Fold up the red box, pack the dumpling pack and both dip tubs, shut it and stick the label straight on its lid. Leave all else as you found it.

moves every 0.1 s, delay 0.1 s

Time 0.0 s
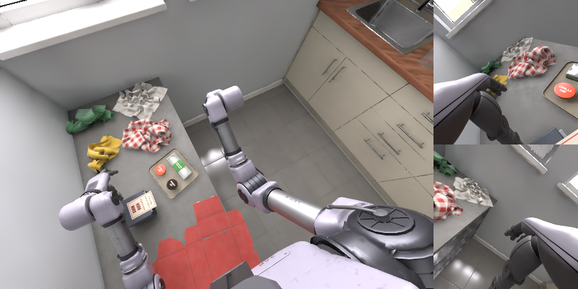C569 R492657358500600500454500589096t515488623i526605624m505606625r484606622l460602603e527637265 L391667273500600500546500411096t515512623i526395624m505394625r484394622l460398603e444647188 E472569

hold
R517499510505507499500 L485495498502494505500
R542496526513518497500 L463487495506484512500
R562491536521525496500 L448477492510479518500
R568483538525525496500 L444469492513478522500
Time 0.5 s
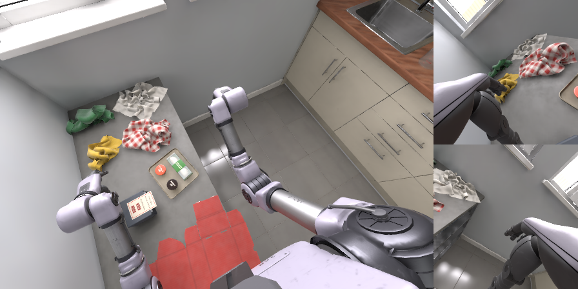C569 R506656367505599515473487595096t515488623i526605624m505606625r484606622l460602603e534640265 L378662271486599506560514421096t515512623i526395624m505394625r484394622l460398603e441647186 E472569

R566474535529522497500 L446461493515481525500
R563465531532518497500 L452454494517485527500
R552459523534511496500 L462450497517491528500
R543453517535505495500 L470445502518496530500
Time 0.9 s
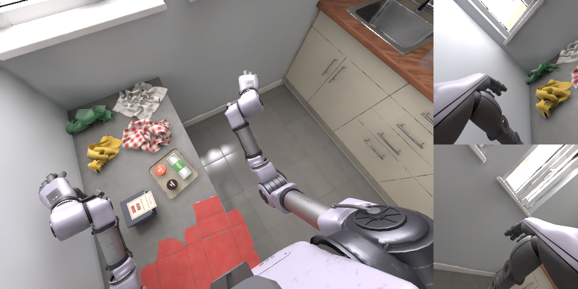C569 R532642381517584552495448585096t515488623i526605624m505606625r484606622l460602603e551644264 L357644269450584520563552443096t515512623i526395624m505394625r484394622l460398603e434645180 E472569

R529451509534497494500 L484445509517503529500
R514453502532490493500 L497449514514510528500
R498463493527483492500 L510460518510515525500
R485473486522477490500 L521469524506521523500
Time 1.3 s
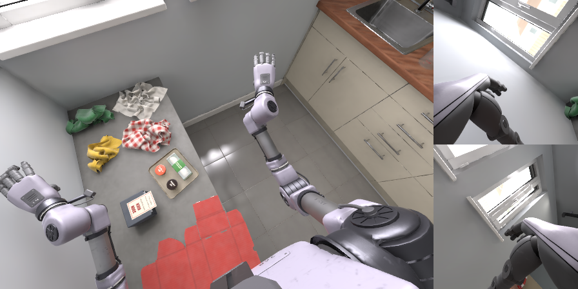C569 R539622383515552584481418554096t515488623i526605624m505606625r484606622l460602603e571644262 L353622275426553542532581451096t515512623i526395624m505394625r484394622l460398603e428642173 E472569

R470486481514472490500 L534485528501526517500
R455497479507467491500 L544497531497531512500
R447505475502465492500 L552505530495534507500
R448508470500465493500 L555507525494535504500
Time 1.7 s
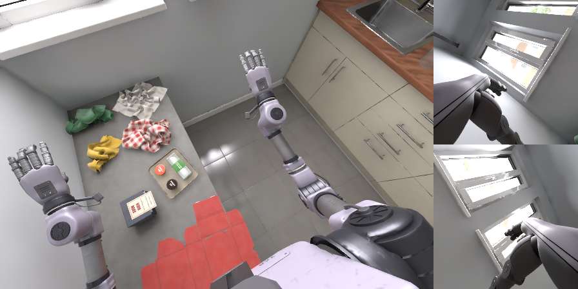C569 R522619375483540590453417528096t515488623i526605624m505606625r484606622l460602603e582642260 L370619288440542568495583445096t515512623i526395624m505394625r484394622l460398603e424640169 E472569

R453513462498465491500 L559512517492536503500
R459519456496465489500 L559519509489536503500
R470528451493465487500 L558528500486534502500
R478535447490466485500 L554536492482532501500
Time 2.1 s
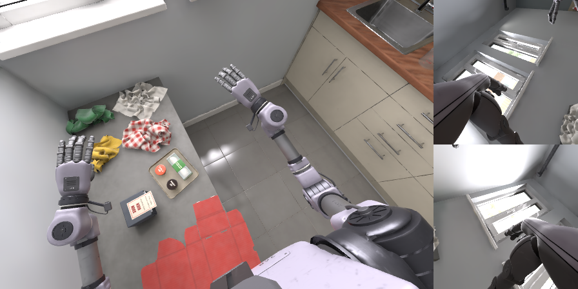C569 R504627358451549572433426504096t515488623i526605624m505606625r484606622l460602603e587641260 L395626293474551582464574443096t515512623i526395624m505394625r484394622l460398603e422638167 E472569

R489541445487469482500 L548541483479530501500
R499544445485472481500 L542544476477528500500
R509545446484474480500 L536545469475525500500
R517544446483476478500 L531545463473523500500
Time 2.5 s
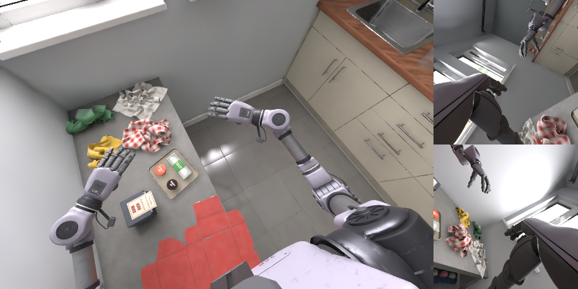C569 R502646334445574539417445487096t515488623i526605624m505606625r484606622l460602603e594638259 L414645283502574567441555441096t515512623i526395624m505394625r484394622l460398603e419636165 E472569

R524541449483478477500 L525543458471521500500
R529537453483481477500 L518538456472518499500
R534533456482483477500 L513534453472516499500
R537527459483485478500 L509529452472514500500
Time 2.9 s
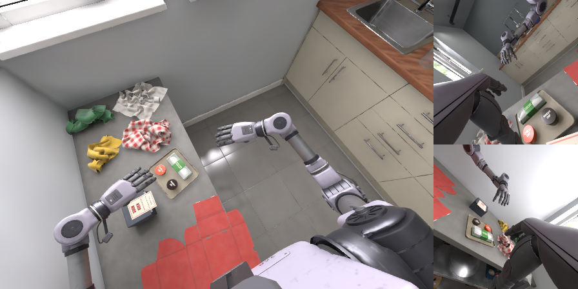C569 R514662313466594506409469473096t515488623i526605624m505606625r484606622l460602603e600635259 L423662264515594532425532442096t515512623i526395624m505394625r484394622l460398603e416634163 E472569

R529518471488490483500 L504520465479509500500
R515509486494495491500 L502509483489504500500
L500502495
hold
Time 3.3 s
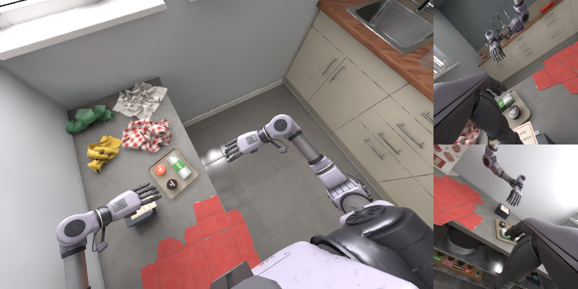C569 R522667305481598494408480467096t515488623i526605624m505606625r484606622l460602603e602633259 L424667254517598512420521443096t515512623i526395624m505394625r484394622l460398603e415633163 E472569

L500500500
B500500502
B498499507
B496497514
B495496521
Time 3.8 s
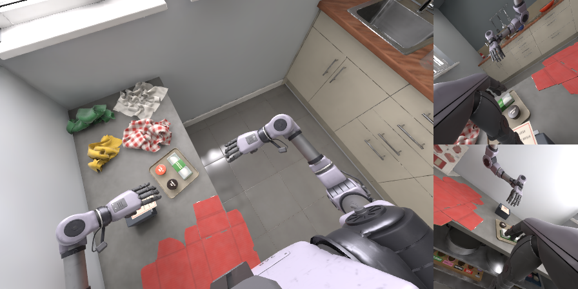C569 R521667305481598493408480466096t515488623i526605624m505606625r484606622l460602603e602633260 L424667253517598512421521442096t515512623i526395624m505394625r484394622l460398603e417633161 E472569

B493494529
B491493536
B490491542
B488490549
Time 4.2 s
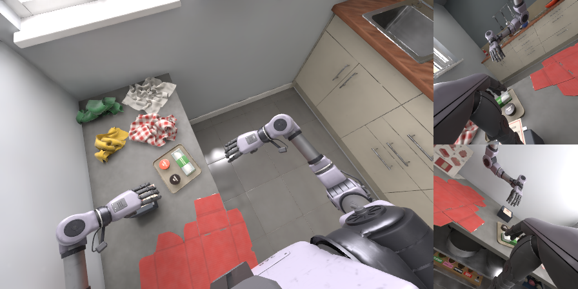C569 R522673301481598493409480464096t515488623i526605624m505606625r484606622l460602603e603640260 L426673247516598513422521440096t515512623i526395624m505394625r484394622l460398603e422640154 E472569

B487489555
B486488560
B485487567
B484486570
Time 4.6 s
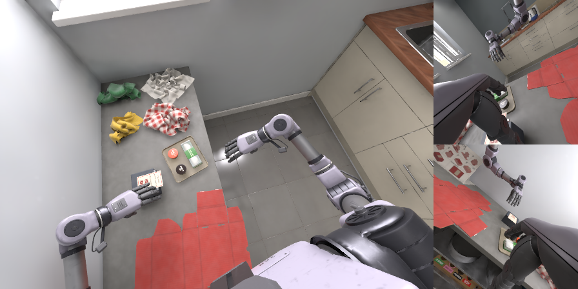C569 R526671301481598492410480463096t515488623i526605624m505606625r484606622l460602603e607637261 L431670245516598513423521439096t515512623i526395624m505394625r484394622l460398603e429637151 E472569

B483485575
B482484578
B481483582
B480482586
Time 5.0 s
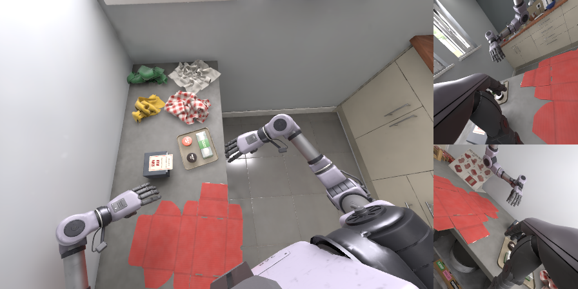C568 R528668306481598492410480462096t515488623i526605624m505606625r484606622l460602603e610634268 L433667250516598513424521439096t515512623i526395624m505394625r484394622l460398603e433634155 E472569

B480482586
B480482587
B479482589
B479482589
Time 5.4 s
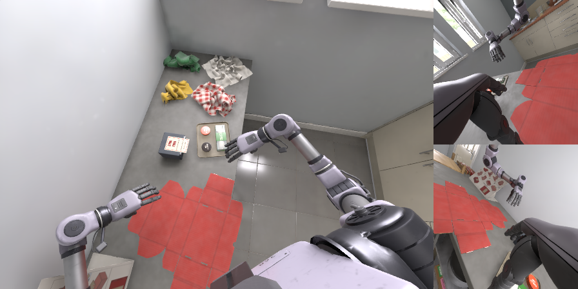C569 R522672303481598492410480461096t515488623i526605624m505606625r484606622l460602603e604638265 L428671246516598513424521438096t515512623i526395624m505394625r484394622l460398603e428638150 E472569

B480482588
B480482587
B480482585
B480482584
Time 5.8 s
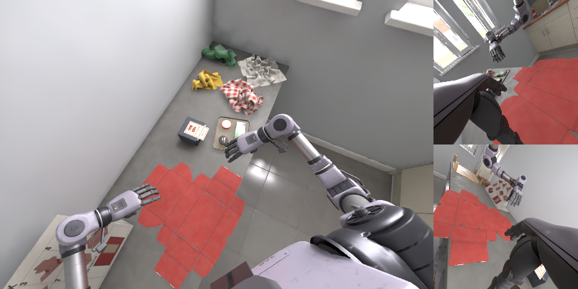C569 R520671302481598492410480461096t515488623i526605624m505606625r484606622l460602603e602638264 L426671245516598513424521438096t515512623i526395624m505394625r484394622l460398603e426638149 E472569

B482483580
R500499501 B482484579
B483485573
B484486568
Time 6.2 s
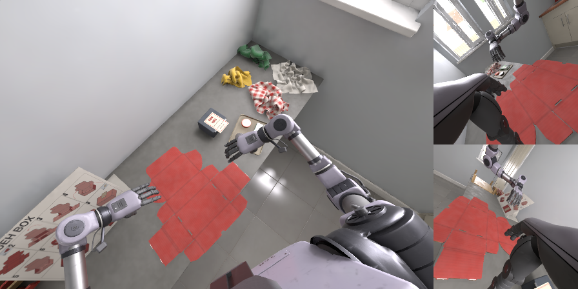C569 R523672303481598492410480462096t515488623i526605624m505606625r484606622l460602603e604638263 L428672246516598513424521439096t515512623i526395624m505394625r484394622l460398603e426638152 E472569

B485487565
B486488559
B487490554
B489491547
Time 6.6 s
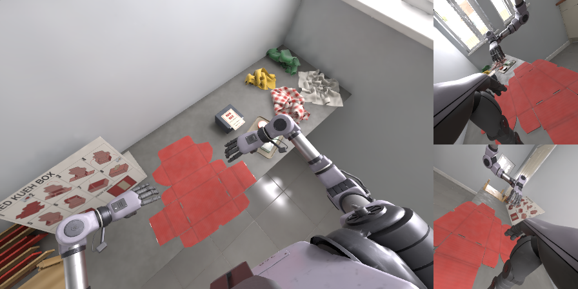C569 R524673303481598493409480463096t515488623i526605624m505606625r484606622l460602603e606640263 L429673248516598513423521440096t515512623i526395624m505394625r484394622l460398603e426640155 E472569

B491492540
B492493534
B494495527
B495496519
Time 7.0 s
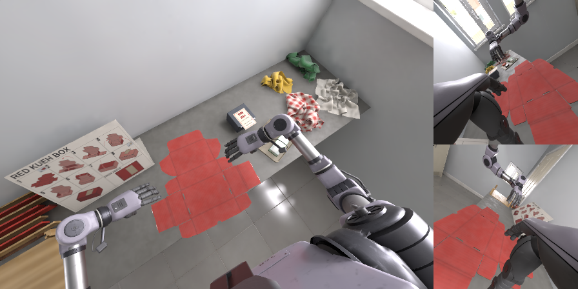C568 R527668307481598493408480465096t515488623i526605624m505606625r484606622l460602603e608635264 L430668254517598512422521441096t515512623i526395624m505394625r484394622l460398603e424635161 E472569

B497498511
hold
hold
hold
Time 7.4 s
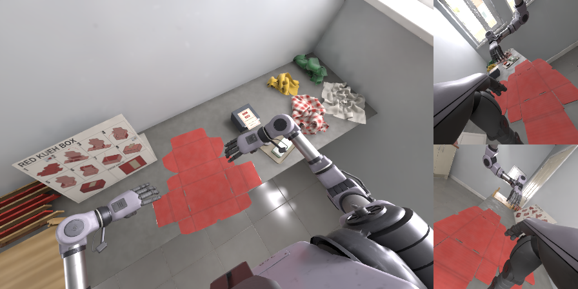C569 R525671303481598494407480469096t515488623i526605624m505606625r484606622l460602603e604638257 L426671254517598512420521444096t515512623i526395624m505394625r484394622l460398603e416638163 E472569

hold
hold
hold
R500501500 L500501500
R500505500e500505500 L500505500e500505500
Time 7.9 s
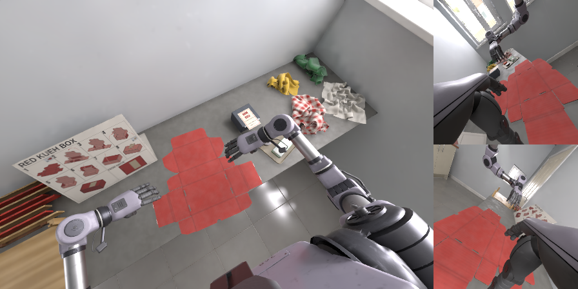C569 R525671304481598494407480469096t515488623i526605624m505606625r484606622l460602603e604638257 L426671254517598512420521444096t515512623i526395624m505394625r484394622l460398603e416638163 E472569

R500512500e500512500 L500512500e500512500
R500516500e500516500 L500516500e500516500
R500512500e500513500 L500512500e499513500
hold
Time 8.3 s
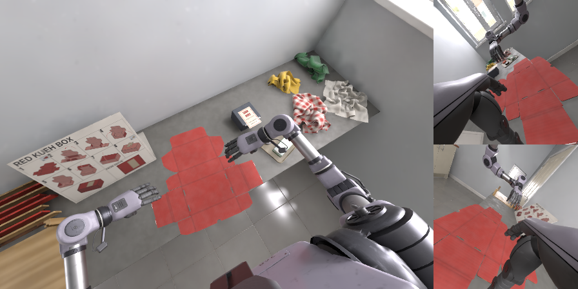C569 R528670303481598493408480467096t515488623i526605624m505606625r484606622l460602603e608637258 L431670252517598512421521443096t515512623i526395624m505394625r484394622l460398603e423637160 E472569

hold
hold
hold
E501500
E514500
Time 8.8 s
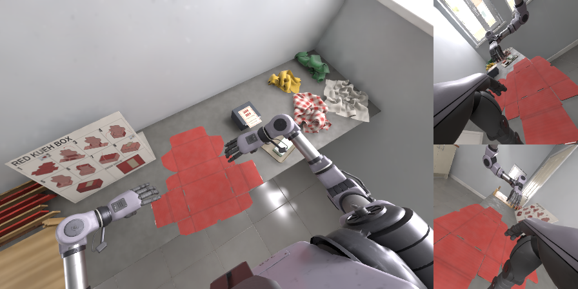C569 R525672304481598493408480467096t515488623i526605624m505606625r484606622l460602603e605639258 L427672253517598512420521443096t515512623i526395624m505394625r484394622l460398603e419639162 E472569

E542500
E573500
E595500
E594500
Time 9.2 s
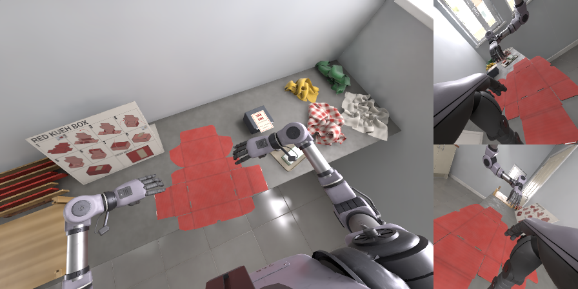C569 R535674303480598496404480481096t515488623i526605624m505606625r484606622l460602603e608641247 L431674267518598509413521455096t515512623i526395624m505394625r484394622l460398603e410641178 E486569

E571500
hold
hold
hold
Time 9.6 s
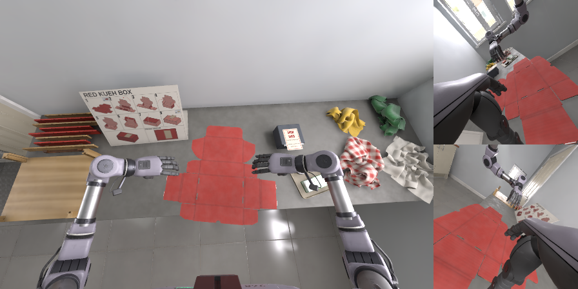C569 R555674285480598503403480511096t515488623i526605624m505606625r484606622l460602603e607641209 L445674282520598503404521484096t515512623i526395624m505394625r484394622l460398603e397641204 E500569

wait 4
Lm500502500
Lm500519499r501511501l501502501
Lm500544485r504542494l505524507
Li500501500m500556462r505563467l511553495
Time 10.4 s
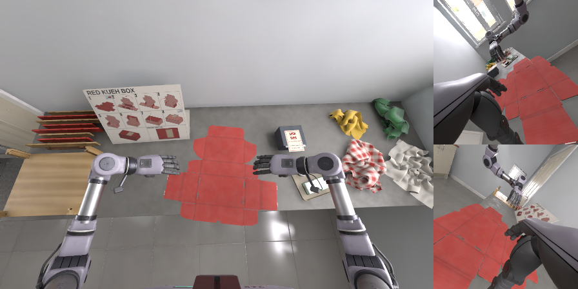C569 R556674284480598503403480513096t515488623i526605624m505606625r484606622l460602603e606641207 L446674283520598503403521486096t515512623i526395624m505405625r484400622l461400604e396641206 E500569

Lm500542456r504552447l512561467
Lm500519468r501524456l507540454
Lr500505478l502512465
Lm500502493r500501493l499499484
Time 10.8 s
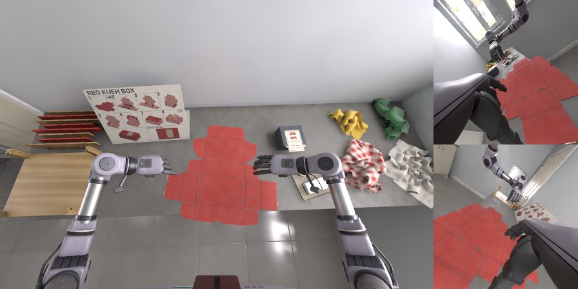C569 R556674284480598503403480513096t515488623i526605624m505606625r484606622l460602603e606641207 L446674283520598503403521486071t515512623i526396624m505456580r489460572l474464570e396641206 E500569

Lm500500495r500500495l500499494
Rm500498500 Ll500500496
Rm500481499r501489501l501498501
Rm500456485r504458494l505476507
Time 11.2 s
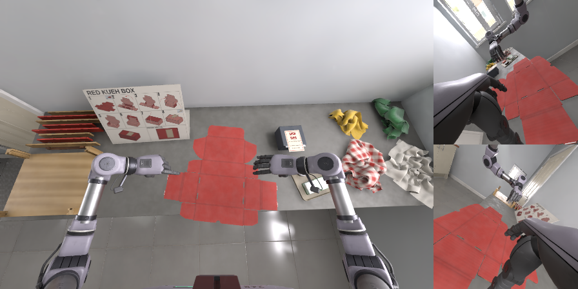C569 R556674284480598503403480513096t515488623i526605624m505605625r484606622l460602603e606641207 L446674283520598503403521486071t515512623i526396624m505456574r489460567l473463560e396641206 E500569

Ri500499500m500444462r505437467l511447495
Rm500457456r504448447l512439467
Rm500481468r501476456l507460454
Rr500496478l502488465
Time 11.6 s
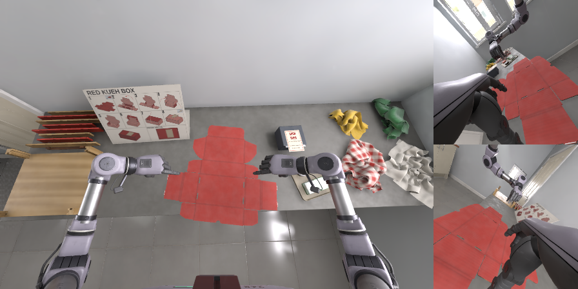C569 R556674284480598503403480513072t515488623i526604625m505545586r489540581l473540587e606641207 L446674283520598503403521486071t515512623i526396624m505456574r489460566l473463560e396641206 E500569

Rm500499494r500499493l499501484
Ri500499501m500500495r500500495l500501494 Li500501501
R500502501500501500500t500503501i499492501l500500496 L501501501500499500500t500496501i499508501
R500504502501503500500t500507501i499489501 L503503503t500493501i499512501
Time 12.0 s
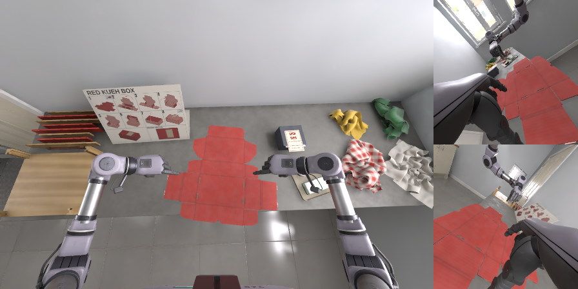C569 R556674284480598503403480513071t515488623i526604625m505543575r489539567l473538561e606641207 L446674283520598503403521486071t515512623i526396625m505456574r489460566l473463560e397641206 E500569

R501508503501507500500t500510501i499487500 L507507507501497500500t500490501i499513500
R502511505502511499500t500511501i499489496 L511511512502494501500t500490500i499511495
R502514506502514499500t500510498i499489491 L515515516503491501500t500490498i499510491
R502515506502515499500t500511493i499490487 L518518519503490501500t500489493i499510487
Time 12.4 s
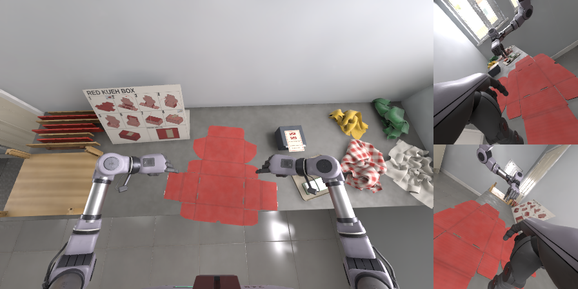C569 R557678286481598507405480524051t515499625i524587624m505544574r489540566l473537560e606641203 L449677287519598506404520480051t515500624i524413623m505456574r489460566l473463560e402644207 E500569

R502515506502514499500t500511489i499491488 L519519521503489501500t500489489i499509489
R502516507503514499500t500510486i499491493 L520520522503489501500t500489486i499509493
R502516507503514500500t500510490i500496497 L518519520503490501500t500490490i500504497
R501518507503514500500t500509494i500497499 L515519517503492500500t500491495i500502499
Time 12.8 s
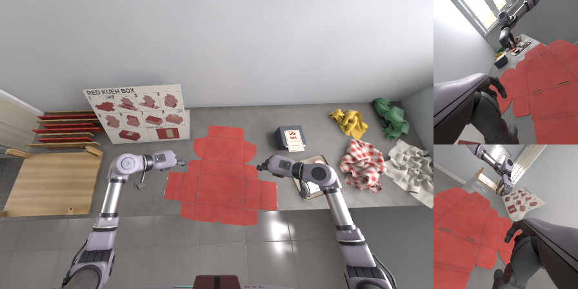C569 R558684289484598514412480542030t515514612i523574610m505544574r489540566l473537560e605641198 L457686296517598512408520467030t515486611i523425610m505456574r489460566l473463560e414650208 E500569

R500520508502513499500t500504498i500497499 L513519513502494500500t500497499i500503500
R498521509502510499500t500503500 L510519510502496501500t500497500
R496520508501506499500t500502500i500499500 L508517508t500497499i500503499m500500499r500500499l500500499
R495518506t501506499i500496499m500500498r500500498l500501498 L507515506501499500500t500499500i500501500m500501500l500499500
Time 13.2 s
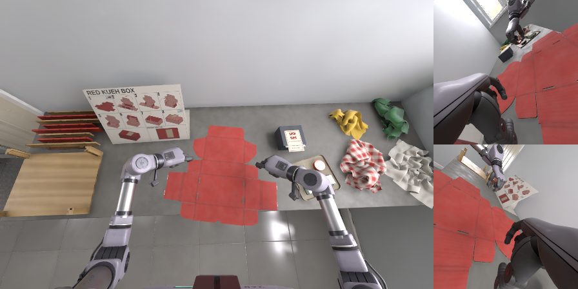C569 R557692292488597519419479556023t515520609i523571609m505544574r489540566l473537560e599644196 L462693301515598516411520460022t515480609i523429610m505456574r489460566l473463560e421652209 E500569

R495516506501501500500t500501499i500500501m500499500r500500499l500501500 L506514505t500499499i500502499m500501500
R496515505t500502499i500497499m500500499l500500499 L505514504i500499500m500500501
R495514505t499498501i500502501m500500501r500500501l500500501 L506514504i500499500r500500501
R495514505 L506513504l500501500
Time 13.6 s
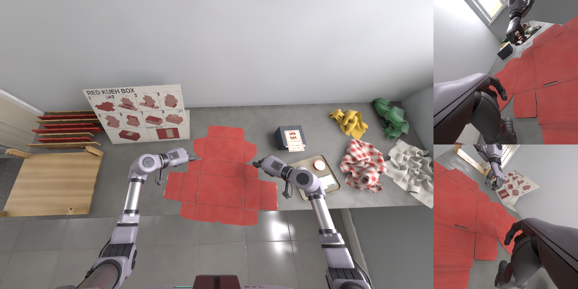C569 R556699294488597519420479557018t516523608i523569609m505543573r489540565l473538559e593648197 L464700303515597517411521460020t516478608i523429609m505457574r489460565l473462560e426653211 E500569

R496513505 L505512503t500500501
R497511504 L503510502
R498506502 L502506502
L501503501
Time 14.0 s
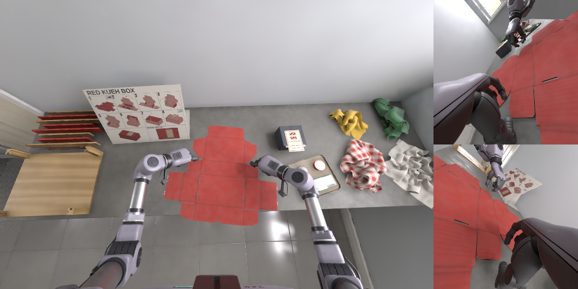C569 R554704296488597519420479557021t515522609i523571610m505543574r489540566l473538560e590649199 L466704305515597517411521460021t516478609i523429609m505457575r489460566l473463560e428654212 E500569

hold
R500500500
hold
R500501500 L500501500
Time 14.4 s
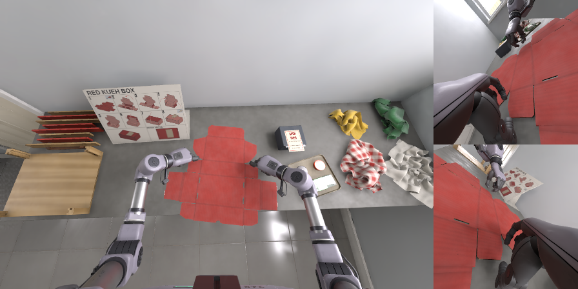C569 R554704296488597520420479557021t515522609i523571610m505543574r489540566l473538560e589649199 L466705305515597517411521460021t516478609i523429609m505457575r489460566l473463560e428654212 E500569

R500504500 L500503500
R500506500 L500505500
R500506500 L500506500
R500505500 L500506501
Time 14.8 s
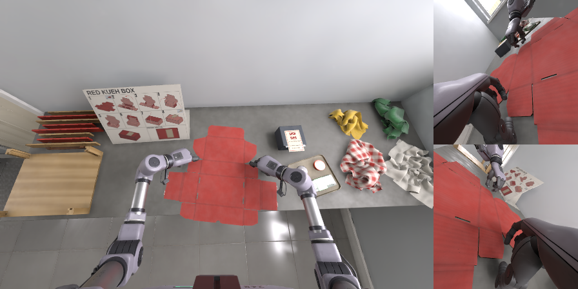C569 R554706296488597519420479557021t515522609i523571610m505543574r489540566l473538560e589650199 L466706305515597517411521460021t516478609i523429609m505457575r489460566l473463560e429654213 E500569

R500506500 L500506500
R500506500 L500505500
R500506500 L500505500
R500500500 L500500500
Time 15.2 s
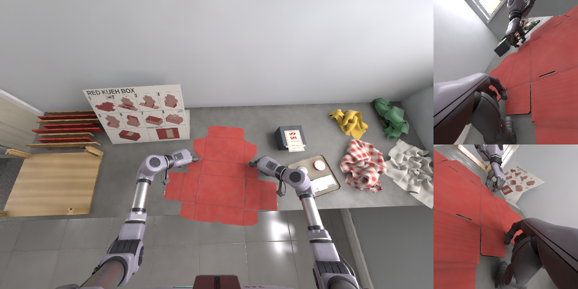C569 R554708297488597519420479557020t515522608i523571610m505543574r489540566l473538560e588650199 L466708305515597517411521460020t516478608i523429609m505457575r489460566l473463560e429654213 E500569

Rt500499501
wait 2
Rt501500500
hold
R499500500 L501500500
R497500500 L503500500
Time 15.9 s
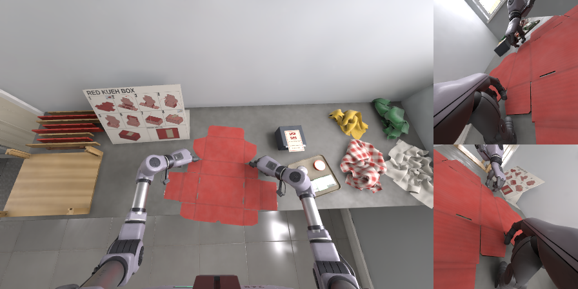C569 R554708297488597519420479557021t516521608i523571610m505543574r489540566l473538560e588650199 L466708305515597517411521460021t516478608i523429609m505457575r489460566l473463560e429654213 E500569

R495500500499500500500 L506500499
R493500500 L507500499
R493500501 L508501499
R493500501 L507501499499499500500
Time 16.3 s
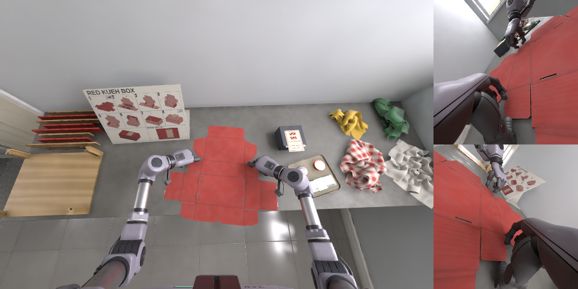C569 R551708297488598519420480557022t516521608i523571610m505543574r489540566l473538560e586651200 L469708305515597517411521460021t515479609i523429609m505457575r489460566l473463560e431654213 E500569

R495500501t500501500 L506501499
L504501500500500499500t501498499
Rt502503500 L503501500t503497499
Rt502504499
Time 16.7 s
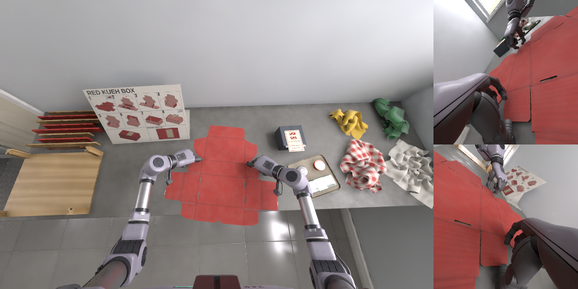C569 R550708297489598518420480557024t514518609i523571610m505543574r489540566l473538560e586651200 L470708305515597517411521460024t513481609i523429609m505457575r489460566l473463560e431655213 E500569

Rt503505499 Lt504496499
R498501501 L502501500t504495499
R497501503t504506499 L501501500500499499500
R495501507500499501500t504507499 L499501501500498499500t504494498
R493501512500498501500t504508499 L497501503499496499500t504493498
R491501515501497501500t504509498 L495501504499496500500t505492498
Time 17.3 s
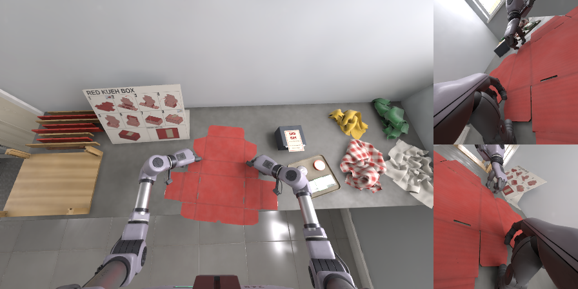C569 R550708298488598518419480556024t514518609i523571610m505543574r489540566l473538560e584651203 L469708305515597517412521458024t514481608i523429609m505457575r489460566l473463560e431654213 E500569

R490501517501496501500t504510498 L495501505500496500500
R490501517500496501500 L495500505500495499500t504491498
R490501517500496501500t504511498 L495500505500495499500
R490501515500497501500t504512498 L496500504500496499500t504490498
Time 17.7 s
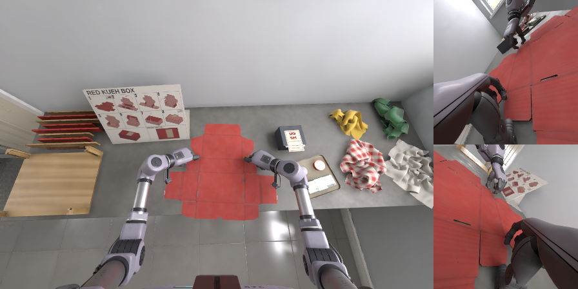C569 R548708305487598518416480551024t514518609i523571610m505543574r489540566l473538560e581652211 L466708307514598517414520453024t515481608i523429609m505457575r489460566l473463560e429654213 E500569

R492500510t505512498 L498500503500497499500
R494500506500499500500 Lt504489498
R495501503
Lt504489499
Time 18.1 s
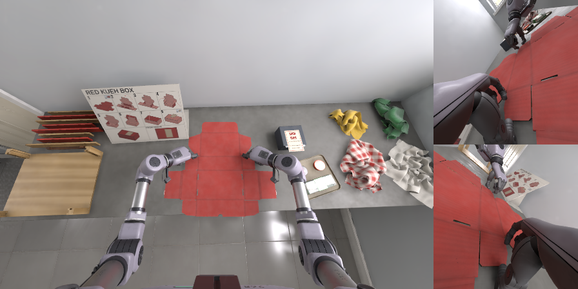C569 R546708309487598517415480548024t515518609i523571610m505543574r489540566l473538560e580653214 L464708308514598518415521451023t515481608i523429609m505457575r489460566l473463560e428654213 E500569

hold
Rt504512499
R496499500 L503499500
R496495499 L504495499t504490499
R495490499 L505490499
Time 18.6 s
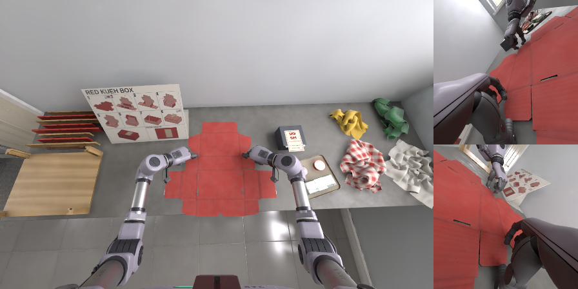C569 R546707309487598517414480548024t515518610i523571610m505543574r489540566l473538560e580653214 L464707308513598517415520451023t515481609i523429609m505457575r489460566l473463560e428654213 E500569

R494486499 L506486499
R492483499 L508483499
R489482499 L511482499
R485481500t506512498 L515482500
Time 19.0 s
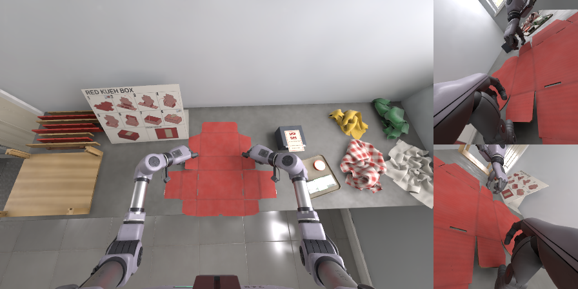C569 R545701309487598518414480548025t514518610i523571610m505543574r489540566l473538560e581652213 L466701308513598518415520451024t514482610i523429609m505457575r489460566l473463560e428654212 E500569

R481482500t506512498 L519483500500499499500
R476485500 L523484500t506489498
R473490499 L527489499
R472496499501502503500 L528496499501498498500
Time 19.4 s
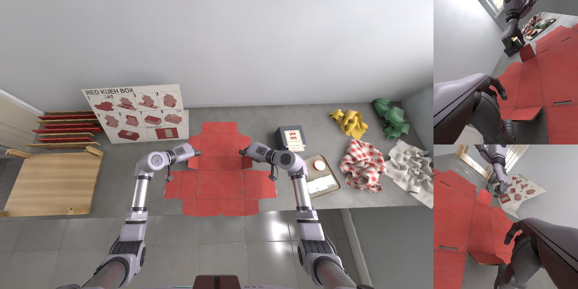C569 R538693309487598517415480548019t517523607i523571610m505543574r489540566l473538560e577653214 L473693308513597518416520450020t517477607i523429609m505457575r489460566l473463560e433655212 E500569

R473502500503505505500t501502502 L528501500502496495500
R474506500504506508500t499498502 L527505500504494493500t500502502
R475509499506504510500t498495502 L525509500506495491500t498505502
R477511499507502510500t498495501 L523512499507497489500t498505501
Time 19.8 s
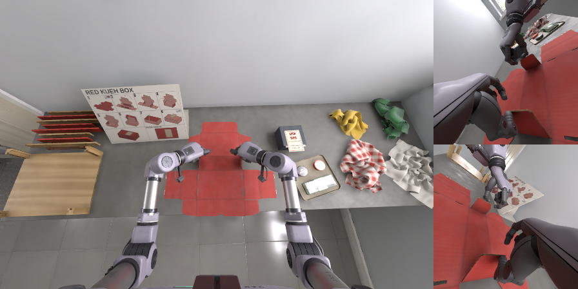C569 R527693309481596522419472552014t519528608i523571610m505543574r489540566l473538560e568655210 L484693308519596522420528447014t520472607i523429609m505457575r489460566l473463560e443656209 E500569

R480514499507501510500t498495501 L520514499507499489500t497505501
R484516499506501509500t497495501 L516516499507500491500
R488517499505501507500 L512517499505500493500t498504501
R491516499504500505500t498497500 L509517499504499495500t498503501
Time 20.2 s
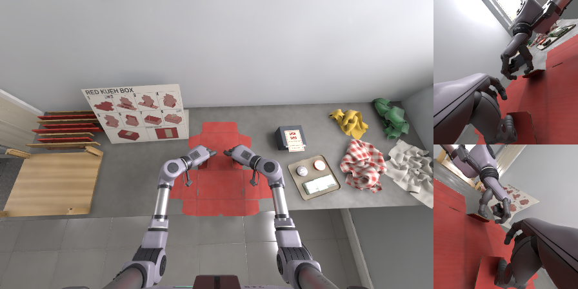C569 R519699309469590531425457550020t516523609i523571610m505543574r489540566l473538560e561656207 L492699309531590532426544449019t517477608i523429609m505457575r489460566l473463560e449656206 E500569

R493514499503500504500 L506514500503499497500
R496510500 L505510500
R498505500
R500501500t501500500 L501501500
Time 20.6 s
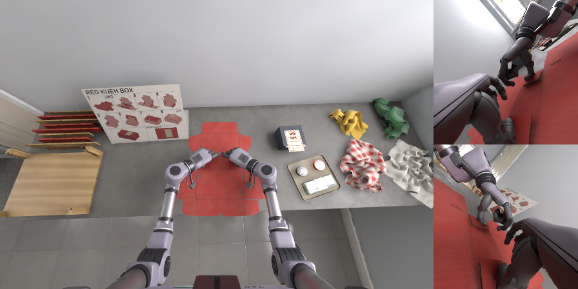C569 R516703309465587534427452549022t514521609i523571610m505543574r489540566l473538560e559656207 L494703309534587535428548450022t515480609i523429609m505457575r489460566l473463560e451656206 E500569

R502496500499500498500 L498496500499501501500
R506488501497500496500 L494488500497501503500t501500500
R511478501495500494500t501500500 L489478501495500506500t501499500
R518473501494500491500t501500500 L483473501494500509500
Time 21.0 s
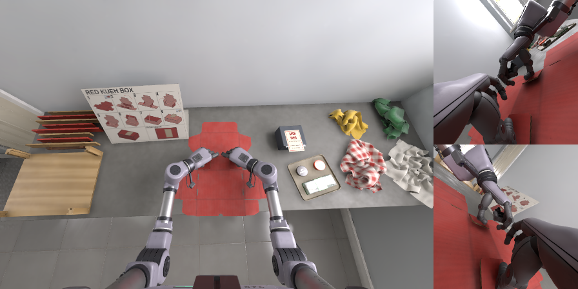C569 R518700309469590531425456550022t515521608i523571610m505543574r489540566l473538560e562656207 L493700308531590532426544449022t515479609i523429609m505457575r489460566l473463560e449656206 E500569

R525473500492499489500t501501500 L475473499492500511500
R530476495492498489500 L469476494492502511500
R533481486494496491500t500501500 L467481486494504509500
R530487480496495493500 L471487481496505507500
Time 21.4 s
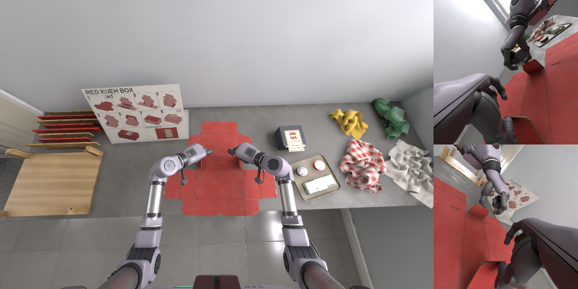C569 R529690307482596522419473552021t516521609i523571610m505543574r489540566l473538560e574654209 L482690307518596522420527446021t515479609i523429609m505457575r489460566l473463560e438656207 E500569

R522492482497495496500 L478492482497505504500
R512495491 L488496490498503502500
R505498497 L495498497
hold
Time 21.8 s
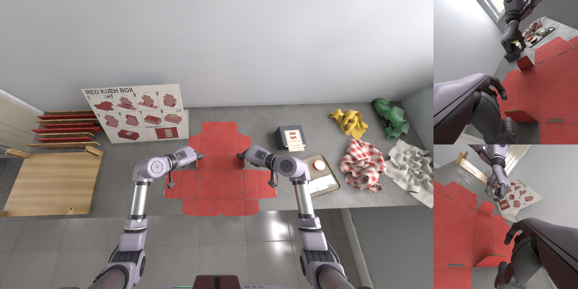C569 R537686301486597518415479549021t516522609i523571610m505543574r489540566l473538560e582652207 L474687301513597518416521450021t515479609i523429609m505457575r489460566l473463560e430655206 E500569

L500500500
hold
R500501498 L499500498
R502501493 L498501492
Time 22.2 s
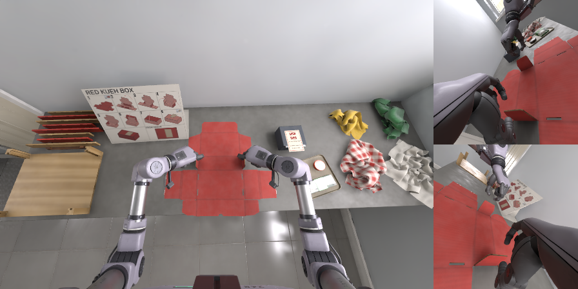C569 R537687301486597518415479549021t516522609i523571610m505543574r489540566l473538560e582652206 L474687300513597518416521450021t515479609i523429609m505457575r489460566l473463560e430655205 E500569

R504502483 L496503482
R507504471 L494505471
R510506460 L491506460
R512507453 L489507452
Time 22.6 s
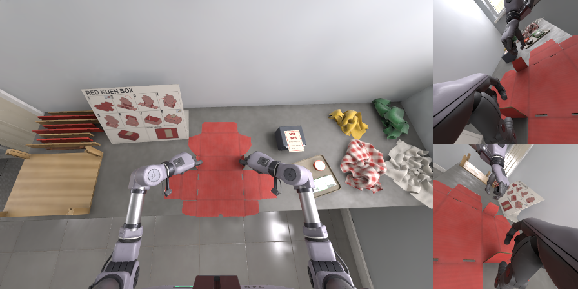C569 R540688290486597518415479549021t516522609i523571610m505543574r489540566l473538560e587650196 L471688289513597518416521450021t515479609i523429609m505457575r489460566l473463560e426653195 E500569

R512507450 L489507450
R512507450 L489507450
R512509451500499499500 L489509451
R512513452 L488512452
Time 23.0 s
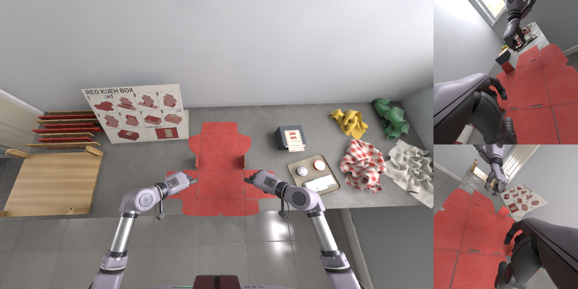C569 R545691270486597518415479548021t516522609i523571610m505543574r489540566l473538560e597640177 L466691269513597518416521450021t515479609i523429609m505457575r489460566l473463560e417645175 E500569

R512518458 L489518458
R510524467 L490525467
R509528475 L492529475
R506528482 L494527481
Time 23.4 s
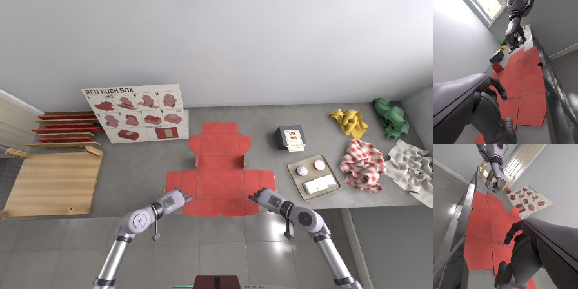C569 R549700255486597518415479548021t516522609i523571610m505543574r489540566l473538560e598634166 L462700254514597518416521450021t515479609i523429609m505457575r489460566l473463560e415638163 E500569

R503523487 L497522487
R498517493 L502517494
R494510498 L507510499
R492504501 L509504501
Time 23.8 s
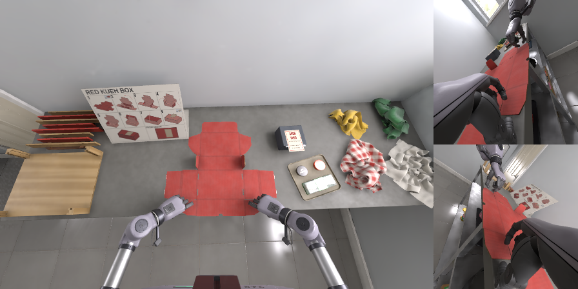C569 R549708251486597518415479548021t516522609i523571610m505543574r489540566l473538560e593635163 L463708251514597518416521450021t515479609i523429609m505457575r489460566l473463560e420638160 E500569

R492501501 L508500501
R492500500 L507500500
R494500500 L506500500t500499499
R496500500 L504501500
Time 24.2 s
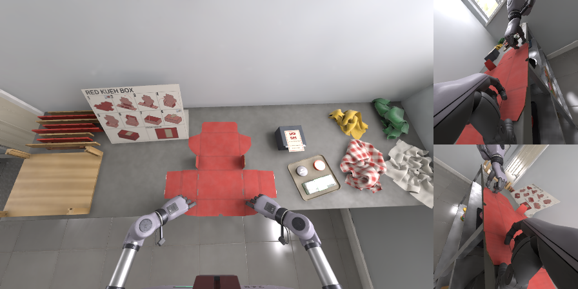C569 R547708251487598518415480548023t513519609i523571610m505543574r489540566l473538560e591636163 L465708251513598518416520450024t513481609i523429609m505457575r489460566l473463560e422639160 E500569

Lt503496499
Rt503504499
Rt504505499 Lt504495499
R497499501500501501500t504506499 L503499500
R497494500t505507499 L503495500t505493498
R496490500t505508498 L504490500
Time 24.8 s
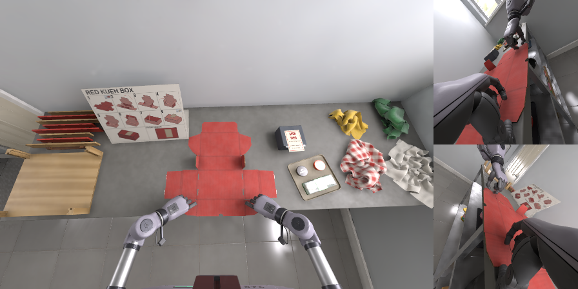C569 R546707252487598518415480548025t513517609i523571610m505543574r489540566l473538560e591636163 L466707251513598518416520450025t513482609i523429609m505457575r489460566l473463560e422639160 E500569

R495486500 L505485500t506491497
R492483500t506510497 L508482500t506490497
R489481500t506512496 L511481500
R486481500t507513496 L514482500t507489497
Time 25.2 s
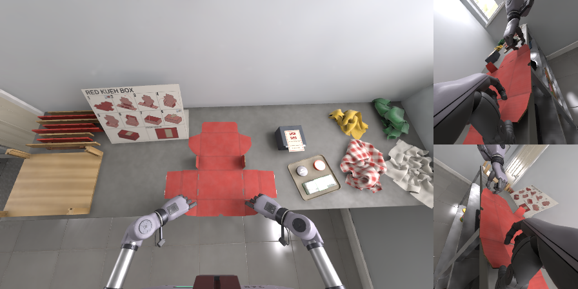C569 R545701252487598518415480548026t513516609i523571610m505543574r489540566l473538560e594634162 L467701251513598518415520451025t513483609i523429609m505457575r489460566l473463560e421638159 E500569

R482482500t507513496 L518483500t507488497
R478485500t507512497 L522486501
R474489500 L525490500
R472495500501501502500t504506500 L527495500501499498500t504495501
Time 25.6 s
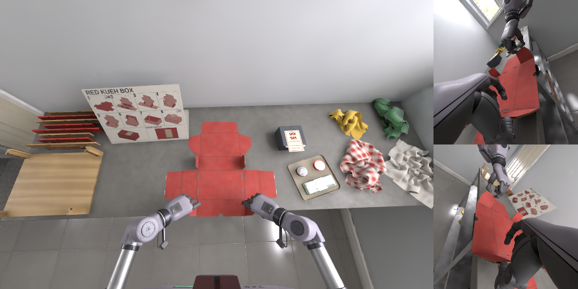C569 R538694251487598517415480548016t518526605i523571610m505543574r489540566l473538560e589636161 L474693251513598518416520450016t518474605i523429609m505457575r489460566l473463560e428639157 E500569

R473499500503500505500t501501502 L527499500503499495500t501500502
R474503499504500508500t499498503 L527503500504500492500t499503503
R476507499505500510500t498496504 L525508500506500490500t498505504
R477511499506500511500t497493504 L523512499506500489500t497506504
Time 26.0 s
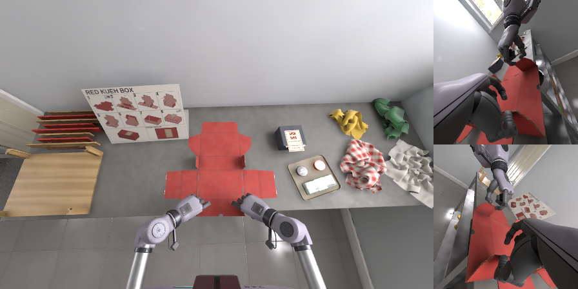C569 R527693251480596521417472547013t520530606i523571610m505543574r489540566l473538560e574639157 L485693251520596522418528451014t520471606i523429609m505457575r489460566l473463560e444639155 E500569

R480514499506500511500t497493503 L520514498506500489500t497506503
R484516499506500510500t497494502 L516516499506500490500t497505502
R488517499504500507500 L512517500505500492500t497504502
R491517499503500505500t498497501 L509516500503500495500t498503501
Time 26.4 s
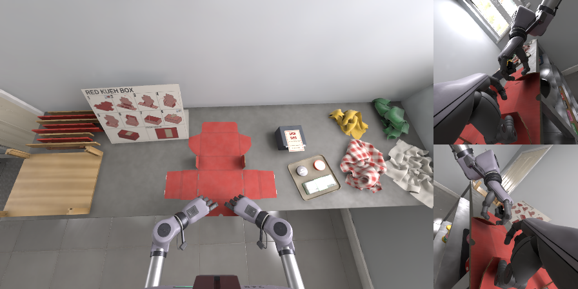C569 R519699251466589529422456544020t516522609i523571610m505543574r489540566l473538560e562640156 L493699251534589530423544454020t516478610i523429609m505457575r489460566l473463560e453639155 E500569

R493514500502500503500t499498500 L507514500502500497500t499502500
R495510501501500502500 L505510500
R498505500t500500499 Lt500500499
R500501500 L500502500
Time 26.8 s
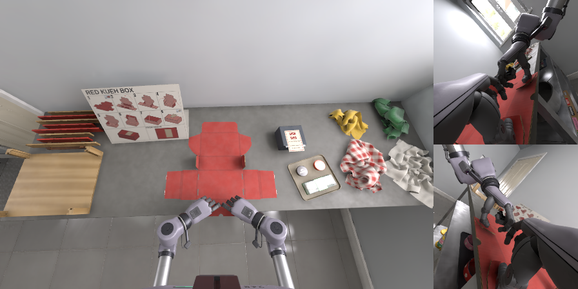C569 R516703251462587531424452543022t514520609i523571610m505543574r489540566l473538560e559641157 L496703251537587532425548455022t514480609i523429609m505457575r489460566l473463560e455640157 E500569

R502496500499500498500t501500500 L498497501499500501500
R506489501498500496500 L495489501498500503500t502500500
R511480501497500494500t501500500 L490479501496500506500
R516474501495500492500 L484474500495500509500
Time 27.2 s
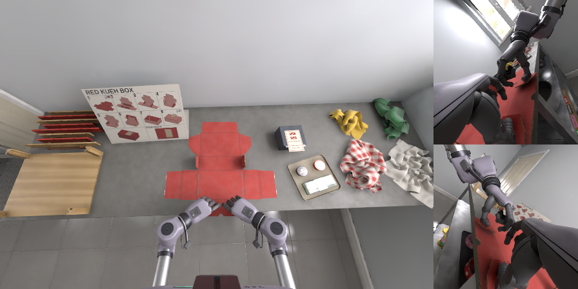C569 R518700251466590529422456544022t515521609i523571610m505543574r489540566l473538560e562640156 L494700251534589530423544454022t515479609i523429609m505457575r489460566l473463560e453639155 E500569

R523474501493500489500t501501500 L477474500494500511500t500499500
R529477501493500488500t500501500 L471477501493500511500
R533480501495500490500 L466480502494500510500
R531484501496500493500 L468484501496500508500
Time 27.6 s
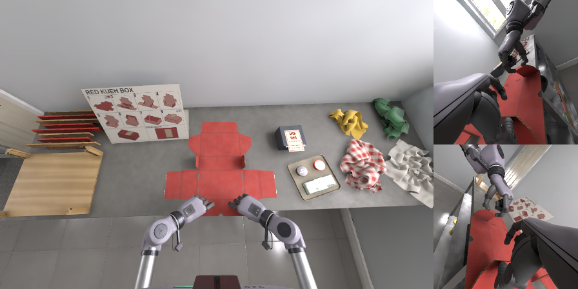C569 R529690251481596521416473547021t516521609i523571610m505543574r489540566l473538560e583637158 L483690251519596521418528451021t516479609i523429609m505457575r489460566l473463560e435639155 E500569

R523490500497500496500 L477490500497500504500
R515495500 L486495499498500502500
R506499500500500499500
hold
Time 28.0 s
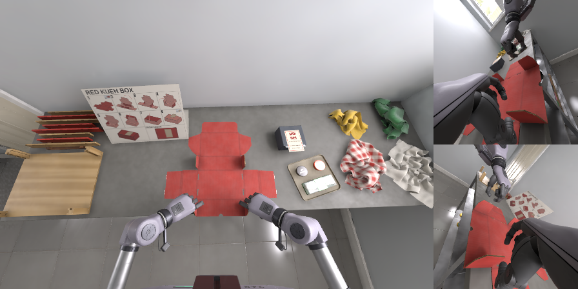C569 R538686252486597518415479548021t515521609i523571610m505543574r489540566l473538560e596633162 L474686251514597518416521450021t515479609i523429609m505457575r489460566l473463560e422637158 E500569

R500500500 L500501500
hold
hold
R503500505t500497500i500503500 L496500505t500504499i500497500
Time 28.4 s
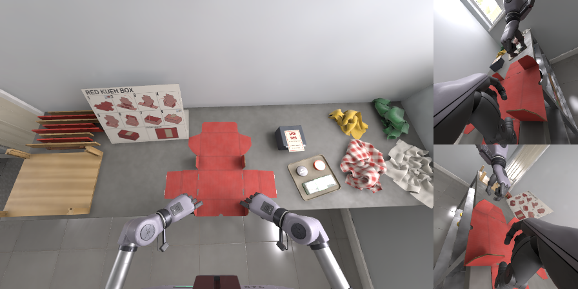C569 R538687252486597518415479548021t515521609i523571610m505543574r489540566l473538560e596633162 L474687251514597518416521450021t515479609i523429609m505457575r489460566l473463560e423638158 E500569

R508500511t500493501i501507501 L491500511t500507501i501493502
R516500523t500492502i501508502 L483499523t500508503i501492503
R523500532 L477499532t500505503
R527500538 L473500538i500498501
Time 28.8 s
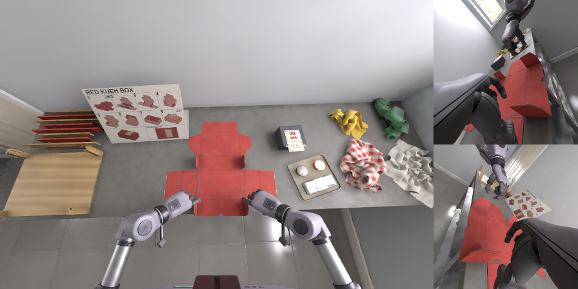C569 R542687258486597518415479548031t515515610i524578611m505543574r489540566l473538560e602634170 L469686257514597518416521450031t515485610i524421612m505457575r489460566l473463560e414640166 E500569

R530501540 L470501540501500501500
R531502539 L469502539
R533505537 L467505536
R537514527 L463514526
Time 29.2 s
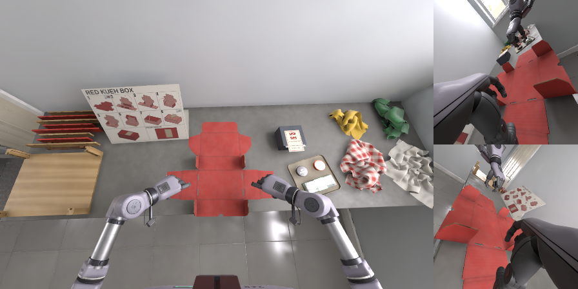C569 R555687274486597518415479548033t515513611i524580612m505543574r489540566l473538560e609635184 L457687273514597518416521450033t515487611i524420612m505457575r489460566l473463560e403641182 E500569

R539524515 L461523514
R532533504 L468532504500500501500
R522536501 L477536501
R509532500500500499500 L491532500
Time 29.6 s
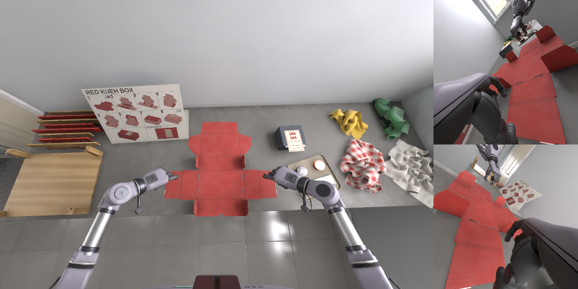C569 R569697280485597518415479548033t515513611i524580612m505543574r489540566l473538560e608637187 L443697279513597518416521450033t515487611i524420612m505457575r489460566l473463560e401640185 E500569

R501527499 L499527499
R495517499 L505516500
R493508500 L507508500
R493502500 L508503500
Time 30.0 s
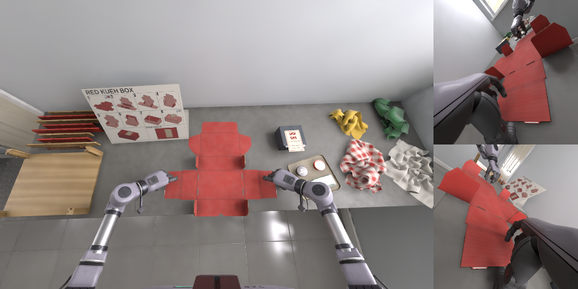C569 R569707280486597517415479548033t515513611i524580612m505543574r489540566l473538560e603641188 L442706279513597518416521450033t515487611i524420612m505457575r489460566l473463560e406644185 E500569

R493500500 L507501500
Rt500501501
hold
Rt503503500
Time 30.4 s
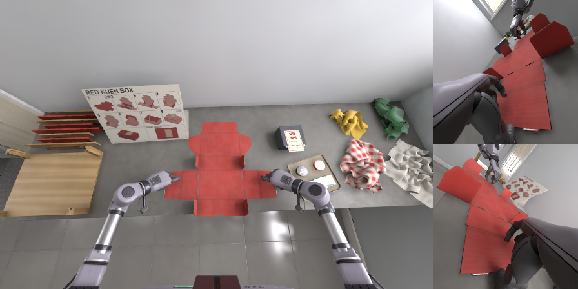C569 R567707280487598517414480548035t513511611i524580612m505543574r489540566l473538560e602641188 L444707279512598518415520450035t513489611i524420612m505457575r489460566l473463560e407644185 E500569

Lt503497499
L503501500500500499500
R499501498500502501500t503504500 L504501503500501499500
R501501496500503501500t504504500 L506500507500502499500t504496499
R503501492500505501500 L509500512500504499500
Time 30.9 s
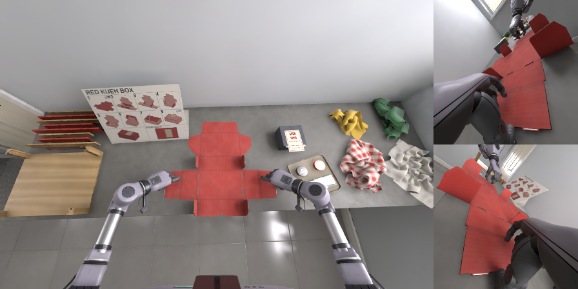C569 R567707279487598517415480549035t513512611i524580612m505543574r489540566l473538560e603641187 L444707279512598518415519452035t514488611i524420612m505457575r489460566l473463560e407645187 E500569

R505501490500506501500t505504499 L511501514500505499500
R504501491500505501500 L510501512500504499500t504495499
R502501493500504501500t506505499 L508501509500503499500t505495499
L506500505
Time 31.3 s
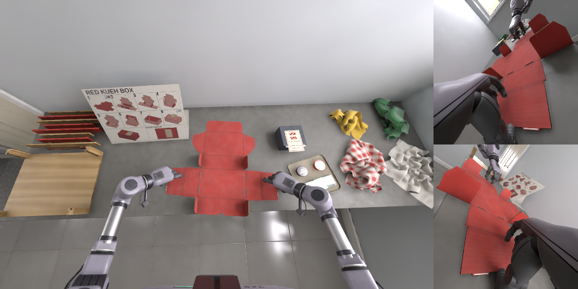C569 R570707276488598518418480554035t513512611i524580612m505543574r489540566l473538560e605638183 L447707284513598517412519457035t514488611i524420612m505457575r489460566l473463560e410647193 E500569

R498501497t506505499 Lt505494499
Rt507505499
R497501498500501501500t507506499 Lt504493498
R497500499
R496496499 L504496499t504492498
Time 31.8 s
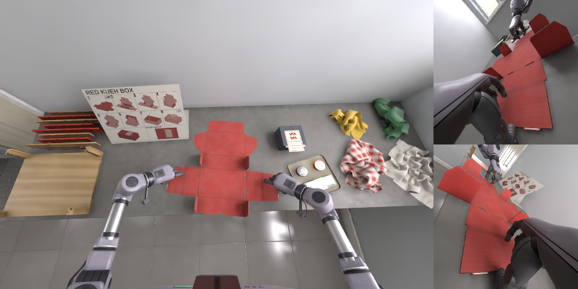C569 R571707276489598518419480555035t515512611i524580612m505543574r489540566l473538560e605638183 L447707285514598517411519458035t515489612i524420612m505457575r489460566l473463560e410648194 E500569

R495491500 L504490499
R494484501t506508498 L505484499
R493480501 L506480499t505491497
R490476501t505509497 L509476498
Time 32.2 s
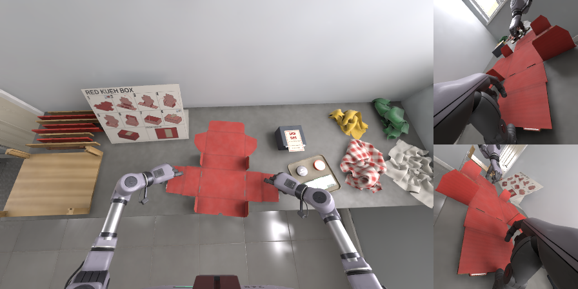C569 R570702276489598518419480555036t516510612i524580612m505543574r489540566l473538560e608635182 L448702285513598517411519459035t514489612i524420612m505457575r489460566l473463560e408646193 E500569

R488474501t505509496 L512474498
R484471501t505510496 L515472498t505492498
R481470502t504508497 L518471498500499499500
R479471502t501505499 L521471498
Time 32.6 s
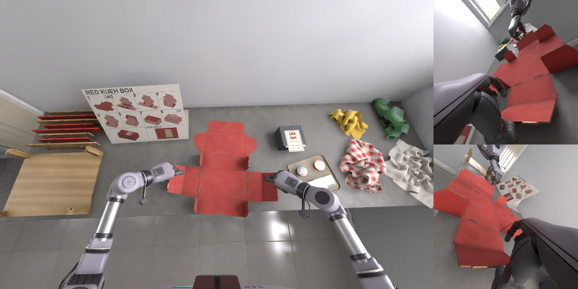C569 R565691276489598518419480555030t519517609i524580612m505543574r489540566l473538560e613631183 L452691285514598517411520458030t517483609i524420612m505457575r489460566l473463560e406646193 E500569

R477472501t500502501 L524472498t501498500
R474474502t499501501 L527475498t501499501
R471477502t499500501 L528478498t500501501
R469482502t498499501 L530482498t499501502
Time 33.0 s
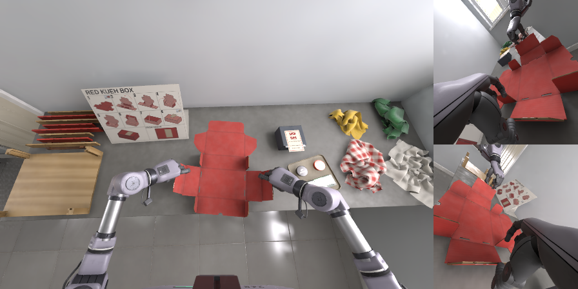C569 R555680277488598518419480555029t519518609i524580612m505543574r489540566l473538560e612633185 L462680284514598517412520458029t518482610i524420612m505457575r489460566l473463560e412648194 E500569

R468486503t498499502 L532485497t499501501
R466490503t498498502 L534490497t499501501
R467494503 L533494497t499501501
R474497502t499499501 L526498498t499501501
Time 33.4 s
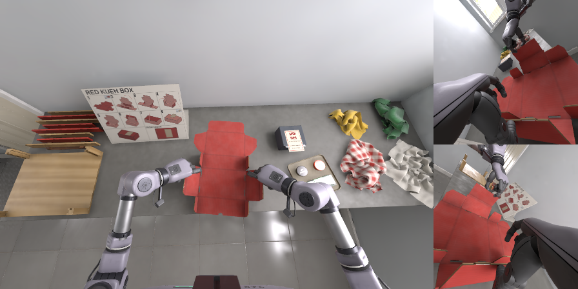C569 R542675278488598519419480555032t516515611i524580612m505543574r489540566l473538560e599643186 L475675283514598517412520457031t517485611i524420612m505457575r489460566l473463560e428653194 E500569

R483499501 L517499499t499501500
R499500500499498501500t500499500 L501500500499501499500
R514499498 L485499501499502499500
R528498497499498501500 L472498502498502499500
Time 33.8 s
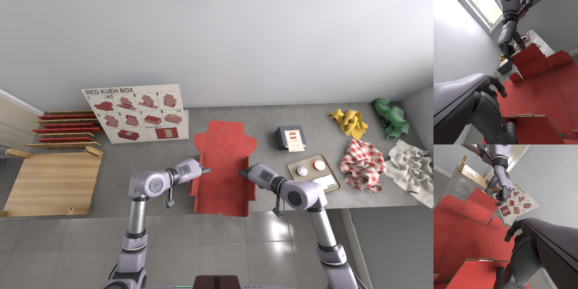C569 R538674278487598518419480554033t515513612i524580612m505543574r489540566l473538560e597644187 L480674283515598516411520458033t515487611i524420612m505457575r489460566l473463560e429654195 E500569

R534497497498498501500 L466497502498502499500
R529497498499498501500t501501499 L471497502499502499500
R519499499499499501500 L481498502
R509500498 L491499500
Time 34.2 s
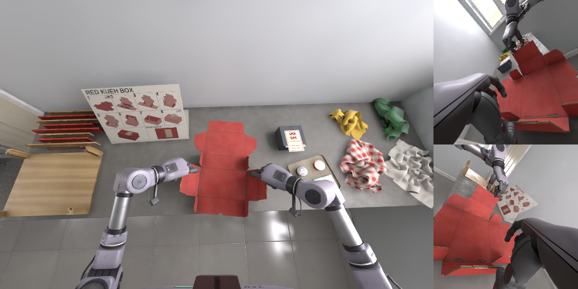C569 R549673277485598516417479552033t515513611i524580612m505543574r489540566l473538560e613633188 L468673283517598514411521461033t515487611i524420612m505457575r489460566l473463560e413649197 E500569

L497500500
hold
Rt500499500
R499500499500499500500t500501498i500498498 L501500500499501500500t500502502i500498502
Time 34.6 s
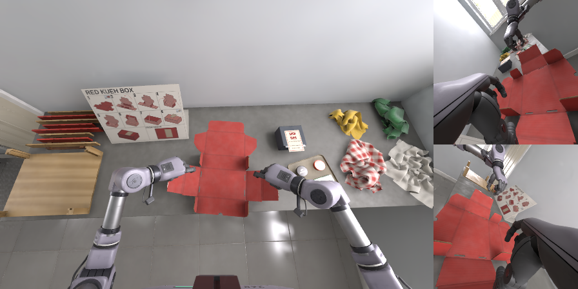C569 R551673277485598515418479553033t516514611i524580612m505543574r489540566l473538560e614632188 L466673283517598514411521460033t515486611i524420612m505457575r489460566l473463560e412649197 E500569

R497502495500497499500t500505498i500494498 L505502499499502501500t500505507i500495507
R495505489499495499500 L511504497498504502500t500509511i501492511
R490509478499491499500t500505499i500496499 L521507493497508503500t500509510i501491510
R484513468498487499500t500504500i500495500 L531509490495512504500t500510506i501491506
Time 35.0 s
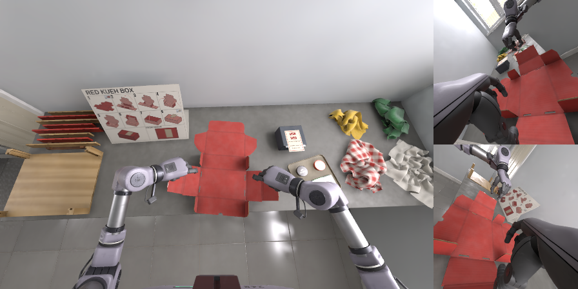C569 R549675272485598513414481547025t516518609i523574610m505543574r489540566l473538560e612633186 L471675282515598510408518466046t515495622i524411623m505457575r489460566l473463560e419652199 E500569

R480515461497484498500t500502499i500498499 L537512488494515505500t500510503i501493503
R479516458497482498500t500507498i499493497m500500498r500500498l500500498 L538513489494516505500t500510501i501492501
R478517457497481498500t500501500i500499500m500500501r500501500l500499500 L538520489494514505500
R478518458497482499500t500501500i500497500m500500501r500501500 L536527491495511505500
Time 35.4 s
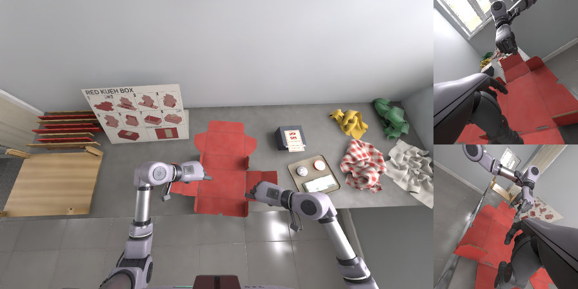C569 R540682255486599507404485525017t516524608i523568608m505543573r489540565l473538559e601638177 L486681277509600500402509485063t515507624i525401626m505457575r489460566l473463560e443656203 E500569

R483521467497486499500t500506499i499494499m500500498r500500498l500500499 L528535493497507505500i500499500
R489523478498490499500t500499500i500500501m500501500r500500501l500500501 L521539497
R494523489t499499500i500503501m500500501 L515538498500500502500
R497522496499498500500t500496501m500500502r500500502l500500501 L511534499500500502500
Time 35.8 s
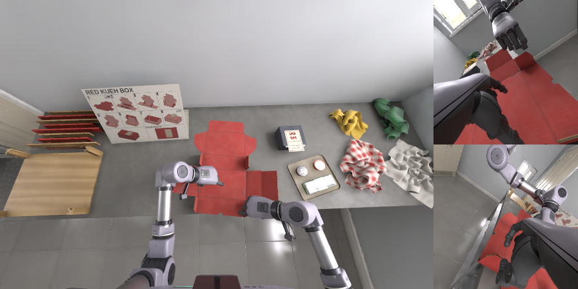C569 R535691245486599502402486511017t516524608i523568609m505544574r489540566l473537560e590641171 L495696275504600496400503491065t515508624i525400626m505457575r489460566l473463560e457655201 E500569

R500519499 L506526499
R500515501 L502519500
R500509500 L500515500
L500512500
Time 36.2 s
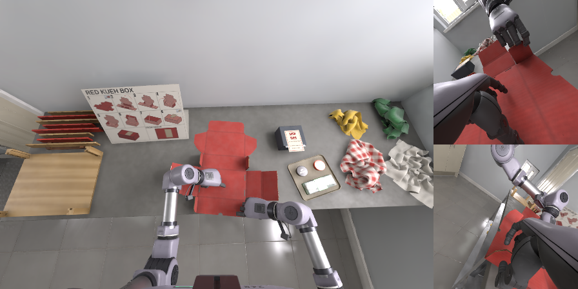C569 R535697245486599501401486510019t516522608i523570610m505544574r489540566l473537560e587642170 L497705275503600496400502491065t515508624i525400626m505457575r489460566l473463560e458655201 E500569

L499508500t500499500
L498508498500500500500
L498507498t498497501
L498507498t498496501
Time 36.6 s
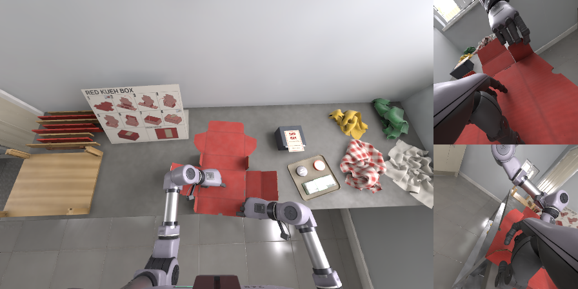C569 R535697245486599502401486510019t516522608i523570610m505543573r489540566l473537560e587642170 L497705275501600496400501490067t516510624i525399626m505457575r489460566l473463560e458655200 E500569

Rt500502500i500498500
Rt500505500i500495500m500500501 Lt498496501i500501500
Lt498496501
Ri500495500
Ri500495500 Lt497495501i500502501
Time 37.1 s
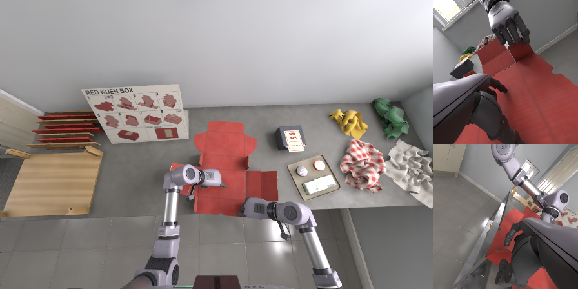C569 R535697245486599502401486510013t516527608i523566610m505543573r489540566l473537560e587642170 L497705275501600496400501490066t516509624i526399625m505457575r489460566l473463560e458655200 E500569

Rt500501500i500495500
Rt500502500i500495500
Rt500503500i500495500 Lt497495501i500503501
Rt500504500i500495500 Lt497494501i500503500
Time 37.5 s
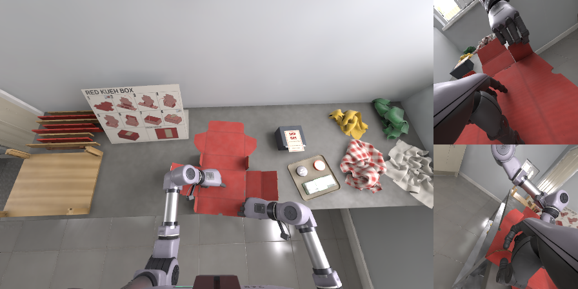C569 R535697245486599502401486510008t516529608i522560610m505543573r489540566l473537560e587642170 L497705275501600496400501490066t516509624i525399626m505457575r489460566l473463560e458655200 E500569

Rt500504500i500495500
Rt500504500i500495500 Lt499493501i500503501m500500499r500500499
Rt500504500i500495500 Lt499490502i499508502m500500497r500500497l500500498
Rt500504500i500495500 Lt499493502i499507502l500500497
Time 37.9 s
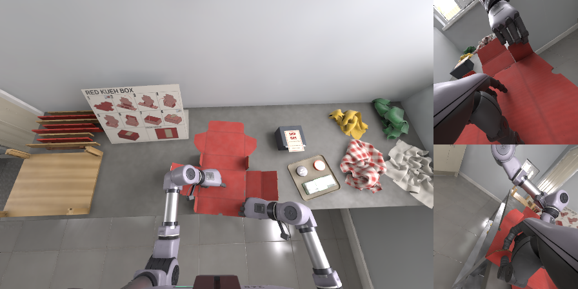C569 R535697245486599502401486510000t516533609i521554610m505543573r489540566l473537560e587642170 L497705275501600496400501490066t516509624i525399626m505456574r489460566l473463560e458655200 E500569

Rt500504500 Li500505501m500500497r500500497
Rt500501500i500501500 Lt500494502m500500497r500499498l500500498
Rt500504498i500496497m500500499r500500499l500500499 Lt500492502i500506501m500500497r500499498l500499498
Rt501508495i500492494m500500497r500500497l500500497 Lt499490502i499508502m500500497r500499497
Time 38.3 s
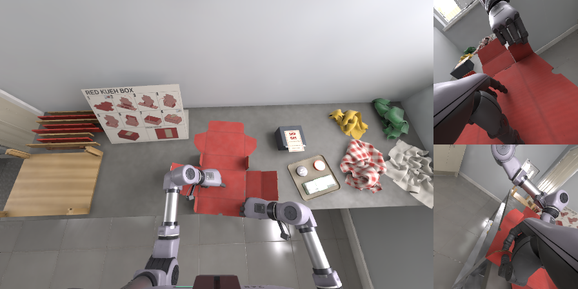C569 R535697245486599501401486510000t516535609i521551610m505544574r489540566l473537560e587642170 L497705275502600496400501490066t516509624i525400626m505456570r489460562l473463556e458655200 E500569

Rt501511494i499489493 Lm500500497l500499498
Rm500500497r500500497 Lt499491502m500500497r500500497l500499498
Rt501511494i499489493m500500497r500500497l500500498 Lt499490502m500500497r500499498
Rm500500497l500500498 Lt499489502i499509501r500499498l500499498
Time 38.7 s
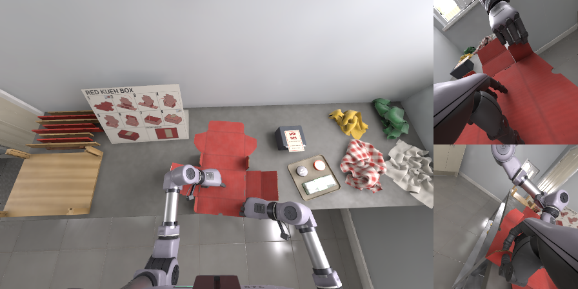C569 R535697245486599501401486511000t516536608i521550609m505544571r489540563l473537557e587642170 L497705275501600496400501490065t516508624i525400626m505456566r488459559l473461554e458655201 E500569

Rm500500497r500500497l500500498 Li499510501m500499498r500499498l500499498
Rm500500497r500500497l500500498 Lm500499498r500499498
Lt499490502i499508502
Rt502512494m500500497r500501497l500501498 Lt500492502i500505502
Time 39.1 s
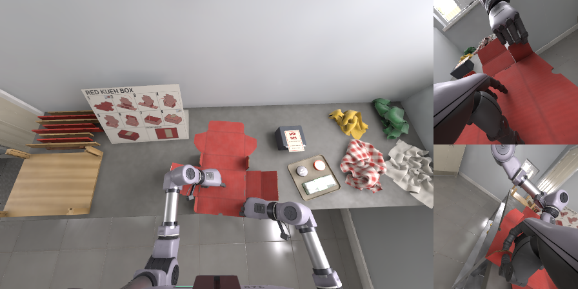C569 R535697245486599501402486511000t516536608i521550609m505544567r489540559l473537554e587642170 L497705275502600496400501490065t516509624i525401626m505455564r488458557l472460552e458655200 E500569

Lt499494501i500503501m500500502r500501502l500500501
Lt499495501i500502500m500501503r500501503l500501502
Rm500501498r500501499l500501499 Lt499492502i500505501m500501504r500501503
Lt499486503i499509501m500500501r500500501
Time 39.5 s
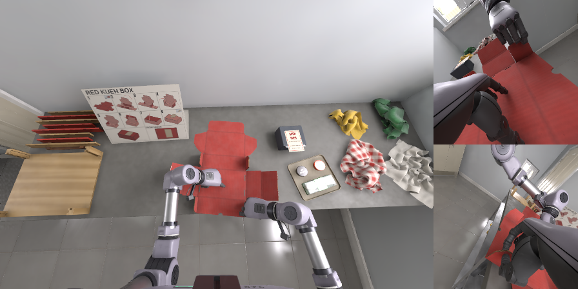C569 R535697245486599501402486511000t516536608i521550609m505544564r488541557l473538553e587642170 L497705275502600496400501490065t516509624i525403627m505456566r488458559l473461553e458655201 E500569

R500499501 Lm500499498r500499498l500499499
R500496505499499500500r500501499l500501499 Lt499483503i499511501m500500497l500499498
R499493511497499500500 Lt500481503i499512501m500500497r500499498
R500490518495499501500 Li499512501r500500498
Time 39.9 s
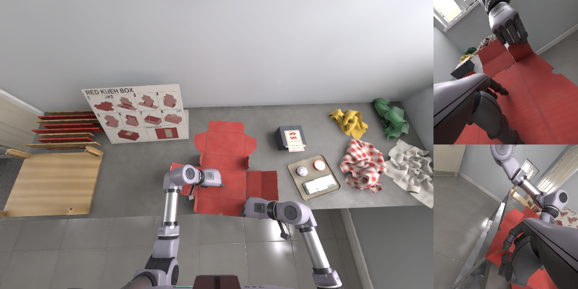C569 R535696246486599500401486511000t516536609i521550609m505545563r488543556l472540551e587644173 L497705275502600496400502490062t515508624i525407628m505456564r488457557l472460552e458655201 E500569

R500489524494499501500 Lm500499499l500500499
R501491528494499501500 Li500507500r500500499
R501494530494499501500
R502498530494499501500 Lt500487502
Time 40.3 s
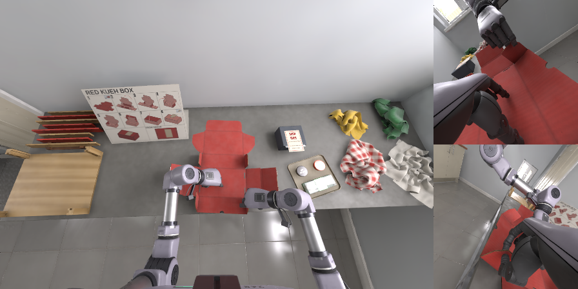C569 R535693255485599492402486511000t516536609i521549609m505545563r488543555l472540551e585649186 L497705276502600497401502490053t515503625i524415629m505455563r488457556l472460551e458655201 E500569

R502502529493499501500 Li500500499l500499500
R502508528493499501500
R501513526494499500500 Lt500490501
R501515520495499500500
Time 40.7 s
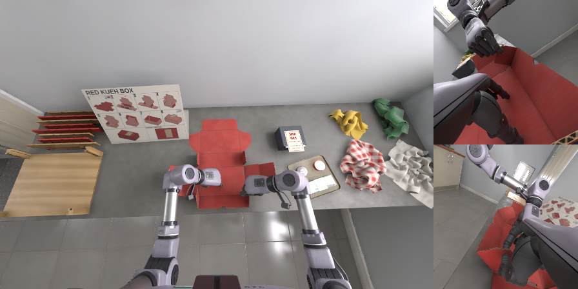C569 R536694266484597482402486511000t516537607i521550609m505545563r488543555l472540551e581652200 L497705276502600497401502490051t515502626i524416629m505455563r488457556l472459551e458655201 E500569

R501514512496499500500
R502511504 Li501498499
Lt500492501i501497499
hold
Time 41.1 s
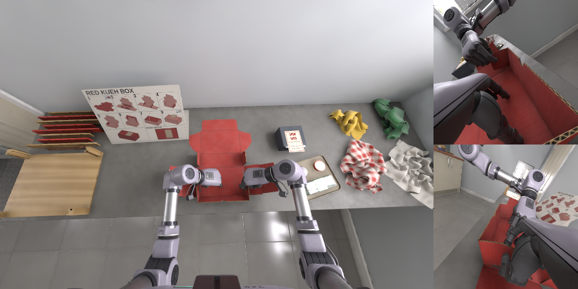C569 R536697272484596478402486511000t516537607i521550609m505545563r488543555l472540551e580653205 L497705276502600497401502490051t516502625i524416629m505455563r488457556l472459551e458655200 E500569

Rt500510496i499489494 Lt500493501i501496499
R500500498 Lt500494501i501495499
hold
hold
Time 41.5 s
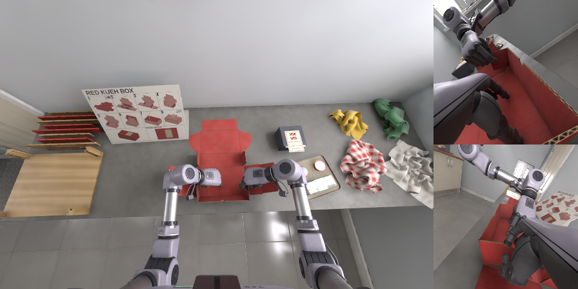C569 R536696272485596478401487511000t516537608i521550609m505545563r488543555l472540551e580653206 L497705276502600497401502490051t515502626i524416629m505455563r488457556l472459551e458655201 E500569

hold
R501500499500500500500
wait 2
R500501499
Ri499490493
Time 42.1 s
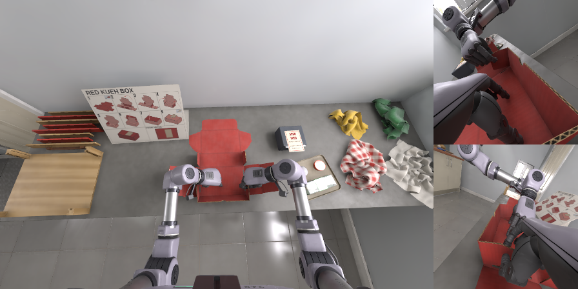C569 R536696272485596478402487511000t516537608i521550609m505545563r488543555l472540551e580653206 L497704276502600497401502490051t515502626i524416629m505455563r488457556l472459551e458655201 E500569

Rt500505498i499495497
Rt500499500i500499500
Ri500501500 Lt500495501i501495499
Rt500499500
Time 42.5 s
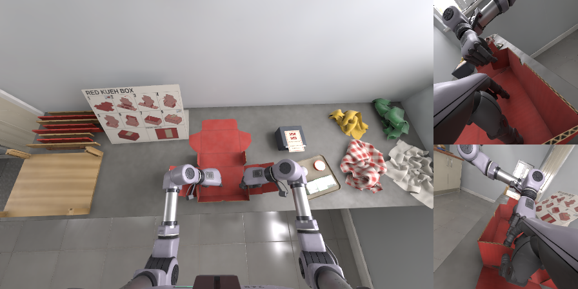C569 R536696272485596478402487511000t516536608i521550610m505545563r488543555l472540551e580653206 L497704276502600497401502490051t515502626i524416629m505455563r488457556l472459551e458655201 E500569

Rt500499500i500501500
Rt500498500i500502500 Lt500494501i501496499
Rt500494500i501506500m500500501r500499501l500500501 Lt500493501i501497499
Rt500491501i501512500m500499505r500499505l500499504
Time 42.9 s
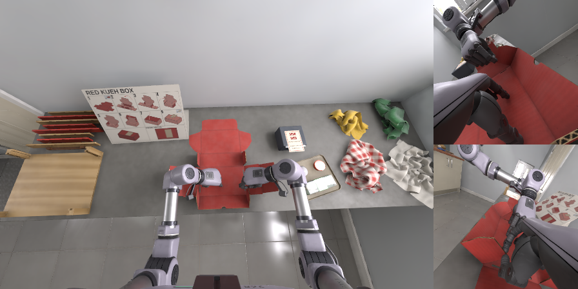C569 R536696272485596478402487511000t516534608i521552610m505545563r488543555l472540551e579653206 L497704276502600497401502490051t516502626i524416629m505455563r488457556l472459551e458655201 E500569

Rt499490501i501513500m500498507r500497506l501498505 Lt500492501
Rt500492499i501513500m500498508r500498507l501498506
Rt500493500m500500506r500499505
Rt500497500m500501504r500500504l500500503
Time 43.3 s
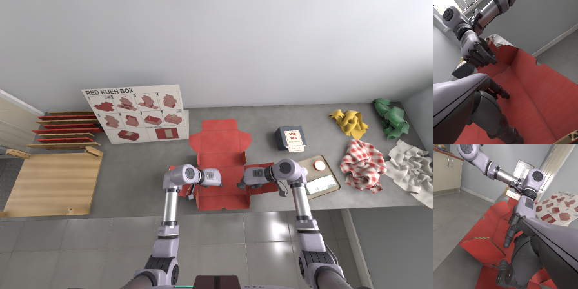C569 R536696272484596478402487511017t515523608i523567610m505542571r489540562l473538557e579653206 L497705276502600497401502490051t515502626i524416629m505455563r488457556l472459551e458655201 E500569

Rt500499500i500502500
Rt500502500l500500501
Rm500500501r500500501
Lt500493501
R501500497
R502499495501500500500
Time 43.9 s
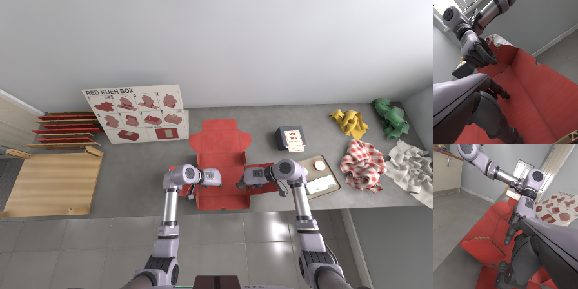C569 R536696272484596478402487511019t516523609i523570610m505543574r489540566l473538559e580653205 L497705276502600497401502490051t515502626i524416629m505455563r488457556l472459551e458655201 E500569

R501492494502500500500
R500482493503500500500
R500475497504500500500
R501475504505501499500
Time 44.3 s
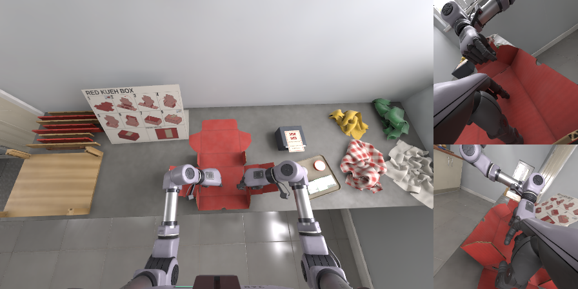C569 R536691270485597482402486510019t516523609i523570610m505543574r489540566l473538559e582652203 L497704276502600497401502490051t515502626i524416629m505455563r488457556l472459551e458655201 E500569

R502478514505501499500
R503483522505501500500
R502488522504500500500
R501493516503500500500
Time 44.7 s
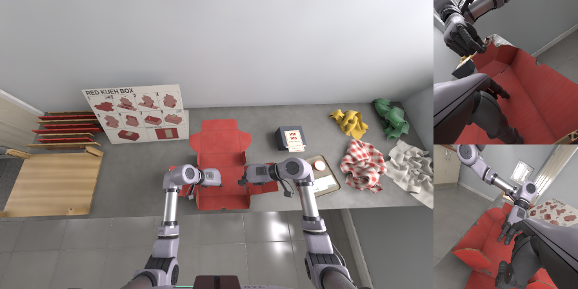C569 R537682277485598489402486511019t516523609i523570610m505543574r489540566l473538559e584652209 L497704276502600497401502490051t515502626i524416629m505455563r488457556l472459551e458655201 E500569

R500497508
hold
hold
hold
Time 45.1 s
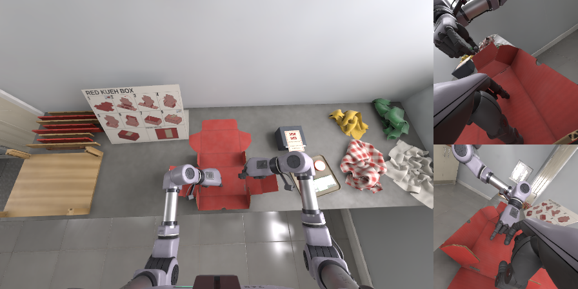C569 R537681281485598491402486510019t516523609i523570610m505543574r489540566l473538559e583652211 L497705276502600497401502490051t515502626i524416629m505455563r488457556l472459551e458655201 E500569

hold
hold
R501501498
R501501497
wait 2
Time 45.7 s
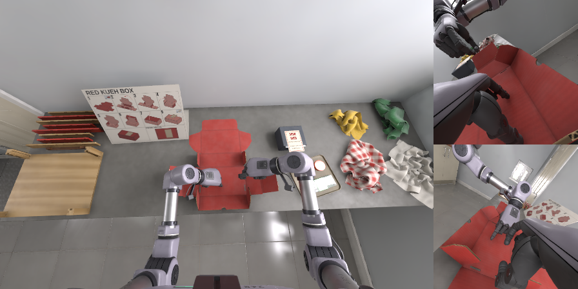C569 R537681280485598491402486510019t516523609i523570610m505543574r489540566l473538559e584652210 L497705276502600497401502490051t515502626i524416629m505455563r488457556l472459551e458655201 E500569

R501500500
R500501504
R500502511501499500500
R499505523501498500500
R499507534501497499500
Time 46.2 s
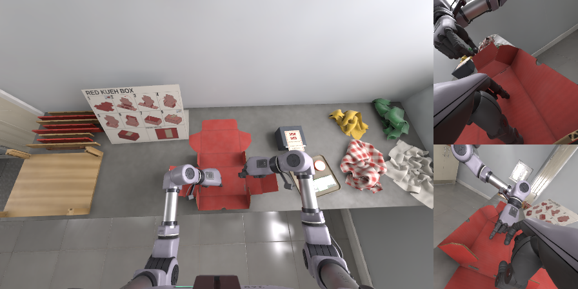C569 R537682284485599492401486509019t516523609i523570610m505543574r489540566l473538559e582652215 L497704276502600497401502490051t515502626i524416629m505455563r488457556l472459551e458655201 E500569

R498507542501496499500
R498507544502496500500
R498508545502496500500
R499510542502496499500
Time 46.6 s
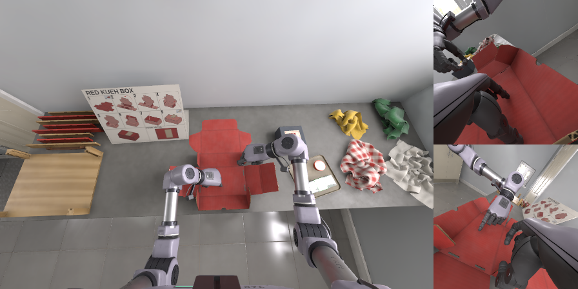C569 R536685301485599492401486504019t516523609i523570610m505543574r489540566l473538559e576650233 L497704276502600497401502490051t515502626i524416629m505455563r488457556l472459551e458655201 E500569

R499515531
R500520519501499500500
R500522507
R500520502
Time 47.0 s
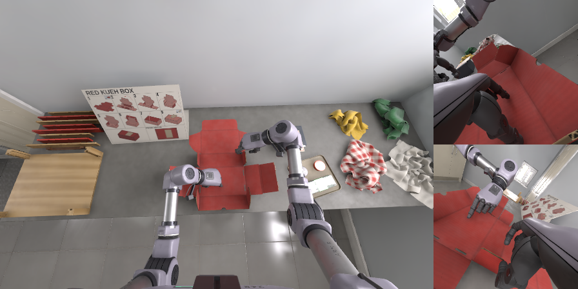C569 R535691313486599493401486500019t516523609i523570610m505543574r489540566l473538559e572646243 L497705276502600497400502490051t515502626i524416629m505455563r488457556l472459551e458655201 E500569

R501518498
R501515498500500499500
R501509498
hold
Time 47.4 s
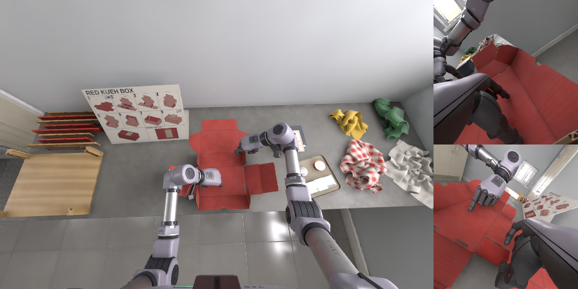C569 R535698314486599493401486500019t516523609i523570610m505543574r489540566l473538559e572646243 L497705276502600497401502490051t515502626i524416629m505455563r488457556l472459551e458655201 E500569

hold
hold
Rt500503500i500496500
Rt500504500i500495500
Rt500504500i500495500
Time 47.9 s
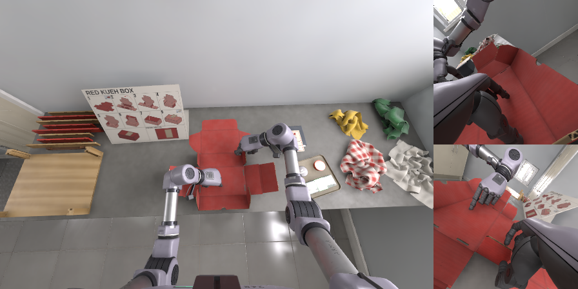C569 R535698314487599493401487500016t516525609i523567610m505543574r489540566l473538559e572646243 L497705276502600497400502490051t515502626i524416629m505455563r488457556l472459551e458655201 E500569

Ri500495500
Rt500502500i500495500
Ri500495500
Rt500502500i500495500
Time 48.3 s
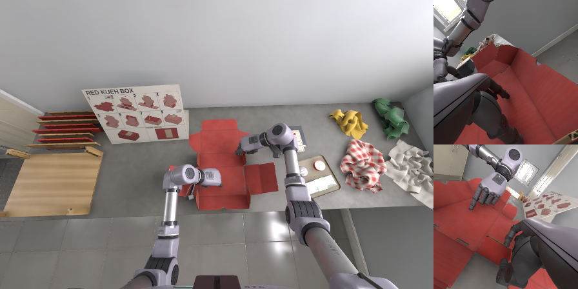C569 R535698314487599493401487500010t516528609i522561610m505543574r489540566l473538559e572646243 L497704276502600497400502490051t515502626i524416629m505455563r488457556l472459551e458655201 E500569

Rt500503500i500495500
Rt500504500i500495500
Rt500504500i500495500
Rt500504500i500495500
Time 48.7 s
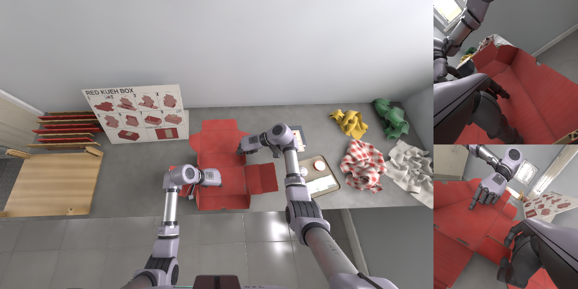C569 R535698314487599493401487500003t516532609i522555610m505543574r489540566l473538559e572646243 L497704276502600497400502490051t515502626i524416629m505455563r488457556l472459551e458655201 E500569

Rt500504500i500495500
Rt500504500i500496500
Rt500505500
Rt500500499
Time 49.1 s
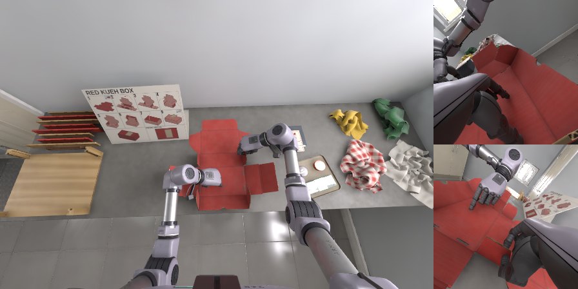C569 R535698314487599493401487500000t516535609i521551610m505543574r489540566l473538559e572646243 L497704276502600497400502490051t516502626i524415629m505455563r488457556l472459551e458655201 E500569

Rt501506496i500493495m500500499r500500499l500500499
Rt502512492i499487490m500500497r500500497l500500497
Rt503518490i499484487
Ri499485488m500500497r500500497
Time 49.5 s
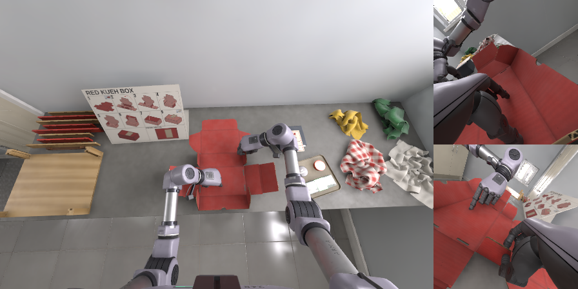C569 R535698314487599493401487500000t516536608i521550609m505544572r489540563l473538557e572647243 L497704276502600497401502490051t515502626i524415629m505455563r488457556l472459551e458655201 E500569

Rt503518491i499484488m500500497r500500497l500500498
Rm500500497l500500498
Rm500500497r500500497l500500498
Ri499483487m500500497r500501497l500501498
hold
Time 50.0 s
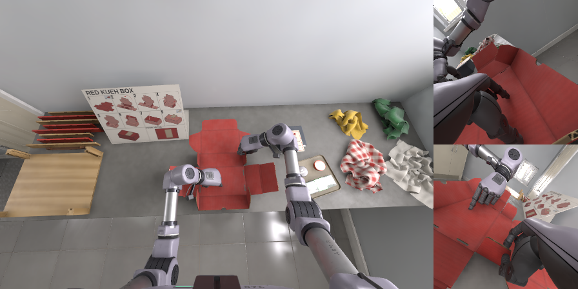C569 R535698314487599493401487501000t516537608i521550610m505544568r489540560l473538554e572647243 L497704276502600497401502490051t516502626i524415629m505455563r488457556l472459551e458655201 E500569

Rt503518490m500500497r500501497l500501498
hold
hold
R500497495503500500500m500501498r500501499l500501499
R499494489507500500500
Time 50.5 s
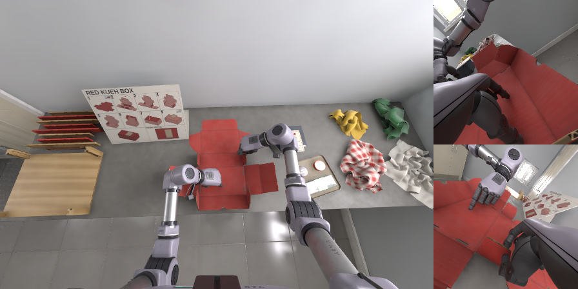C569 R535698314487599493401487501000t516537609i521550610m505544564r488542556l473539552e572647242 L497704276502600497401502490051t516502626i524415629m505455563r488457556l472459551e458655201 E500569

R499490481512501500500
R500488475515501500500
R500489469517501500500
R499492468518501501500
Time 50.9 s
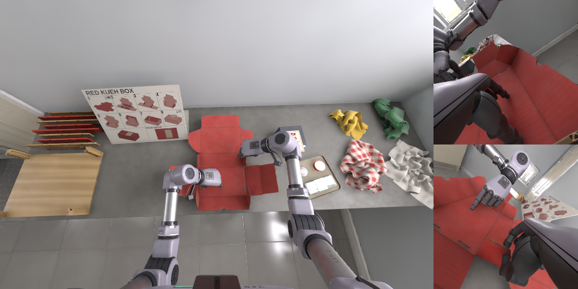C569 R536694307487599512401487501000t515537609i521550611m505545563r488542556l472540551e575652225 L497705275502600496400502491052t514502626i524415629m505455563r488457556l472459551e458655200 E500569

R499497467518502501500
R499502466517502501500
R500508466517501501500
R500513468516501500500t505517491i499483485l500501499
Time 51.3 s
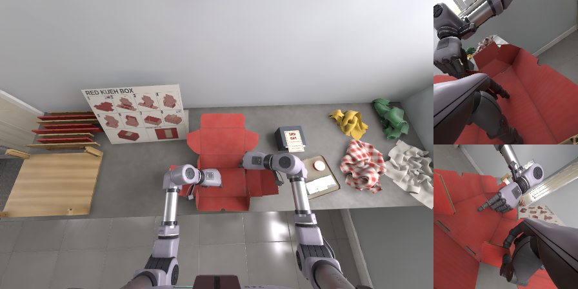C569 R536692297488592537401487501000t514537608i521550611m505545563r488542556l472540551e579653202 L497705275502600496400502491052t515502626i524415629m505455563r488457556l472459551e458655201 E500569

R500514474513501500500
R499513483509501500500
R499511491505500500500
R499511495
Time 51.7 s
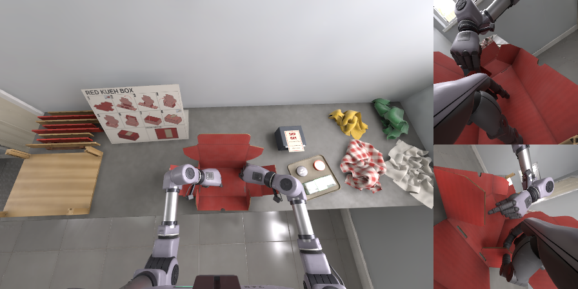C569 R536695289488584553401486500000t514537607i521550610m505545563r488542556l472541551e579651189 L497705275502600496400502491052t515502626i524415629m505455563r488457556l472459551e458655201 E500569

R499511498
R499511499
hold
hold
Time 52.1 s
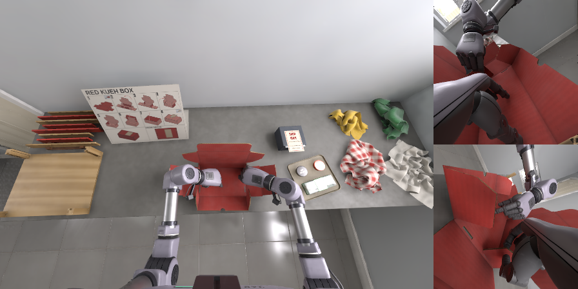C569 R536697288488584554401486500000t514536608i521549608m505545563r488542556l472541551e579651189 L497704275502600497400502491052t515502626i524415629m505455563r488457556l472459551e458655201 E500569

hold
L499505497
L499498497
L499484497
L499469499t500498501i500496499
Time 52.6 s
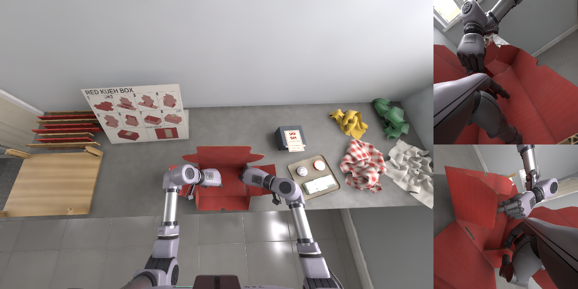C569 R536697288488584553401486500000t514536608i521548608m505545563r488542556l472541551e579651189 L497702275502600496400502491046t515496626i524415629m505455563r488457556l472459551e458655200 E500569

L498458500501500499500t500512498i502485497m500501511r500503510l501503508
L496458498502499498500l501504507
Ri499485489 L493469495503500498500m500502508l501503506
L494487496502500499500m500500503l500500503
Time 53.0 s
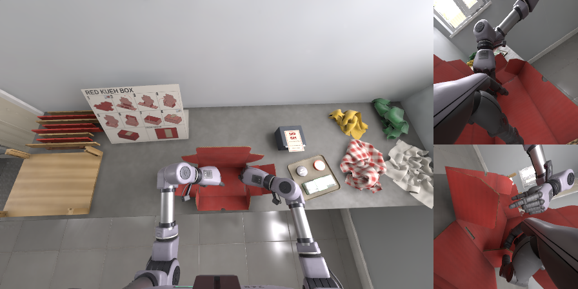C569 R536697288488584553401486500000t514536608i521548608m505545563r488542556l472541551e579651189 L496686274504600499401504490062t515507625i525403627m505457573r489460565l473463558e458655199 E500569

L497498498
hold
hold
R499500500500500500500 L500500500
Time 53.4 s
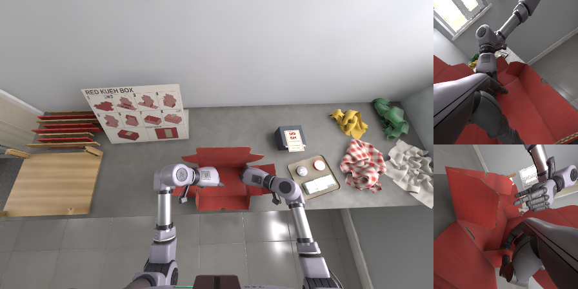C569 R536697288488584553401486500000t514536608i521548608m505545563r488542556l472541551e579651189 L495686273504600500401504490063t515508624i525402627m505456574r489460566l473462560e458655199 E500569

hold
Rt505519489
hold
hold
R499505500 L493495496503500498500
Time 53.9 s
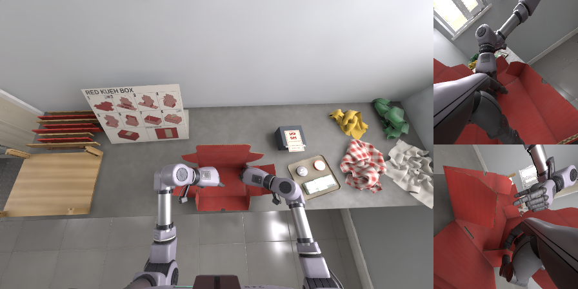C569 R536697288488584554401486500000t514536608i521548609m505545563r488542556l472541551e579651189 L495686273504600500401504490063t515508624i525402627m505456574r489460566l473462560e458655199 E500569

R499507501499499500500 L485491492507500495500
R498507501 L476492485511499493500
L473495482513499492500i500498499
L473497480513500491500
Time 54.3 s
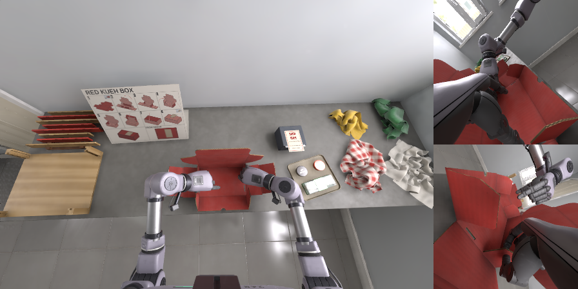C569 R536698289487584553401486499000t514536608i521548609m505545563r488542556l472541551e578652189 L488682269513598514401514491063t515508624i525402627m505456574r489460566l473462560e444654188 E500569

L475498482512500492500
L481498488509499494500
L488499492506499496500
hold
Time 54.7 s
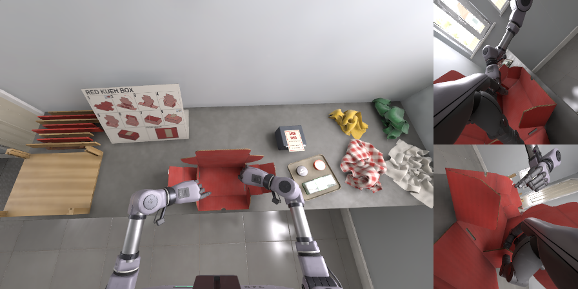C569 R536698289487584553401486499000t514536608i521549609m505545563r488542556l472541551e578652190 L480681264522594526403524493062t515508624i525404627m505456574r489460566l473462560e428649177 E500569

hold
L500500500
hold
hold
Lt517489502i501490497m500500505r500500502
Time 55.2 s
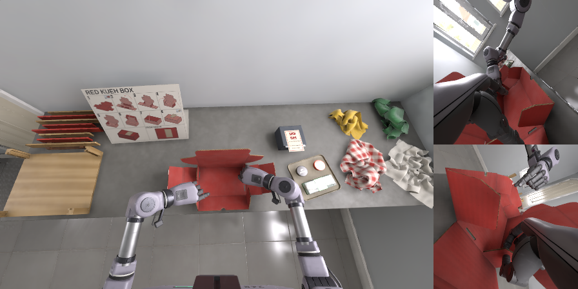C569 R536698289488584553401486499000t514536608i521549609m505545563r488542556l472541551e578652189 L480681263522594527403525493062t515508624i525404627m505456574r489460566l473462560e427649176 E500569

Lt547463496i503473488m500489532r500501515l500501506
Lt558434478i504461478m500446551r499475547l499493528
Lt538416459i505460472m500402530r494424548l492456544
Lt498421454i503475480m500402495r492402520l484421523
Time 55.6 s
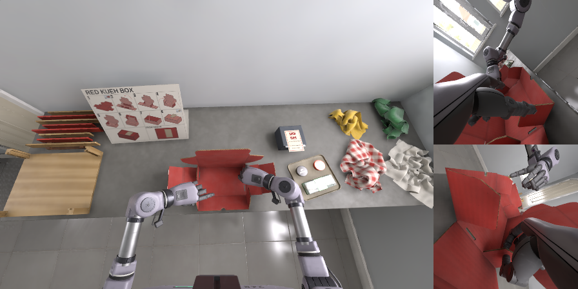C569 R536698289488584553401486499000t514536608i521548609m505545563r488542556l472541551e578652189 L480681263522594527403525493044t577448606i529370610m505408627r488438613l472455589e427649176 E500569

Lt480449469i501490490r492417485l485428501
Rt506519489i499485489 Li500497496
Lt489493497m500494494l497489492
L499501500i500497497r500497496l499494494
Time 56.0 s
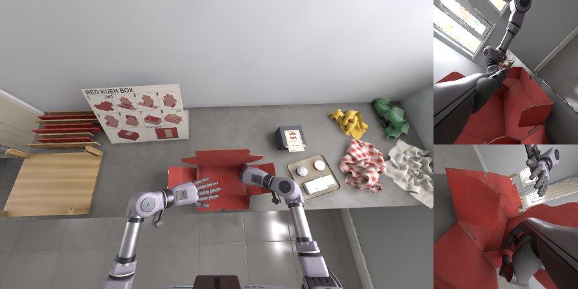C569 R536698289488584553401486499000t514536608i521549609m505545563r488542556l472541551e578652189 L480681263522594527403525493029t558397575i530359599m505348603r480356599l457384591e427649176 E500569

L500505498502500499500t498499499i500498498l499495495
L500510494504499497500r500500499l499496496
L500519489508498494500i500499498r500501500
R500504500 L499527485510497492500i500498498r500501500l500499499
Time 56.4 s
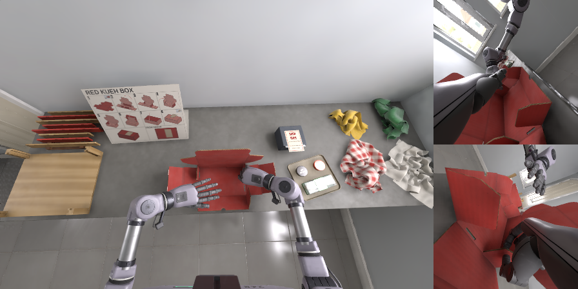C569 R535698289488584553401486499000t514536608i521548609m505545563r488542556l472541551e578652189 L480685262526591533405529493029t555396574i530358599m505346602r480358602l456378586e428647171 E500569

L498537485510497493500r500497496
L498540489507497495500
L500536497503499498500i500499498
L501527504498501499500
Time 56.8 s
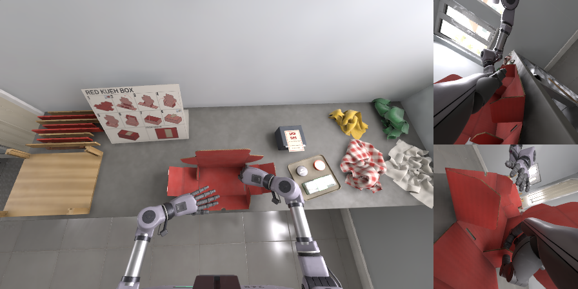C569 R535698289488584553401486499000t514536608i521549609m505545563r488542556l472541551e578652190 L480700258531585542408538493030t556396574i530356596m505346602r480359602l456378585e433645165 E500569

L501516510492504500500i500501500
L501507512487506500500i500501501
L502501511484507499500
L503500508482507499500
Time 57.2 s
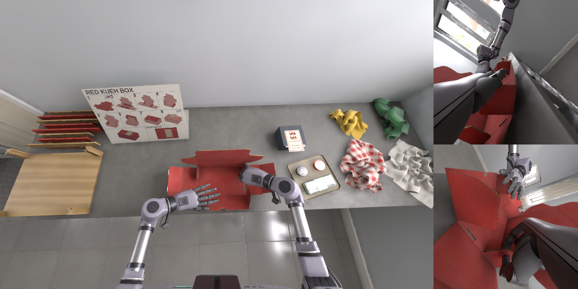C569 R535698289488584553401486499000t514536608i521549609m505545563r488542556l472541551e578652189 L481704261535590526408538494030t556396574i530357597m505346602r480359602l456378585e433650176 E500569

L502500506481507499500t499500500
L502500506482507499500
Rt507519488 L502500507482507499500t501500500
L503501508482507499500t499499501
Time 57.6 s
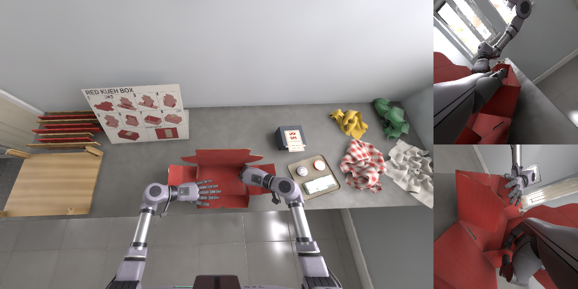C569 R535698289488584553401486499000t514536608i521549609m505545563r488542556l472541551e578652189 L482704263538593499408538494030t556397574i530357597m505346602r480359602l456378585e433654189 E500569

L502502511484506499500t502500500
L501504514487505499500t497499501
L500506518492503500500
L499508521
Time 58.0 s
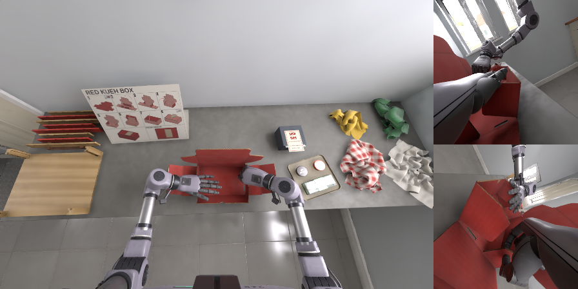C569 R535698289488584553401486499000t515536608i521549609m505545563r488542556l472541551e578652189 L482705268538590480408537493030t558397574i530357597m505346602r480359602l456378585e434655203 E500569

L499509519500500500500t496499500
L499509515502499500500t499499500
L500508511503499500500t498499500
L500509507504499501500
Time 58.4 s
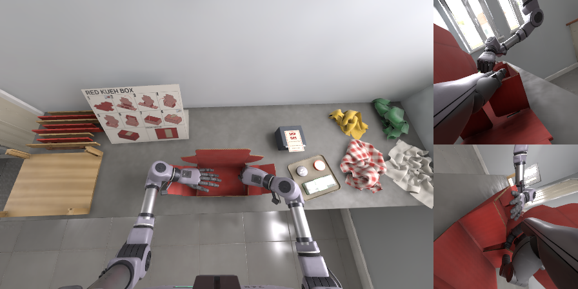C569 R535698289488584553401486499000t515536608i521549609m505545563r488542556l472541551e578652189 L482706275538591482408538494029t556396574i530357597m505346602r480359602l456378585e435655210 E500569

L500508504
L500507501500499500500t500500501
hold
hold
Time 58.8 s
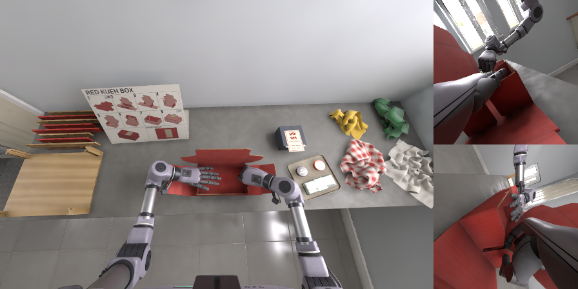C569 R535698289488584553401486499000t515536608i521549609m505545563r488542556l472541551e578652189 L482707276538591486407538494029t555396575i530357597m505346602r480358602l456378585e435655210 E500569

R500502500t506515492i499489493 Lt499500500
R500500500t502505498i500496498 L500506498
R500498500t500499500i500500501
R500497500i500501500
R500497500t500499500 Lt499500500
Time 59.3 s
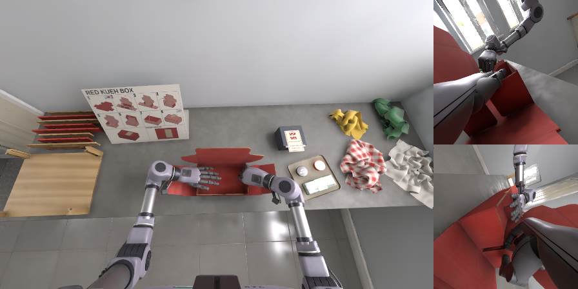C569 R535697289488584553401486499000t515535609i521549610m505545563r488542556l472541551e579652190 L481707276538591486407537494029t554396574i530357597m505346602r480358602l456378585e435655210 E500569

Rt500499499i500501499
Rt500497499i500503499 Lt501500500
Rt500493500i501509500m500499503r500499503l500499502
Rt500491500i501513500m500499507r500499505l500499504
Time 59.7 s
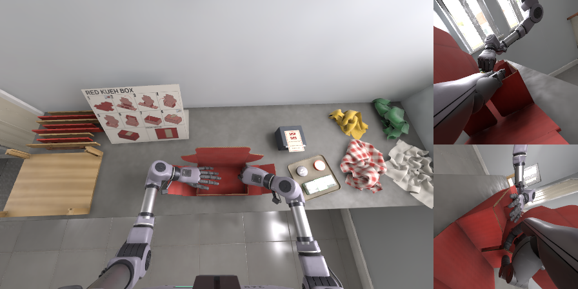C569 R535697289488584553401486499000t515533608i521552609m505545563r488542556l472541551e579652190 L481707276538591485407537494029t554396574i530357597m505346602r480358602l456378585e435655210 E500569

Rt500490501i501514501m500498507r500499505l500499504
Rt501492499i501513501m500500506r500499506l500499505
Rt501490501i501511501m500500505r500499505l500499504
Rt501490504i501510500r500499504l500499504
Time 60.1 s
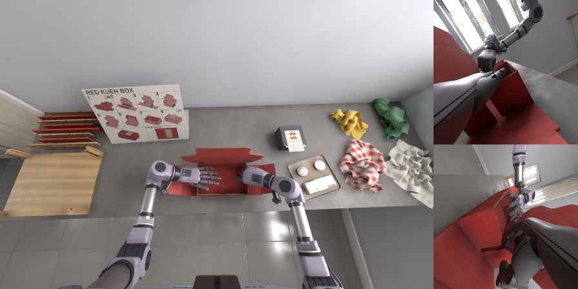C569 R535697289488584553401486499019t515522608i523568610m505543571r489541563l473539556e579652190 L481707276538591485407537494029t556396574i530357597m505346602r480358602l456378585e435655210 E500569

R501500500t500493503l500499503
Rt500497501
Rt500501498
Rt500502497
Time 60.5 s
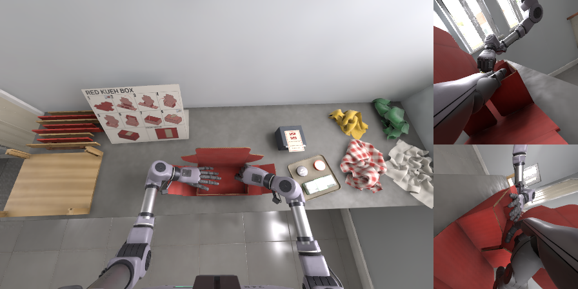C569 R536696289488584553401486499029t516515609i524576610m505543574r489540566l473538560e579652190 L481707276538591486407537494029t555396574i530357597m505346602r480358602l456378585e435655210 E500569

hold
R500497498
R500491496499501500500
R501482493497501500500
R503472490495501500500
R508469487491500501500
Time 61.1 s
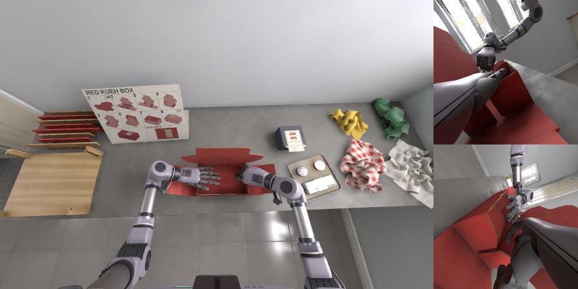C569 R536691287488585551401486501029t516516608i524576610m505543574r489540566l473538560e583650189 L481707276538591485407537494029t555396574i530357597m505346602r480358602l456378585e435655210 E500569

R514472485486499503500
R518477486483497504500
R519479486482497504500
R525480486482497504500
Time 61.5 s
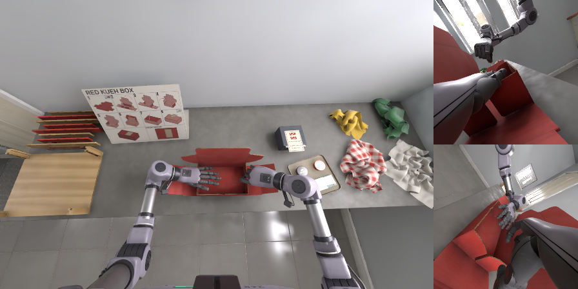C569 R541680281484593533402482502029t516516608i524576610m505543574r489540566l473538560e596646194 L481707276538591485407537494029t555396574i530357597m505346602r480358602l456378585e435655210 E500569

R533482487483497504500
R543485490485498503500
R549490494489499502500
R551494496492500502500
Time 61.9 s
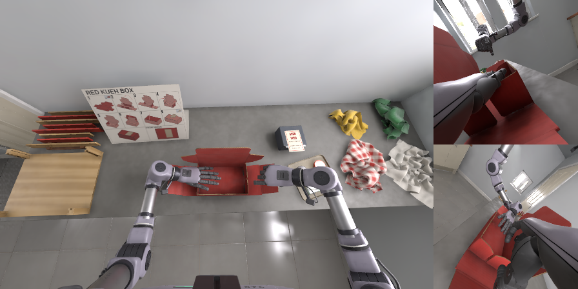C569 R555673275479597511402478503029t516516608i524576610m505543574r489540566l473538560e614634198 L481707276538591486407537494029t555396574i530357597m505346602r480358602l456378585e435655210 E500569

R549495497494500502500
R540496497495500501500 Ll500500501
R528497498496500501500
R515499498
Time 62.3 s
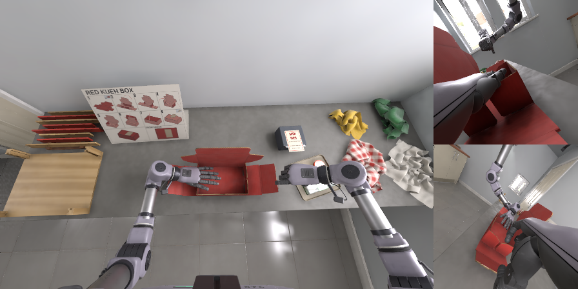C569 R574671274476597503403476505029t516516608i524576610m505543574r489540566l473538560e625623199 L482707276538591486407538494029t555396574i530357597m505346602r480358602l456378585e435655210 E500569

R506500499
hold
hold
Lt501500500
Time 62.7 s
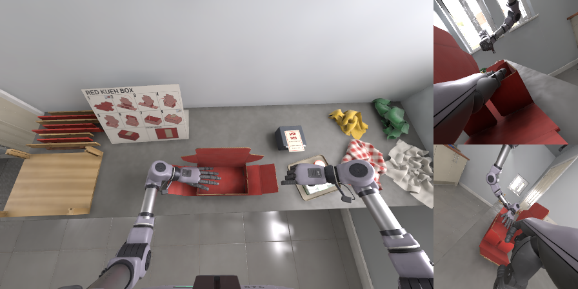C569 R576671274476597501403476505029t516516608i524576610m505543574r489540566l473538560e626622199 L481707276538591486407537494029t555396574i530357597m505346602r480358602l456378586e435655210 E500569

Ll500500499
Rt500500501i500501502m500500501
Rt500496508i500507510m500501512r500499505l500499501
Rt500487514i501518515m500513534r500502526l501497514 Lt500501500
Rt500476513i502523512m500544547r499528551l499510538
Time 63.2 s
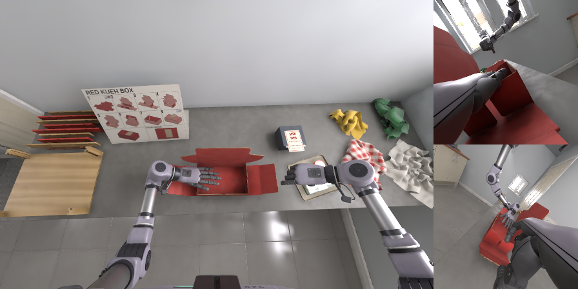C569 R576671274476597502403476505033t515514613i524581617m505543581r489539569l473537560e626622199 L481707276538591486407537494029t556396574i530357597m505346602r480358602l456380588e435655210 E500569

Rt500477507i502518505m500558538r496556550l492543547 Lt500501500
Rm500551517r495558530l487564529 Lt500500501l499497496
Ri500504500m500523502r496542506l489551507
Ri500503499m500509499 Lt499500501l499497496
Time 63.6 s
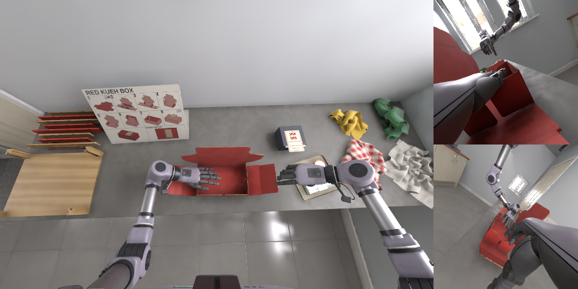C569 R576671274476597502403476505096t515489623i526603625m505601626r485593624l464586609e626622199 L481707276538591485407537494030t556396574i530357597m505346602r480358602l456380588e435655210 E500569

Rt500499500r499509498l498509496 Lt499500500l499497496
Rm500503500 Ll499497495
Ri500502499
Ri500501500m500499500r500499500 Lt499500500l500498496
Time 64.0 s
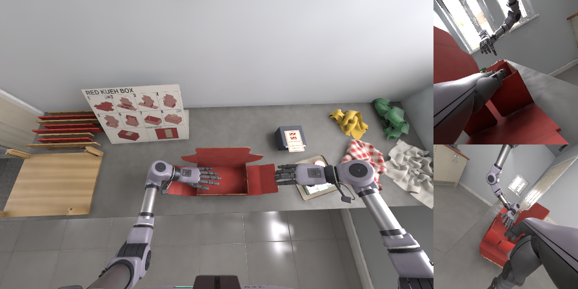C569 R576671274476597502403476505096t515488623i526603625m505606625r484606622l460601604e626622199 L481707276538591485407537494029t554396574i530357597m505346602r480358602l456378586e435655210 E500569

R504503499t500503501i500497500m500495500r500496500l500498501 Lt499500500l500498496
R508507499500499499500t500507501i499494500m500492500r501492500l501495503 Lt501500500l500498495
R516514498t500510501i499491500m500490500r501490500l502493504 Ll499497495
R525521498499498498500t500511500i499491499m500489500r501489500l502492504 Ll499497494
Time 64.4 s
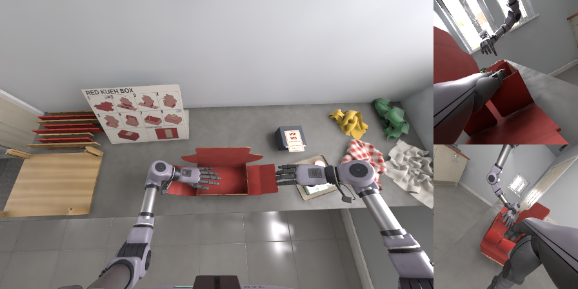C569 R578673274476597501403476504091t515493624i525598626m505600625r484600622l461598605e626622199 L481707276538591485407537494029t554396574i530357597m505346602r480358601l455377583e435655210 E500569

R527528497499498498500t500511500i499490500m500489500r501489500l502492503 Ll500500498
R519531498500498499500t500505500i500495500m500495500r500495500l502492502 Lt501500500
R508536498t500505500i500496500m500495500r500495500l501497501
R498538499500499501500t500504500i500498500m500499500l500500499 Ll500500501
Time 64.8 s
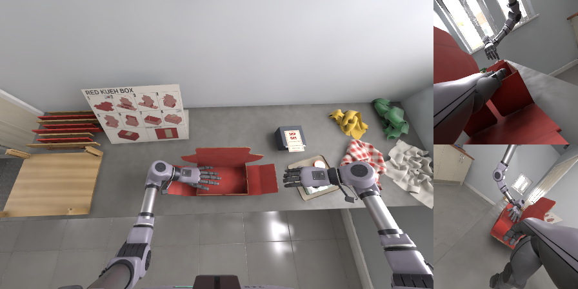C569 R587684273477597500403477502070t515504624i524588625m505589625r485589622l464585610e621627200 L481707276538591485407537494029t556396574i530357597m505346602r480358601l455376581e435655210 E500569

R489533499500500505500t500511500i500495500m500498500 Lt501501500l500500501
R483525500500500509500t500501500i500499500 Ll500501502
R479514499500500513500t500499500i500501500l500501500 Lt500500501l500501502
R475504499500500515500 Ll500501502
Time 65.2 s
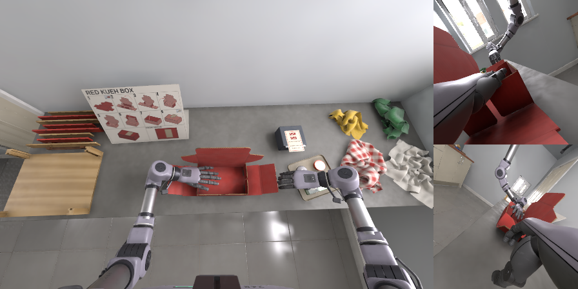C569 R582696273468595500405468502061t515510624i524584625m505587625r486587622l464584611e611637202 L481707276538591485407537494030t556396574i530357597m505346602r480358601l455376582e435655210 E500569

R472496499500500513500 Ll500501502
R469488499501500509500m500499500l500502499 Lt499500500
R469482499500500506500 Lr500501500
R469480499500500504500 Lt499500500r500497496l500499500
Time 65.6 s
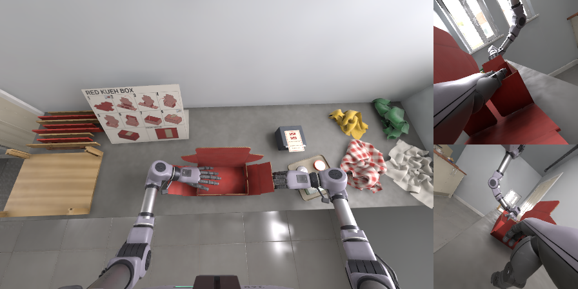C569 R570694273453588501412453501064t515507624i524586625m505586625r486587622l464584610e606641201 L481707276538591485407537494030t556396574i530357597m505346602r480358601l456377584e435655210 E500569

R469482499500500503500l500501500 Lt499500500
R467484499500500503500l500501500 Lt502500500l500501501
R466487498500500503500m500501500 Ll501502502
R466491499500500503500l500502499 Lt501500500
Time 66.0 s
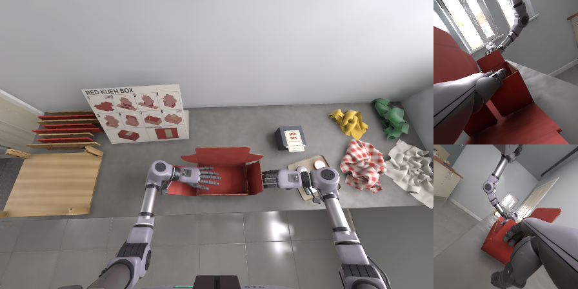C569 R556686272450586501414450502064t515507624i524586625m505585625r486587622l464584611e601644199 L481707276538591485407537494029t556396574i530357597m505346602r480358602l456377585e435655210 E500569

R467494499500500503500m500502500 Lt498500500
R469497499
R470501499l500501500
R473504499i500502500l500501500 Lt501501501
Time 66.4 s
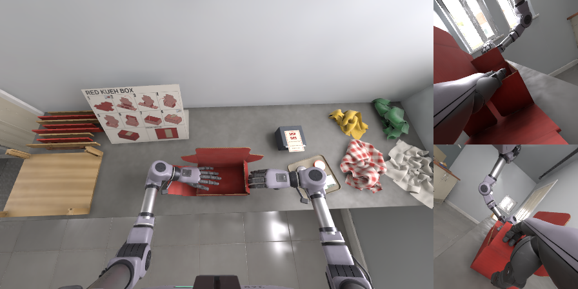C569 R543684272447585501415447501063t515507624i524584625m505587625r486587622l465582611e592648198 L481707276538591485407537494029t554396574i530357597m505346602r480358601l456378585e435655210 E500569

R476508499 Lt503501501
R480511499500500501500i500504500l500502499
R484513499 Lt501500500
R488515499i500501500 Lt497499500
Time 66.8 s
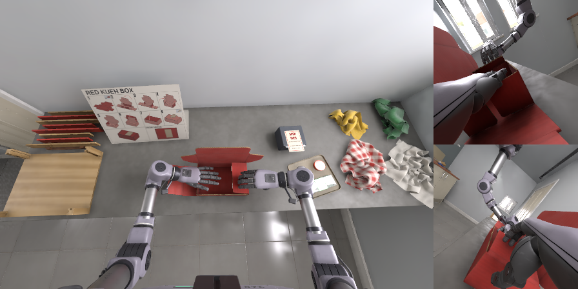C569 R534687272446584501416446501065t515507624i524587625m505586625r486587622l465582611e584651198 L481707276538591485407537494030t557397575i530357597m505346602r480358601l456378585e435655210 E500569

R492516499500500498500i500499500m500500501l500501500
R496517499500500495500m500500501l499506498
R498515500500500494500 Lt499500500
R499513500500500495500t500501500 Lt499500500
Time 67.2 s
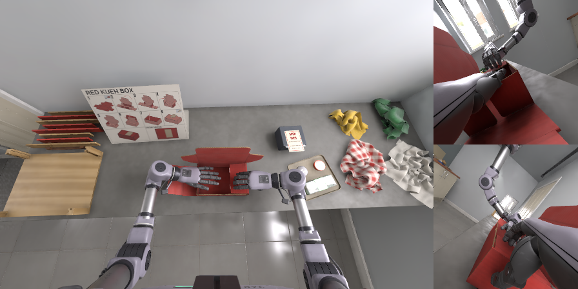C569 R531694272450586501414450501066t515506624i524587625m505587625r486587622l464583611e580652198 L481707276538591485407537494029t554396574i530357597m505346602r480358601l456378585e435655210 E500569

R499509499500500496500 Lt498500500
Rm500499500l500501500 Lt500500501
R500502499 Lt501500500
Ri500499500 Lt501500500l500499500
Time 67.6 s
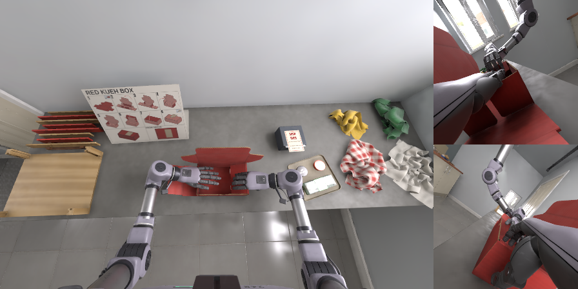C569 R531697272453588501412453501065t515507624i524587625m505587626r486587622l464583611e580653198 L481707276538591485407537494029t553396575i530357597m505346602r480358601l456378585e435655210 E500569

Rl500502499
Rt500501500l499504499
R500502500499500495500t500509500i500495500m500498499r500496500l500501499 Lr500501500l500501501
R501504501499500487500r501494500l500498499 Lt501501500r500497496l501502502
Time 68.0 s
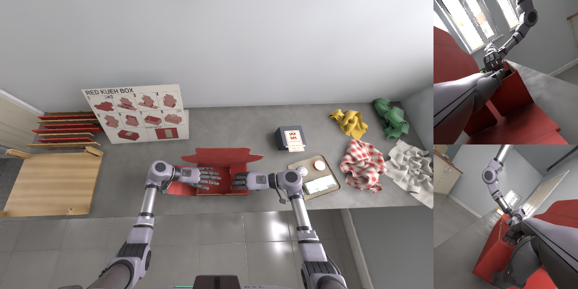C569 R531697272454589501411454501065t515507624i524587625m505587626r486587622l464585610e580653199 L481707276538591486407537494029t553395574i530357597m505346602r480358601l456377585e435655210 E500569

R501505501500501483500m500497500l501495499
R500504501500501483500t500506500i500495500m500497500r500495500l501495499 Lt499500500l500499499
R500504500500500485500t500505500i500494500m500496500r500499500l501496500 Lt501500500l500498498
R500503500500500486500t500505500m500496500r500499500l501497500 Ll500498498
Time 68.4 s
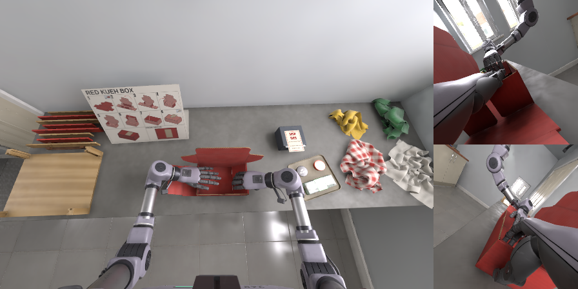C569 R532699272475597500403475502053t515515624i524582625m505584625r486581622l465580609e578653198 L481707276538591485407537494029t553396574i530357597m505346602r480358602l456378586e435655210 E500569

R501504499499500486500t500505499i500496500m500496500r500499500l501497500 Lt499500500l500498498
R501504499499500484500t500505499i500496500m500496500l501497500
R500504500499500483500t500505499i500495500l501497500
R500503499500500481500i500495500m500497500r500499500l501497500 Lt499500500l500501500
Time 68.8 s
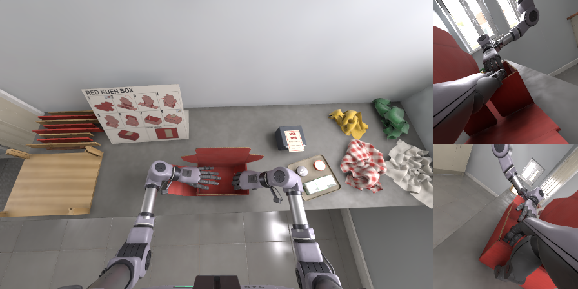C569 R533700272496600500400496502043t515521624i523578625m505579625r486580622l466576609e573654199 L481707276538591486407537494028t551395574i530357597m505346602r480358601l455376583e435655210 E500569

R501503499500500483500t500503500m500497500l501497500
R501503499500500486500t500503500i500496500m500497500l501497500 Lt501500500l500501500
R501502500499500491500t500503500i500496500m500497500r500499500 Ll500500499
Rt500503500m500497500l501498500 Ll500499498
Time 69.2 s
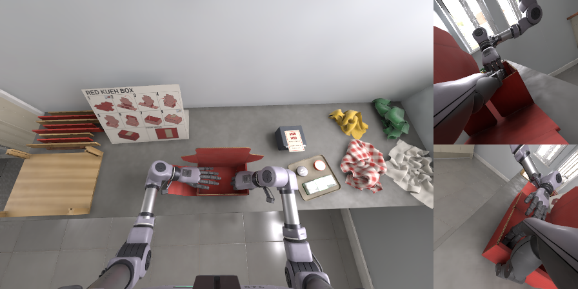C569 R534701272517598500402517502036t515524623i523574625m505576625r486579622l467572609e566655199 L481707276538591485407537494028t551395574i530357597m505346602r480358601l456379587e435655210 E500569

Rt500503500i500496500m500497500l501498500 Lt500500501
Rt500503500m500497500r500499500l501497500 Ll500498496
Rt500503500i500496500m500497500 Ll500498496
Rt500505499i500495499m500497500l501497500 L500500500500500500500t498500500l500497495
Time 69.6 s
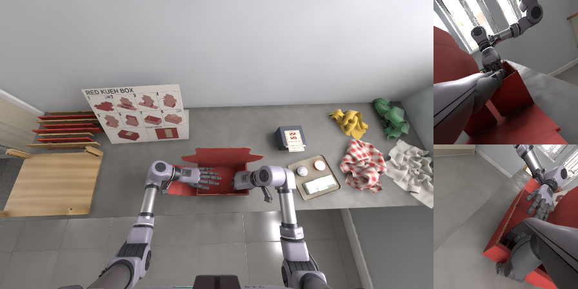C569 R534701272519598499402519502031t515526624i523572626m505573625r486578622l467569609e566655200 L481707276538591485407537494028t552395575i530357597m505346602r480358601l456380588e435655210 E500569

Rt500507499i500494499m500496500r500499500 Lt499500500l499497494
Rt501508498i500494498m500496499 Lt499500500l499496494
Rt501509498i500494499m500496499r500498500l500499500 L501502499t498499500l500499498
Rt501510498i500494499m500496499l500498500 Ll500499497
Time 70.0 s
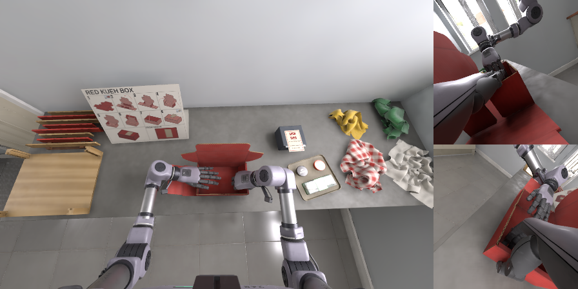C569 R534701272519598499402519502027t515528624i522569625m505571625r487577622l468567609e566655200 L481706276538592486407537494028t551395575i530357597m505346602r480358601l456378586e435655210 E500569

Rt501511497i500494499r500498500 L501503498l500499497
R499500500t501512497i499493499m500496499r500498500 L502507496498500499500t500500499r500501500l500498496
R498500500t501509498i500494499 L502509495497499499500t501500499r500497496l500498496
R498500500501499500500t501506499i500496500m500497500 Ll500498495
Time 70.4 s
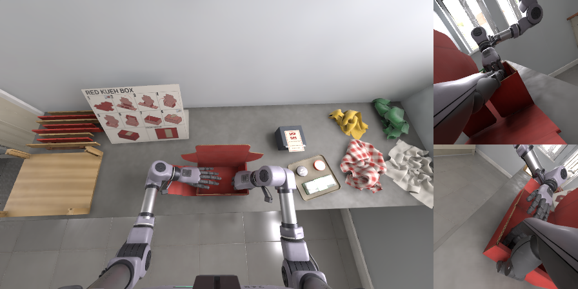C569 R534701273519598499402519502026t515528624i522568625m505570625r487575622l468565609e566655200 L482707276539591485408538494027t549394574i530357597m505346602r480360604l456379587e435655210 E500569

Rt501503500i500498500m500499500r500499500 Lt501500500
R499500499500500500500t500502500i500499500 L500508497l500498495
Rt500502500 Ll500499496
Rt500501500i500500499
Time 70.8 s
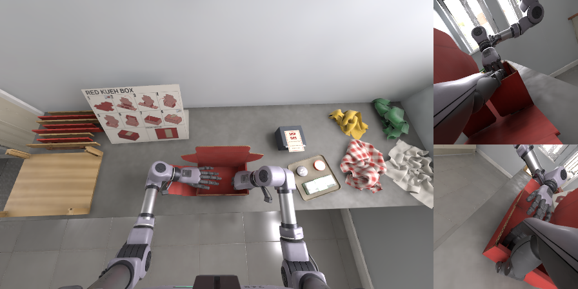C569 R533701273519598500402519502028t515526625i522568626m505569625r487574622l468565609e565655199 L482707276538591486408538493027t550394574i530357597m505346602r480358601l455376581e435655209 E500569

L501508497497500500500t501501501l500500499
R501501500500500501500t500505499i500499500r500499500 Ll500499500
R502501499500500503500t501516495i500494499m500498499r500498500 Ll500500501
R504500499500501506500t502527491i499489498m500495499r500497499 Lt503502500l500500502
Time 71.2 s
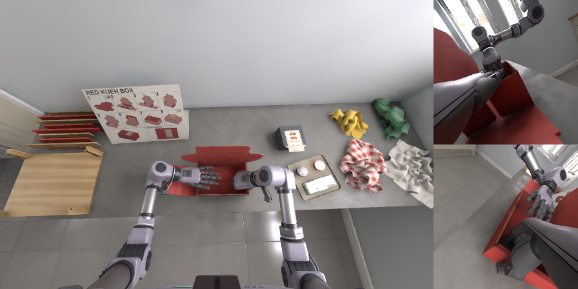C569 R534701273517598500402517502027t515527624i522568625m505569625r487573622l468565609e566655199 L482707276538591485408538493028t551395574i530357597m505346602r480358601l455376580e435655209 E500569

R505500499500501510500t503527490i499488497m500494498r500496499 Ll500501502
R506500499500501512500t503526490i499486496m500492498l500499500 L500508496t502501500l500501502
R505500499501501512500t504525490i499484495m500490497l500498500 Lt502501501l500501502
R504500499501501513500t503524491i499483495m500489497r500498500 Lt503501500l500501502
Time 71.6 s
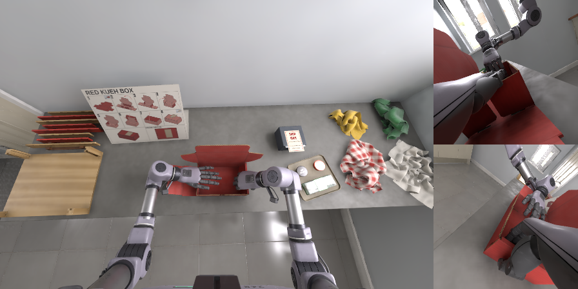C569 R535701273502600500400502503017t515535622i522566625m505568625r487569621l468565609e575654199 L482707276538591485408538493029t552395574i530357597m505346602r480358601l455377582e435655209 E500569

R503500499500500513500r500498500l500497499 Lt501500500l500501502
R502500499500500512500t503522492i499486496r500498500l500496499 Ll500501502
R501500499501500511500m500494498r500498500l500496499 Ll500501502
R500500499501500509500t503520492m500495499r500498500l499497500 Lt499500500l500501502
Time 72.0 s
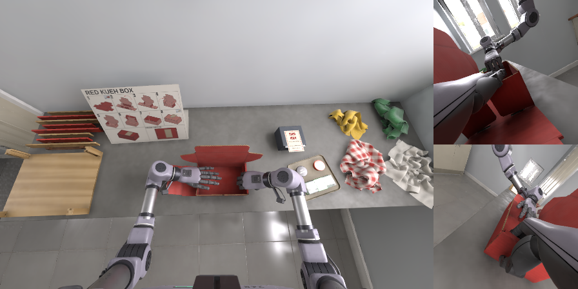C569 R536701272485599501401485503005t515540621i522559624m505561623r487567621l469563609e580653198 L482707276538591485408538493028t552395574i530357597m505346602r480358601l456378585e435655209 E500569

R499500499500500505500i499490497m500495499r500498500l499497500
Rt503519492m500494498r500498500l499496499 Ll500501502
Ri499489496r500498500l499495499 Ll500500501
Rt503520491i499489496m500494497r500498500l499496499 Lt502501501l500501501
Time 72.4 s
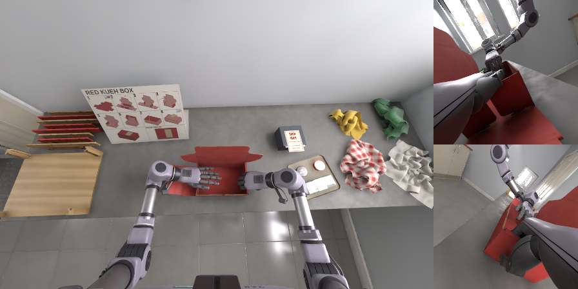C569 R536701272481598500402481503004t515540622i521559624m505560624r488565621l468563609e581652198 L482707276538591485408538493028t550395574i530357597m505346602r480358601l456378586e435655209 E500569

Rr500498500l499497499 Lt501500501r500501500l501503504
R498500499500501499500l499497499 Lt502501500r500497496l500500499
R497501499500501496500r500498500l499497500 Lt499500500l500498497
R496502499500500492500l499497500 Lt499500500
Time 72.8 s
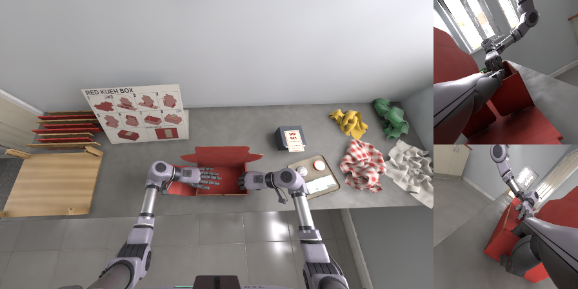C569 R536701272484599500401484503004t515540622i521558624m505560624r488563621l468564609e581652198 L482707276538591485408538493028t550395574i530357597m505346602r480359602l456380587e435655209 E500569

R495502499500500488500r500498500l498497500 Lt501500500l500498497
R495504499500500484500l498497499
R494505499499500482500m500494498r500498500l498497499 Lt501500500
R495507499499500483500l498498500 Ll500499499
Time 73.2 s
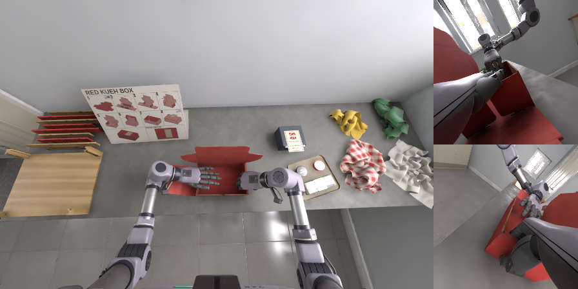C569 R536702272504600500400504503004t515539622i521558624m505559623r488561621l469561608e575654199 L482707276538591485408538493028t551395574i530357597m505346602r480358601l456378584e435655209 E500569

R495508499499501486500t503522491m500494498r500498500l499501501 Ll500499499
R497509499499501489500 Ll500499499
R498509499t503524489i499489496m500496499r500498500l499500500 Ll500500501
hold
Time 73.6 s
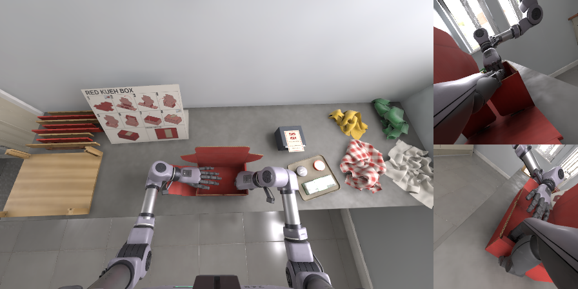C569 R535703273518598499402518504004t515538623i521556623m505558623r488559621l469562609e568655199 L482707276538591485408538493028t550395574i530357597m505346602r480358601l455376583e435655209 E500569

R500506499500500499500
Rr500498499 Ll501500500
L499507497l500501500
L499502497
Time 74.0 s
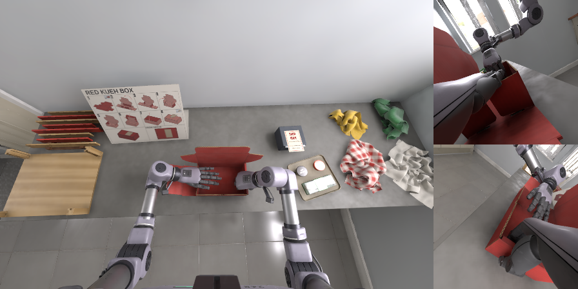C569 R535703273518598500402518504004t515538623i521556623m505558623r488559621l469561609e568655199 L482707276538591485408538493028t550394574i530357597m505346602r480358601l456377584e435655209 E500569

L498494496498500500500l500501501
L496481495501500500500l500501502
L491469495504499500500t503501500l500501501
R499507499 L481465494506498500500t504501500
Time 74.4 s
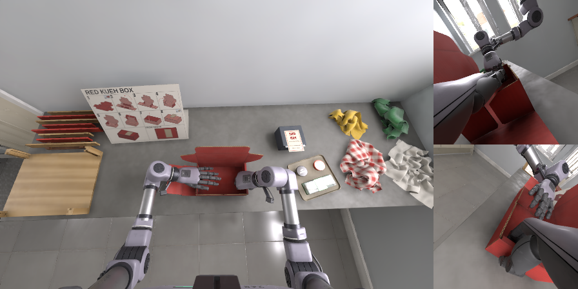C569 R535702273518598500402518504004t515538623i521556623m505558623r488559621l469561609e568655199 L480700275538592487407537494028t551395574i530357597m505346602r480358601l456378586e433655206 E500569

L471467494506498501500t504501500
L462473495505498502500t503501500r500501500l500499499
L456477496504498503500r500497496l500499500
L453480497503498503500
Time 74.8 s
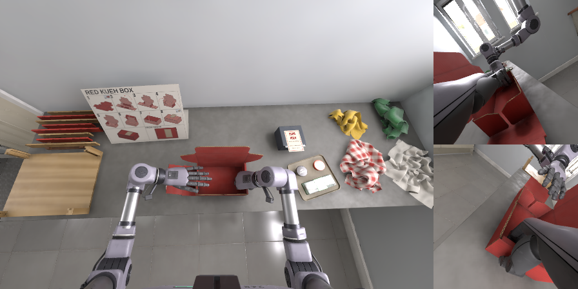C569 R535703273518598500402518504004t515538623i521556623m505558623r488559621l469561609e568655199 L466688273536593495407535493029t555396574i530357597m505346602r480360604l456378585e417651200 E500569

L453481497503498503500
L452480497503497503500
L453481496503497503500
L453482496502498503500
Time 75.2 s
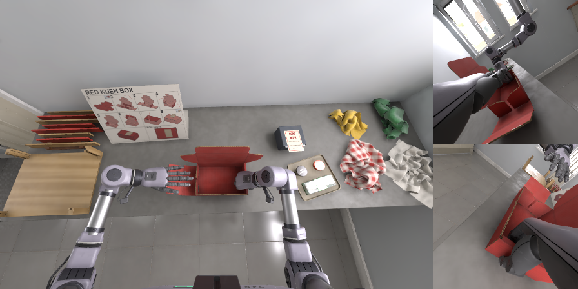C569 R535703273518598500402518504004t515538623i521556623m505558623r488559621l469561609e568655199 L447680272532595501406532491029t555396574i530357597m505346602r480358601l456378585e396640196 E500569

L453483496502499504500
L456485497501500505500
L462487497500500505500
L471491498
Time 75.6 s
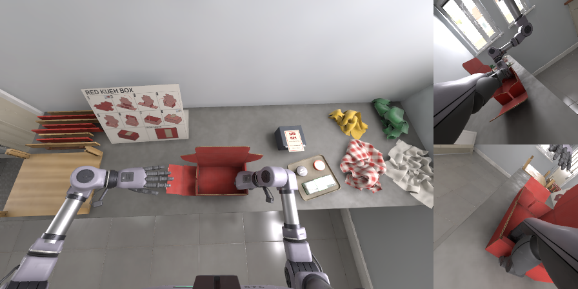C569 R535703273518598500402518504004t515538623i521556623m505558623r488559621l469561609e568655199 L429673271526596502404526491029t555396574i530357597m505346602r480358601l456378585e378623195 E500569

L481494499500500502500
R500506499 L492498499
hold
hold
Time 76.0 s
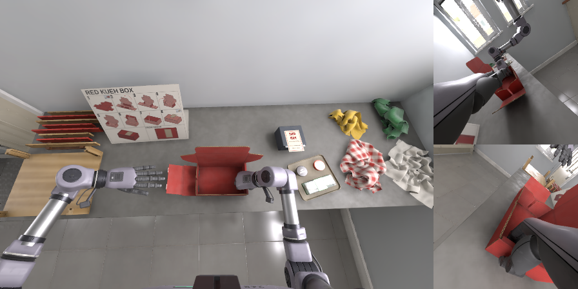C569 R535703273518598500402518504004t515538623i521556623m505558623r488559621l469561609e568655199 L425672270525597502404525491029t555396574i530357597m505346602r480358601l456378585e374617195 E500569

hold
L499500500
hold
L498500500
L498501499
hold
Lr500501500
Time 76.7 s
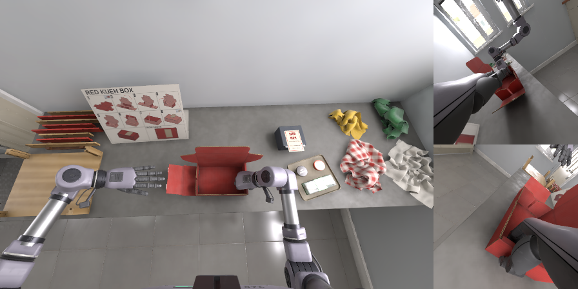C569 R535703273518598500402518504004t515538623i521556623m505558623r488559621l469561609e568655199 L424672270525597502404525491029t555396574i530357597m505346602r480358601l456378585e374617195 E500569

Lr500497496
Lr500496495l500499499
Lt504502502i500502503m500501501r500496495
Lt520521513i499510511m500508508r500496496
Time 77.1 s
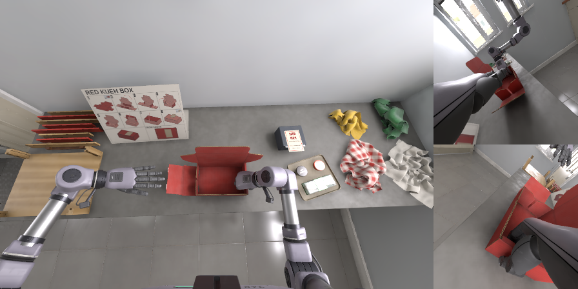C569 R535703273518598500402518504004t515538623i521556623m505558623r488559621l469561609e568655199 L424672270525597502404525491030t556397575i530357597m505347602r480358602l456377585e374617195 E500569

Lt521550532i498519518m500521517r501508507l501504504
Lt497578545i497528521m500537521r502523516l502509510
Lt453591539i497527517m500531514r503529517l504516515
Lt442571521i498519510m500523508r502523511l504516514
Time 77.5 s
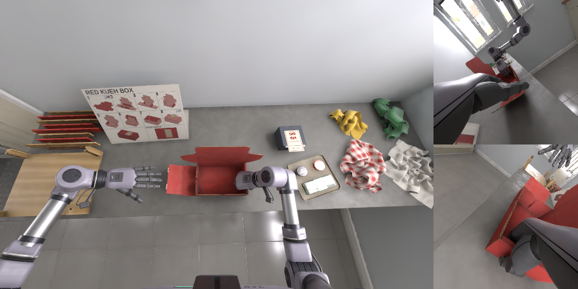C569 R535703273518598500402518504004t515538623i521556623m505558623r488559621l469561609e568655199 L424672270525597502404525491072t562470620i527384620m505381623r482379617l457385594e374617195 E500569

Lt458537505i499510504m500513502
Lt484518497r501507502
Lt492507498l500502501
hold
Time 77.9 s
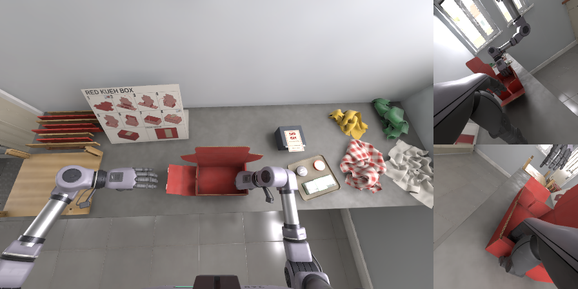C569 R535703273518598500402518504004t515538623i521556623m505558623r488559621l469561609e568655199 L424672270525597502404525491096t520510624i526395624m505393625r484392621l460398603e374617195 E500569

Lt495502499
L500502500500501501500t498497501i499508502m500504500r500504500l500502501
L501508500t499493501i499512501m500507500r501507500l501504502
L503518501500502502500t500490501i499514501m500510500r501510500l501506503
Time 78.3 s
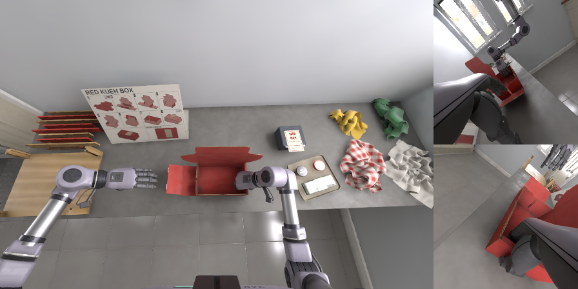C569 R535703273519598500402519504004t515538623i521556623m505558623r488559621l469561609e568655199 L424673270524597502403524492095t515509624i525401625m505397625r484397621l461402606e375619195 E500569

L506530501500503503500t500489500i499512500m500511500r501511500l502507503
L507537501500503502500t500489500i500504500m500511500r501511500
L508540500500502500500t500496500i500504500m500505500r501506500l501504502
L510536500500500496500t500496500m500505500r501506500l501503501
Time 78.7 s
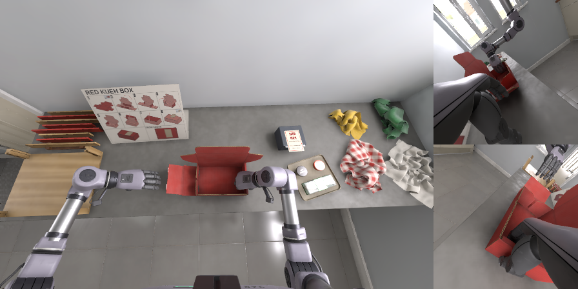C569 R535703273519598500402519504004t515538623i521556623m505558623r488559621l469561609e568655199 L427687270522597501403522495071t515496624i524411625m505409625r485410621l463409608e386632196 E500569

L514528500500500492500t500496500m500501500l501504501
L518518500500500488500t500488500i500504500m500502500
L523509500501500485500t500498500i500501500m500502500
L527500500501500486500m500503500l500498499
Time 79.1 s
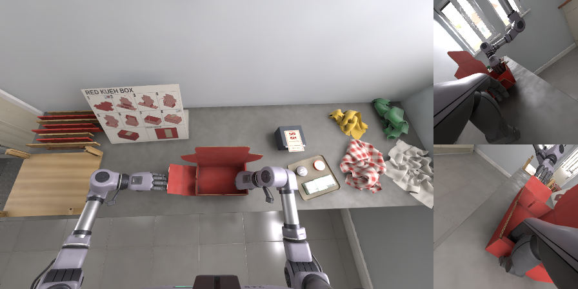C569 R535703273519598500402519504004t515538623i521556623m505558623r488559621l469561609e568655199 L435696270538593501407538495060t515489624i524415625m505412625r486413621l464417611e397641197 E500569

L530492500501500489500l499496499
L531485500500500493500i500499500l499496499
L531482500500500495500
L531482501500500497500
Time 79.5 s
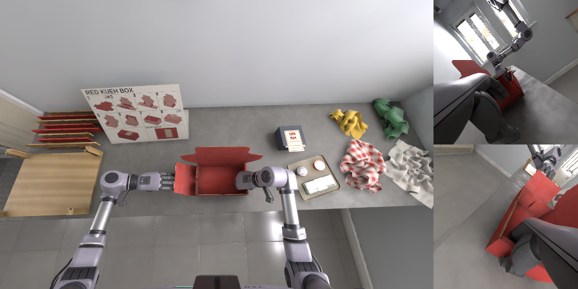C569 R535703273519598500402519504004t515538623i521556623m505558623r488559621l469561609e568655199 L449691271549587502413549496063t515493624i524414625m505414625r486413621l464413610e404645196 E500569

L531483500500500498500
L532486500500500498500
L533491500500500497500
L534494501500500497500m500498500
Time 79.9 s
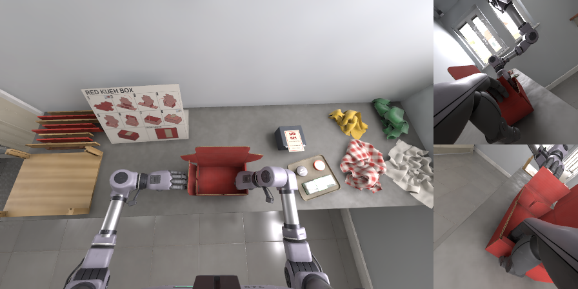C569 R535703273519598500402519504004t515538623i521556623m505558623r488559621l469561609e568655199 L462685271551586502414551496063t515493624i524414625m505415625r486413621l464413610e412648195 E500569

L532497500
L528501500
L526504500i500498500
L524507500
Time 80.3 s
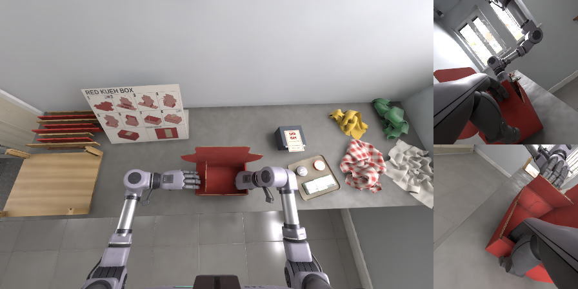C569 R535703273519598500402519504004t515537623i521556623m505558623r488559621l469561609e568655199 L475685271552585502415552496063t515493624i524416625m505413625r486413621l464413610e422652195 E500569

L521510500500500499500i500496500
L516513499
L511515500i500499500
L507516500500500502500i500501500
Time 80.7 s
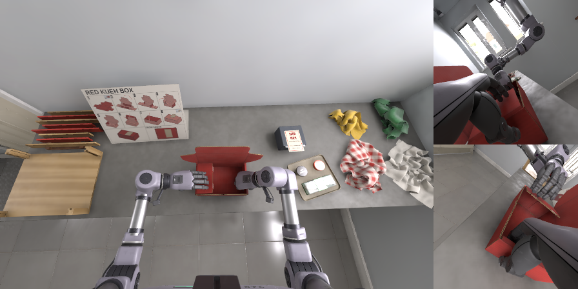C569 R535703273519598500402519504004t515538623i521556623m505558623r488559621l469561609e568655199 L482689271553584502416554496065t515493624i524412625m505413625r486413621l464413610e430654196 E500569

L503516500500500504500m500500501
L501515499500500506500
L501514500500500506500
L501509500
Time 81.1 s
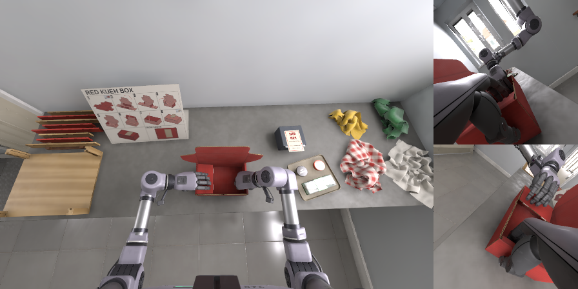C569 R535703273519598500402519504004t515538623i521556623m505558623r488559621l469561609e568655199 L483696271548588502412548496065t515493624i524413625m505413626r486413621l464413610e432654196 E500569

L499504500
Li500501500
L499501499m500501500
hold
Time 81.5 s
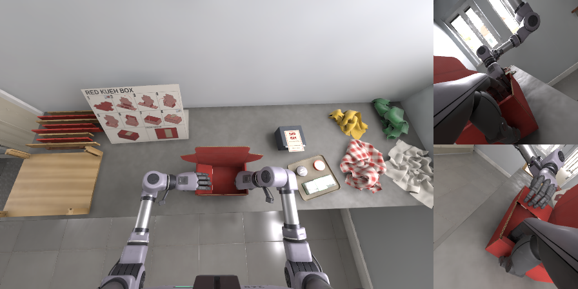C569 R535703273518598500402518504004t515538623i521556623m505558623r488559621l469561609e568655199 L483697271547588502412547496065t515493624i524413625m505413626r486413621l464413610e432655196 E500569

L499502500499499505500t500496500r500504500l500502500
L499504502499500513500t500493500m500500499r501507500l501505500
L499505502499500517500t500490500r501510500l502508499
L499504502499500517500t500489500r500500501l502509499
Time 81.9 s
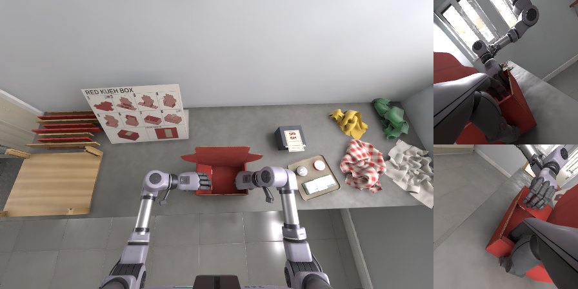C569 R535703273518598500402518504004t515538623i521556623m505558623r488559621l469561609e568655199 L483698272534594501406534495059t515487624i524414625m505413625r486418621l465419610e434655196 E500569

L498504500499500515500t500494500r500498500l502509500
L499503500500500514500t500496499i500504500m500502500r500501500l499497500
L499503499499500514500r500501500
L499504499499500516500t500497499i499506500m500504500l499497500
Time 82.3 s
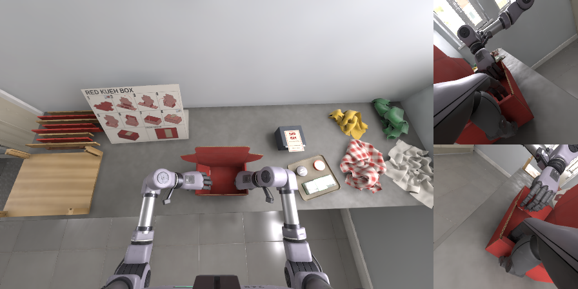C569 R535703273519598500402519504004t515538623i521556623m505558623r488559621l469561609e568655199 L482700272514599501401514495051t515481624i524416625m505414625r486418622l465421609e438655197 E500569

L499504500499500517500t500497500i500505500m500504500r500501500
L499504500499500519500t500497500i500505500m500504500r500501500l500501500
L499503500499500517500t500497500i500504500m500503500
L499501500499500510500t500497500i500504500m500503500r500501500
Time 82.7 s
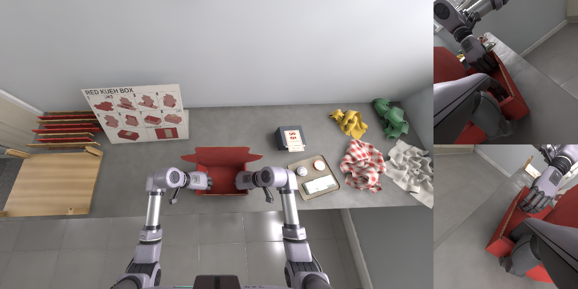C569 R535703273519598500402519504004t515538623i521556623m505558623r488559621l469561609e568655199 L481701272489599499401489495043t515478624i523420625m505419625r486418622l465421609e447656197 E500569

Lt500497500i500504500m500503500
L498500500500500501500t500497500i500504500m500503500
Li500504500m500503500r500501500
Lt500497500i500504500m500503500
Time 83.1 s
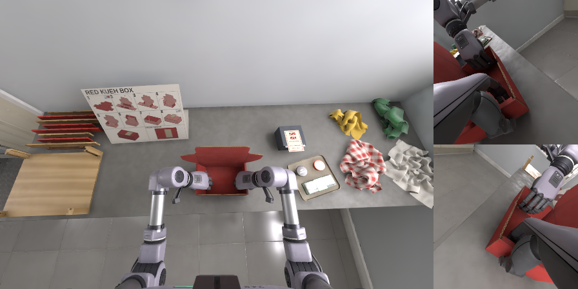C569 R535703273518598500402518504004t515538623i521556623m505558623r488559621l469561609e568655199 L481701272486599499401486495038t515475624i523422625m505421625r486419622l465421609e448656198 E500569

R499500500500500500500 Li500505500m500503500
Lm500503500r500501500
Lt500496499i500505499m500503500
Lt500493499i500505499m500503500r500501500
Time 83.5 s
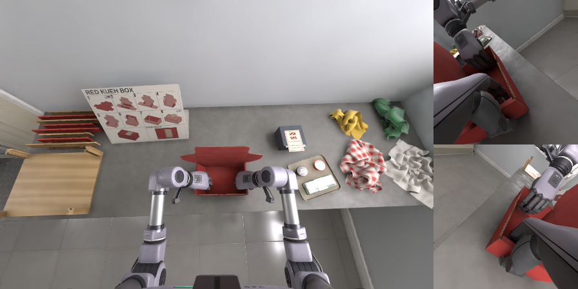C569 R535702273518598500402518504005t515538623i521557624m505558624r488559621l469561609e568655199 L480701272486599499401486495035t515474624i523425626m505423625r486420622l465421609e448656198 E500569

Lt501492498i500505499m500503500r500501500
Lt501491498i500505500m500503500r500502500
R500502500 L501500500500500501500t501490497i500505499m500503499
R500505499500500499500 L502501500500500503500t501489497i500506499m500503499r500502500
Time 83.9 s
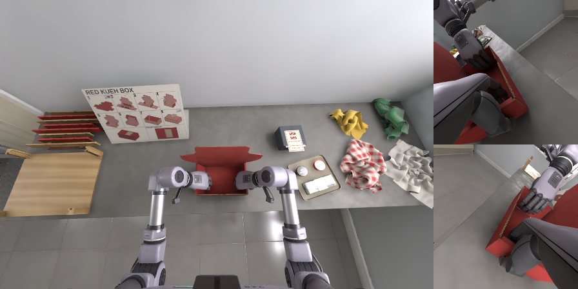C569 R535702273518598500402518504005t515538623i521557624m505558624r488559621l469561609e568655199 L480701272485599499401485495030t515472624i523428625m505426625r486422622l465421609e448656198 E500569

R501508499 L502502500500500505500t501487497i500506499m500503499r500502500l500501500
R501508499499500498500 L502501500t501486496m500503499r500502500
Lt501484496m500503500r500502500
Lt502483495i500505499m500503500r500503499l500501500
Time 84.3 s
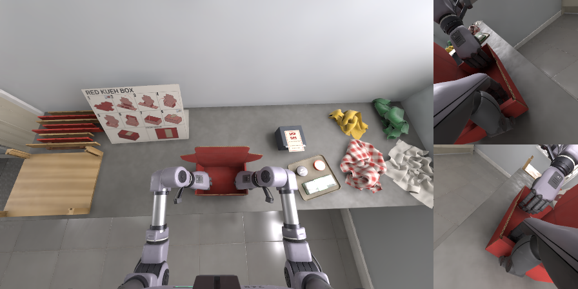C569 R535703273519598499402519503004t515538623i521556623m505558623r488559620l469561609e567655199 L480701272481598499402481495027t515471623i523430625m505429624r487424622l465422609e451656198 E500569

Lt502483495
Lt502486496i500504499r500502500
Lt501489498i500503500m500501500
Lt502486496r500501500l500501500
L500501500500499497500t502478493i500507499m500503499r500503500
L498501500501499493500t503476492i500508498m500504499l500501500
L496500499501499490500t503475491i499510497m500506498r500503500l500501500
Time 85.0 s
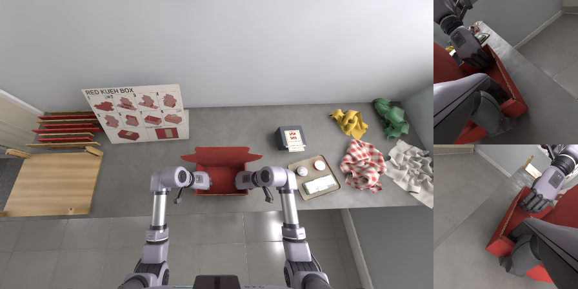C569 R535703273519598499402519503004t515538623i521556623m505558623r488559620l469561609e567655199 L480701272484599499402484494025t515471623i522431625m505429625r487428621l466423609e448656197 E500569

L495500499501499488500t503475491i499511497m500507498r500503500l500501500
L495501499500499487500t503476491i499512497m500508498r500503499l500502500
R501507498 L496501499500499487500t503476491i499513497r500503499
L497501500501500487500t504477491i499514497m500509498r500504499l500502500
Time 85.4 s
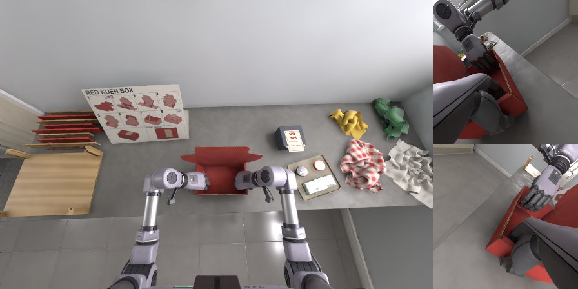C569 R535703273519598499402519503004t515538623i521556623m505558623r488559620l469561609e567655199 L478701272500600500400500493020t515466622i522431625m505430625r487430621l466424609e438655197 E500569

L497501500501500487500t504477491i499513496m500509497l500502500
L498501500501500489500t504477491i499513496
L499500499501499491500r500503500l500502500
L501500499t503480492
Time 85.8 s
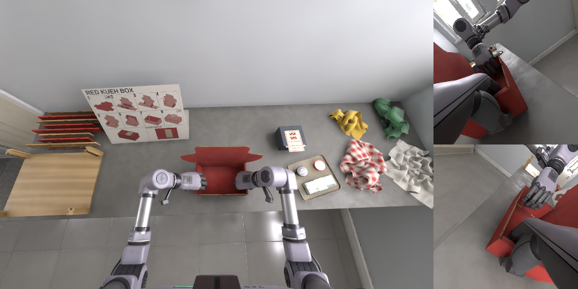C569 R535703273519598500402519503004t515538623i521556623m505558623r488559620l469561609e568655199 L477701272516599501401516494012t515462622i522436624m505434624r487432621l466426609e433655196 E500569

L502500500500500498500i499509497r500503500l500502500
Lr500503499
Lr500503499l500502500
Lr500503499
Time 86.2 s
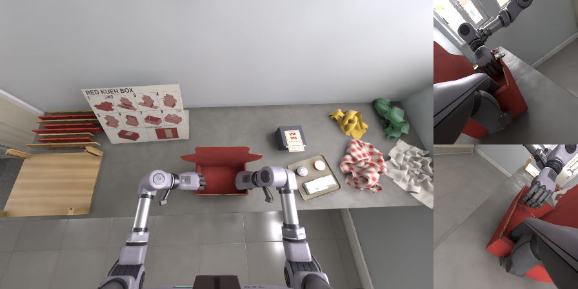C569 R535703273519598500402519503004t515538623i521556623m505558623r488559620l469561609e568655199 L477701272518598501402518493010t515461622i522437624m505436623r488434621l467428609e432654196 E500569

Ll500502500
hold
Ll500502500
hold
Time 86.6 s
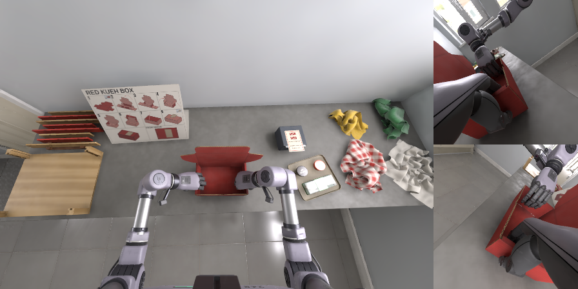C569 R535703273519598500402519503004t515538623i521556623m505558623r488559620l469561609e568655199 L477701272518598501402518493009t515461622i522438624m505436623r488435621l467430609e432654196 E500569

Li500507498l500502500
hold
Ll500502500
hold
L501500499500500500500l500502500
hold
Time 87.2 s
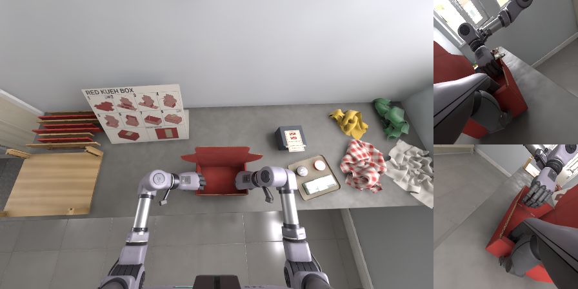C569 R535703273519598500402519503004t515538623i521556623m505558623r488559620l469561609e568655199 L477701272518598501402518493009t515461622i522438624m505436623r488435621l468433609e432654196 E500569

L501500500t504480492i500510497m500507498l500502500
hold
L500500499500500500500r500503500l500502500
L501500499t503480491m500506498r500501500l500502500
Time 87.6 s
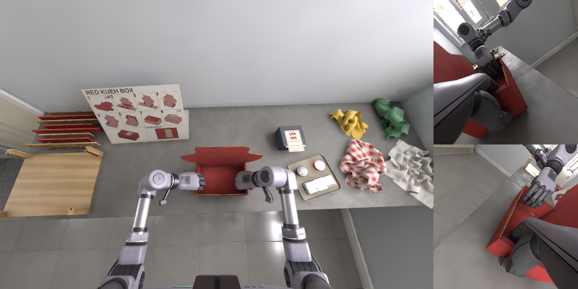C569 R535703273519598500402519503004t515538623i521556623m505558623r488559620l469561609e567655199 L477701272518598501402518494004t515459621i522440624m505439623r488436620l468434609e432654196 E500569

Li500509498
Lt503481492r500502500l500502500
Lt503483493i500508498
Lt501492497i500503498m500502499r500501500l500501500
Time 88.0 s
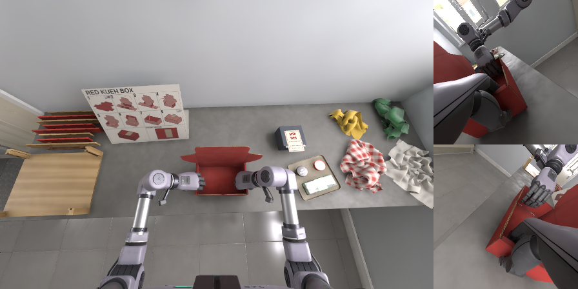C569 R535703273519598500402519503004t515538623i521556623m505558623r488559620l469561609e567655199 L477701272518598501402518494004t515459622i522440625m505439623r488437621l468435610e432654196 E500569

Lt500500499i500500499m500499500r500499500l500499500
Lt500500499i500499500
Lt500500499i500499500m500499500r500498500l500498500
Lt501500500i500499500m500499500r500498500
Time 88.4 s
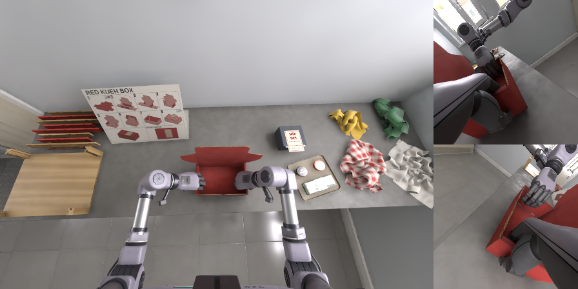C569 R535703273519598500402519503004t515538623i521556623m505558623r488559620l469561609e567655199 L477701272518598501402518494008t515461622i522439624m505437623r488436621l468433610e432654196 E500569

Lt500501500i500498500m500498500r500497500l499497500
Lt500507501i501494500m500494500r499494500l499495500
Lt500513502i501493501m500493501l499496500
Lt500514502l500498500
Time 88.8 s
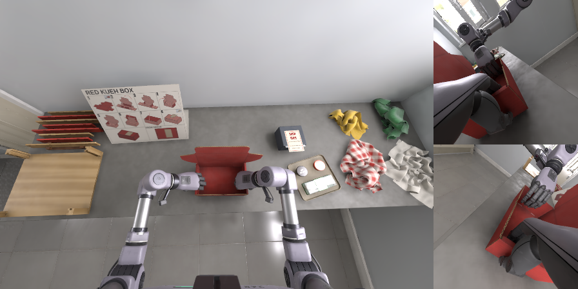C569 R535703273519598500402519503004t515538623i521556623m505558623r488559620l469561609e567655199 L477701272518598501402518494020t515467623i522434624m505432624r487430621l467429610e432654196 E500569

Lt500509502m500498502r500500501
Lm500500501
Li500499500
L501500500500500502500
L504500500500499506500
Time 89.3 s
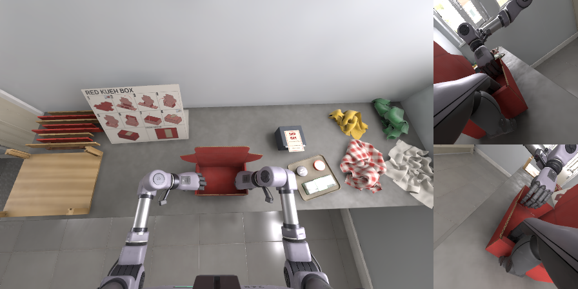C569 R535703273519598500402519503004t515538623i521556623m505558623r488559620l469561609e567655199 L477701272518598501402518494031t515477625i522431625m505430625r487430622l467429610e433654196 E500569

L507500500499500511500
L507501499499500516500
L507501500499500518500
L506501500498500518500
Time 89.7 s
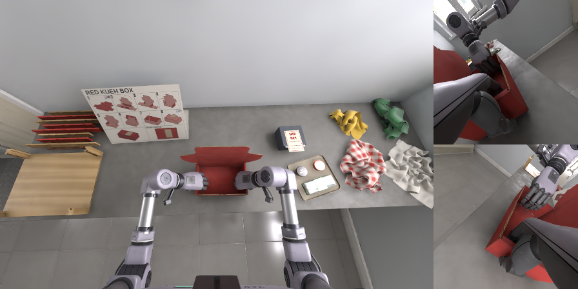C569 R535703273519598500402519503004t514538623i521556623m505558623r488559620l469561609e567655199 L479702272500600500400500493031t515477625i523430625m505430625r487430622l467429610e442655196 E500569

L505500500498500516500
L503500500499500514500
L502500499500500509500
hold
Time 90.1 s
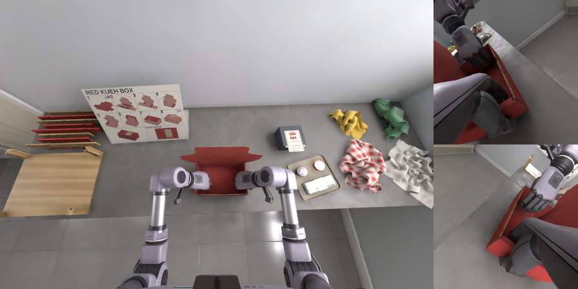C569 R535703273519598500402519503004t514538623i521556623m505558623r488559620l469561609e567655199 L480702272479598499403479493031t515477625i523430625m505430625r487430622l467429610e453655197 E500569

hold
hold
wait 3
L500501499
hold
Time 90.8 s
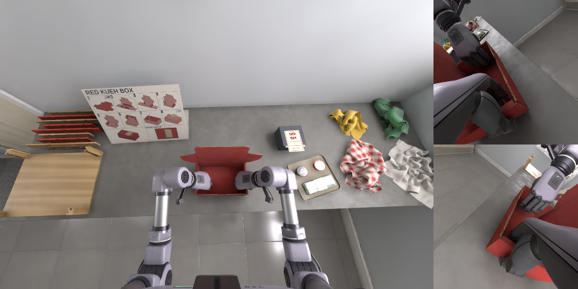C569 R535703273519598500402519503004t514538623i521556623m505558623r488559620l469561609e567655199 L481702272477597499403477493031t515477625i523430625m505430625r487430622l467429610e453655197 E500569

hold
hold
L498500500500500497500t500497500i500501500m500502500r500503500l500502500
L496500500500500493500t500494500i500504500m500505500r501506500l501504500
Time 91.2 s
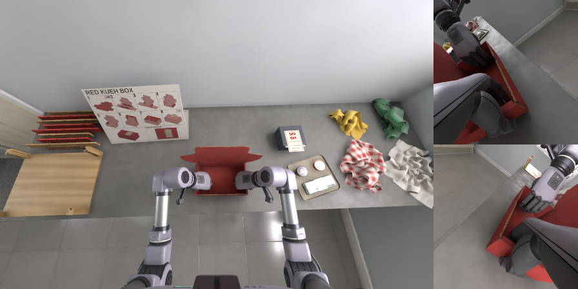C569 R535703273519598500402519503004t515538623i521556623m505558623r488559620l469561609e567655199 L481702272479598499402479493031t515476625i523430625m505431625r487431622l467429610e452655197 E500569

L494499499500500489500t500499500l501505500
L494499498501500487500i500504500m500505500r501506500l501505500
L494500499501500487500i500504500m500505500r501506500l501506500
L495500499501500487500i500504500m500505500r501506500l501506500
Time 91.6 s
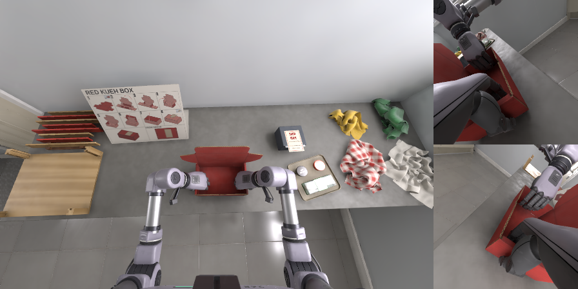C569 R535703273519598500402519503004t514538623i521556623m505558623r488559620l469561609e567655199 L479702272495600500400495493024t515475625i522435625m505437625r488438622l468435610e442656196 E500569

L496500500501500487500i500504500m500505500r501506500l501506500
L496500499501500487500i500504500m500505500r501506500l501506500
L496500499500500487500i500504500m500505500r501506499l501506500
L496500499500500487500i500504500m500505500r500505499l501507500
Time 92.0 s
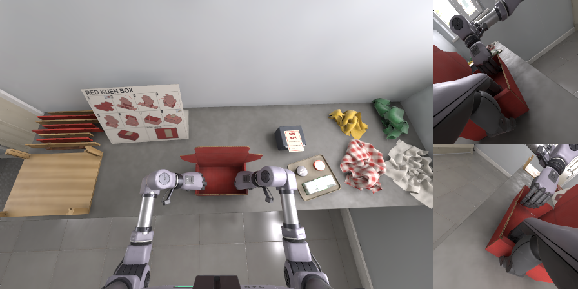C569 R535703273519598500402519503004t514538623i521556623m505558623r488559620l469561609e567655199 L479701272514599501401514493019t515475625i522440625m505443625r488444622l470442610e435655196 E500569

L497501499501500489500i500504500m500505500r500501499l500502499
L497501499501500491500i500504500m500505500l500501499
L497501499i500505500
L497500499500499498500i500505500m500501499
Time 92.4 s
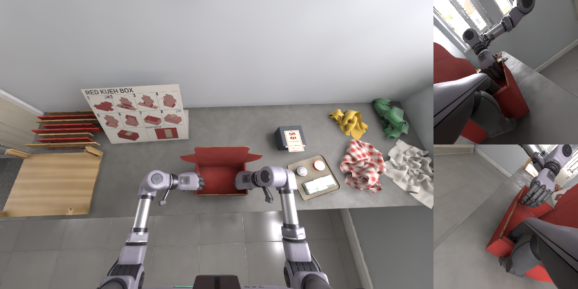C569 R535703273519598500402519503004t514538623i521556623m505558623r488559620l469561609e567655199 L478701272527596501404527494014t515475625i521445625m505447626r489445622l470442610e431654196 E500569

L498500499t500495500i500502500m500502499
Lt501488498i500502499m500504498r500502499
Lt502478494i499507496m500507497r500503499
Lt503471489i499513494m500510495r500504498l500504499
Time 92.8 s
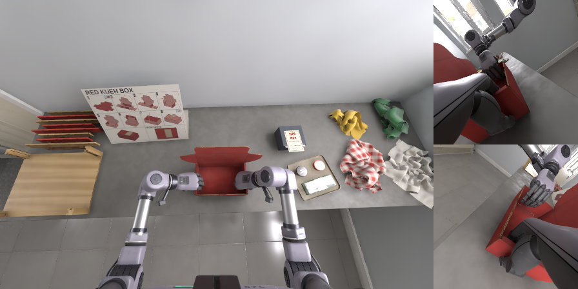C569 R535703273519598500402519503004t514538623i521556623m505558623r488559620l469561609e567655199 L478701272528596502404528493006t515469624i521448625m505447626r489445622l470441610e431654196 E500569

R499500499500500500500 L499500499500500500500t503472488i499513493m500511494r500505498
Lt503472488i499514493m500512494
Li499514494
hold
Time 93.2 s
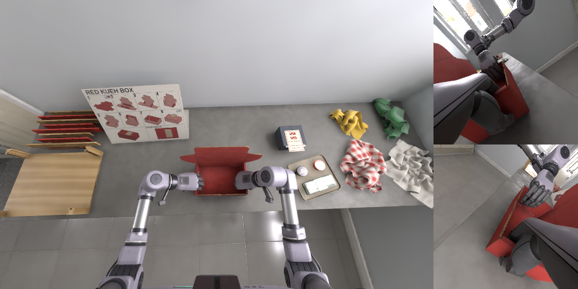C569 R535702273518598500402518503005t514538623i521557624m505559624r488559621l469561609e567655199 L478701271527596501404528494004t515467624i521449625m505448626r489446621l470442610e431654196 E500569

Lt504472488
R500500500500500500500 L500500500500500500500
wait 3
Rt503520491i499490496 Lt503476491i499512495m500510496r500503499l500503499
Rt501509497i500496498m500498499r500499500 Lt501489497i500505498m500504498r500501499l500501500
Rt500499500i500501500m500501500r500501500 Lt500501500i500499500m500500499r500499500l500499500
Rl500501500 Lm500499500
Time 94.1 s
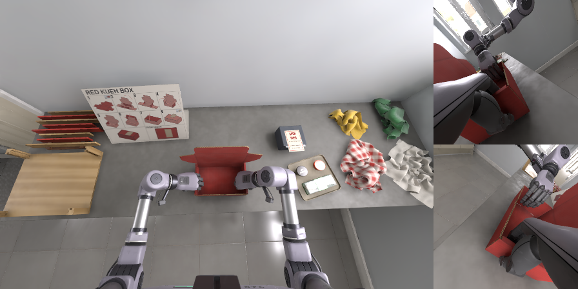C569 R535702273518598500402518503006t514537623i521558624m505559624r488560621l469561609e568655199 L478701271527596501404527494006t515469624i521448625m505448626r489445621l470442610e431654196 E500569

Ri500501500m500501500r500501500 Li500499500m500499500r500499500l500499500
Rt500500499i500501500m500501500r500501500l500502500 Lt500500499i500499500m500499500r500499500l500499500
Rt500498500i500502500m500503500r500503500l499503500 Lt500501500i500498500m500498500r500498500l499498500
Rt500492500i501507500m500506500r499506500l499506500 Lt500505500i501493500m500493499r499493500l499494500
Rt501487501i501512501m500510501r499510500l498510501 Lt500509500i501488500m500487499r499492500l498492500
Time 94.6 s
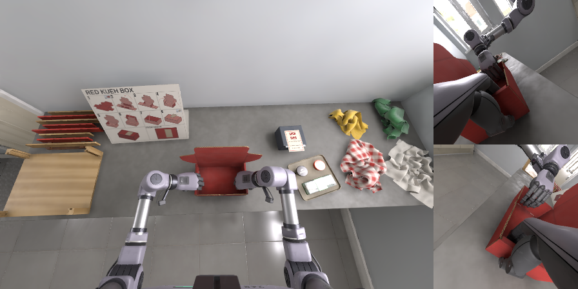C569 R535702273518598500402518503011t514535623i522560624m505562624r488562621l468564609e567655199 L478701271527596501404528494010t515471624i521446625m505445626r488443621l469440610e431654196 E500569

Rt501486501i501515501m500513501r499511501l498512501 Lt500510500i501486500m500486499r499492500l498491500
Rt500487501i501513501m500513501r499511501l498510500 Lt500510501i501486501m500488500r499491500l498490500
Rt500492501i501507501m500508501l499506500 Lt500510500i501487500m500488500r499490500l498490500
Lt500507500i501491500m500491500r499489500l498492500
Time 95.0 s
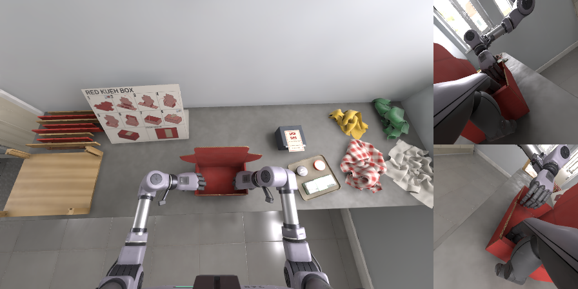C569 R535702273518598500402518503042t515519624i523576625m505576625r487575622l466577609e567655199 L478701271528596501404528494037t515482624i523429625m505430625r487432621l467428610e431654196 E500569

Rr500502500 Lt500503500r499492500
Rt500499500 Lt501500500
Lt500498500r500498500
Lt500498500
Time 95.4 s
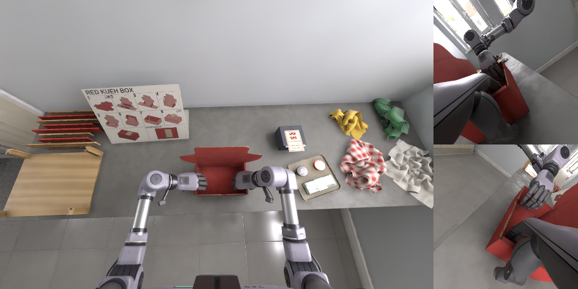C569 R535702273518598500402518503047t515516624i523577626m505578626r486578622l465578610e567655199 L478701271527596501404528494048t515486624i523423625m505422625r486423621l465422610e431654196 E500569

R501501500500500503500 L500499501500499504500
R503501500500500507500 L501498501500499508500
R504497500500500511500 L502498501499500513500
R503491501500500514500 L503497500499500516500
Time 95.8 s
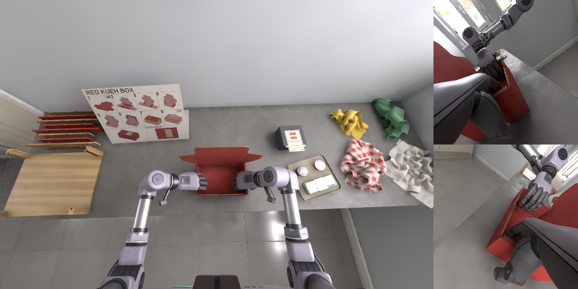C569 R535702273510600500401510503047t515516624i523577626m505578626r486578622l465578610e572654199 L478701272518598501402518493047t515485624i523423625m505422625r486422621l465422610e433655196 E500569

R501482501500500512500 L502495501499500515500
R501474501501500507500 L501493500499500511500
R500467500501500505500 L499485501
R501463499500500505500 L499475500500500500500
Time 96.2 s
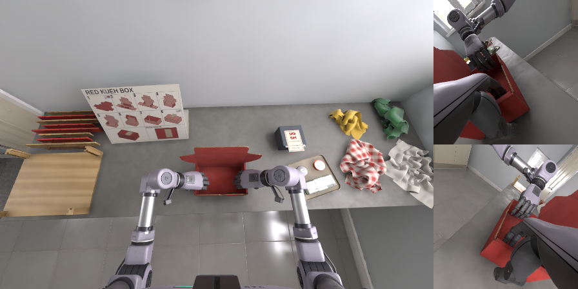C569 R535692273497600501400497503047t515516624i523577626m505578626r486578622l465578610e578653200 L478698272501600500400501493047t515485624i523423625m505422625r486422621l465422610e438655197 E500569

R508462497500504505500 L499467500500499496500
R515465494500508504500 L498465499500499495500
R517473492500509503500 L492464496500496495500
R513483494500507502500 L485467493500492496500
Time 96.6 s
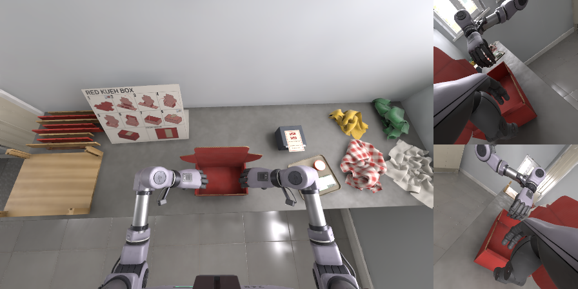C569 R540678271491600501401491512047t515516624i523577626m505578626r486578622l465578610e592648198 L477683271507600501401507490047t515485624i523423625m505422625r486422621l465422610e432655198 E500569

R506493497500504502500 L483476493500491497500
R502498499 L487484494500493498500
R501500500 L494492497
hold
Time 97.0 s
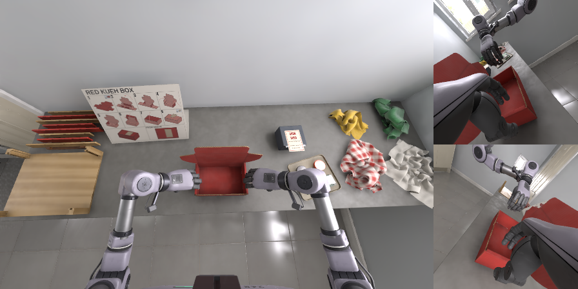C569 R541676270490599502402490515047t515516624i523577626m505578626r486578622l465578610e596646197 L472676269510599502402510481047t515485624i523423625m505422625r486422621l465422610e421652195 E500569

hold
hold
hold
R500496500e500497500 L500496500e499496499
R500490500e500490500 L500490500e499489499
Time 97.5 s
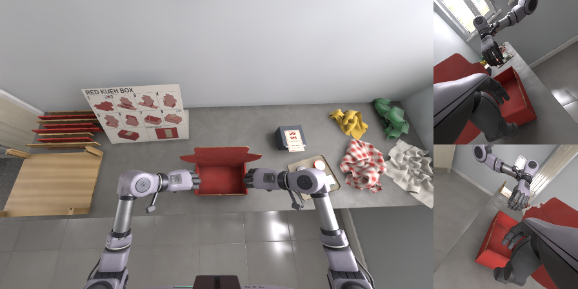C569 R541676270490599502402490515047t515516624i523577626m505578626r486578622l465578610e596646197 L472676269510599502402510481047t515485624i523423625m505422625r486422621l465422610e421651195 E500569

R500484500e500484500 L500485500e499484499
R500485500e499484500 L500485500e499484499
R500491500e499491500 L500491500e499490499
hold
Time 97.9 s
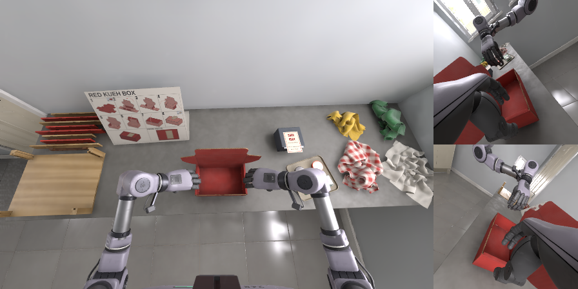C569 R539671269490599502402490515047t515516624i523577626m505578626r486578622l465578610e594642195 L469671267510599502402510481047t515485624i523423625m505422625r486422621l465422610e419647192 E500569

hold
hold
B505505501
B513515504
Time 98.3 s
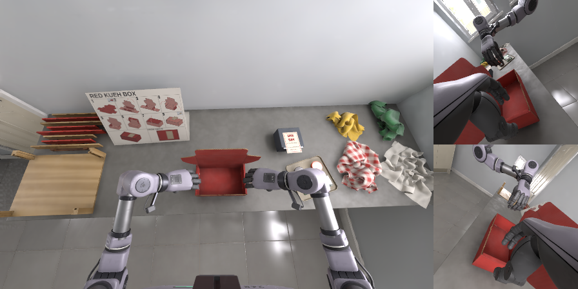C569 R539673269490599501402490515047t515516624i523577626m505578626r486578622l465578610e593643196 L469673267510599502402510481047t515485624i523423625m505422625r486422621l465422610e418649193 E500569

B519523506
R497500502500500500500 B519523506
B512514503
hold
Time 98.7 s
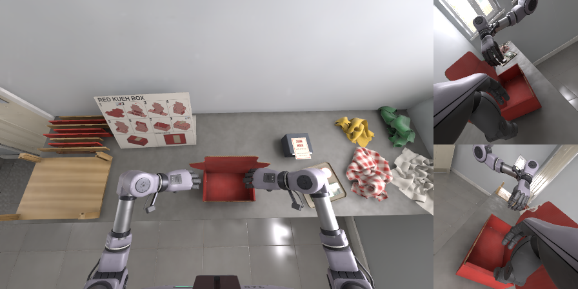C569 R536674269490599502402490516047t515516624i523577626m505578626r486578622l465578610e590644194 L466673268510600502402510482047t515485624i523423625m505422625r486422621l465422610e415650194 E500569

hold
hold
hold
hold
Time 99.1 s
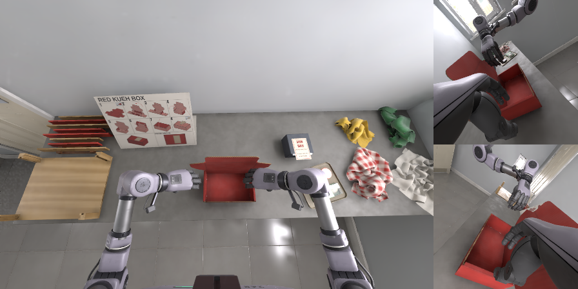C569 R540669276490599502402490516047t515516624i523577626m505578626r486578622l465578610e594640202 L470669275510599502402510481047t515485624i523423625m505422625r486422621l465422610e419645201 E500569

hold
R505501499499503501500t500497500i500503500m500502500r500502500l499502500
R511503498498506501500t500494500i501506500m500506500r499506500l499506500
R521506497497510502500t500491500i501509500m500509500r499509500l498508500
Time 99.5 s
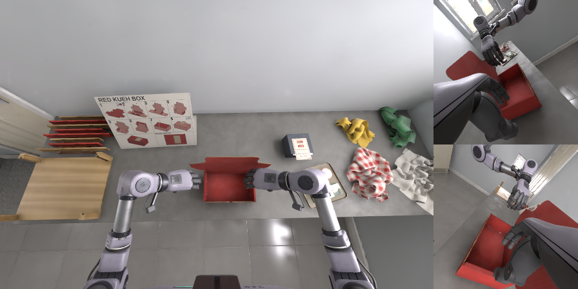C569 R541673270489599501403489520052t515514624i523580626m505580626r486580622l465581610e596641196 L469672270510599502402510482047t515485624i523423625m505422625r486422621l465422610e418648196 E500569

R528509496495514503500t500489500i501511500m500511500r499511500l499507500
R533510495494517503500t500489500i501511500m500511500r499511500l499506499
R534510494495517503500t500489500i501510500m500510500r499510500l498508497
R537510495495517504500l498507497
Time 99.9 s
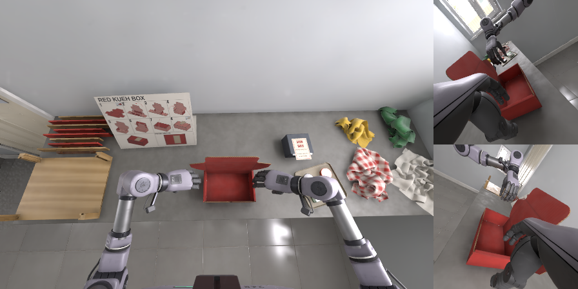C569 R554673273484599496410487541078t515501624i525594626m505594626r485594622l463590609e612626194 L470669275510599502402510481047t515485624i523423625m505422625r486422621l465422610e419645201 E500569

R542511495495517505500
R547510497495517505500
R552510498496517505500
R555510499497516505500
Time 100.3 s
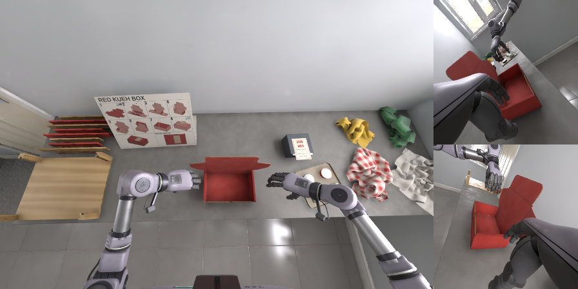C569 R573677272476597494423485563085t515496624i525596626m505597626r485597622l463592608e625609190 L470669275510599502402510481047t515485624i523423625m505422625r486422621l465422610e419645201 E500569

R556510499498515504500
R557509499498515504500
R557509500497515505500
R555509500497514505500
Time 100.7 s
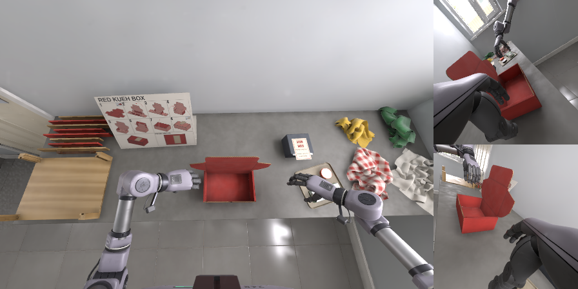C569 R596681272468595496440483578085t515496624i525596626m505597626r485597622l463592608e631598190 L470669275510599502402510481047t515485624i523423625m505422625r486422621l465422610e419645201 E500569

R555508500498514505500
R555508499498514505500
R555508499498515505500
R548508500498513505500
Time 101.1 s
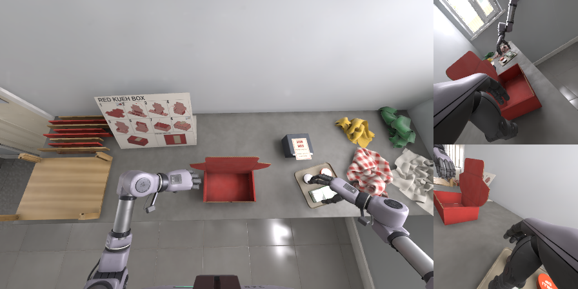C569 R619684271461592500459482589085t515496624i525596626m505597626r485597622l463592608e631599190 L470669275510599502402510481047t515485624i523423625m505422625r486422621l465422610e419645201 E500569

R542507500498511504500
R530505500498508503500
R520503500499506502500
R509502500
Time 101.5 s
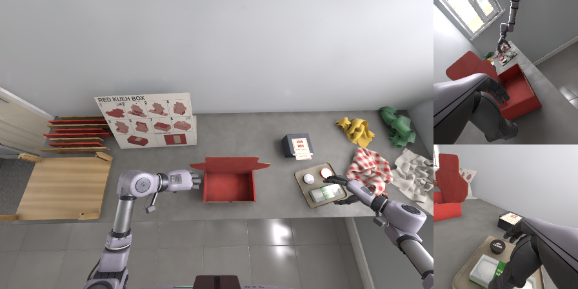C569 R633686272456590503472482594085t515496624i525596626m505597626r485597622l463592608e629604192 L470669275510599502402510481047t515485624i523423625m505422625r486422621l465422610e419645201 E500569

hold
hold
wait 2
R500505501
R500511501
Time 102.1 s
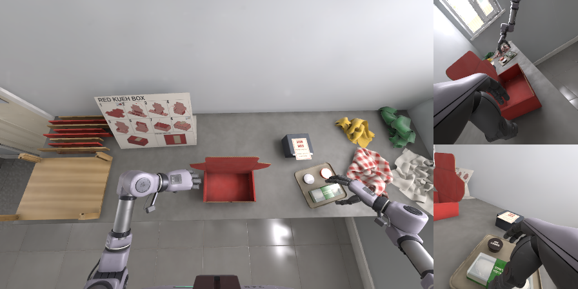C569 R633686272456590504472482594085t515496624i525596626m505597626r485597622l463592608e628605193 L470669275510599502402510481047t515485624i523423625m505422625r486422621l465422610e419645201 E500569

R500519501
R500524500
R500524500
R499522500
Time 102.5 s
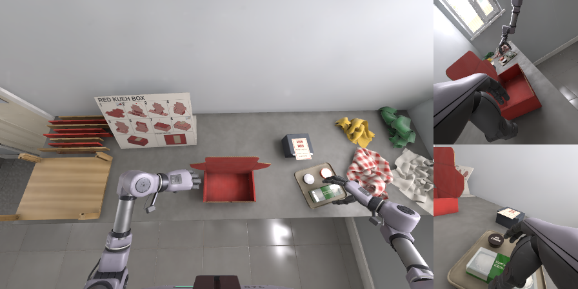C569 R633695272456590504472482594085t515496624i525596626m505597626r485597622l463592608e622616197 L470669275510600502402510481047t515485624i523423625m505422625r486422621l465422610e419645201 E500569

R500517500
R500513500
R500507500
hold
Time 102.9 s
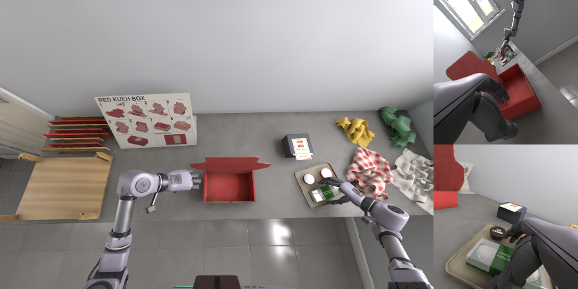C569 R632704267456590504472482594083t515499625i525596626m505597626r485597622l463592608e618623196 L469672270510600502402510482047t515485624i523423625m505422625r486422621l465422610e418648196 E500569

hold
Rt500497500
Rt500499500m500499500r500499500l501497501
Rt500502500i500497500m500496500r500496500l501494501
Rt500501499l501495501
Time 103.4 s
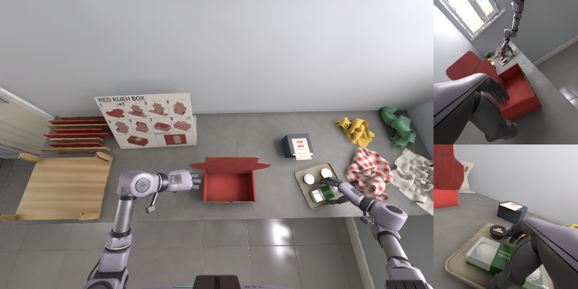C569 R632704267456590504472482594082t515500625i525596626m505596626r485596622l463589609e618623195 L469672270510599502402510482047t515485624i523423625m505422625r486422621l465422610e418648196 E500569

Rt500501499i500497499m500495499r500496500l501497500
Rt500502500i500497500m500495500r500496500l499504499
Rt500504500i500496500m500495500r500496500
Rt500505500i499495500m500495500r500496500
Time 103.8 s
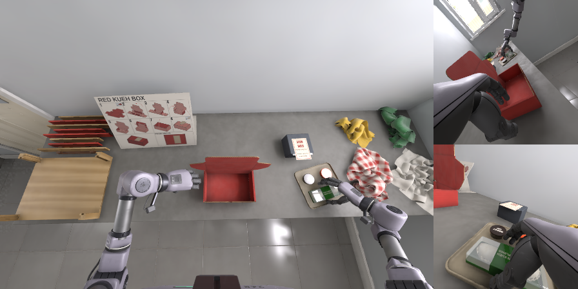C569 R633701272456590504472482594074t515502625i525592625m505590625r485591622l464584611e619620200 L470669275510599502402510481047t515485624i523423625m505422625r486422621l465422610e419645201 E500569

Rm500495500r500496500
Rt500504500i500496500m500495500r500496500
Rt500504500i500495500m500495500r500495500
Rt500504500i500495500m500495500r500495500
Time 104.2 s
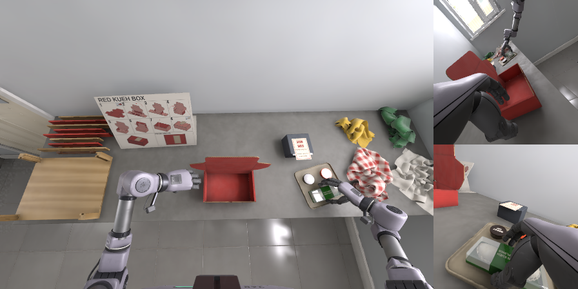C569 R633701272456590504472482594064t515506624i524587625m505584625r486586622l463588610e619620200 L470669275510599502402510481047t515485624i523423625m505422625r486422621l465422610e419645201 E500569

Rt500499500i500495500m500495500r500495500
Ri500495500m500495500r500495500
Ri500495500m500495500r500495500
Ri500495500m500495500r500495500
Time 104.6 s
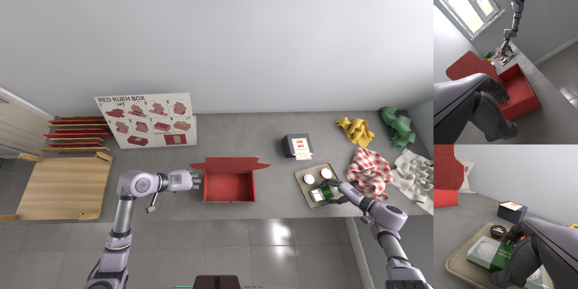C569 R633701272456590504472482594057t515507625i524580625m505578625r486580622l463588610e619620200 L470669275510599502402510481047t515485624i523423625m505422625r486422621l465422610e419645201 E500569

Ri500495500m500501500r500495500
Ri500495500r500495500
Rt500501500i500499500m500499500r500494500l500501500
Rt500507500i500498500m500497500
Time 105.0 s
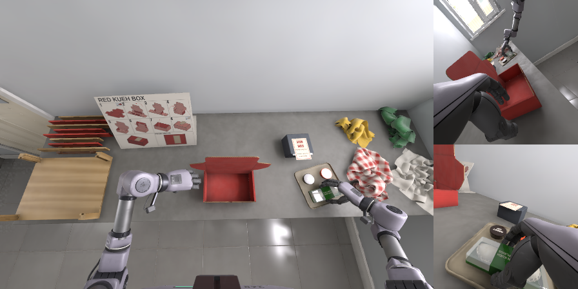C569 R633701272456590504472482594057t515505624i523576626m505578625r487574622l463588610e619620200 L470669275510599502402510481047t515485624i523423625m505422625r486422621l465422610e419645201 E500569

Rt500512500i500497499m500495499r500498499
Rt500514499i500495499r500498499
hold
Rt500513499i500493499m500496499r500498500
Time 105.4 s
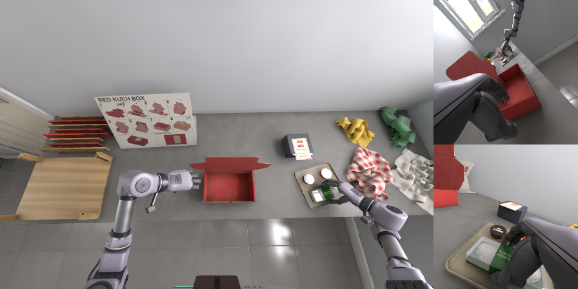C569 R633701272456590504472482594053t515508624i523576625m505575625r487573622l463588610e619620200 L470669275510599502402510481047t515485624i523423625m505422625r486422621l465422610e419645201 E500569

hold
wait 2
R500494500
R501486500
R502473500
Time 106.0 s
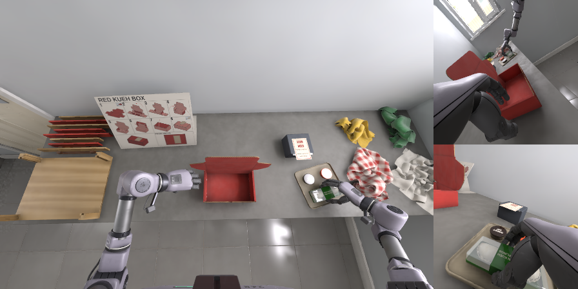C569 R633699272456590504472482594052t515508624i523576625m505575625r487573622l463588610e621618199 L470669275510599502402510481047t515485624i523423625m505422625r486422621l465422610e419645201 E500569

R499464500
R490461500500498500500
R478466500500497500500
R462477500500495500500
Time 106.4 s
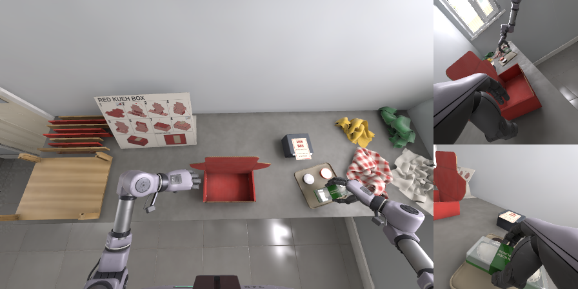C569 R629684272457590503470483594052t515508624i523576625m505575625r487573622l463588610e631600192 L470669275510599502402510481047t515485624i523423625m505422625r486422621l465422610e419645201 E500569

R450488500500493501500
R443493500500492501500
R444494500500492501500
R444494500500492500500
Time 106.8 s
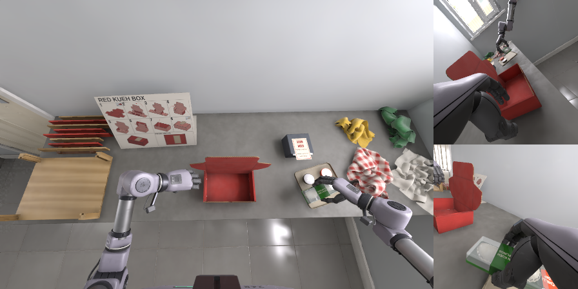C569 R607680272456590498460483590052t515508624i523576625m505575625r487573622l463588610e633594190 L470669274510600502402510481047t515485624i523423625m505422625r486422621l465422610e419645201 E500569

R445495501501492500500
R444495501501492500500
R443495501500492501500t502512500r500497499
R445495501500493501500
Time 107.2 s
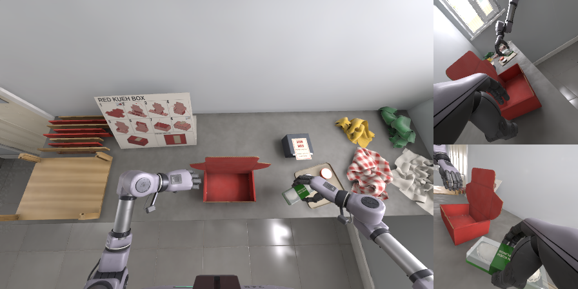C569 R584678272457590493450483585053t515508624i523576625m505575625r487573622l463588610e629602187 L470669274510600502402510482047t515485624i523423625m505422625r486422621l465422610e419645201 E500569

R445495501500495500500
R443496502500499500500
R444498503500503501500
R445500504499509501500
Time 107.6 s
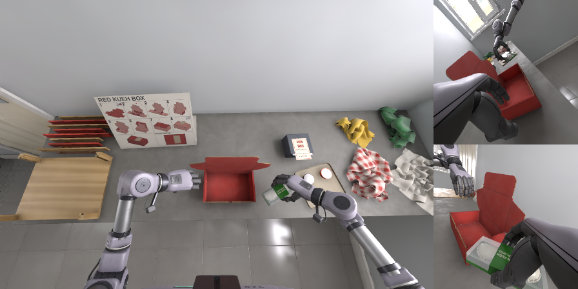C569 R561677272457590493449482584053t516507624i523575625m505574625r487572621l463588610e618616184 L470669275510600502402510482047t515485624i523423625m505422625r486422621l465422610e419645201 E500569

R445501504499513500500t500513500m500497500r500499500
R448502505500517500500
R451502506500518500500
R452503505500519501500
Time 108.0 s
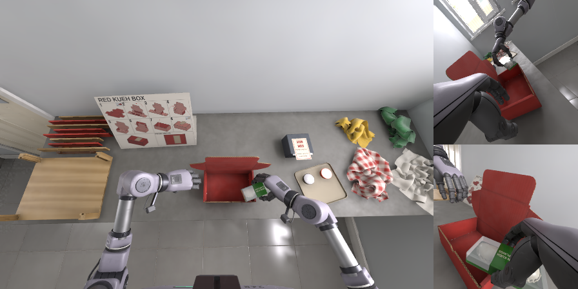C569 R539678274457590502468483593053t515507625i523576625m505574625r487573622l463588610e598631178 L470669274510600502402510482047t515485624i523423625m505422625r486422621l465422610e419645201 E500569

R451503506500519501500
R454503505500518500500
R459502505500516499500
R470501503500511500500
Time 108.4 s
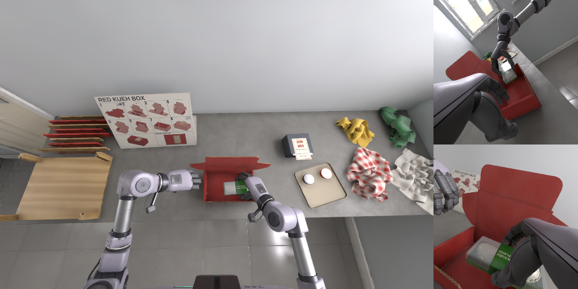C569 R520679277458590513493483598052t515507625i523576625m505574625r487573622l463588610e562638169 L470669275510600502402510482047t515485624i523423625m505422625r486422621l465422610e419645201 E500569

R482501502500507500500
R492500501
hold
hold
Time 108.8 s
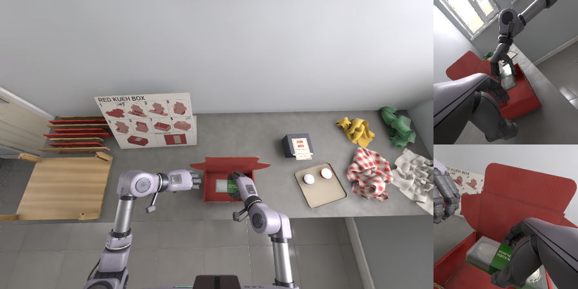C569 R515679278459590516500483598052t515507625i523576625m505574625r487573622l463588610e550637167 L470669275510600502402510481047t515485624i523423625m505422625r486422621l465422610e419645201 E500569

hold
R497505501
R494511501
R492520501
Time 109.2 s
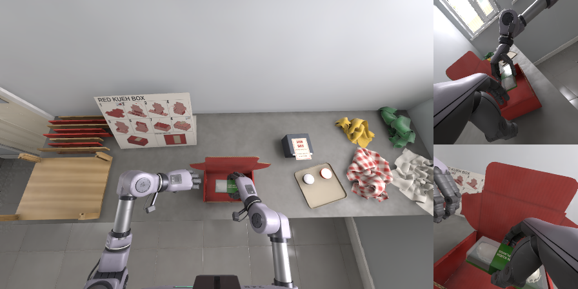C569 R514681278459590516500483598052t515507625i523576625m505574625r487573622l463588610e548637167 L470669275510599502402510481047t515485624i523423625m505422625r486422621l465422610e419645201 E500569

R493526501
R496531501
R498532501
R500528500
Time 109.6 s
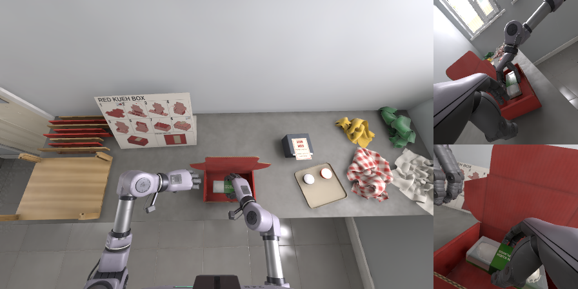C569 R512693278459590516499483598052t515507625i523576625m505574625r487573622l463588610e545638170 L470669275510600502402510481047t515485624i523423625m505422625r486422621l465422610e419645201 E500569

R500524500t499513499i500494499
R501518499
R500512500
R500506500
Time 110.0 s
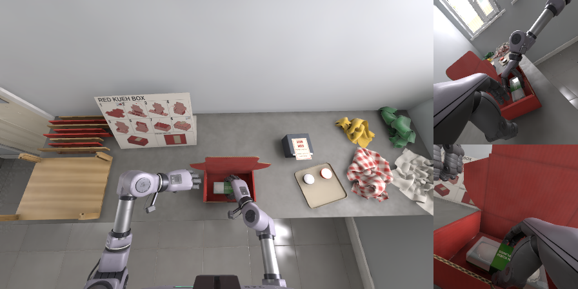C569 R512701278459590516499483598052t514507625i523575625m505574625r487573622l463588610e545639172 L470669275510599502402510481047t515485624i523423625m505422625r486422621l465422610e419645201 E500569

R500502500
Rt502513499
hold
Rt501509500i500496500m500497499l500501500
Rt500503500i500499500m500499500r500499500l500501500
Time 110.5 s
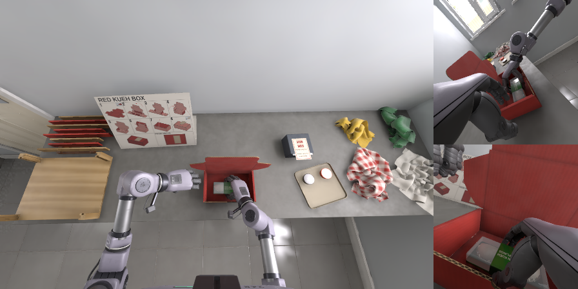C569 R512705273459590516499483598053t515507624i523576625m505575625r487573622l463588609e544642167 L469672270510599502402510482047t515485624i523423625m505422625r486422621l465422610e418648196 E500569

Rt499500500i500501500m500501500r500501500
Rt499499500
Ri500501500m500501500r500501500l500501500
Rt500499500i500501500m500501500r500501500l500502499
Rt500497500i500503500m500503500r500503500l499504499
Rt500495500i501507500m500507500r499508500l499505498
Rt501496500i501508500m500510500r499510500l499503499
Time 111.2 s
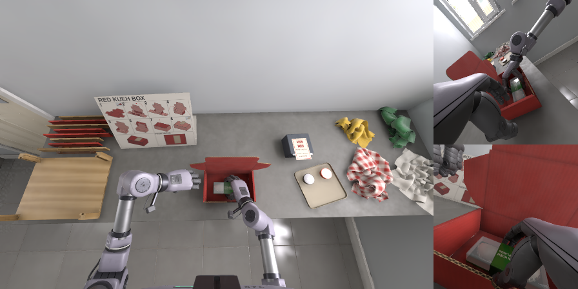C569 R512702278459590516499483598059t514504624i523579625m505578626r487576622l463591608e545639172 L470669275510599502402510481047t515485624i523423625m505422625r486422621l465422610e419645201 E500569

Rt501499500r499510500
Ri500503500l500499500
Rt500502500l500498501
Rt500503500i500501500
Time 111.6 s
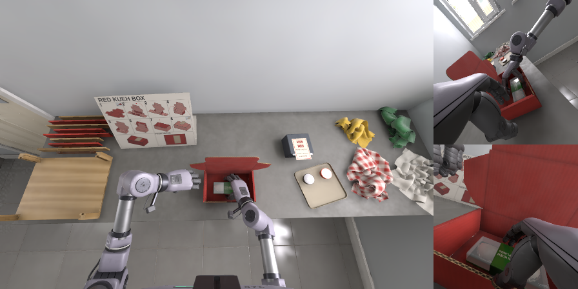C569 R512702278459590516499483598069t515502624i524586625m505586626r486587622l463592608e545639172 L470669275510599502402510481047t515485624i523423625m505422625r486422621l465422610e419645201 E500569

R500494501t500503500l501497501
R500488501t500503500
R500481500
R500475499t500502500l500499500
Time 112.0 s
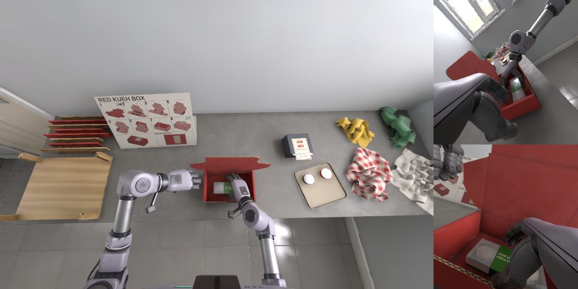C569 R512699278459590516499483598067t515505624i524587625m505587626r486588622l463589609e545639171 L470669275510599502402510481047t515485624i523423625m505422625r486422621l465422610e419645201 E500569

R500466499
R501460499l500499500
R505463498500498500500
R513472497500494499500
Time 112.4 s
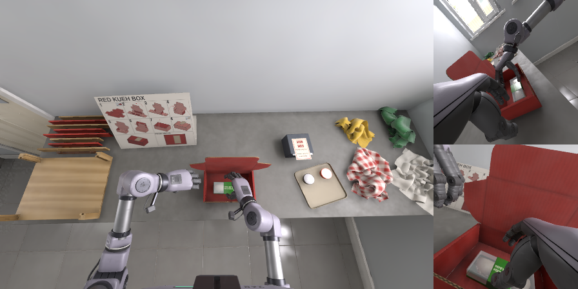C569 R513684278459590516500482598065t515506624i524587625m505587626r486588622l463588609e546637167 L470669275510599502402510481047t515485624i523423625m505422625r486422621l465422610e419645201 E500569

R526484496500489498500
R536492497501485497500
R542497496501483496500
R543498496501482496500
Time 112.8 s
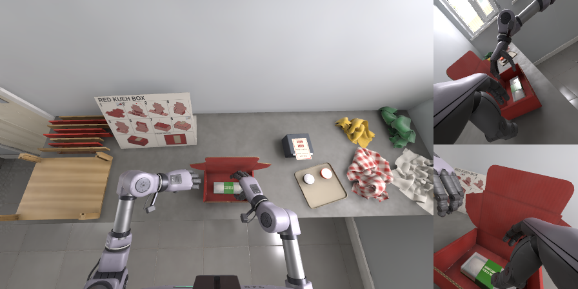C569 R524678276461591510483482597065t515506624i524587625m505587626r486588622l463587609e575638172 L470669275510599502402510481047t515485624i523423625m505422625r486422621l465422610e419645201 E500569

R542498496501482496500
R542498496501482496500
R543499495500482496500
R543499496501482496500
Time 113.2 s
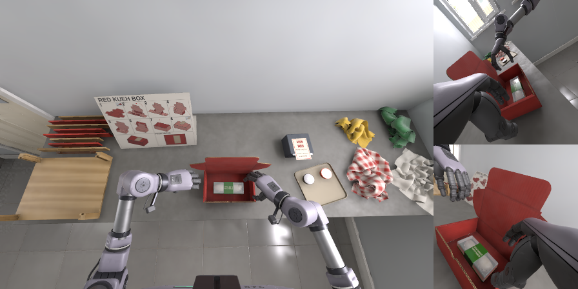C569 R542677274464593501457483589065t515506624i524587625m505587626r486588622l463587609e604628181 L470669275510599502402510481047t515485624i523423625m505422625r486422621l465422610e419645201 E500569

R546499499501482495500
R549501501502483495500
R552503504503485495500
R552506507503487495500
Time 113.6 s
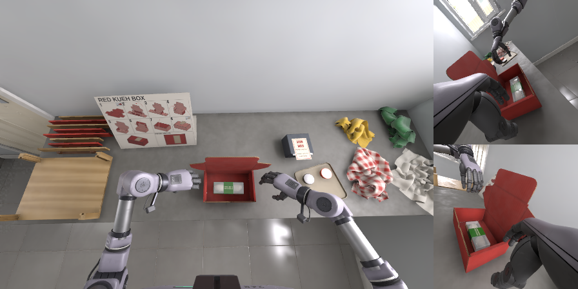C569 R562677273471596495436484575065t515506624i524587625m505587626r486588622l463587609e620615188 L470669275510599502402510481047t515485624i523423625m505422625r486422621l465422610e419645201 E500569

R552507511504490494500
R551508514505492494500
R551509514505492494500
R551510515505493494500
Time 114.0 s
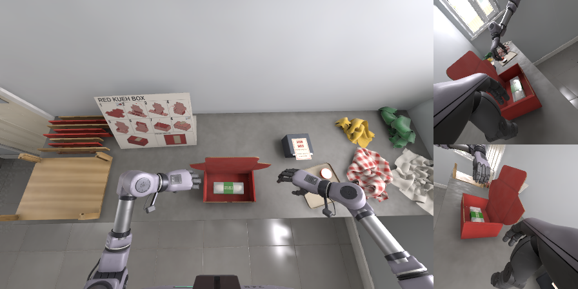C569 R582683273479598497425486564065t515506624i524587625m505587626r486588622l463587609e625613189 L469672270510599502402510482047t515485624i523423625m505422625r486422621l465422610e418648196 E500569

R552510516505493494500
R551510515505493494500
R546509514504493495500
R540508512503494495500
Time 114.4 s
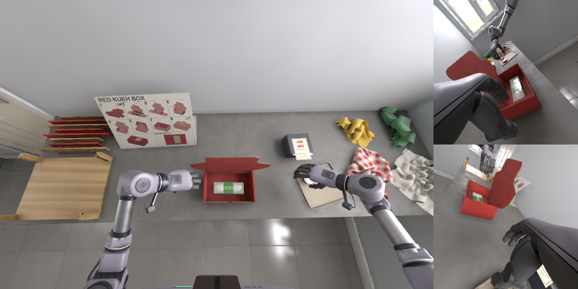C569 R605684284486599502417487555065t515506624i524587625m505587626r486588622l463587609e626612201 L470669275510599502402510481047t515485624i523423625m505422625r486422621l465422610e419645201 E500569

R530506509503496496500
R519503505502497497500
R509502502
hold
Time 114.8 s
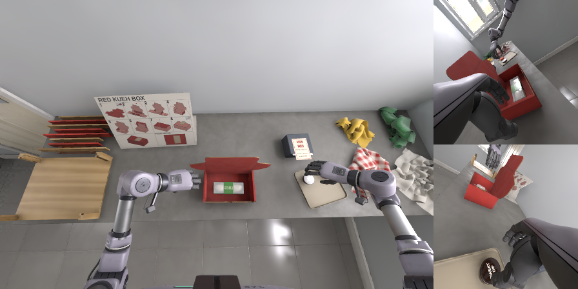C569 R615689283490599505414489549065t515506624i524587625m505587626r486588622l463587609e624616201 L469672270510599502402510482047t515485624i523423625m505422625r486422621l465422610e418648196 E500569

hold
hold
R500505500t500497500i500503500m500504500r500503500l500500501
R500512500t500495500i500505500m500505500r500504500l500501500
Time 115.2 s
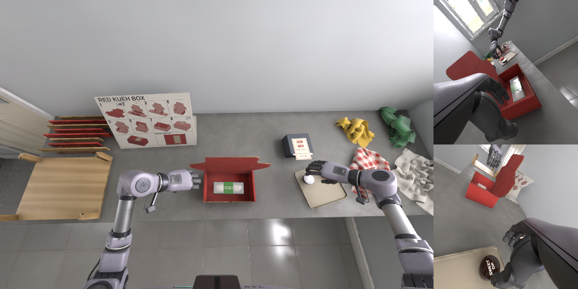C569 R617687288491599505414490549066t515506624i524587625m505587626r486588622l463588609e625614206 L470669275510599502402510481047t515485624i523423625m505422625r486422621l465422610e419645201 E500569

R500521500t500496500l500501500
R500526499l499503499
R500525499
R499522499
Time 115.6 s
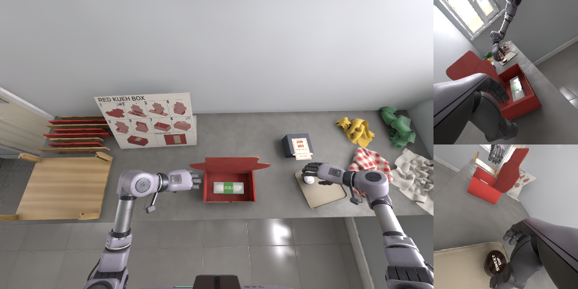C569 R617696288490599505414489549074t515502624i525591625m505591626r485591622l463590609e620621209 L470669275510600502402510481047t515485624i523423625m505422625r486422621l465422610e419645201 E500569

R500518500
R500513501
R500508500
hold
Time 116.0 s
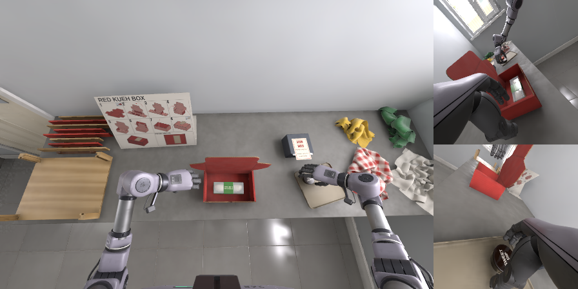C569 R616702288491599505414489549074t515502624i525592625m505591626r485591622l463591608e617624211 L470669275510600502402510481047t515485624i523423625m505422625r486422621l465422610e419645201 E500569

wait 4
Rt500504500i500496500m500497500r500497500l501493501
Rt500506500i500495500m500495500r500496500l502492501
Ri499495500r500496500
Rt500505500i500495500m500495500r500496500l501495500
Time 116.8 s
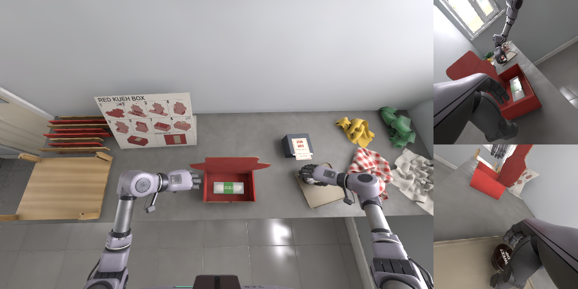C569 R616702288491599505414489549067t515506624i524588625m505588626r486588622l464584609e617624211 L470669275510599502402510481047t515485624i523423625m505422625r486422621l465422610e419645201 E500569

Rt500505500i500495500m500495500r500495500l501495500
Rt500505500i500495500m500495500l501495500
Rt500505500i500495500m500495500r500495500l501495500
Rt500504500i500495500m500495500r500495500l501495500
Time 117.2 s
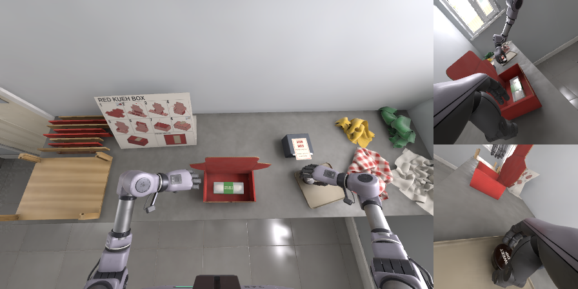C569 R616702288491599505414489549055t515512624i524582625m505582626r486583622l465578609e617624211 L470669275510599502402510481047t515485624i523423625m505422625r486422621l465422610e419645201 E500569

Rt500504500i500495500m500495500r500495500l501495500
Rt500504500i500495500m500494500r500495500l501495500
Rt500499500i500495500m500500499r500495500l501495500
Rt500502500i500499500m500499499r501494500l500501500
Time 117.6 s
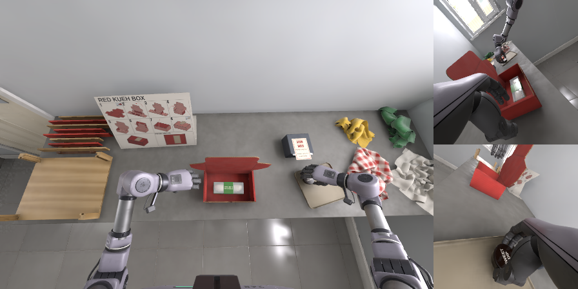C569 R616702288491599505414489549049t515514624i523577625m505578626r487577622l467572609e617624211 L470669275510599502402510481047t515485624i523423625m505422625r486422621l465422610e419645201 E500569

Rt500507499i500499499m500498499l500502500
Rt501511499i500498500m500497500
hold
Ri500495499m500495499r500499500l500499500
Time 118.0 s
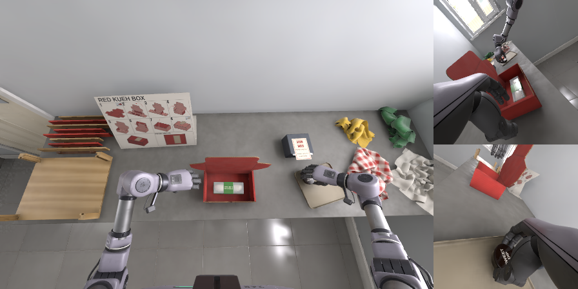C569 R616702288491599505414489549047t515516624i523577625m505579625r487572622l467573609e617624211 L470669275510599502402510481047t515485624i523423625m505422625r486422621l465422610e419645201 E500569

Ri500494499m500494499r500498500
hold
hold
hold
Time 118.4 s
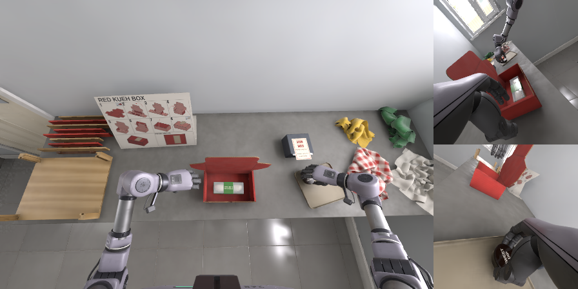C569 R616702288491599505414489549046t515516624i523576625m505578625r487570622l467572609e617624211 L470669275510599502402510481047t515485624i523423625m505422625r486422621l465422610e419645201 E500569

R500494500
R500485500
R501473500
R499465499
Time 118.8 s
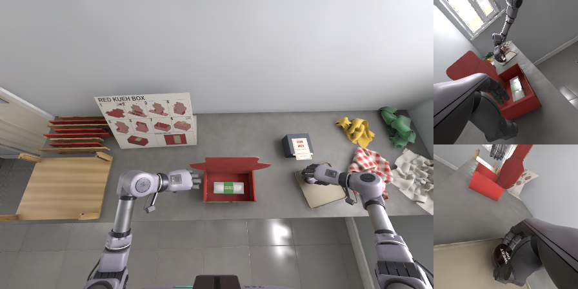C569 R616697288491599505414490549046t515516624i523576625m505578625r487570622l467572609e620621209 L470669275510599502402510481047t515485624i523423625m505422625r486422621l465422610e419645201 E500569

R491460497500499500500
R480463494500497500500
R465474490500495500500
R453485487500493501500
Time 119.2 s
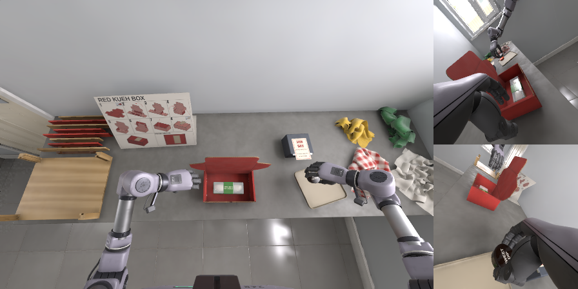C569 R609682285492600505412490546046t515516624i523576625m505578625r487570622l467572609e628609202 L470669275510599502402510481047t515485624i523423625m505422625r486422621l465422610e419645201 E500569

R447492484500492501500
R446493484500492501500
R446494484500492501500
R447494485500492501500
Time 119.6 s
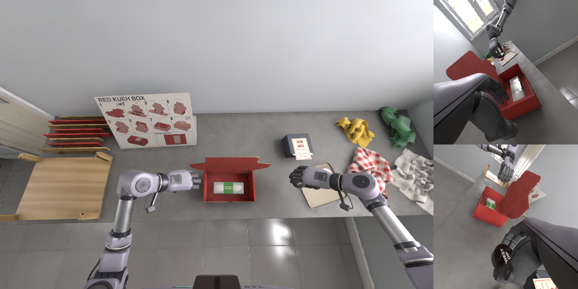C569 R587679279491600504407490536046t515516624i523576625m505578625r487570622l467572609e627610198 L470669275510600502402510481047t515485624i523423625m505422625r486422621l465422610e419645201 E500569

R446495486500492501500
R444495487500492500500
R444496490500493500500
R444497494500494501500
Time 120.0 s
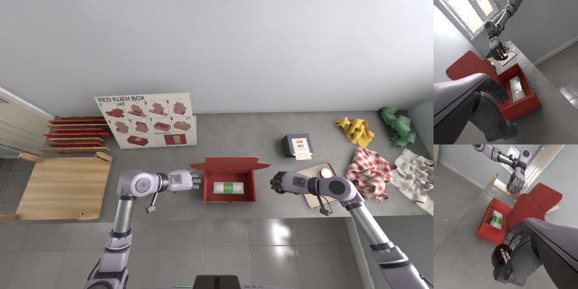C569 R564677273491600503404490526046t515516624i523576625m505578625r487570622l467572609e617621195 L470669274510600502402510482047t515485624i523423625m505422625r486422621l465422610e419645201 E500569

R443499497499494501500
R443501500499494501500
R443502503500494500500
R444502505500494500500
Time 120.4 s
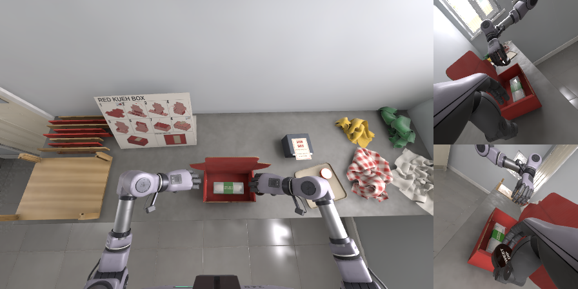C569 R541678273490600502402490517046t515516624i523576625m505578625r487570622l467572609e593640197 L470669275510600502402510482047t515485624i523423625m505422625r486422621l465422610e419645201 E500569

R443502505500495501500
R443503505500495501500
R447503504500495500500
R453502504500496500500t499508499i500496500
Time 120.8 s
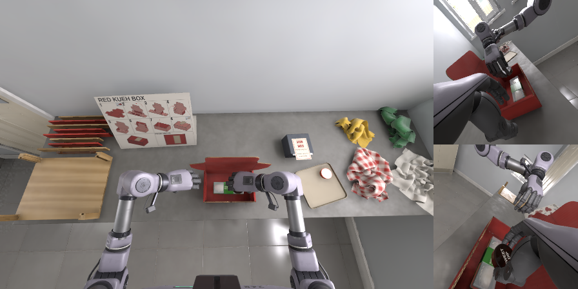C569 R518679275490600501401490510046t515516624i523576625m505578625r487570622l467572609e562649200 L470669274510600502402510482047t515485624i523423625m505422625r486422621l465422610e419645201 E500569

R466501503500497501500
R479500501500498501500
R491500501
hold
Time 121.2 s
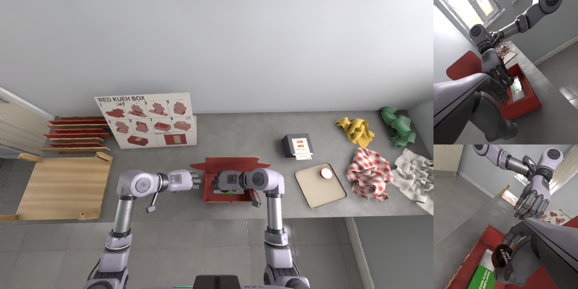C569 R507679276489599501401489507046t514516624i523576625m505578626r487570622l467572609e548649201 L470669275510600502402510481047t515485624i523423625m505422625r486422621l465422610e419645201 E500569

hold
Rt502508500
R500501500
R498506500
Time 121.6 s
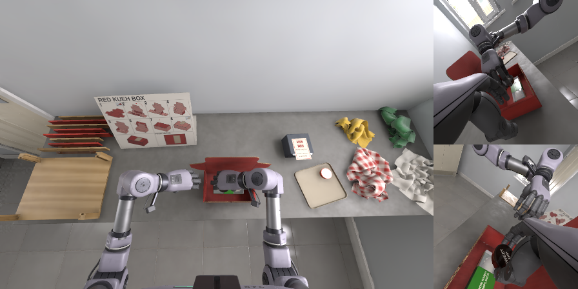C569 R507679276489599501401489507046t515515625i523576625m505578626r487570622l467572609e548649201 L470669275510599502402510481047t515485624i523423625m505422625r486422621l465422610e419645201 E500569

R495512501
R494520501
R494527502
R496527501
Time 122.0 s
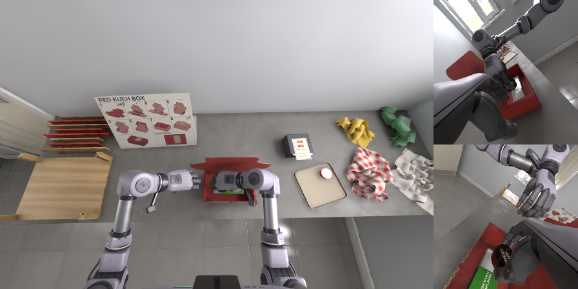C569 R505687276489599501401489507046t515515625i523576626m505578626r487570622l467572609e547648201 L470669275510600502402510481047t515485624i523423625m505422625r486422621l465422610e419645201 E500569

R498525500
R500518500
R501513500
hold
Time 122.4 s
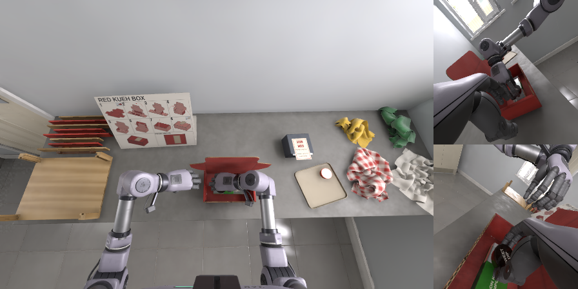C569 R505695276489599501401489507046t515515625i523576626m505578626r487570622l467572609e547648201 L470669275510599502402510481047t515485624i523423625m505422625r486422621l465422610e419645201 E500569

R500501500
Rt500509499
hold
R500501500t500507499i500497499m500497499
Rt500502500i500499500m500499500
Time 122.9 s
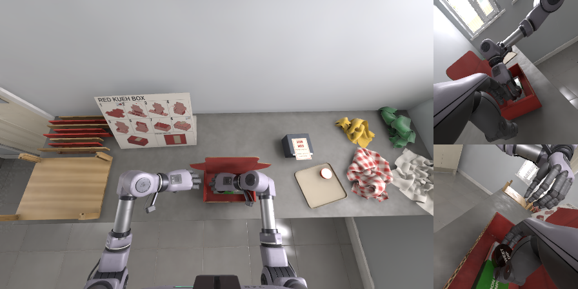C569 R504699272489599501401489507046t515516625i523576625m505578625r487570622l467572609e546651196 L469672270510599502402510482047t515485624i523423625m505422625r486422621l465422610e418648196 E500569

Rt500499500i500501500m500501500
Rr500501500l500501500
Rt500499500i500501500m500501500r500502500l500502500
Rt500499500i500501500m500501500
Rt501496500i500503500m500503500r500504500l499504500
Rt501493500i501507500m500506500r499508500l498507500
Rt500490500i501509500m500508500r499512500l498511500
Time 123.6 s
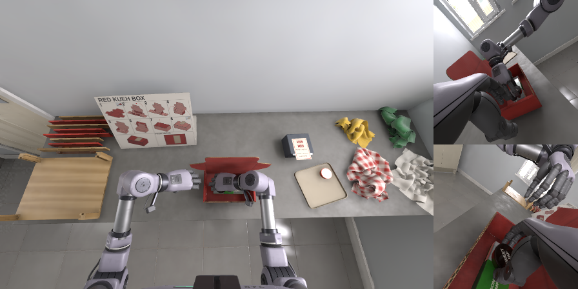C569 R505696276489599501401489507052t515513625i523579625m505581626r487574622l466575609e547648200 L470669275510599502402510481047t515485624i523423625m505422625r486422621l465422610e419645201 E500569

Rt500490500m500505500r499512500l498508500
Rt500492499i500503500
Rt500495499
Rt500498499l500501500
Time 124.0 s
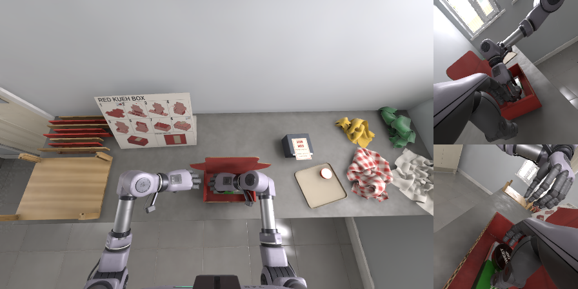C569 R504699272490599501401489507069t515503624i524587625m505587626r486586622l464584609e546651196 L469672270510599502402510482047t515485624i523423625m505422625r486422621l465422610e418648196 E500569

hold
R500499500t500501500l500501500
R500494500t499502500l500501500
R500488500499500500500t500503501l500502500
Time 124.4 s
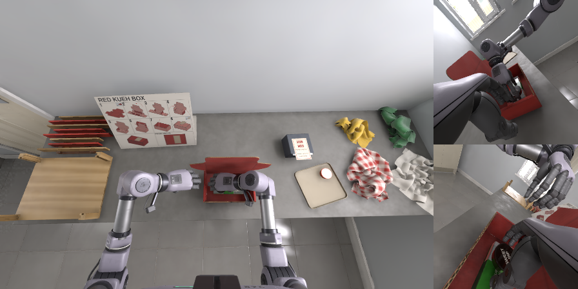C569 R505695276489599501401489507069t515503624i524587626m505587626r486587622l464586609e547648200 L470669275510599502402510481047t515485624i523423625m505422625r486422621l465422610e419645201 E500569

R500480500t500503501
R501475499
R503469498t500502500
R508468497500501499500
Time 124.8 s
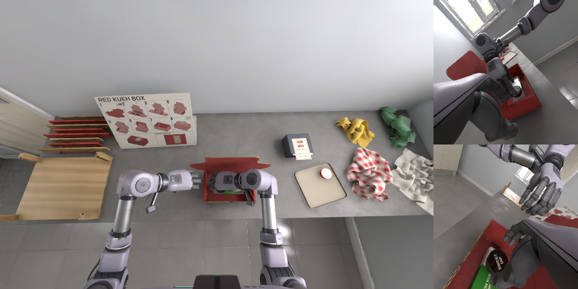C569 R505685276489599500401489507066t515506625i524587626m505587626r486587622l463588609e546648201 L470669274510599502402510481047t515485624i523423625m505422625r486422621l465422610e419645201 E500569

R521477497500504499500
R535488496499506500500
R547495496499508500500
R554497496500510500500
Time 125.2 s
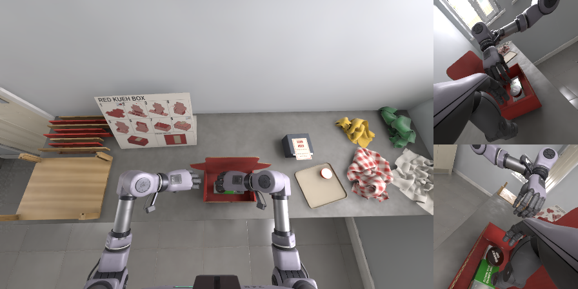C569 R518678274490600501402490515065t515507624i524587626m505587626r486587622l463587609e563648199 L470669275510599502402510481047t515485624i523423625m505422625r486422621l465422610e419645201 E500569

R556498496500511500500
R556498495500511500500
R556498496500511500500
R556499496501510500500
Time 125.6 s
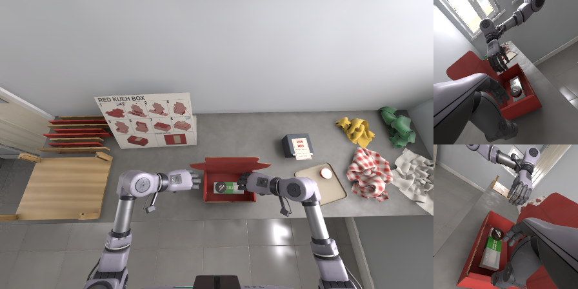C569 R541677273490599502405490530065t515507624i524587626m505587626r486587622l463587609e595638194 L470669275510599502402510481047t515485624i523423625m505422625r486422621l465422610e419645201 E500569

R556500499501510500500
R557501502500511499500
R557502505500512499500
R556504508500512499500
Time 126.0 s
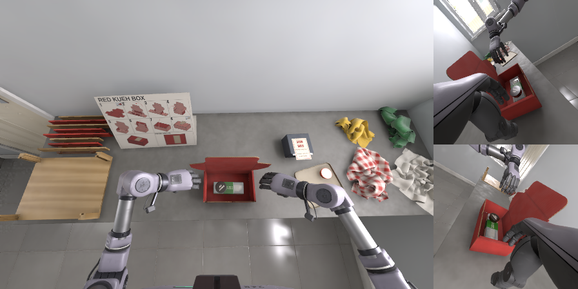C569 R564677273491599504411490544065t515507624i524587626m505587626r486587622l463587609e620617192 L470669275510599502402510481047t515485624i523423625m505422625r486422621l465422610e419645201 E500569

R555506512500512500500
R554507515501512500500
R553508515501512499500
R553508515500512499500
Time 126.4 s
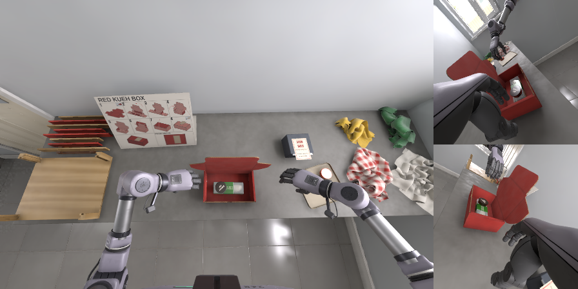C569 R587679279491599506420490559065t515507624i524587626m505587626r486587622l463587609e630603194 L470669275510599502402510481047t515485624i523423625m505422625r486422621l465422610e419645201 E500569

R554508516500512499500
R553507516501511499500
R553508515501511499500
R553508516500512500500
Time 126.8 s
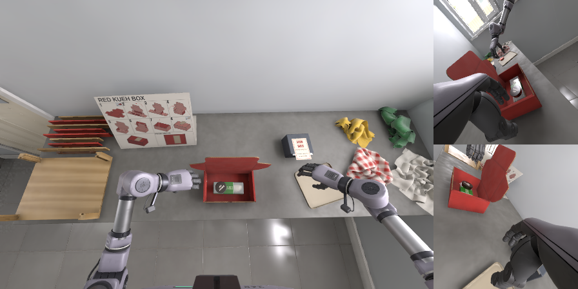C569 R609682286493599507431490571065t515507624i524587626m505587626r486587622l463587609e632601197 L470669274510599502402510481047t515485624i523423625m505422625r486422621l465422610e419645201 E500569

R553508516500512500500
R551507516500512499500
R548507514500511499500
R543506513500510499500
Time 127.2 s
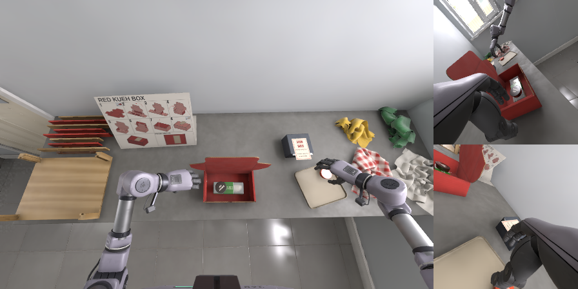C569 R631685292494600508444490582065t515507624i524587626m505587626r486587622l463587609e629606201 L470669274510599502402510481047t515485624i523423625m505422625r486422621l465422610e419645201 E500569

R530505509500507500500
R519504506500504500500
R508502503
R503501501
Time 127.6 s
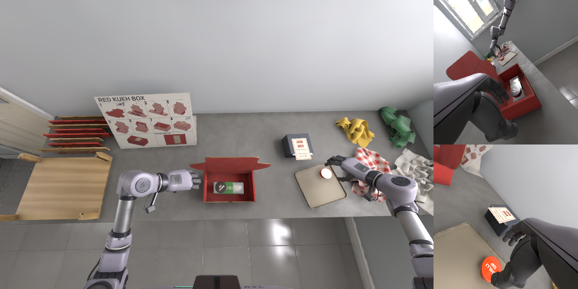C569 R640686295494599509450490586065t515507624i524587626m505587626r486587622l463587609e628610206 L470669275510599502402510481047t515485624i523423625m505422625r486422621l465422610e419645201 E500569

hold
hold
R500506500t500498500i500502500m500502500r500502500l500501500
R500512500t500495500i500505500m500505500r500505500l499504499
R500520500
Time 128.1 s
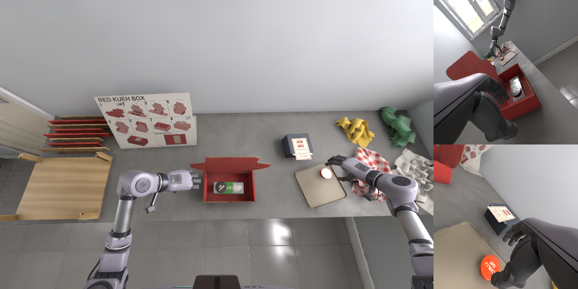C569 R641688295495600508450490586067t515506624i524588626m505588626r486588622l463588609e626612207 L470669275510599502402510481047t515485624i523423625m505422625r486422621l465422610e419645201 E500569

R500525501
R500526501
R500522500
R501517500
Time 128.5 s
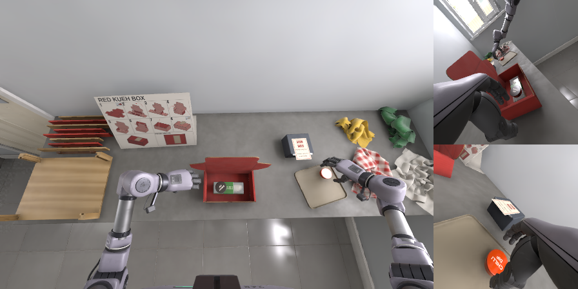C569 R640697295494599509450490586075t515502624i525592626m505592626r485592622l463591608e621620212 L470669275510600502402510481047t515485624i523423625m505422625r486422621l465422610e419645201 E500569

R500513500
R500508500
hold
hold
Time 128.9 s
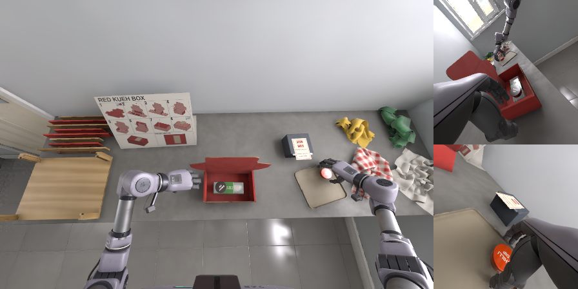C569 R640702295495599508450490586075t515502624i525592626m505592626r485592622l463591608e619622214 L470669275510600502402510481047t515485624i523423625m505422625r486422621l465422610e419645201 E500569

hold
Rt500502500i500499500m500498500r500499500l500498501
Rt500505500i500496500m500495500r500496500l501496501
Rl501496501
Rt500505500i500495500m500495500r500496500l501496500
Rt500504500i500495500m500495500r500496500l501495500
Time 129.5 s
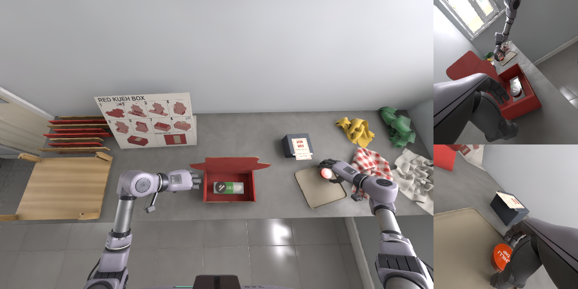C569 R641702295495600508450490586067t515506624i524588626m505587626r486588622l464587609e619622214 L470669275510599502402510481047t515485624i523423625m505422625r486422621l465422610e419645201 E500569

Rt500504500i500495500m500495500r500496500l501495500
Rt500504500i500495500m500495500r500496500l501495500
Rt500504500i500495500m500495500r500495500l501495500
Rt500504500i500495500m500495500r500495500l501495500
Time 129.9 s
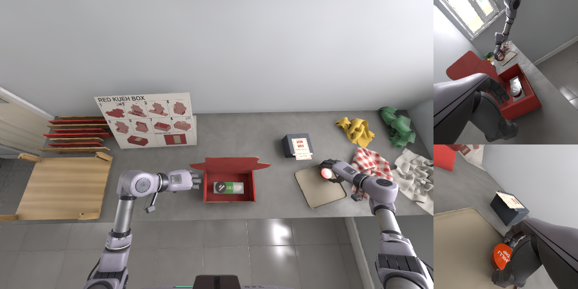C569 R641702295495600508450490586056t515511624i524582626m505581626r486584622l465581609e619622214 L470669275510599502402510481047t515485624i523423625m505422625r486422621l465422610e419645201 E500569

Rt500504500i500495500m500494500r500495500l501495500
Rt500504500i500495500m500494500r500495500l501495500
Rt500499500i500495500m500500499r500495500l501495500
Ri500498500r500495500l501495500
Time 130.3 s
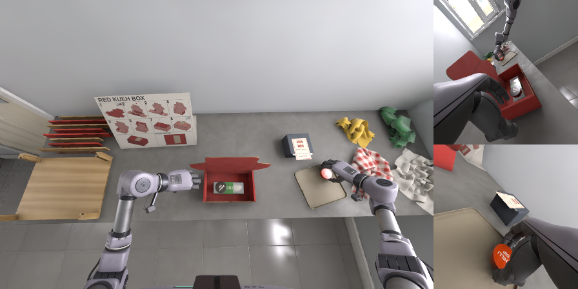C569 R641702295495600508450490586049t515513625i523577626m505577626r487577622l466574609e619622214 L470669275510599502402510481047t515485624i523423625m505422625r486422621l465422610e419645201 E500569

Rt500505499m500498499r501494500l500498500
Rt500511499i500497499m500496500
hold
Ri500495499m500495499r500498500l500499500
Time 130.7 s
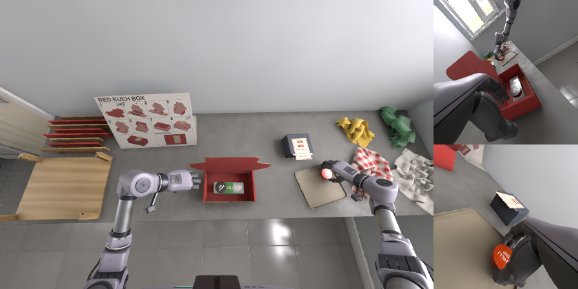C569 R641702295495600508450490586048t515514624i523576625m505577625r487571622l467571609e619622214 L470669275510599502402510481047t515485624i523423625m505422625r486422621l465422610e419645201 E500569

Rt501509499
hold
hold
hold
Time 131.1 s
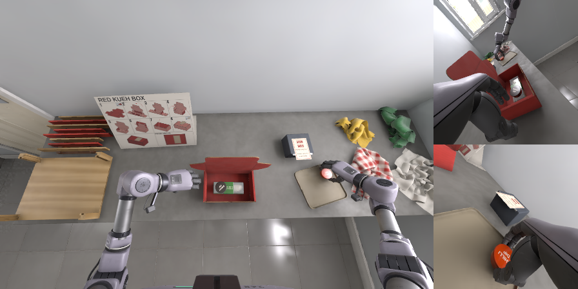C569 R641702295495600508450490586047t515515624i523576625m505577625r487570622l467570609e619622214 L470669275510599502402510481047t515485624i523423625m505422625r486422621l465422610e419645201 E500569

hold
R500494500
R500486500
R501474500
R499465500
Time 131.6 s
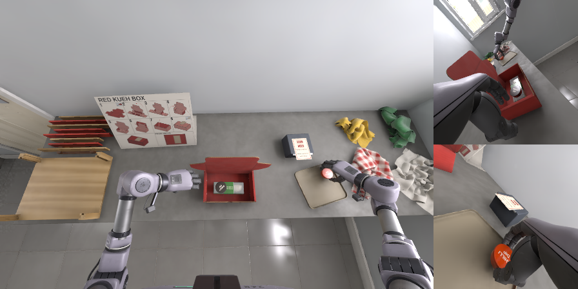C569 R641698295495600508450490586047t515515624i523576625m505577625r487570622l467570609e622618210 L470669274510599502402510481047t515485624i523423625m505422625r486422621l465422610e419645201 E500569

R492461498500498500500
R482465494500496500500
R467475490500493500500
R456486487500491501500
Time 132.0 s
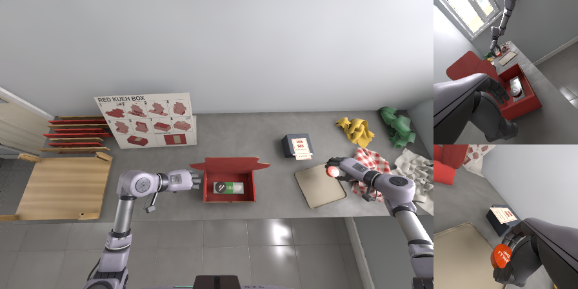C569 R636683294495600508447491584047t515515624i523576625m505577625r487570622l467570609e631605202 L470669275510599502402510481047t515485624i523423625m505422625r486422621l465422610e419645201 E500569

R448493485500489501500
R447495484500488501500
R448496484500488501500
R448496484500488500500
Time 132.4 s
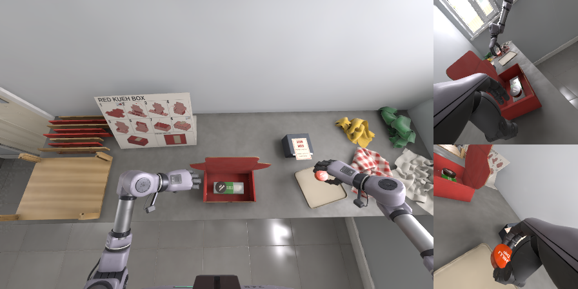C569 R615680287494600507434490575047t515515624i523576625m505577625r487570622l467570609e633598198 L470669275510599502402510481047t515485624i523423625m505422625r486422621l465422610e419645201 E500569

R448496484500488500500
R447496484500488501500
R447496484500488501500
R447496484500488501500
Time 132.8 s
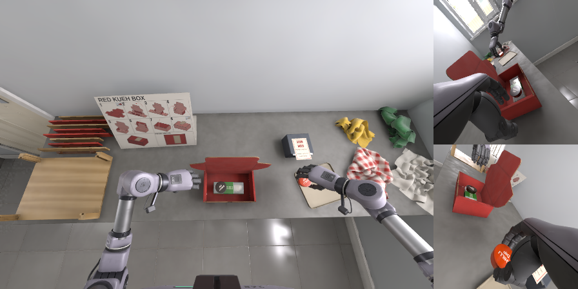C569 R593679281493600506423490562047t515515624i523576625m505577625r487570622l467570609e632600195 L470669275510600502402510482047t515485624i523423625m505422625r486422621l465422610e419645201 E500569

R448496486500488501500
R447496487500488501500
R446497489500488500500
R446499492499487500500
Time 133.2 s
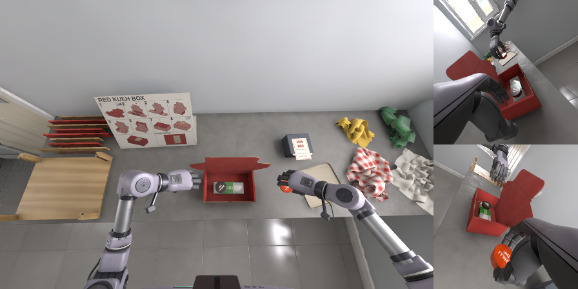C569 R571677274491599505413490548047t515515624i523576625m505577625r487570622l467570609e623613192 L470669275510600502402510482047t515485624i523423625m505422625r486422621l465422610e419645201 E500569

R446500496499486500500
R444501500499485501500
R445503504500484501500
R445504506500484501500
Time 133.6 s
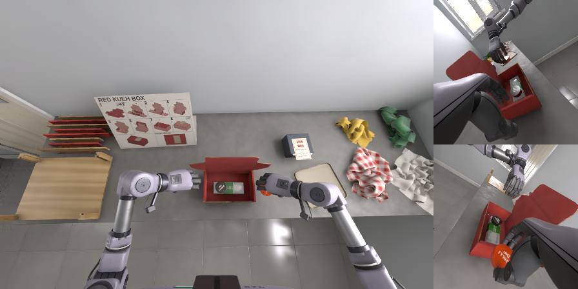C569 R548677273491600503405490530047t515515624i523576625m505577625r487570622l467570609e599636194 L470669274510600502402510482047t515485624i523423625m505422625r486422621l465422610e419645201 E500569

R449504506499485500500
R456503506499487500500
R469502505500490500500
R480501503500494501500
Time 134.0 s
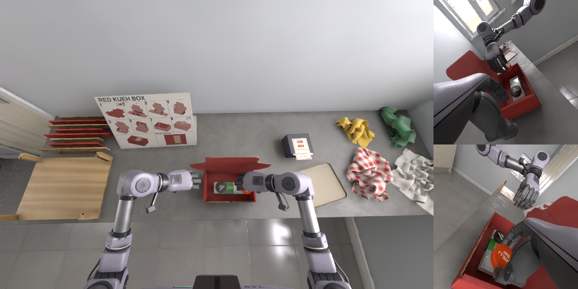C569 R528679275490600501401490510047t515515624i523576625m505577625r487570622l467570609e574647201 L470669275510600502402510482047t515485624i523423625m505422625r486422621l465422610e419645201 E500569

R491501500
Rt502508500m500494499
R500500500500500500500
hold
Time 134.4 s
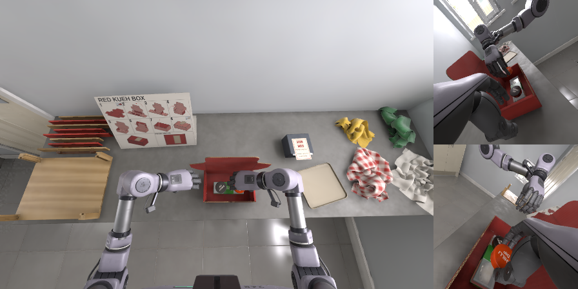C569 R525679275490599500401490507047t516514624i523576625m505576625r487570622l467570609e571648202 L470669274510599502402510481047t515485624i523423625m505422625r486422621l465422610e419645201 E500569

hold
R498505501
R495512501500499500500t499509499
R494521501
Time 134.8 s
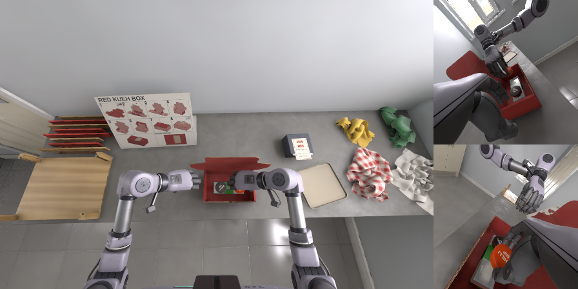C569 R524681276490599501401490506047t516514625i523576625m505576625r487570622l467570609e569648202 L470669275510599502402510481047t515485624i523423625m505422625r486422621l465422610e419645201 E500569

R494527502
R497528501
R498524500
R500518500
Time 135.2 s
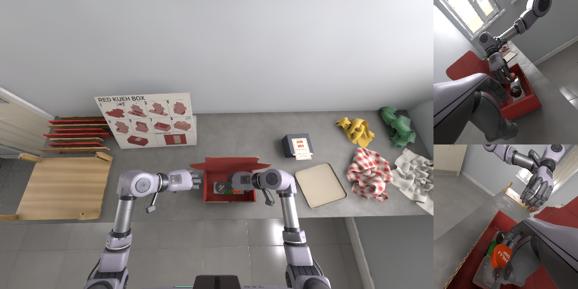C569 R522691276490599500401490506047t515514624i523576625m505576625r487570622l467570609e566648201 L470669275510600502402510481047t515485624i523423625m505422625r486422621l465422610e419645201 E500569

R500513500
R500506500
hold
hold
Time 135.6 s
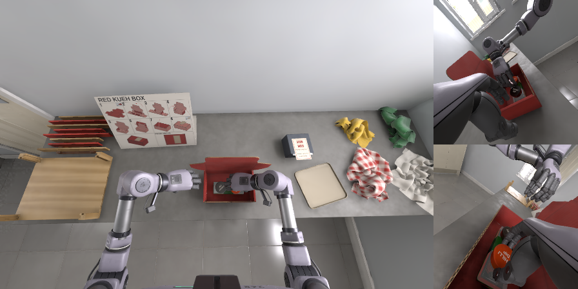C569 R522695276490599500401490506047t515514624i523575625m505576625r487570622l467570609e565648201 L470669275510599502402510481047t515485624i523423625m505422625r486422621l465422610e419645201 E500569

Rt500504500i500498500m500497499 L495499498
Rt501500500i500499500m500499500 L490498496499501499500
R500501500t500499500i500501500m500501500r500501500l500501500 L479497492498502498500
R500500500 L471496490497503497500
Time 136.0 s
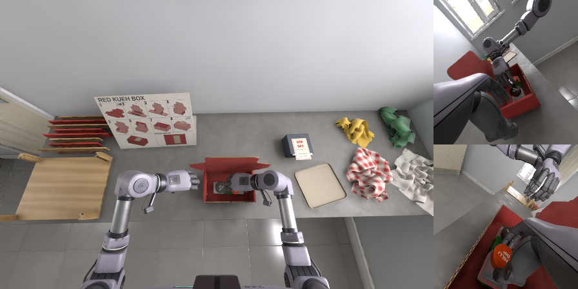C569 R521698271490599500401490506048t515513625i523576625m505576625r487570622l467570609e564651196 L467671269511599501402511482047t515485624i523423625m505422625r486422621l465422610e411646195 E500569

R500496500t499500500i500502500m500501500r500502500l500502500 L463495486496504497500
R500490500t500499500m500501500r500502500l500502500 L459495485496504496500
R500484500t500495500i500505500m500506500r499506500l499505500 L461495486496504496500
R499479500t500492500i501508500m500510500r499511500l498511500 L466495488497504497500
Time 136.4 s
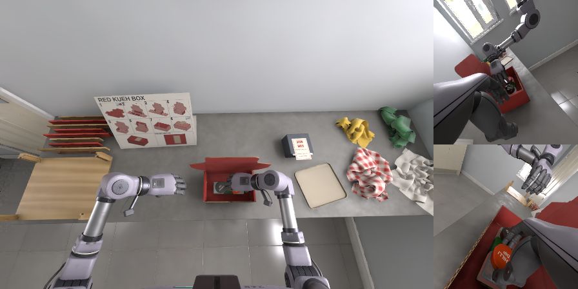C569 R522693276490599500401490506051t515512625i523578625m505578625r487572622l467572609e566648201 L452666268516599495402515487047t515485624i523423625m505422625r486422621l465422610e390629198 E500569

R501472499t500494500i501508500r499512500l497514500 L476497491498503498500
R503467496499500500500t500498500m500504500r499511500 L485498494
R511468491498500501500 L494500497499500499500
R519471485497501502500i500501500 L498500499
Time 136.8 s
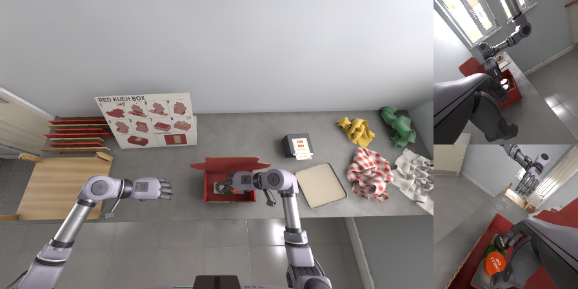C569 R523681275490599500401490506066t515506625i524586625m505587625r486585622l464587609e570648201 L444665264518598492402517490047t515485624i523423625m505422625r486422621l465422610e381621196 E500569

R527476479496501503500
R531479477495501504500
R530481478495501504500
R527483480495501503500
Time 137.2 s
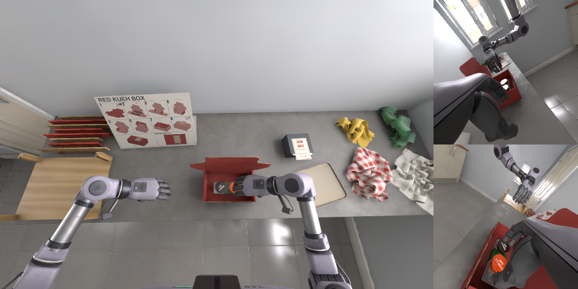C569 R534671267485599495401486508066t515506625i524587625m505587625r486587622l463587609e590641197 L443665264519598491402518489047t515485624i523423625m505422625r486422621l465422610e381621196 E500569

R519488485497501502500
R512492491498501502500
R506496495
hold
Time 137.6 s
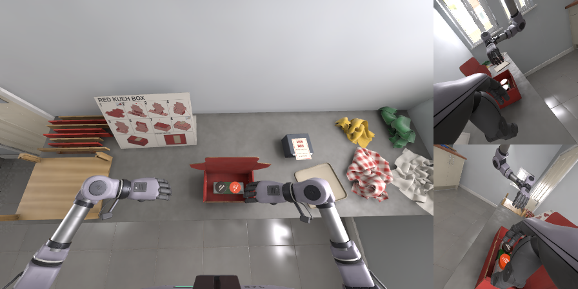C569 R541666261482598491402483510066t515506625i524587625m505587625r486587622l463587609e602634194 L443665264519598491402518489047t515485624i523423625m505422625r486422621l465422610e381621196 E500569

hold
hold
B502496500
B508485501
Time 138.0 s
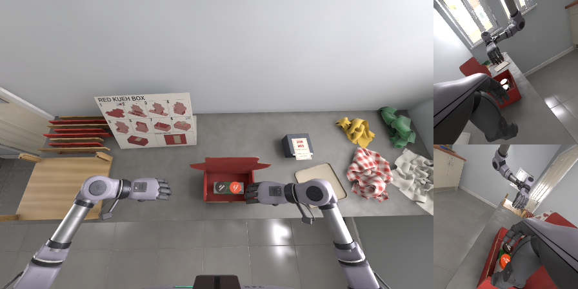C569 R541666261482598491402483510066t515506625i524587625m505587625r486587622l463587609e603634194 L443665264519598491402518489047t515485624i523423625m505422625r486422621l465422610e382621197 E500569

R501500501 B515470502
B520460503
B521459503
B517467502
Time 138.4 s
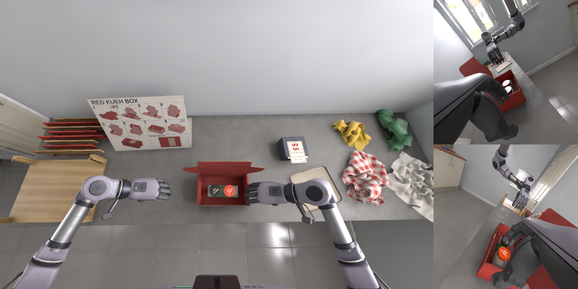C569 R545669256482598491402483510066t515506625i524587625m505587625r486587622l463587609e608637191 L447668259519598492402518489047t515485624i523423625m505422625r486422621l465422610e387624192 E500569

B510482501
hold
hold
hold
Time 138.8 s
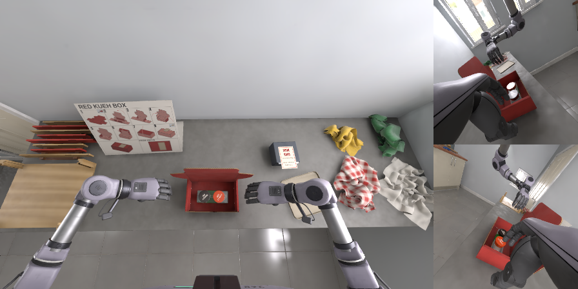C569 R539670252482598491402483511066t515506625i524587625m505587625r486587622l463587609e600638184 L442669257519598491402518491047t515485624i523423625m505422625r486422621l465422610e379625190 E500569

hold
hold
hold
R500505498500499500500t500498500i500503500m500503500r500503500l500501500 L496501505498501499500t500502500i500497500m500497500r500497500l499497500
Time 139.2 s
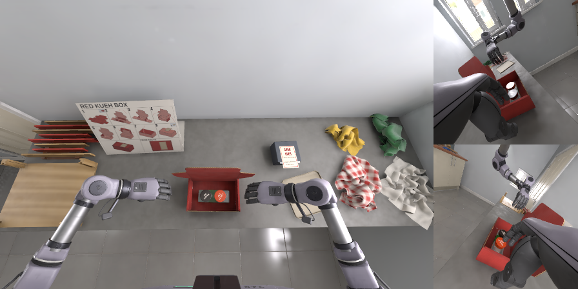C569 R539670256482598491402483510066t515506625i524587625m505587625r486587622l463587609e600638189 L441669259519598492402518489047t515485624i523423625m505422625r486422621l465422610e380625191 E500569

R500511495500498499500t500494500i501506500m500506500r499506500l499504499 L492502511496502498500t500506500i501493500m500494500r499493500l499494500
R499520492500495498500t500491500i501509500m500509500r499509500l498507497 L484504520492504496500t500509500i501490500m500491500r499490500l498491500
R498528489500493498500t500489500i501511500m500511500r499511500l498509496 L478506527489506495500t500511500i501489500m500489500r499489500l498491499
R497534491500494498500t500489499i501508501m500511500r499510499 L474507533487507494500t500512500i501489500m500489500r499489500l498491498
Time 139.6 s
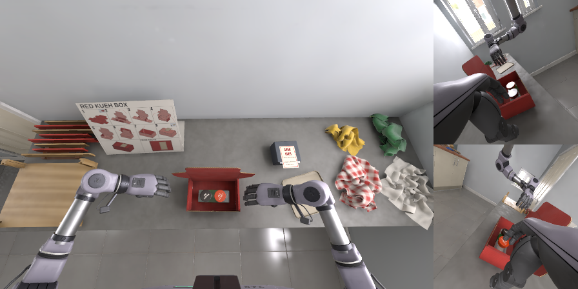C569 R539676253484598490401485505080t515499625i525594625m505594626r485595622l463592608e596640186 L437670264522596483403521491061t515491624i524414625m505415625r486414622l464414610e385632201 E500569

R497534495500496499500t500491498i501509499m500510500r499508499 L475507533487507494500t500512500i501489500m500489500r499489500l498491497
R497528498r499506500l499506497 L484506531489506495500t500512500i501493501m500489500r499491500l498492497
R498520500t500497499l499506497 L495504527493505497500t500511499i501490499m500489500r499492500l498493497
R500514500r500502500l499506497 L504502520497503499500t501508499i501492499m500491500r499493500l499493497
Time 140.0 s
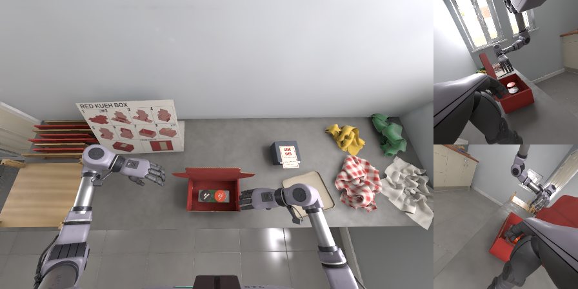C569 R538689251486598489401485500096t515489623i526603625m505605626r484605622l462596606e588643184 L429673277528589466404529496090t514507624i525402626m505401625r485401622l461403606e395638220 E500569

R500510500l499506497 L508501513499501500500r499494500
R500506499 L506500507
Lr500498500
hold
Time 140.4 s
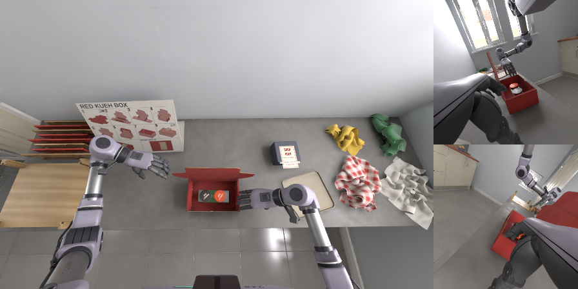C569 R539692248484598490401484502096t515488623i526602625m505608625r484606622l460602603e587644180 L433673279528589463404529499096t515512623i526394624m505394625r484394622l461400604e398639223 E500569

R499503499500500498500
hold
Rm500498501
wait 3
L499499500
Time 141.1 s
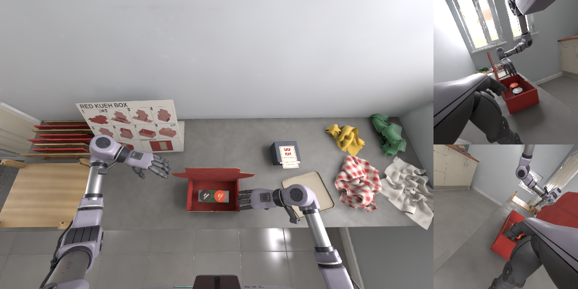C569 R539692247484598490401484502096t515488623i526603625m505607625r484606622l460602603e587644179 L433673279528589463404529499096t515512623i526394624m505394625r484394622l461399604e398639223 E500569

Rm500498502
L499500500
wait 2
Rm500498501
L501500499
L505499496
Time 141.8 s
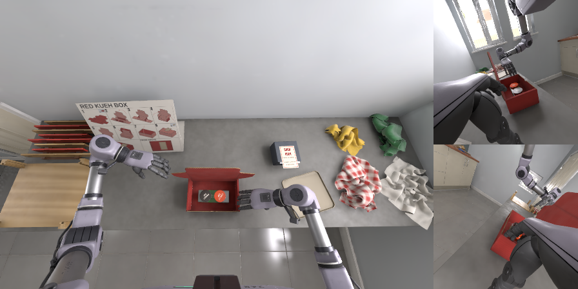C569 R539692248484598490401484502096t515488623i526603625m505607625r484606622l460602603e587644179 L433673279528589463404529499096t515512623i526394624m505394625r484394622l461399604e398639223 E500569

Rm500498501 L509499492
L509500487
L508500482
L509500477
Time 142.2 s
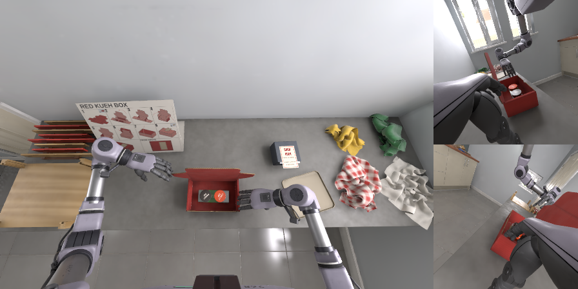C569 R538692248484598490401484501096t515488623i526603625m505606625r484606622l460602603e587644179 L436673275528589463404529499096t515512623i526394624m505396626r484394622l461399604e398640218 E500569

L513502475500500498500m500497499
L517504475500500494500m500496499
L522506477500500490500m500495499
L526508482500500486500m500494499
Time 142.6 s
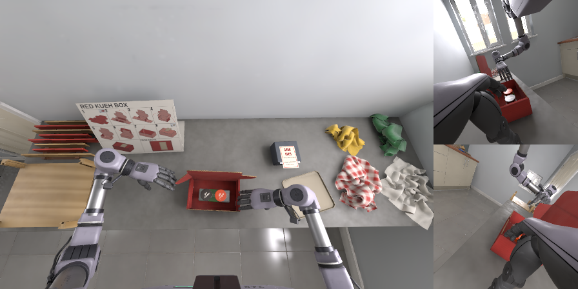C569 R539692247484598490401484501096t515488623i526603625m505605625r484606622l460602603e588644179 L443674265534587463407536498096t515512623i526394624m505396626r484394622l461399604e399642208 E500569

L527509487500500484500
Rm500500501 L527509492500500484500m500495499
L523507495500500487500
L517504499m500499500
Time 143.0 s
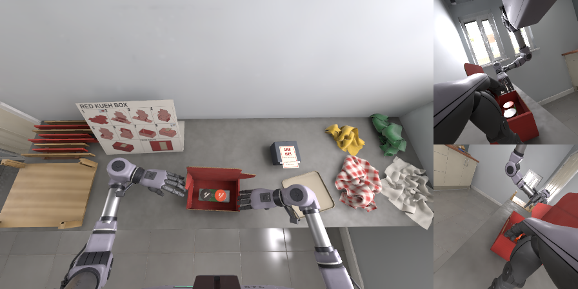C569 R538692251484598490401484500096t515488623i526603625m505606625r484606622l460602603e588643184 L453677263553577464417555497096t515512623i526394624m505391625r484395622l461399604e408646206 E500569

L506501500500501500500m500502500
L491497501500501505500m500503500r500497499
L478495502500500509500
L470493505500500513500r500497499
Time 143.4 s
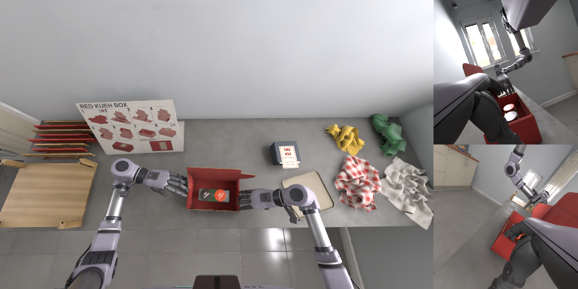C569 R539692247484598490401484502096t515488623i526603625m505606625r484606622l460602603e587644179 L452676261548579463414552499096t515512623i526394624m505393625r484395622l461399604e406646205 E500569

L470492506500500514500
L477493506500500511500m500500501r500499500
L486496503500500506500r500501500
L494499501500500503500
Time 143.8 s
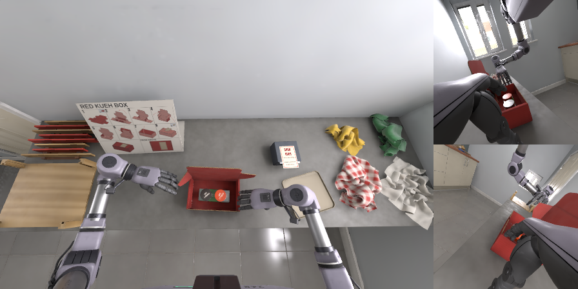C569 R539692248484598490401484502096t515488623i526603625m505606625r484606622l460602603e588644179 L442674264536586463408538498096t515512623i526394624m505393625r484392621l461399604e398641207 E500569

hold
L499500500
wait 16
Rm500500502
R500503499 L499500500
R500498498500501498500 L495500503499501501500
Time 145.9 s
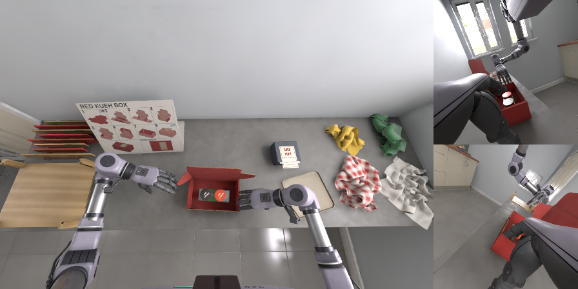C569 R539692247484598490401484502096t515488623i526604625m505607626r484606622l460602603e588644179 L442674264535586464407537499096t515512623i526394624m505393626r484394621l461399604e398641207 E500569

R501492497499503498500m500499501 L490499506500501502500
R508486496498503499500m500499500 L487499507501502503500
R518483497497503501500m500500499 L486500506501502504500
R531483500496502504500 L494503497503501505500
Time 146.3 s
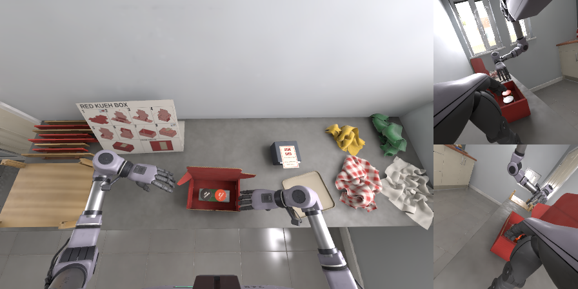C569 R540688250485598489401485503096t515488623i526604625m505606627r484606622l460602603e595640183 L436674268532588464406534499096t515512623i526394624m505393626r484394621l461399604e396640212 E500569

R538483505494501506500 L504506485507499506500
R537483519492500506500m500500499 L513510471510497507500
R530482535490499506500 L519513465512497507500
R523482546489498506500 L524514468513498508500
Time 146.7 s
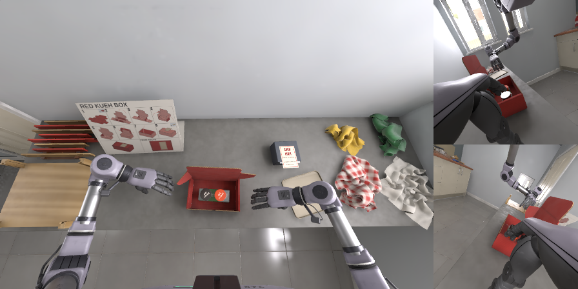C569 R554680255477595480403478507096t515488623i526604625m505606626r484606622l460602603e607634194 L438677261524593474403525500096t515512623i526394624m505393626r484394621l461399604e391636198 E500569

R518483548489497505500 L529515476512500508500
R511486546491497504500 L527518485509501506500
R503490539494498503500 L520522494505501504500
R495495528 L510522499
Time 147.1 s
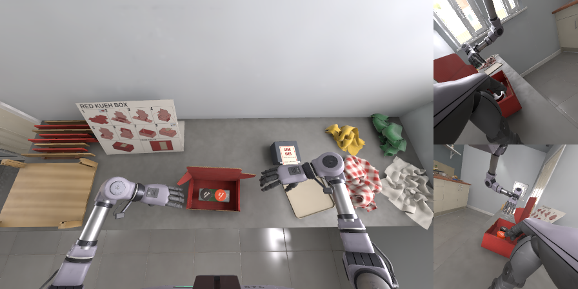C569 R560674273471589466405471507096t515488623i526604625m505606625r484606622l460602603e600640215 L448684253514598488401515503096t515512623i526394624m505393626r484394621l461399604e398639188 E500569

R492498518 L504519500
R493500509 L500514500
L500511500
L500507500
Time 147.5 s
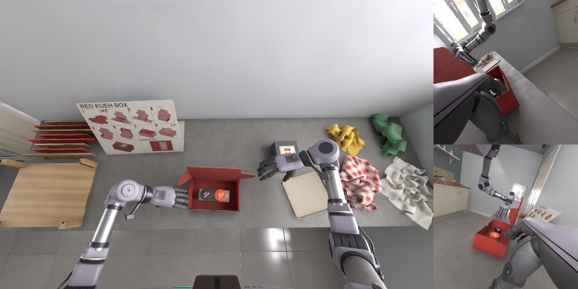C569 R559673275470589465405471509096t515488623i526604625m505606625r484606622l460602603e597641216 L451691251513598489401514505096t515512623i526394624m505393625r484394621l461399604e402641186 E500569

hold
Lm500502500
R501500500 Lm500502501
Lm500503501
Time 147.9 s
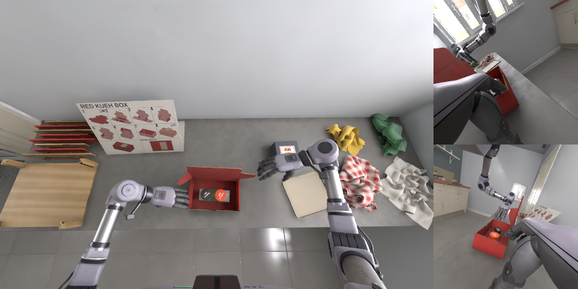C569 R559673275470589465405471508096t515488623i526604625m505606625r484606622l460602603e597641216 L451692251515598489401516506096t515512623i526394624m505392624r484394621l461399604e402641186 E500569

hold
R499500499
R494500497 Lm500503502
R491500493 Lm500504502
R491500487
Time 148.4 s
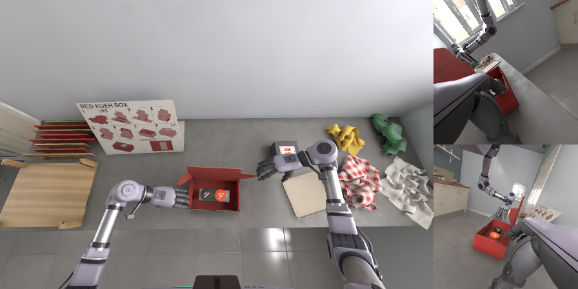C569 R557673274470589466405471508096t515488623i526604625m505606625r484606622l460602603e596642214 L451692251515598489401516506096t515512623i526394624m505392625r484394621l461399604e402641186 E500569

R491499482
R489499478m500502500 Lm500504502
R485501476500500502500m500505499
R481504476500500506500m500507499
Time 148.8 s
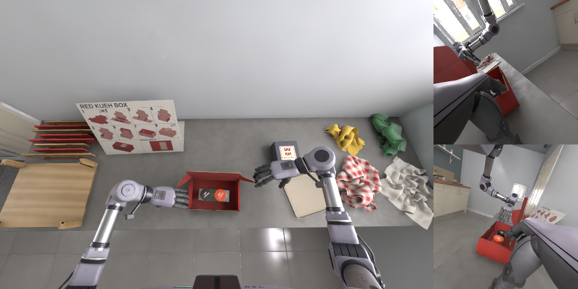C569 R552673265469589466405470509096t515488623i526604625m505601626r484606622l460602603e596643206 L451691251516598489402516506096t515512623i526394624m505394625r484394621l461399604e402641186 E500569

R477506479500499511500m500508499
R474508484501499515500m500508499
R473509489501500516500m500507499
R473509493501500516500m500506499
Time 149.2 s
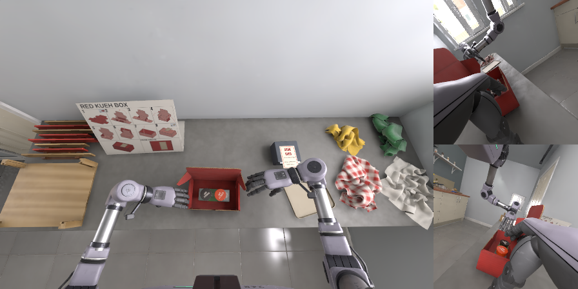C569 R541676263454582466412453506096t515488623i526604625m505607625r484606622l460602603e589646204 L450691253516598489401516504096t515512623i526394624m505393625r484394621l461399604e402641187 E500569

R476507497501500513500
R484504500
R496500501500500499500m500497500
R510496501499500494500r500503500
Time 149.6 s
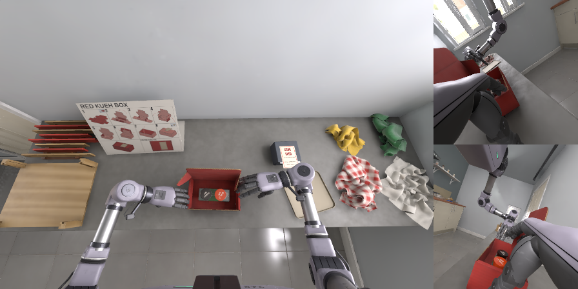C569 R533677262445577467418444506096t515488623i526604625m505610625r484605622l460602603e582649203 L450691253516598489401516504096t515512623i526394624m505393625r484394621l461399604e402641187 E500569

R523494502499499490500m500496500
R531493504499500487500 Lm500504501
R530493506499500487500 Lm500504501
R522494504499500490500
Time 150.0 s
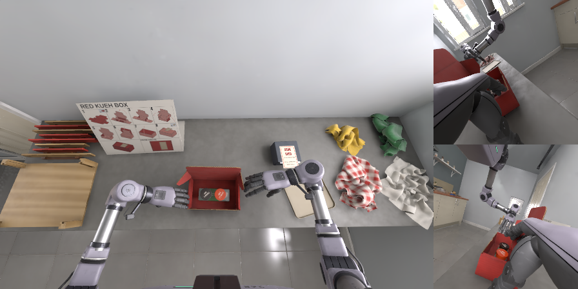C569 R546675260457584466410458508096t515488623i526604625m505606625r484607622l460602603e593645200 L451692251516598489402516506096t515512623i526394624m505394625r484394621l461399604e402641186 E500569

R513496503500500494500r500499500
R506499501500500497500
Lm500504502
Lm500504502
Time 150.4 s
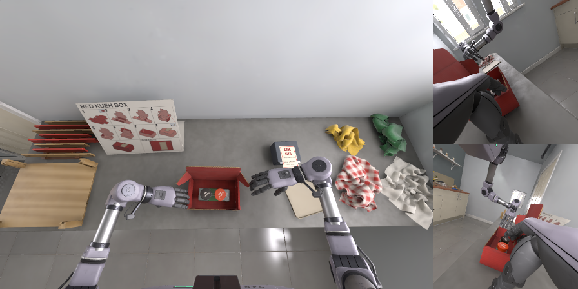C569 R549674260462586466408463508096t515488623i526604625m505606625r484606622l460602603e596643201 L451692251516598489402516506096t515512623i526394624m505393625r484394621l461399604e402641186 E500569

hold
hold
Lm500505501
hold
hold
hold
hold
Lm500505502
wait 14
Lm500506501
hold
hold
hold
hold
Lm500506502
hold
hold
hold
hold
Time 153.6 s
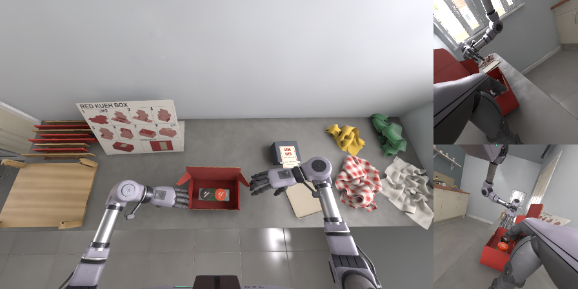C569 R549674260462586466408463508096t515488623i526604625m505606625r484606622l460602603e596643201 L451691251516598489402516506096t515512623i526394624m505393625r484394621l461399604e402641186 E500569

hold
Lm500506502
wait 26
R501499503497501501500t500505501i500499500m500498500 L499498500500499503500t500495501i500501500m500506501r500502500l500501501
R501498507493502501500t500509501i500496500m500494500r500496500l501497502 L497491501499498503500t500491501i500504501m500506500r500505500l501504502
R500496513488504502500t500509501i499494500m500491500r501493500l501495503 L490485502498497501500t500491501i499507501m500506499r501508500l501505502
R500496516485506503500t500507500i499494499r501490500l502492504 L480483502497497498500t499493501i499507501m500506500l501506503
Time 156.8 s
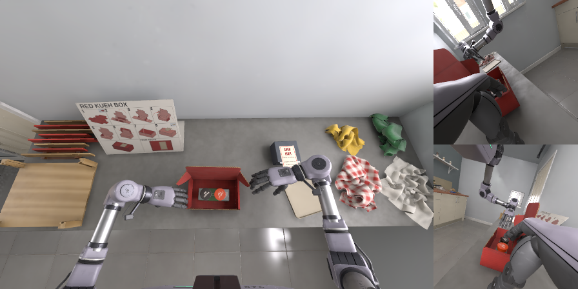C569 R548673267460582459408462513088t515496624i525598627m505601625r484602622l461599605e593644209 L449688253515598489401515502090t516504624i526398625m505400625r484399621l461403606e398639188 E500569

R500497517484506503500t500504501m500494501r501491500l501497502 L470483504494497496500t499495500i499506500m500505500r501506500
R500498516484506503500t500503500i500500499m500495500r500496500l501497501 L466483507490496494500i500504500m500505500r501505500
R500497517484506503500t500503500i500501500m500499500r500498500l500498501 L474484514487495493500t500499500i500501500m500499500
R501498516484506503500t500507500i500498500m500499500 L488488519485495493500t500494501i500503501m500502500l500501500
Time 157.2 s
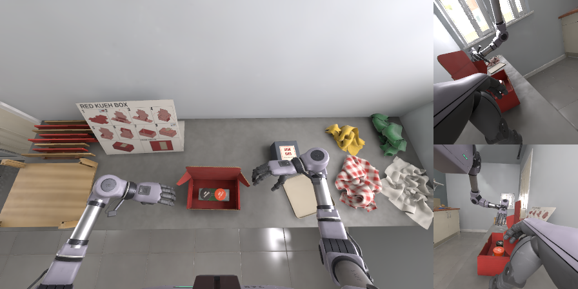C569 R548671273452569445412463530079t515501624i525595625m505594625r485595622l462592608e590645217 L437681256523595478403522494080t515500624i525405626m505405625r485405621l462407607e388633193 E500569

R503498515484506502500t500499500i500499500m500499500 L499490522483495493500t501500500i500502500
R502499515484506502500t500498500i500499500 L502491523482495494500t500501500
R498499515485506503500 L503492523483495494500l500501501
R492500514485506503500 L503492523483494494500t500501500l500502501
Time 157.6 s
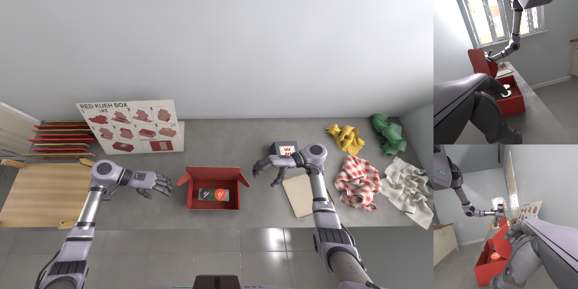C569 R549670275444552436418468547078t515501624i525593625m505594625r485594622l462593608e587645220 L438677262534584457406529482078t515500625i525407626m505406625r485406621l462407607e395639204 E500569

R482499511488504502500 L503493522483494494500l500501501
R470500508492503501500 L502493522482495494500l500499500
R463500504 L502493522483495493500
R463500501499501500500 L502494523483495493500
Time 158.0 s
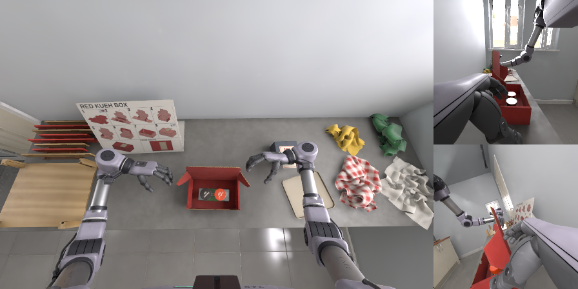C569 R537670282441543432420473553078t515501624i525593625m505594625r485594622l462593608e579647227 L439673273546567442411531466078t515500625i525407626m505407626r485406621l462408608e401642218 E500569

R472500500 L504495522483494494500
R483500501 L507495521483495495500
R492500501 L517496518485495495500
R497500500 L528497514489496496500
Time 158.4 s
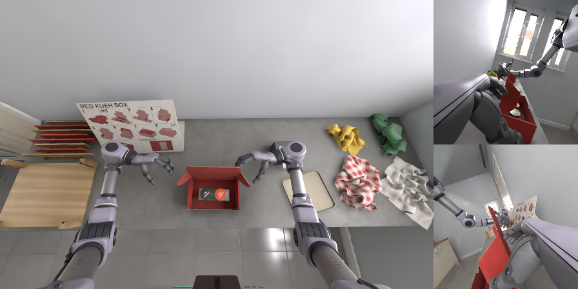C569 R528669282441543432420473553078t515501624i525593625m505594625r485594622l462593608e574649227 L442670281556548432417528452078t515500625i525407626m505407625r485406621l462407608e408643229 E500569

L538498507494498498500
L542499502
L533500500
L522500500
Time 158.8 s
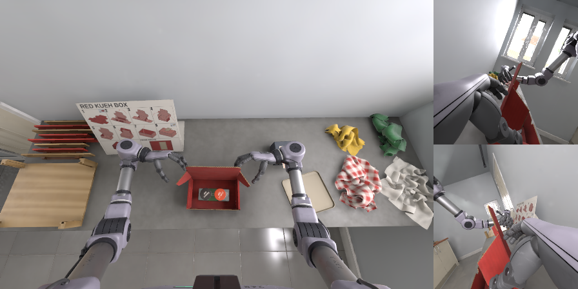C569 R528669282440543432420473553078t515501624i525593625m505594625r485594622l462593608e574649226 L458669283557543430418527449078t515500625i525407626m505407626r485406621l462407608e417646230 E500569

L510501500
hold
hold
hold
R494500500 L506500499
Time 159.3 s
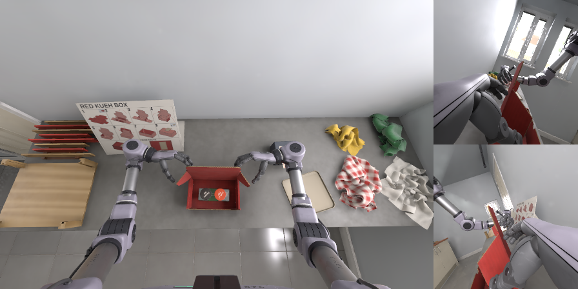C569 R528669282440543432420473553078t515501624i525593625m505594625r485594622l462593608e574649226 L460669283558543430418527449078t515500625i525407626m505407626r485406621l462407608e419647229 E500569

R487500500 L513500499
R480500498501500500500 L519500497501500500500
R478500497503500500500 L521500496503500500500
R477500495504500500500 L523499495505500499500
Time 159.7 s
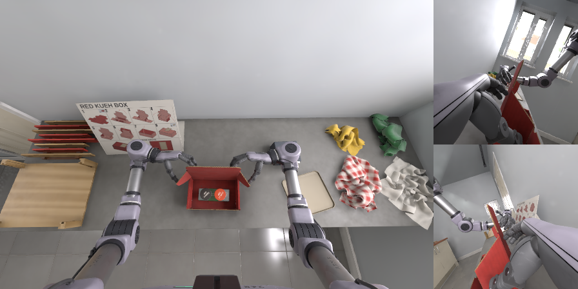C569 R523670278440544434421472554078t515500624i525593625m505594625r485594622l462593608e570650221 L469669280556544430417528451078t515500624i525407626m505407626r485406621l462407608e423649226 E500569

R479500493506500500500 L521500493506499499500
R484501490510500500500 L516501490509499500500
R489501487514500500500 L510502487513500500500
R495502485516500500500t500503501 L505502485517500500500
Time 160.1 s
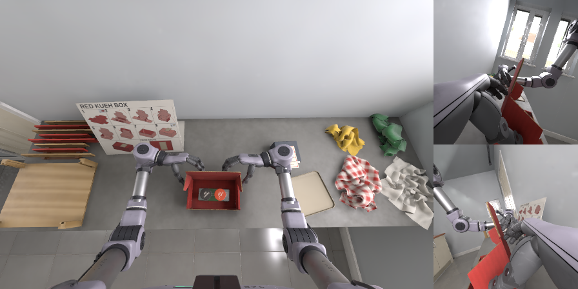C569 R516670275440553440420465549081t515498624i525593625m505594625r485594622l462593608e566652216 L475670276557553437418535455080t515502624i525407626m505407626r485406621l462407608e426651220 E500569

R498503484518500500500 L502503484518500499500t499497500
R499504484519500500500t499504501 L501504483518500499500t499496500
R499505484519500500500t499505500 L501505483519500500500
R499506484518500500500i500498500m500499500r500498500l501498501 L500506484519500500500
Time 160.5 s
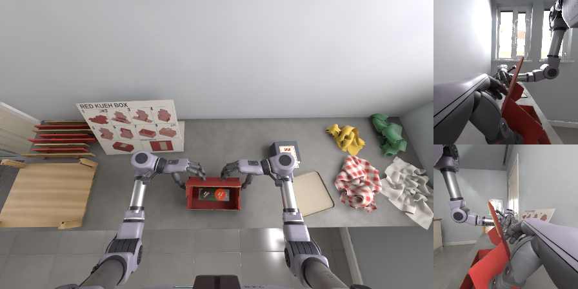C569 R515672269440567456420454539080t516499625i525593625m505594625r485594622l462593608e567653206 L476672270557567453418546465080t515501624i525407625m505407626r485406621l462407608e424652209 E500569

R499507483518500501500t500508501i500496501m500497501r500495500l501495502 L500507484518500499500t499496501
R500508483519500500500t500506501r501494500 L500508483519500499500t499496501i500501500
R500509483519500500500i500495500m500497500r501494500l501495501 L500509483519500500500
R500511484518499500500t500503500i500497500m500499500 L499511484518501500500
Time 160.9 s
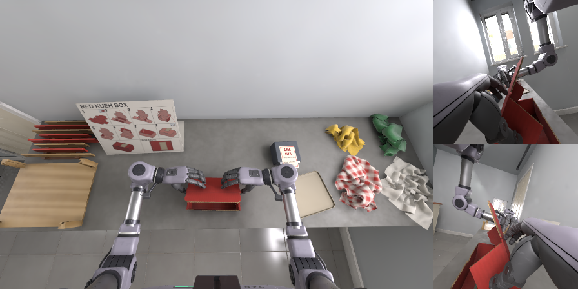C569 R515675263441577476420446526075t515501625i525592626m505591626r486588622l464587610e569652194 L476675264558577473418554479079t514500624i525406625m505407626r485406621l462407608e421651198 E500569

R501513484518499500500t500502500 L498513484518501500500t500496500
R505514486516500500500t500501500 L495514486516500499500
R508515487514500500500i500498500 L492515487513500499500i500502500
R510516490511500499500t499500500m500501500 L489516491510500500500t501500500
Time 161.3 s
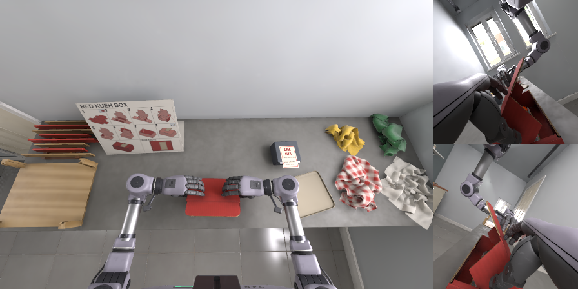C569 R516681262441580493420442511075t515502625i525593625m505590626r486586622l464586610e571650189 L472681262559580492419558491075t515497625i525406625m505407625r485406621l462407608e419649190 E500569

R510518492508500499500t500498500i500501500m500503500r499507500l499507498 L489518493508500500500t500502500
R508524495507500500500i500500501 L492524495508500500500t500503500
R505528497506500500500i500499501 L496528497506500500500
R502525500 L498525500504500501500i500503501
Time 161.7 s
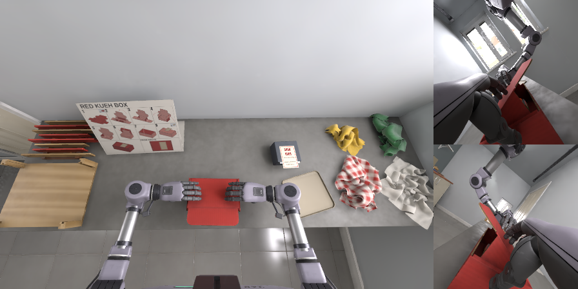C569 R520690256441581503420441506079t515500625i525596626m505593626r485593622l462592608e572649181 L470690257559581499419559499078t515499625i525406625m505407626r485406621l462407608e418648186 E500569

R501519502i500497500 L499518503
R500510503 L500509502
Ri500496500 L500504501i500503500
hold
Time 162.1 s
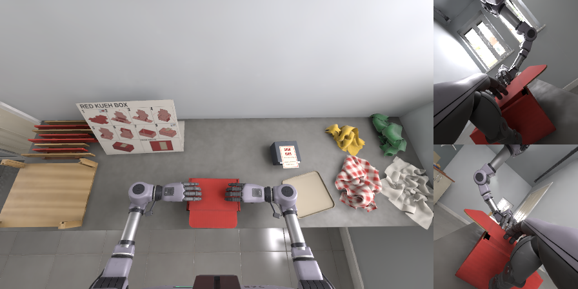C569 R520695257441581503420441506079t515500625i525594625m505594626r485593622l462592608e571650183 L470695258559581501419559500077t515499625i525407626m505407626r485406621l462407608e419649187 E500569

Ri500496500
Rt500497500i500499500m500503500r500503500l499503499 L500499500t500503500i500500501m500498500r500499500l500498499
R500501500t500494500i500503501m500506500r499507500l499505498 L499494498500499500500t500506500i500496501m500495500r500495500l499496498
R500502500t500491499i501509500m500509500r499509500l499507497 L498487496500498500500t500509500i501492501m500491500r499493500l499493497
R500502500501500500500t500491498i501509499m500510499r499510500l499507497 L497475491500496500500t501510499i501490499m500489500r499490500l498492496
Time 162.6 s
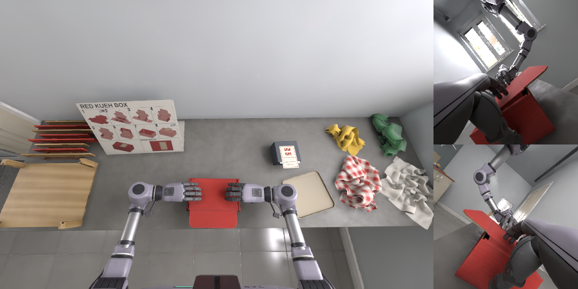C569 R519695260441581503419441504086t515495625i525596626m505598626r485598622l462596606e571650187 L469693260559581502419559498085t515504625i525404626m505403626r485403621l462405607e418648187 E500569

R500502500i501507499m500507500 L498464485500495500500i501492499r499492500
R500503499i501505498m500504500 L499457478500493500500
Ri500504498 L503456475500490499500
R499502500 L510462474500488499500t500501500
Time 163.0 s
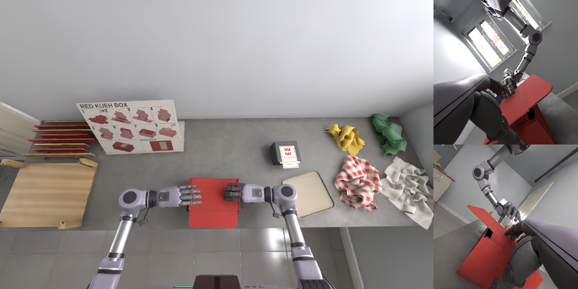C569 R519696260441581503419441504096t515488623i526606624m505606625r484606622l461600604e571650187 L468678254558581507419558491096t515512623i526396625m505394626r484394621l461400604e409640173 E500569

R499502500i500501500 L518473475500486499500
Ri500497501 L526485477500483499500
Ri499494502 L530495480500482499500
Ri499492502 L530501482500483499500
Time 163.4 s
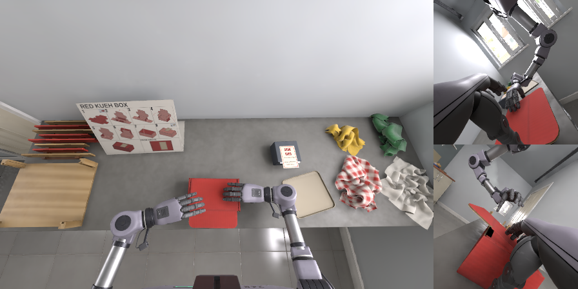C569 R520697257441581504420441505096t515488623i526608623m505607625r484606622l461601604e571650183 L477669242556581518423558475096t515512623i526396625m505394626r484394621l461400604e417631152 E500569

Ri499489504 L526505486500485500500
Ri499487504m500499500 L517515491500490500500
L509524496500494500500
L503524500
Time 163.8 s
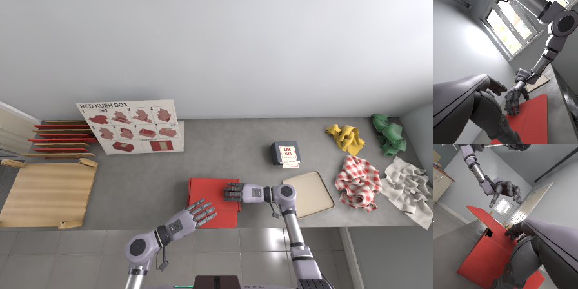C569 R519697260441581503420441504096t515488623i526601626m505606625r484606622l461601604e570650187 L485673240551581529430559460096t515512623i526396625m505394626r484394621l461400604e437627144 E500569

R500500501 L502518500500498500500
R501493504499499499500 L501510500
R500486508497499497500
R497483516495500493500i500501500
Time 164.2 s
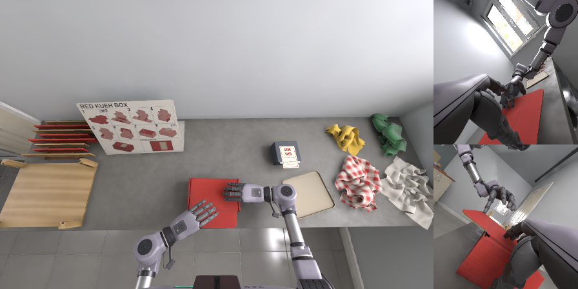C569 R519695261442581502419442504096t515488623i525595627m505606625r484606622l461601604e571650189 L486679240550581530431559458096t515512623i526396625m505394626r484394621l461400604e440628145 E500569

R494485521494501489500i501509498
R493487525494502485500i501510497
R493490526493502484500i501507498
R493491526493503483500i500504499
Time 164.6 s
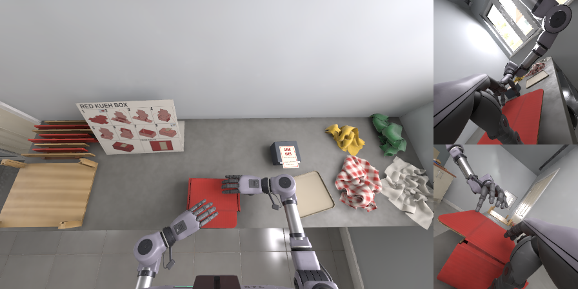C569 R518690269456590496410457510096t515488623i526603625m505606625r484606622l461601604e569652197 L486679240550581530431559458096t515512623i526396625m505394626r484394621l461400604e440628145 E500569

R494492526493503483500
R494492525493504483500
R493493524493504483500
R491496519493505484500
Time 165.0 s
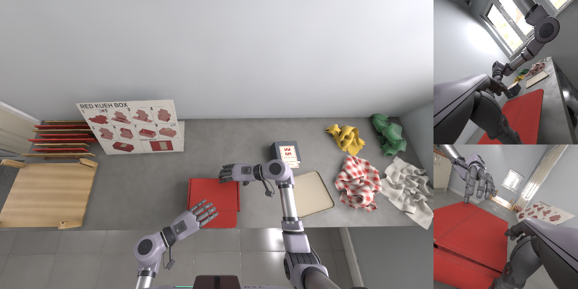C569 R516687280479597487403481518096t515488623i526605625m505606625r484606622l461601604e561653210 L486679240550581530431559458096t515512623i526396625m505394626r484394621l461400604e440628145 E500569

R489500514492506486500
R487504509491508486500
R486508504492508487500
R489512498495505490500
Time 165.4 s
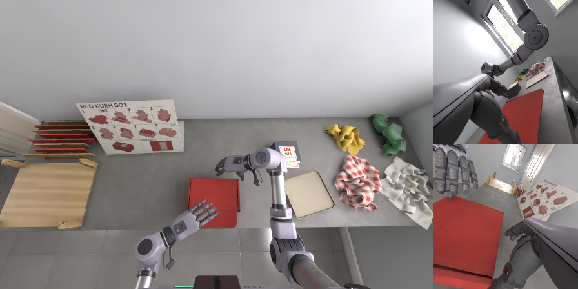C569 R512687285498597477404504528096t515488623i526605625m505606625r484606622l461601604e551653216 L485679240550581530431558458096t515512623i526396625m505394626r484394621l461400604e440628145 E500569

R494514494497502493500
R498513493499500496500
R499509495
R499505497
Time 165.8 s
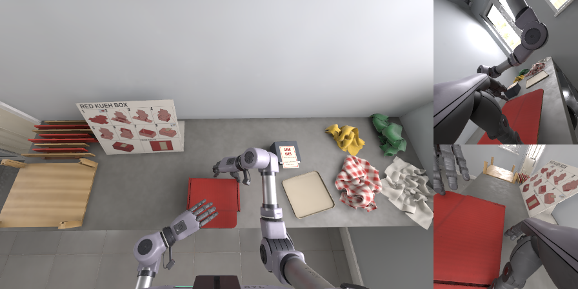C569 R510692283506596473406514530096t515488623i526605625m505606625r484606622l461601604e546653215 L485679240550581530431558458096t515512623i526396625m505394626r484394621l461400604e440628145 E500569

R500503498
hold
Lt499500500
Rt500502501
Rt500503501
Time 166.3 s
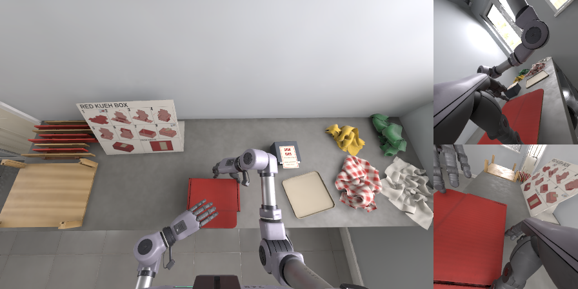C569 R511693279506596473406515531096t515486622i526605625m505606625r484606622l461601604e546653210 L486679237550581530430558459096t515512623i526396625m505394626r484394621l461400604e439628142 E500569

Rt501503501
L501500500
Rt501503501
hold
hold
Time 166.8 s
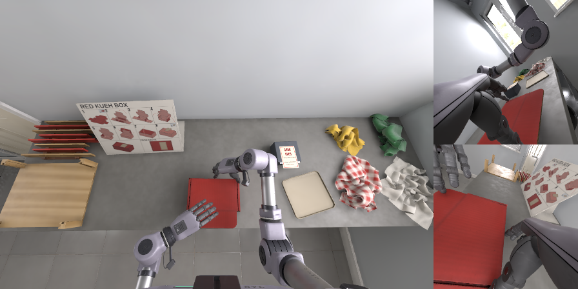C569 R511693279506596473406515531096t515487623i526605625m505606625r484606622l461601604e546653210 L487679237551581530430559459096t515512623i526396625m505394626r484394621l461400604e439628143 E500569

Rt501504501
hold
Rt501505501
L500501499
Lt501500500
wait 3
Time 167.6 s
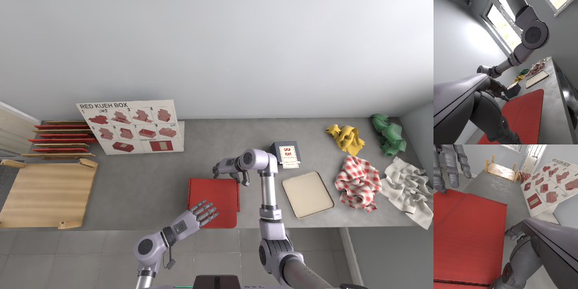C569 R511693279506596473406515531096t515489623i526605625m505606625r484606622l461601604e546653211 L487680237550581530430558459096t515512623i526396625m505394626r484394621l461400604e439628142 E500569

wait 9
L500506500
L501512500499500501500
Rt500504501 L501519500499500502500
L501522499499500502500
L500524499
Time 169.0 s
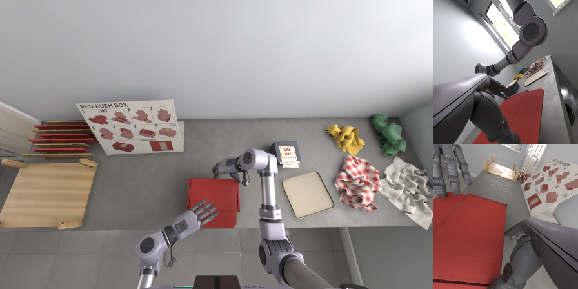C569 R511693279506596473406515531096t515489623i526605625m505606625r484606622l461601604e546653211 L487684237549582529429557459096t515511623i526396625m505394626r484394621l461399604e440630144 E500569

L500524499
L500523500t501502499
L500521501501500498500t500502499
L500512503502500497500
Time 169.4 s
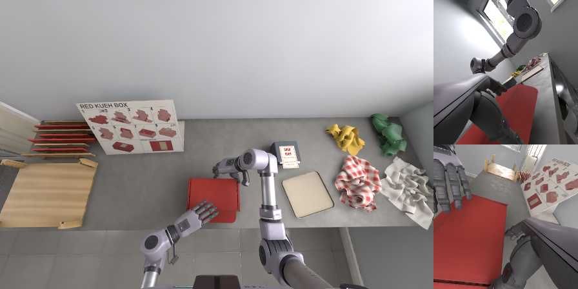C569 R511693279506596473406515531096t515488623i526605625m505606625r484606622l461601604e546653211 L487694237548583528428556458096t517512623i526396625m505394626r484394621l461399604e442632147 E500569

L499501505502500497500
L498491508503500495500t498499500
L497485510504501494500t496498500
Rt500504500 L497482510505501493500t495496501
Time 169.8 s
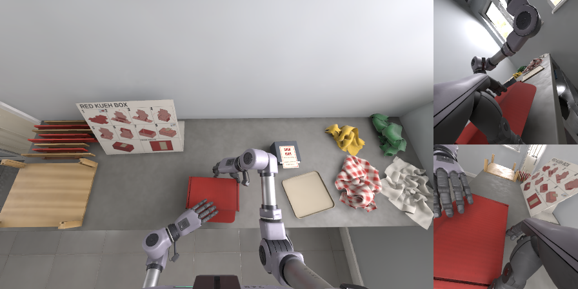C569 R510693283507596473406515530096t516488623i526605625m505606625r484606622l461601604e546653214 L485693242552579531433561458096t519516622i526396625m505394626r484394621l461399604e441634151 E500569

L497482510505500493500t494494501
R499503497t499504500i500502499 L498481510505500493500t494492502
L497481510505500494500t494490502
L497481509505501494500t495491502
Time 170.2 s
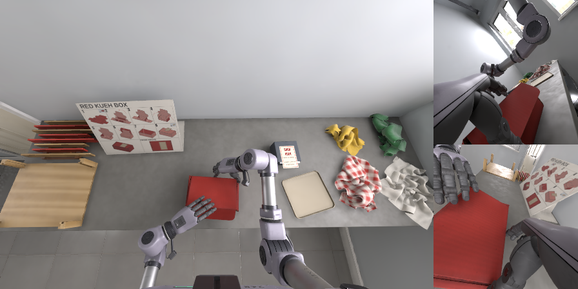C569 R510693283506596473406515531096t516489622i526605625m505606625r484606622l461601604e546653214 L485686245559572536439569462096t517514622i526396625m505394626r484394621l461399604e440634152 E500569

L497482508504501494500
Rt498503501 L498486510503501496500t496496501
L499491513502500498500t496498500
Ri500503499 L500495515t497498500
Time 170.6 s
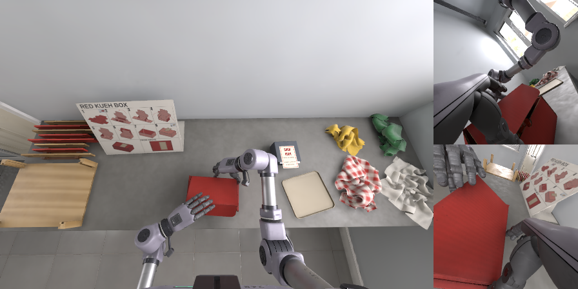C569 R511693279506596473407514533096t516488622i526604625m505606625r484606622l461601604e546653210 L485679246565567537442575466096t514508623i526396625m505394626r484394621l461399604e438636151 E500569

L501497515t497499500
L501498515500501501500t498499500
L501499514499501503500
L503501511496500507500
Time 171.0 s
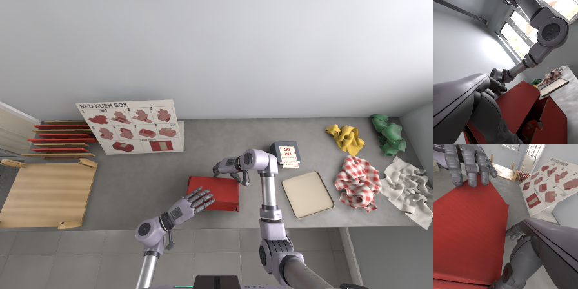C569 R512693279506596473407515533096t516488622i526606624m505606625r484606622l461601604e546653210 L485678252564567537442574466096t514509623i526396625m505394626r484394621l461399604e438639155 E500569

Rt498504501 L505503507493500512500t499499500
L506504504492501515500i500498500
L507506504491501517500
L507507503491501517500t498498500
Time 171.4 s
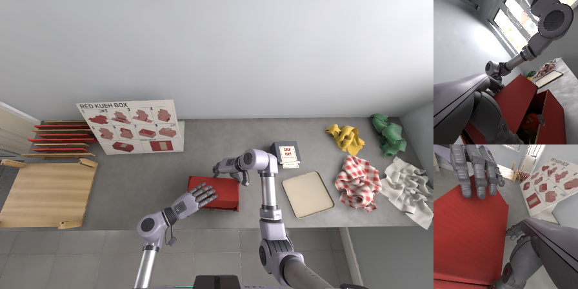C569 R511693279506596473407515532096t515488622i526606624m505606625r484606622l461601604e546653210 L487680254552580530431560460096t515510623i526391623m505394626r484394621l461399604e438640157 E500569

L507508502491500517500i499505502
Rt498505501 L507509501490501517500t498497501i499508504
L506510501490501516500i499511505
L504510502492501515500i499511505
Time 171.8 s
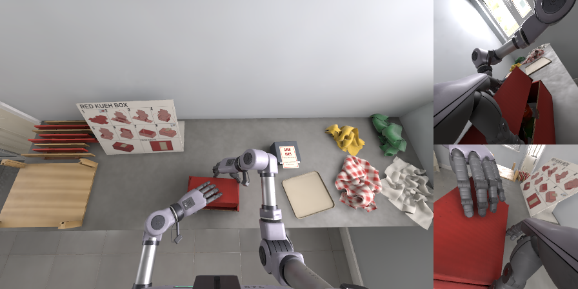C569 R512693279506596473407515532096t515488623i526606624m505606625r484606622l461601604e546653210 L489684254532593518420537453096t516511623i526389622m505394626r484394621l461399604e442642160 E500569

L502508502494501512500i499509503
L500505501496501508500t497497500
Li499507502
Rt498504501i500499500
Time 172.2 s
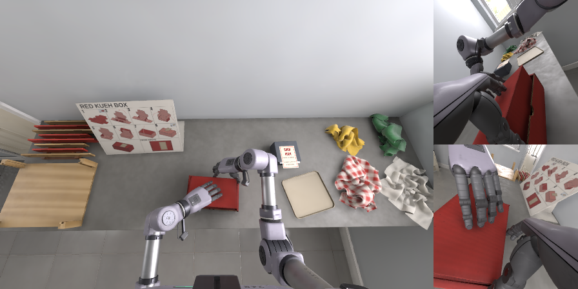C569 R512693279506596473407515533096t515489623i526607624m505606625r484606622l461601604e546653210 L490686254520597511416523450096t517511623i526395625m505394626r484394621l461399604e446643162 E500569

hold
Lt495496501
hold
hold
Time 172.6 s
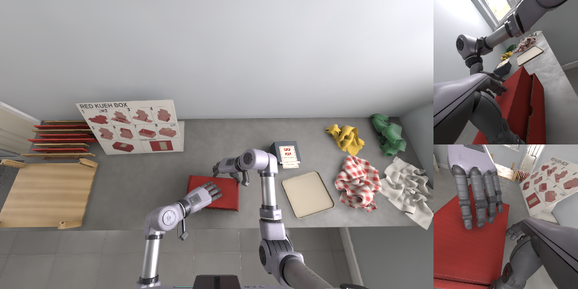C569 R511693279506596473407515533096t515488623i526606624m505606625r484606622l461601604e546653210 L490686254520597511416523450096t517512623i526396625m505394626r484394621l461399604e446643162 E500569

Ri500499501 Lt495495501i500504502
Lt494495500i500503501
hold
Ri500498501
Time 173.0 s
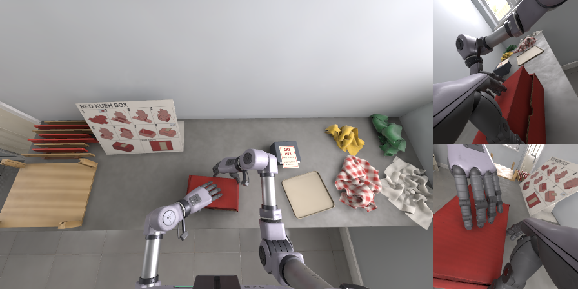C569 R511693279506596473407515533096t515489623i526606624m505606625r484606622l461601604e546653210 L490686254520597511416523450096t517511623i526394624m505394626r484394621l461399604e446643162 E500569

Rt498504500 Lt494497500
hold
hold
Rt498504501
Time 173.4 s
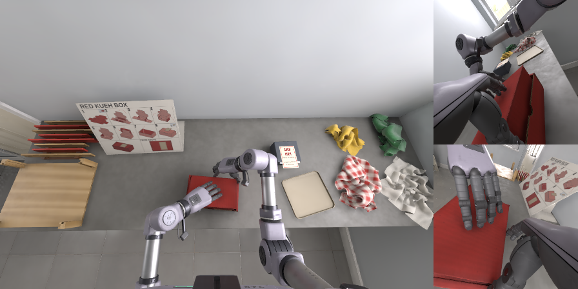C569 R511693279506596473407515533096t516489622i526606624m505606625r484606622l461601604e546653210 L490686254520597511416523450096t516511622i526394624m505394626r484394621l461399604e446643162 E500569

Ri500498501
hold
hold
Rt498505501i500498501
hold
Rt497505501
Lt494496501
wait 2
Ri500498501 Lt494496500
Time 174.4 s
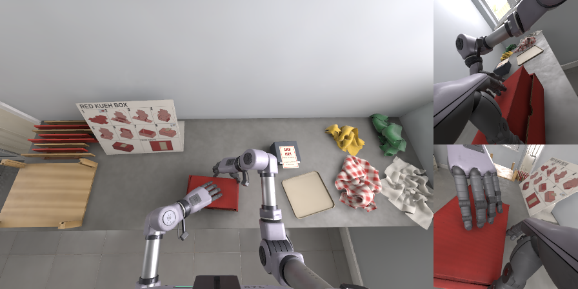C569 R511693280506596473407515533096t515489622i526606624m505606625r484606622l461601604e546653210 L490686254520597511416523450096t515511623i526394624m505394626r484394621l461399604e446643162 E500569

hold
hold
Ri500497501
hold
hold
hold
Lt495497500
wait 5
Lt496497500
Li499506502
hold
Li499507502
hold
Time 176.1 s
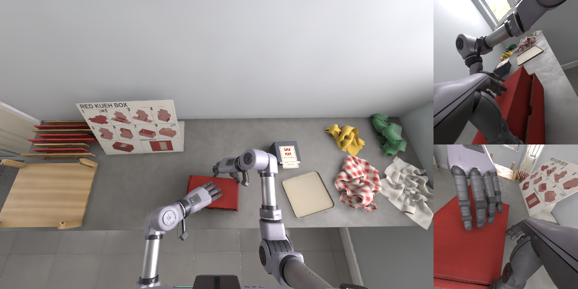C569 R511693280506596473407515533096t515489623i526606624m505606625r484606622l461601604e546653210 L490686254520597511416523450096t515510622i526395624m505394626r484394621l461399604e446643162 E500569

Lt496497501
hold
Ri500496501
Li499507502
Rt496505501 Li499508502
Li499509502
hold
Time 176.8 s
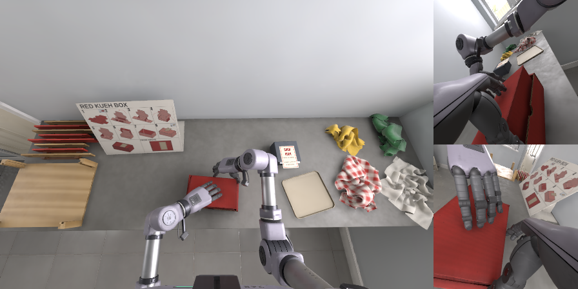C569 R511693280506596473407515533096t515488622i526606624m505606625r484606622l461601604e546653210 L490686254520597511416523450096t515511623i526395624m505394626r484394621l461399604e446643162 E500569

Ri499495501 Li499510503
Rt497505501i499494502 Li499512503
Ri499493502
Rt497504501i499490503 Lt497497500i499513503
L499498499500503500500t497496501i499513503
Ri499490503 L499493496501505499500
Ri499490503 L498491490501506499500t496496501
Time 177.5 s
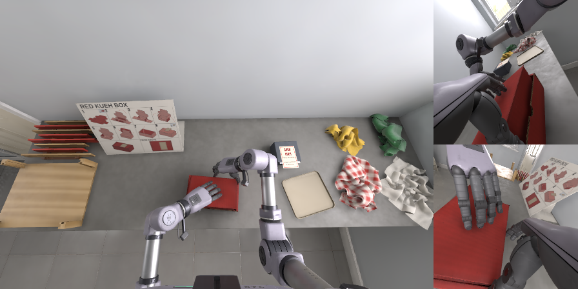C569 R511693280506596473407515533096t515487622i526604625m505606625r484606622l461601604e546653210 L490685254521597512416524451096t516511623i526398625m505394626r484394621l461399604e445643162 E500569

Ri499490502 L497492483501505499500
L498500483i499506501
L499510486
L500517491t500501500i500503501
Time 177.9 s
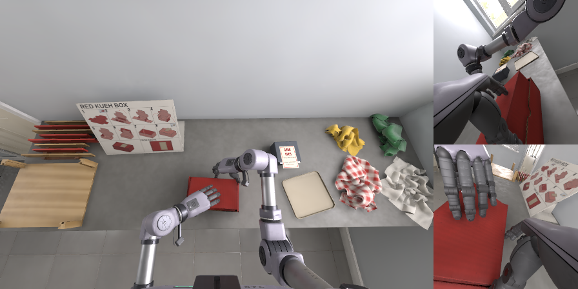C569 R511693279506596473407515532096t514488622i525596627m505606625r484606622l461601604e546653210 L489684249523597512414526456092t512507623i525406627m505394626r484394621l461399604e443640157 E500569

Ri500499500 L500519495t503504500
L500518497t503505500i500501500
R501503499500499501500 L500517498i500498499
L500514498i500496499
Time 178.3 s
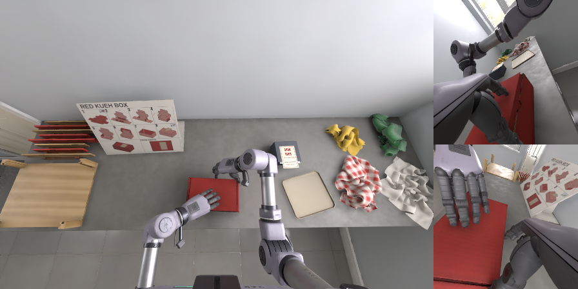C569 R511693279506596473406515532096t515488623i525595627m505606625r484606622l461601604e546653210 L489691247523597512414526456096t514511623i525407628m505394626r484394621l461399604e443640157 E500569

Ri500499500 L500511499
Rt498504500
Li500498499
Li500497499
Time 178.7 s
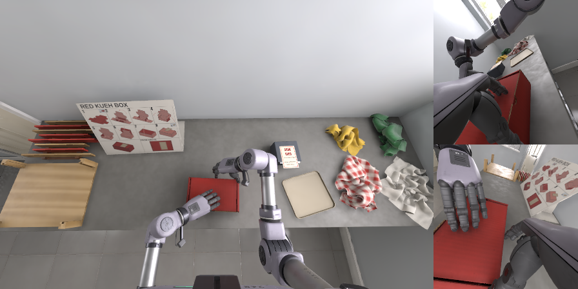C569 R511693279506596473406515532096t515489622i525596626m505606625r484606622l461601604e546653211 L489694247524596512414526456096t515512623i525403627m505394626r484394621l461399604e443640157 E500569

hold
Rt498503501i500498501 L500502500i500500501
hold
Ri500497501 Li500501500
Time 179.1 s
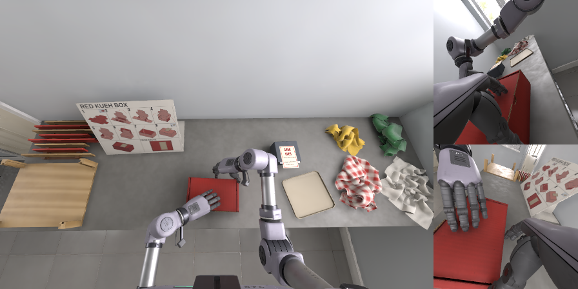C569 R511693279506596473406515532096t515488622i525596627m505606625r484606622l461601604e546653211 L488694247524596512414526456096t515512623i525401626m505393625r484394621l461399604e443640157 E500569

Li500500499
Li500499499
hold
Ri500499500
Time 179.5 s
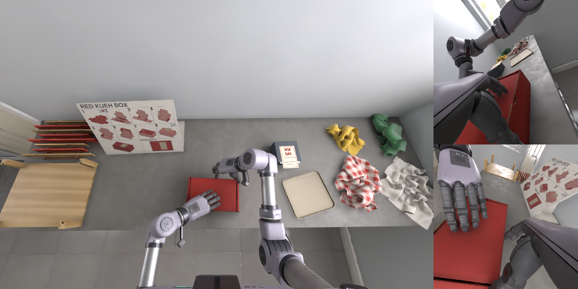C569 R511693279506596473406515532096t515489623i525595627m505606625r484606622l461601604e546653211 L488694247523596512414526456096t515512623i525400625m505393625r484394621l461399604e443640157 E500569

Rt498504501 Li500501501
Li500502501
Li500503501
Li500504501m500501500
Ri500499500
hold
Ri500500501
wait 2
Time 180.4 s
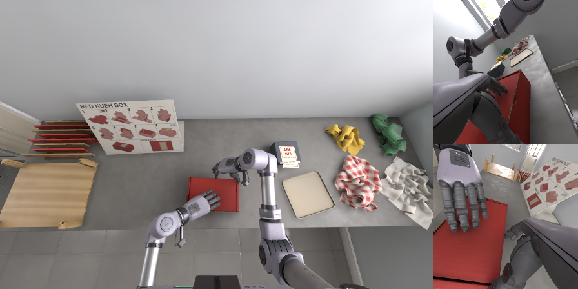C569 R511693279506596473406515532096t515489623i525596627m505606625r484606622l461601604e546653211 L489694247524596512414526456096t515512623i525401626m505394625r484394621l461399604e443640157 E500569

R500503498i500502499
Ri500504498
Ri501505498
hold
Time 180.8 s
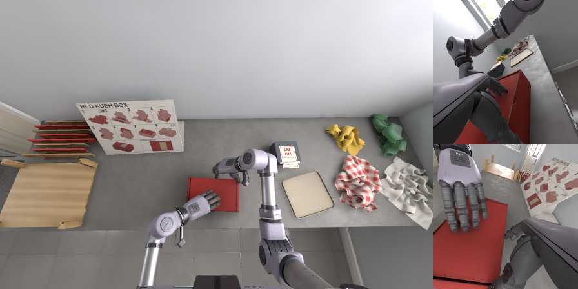C569 R511693279506596473406515532096t515489623i525598626m505606625r484606622l461601604e546653210 L489694247524596512414527456096t515512623i525401626m505394625r484394621l461399604e443640157 E500569

hold
Ri500501500
Ri500499500 Li500502500
Ri500497501
Rt499503500 Li500503500
Ri500496501
Li500503501
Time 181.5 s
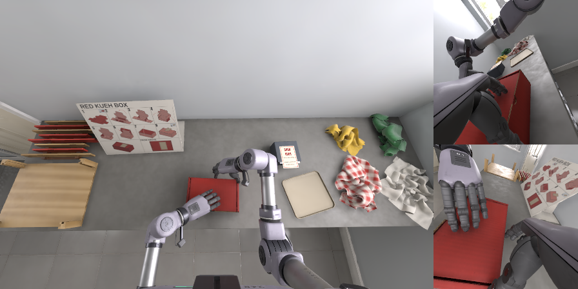C569 R511693279506596473406515532096t515489623i525599626m505606625r484606622l461601604e546653210 L489694247524596512414526456096t515512623i525401626m505394625r484394621l461399604e443640157 E500569

Ri500496501 Li500504501
Li499505501m500499500
Ri500497501 Li499506501
R500502499t499511503i500495501m500498500r500498500l500498501 L500501499
R500498499t499513503i500496500m500495500r500495500l501496502 L500496499i499506502
R501492498t499516502i500495499m500492500r501492500l501493503 L499489498i499507502
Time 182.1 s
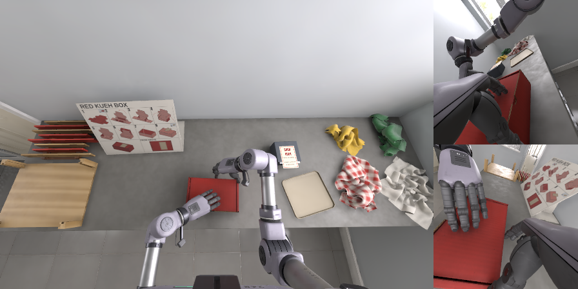C569 R511693279506596473406515532095t516490623i525596627m505605625r484605622l461599605e546653211 L489694247524596512414526456096t515512623i525402626m505393625r484394621l461399604e443640157 E500569

R504483497501499503500t499516501i499493499m500490500r501490499l502493503 L498479499500501500500
R509476496501500504500t500511500i499492499m500489500r501490499l502493503 L495471501500502499500i501493499
R521472495502501507500t500509500i499491500m500489500r501490500l501493501 L486470506501506498500i501488497m500501500
R531471492503501509500t500509500i499491500m500489500r501490500l502492500 L476471512501509497500i501488497
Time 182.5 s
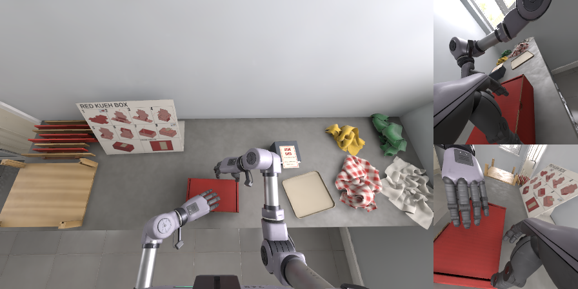C569 R512685281503597474405511530067t515508625i524587626m505593625r485593621l463589609e552653214 L486685250524596512414527457096t515512623i525404627m505393625r484394621l461399604e437640160 E500569

R537471491503501511500t500510500i499490500m500489500r501489500l502490500 L469474516502512495500
R538471490503501512500t500509500i499489500m500489500r501489500l502491500 L467474518502513495500
R536473490503501511500t500509500i499489500m500489500r501489500l502490500 L468477516501513495500
R532477491502501509500t500509500i499494500m500489500r501489500l502490500 L472479515501511496500
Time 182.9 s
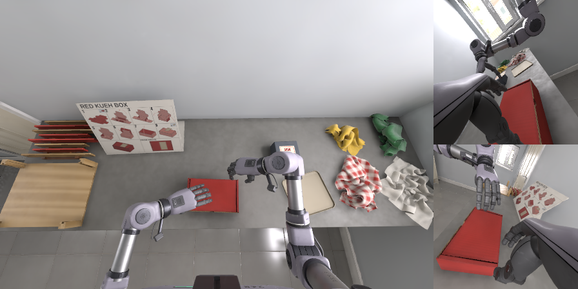C569 R527673277488597479405495532043t515519625i523574626m505579625r486580622l466577610e577650210 L474673256532594510410533473096t515512623i526395624m505394625r484394621l461399604e411641175 E500569

R524483494502501507500t500503500i499494500m500490500r501489500l501496500 L479485511501508497500
R514490496t500503500m500495500r500495500l501496500 L487491507501505498500
R507495498500500502500m500499500r500496500 L493496502
Rt501507499i500496499m500499500
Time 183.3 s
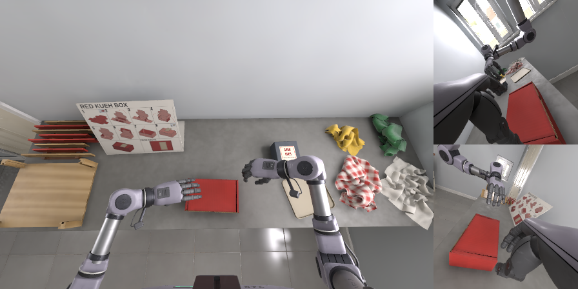C569 R536667271480596482407487534029t515524625i522567626m505569625r487569622l467569609e589646202 L468668257537593506409538484096t515512623i526395624m505394625r484394621l461399604e401639180 E500569

Rt500501500i500500499 L500501500
Rt500501500i500501500m500498500
hold
B499501500
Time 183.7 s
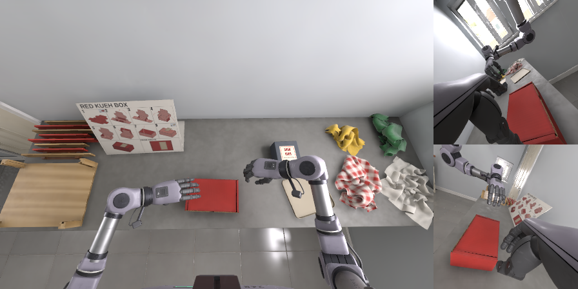C569 R535666275479596481407486533025t515527625i522567625m505568625r487567622l468568609e589646207 L466668260537593507409538483096t515512623i526395624m505394625r484394621l461399604e402639181 E500569

B494506500
B484516500
B473528500
B465537500
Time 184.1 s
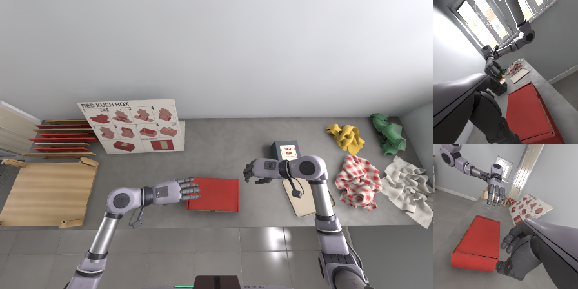C569 R536664271479596482407486535025t515527625i522567626m505567625r487567622l468568609e587644199 L467666257537593506409538485096t515512623i526395624m505394625r484394621l461399604e399638178 E500569

B463539500
B466535500
B476525500
B488512500
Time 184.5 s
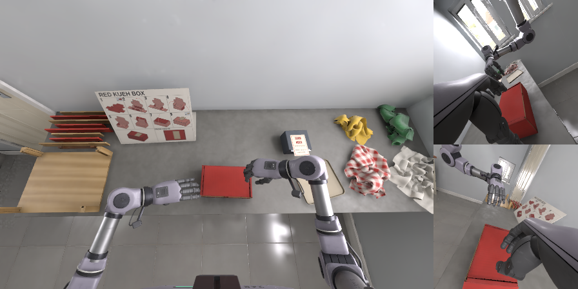C570 R533665269479596481407486533025t515527625i522567626m505567625r487567622l468568609e586645200 L464667254537593507409537483096t515512623i526395624m505394625r484394621l461399604e398638175 E500569

hold
hold
hold
hold
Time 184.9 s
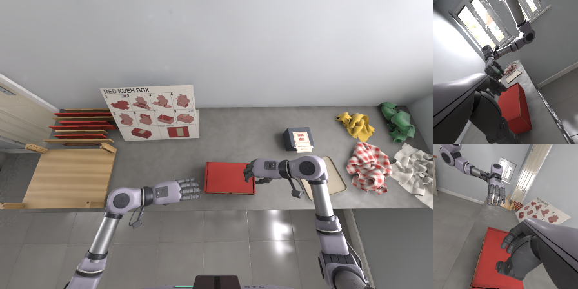C568 R538668278479596482407486534025t515527625i522567626m505567625r487567622l468568609e591647209 L469669263537593507409538484096t515512623i526395624m505394625r484394621l461399604e403641186 E500569

hold
hold
hold
R503503502506495501500
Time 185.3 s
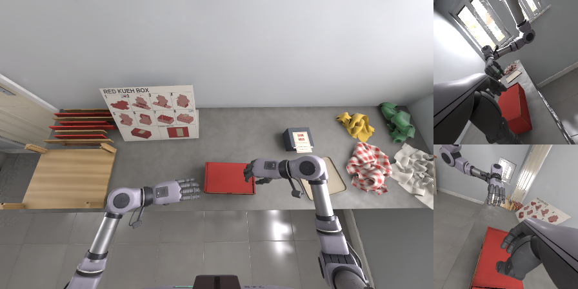C569 R535665276479596481407486533025t515527625i522567626m505567625r487567622l468568609e589644207 L466666260537593507409538483096t515512623i526395624m505394625r484394621l461399604e401638182 E500569

R507507504512490502500
R510510505515487503500
R510510505516487503500
R511510507519486503500
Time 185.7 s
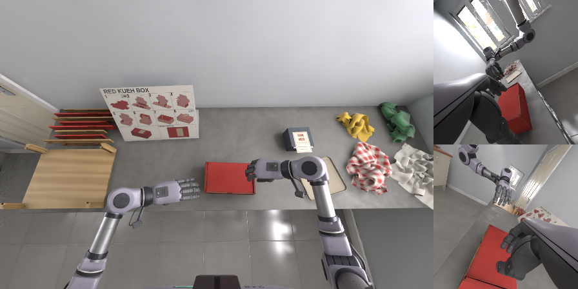C569 R539668278477597497403478514025t515527625i522567626m505567625r487567622l468568609e592643206 L466666260537593507409538483096t515512623i526395624m505394625r484394621l461399604e401638182 E500569

R512510508520486502500
R513511508522485502500
R513511509523486502500
R515511510524486502500
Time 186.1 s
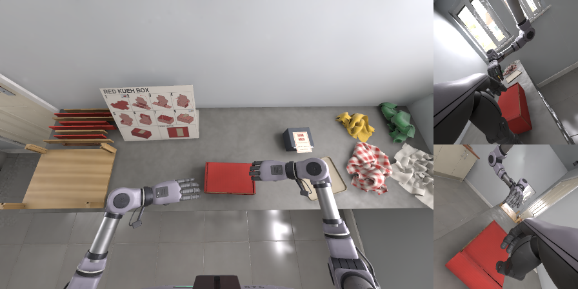C568 R546675284473594521404475488025t515527625i522567626m505567625r487567622l468568609e597644204 L469669263537593506409538484096t515512623i526395624m505394625r484394621l461399604e403641186 E500569

R517510512526486501500
R518510512527487500500
R519510512528488499500
R521510512529488498500
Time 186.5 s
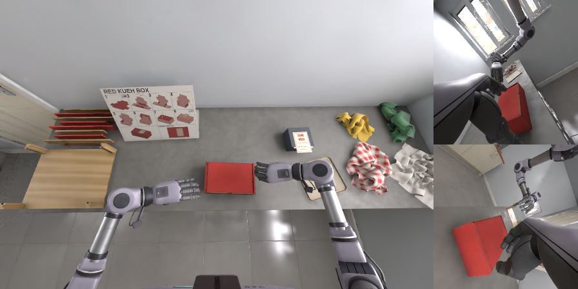C568 R553679290465580549409484462025t515527625i522567626m505567625r487567622l468568609e601642202 L469669263537593506409538484096t515512623i526395624m505394625r484394621l461399604e403641186 E500569

R523509513529489496500
R525509513530489495500
R526508513530490493500
R528507511530490492500
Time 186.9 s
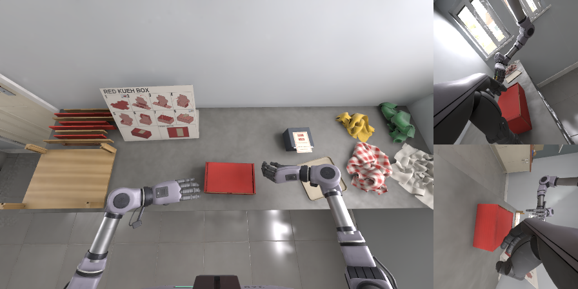C569 R560679295460557571417509446025t515527625i522567626m505567625r487567622l468568609e603636199 L466666260537593507409538483096t515512623i526395624m505394625r484394621l461399604e402638182 E500569

R529507510530491490500
R531506509529491489500
R531506508528492488500
R533506507528492486500
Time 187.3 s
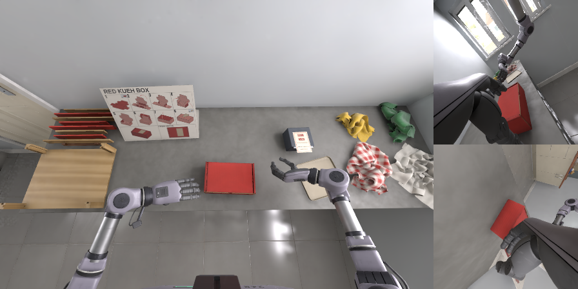C569 R573680299456531584428544446025t515527625i522567626m505567625r487567622l468568609e608632197 L466666260537593507409538483096t515512623i526395624m505394625r484394621l461399604e401638182 E500569

R533505506527492485500
R533504504525492484500
R533504503524493483500
R533504501523493482500
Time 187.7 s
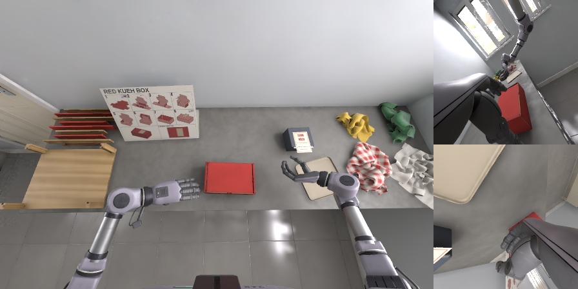C569 R586681301451510586447575461025t515527625i522567626m505567625r487567622l468568609e611629195 L466666260537593507409538483096t515512623i526395624m505394625r484394621l461399604e402638182 E500569

R533505500522493481500
R532504498519494482500
R530504498518494482500
R528503497516494482500
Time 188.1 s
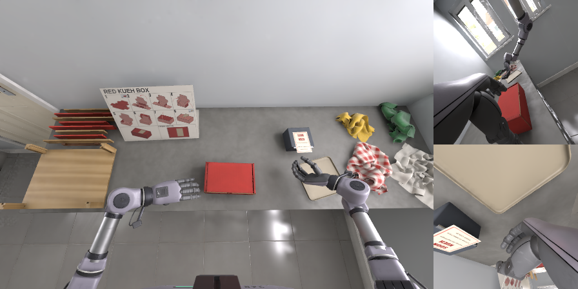C569 R600683300443500582472594481025t515527625i522567626m505567625r487567622l468568609e614626194 L466666260537593507409538483096t515512623i526395624m505394625r484394621l461399604e402638182 E500569

R527504497515494482500
R526504496513494483500
R523503496511495484500
R514501497506497490500
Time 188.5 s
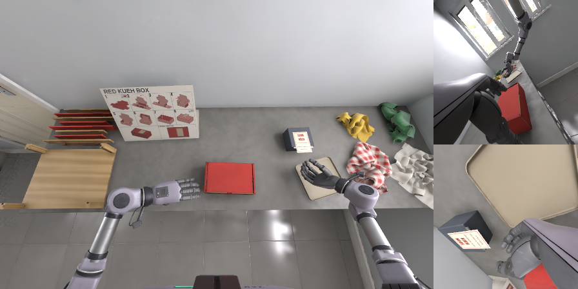C569 R610684298436499577497600498025t515527625i522567626m505567625r487567622l468568609e616624193 L466666260537593507409538483096t515512623i526395624m505394625r484394621l461399604e402638182 E500569

hold
R500501500
R500500500500500500500
R500500500
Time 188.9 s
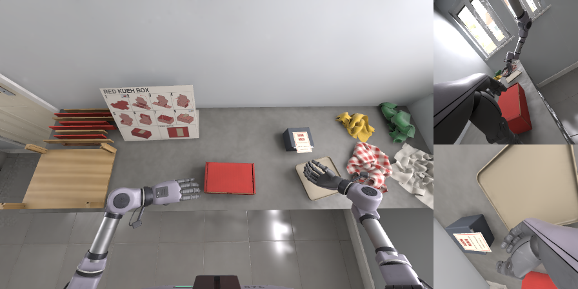C569 R611684298435500576500600500025t515527625i522567626m505567625r487567622l468568609e617623193 L466666260537593507409538483096t515512623i526395624m505394625r484394621l461399604e402638182 E500569

hold
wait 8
R500503505
R500506510
R499511518
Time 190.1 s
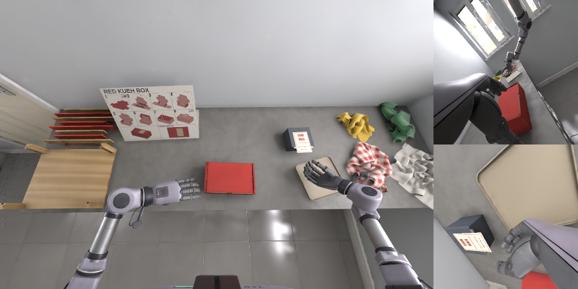C569 R611685299435500576500600500025t515527625i522567626m505567625r487567622l468568609e615625195 L467666260537593507409538483096t515512623i526395624m505394625r484394621l461399604e402638182 E500569

R498514522
R498515525
R499512523
R499507521
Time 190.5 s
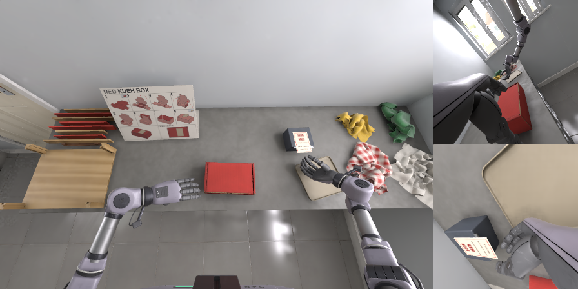C569 R611690308435500576500600500025t515527625i522567626m505567625r487567622l468568609e609632206 L466666260537593507409537483096t515512623i526395624m505394625r484394621l461399604e402638182 E500569

R499503518
R499501515
R500500511
R500500507
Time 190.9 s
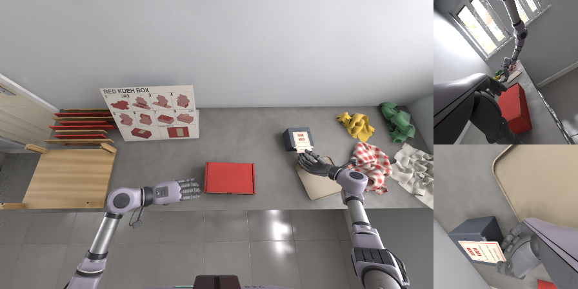C569 R610692315435500576500600500025t515527625i522567626m505567625r487567622l468568609e607633213 L466666260537593507409538483096t515512623i526395624m505394625r484394621l461399604e402638182 E500569

R500500502
hold
hold
R500500500501500500500
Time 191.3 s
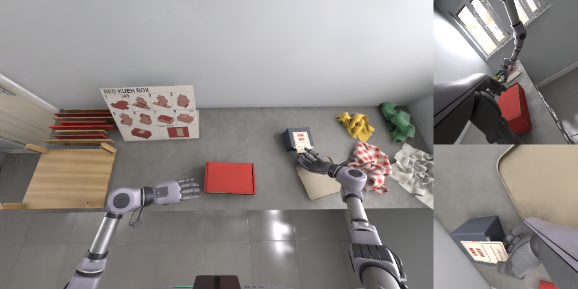C569 R610692316435500576500600500025t515527625i522567626m505567625r487567622l468568609e607633213 L466666260537593507409538483096t515512623i526395624m505394625r484394621l461399604e402638182 E500569

hold
R500500500
Rt500503500i500496500m500497500r500497500l501497500
Rt500505500i499494500m500495500r500495500l501495500
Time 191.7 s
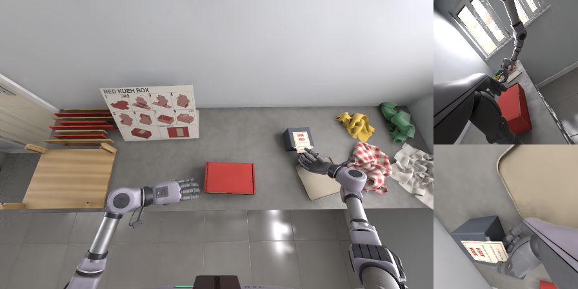C569 R610692316435499576500600501025t515527625i522567626m505567625r487567622l468568609e607633213 L466666260537593507409538483096t515512623i526395624m505394625r484394621l461399604e402638182 E500569

Rt500505500i499494500m500495500l501495500
Rt500505500i499494500m500495500r500495500l501495500
Rt500505500i499494500m500495500r500495500l501495500
Rt500505500i499493500m500495500r500495500l501495500
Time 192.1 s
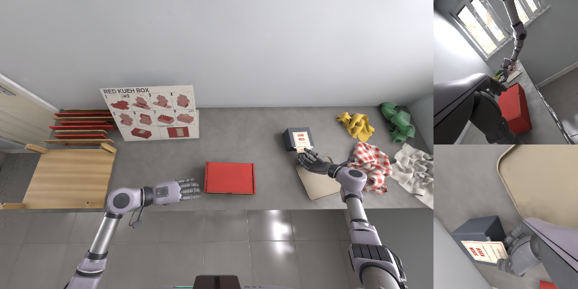C569 R610692316435500576500600501012t515533625i522560626m505561625r488561622l469562609e607633213 L466666260537593507409538483096t515512623i526395624m505394625r484394621l461399604e402638182 E500569

Rt500505500i499493500m500495500r500495500l501495500
Rt500505500i499494500m500495500r500495500l501495500
Rt500505500m500494500r500495500l501494500
Ri500497499m500497500r500495500
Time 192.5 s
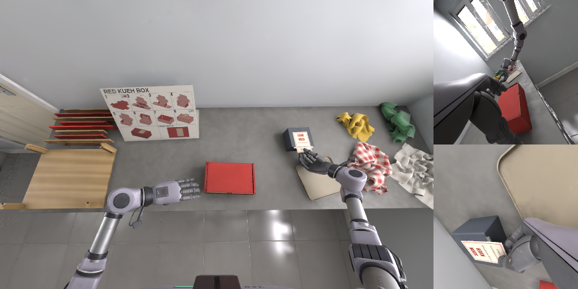C569 R610692316435500576500600501000t515538625i521553626m505555626r489555622l470555610e607633213 L466666260537593507409538483096t515512623i526395624m505394625r484394621l461399604e402638182 E500569

Rt501507497i499493497m500499498r501493500l501494500
Rt502515494i499489496m500498498
Rt502521490i499486494m500496497
Rt502519491
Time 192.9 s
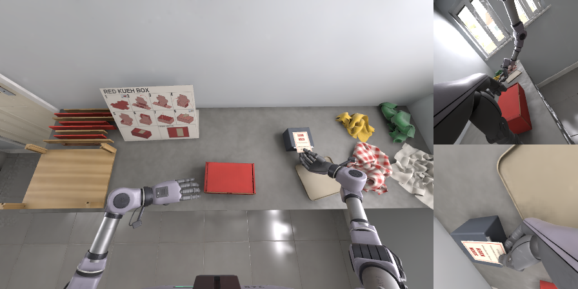C569 R610692316435500576500600501000t515541624i521552626m505553625r489548622l471549610e607633213 L466666260537593507409538483096t515512623i526395624m505394625r484394621l461399604e402638182 E500569

Rt502519492i499485494m500495498
hold
hold
hold
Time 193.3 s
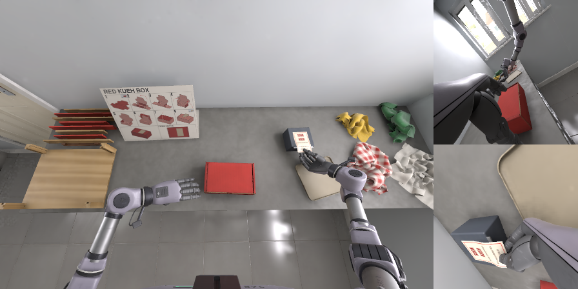C568 R613695317436500577500600501000t515542624i521551626m505553625r489547622l472549610e609636214 L469669263537593506409538484096t515512623i526395624m505394625r484394621l461399604e403641186 E500569

hold
hold
hold
R500497496
R501493492
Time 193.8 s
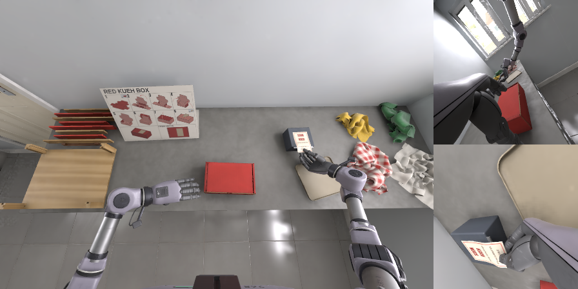C568 R613694317436499577500600501000t515542624i521551626m505553625r489547622l472549610e609636214 L469669263537593507409538484096t515512623i526395624m505394625r484394621l461399604e403641186 E500569

R501489488
R501486487
R501482484
R501479479
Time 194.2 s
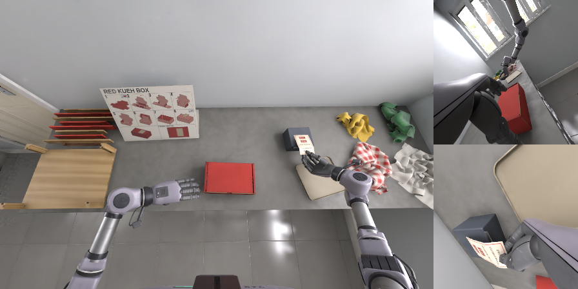C569 R610686311435500576500600500000t515542624i521551626m505553625r489547622l472549610e612630204 L466666260537593507409538483096t515512623i526395624m505394625r484394621l461399604e402638182 E500569

R497477474500500500500
R489478473499500500500
R475485476498500500500
R461491480497501501500
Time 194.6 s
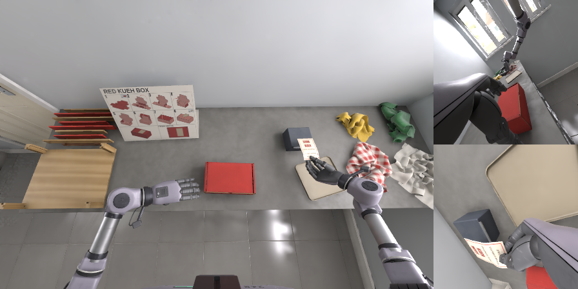C569 R606677300436502577501600499000t515542624i521551626m505553625r489547622l472549610e620619191 L467666260537593507409538483096t515512623i526395624m505394625r484394621l461399604e401638182 E500569

R453497483497501501500
R451498485497500500500
R451499485496500500500
R450499485496501500500t504518492
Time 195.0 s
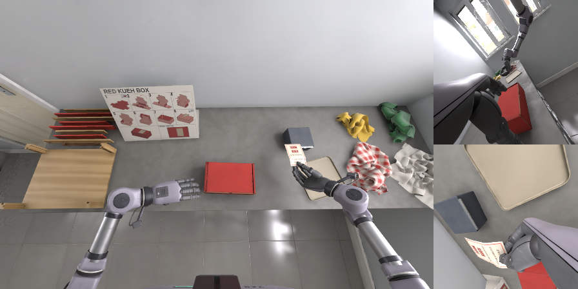C569 R586677293437505577500600494000t515542624i521551626m505553625r489547622l472549610e619617184 L467666260537593507409538483096t515512623i526395624m505394625r484394621l461399604e402638182 E500569

R451499486496501500500
R450499485496500500500
R451499486496500500500
R450499485496500500500
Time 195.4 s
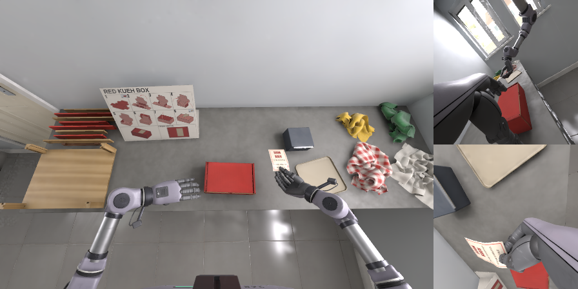C569 R565676287438509578500599489000t515541624i521551626m505553625r489547622l472549610e613622179 L467666260537593507409537483096t515512623i526395624m505394625r484394621l461399604e402638182 E500569

R450499485496500500500
R451499485495500500500
R449499485495500500500
R449499485495500500500
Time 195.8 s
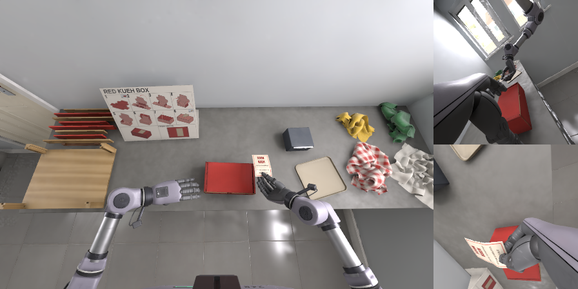C569 R545676281439514578500599483000t515541624i521551626m505553625r489547622l472549610e599632173 L467666260537593507409537483096t515512623i526395624m505394625r484394621l461399604e402638182 E500569

R450500486496500501500
R451499486496500500500
R452499486496500500500
R455499487496500500500
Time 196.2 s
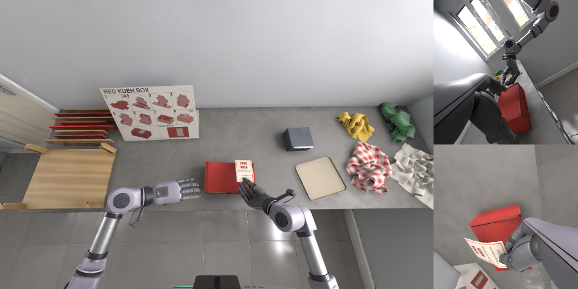C569 R525676276440518578500598478000t515541624i521551626m505553625r489547622l472549610e571640166 L466666260537593507409537483096t515512623i526395624m505394625r484394621l461399604e402638182 E500569

R466500490496500500500
R479499494
R491499497499500500500
hold
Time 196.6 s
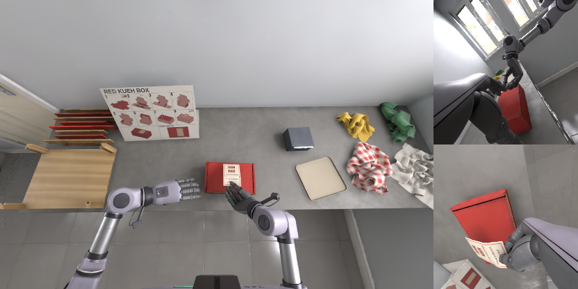C569 R514675273441520578500597475000t515541624i521551626m505553625r489547622l472549610e553639162 L466666260537593507409537483096t515512623i526395624m505394625r484394621l461399604e402638182 E500569

hold
hold
hold
hold
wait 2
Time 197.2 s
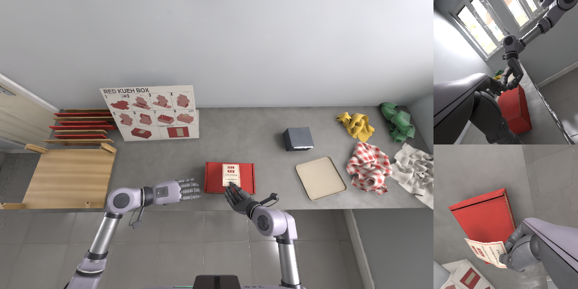C569 R514675272441520578500597475000t515541624i521551626m505553625r489547622l472549610e553639162 L466666260537593507409538483096t515512623i526395624m505394625r484394621l461399604e402638182 E500569

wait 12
Rt504518493i499485494
hold
hold
hold
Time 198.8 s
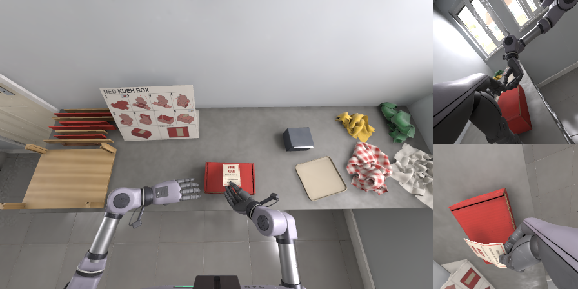C569 R514675272441520578500597475000t515541624i521550625m505553625r489547622l472549610e553639162 L466666260537593507409538483096t515512623i526395624m505394625r484394621l461399604e402638182 E500569

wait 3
Lt511493502i501495498m500498500
Lt542469500i502485493m500487498r499494499l499498499
Lt559439484i503470481m500472492r498483493l499494496
Lt547415464i503470478m500463483r497470483l497487490
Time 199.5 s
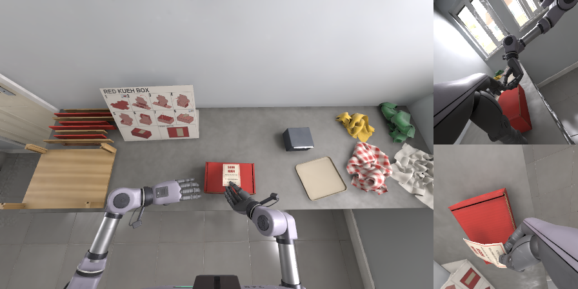C569 R514675272441520578500597475000t515540624i521550625m505553625r489547622l472549610e553639162 L466666260537593507409538483096t541497625i527386621m505386624r484390621l460398603e402638182 E500569

Lt504412452i503475478m500471484r497472481l495480482
Li502488487m500484488r498485490l497485487
Lt479471483m500492492r499490490
Li500499498m500494494l499497496
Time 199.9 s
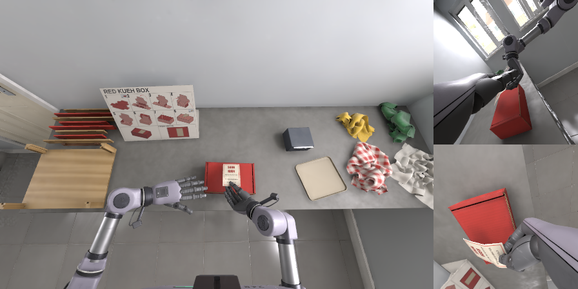C569 R514675272441520578500597475000t515540624i521550625m505553625r489547622l472549610e553639162 L466666260537593507409538483032t565402576i530358598m505352607r481361603l457381590e402638182 E500569

R500501500 Lt495497499i500499499l500499499
R499504499 Lt497498499r500498498
R499508499499499500500 Lt497499500
R499511498499498500500 L503503503t498499500
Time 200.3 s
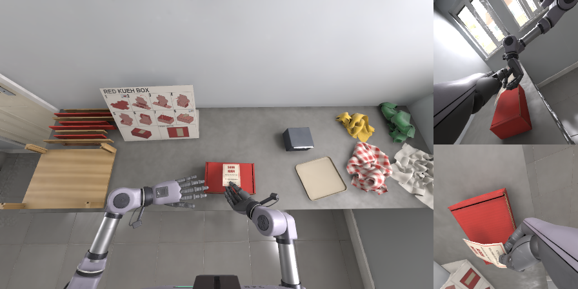C569 R514677272441520578500597474000t515540624i521550625m505553625r489547622l472549610e553639162 L466666260537593507409538483030t557397574i530357597m505346602r480355597l456381589e402638182 E500569

R499513499498498500500 L507506507500501501500l500500499
R499512498495499500500 L514513515500503502500
R499509499492499500500 L520520523500504503500
R500506500490499500500 L528526531499505503500l499496495
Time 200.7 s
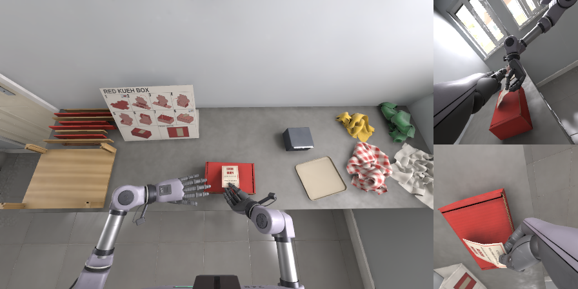C569 R513682271439524575500595469000t515540624i521550625m505553625r489547622l472549610e553641164 L470670264535593506408536485029t556396574i530357597m505346602r480355597l457382591e413645188 E500569

R501504500489500500500 L531528533499505503500
R500503500488500500500 L532528534500506504500
R500503500488500500500 L531529533500506504500
R500503501488499500500 L528530530500505504500
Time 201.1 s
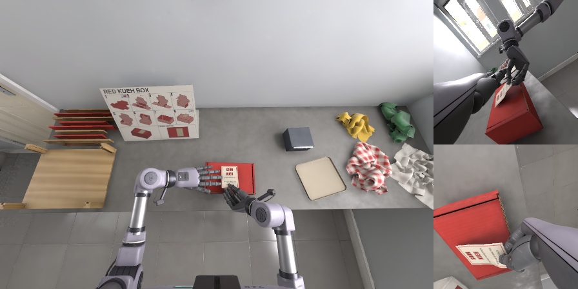C569 R513684271439536571500589455000t515540624i521550625m505553625r489547622l472549610e554644170 L483682278531595503405531493029t556396574i530357597m505346602r480355597l456380588e435652203 E500569

R500503502489499500500 L522532523500504503500
R499503502490500500500 L513532513
R500503502491500500500 L505531506
R499503501493500500500 L501526501
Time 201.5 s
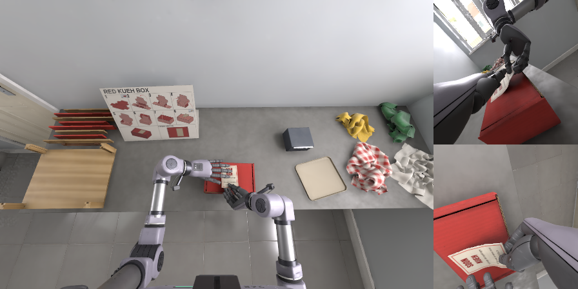C568 R516688274440546565499581442000t515540624i521550625m505553625r489547622l472549610e555650179 L493698288528596500404528498029t556396574i530357597m505346602r480355597l456380588e444655214 E500569

R500501500 L500519500
R500500500 L500515499
L499514499
L499515499
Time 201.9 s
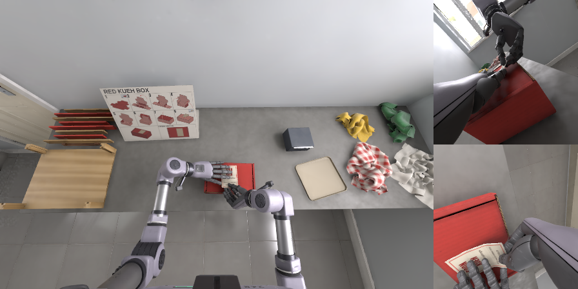C568 R516689274439549563500579438000t515540624i521550625m505552625r489547622l472549610e555650180 L493705288529596501404529498031t556396574i531355594m505344599r480354596l456380588e444655215 E500569

L500515499
L500514498m500504505r500502503l500499498
hold
Lm500505507l500500499
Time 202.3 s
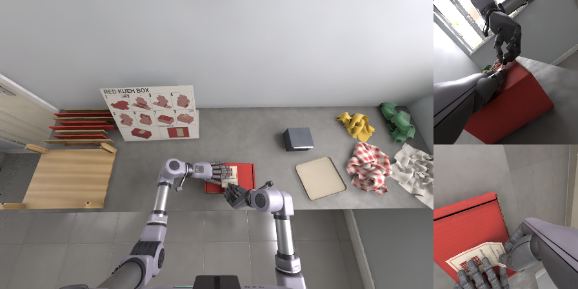C568 R516689274439549563500579438000t516540624i521550626m505552624r489547622l472549610e555650180 L493708289533594502406533499034t556396574i531352591m505342596r479351593l456377585e444655215 E500569

Rt503520492i499486494m500498499 Li499506507m500506507r501505506l500500499
R500500499 Li499506508m500507508r501505507l500501499
Li499507509m500507509r501506508l500501499
Li499508509m500508510r501508509l501503502
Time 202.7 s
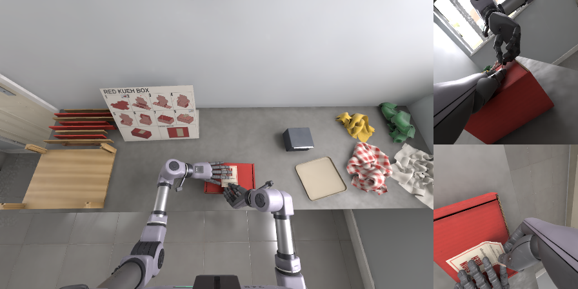C568 R516690274439549563500579438000t516540624i521550625m505551624r489547622l472549610e555650180 L494708289533594503406533499033t556396574i531353592m505342596r479351593l456377585e444655215 E500569

Li499510511m500509510r501509510l500501498
Rt502519492i499489496 Li499510511m500511512l500500497
Rt501509497i499494498m500499500 Lm500511512l500499496
Rt500499500i500501500m500501500 L498510498i499510510m500511511r501508509
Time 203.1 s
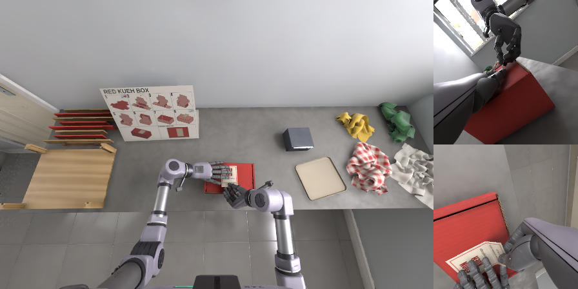C568 R516690274439549563499579439000t516540624i521551626m505552624r489547622l472549610e555651180 L494708289534594503406534499032t556396574i531355594m505344598r480353595l456378584e444655215 E500569

Rr500501500l500501500 Li499510511m500511512r501509509l500498499
Rt500499500 Li499511511m500512512r501509510
Ri500502501m500501500r500502500l500502500 Li499510511m500511511r501509510l500499501
Rt500499500i500503501m500502500r500503500l499502500 Li499511511m500511512r501509510l500502503
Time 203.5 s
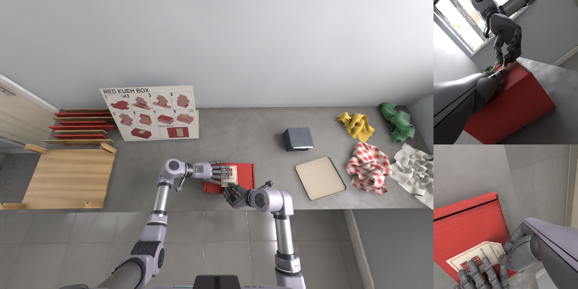C568 R516690274439549563500579439000t516538625i521550626m505552624r489548622l471549610e555651180 L494707289534594502406534499031t556396574i530355595m505345599r480354595l455376582e444655216 E500569

Rt500496499i501509501m500506500r499506500l499506500 Li499511512m500511512r501510510
R500500499t500492500i501513500m500509501r499513501l498510501
Rt500494500i501514498m500507501r499510500l498511500 Li499511512m500513513r501510510
Rt499497500i501514497r499508500l498508500 Lm500513513r501510510l500500501
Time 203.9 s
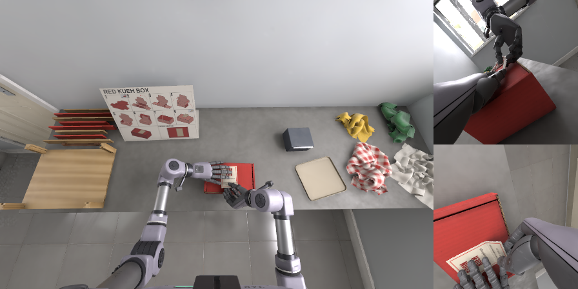C568 R516689274439548563499579439012t516533624i521558627m505560625r488557622l470557610e555651180 L494707289535594502406535500031t556396574i530356596m505345600r480354596l456378585e444655216 E500569

Rt499500500i501513497m500502500 Li499512511m500513514
Lm500513514r501510510
Ri501512501 Lm500514514
Ri501511503 Lr501510510l500500499
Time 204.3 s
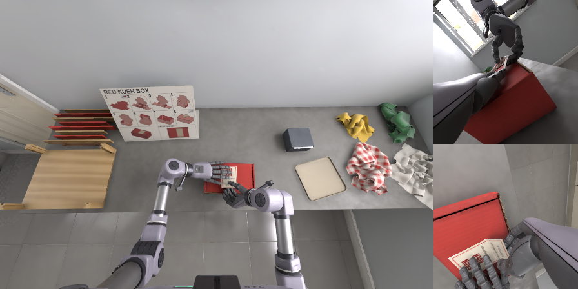C568 R516688275439548563499579439015t515531624i522562622m505562625r488562622l469563610e555651181 L494707289535594502406535500030t556396574i530357597m505345601r480355597l456378585e444655215 E500569

Rm500501501
Ri501509503 Lm500513513r501510510l500500499
Ri501508503 Lm500514513
Ri501507503 Li499511511r501510510
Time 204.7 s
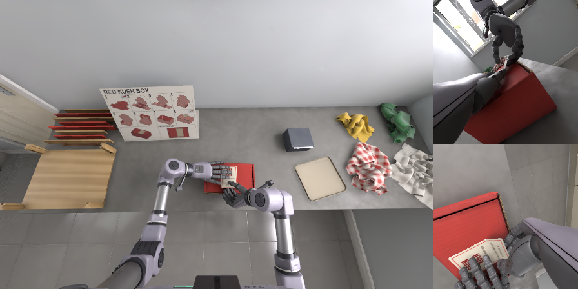C568 R516688275440549563499579439016t515531624i522563624m505562625r488562622l469563610e555651181 L494707289535594502406535500030t556396574i530357597m505346601r480355597l456378585e444655216 E500569

Ri501508503
Ri501507502
Lm500514514r501510510
R500502497m500499500
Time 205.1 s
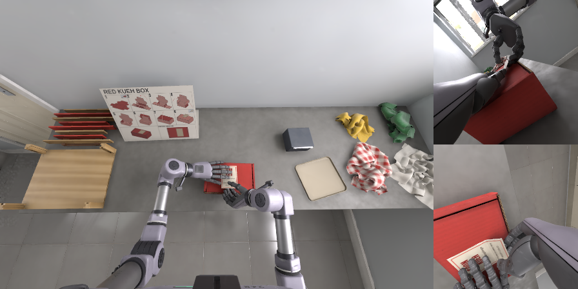C568 R516689274439548563499579439016t515531624i522563625m505563626r488562622l469563610e555651181 L494707289535594502406535500029t556396574i530357597m505346601r480355597l456378585e444655216 E500569

R500501496
R500500496i501507502m500499499 Lm500515514
R500500495i501506502
R500500495i500505501 Li499510510
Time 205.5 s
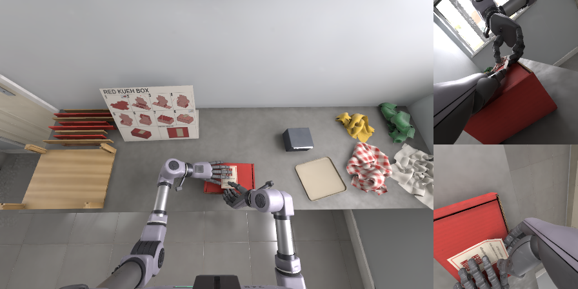C568 R516688274440548563500579439017t515531624i522564626m505563626r488562622l469563610e555650180 L494707289535594502406535500029t556396574i530357597m505346601r480356598l456378585e444655215 E500569

R500500494i500504501m500498498
Ri500503500m500497498 Lr501509510
Ri500502500
Ri500501500m500499500
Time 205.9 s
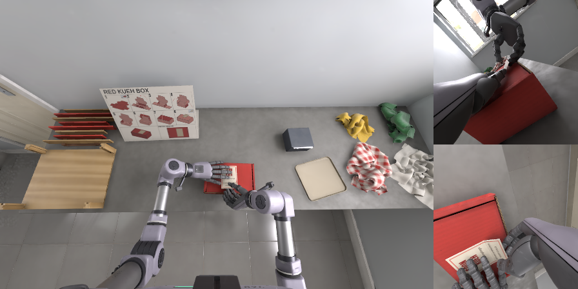C568 R516688273439548563500579439017t515531624i522565626m505561625r488562622l469563610e555650179 L494707289535594502406535500029t556396574i530357597m505346602r480355598l456378585e443655216 E500569

Ri500501500m500501501 Lm500515514r501511511
Ri500501500 Lr501512511
R499500498i500500499
Ri500501500 Li499509509r501511510
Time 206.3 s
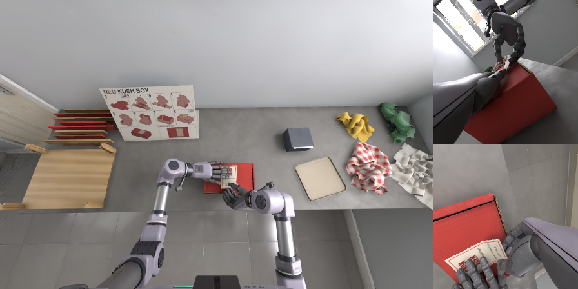C568 R516688273439549563500579439016t515531624i522564626m505562626r488562622l469563610e555650179 L494707289535594503406535500029t556396574i530357598m505346602r480356598l456378585e443655215 E500569

R499500497i500500501 Lr501508508
R499499497i500500501
hold
Ri500499499
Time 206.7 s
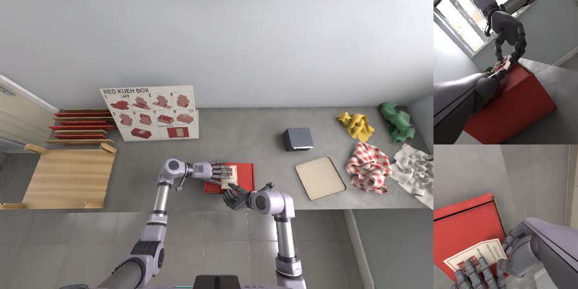C568 R516688272439549563500579439016t515531624i522564626m505562626r488562622l469563610e555650178 L494707289535594502406535500029t556396574i530357597m505346602r480356598l456378585e443655216 E500569

Ri500498499 Lm500516514
Li499509508
hold
hold
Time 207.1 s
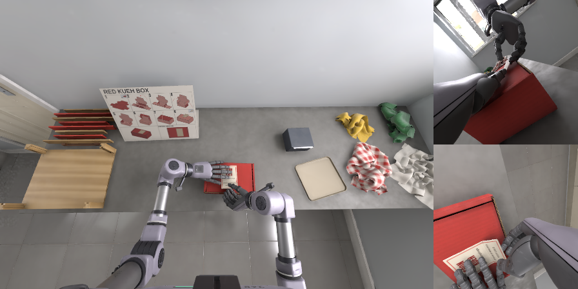C568 R516688272439549563500579439015t515531624i522562625m505562626r488562622l469563610e555650178 L494707289535594502406535499029t556396574i530357597m505347601r480355598l456378585e444655216 E500569

Li499509509
R498500499 Li499510509
Lm500516515
Lr501508508
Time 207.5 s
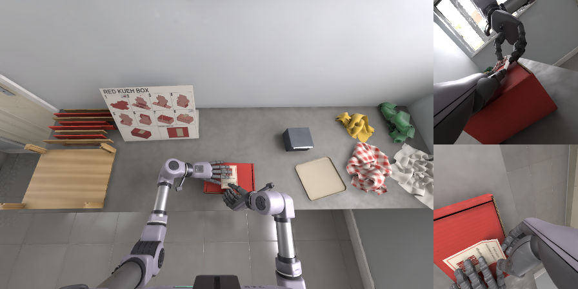C568 R516688272439549563500579439015t515531624i522562625m505562626r488562622l469563610e555650178 L494707289535594503406535499029t556396574i530358597m505347601r480355598l456378585e444655216 E500569

Li499510510
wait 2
R499500498 Li499509510
R499499497
R499498496 Li499509509
R499498496 Li499508509m500517516
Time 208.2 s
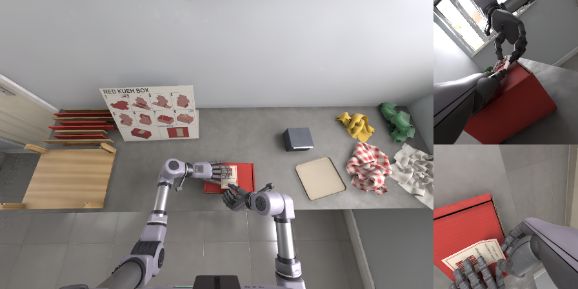C568 R516687271439549563500579439015t515531624i522562625m505562626r488562622l469563610e555649178 L494707289535594502406535499029t556396574i530357597m505346601r480355598l456378585e443655216 E500569

R499498495 Li499508508
R499498495
R500498495
R500498495
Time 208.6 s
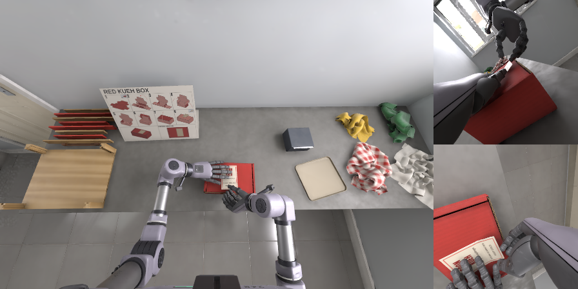C568 R516686270439549563500579439015t515531624i522562625m505562626r488562622l469563610e554649176 L494707289535594502406535500029t556396574i530358598m505347602r480356598l456378585e443655216 E500569

R499498495 Lr501508507
R499499496 Li499507507
Li499507506
Li499507506r501509508
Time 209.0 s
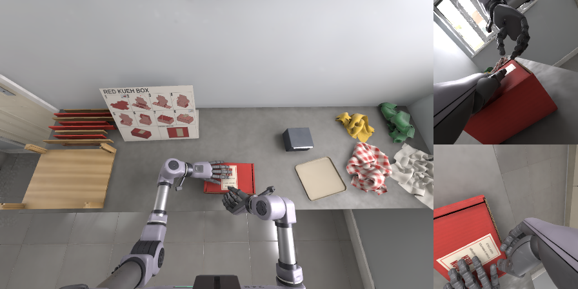C568 R516686268439549563500579439015t515531624i522562625m505562626r488562622l469563610e554648175 L494707289535593502407535500029t556396574i530358599m505347602r480356598l456378585e443655216 E500569

Li499507506
Li499506505
R500499499 Li499505504
R504496497501500500500 Li499504503r501508508
R511491493 Li500503502m500516514
R522484488502501500500 Li500502500
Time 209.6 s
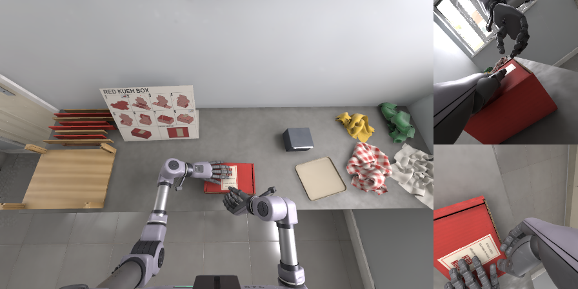C568 R518684267439548563500580439015t515531624i522562625m505562626r488562622l469563610e558648174 L494707289535594502406535500029t556396574i530357598m505347602r480356598l456378585e444655216 E500569

R531478484503502500500 Li500501500r501509509
R536475482504502500500 Li500502500r501509509
R533476482504502501500 Li500502500r501509509
R523481487 Li500501499m500518516r501509510
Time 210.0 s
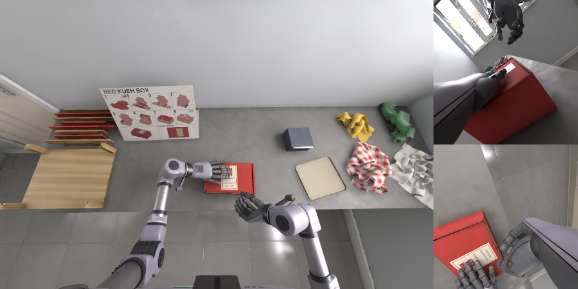C568 R531674261441545567498582443015t515531624i522562625m505562626r488562622l469563610e588639170 L494707289535594503406535499030t556396574i530356595m505346600r480355597l456378585e443655216 E500569

R514488492 Li500499498m500518517
R506495497501501500500 Li500502503
R502499498 Lm500519518r501509510
Li499503505m500520518
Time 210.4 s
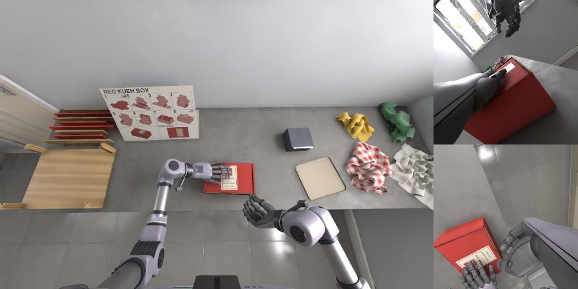C568 R535671259442544569497583444015t515531624i522562625m505562626r488562622l469563610e599633170 L494707289535594503406535499030t556396574i530356594m505345600r480354596l456378585e443655215 E500569

hold
Lm500521519r501510510
Li499503504
R500501500 Li500502502
R501501500 Li500502503m500521518
Lm500521519
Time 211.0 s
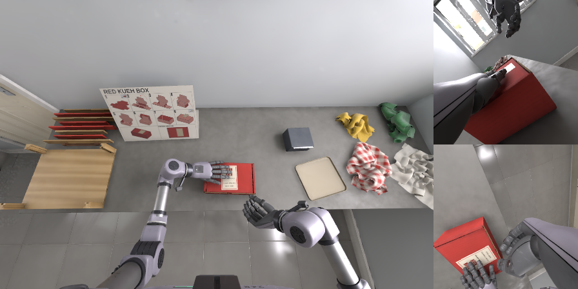C568 R535671259442544569497583444015t515531624i522562625m505562626r488562622l469563610e599633170 L494707289535594503406535499030t556396574i530356596m505346601r480355597l456378585e443655215 E500569

hold
Li499504504m500522519
Li499504505r501510510
R502499500t500497500i500504500m500504500r500503500l499504500 L498508497
R506498502t500493500i501507500m500507500r499507500l499507500 L498503497
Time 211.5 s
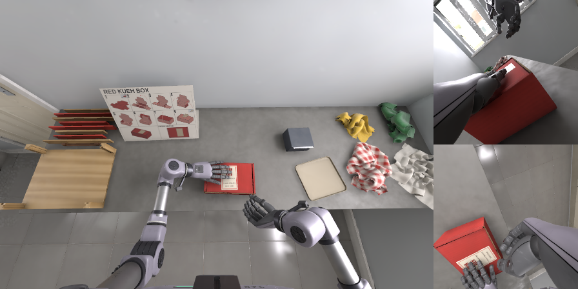C568 R535671259442544569497583444015t515531624i522562625m505562626r488562622l469563610e600632170 L494707289535594503406535499030t556396574i530356596m505346601r480355597l456378585e443655215 E500569

R514496505t500490500i501510500m500510500r499509500l498508500 L498496497497500508500m500522518
R523494507t500489500i501511500m500511500r499510500l498509500 L497489497
R531491510t500488500i501511500m500511500r499510500l498511500 L497488491i500500499m500518514
R537489512t500488500i501511500m500511500r499511500l497512500 L498492482i500498497m500517512r501504504
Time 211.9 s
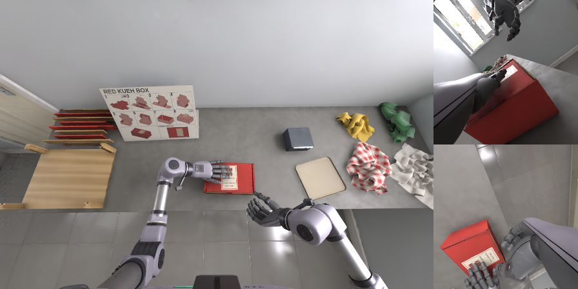C569 R540666259441544568498583444038t515521625i523573625m505574626r487573622l466573610e616619178 L491699286531595502405531498023t556396574i530360601m505357611r481364606l456378585e442652211 E500569

R538489512t500489500i501510500m500510500r499511500l498511500 L499498475i500497497m500511508r499493494
R535490511 L499503472499501503500m500507505r499492492
R526493509 L498509478i500499499m500503502r499494494
R517495506 L498516487m500501501r500497496
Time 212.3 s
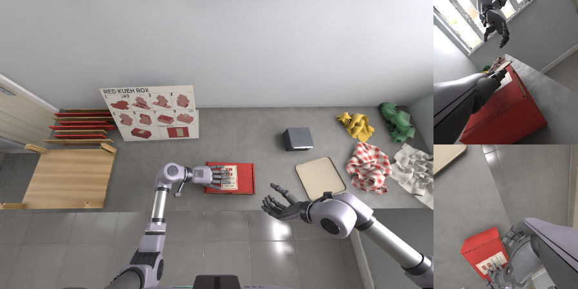C569 R555661264441544568498583444061t515509625i524584625m505585626r486585622l464586610e636589196 L491698277529596501404529498022t556396574i530357597m505362616r480358602l456378585e442652202 E500569

R509498503 L498520494m500501501
L500520495m500504503
L501516495m500504504
Lm500504504
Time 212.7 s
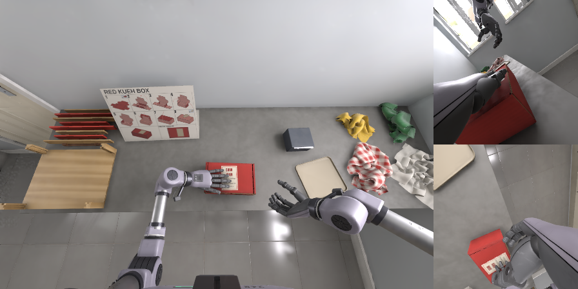C568 R561664267442544569497583444062t515508625i524585625m505585626r486585622l464586610e640583203 L493706278532595501405532499028t555396574i530357597m505349604r480357600l456378585e443655205 E500569

R501500499 L501506496r500498497
L502498496m500506506
L503491498r500499498
L505487501r500498497
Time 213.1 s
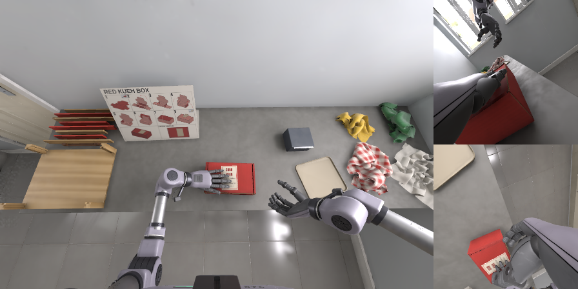C568 R561664267442544569497583444062t515508625i524585625m505585626r486585622l464586610e641583204 L493705278531595501405531499028t555396574i530357597m505349604r480356599l456378585e444655204 E500569

L510488508m500504504r500497495
L517493514m500498499r500497496
L517503514m500495495
L511512509m500495494
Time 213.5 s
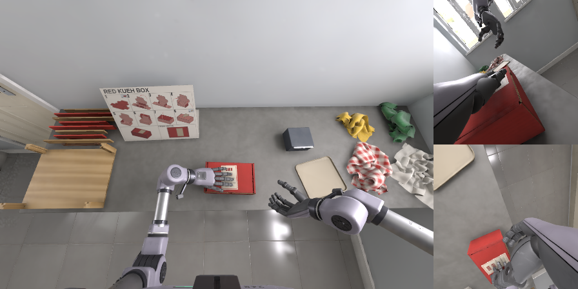C569 R558660266441544568498583444062t515508625i524585625m505585626r486585622l464586610e639580203 L495698279528596501404528498027t555396574i530357597m505351607r480357599l456378585e447652206 E500569

L504517503m500497496
L500516500m500498498
L500513499m500501502r500500499
Lm500502502
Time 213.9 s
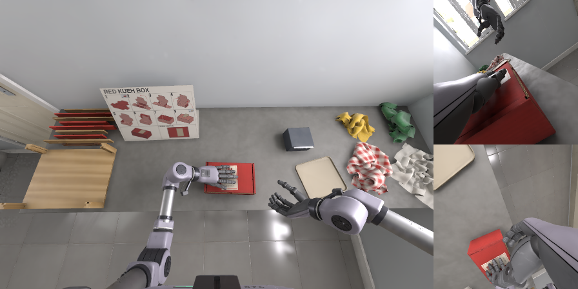C568 R561664267442544569497583445062t515508625i524585625m505585626r486585622l464586610e640583204 L500706283530596501404530500031t555396574i530355595m505344598r480353595l456378585e449655210 E500569

L500504499m500504505r501505505
L500498498i500502503r500503502l500500501
L499491498i500503503r500503502
L497486499m500504505r501505504
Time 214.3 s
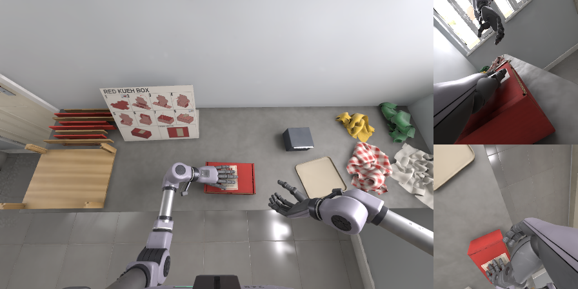C568 R561664267442544569497583444062t515508625i524585625m505585626r486585622l464586610e640583204 L500706283530595501405530500030t555396574i530356597m505345601r480355598l456378585e449655210 E500569

L488487500i500501500m500502502r500500498
L478492501i500499499m500500499r500497495
L472498501
L472502501m500498498
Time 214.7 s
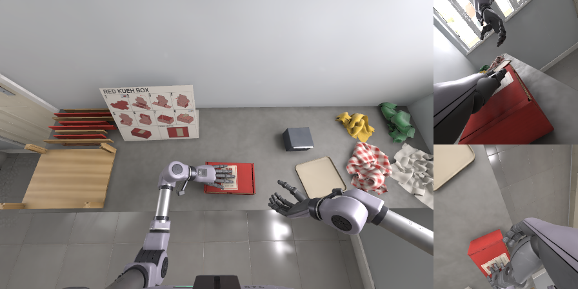C569 R558660266441544568498583444062t515508625i524585625m505585626r486585622l464586610e639580203 L491698281528596501404528498028t555396574i530357597m505348603r480359602l456378586e442652207 E500569

L481507501
L491513501
L497516500
L499515500
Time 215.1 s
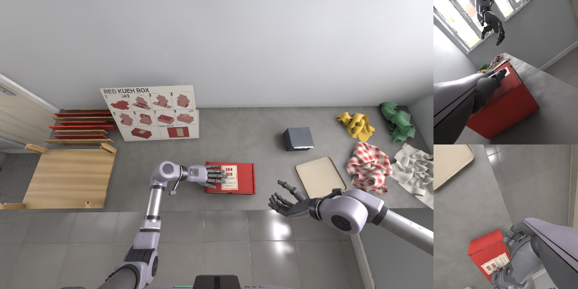C569 R558661266441544568498583444062t515508625i524585625m505585626r486585622l464586610e639580203 L485702281528596501404528498029t555396574i530357597m505346602r480357600l456378586e437652208 E500569

L500513499m500501501
hold
L501503499m500504505r500504504
L500496499r501504504
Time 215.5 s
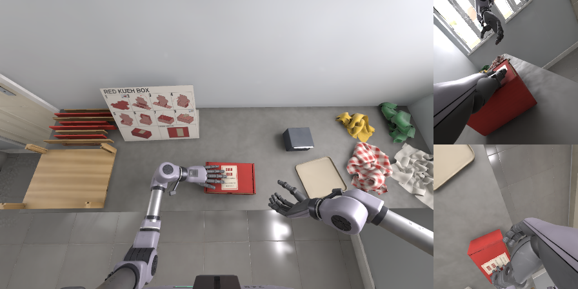C568 R561664267442544569497583444062t515508625i524585625m505585626r486585622l464586610e640583203 L487707284531595501405531500032t555396574i531355595m505343598r480353595l456378586e439655211 E500569

L498486499i500502503m500505506r501505504
L493475498499499503500m500504505r500501499
L483469496499499501500i500500501m500501501r500500497
L470471494499499499500i500500499m500499498r500497497
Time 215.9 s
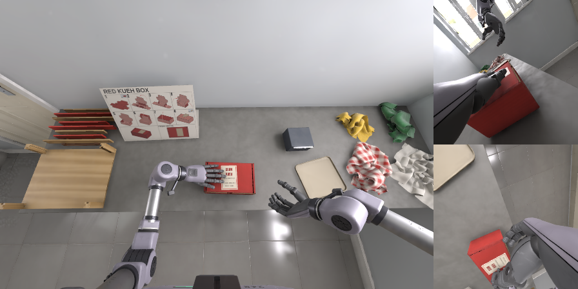C569 R558660266441544568498583444062t515508625i524585625m505585626r486585622l464586610e639580203 L482696281529596501404529498028t555396574i530357598m505348604r480358599l456378586e433652206 E500569

L461474493500499498500
L458476493500499497500i500500499
L469483495m500499499
L484491498
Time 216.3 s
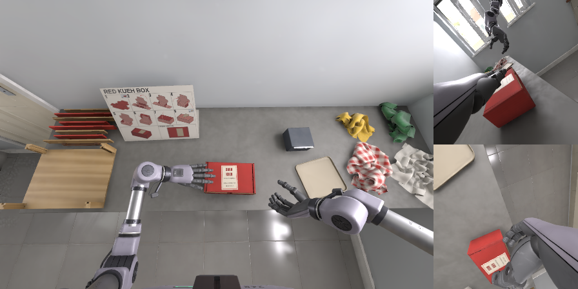C569 R558661266441544568498583444062t515508625i524585625m505585626r486585622l464586610e639580203 L467686278532595501405532496029t555396574i530357597m505347602r480355597l456378586e417648203 E500569

hold
hold
hold
hold
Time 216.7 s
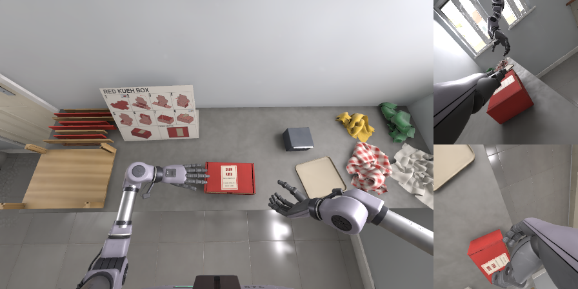C569 R558661266441544568498583444062t515508625i524585625m505585626r486585622l464586610e639580203 L465684278532595501405532496029t555396574i530357597m505347602r480355597l456378586e416648203 E500569

hold
hold
L500500501
hold
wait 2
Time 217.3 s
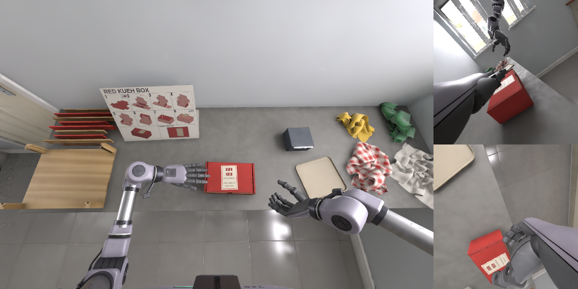C569 R558661266441544568498583444062t515508625i524585625m505585626r486585622l464586610e639580203 L465684278532595501405532496029t555396574i530357597m505347602r480355597l456378586e416648203 E500569

L485492497500499499500
L472484495500498498500
L471484495500499498500
L482490497
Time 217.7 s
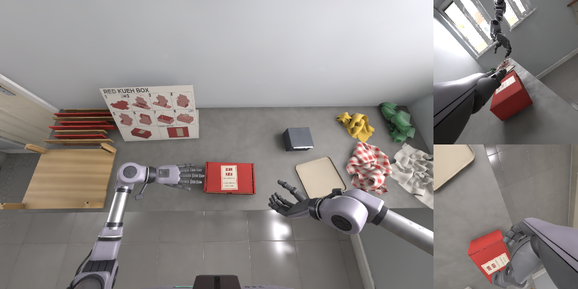C568 R560664267442544569497583444062t515508625i524585625m505585626r486585622l464586610e640583204 L459683279534594501406534496029t555396574i530357597m505347602r480355597l456378586e408647205 E500569

L493496499500500499500
L498499499
hold
hold
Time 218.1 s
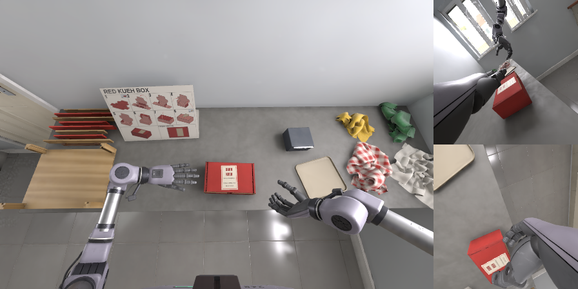C569 R558661266441544568498583444062t515508625i524585625m505585626r486585622l464586610e639580203 L455679276534594502406534495029t555396574i530357597m505347602r480355597l456378586e404643201 E500569

hold
hold
hold
hold
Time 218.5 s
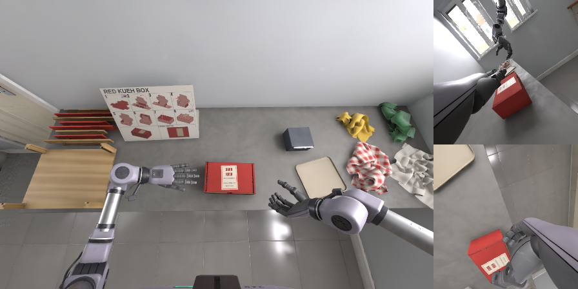C569 R558661266441544568498583444062t515508625i524585625m505585626r486585622l464586610e639580203 L455679276534594502406534495029t555396574i530357597m505347602r480355597l456378586e404643201 E500569

hold
hold
hold
hold
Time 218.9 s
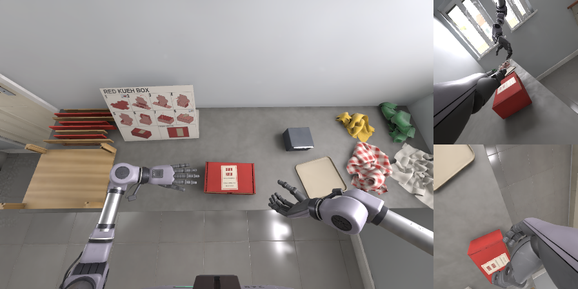C569 R558661266441544568498583444062t515508625i524585625m505585626r486585622l464586610e639580203 L455679276534594502406534495029t555396574i530357597m505347602r480355597l456378586e404643201 E500569

done
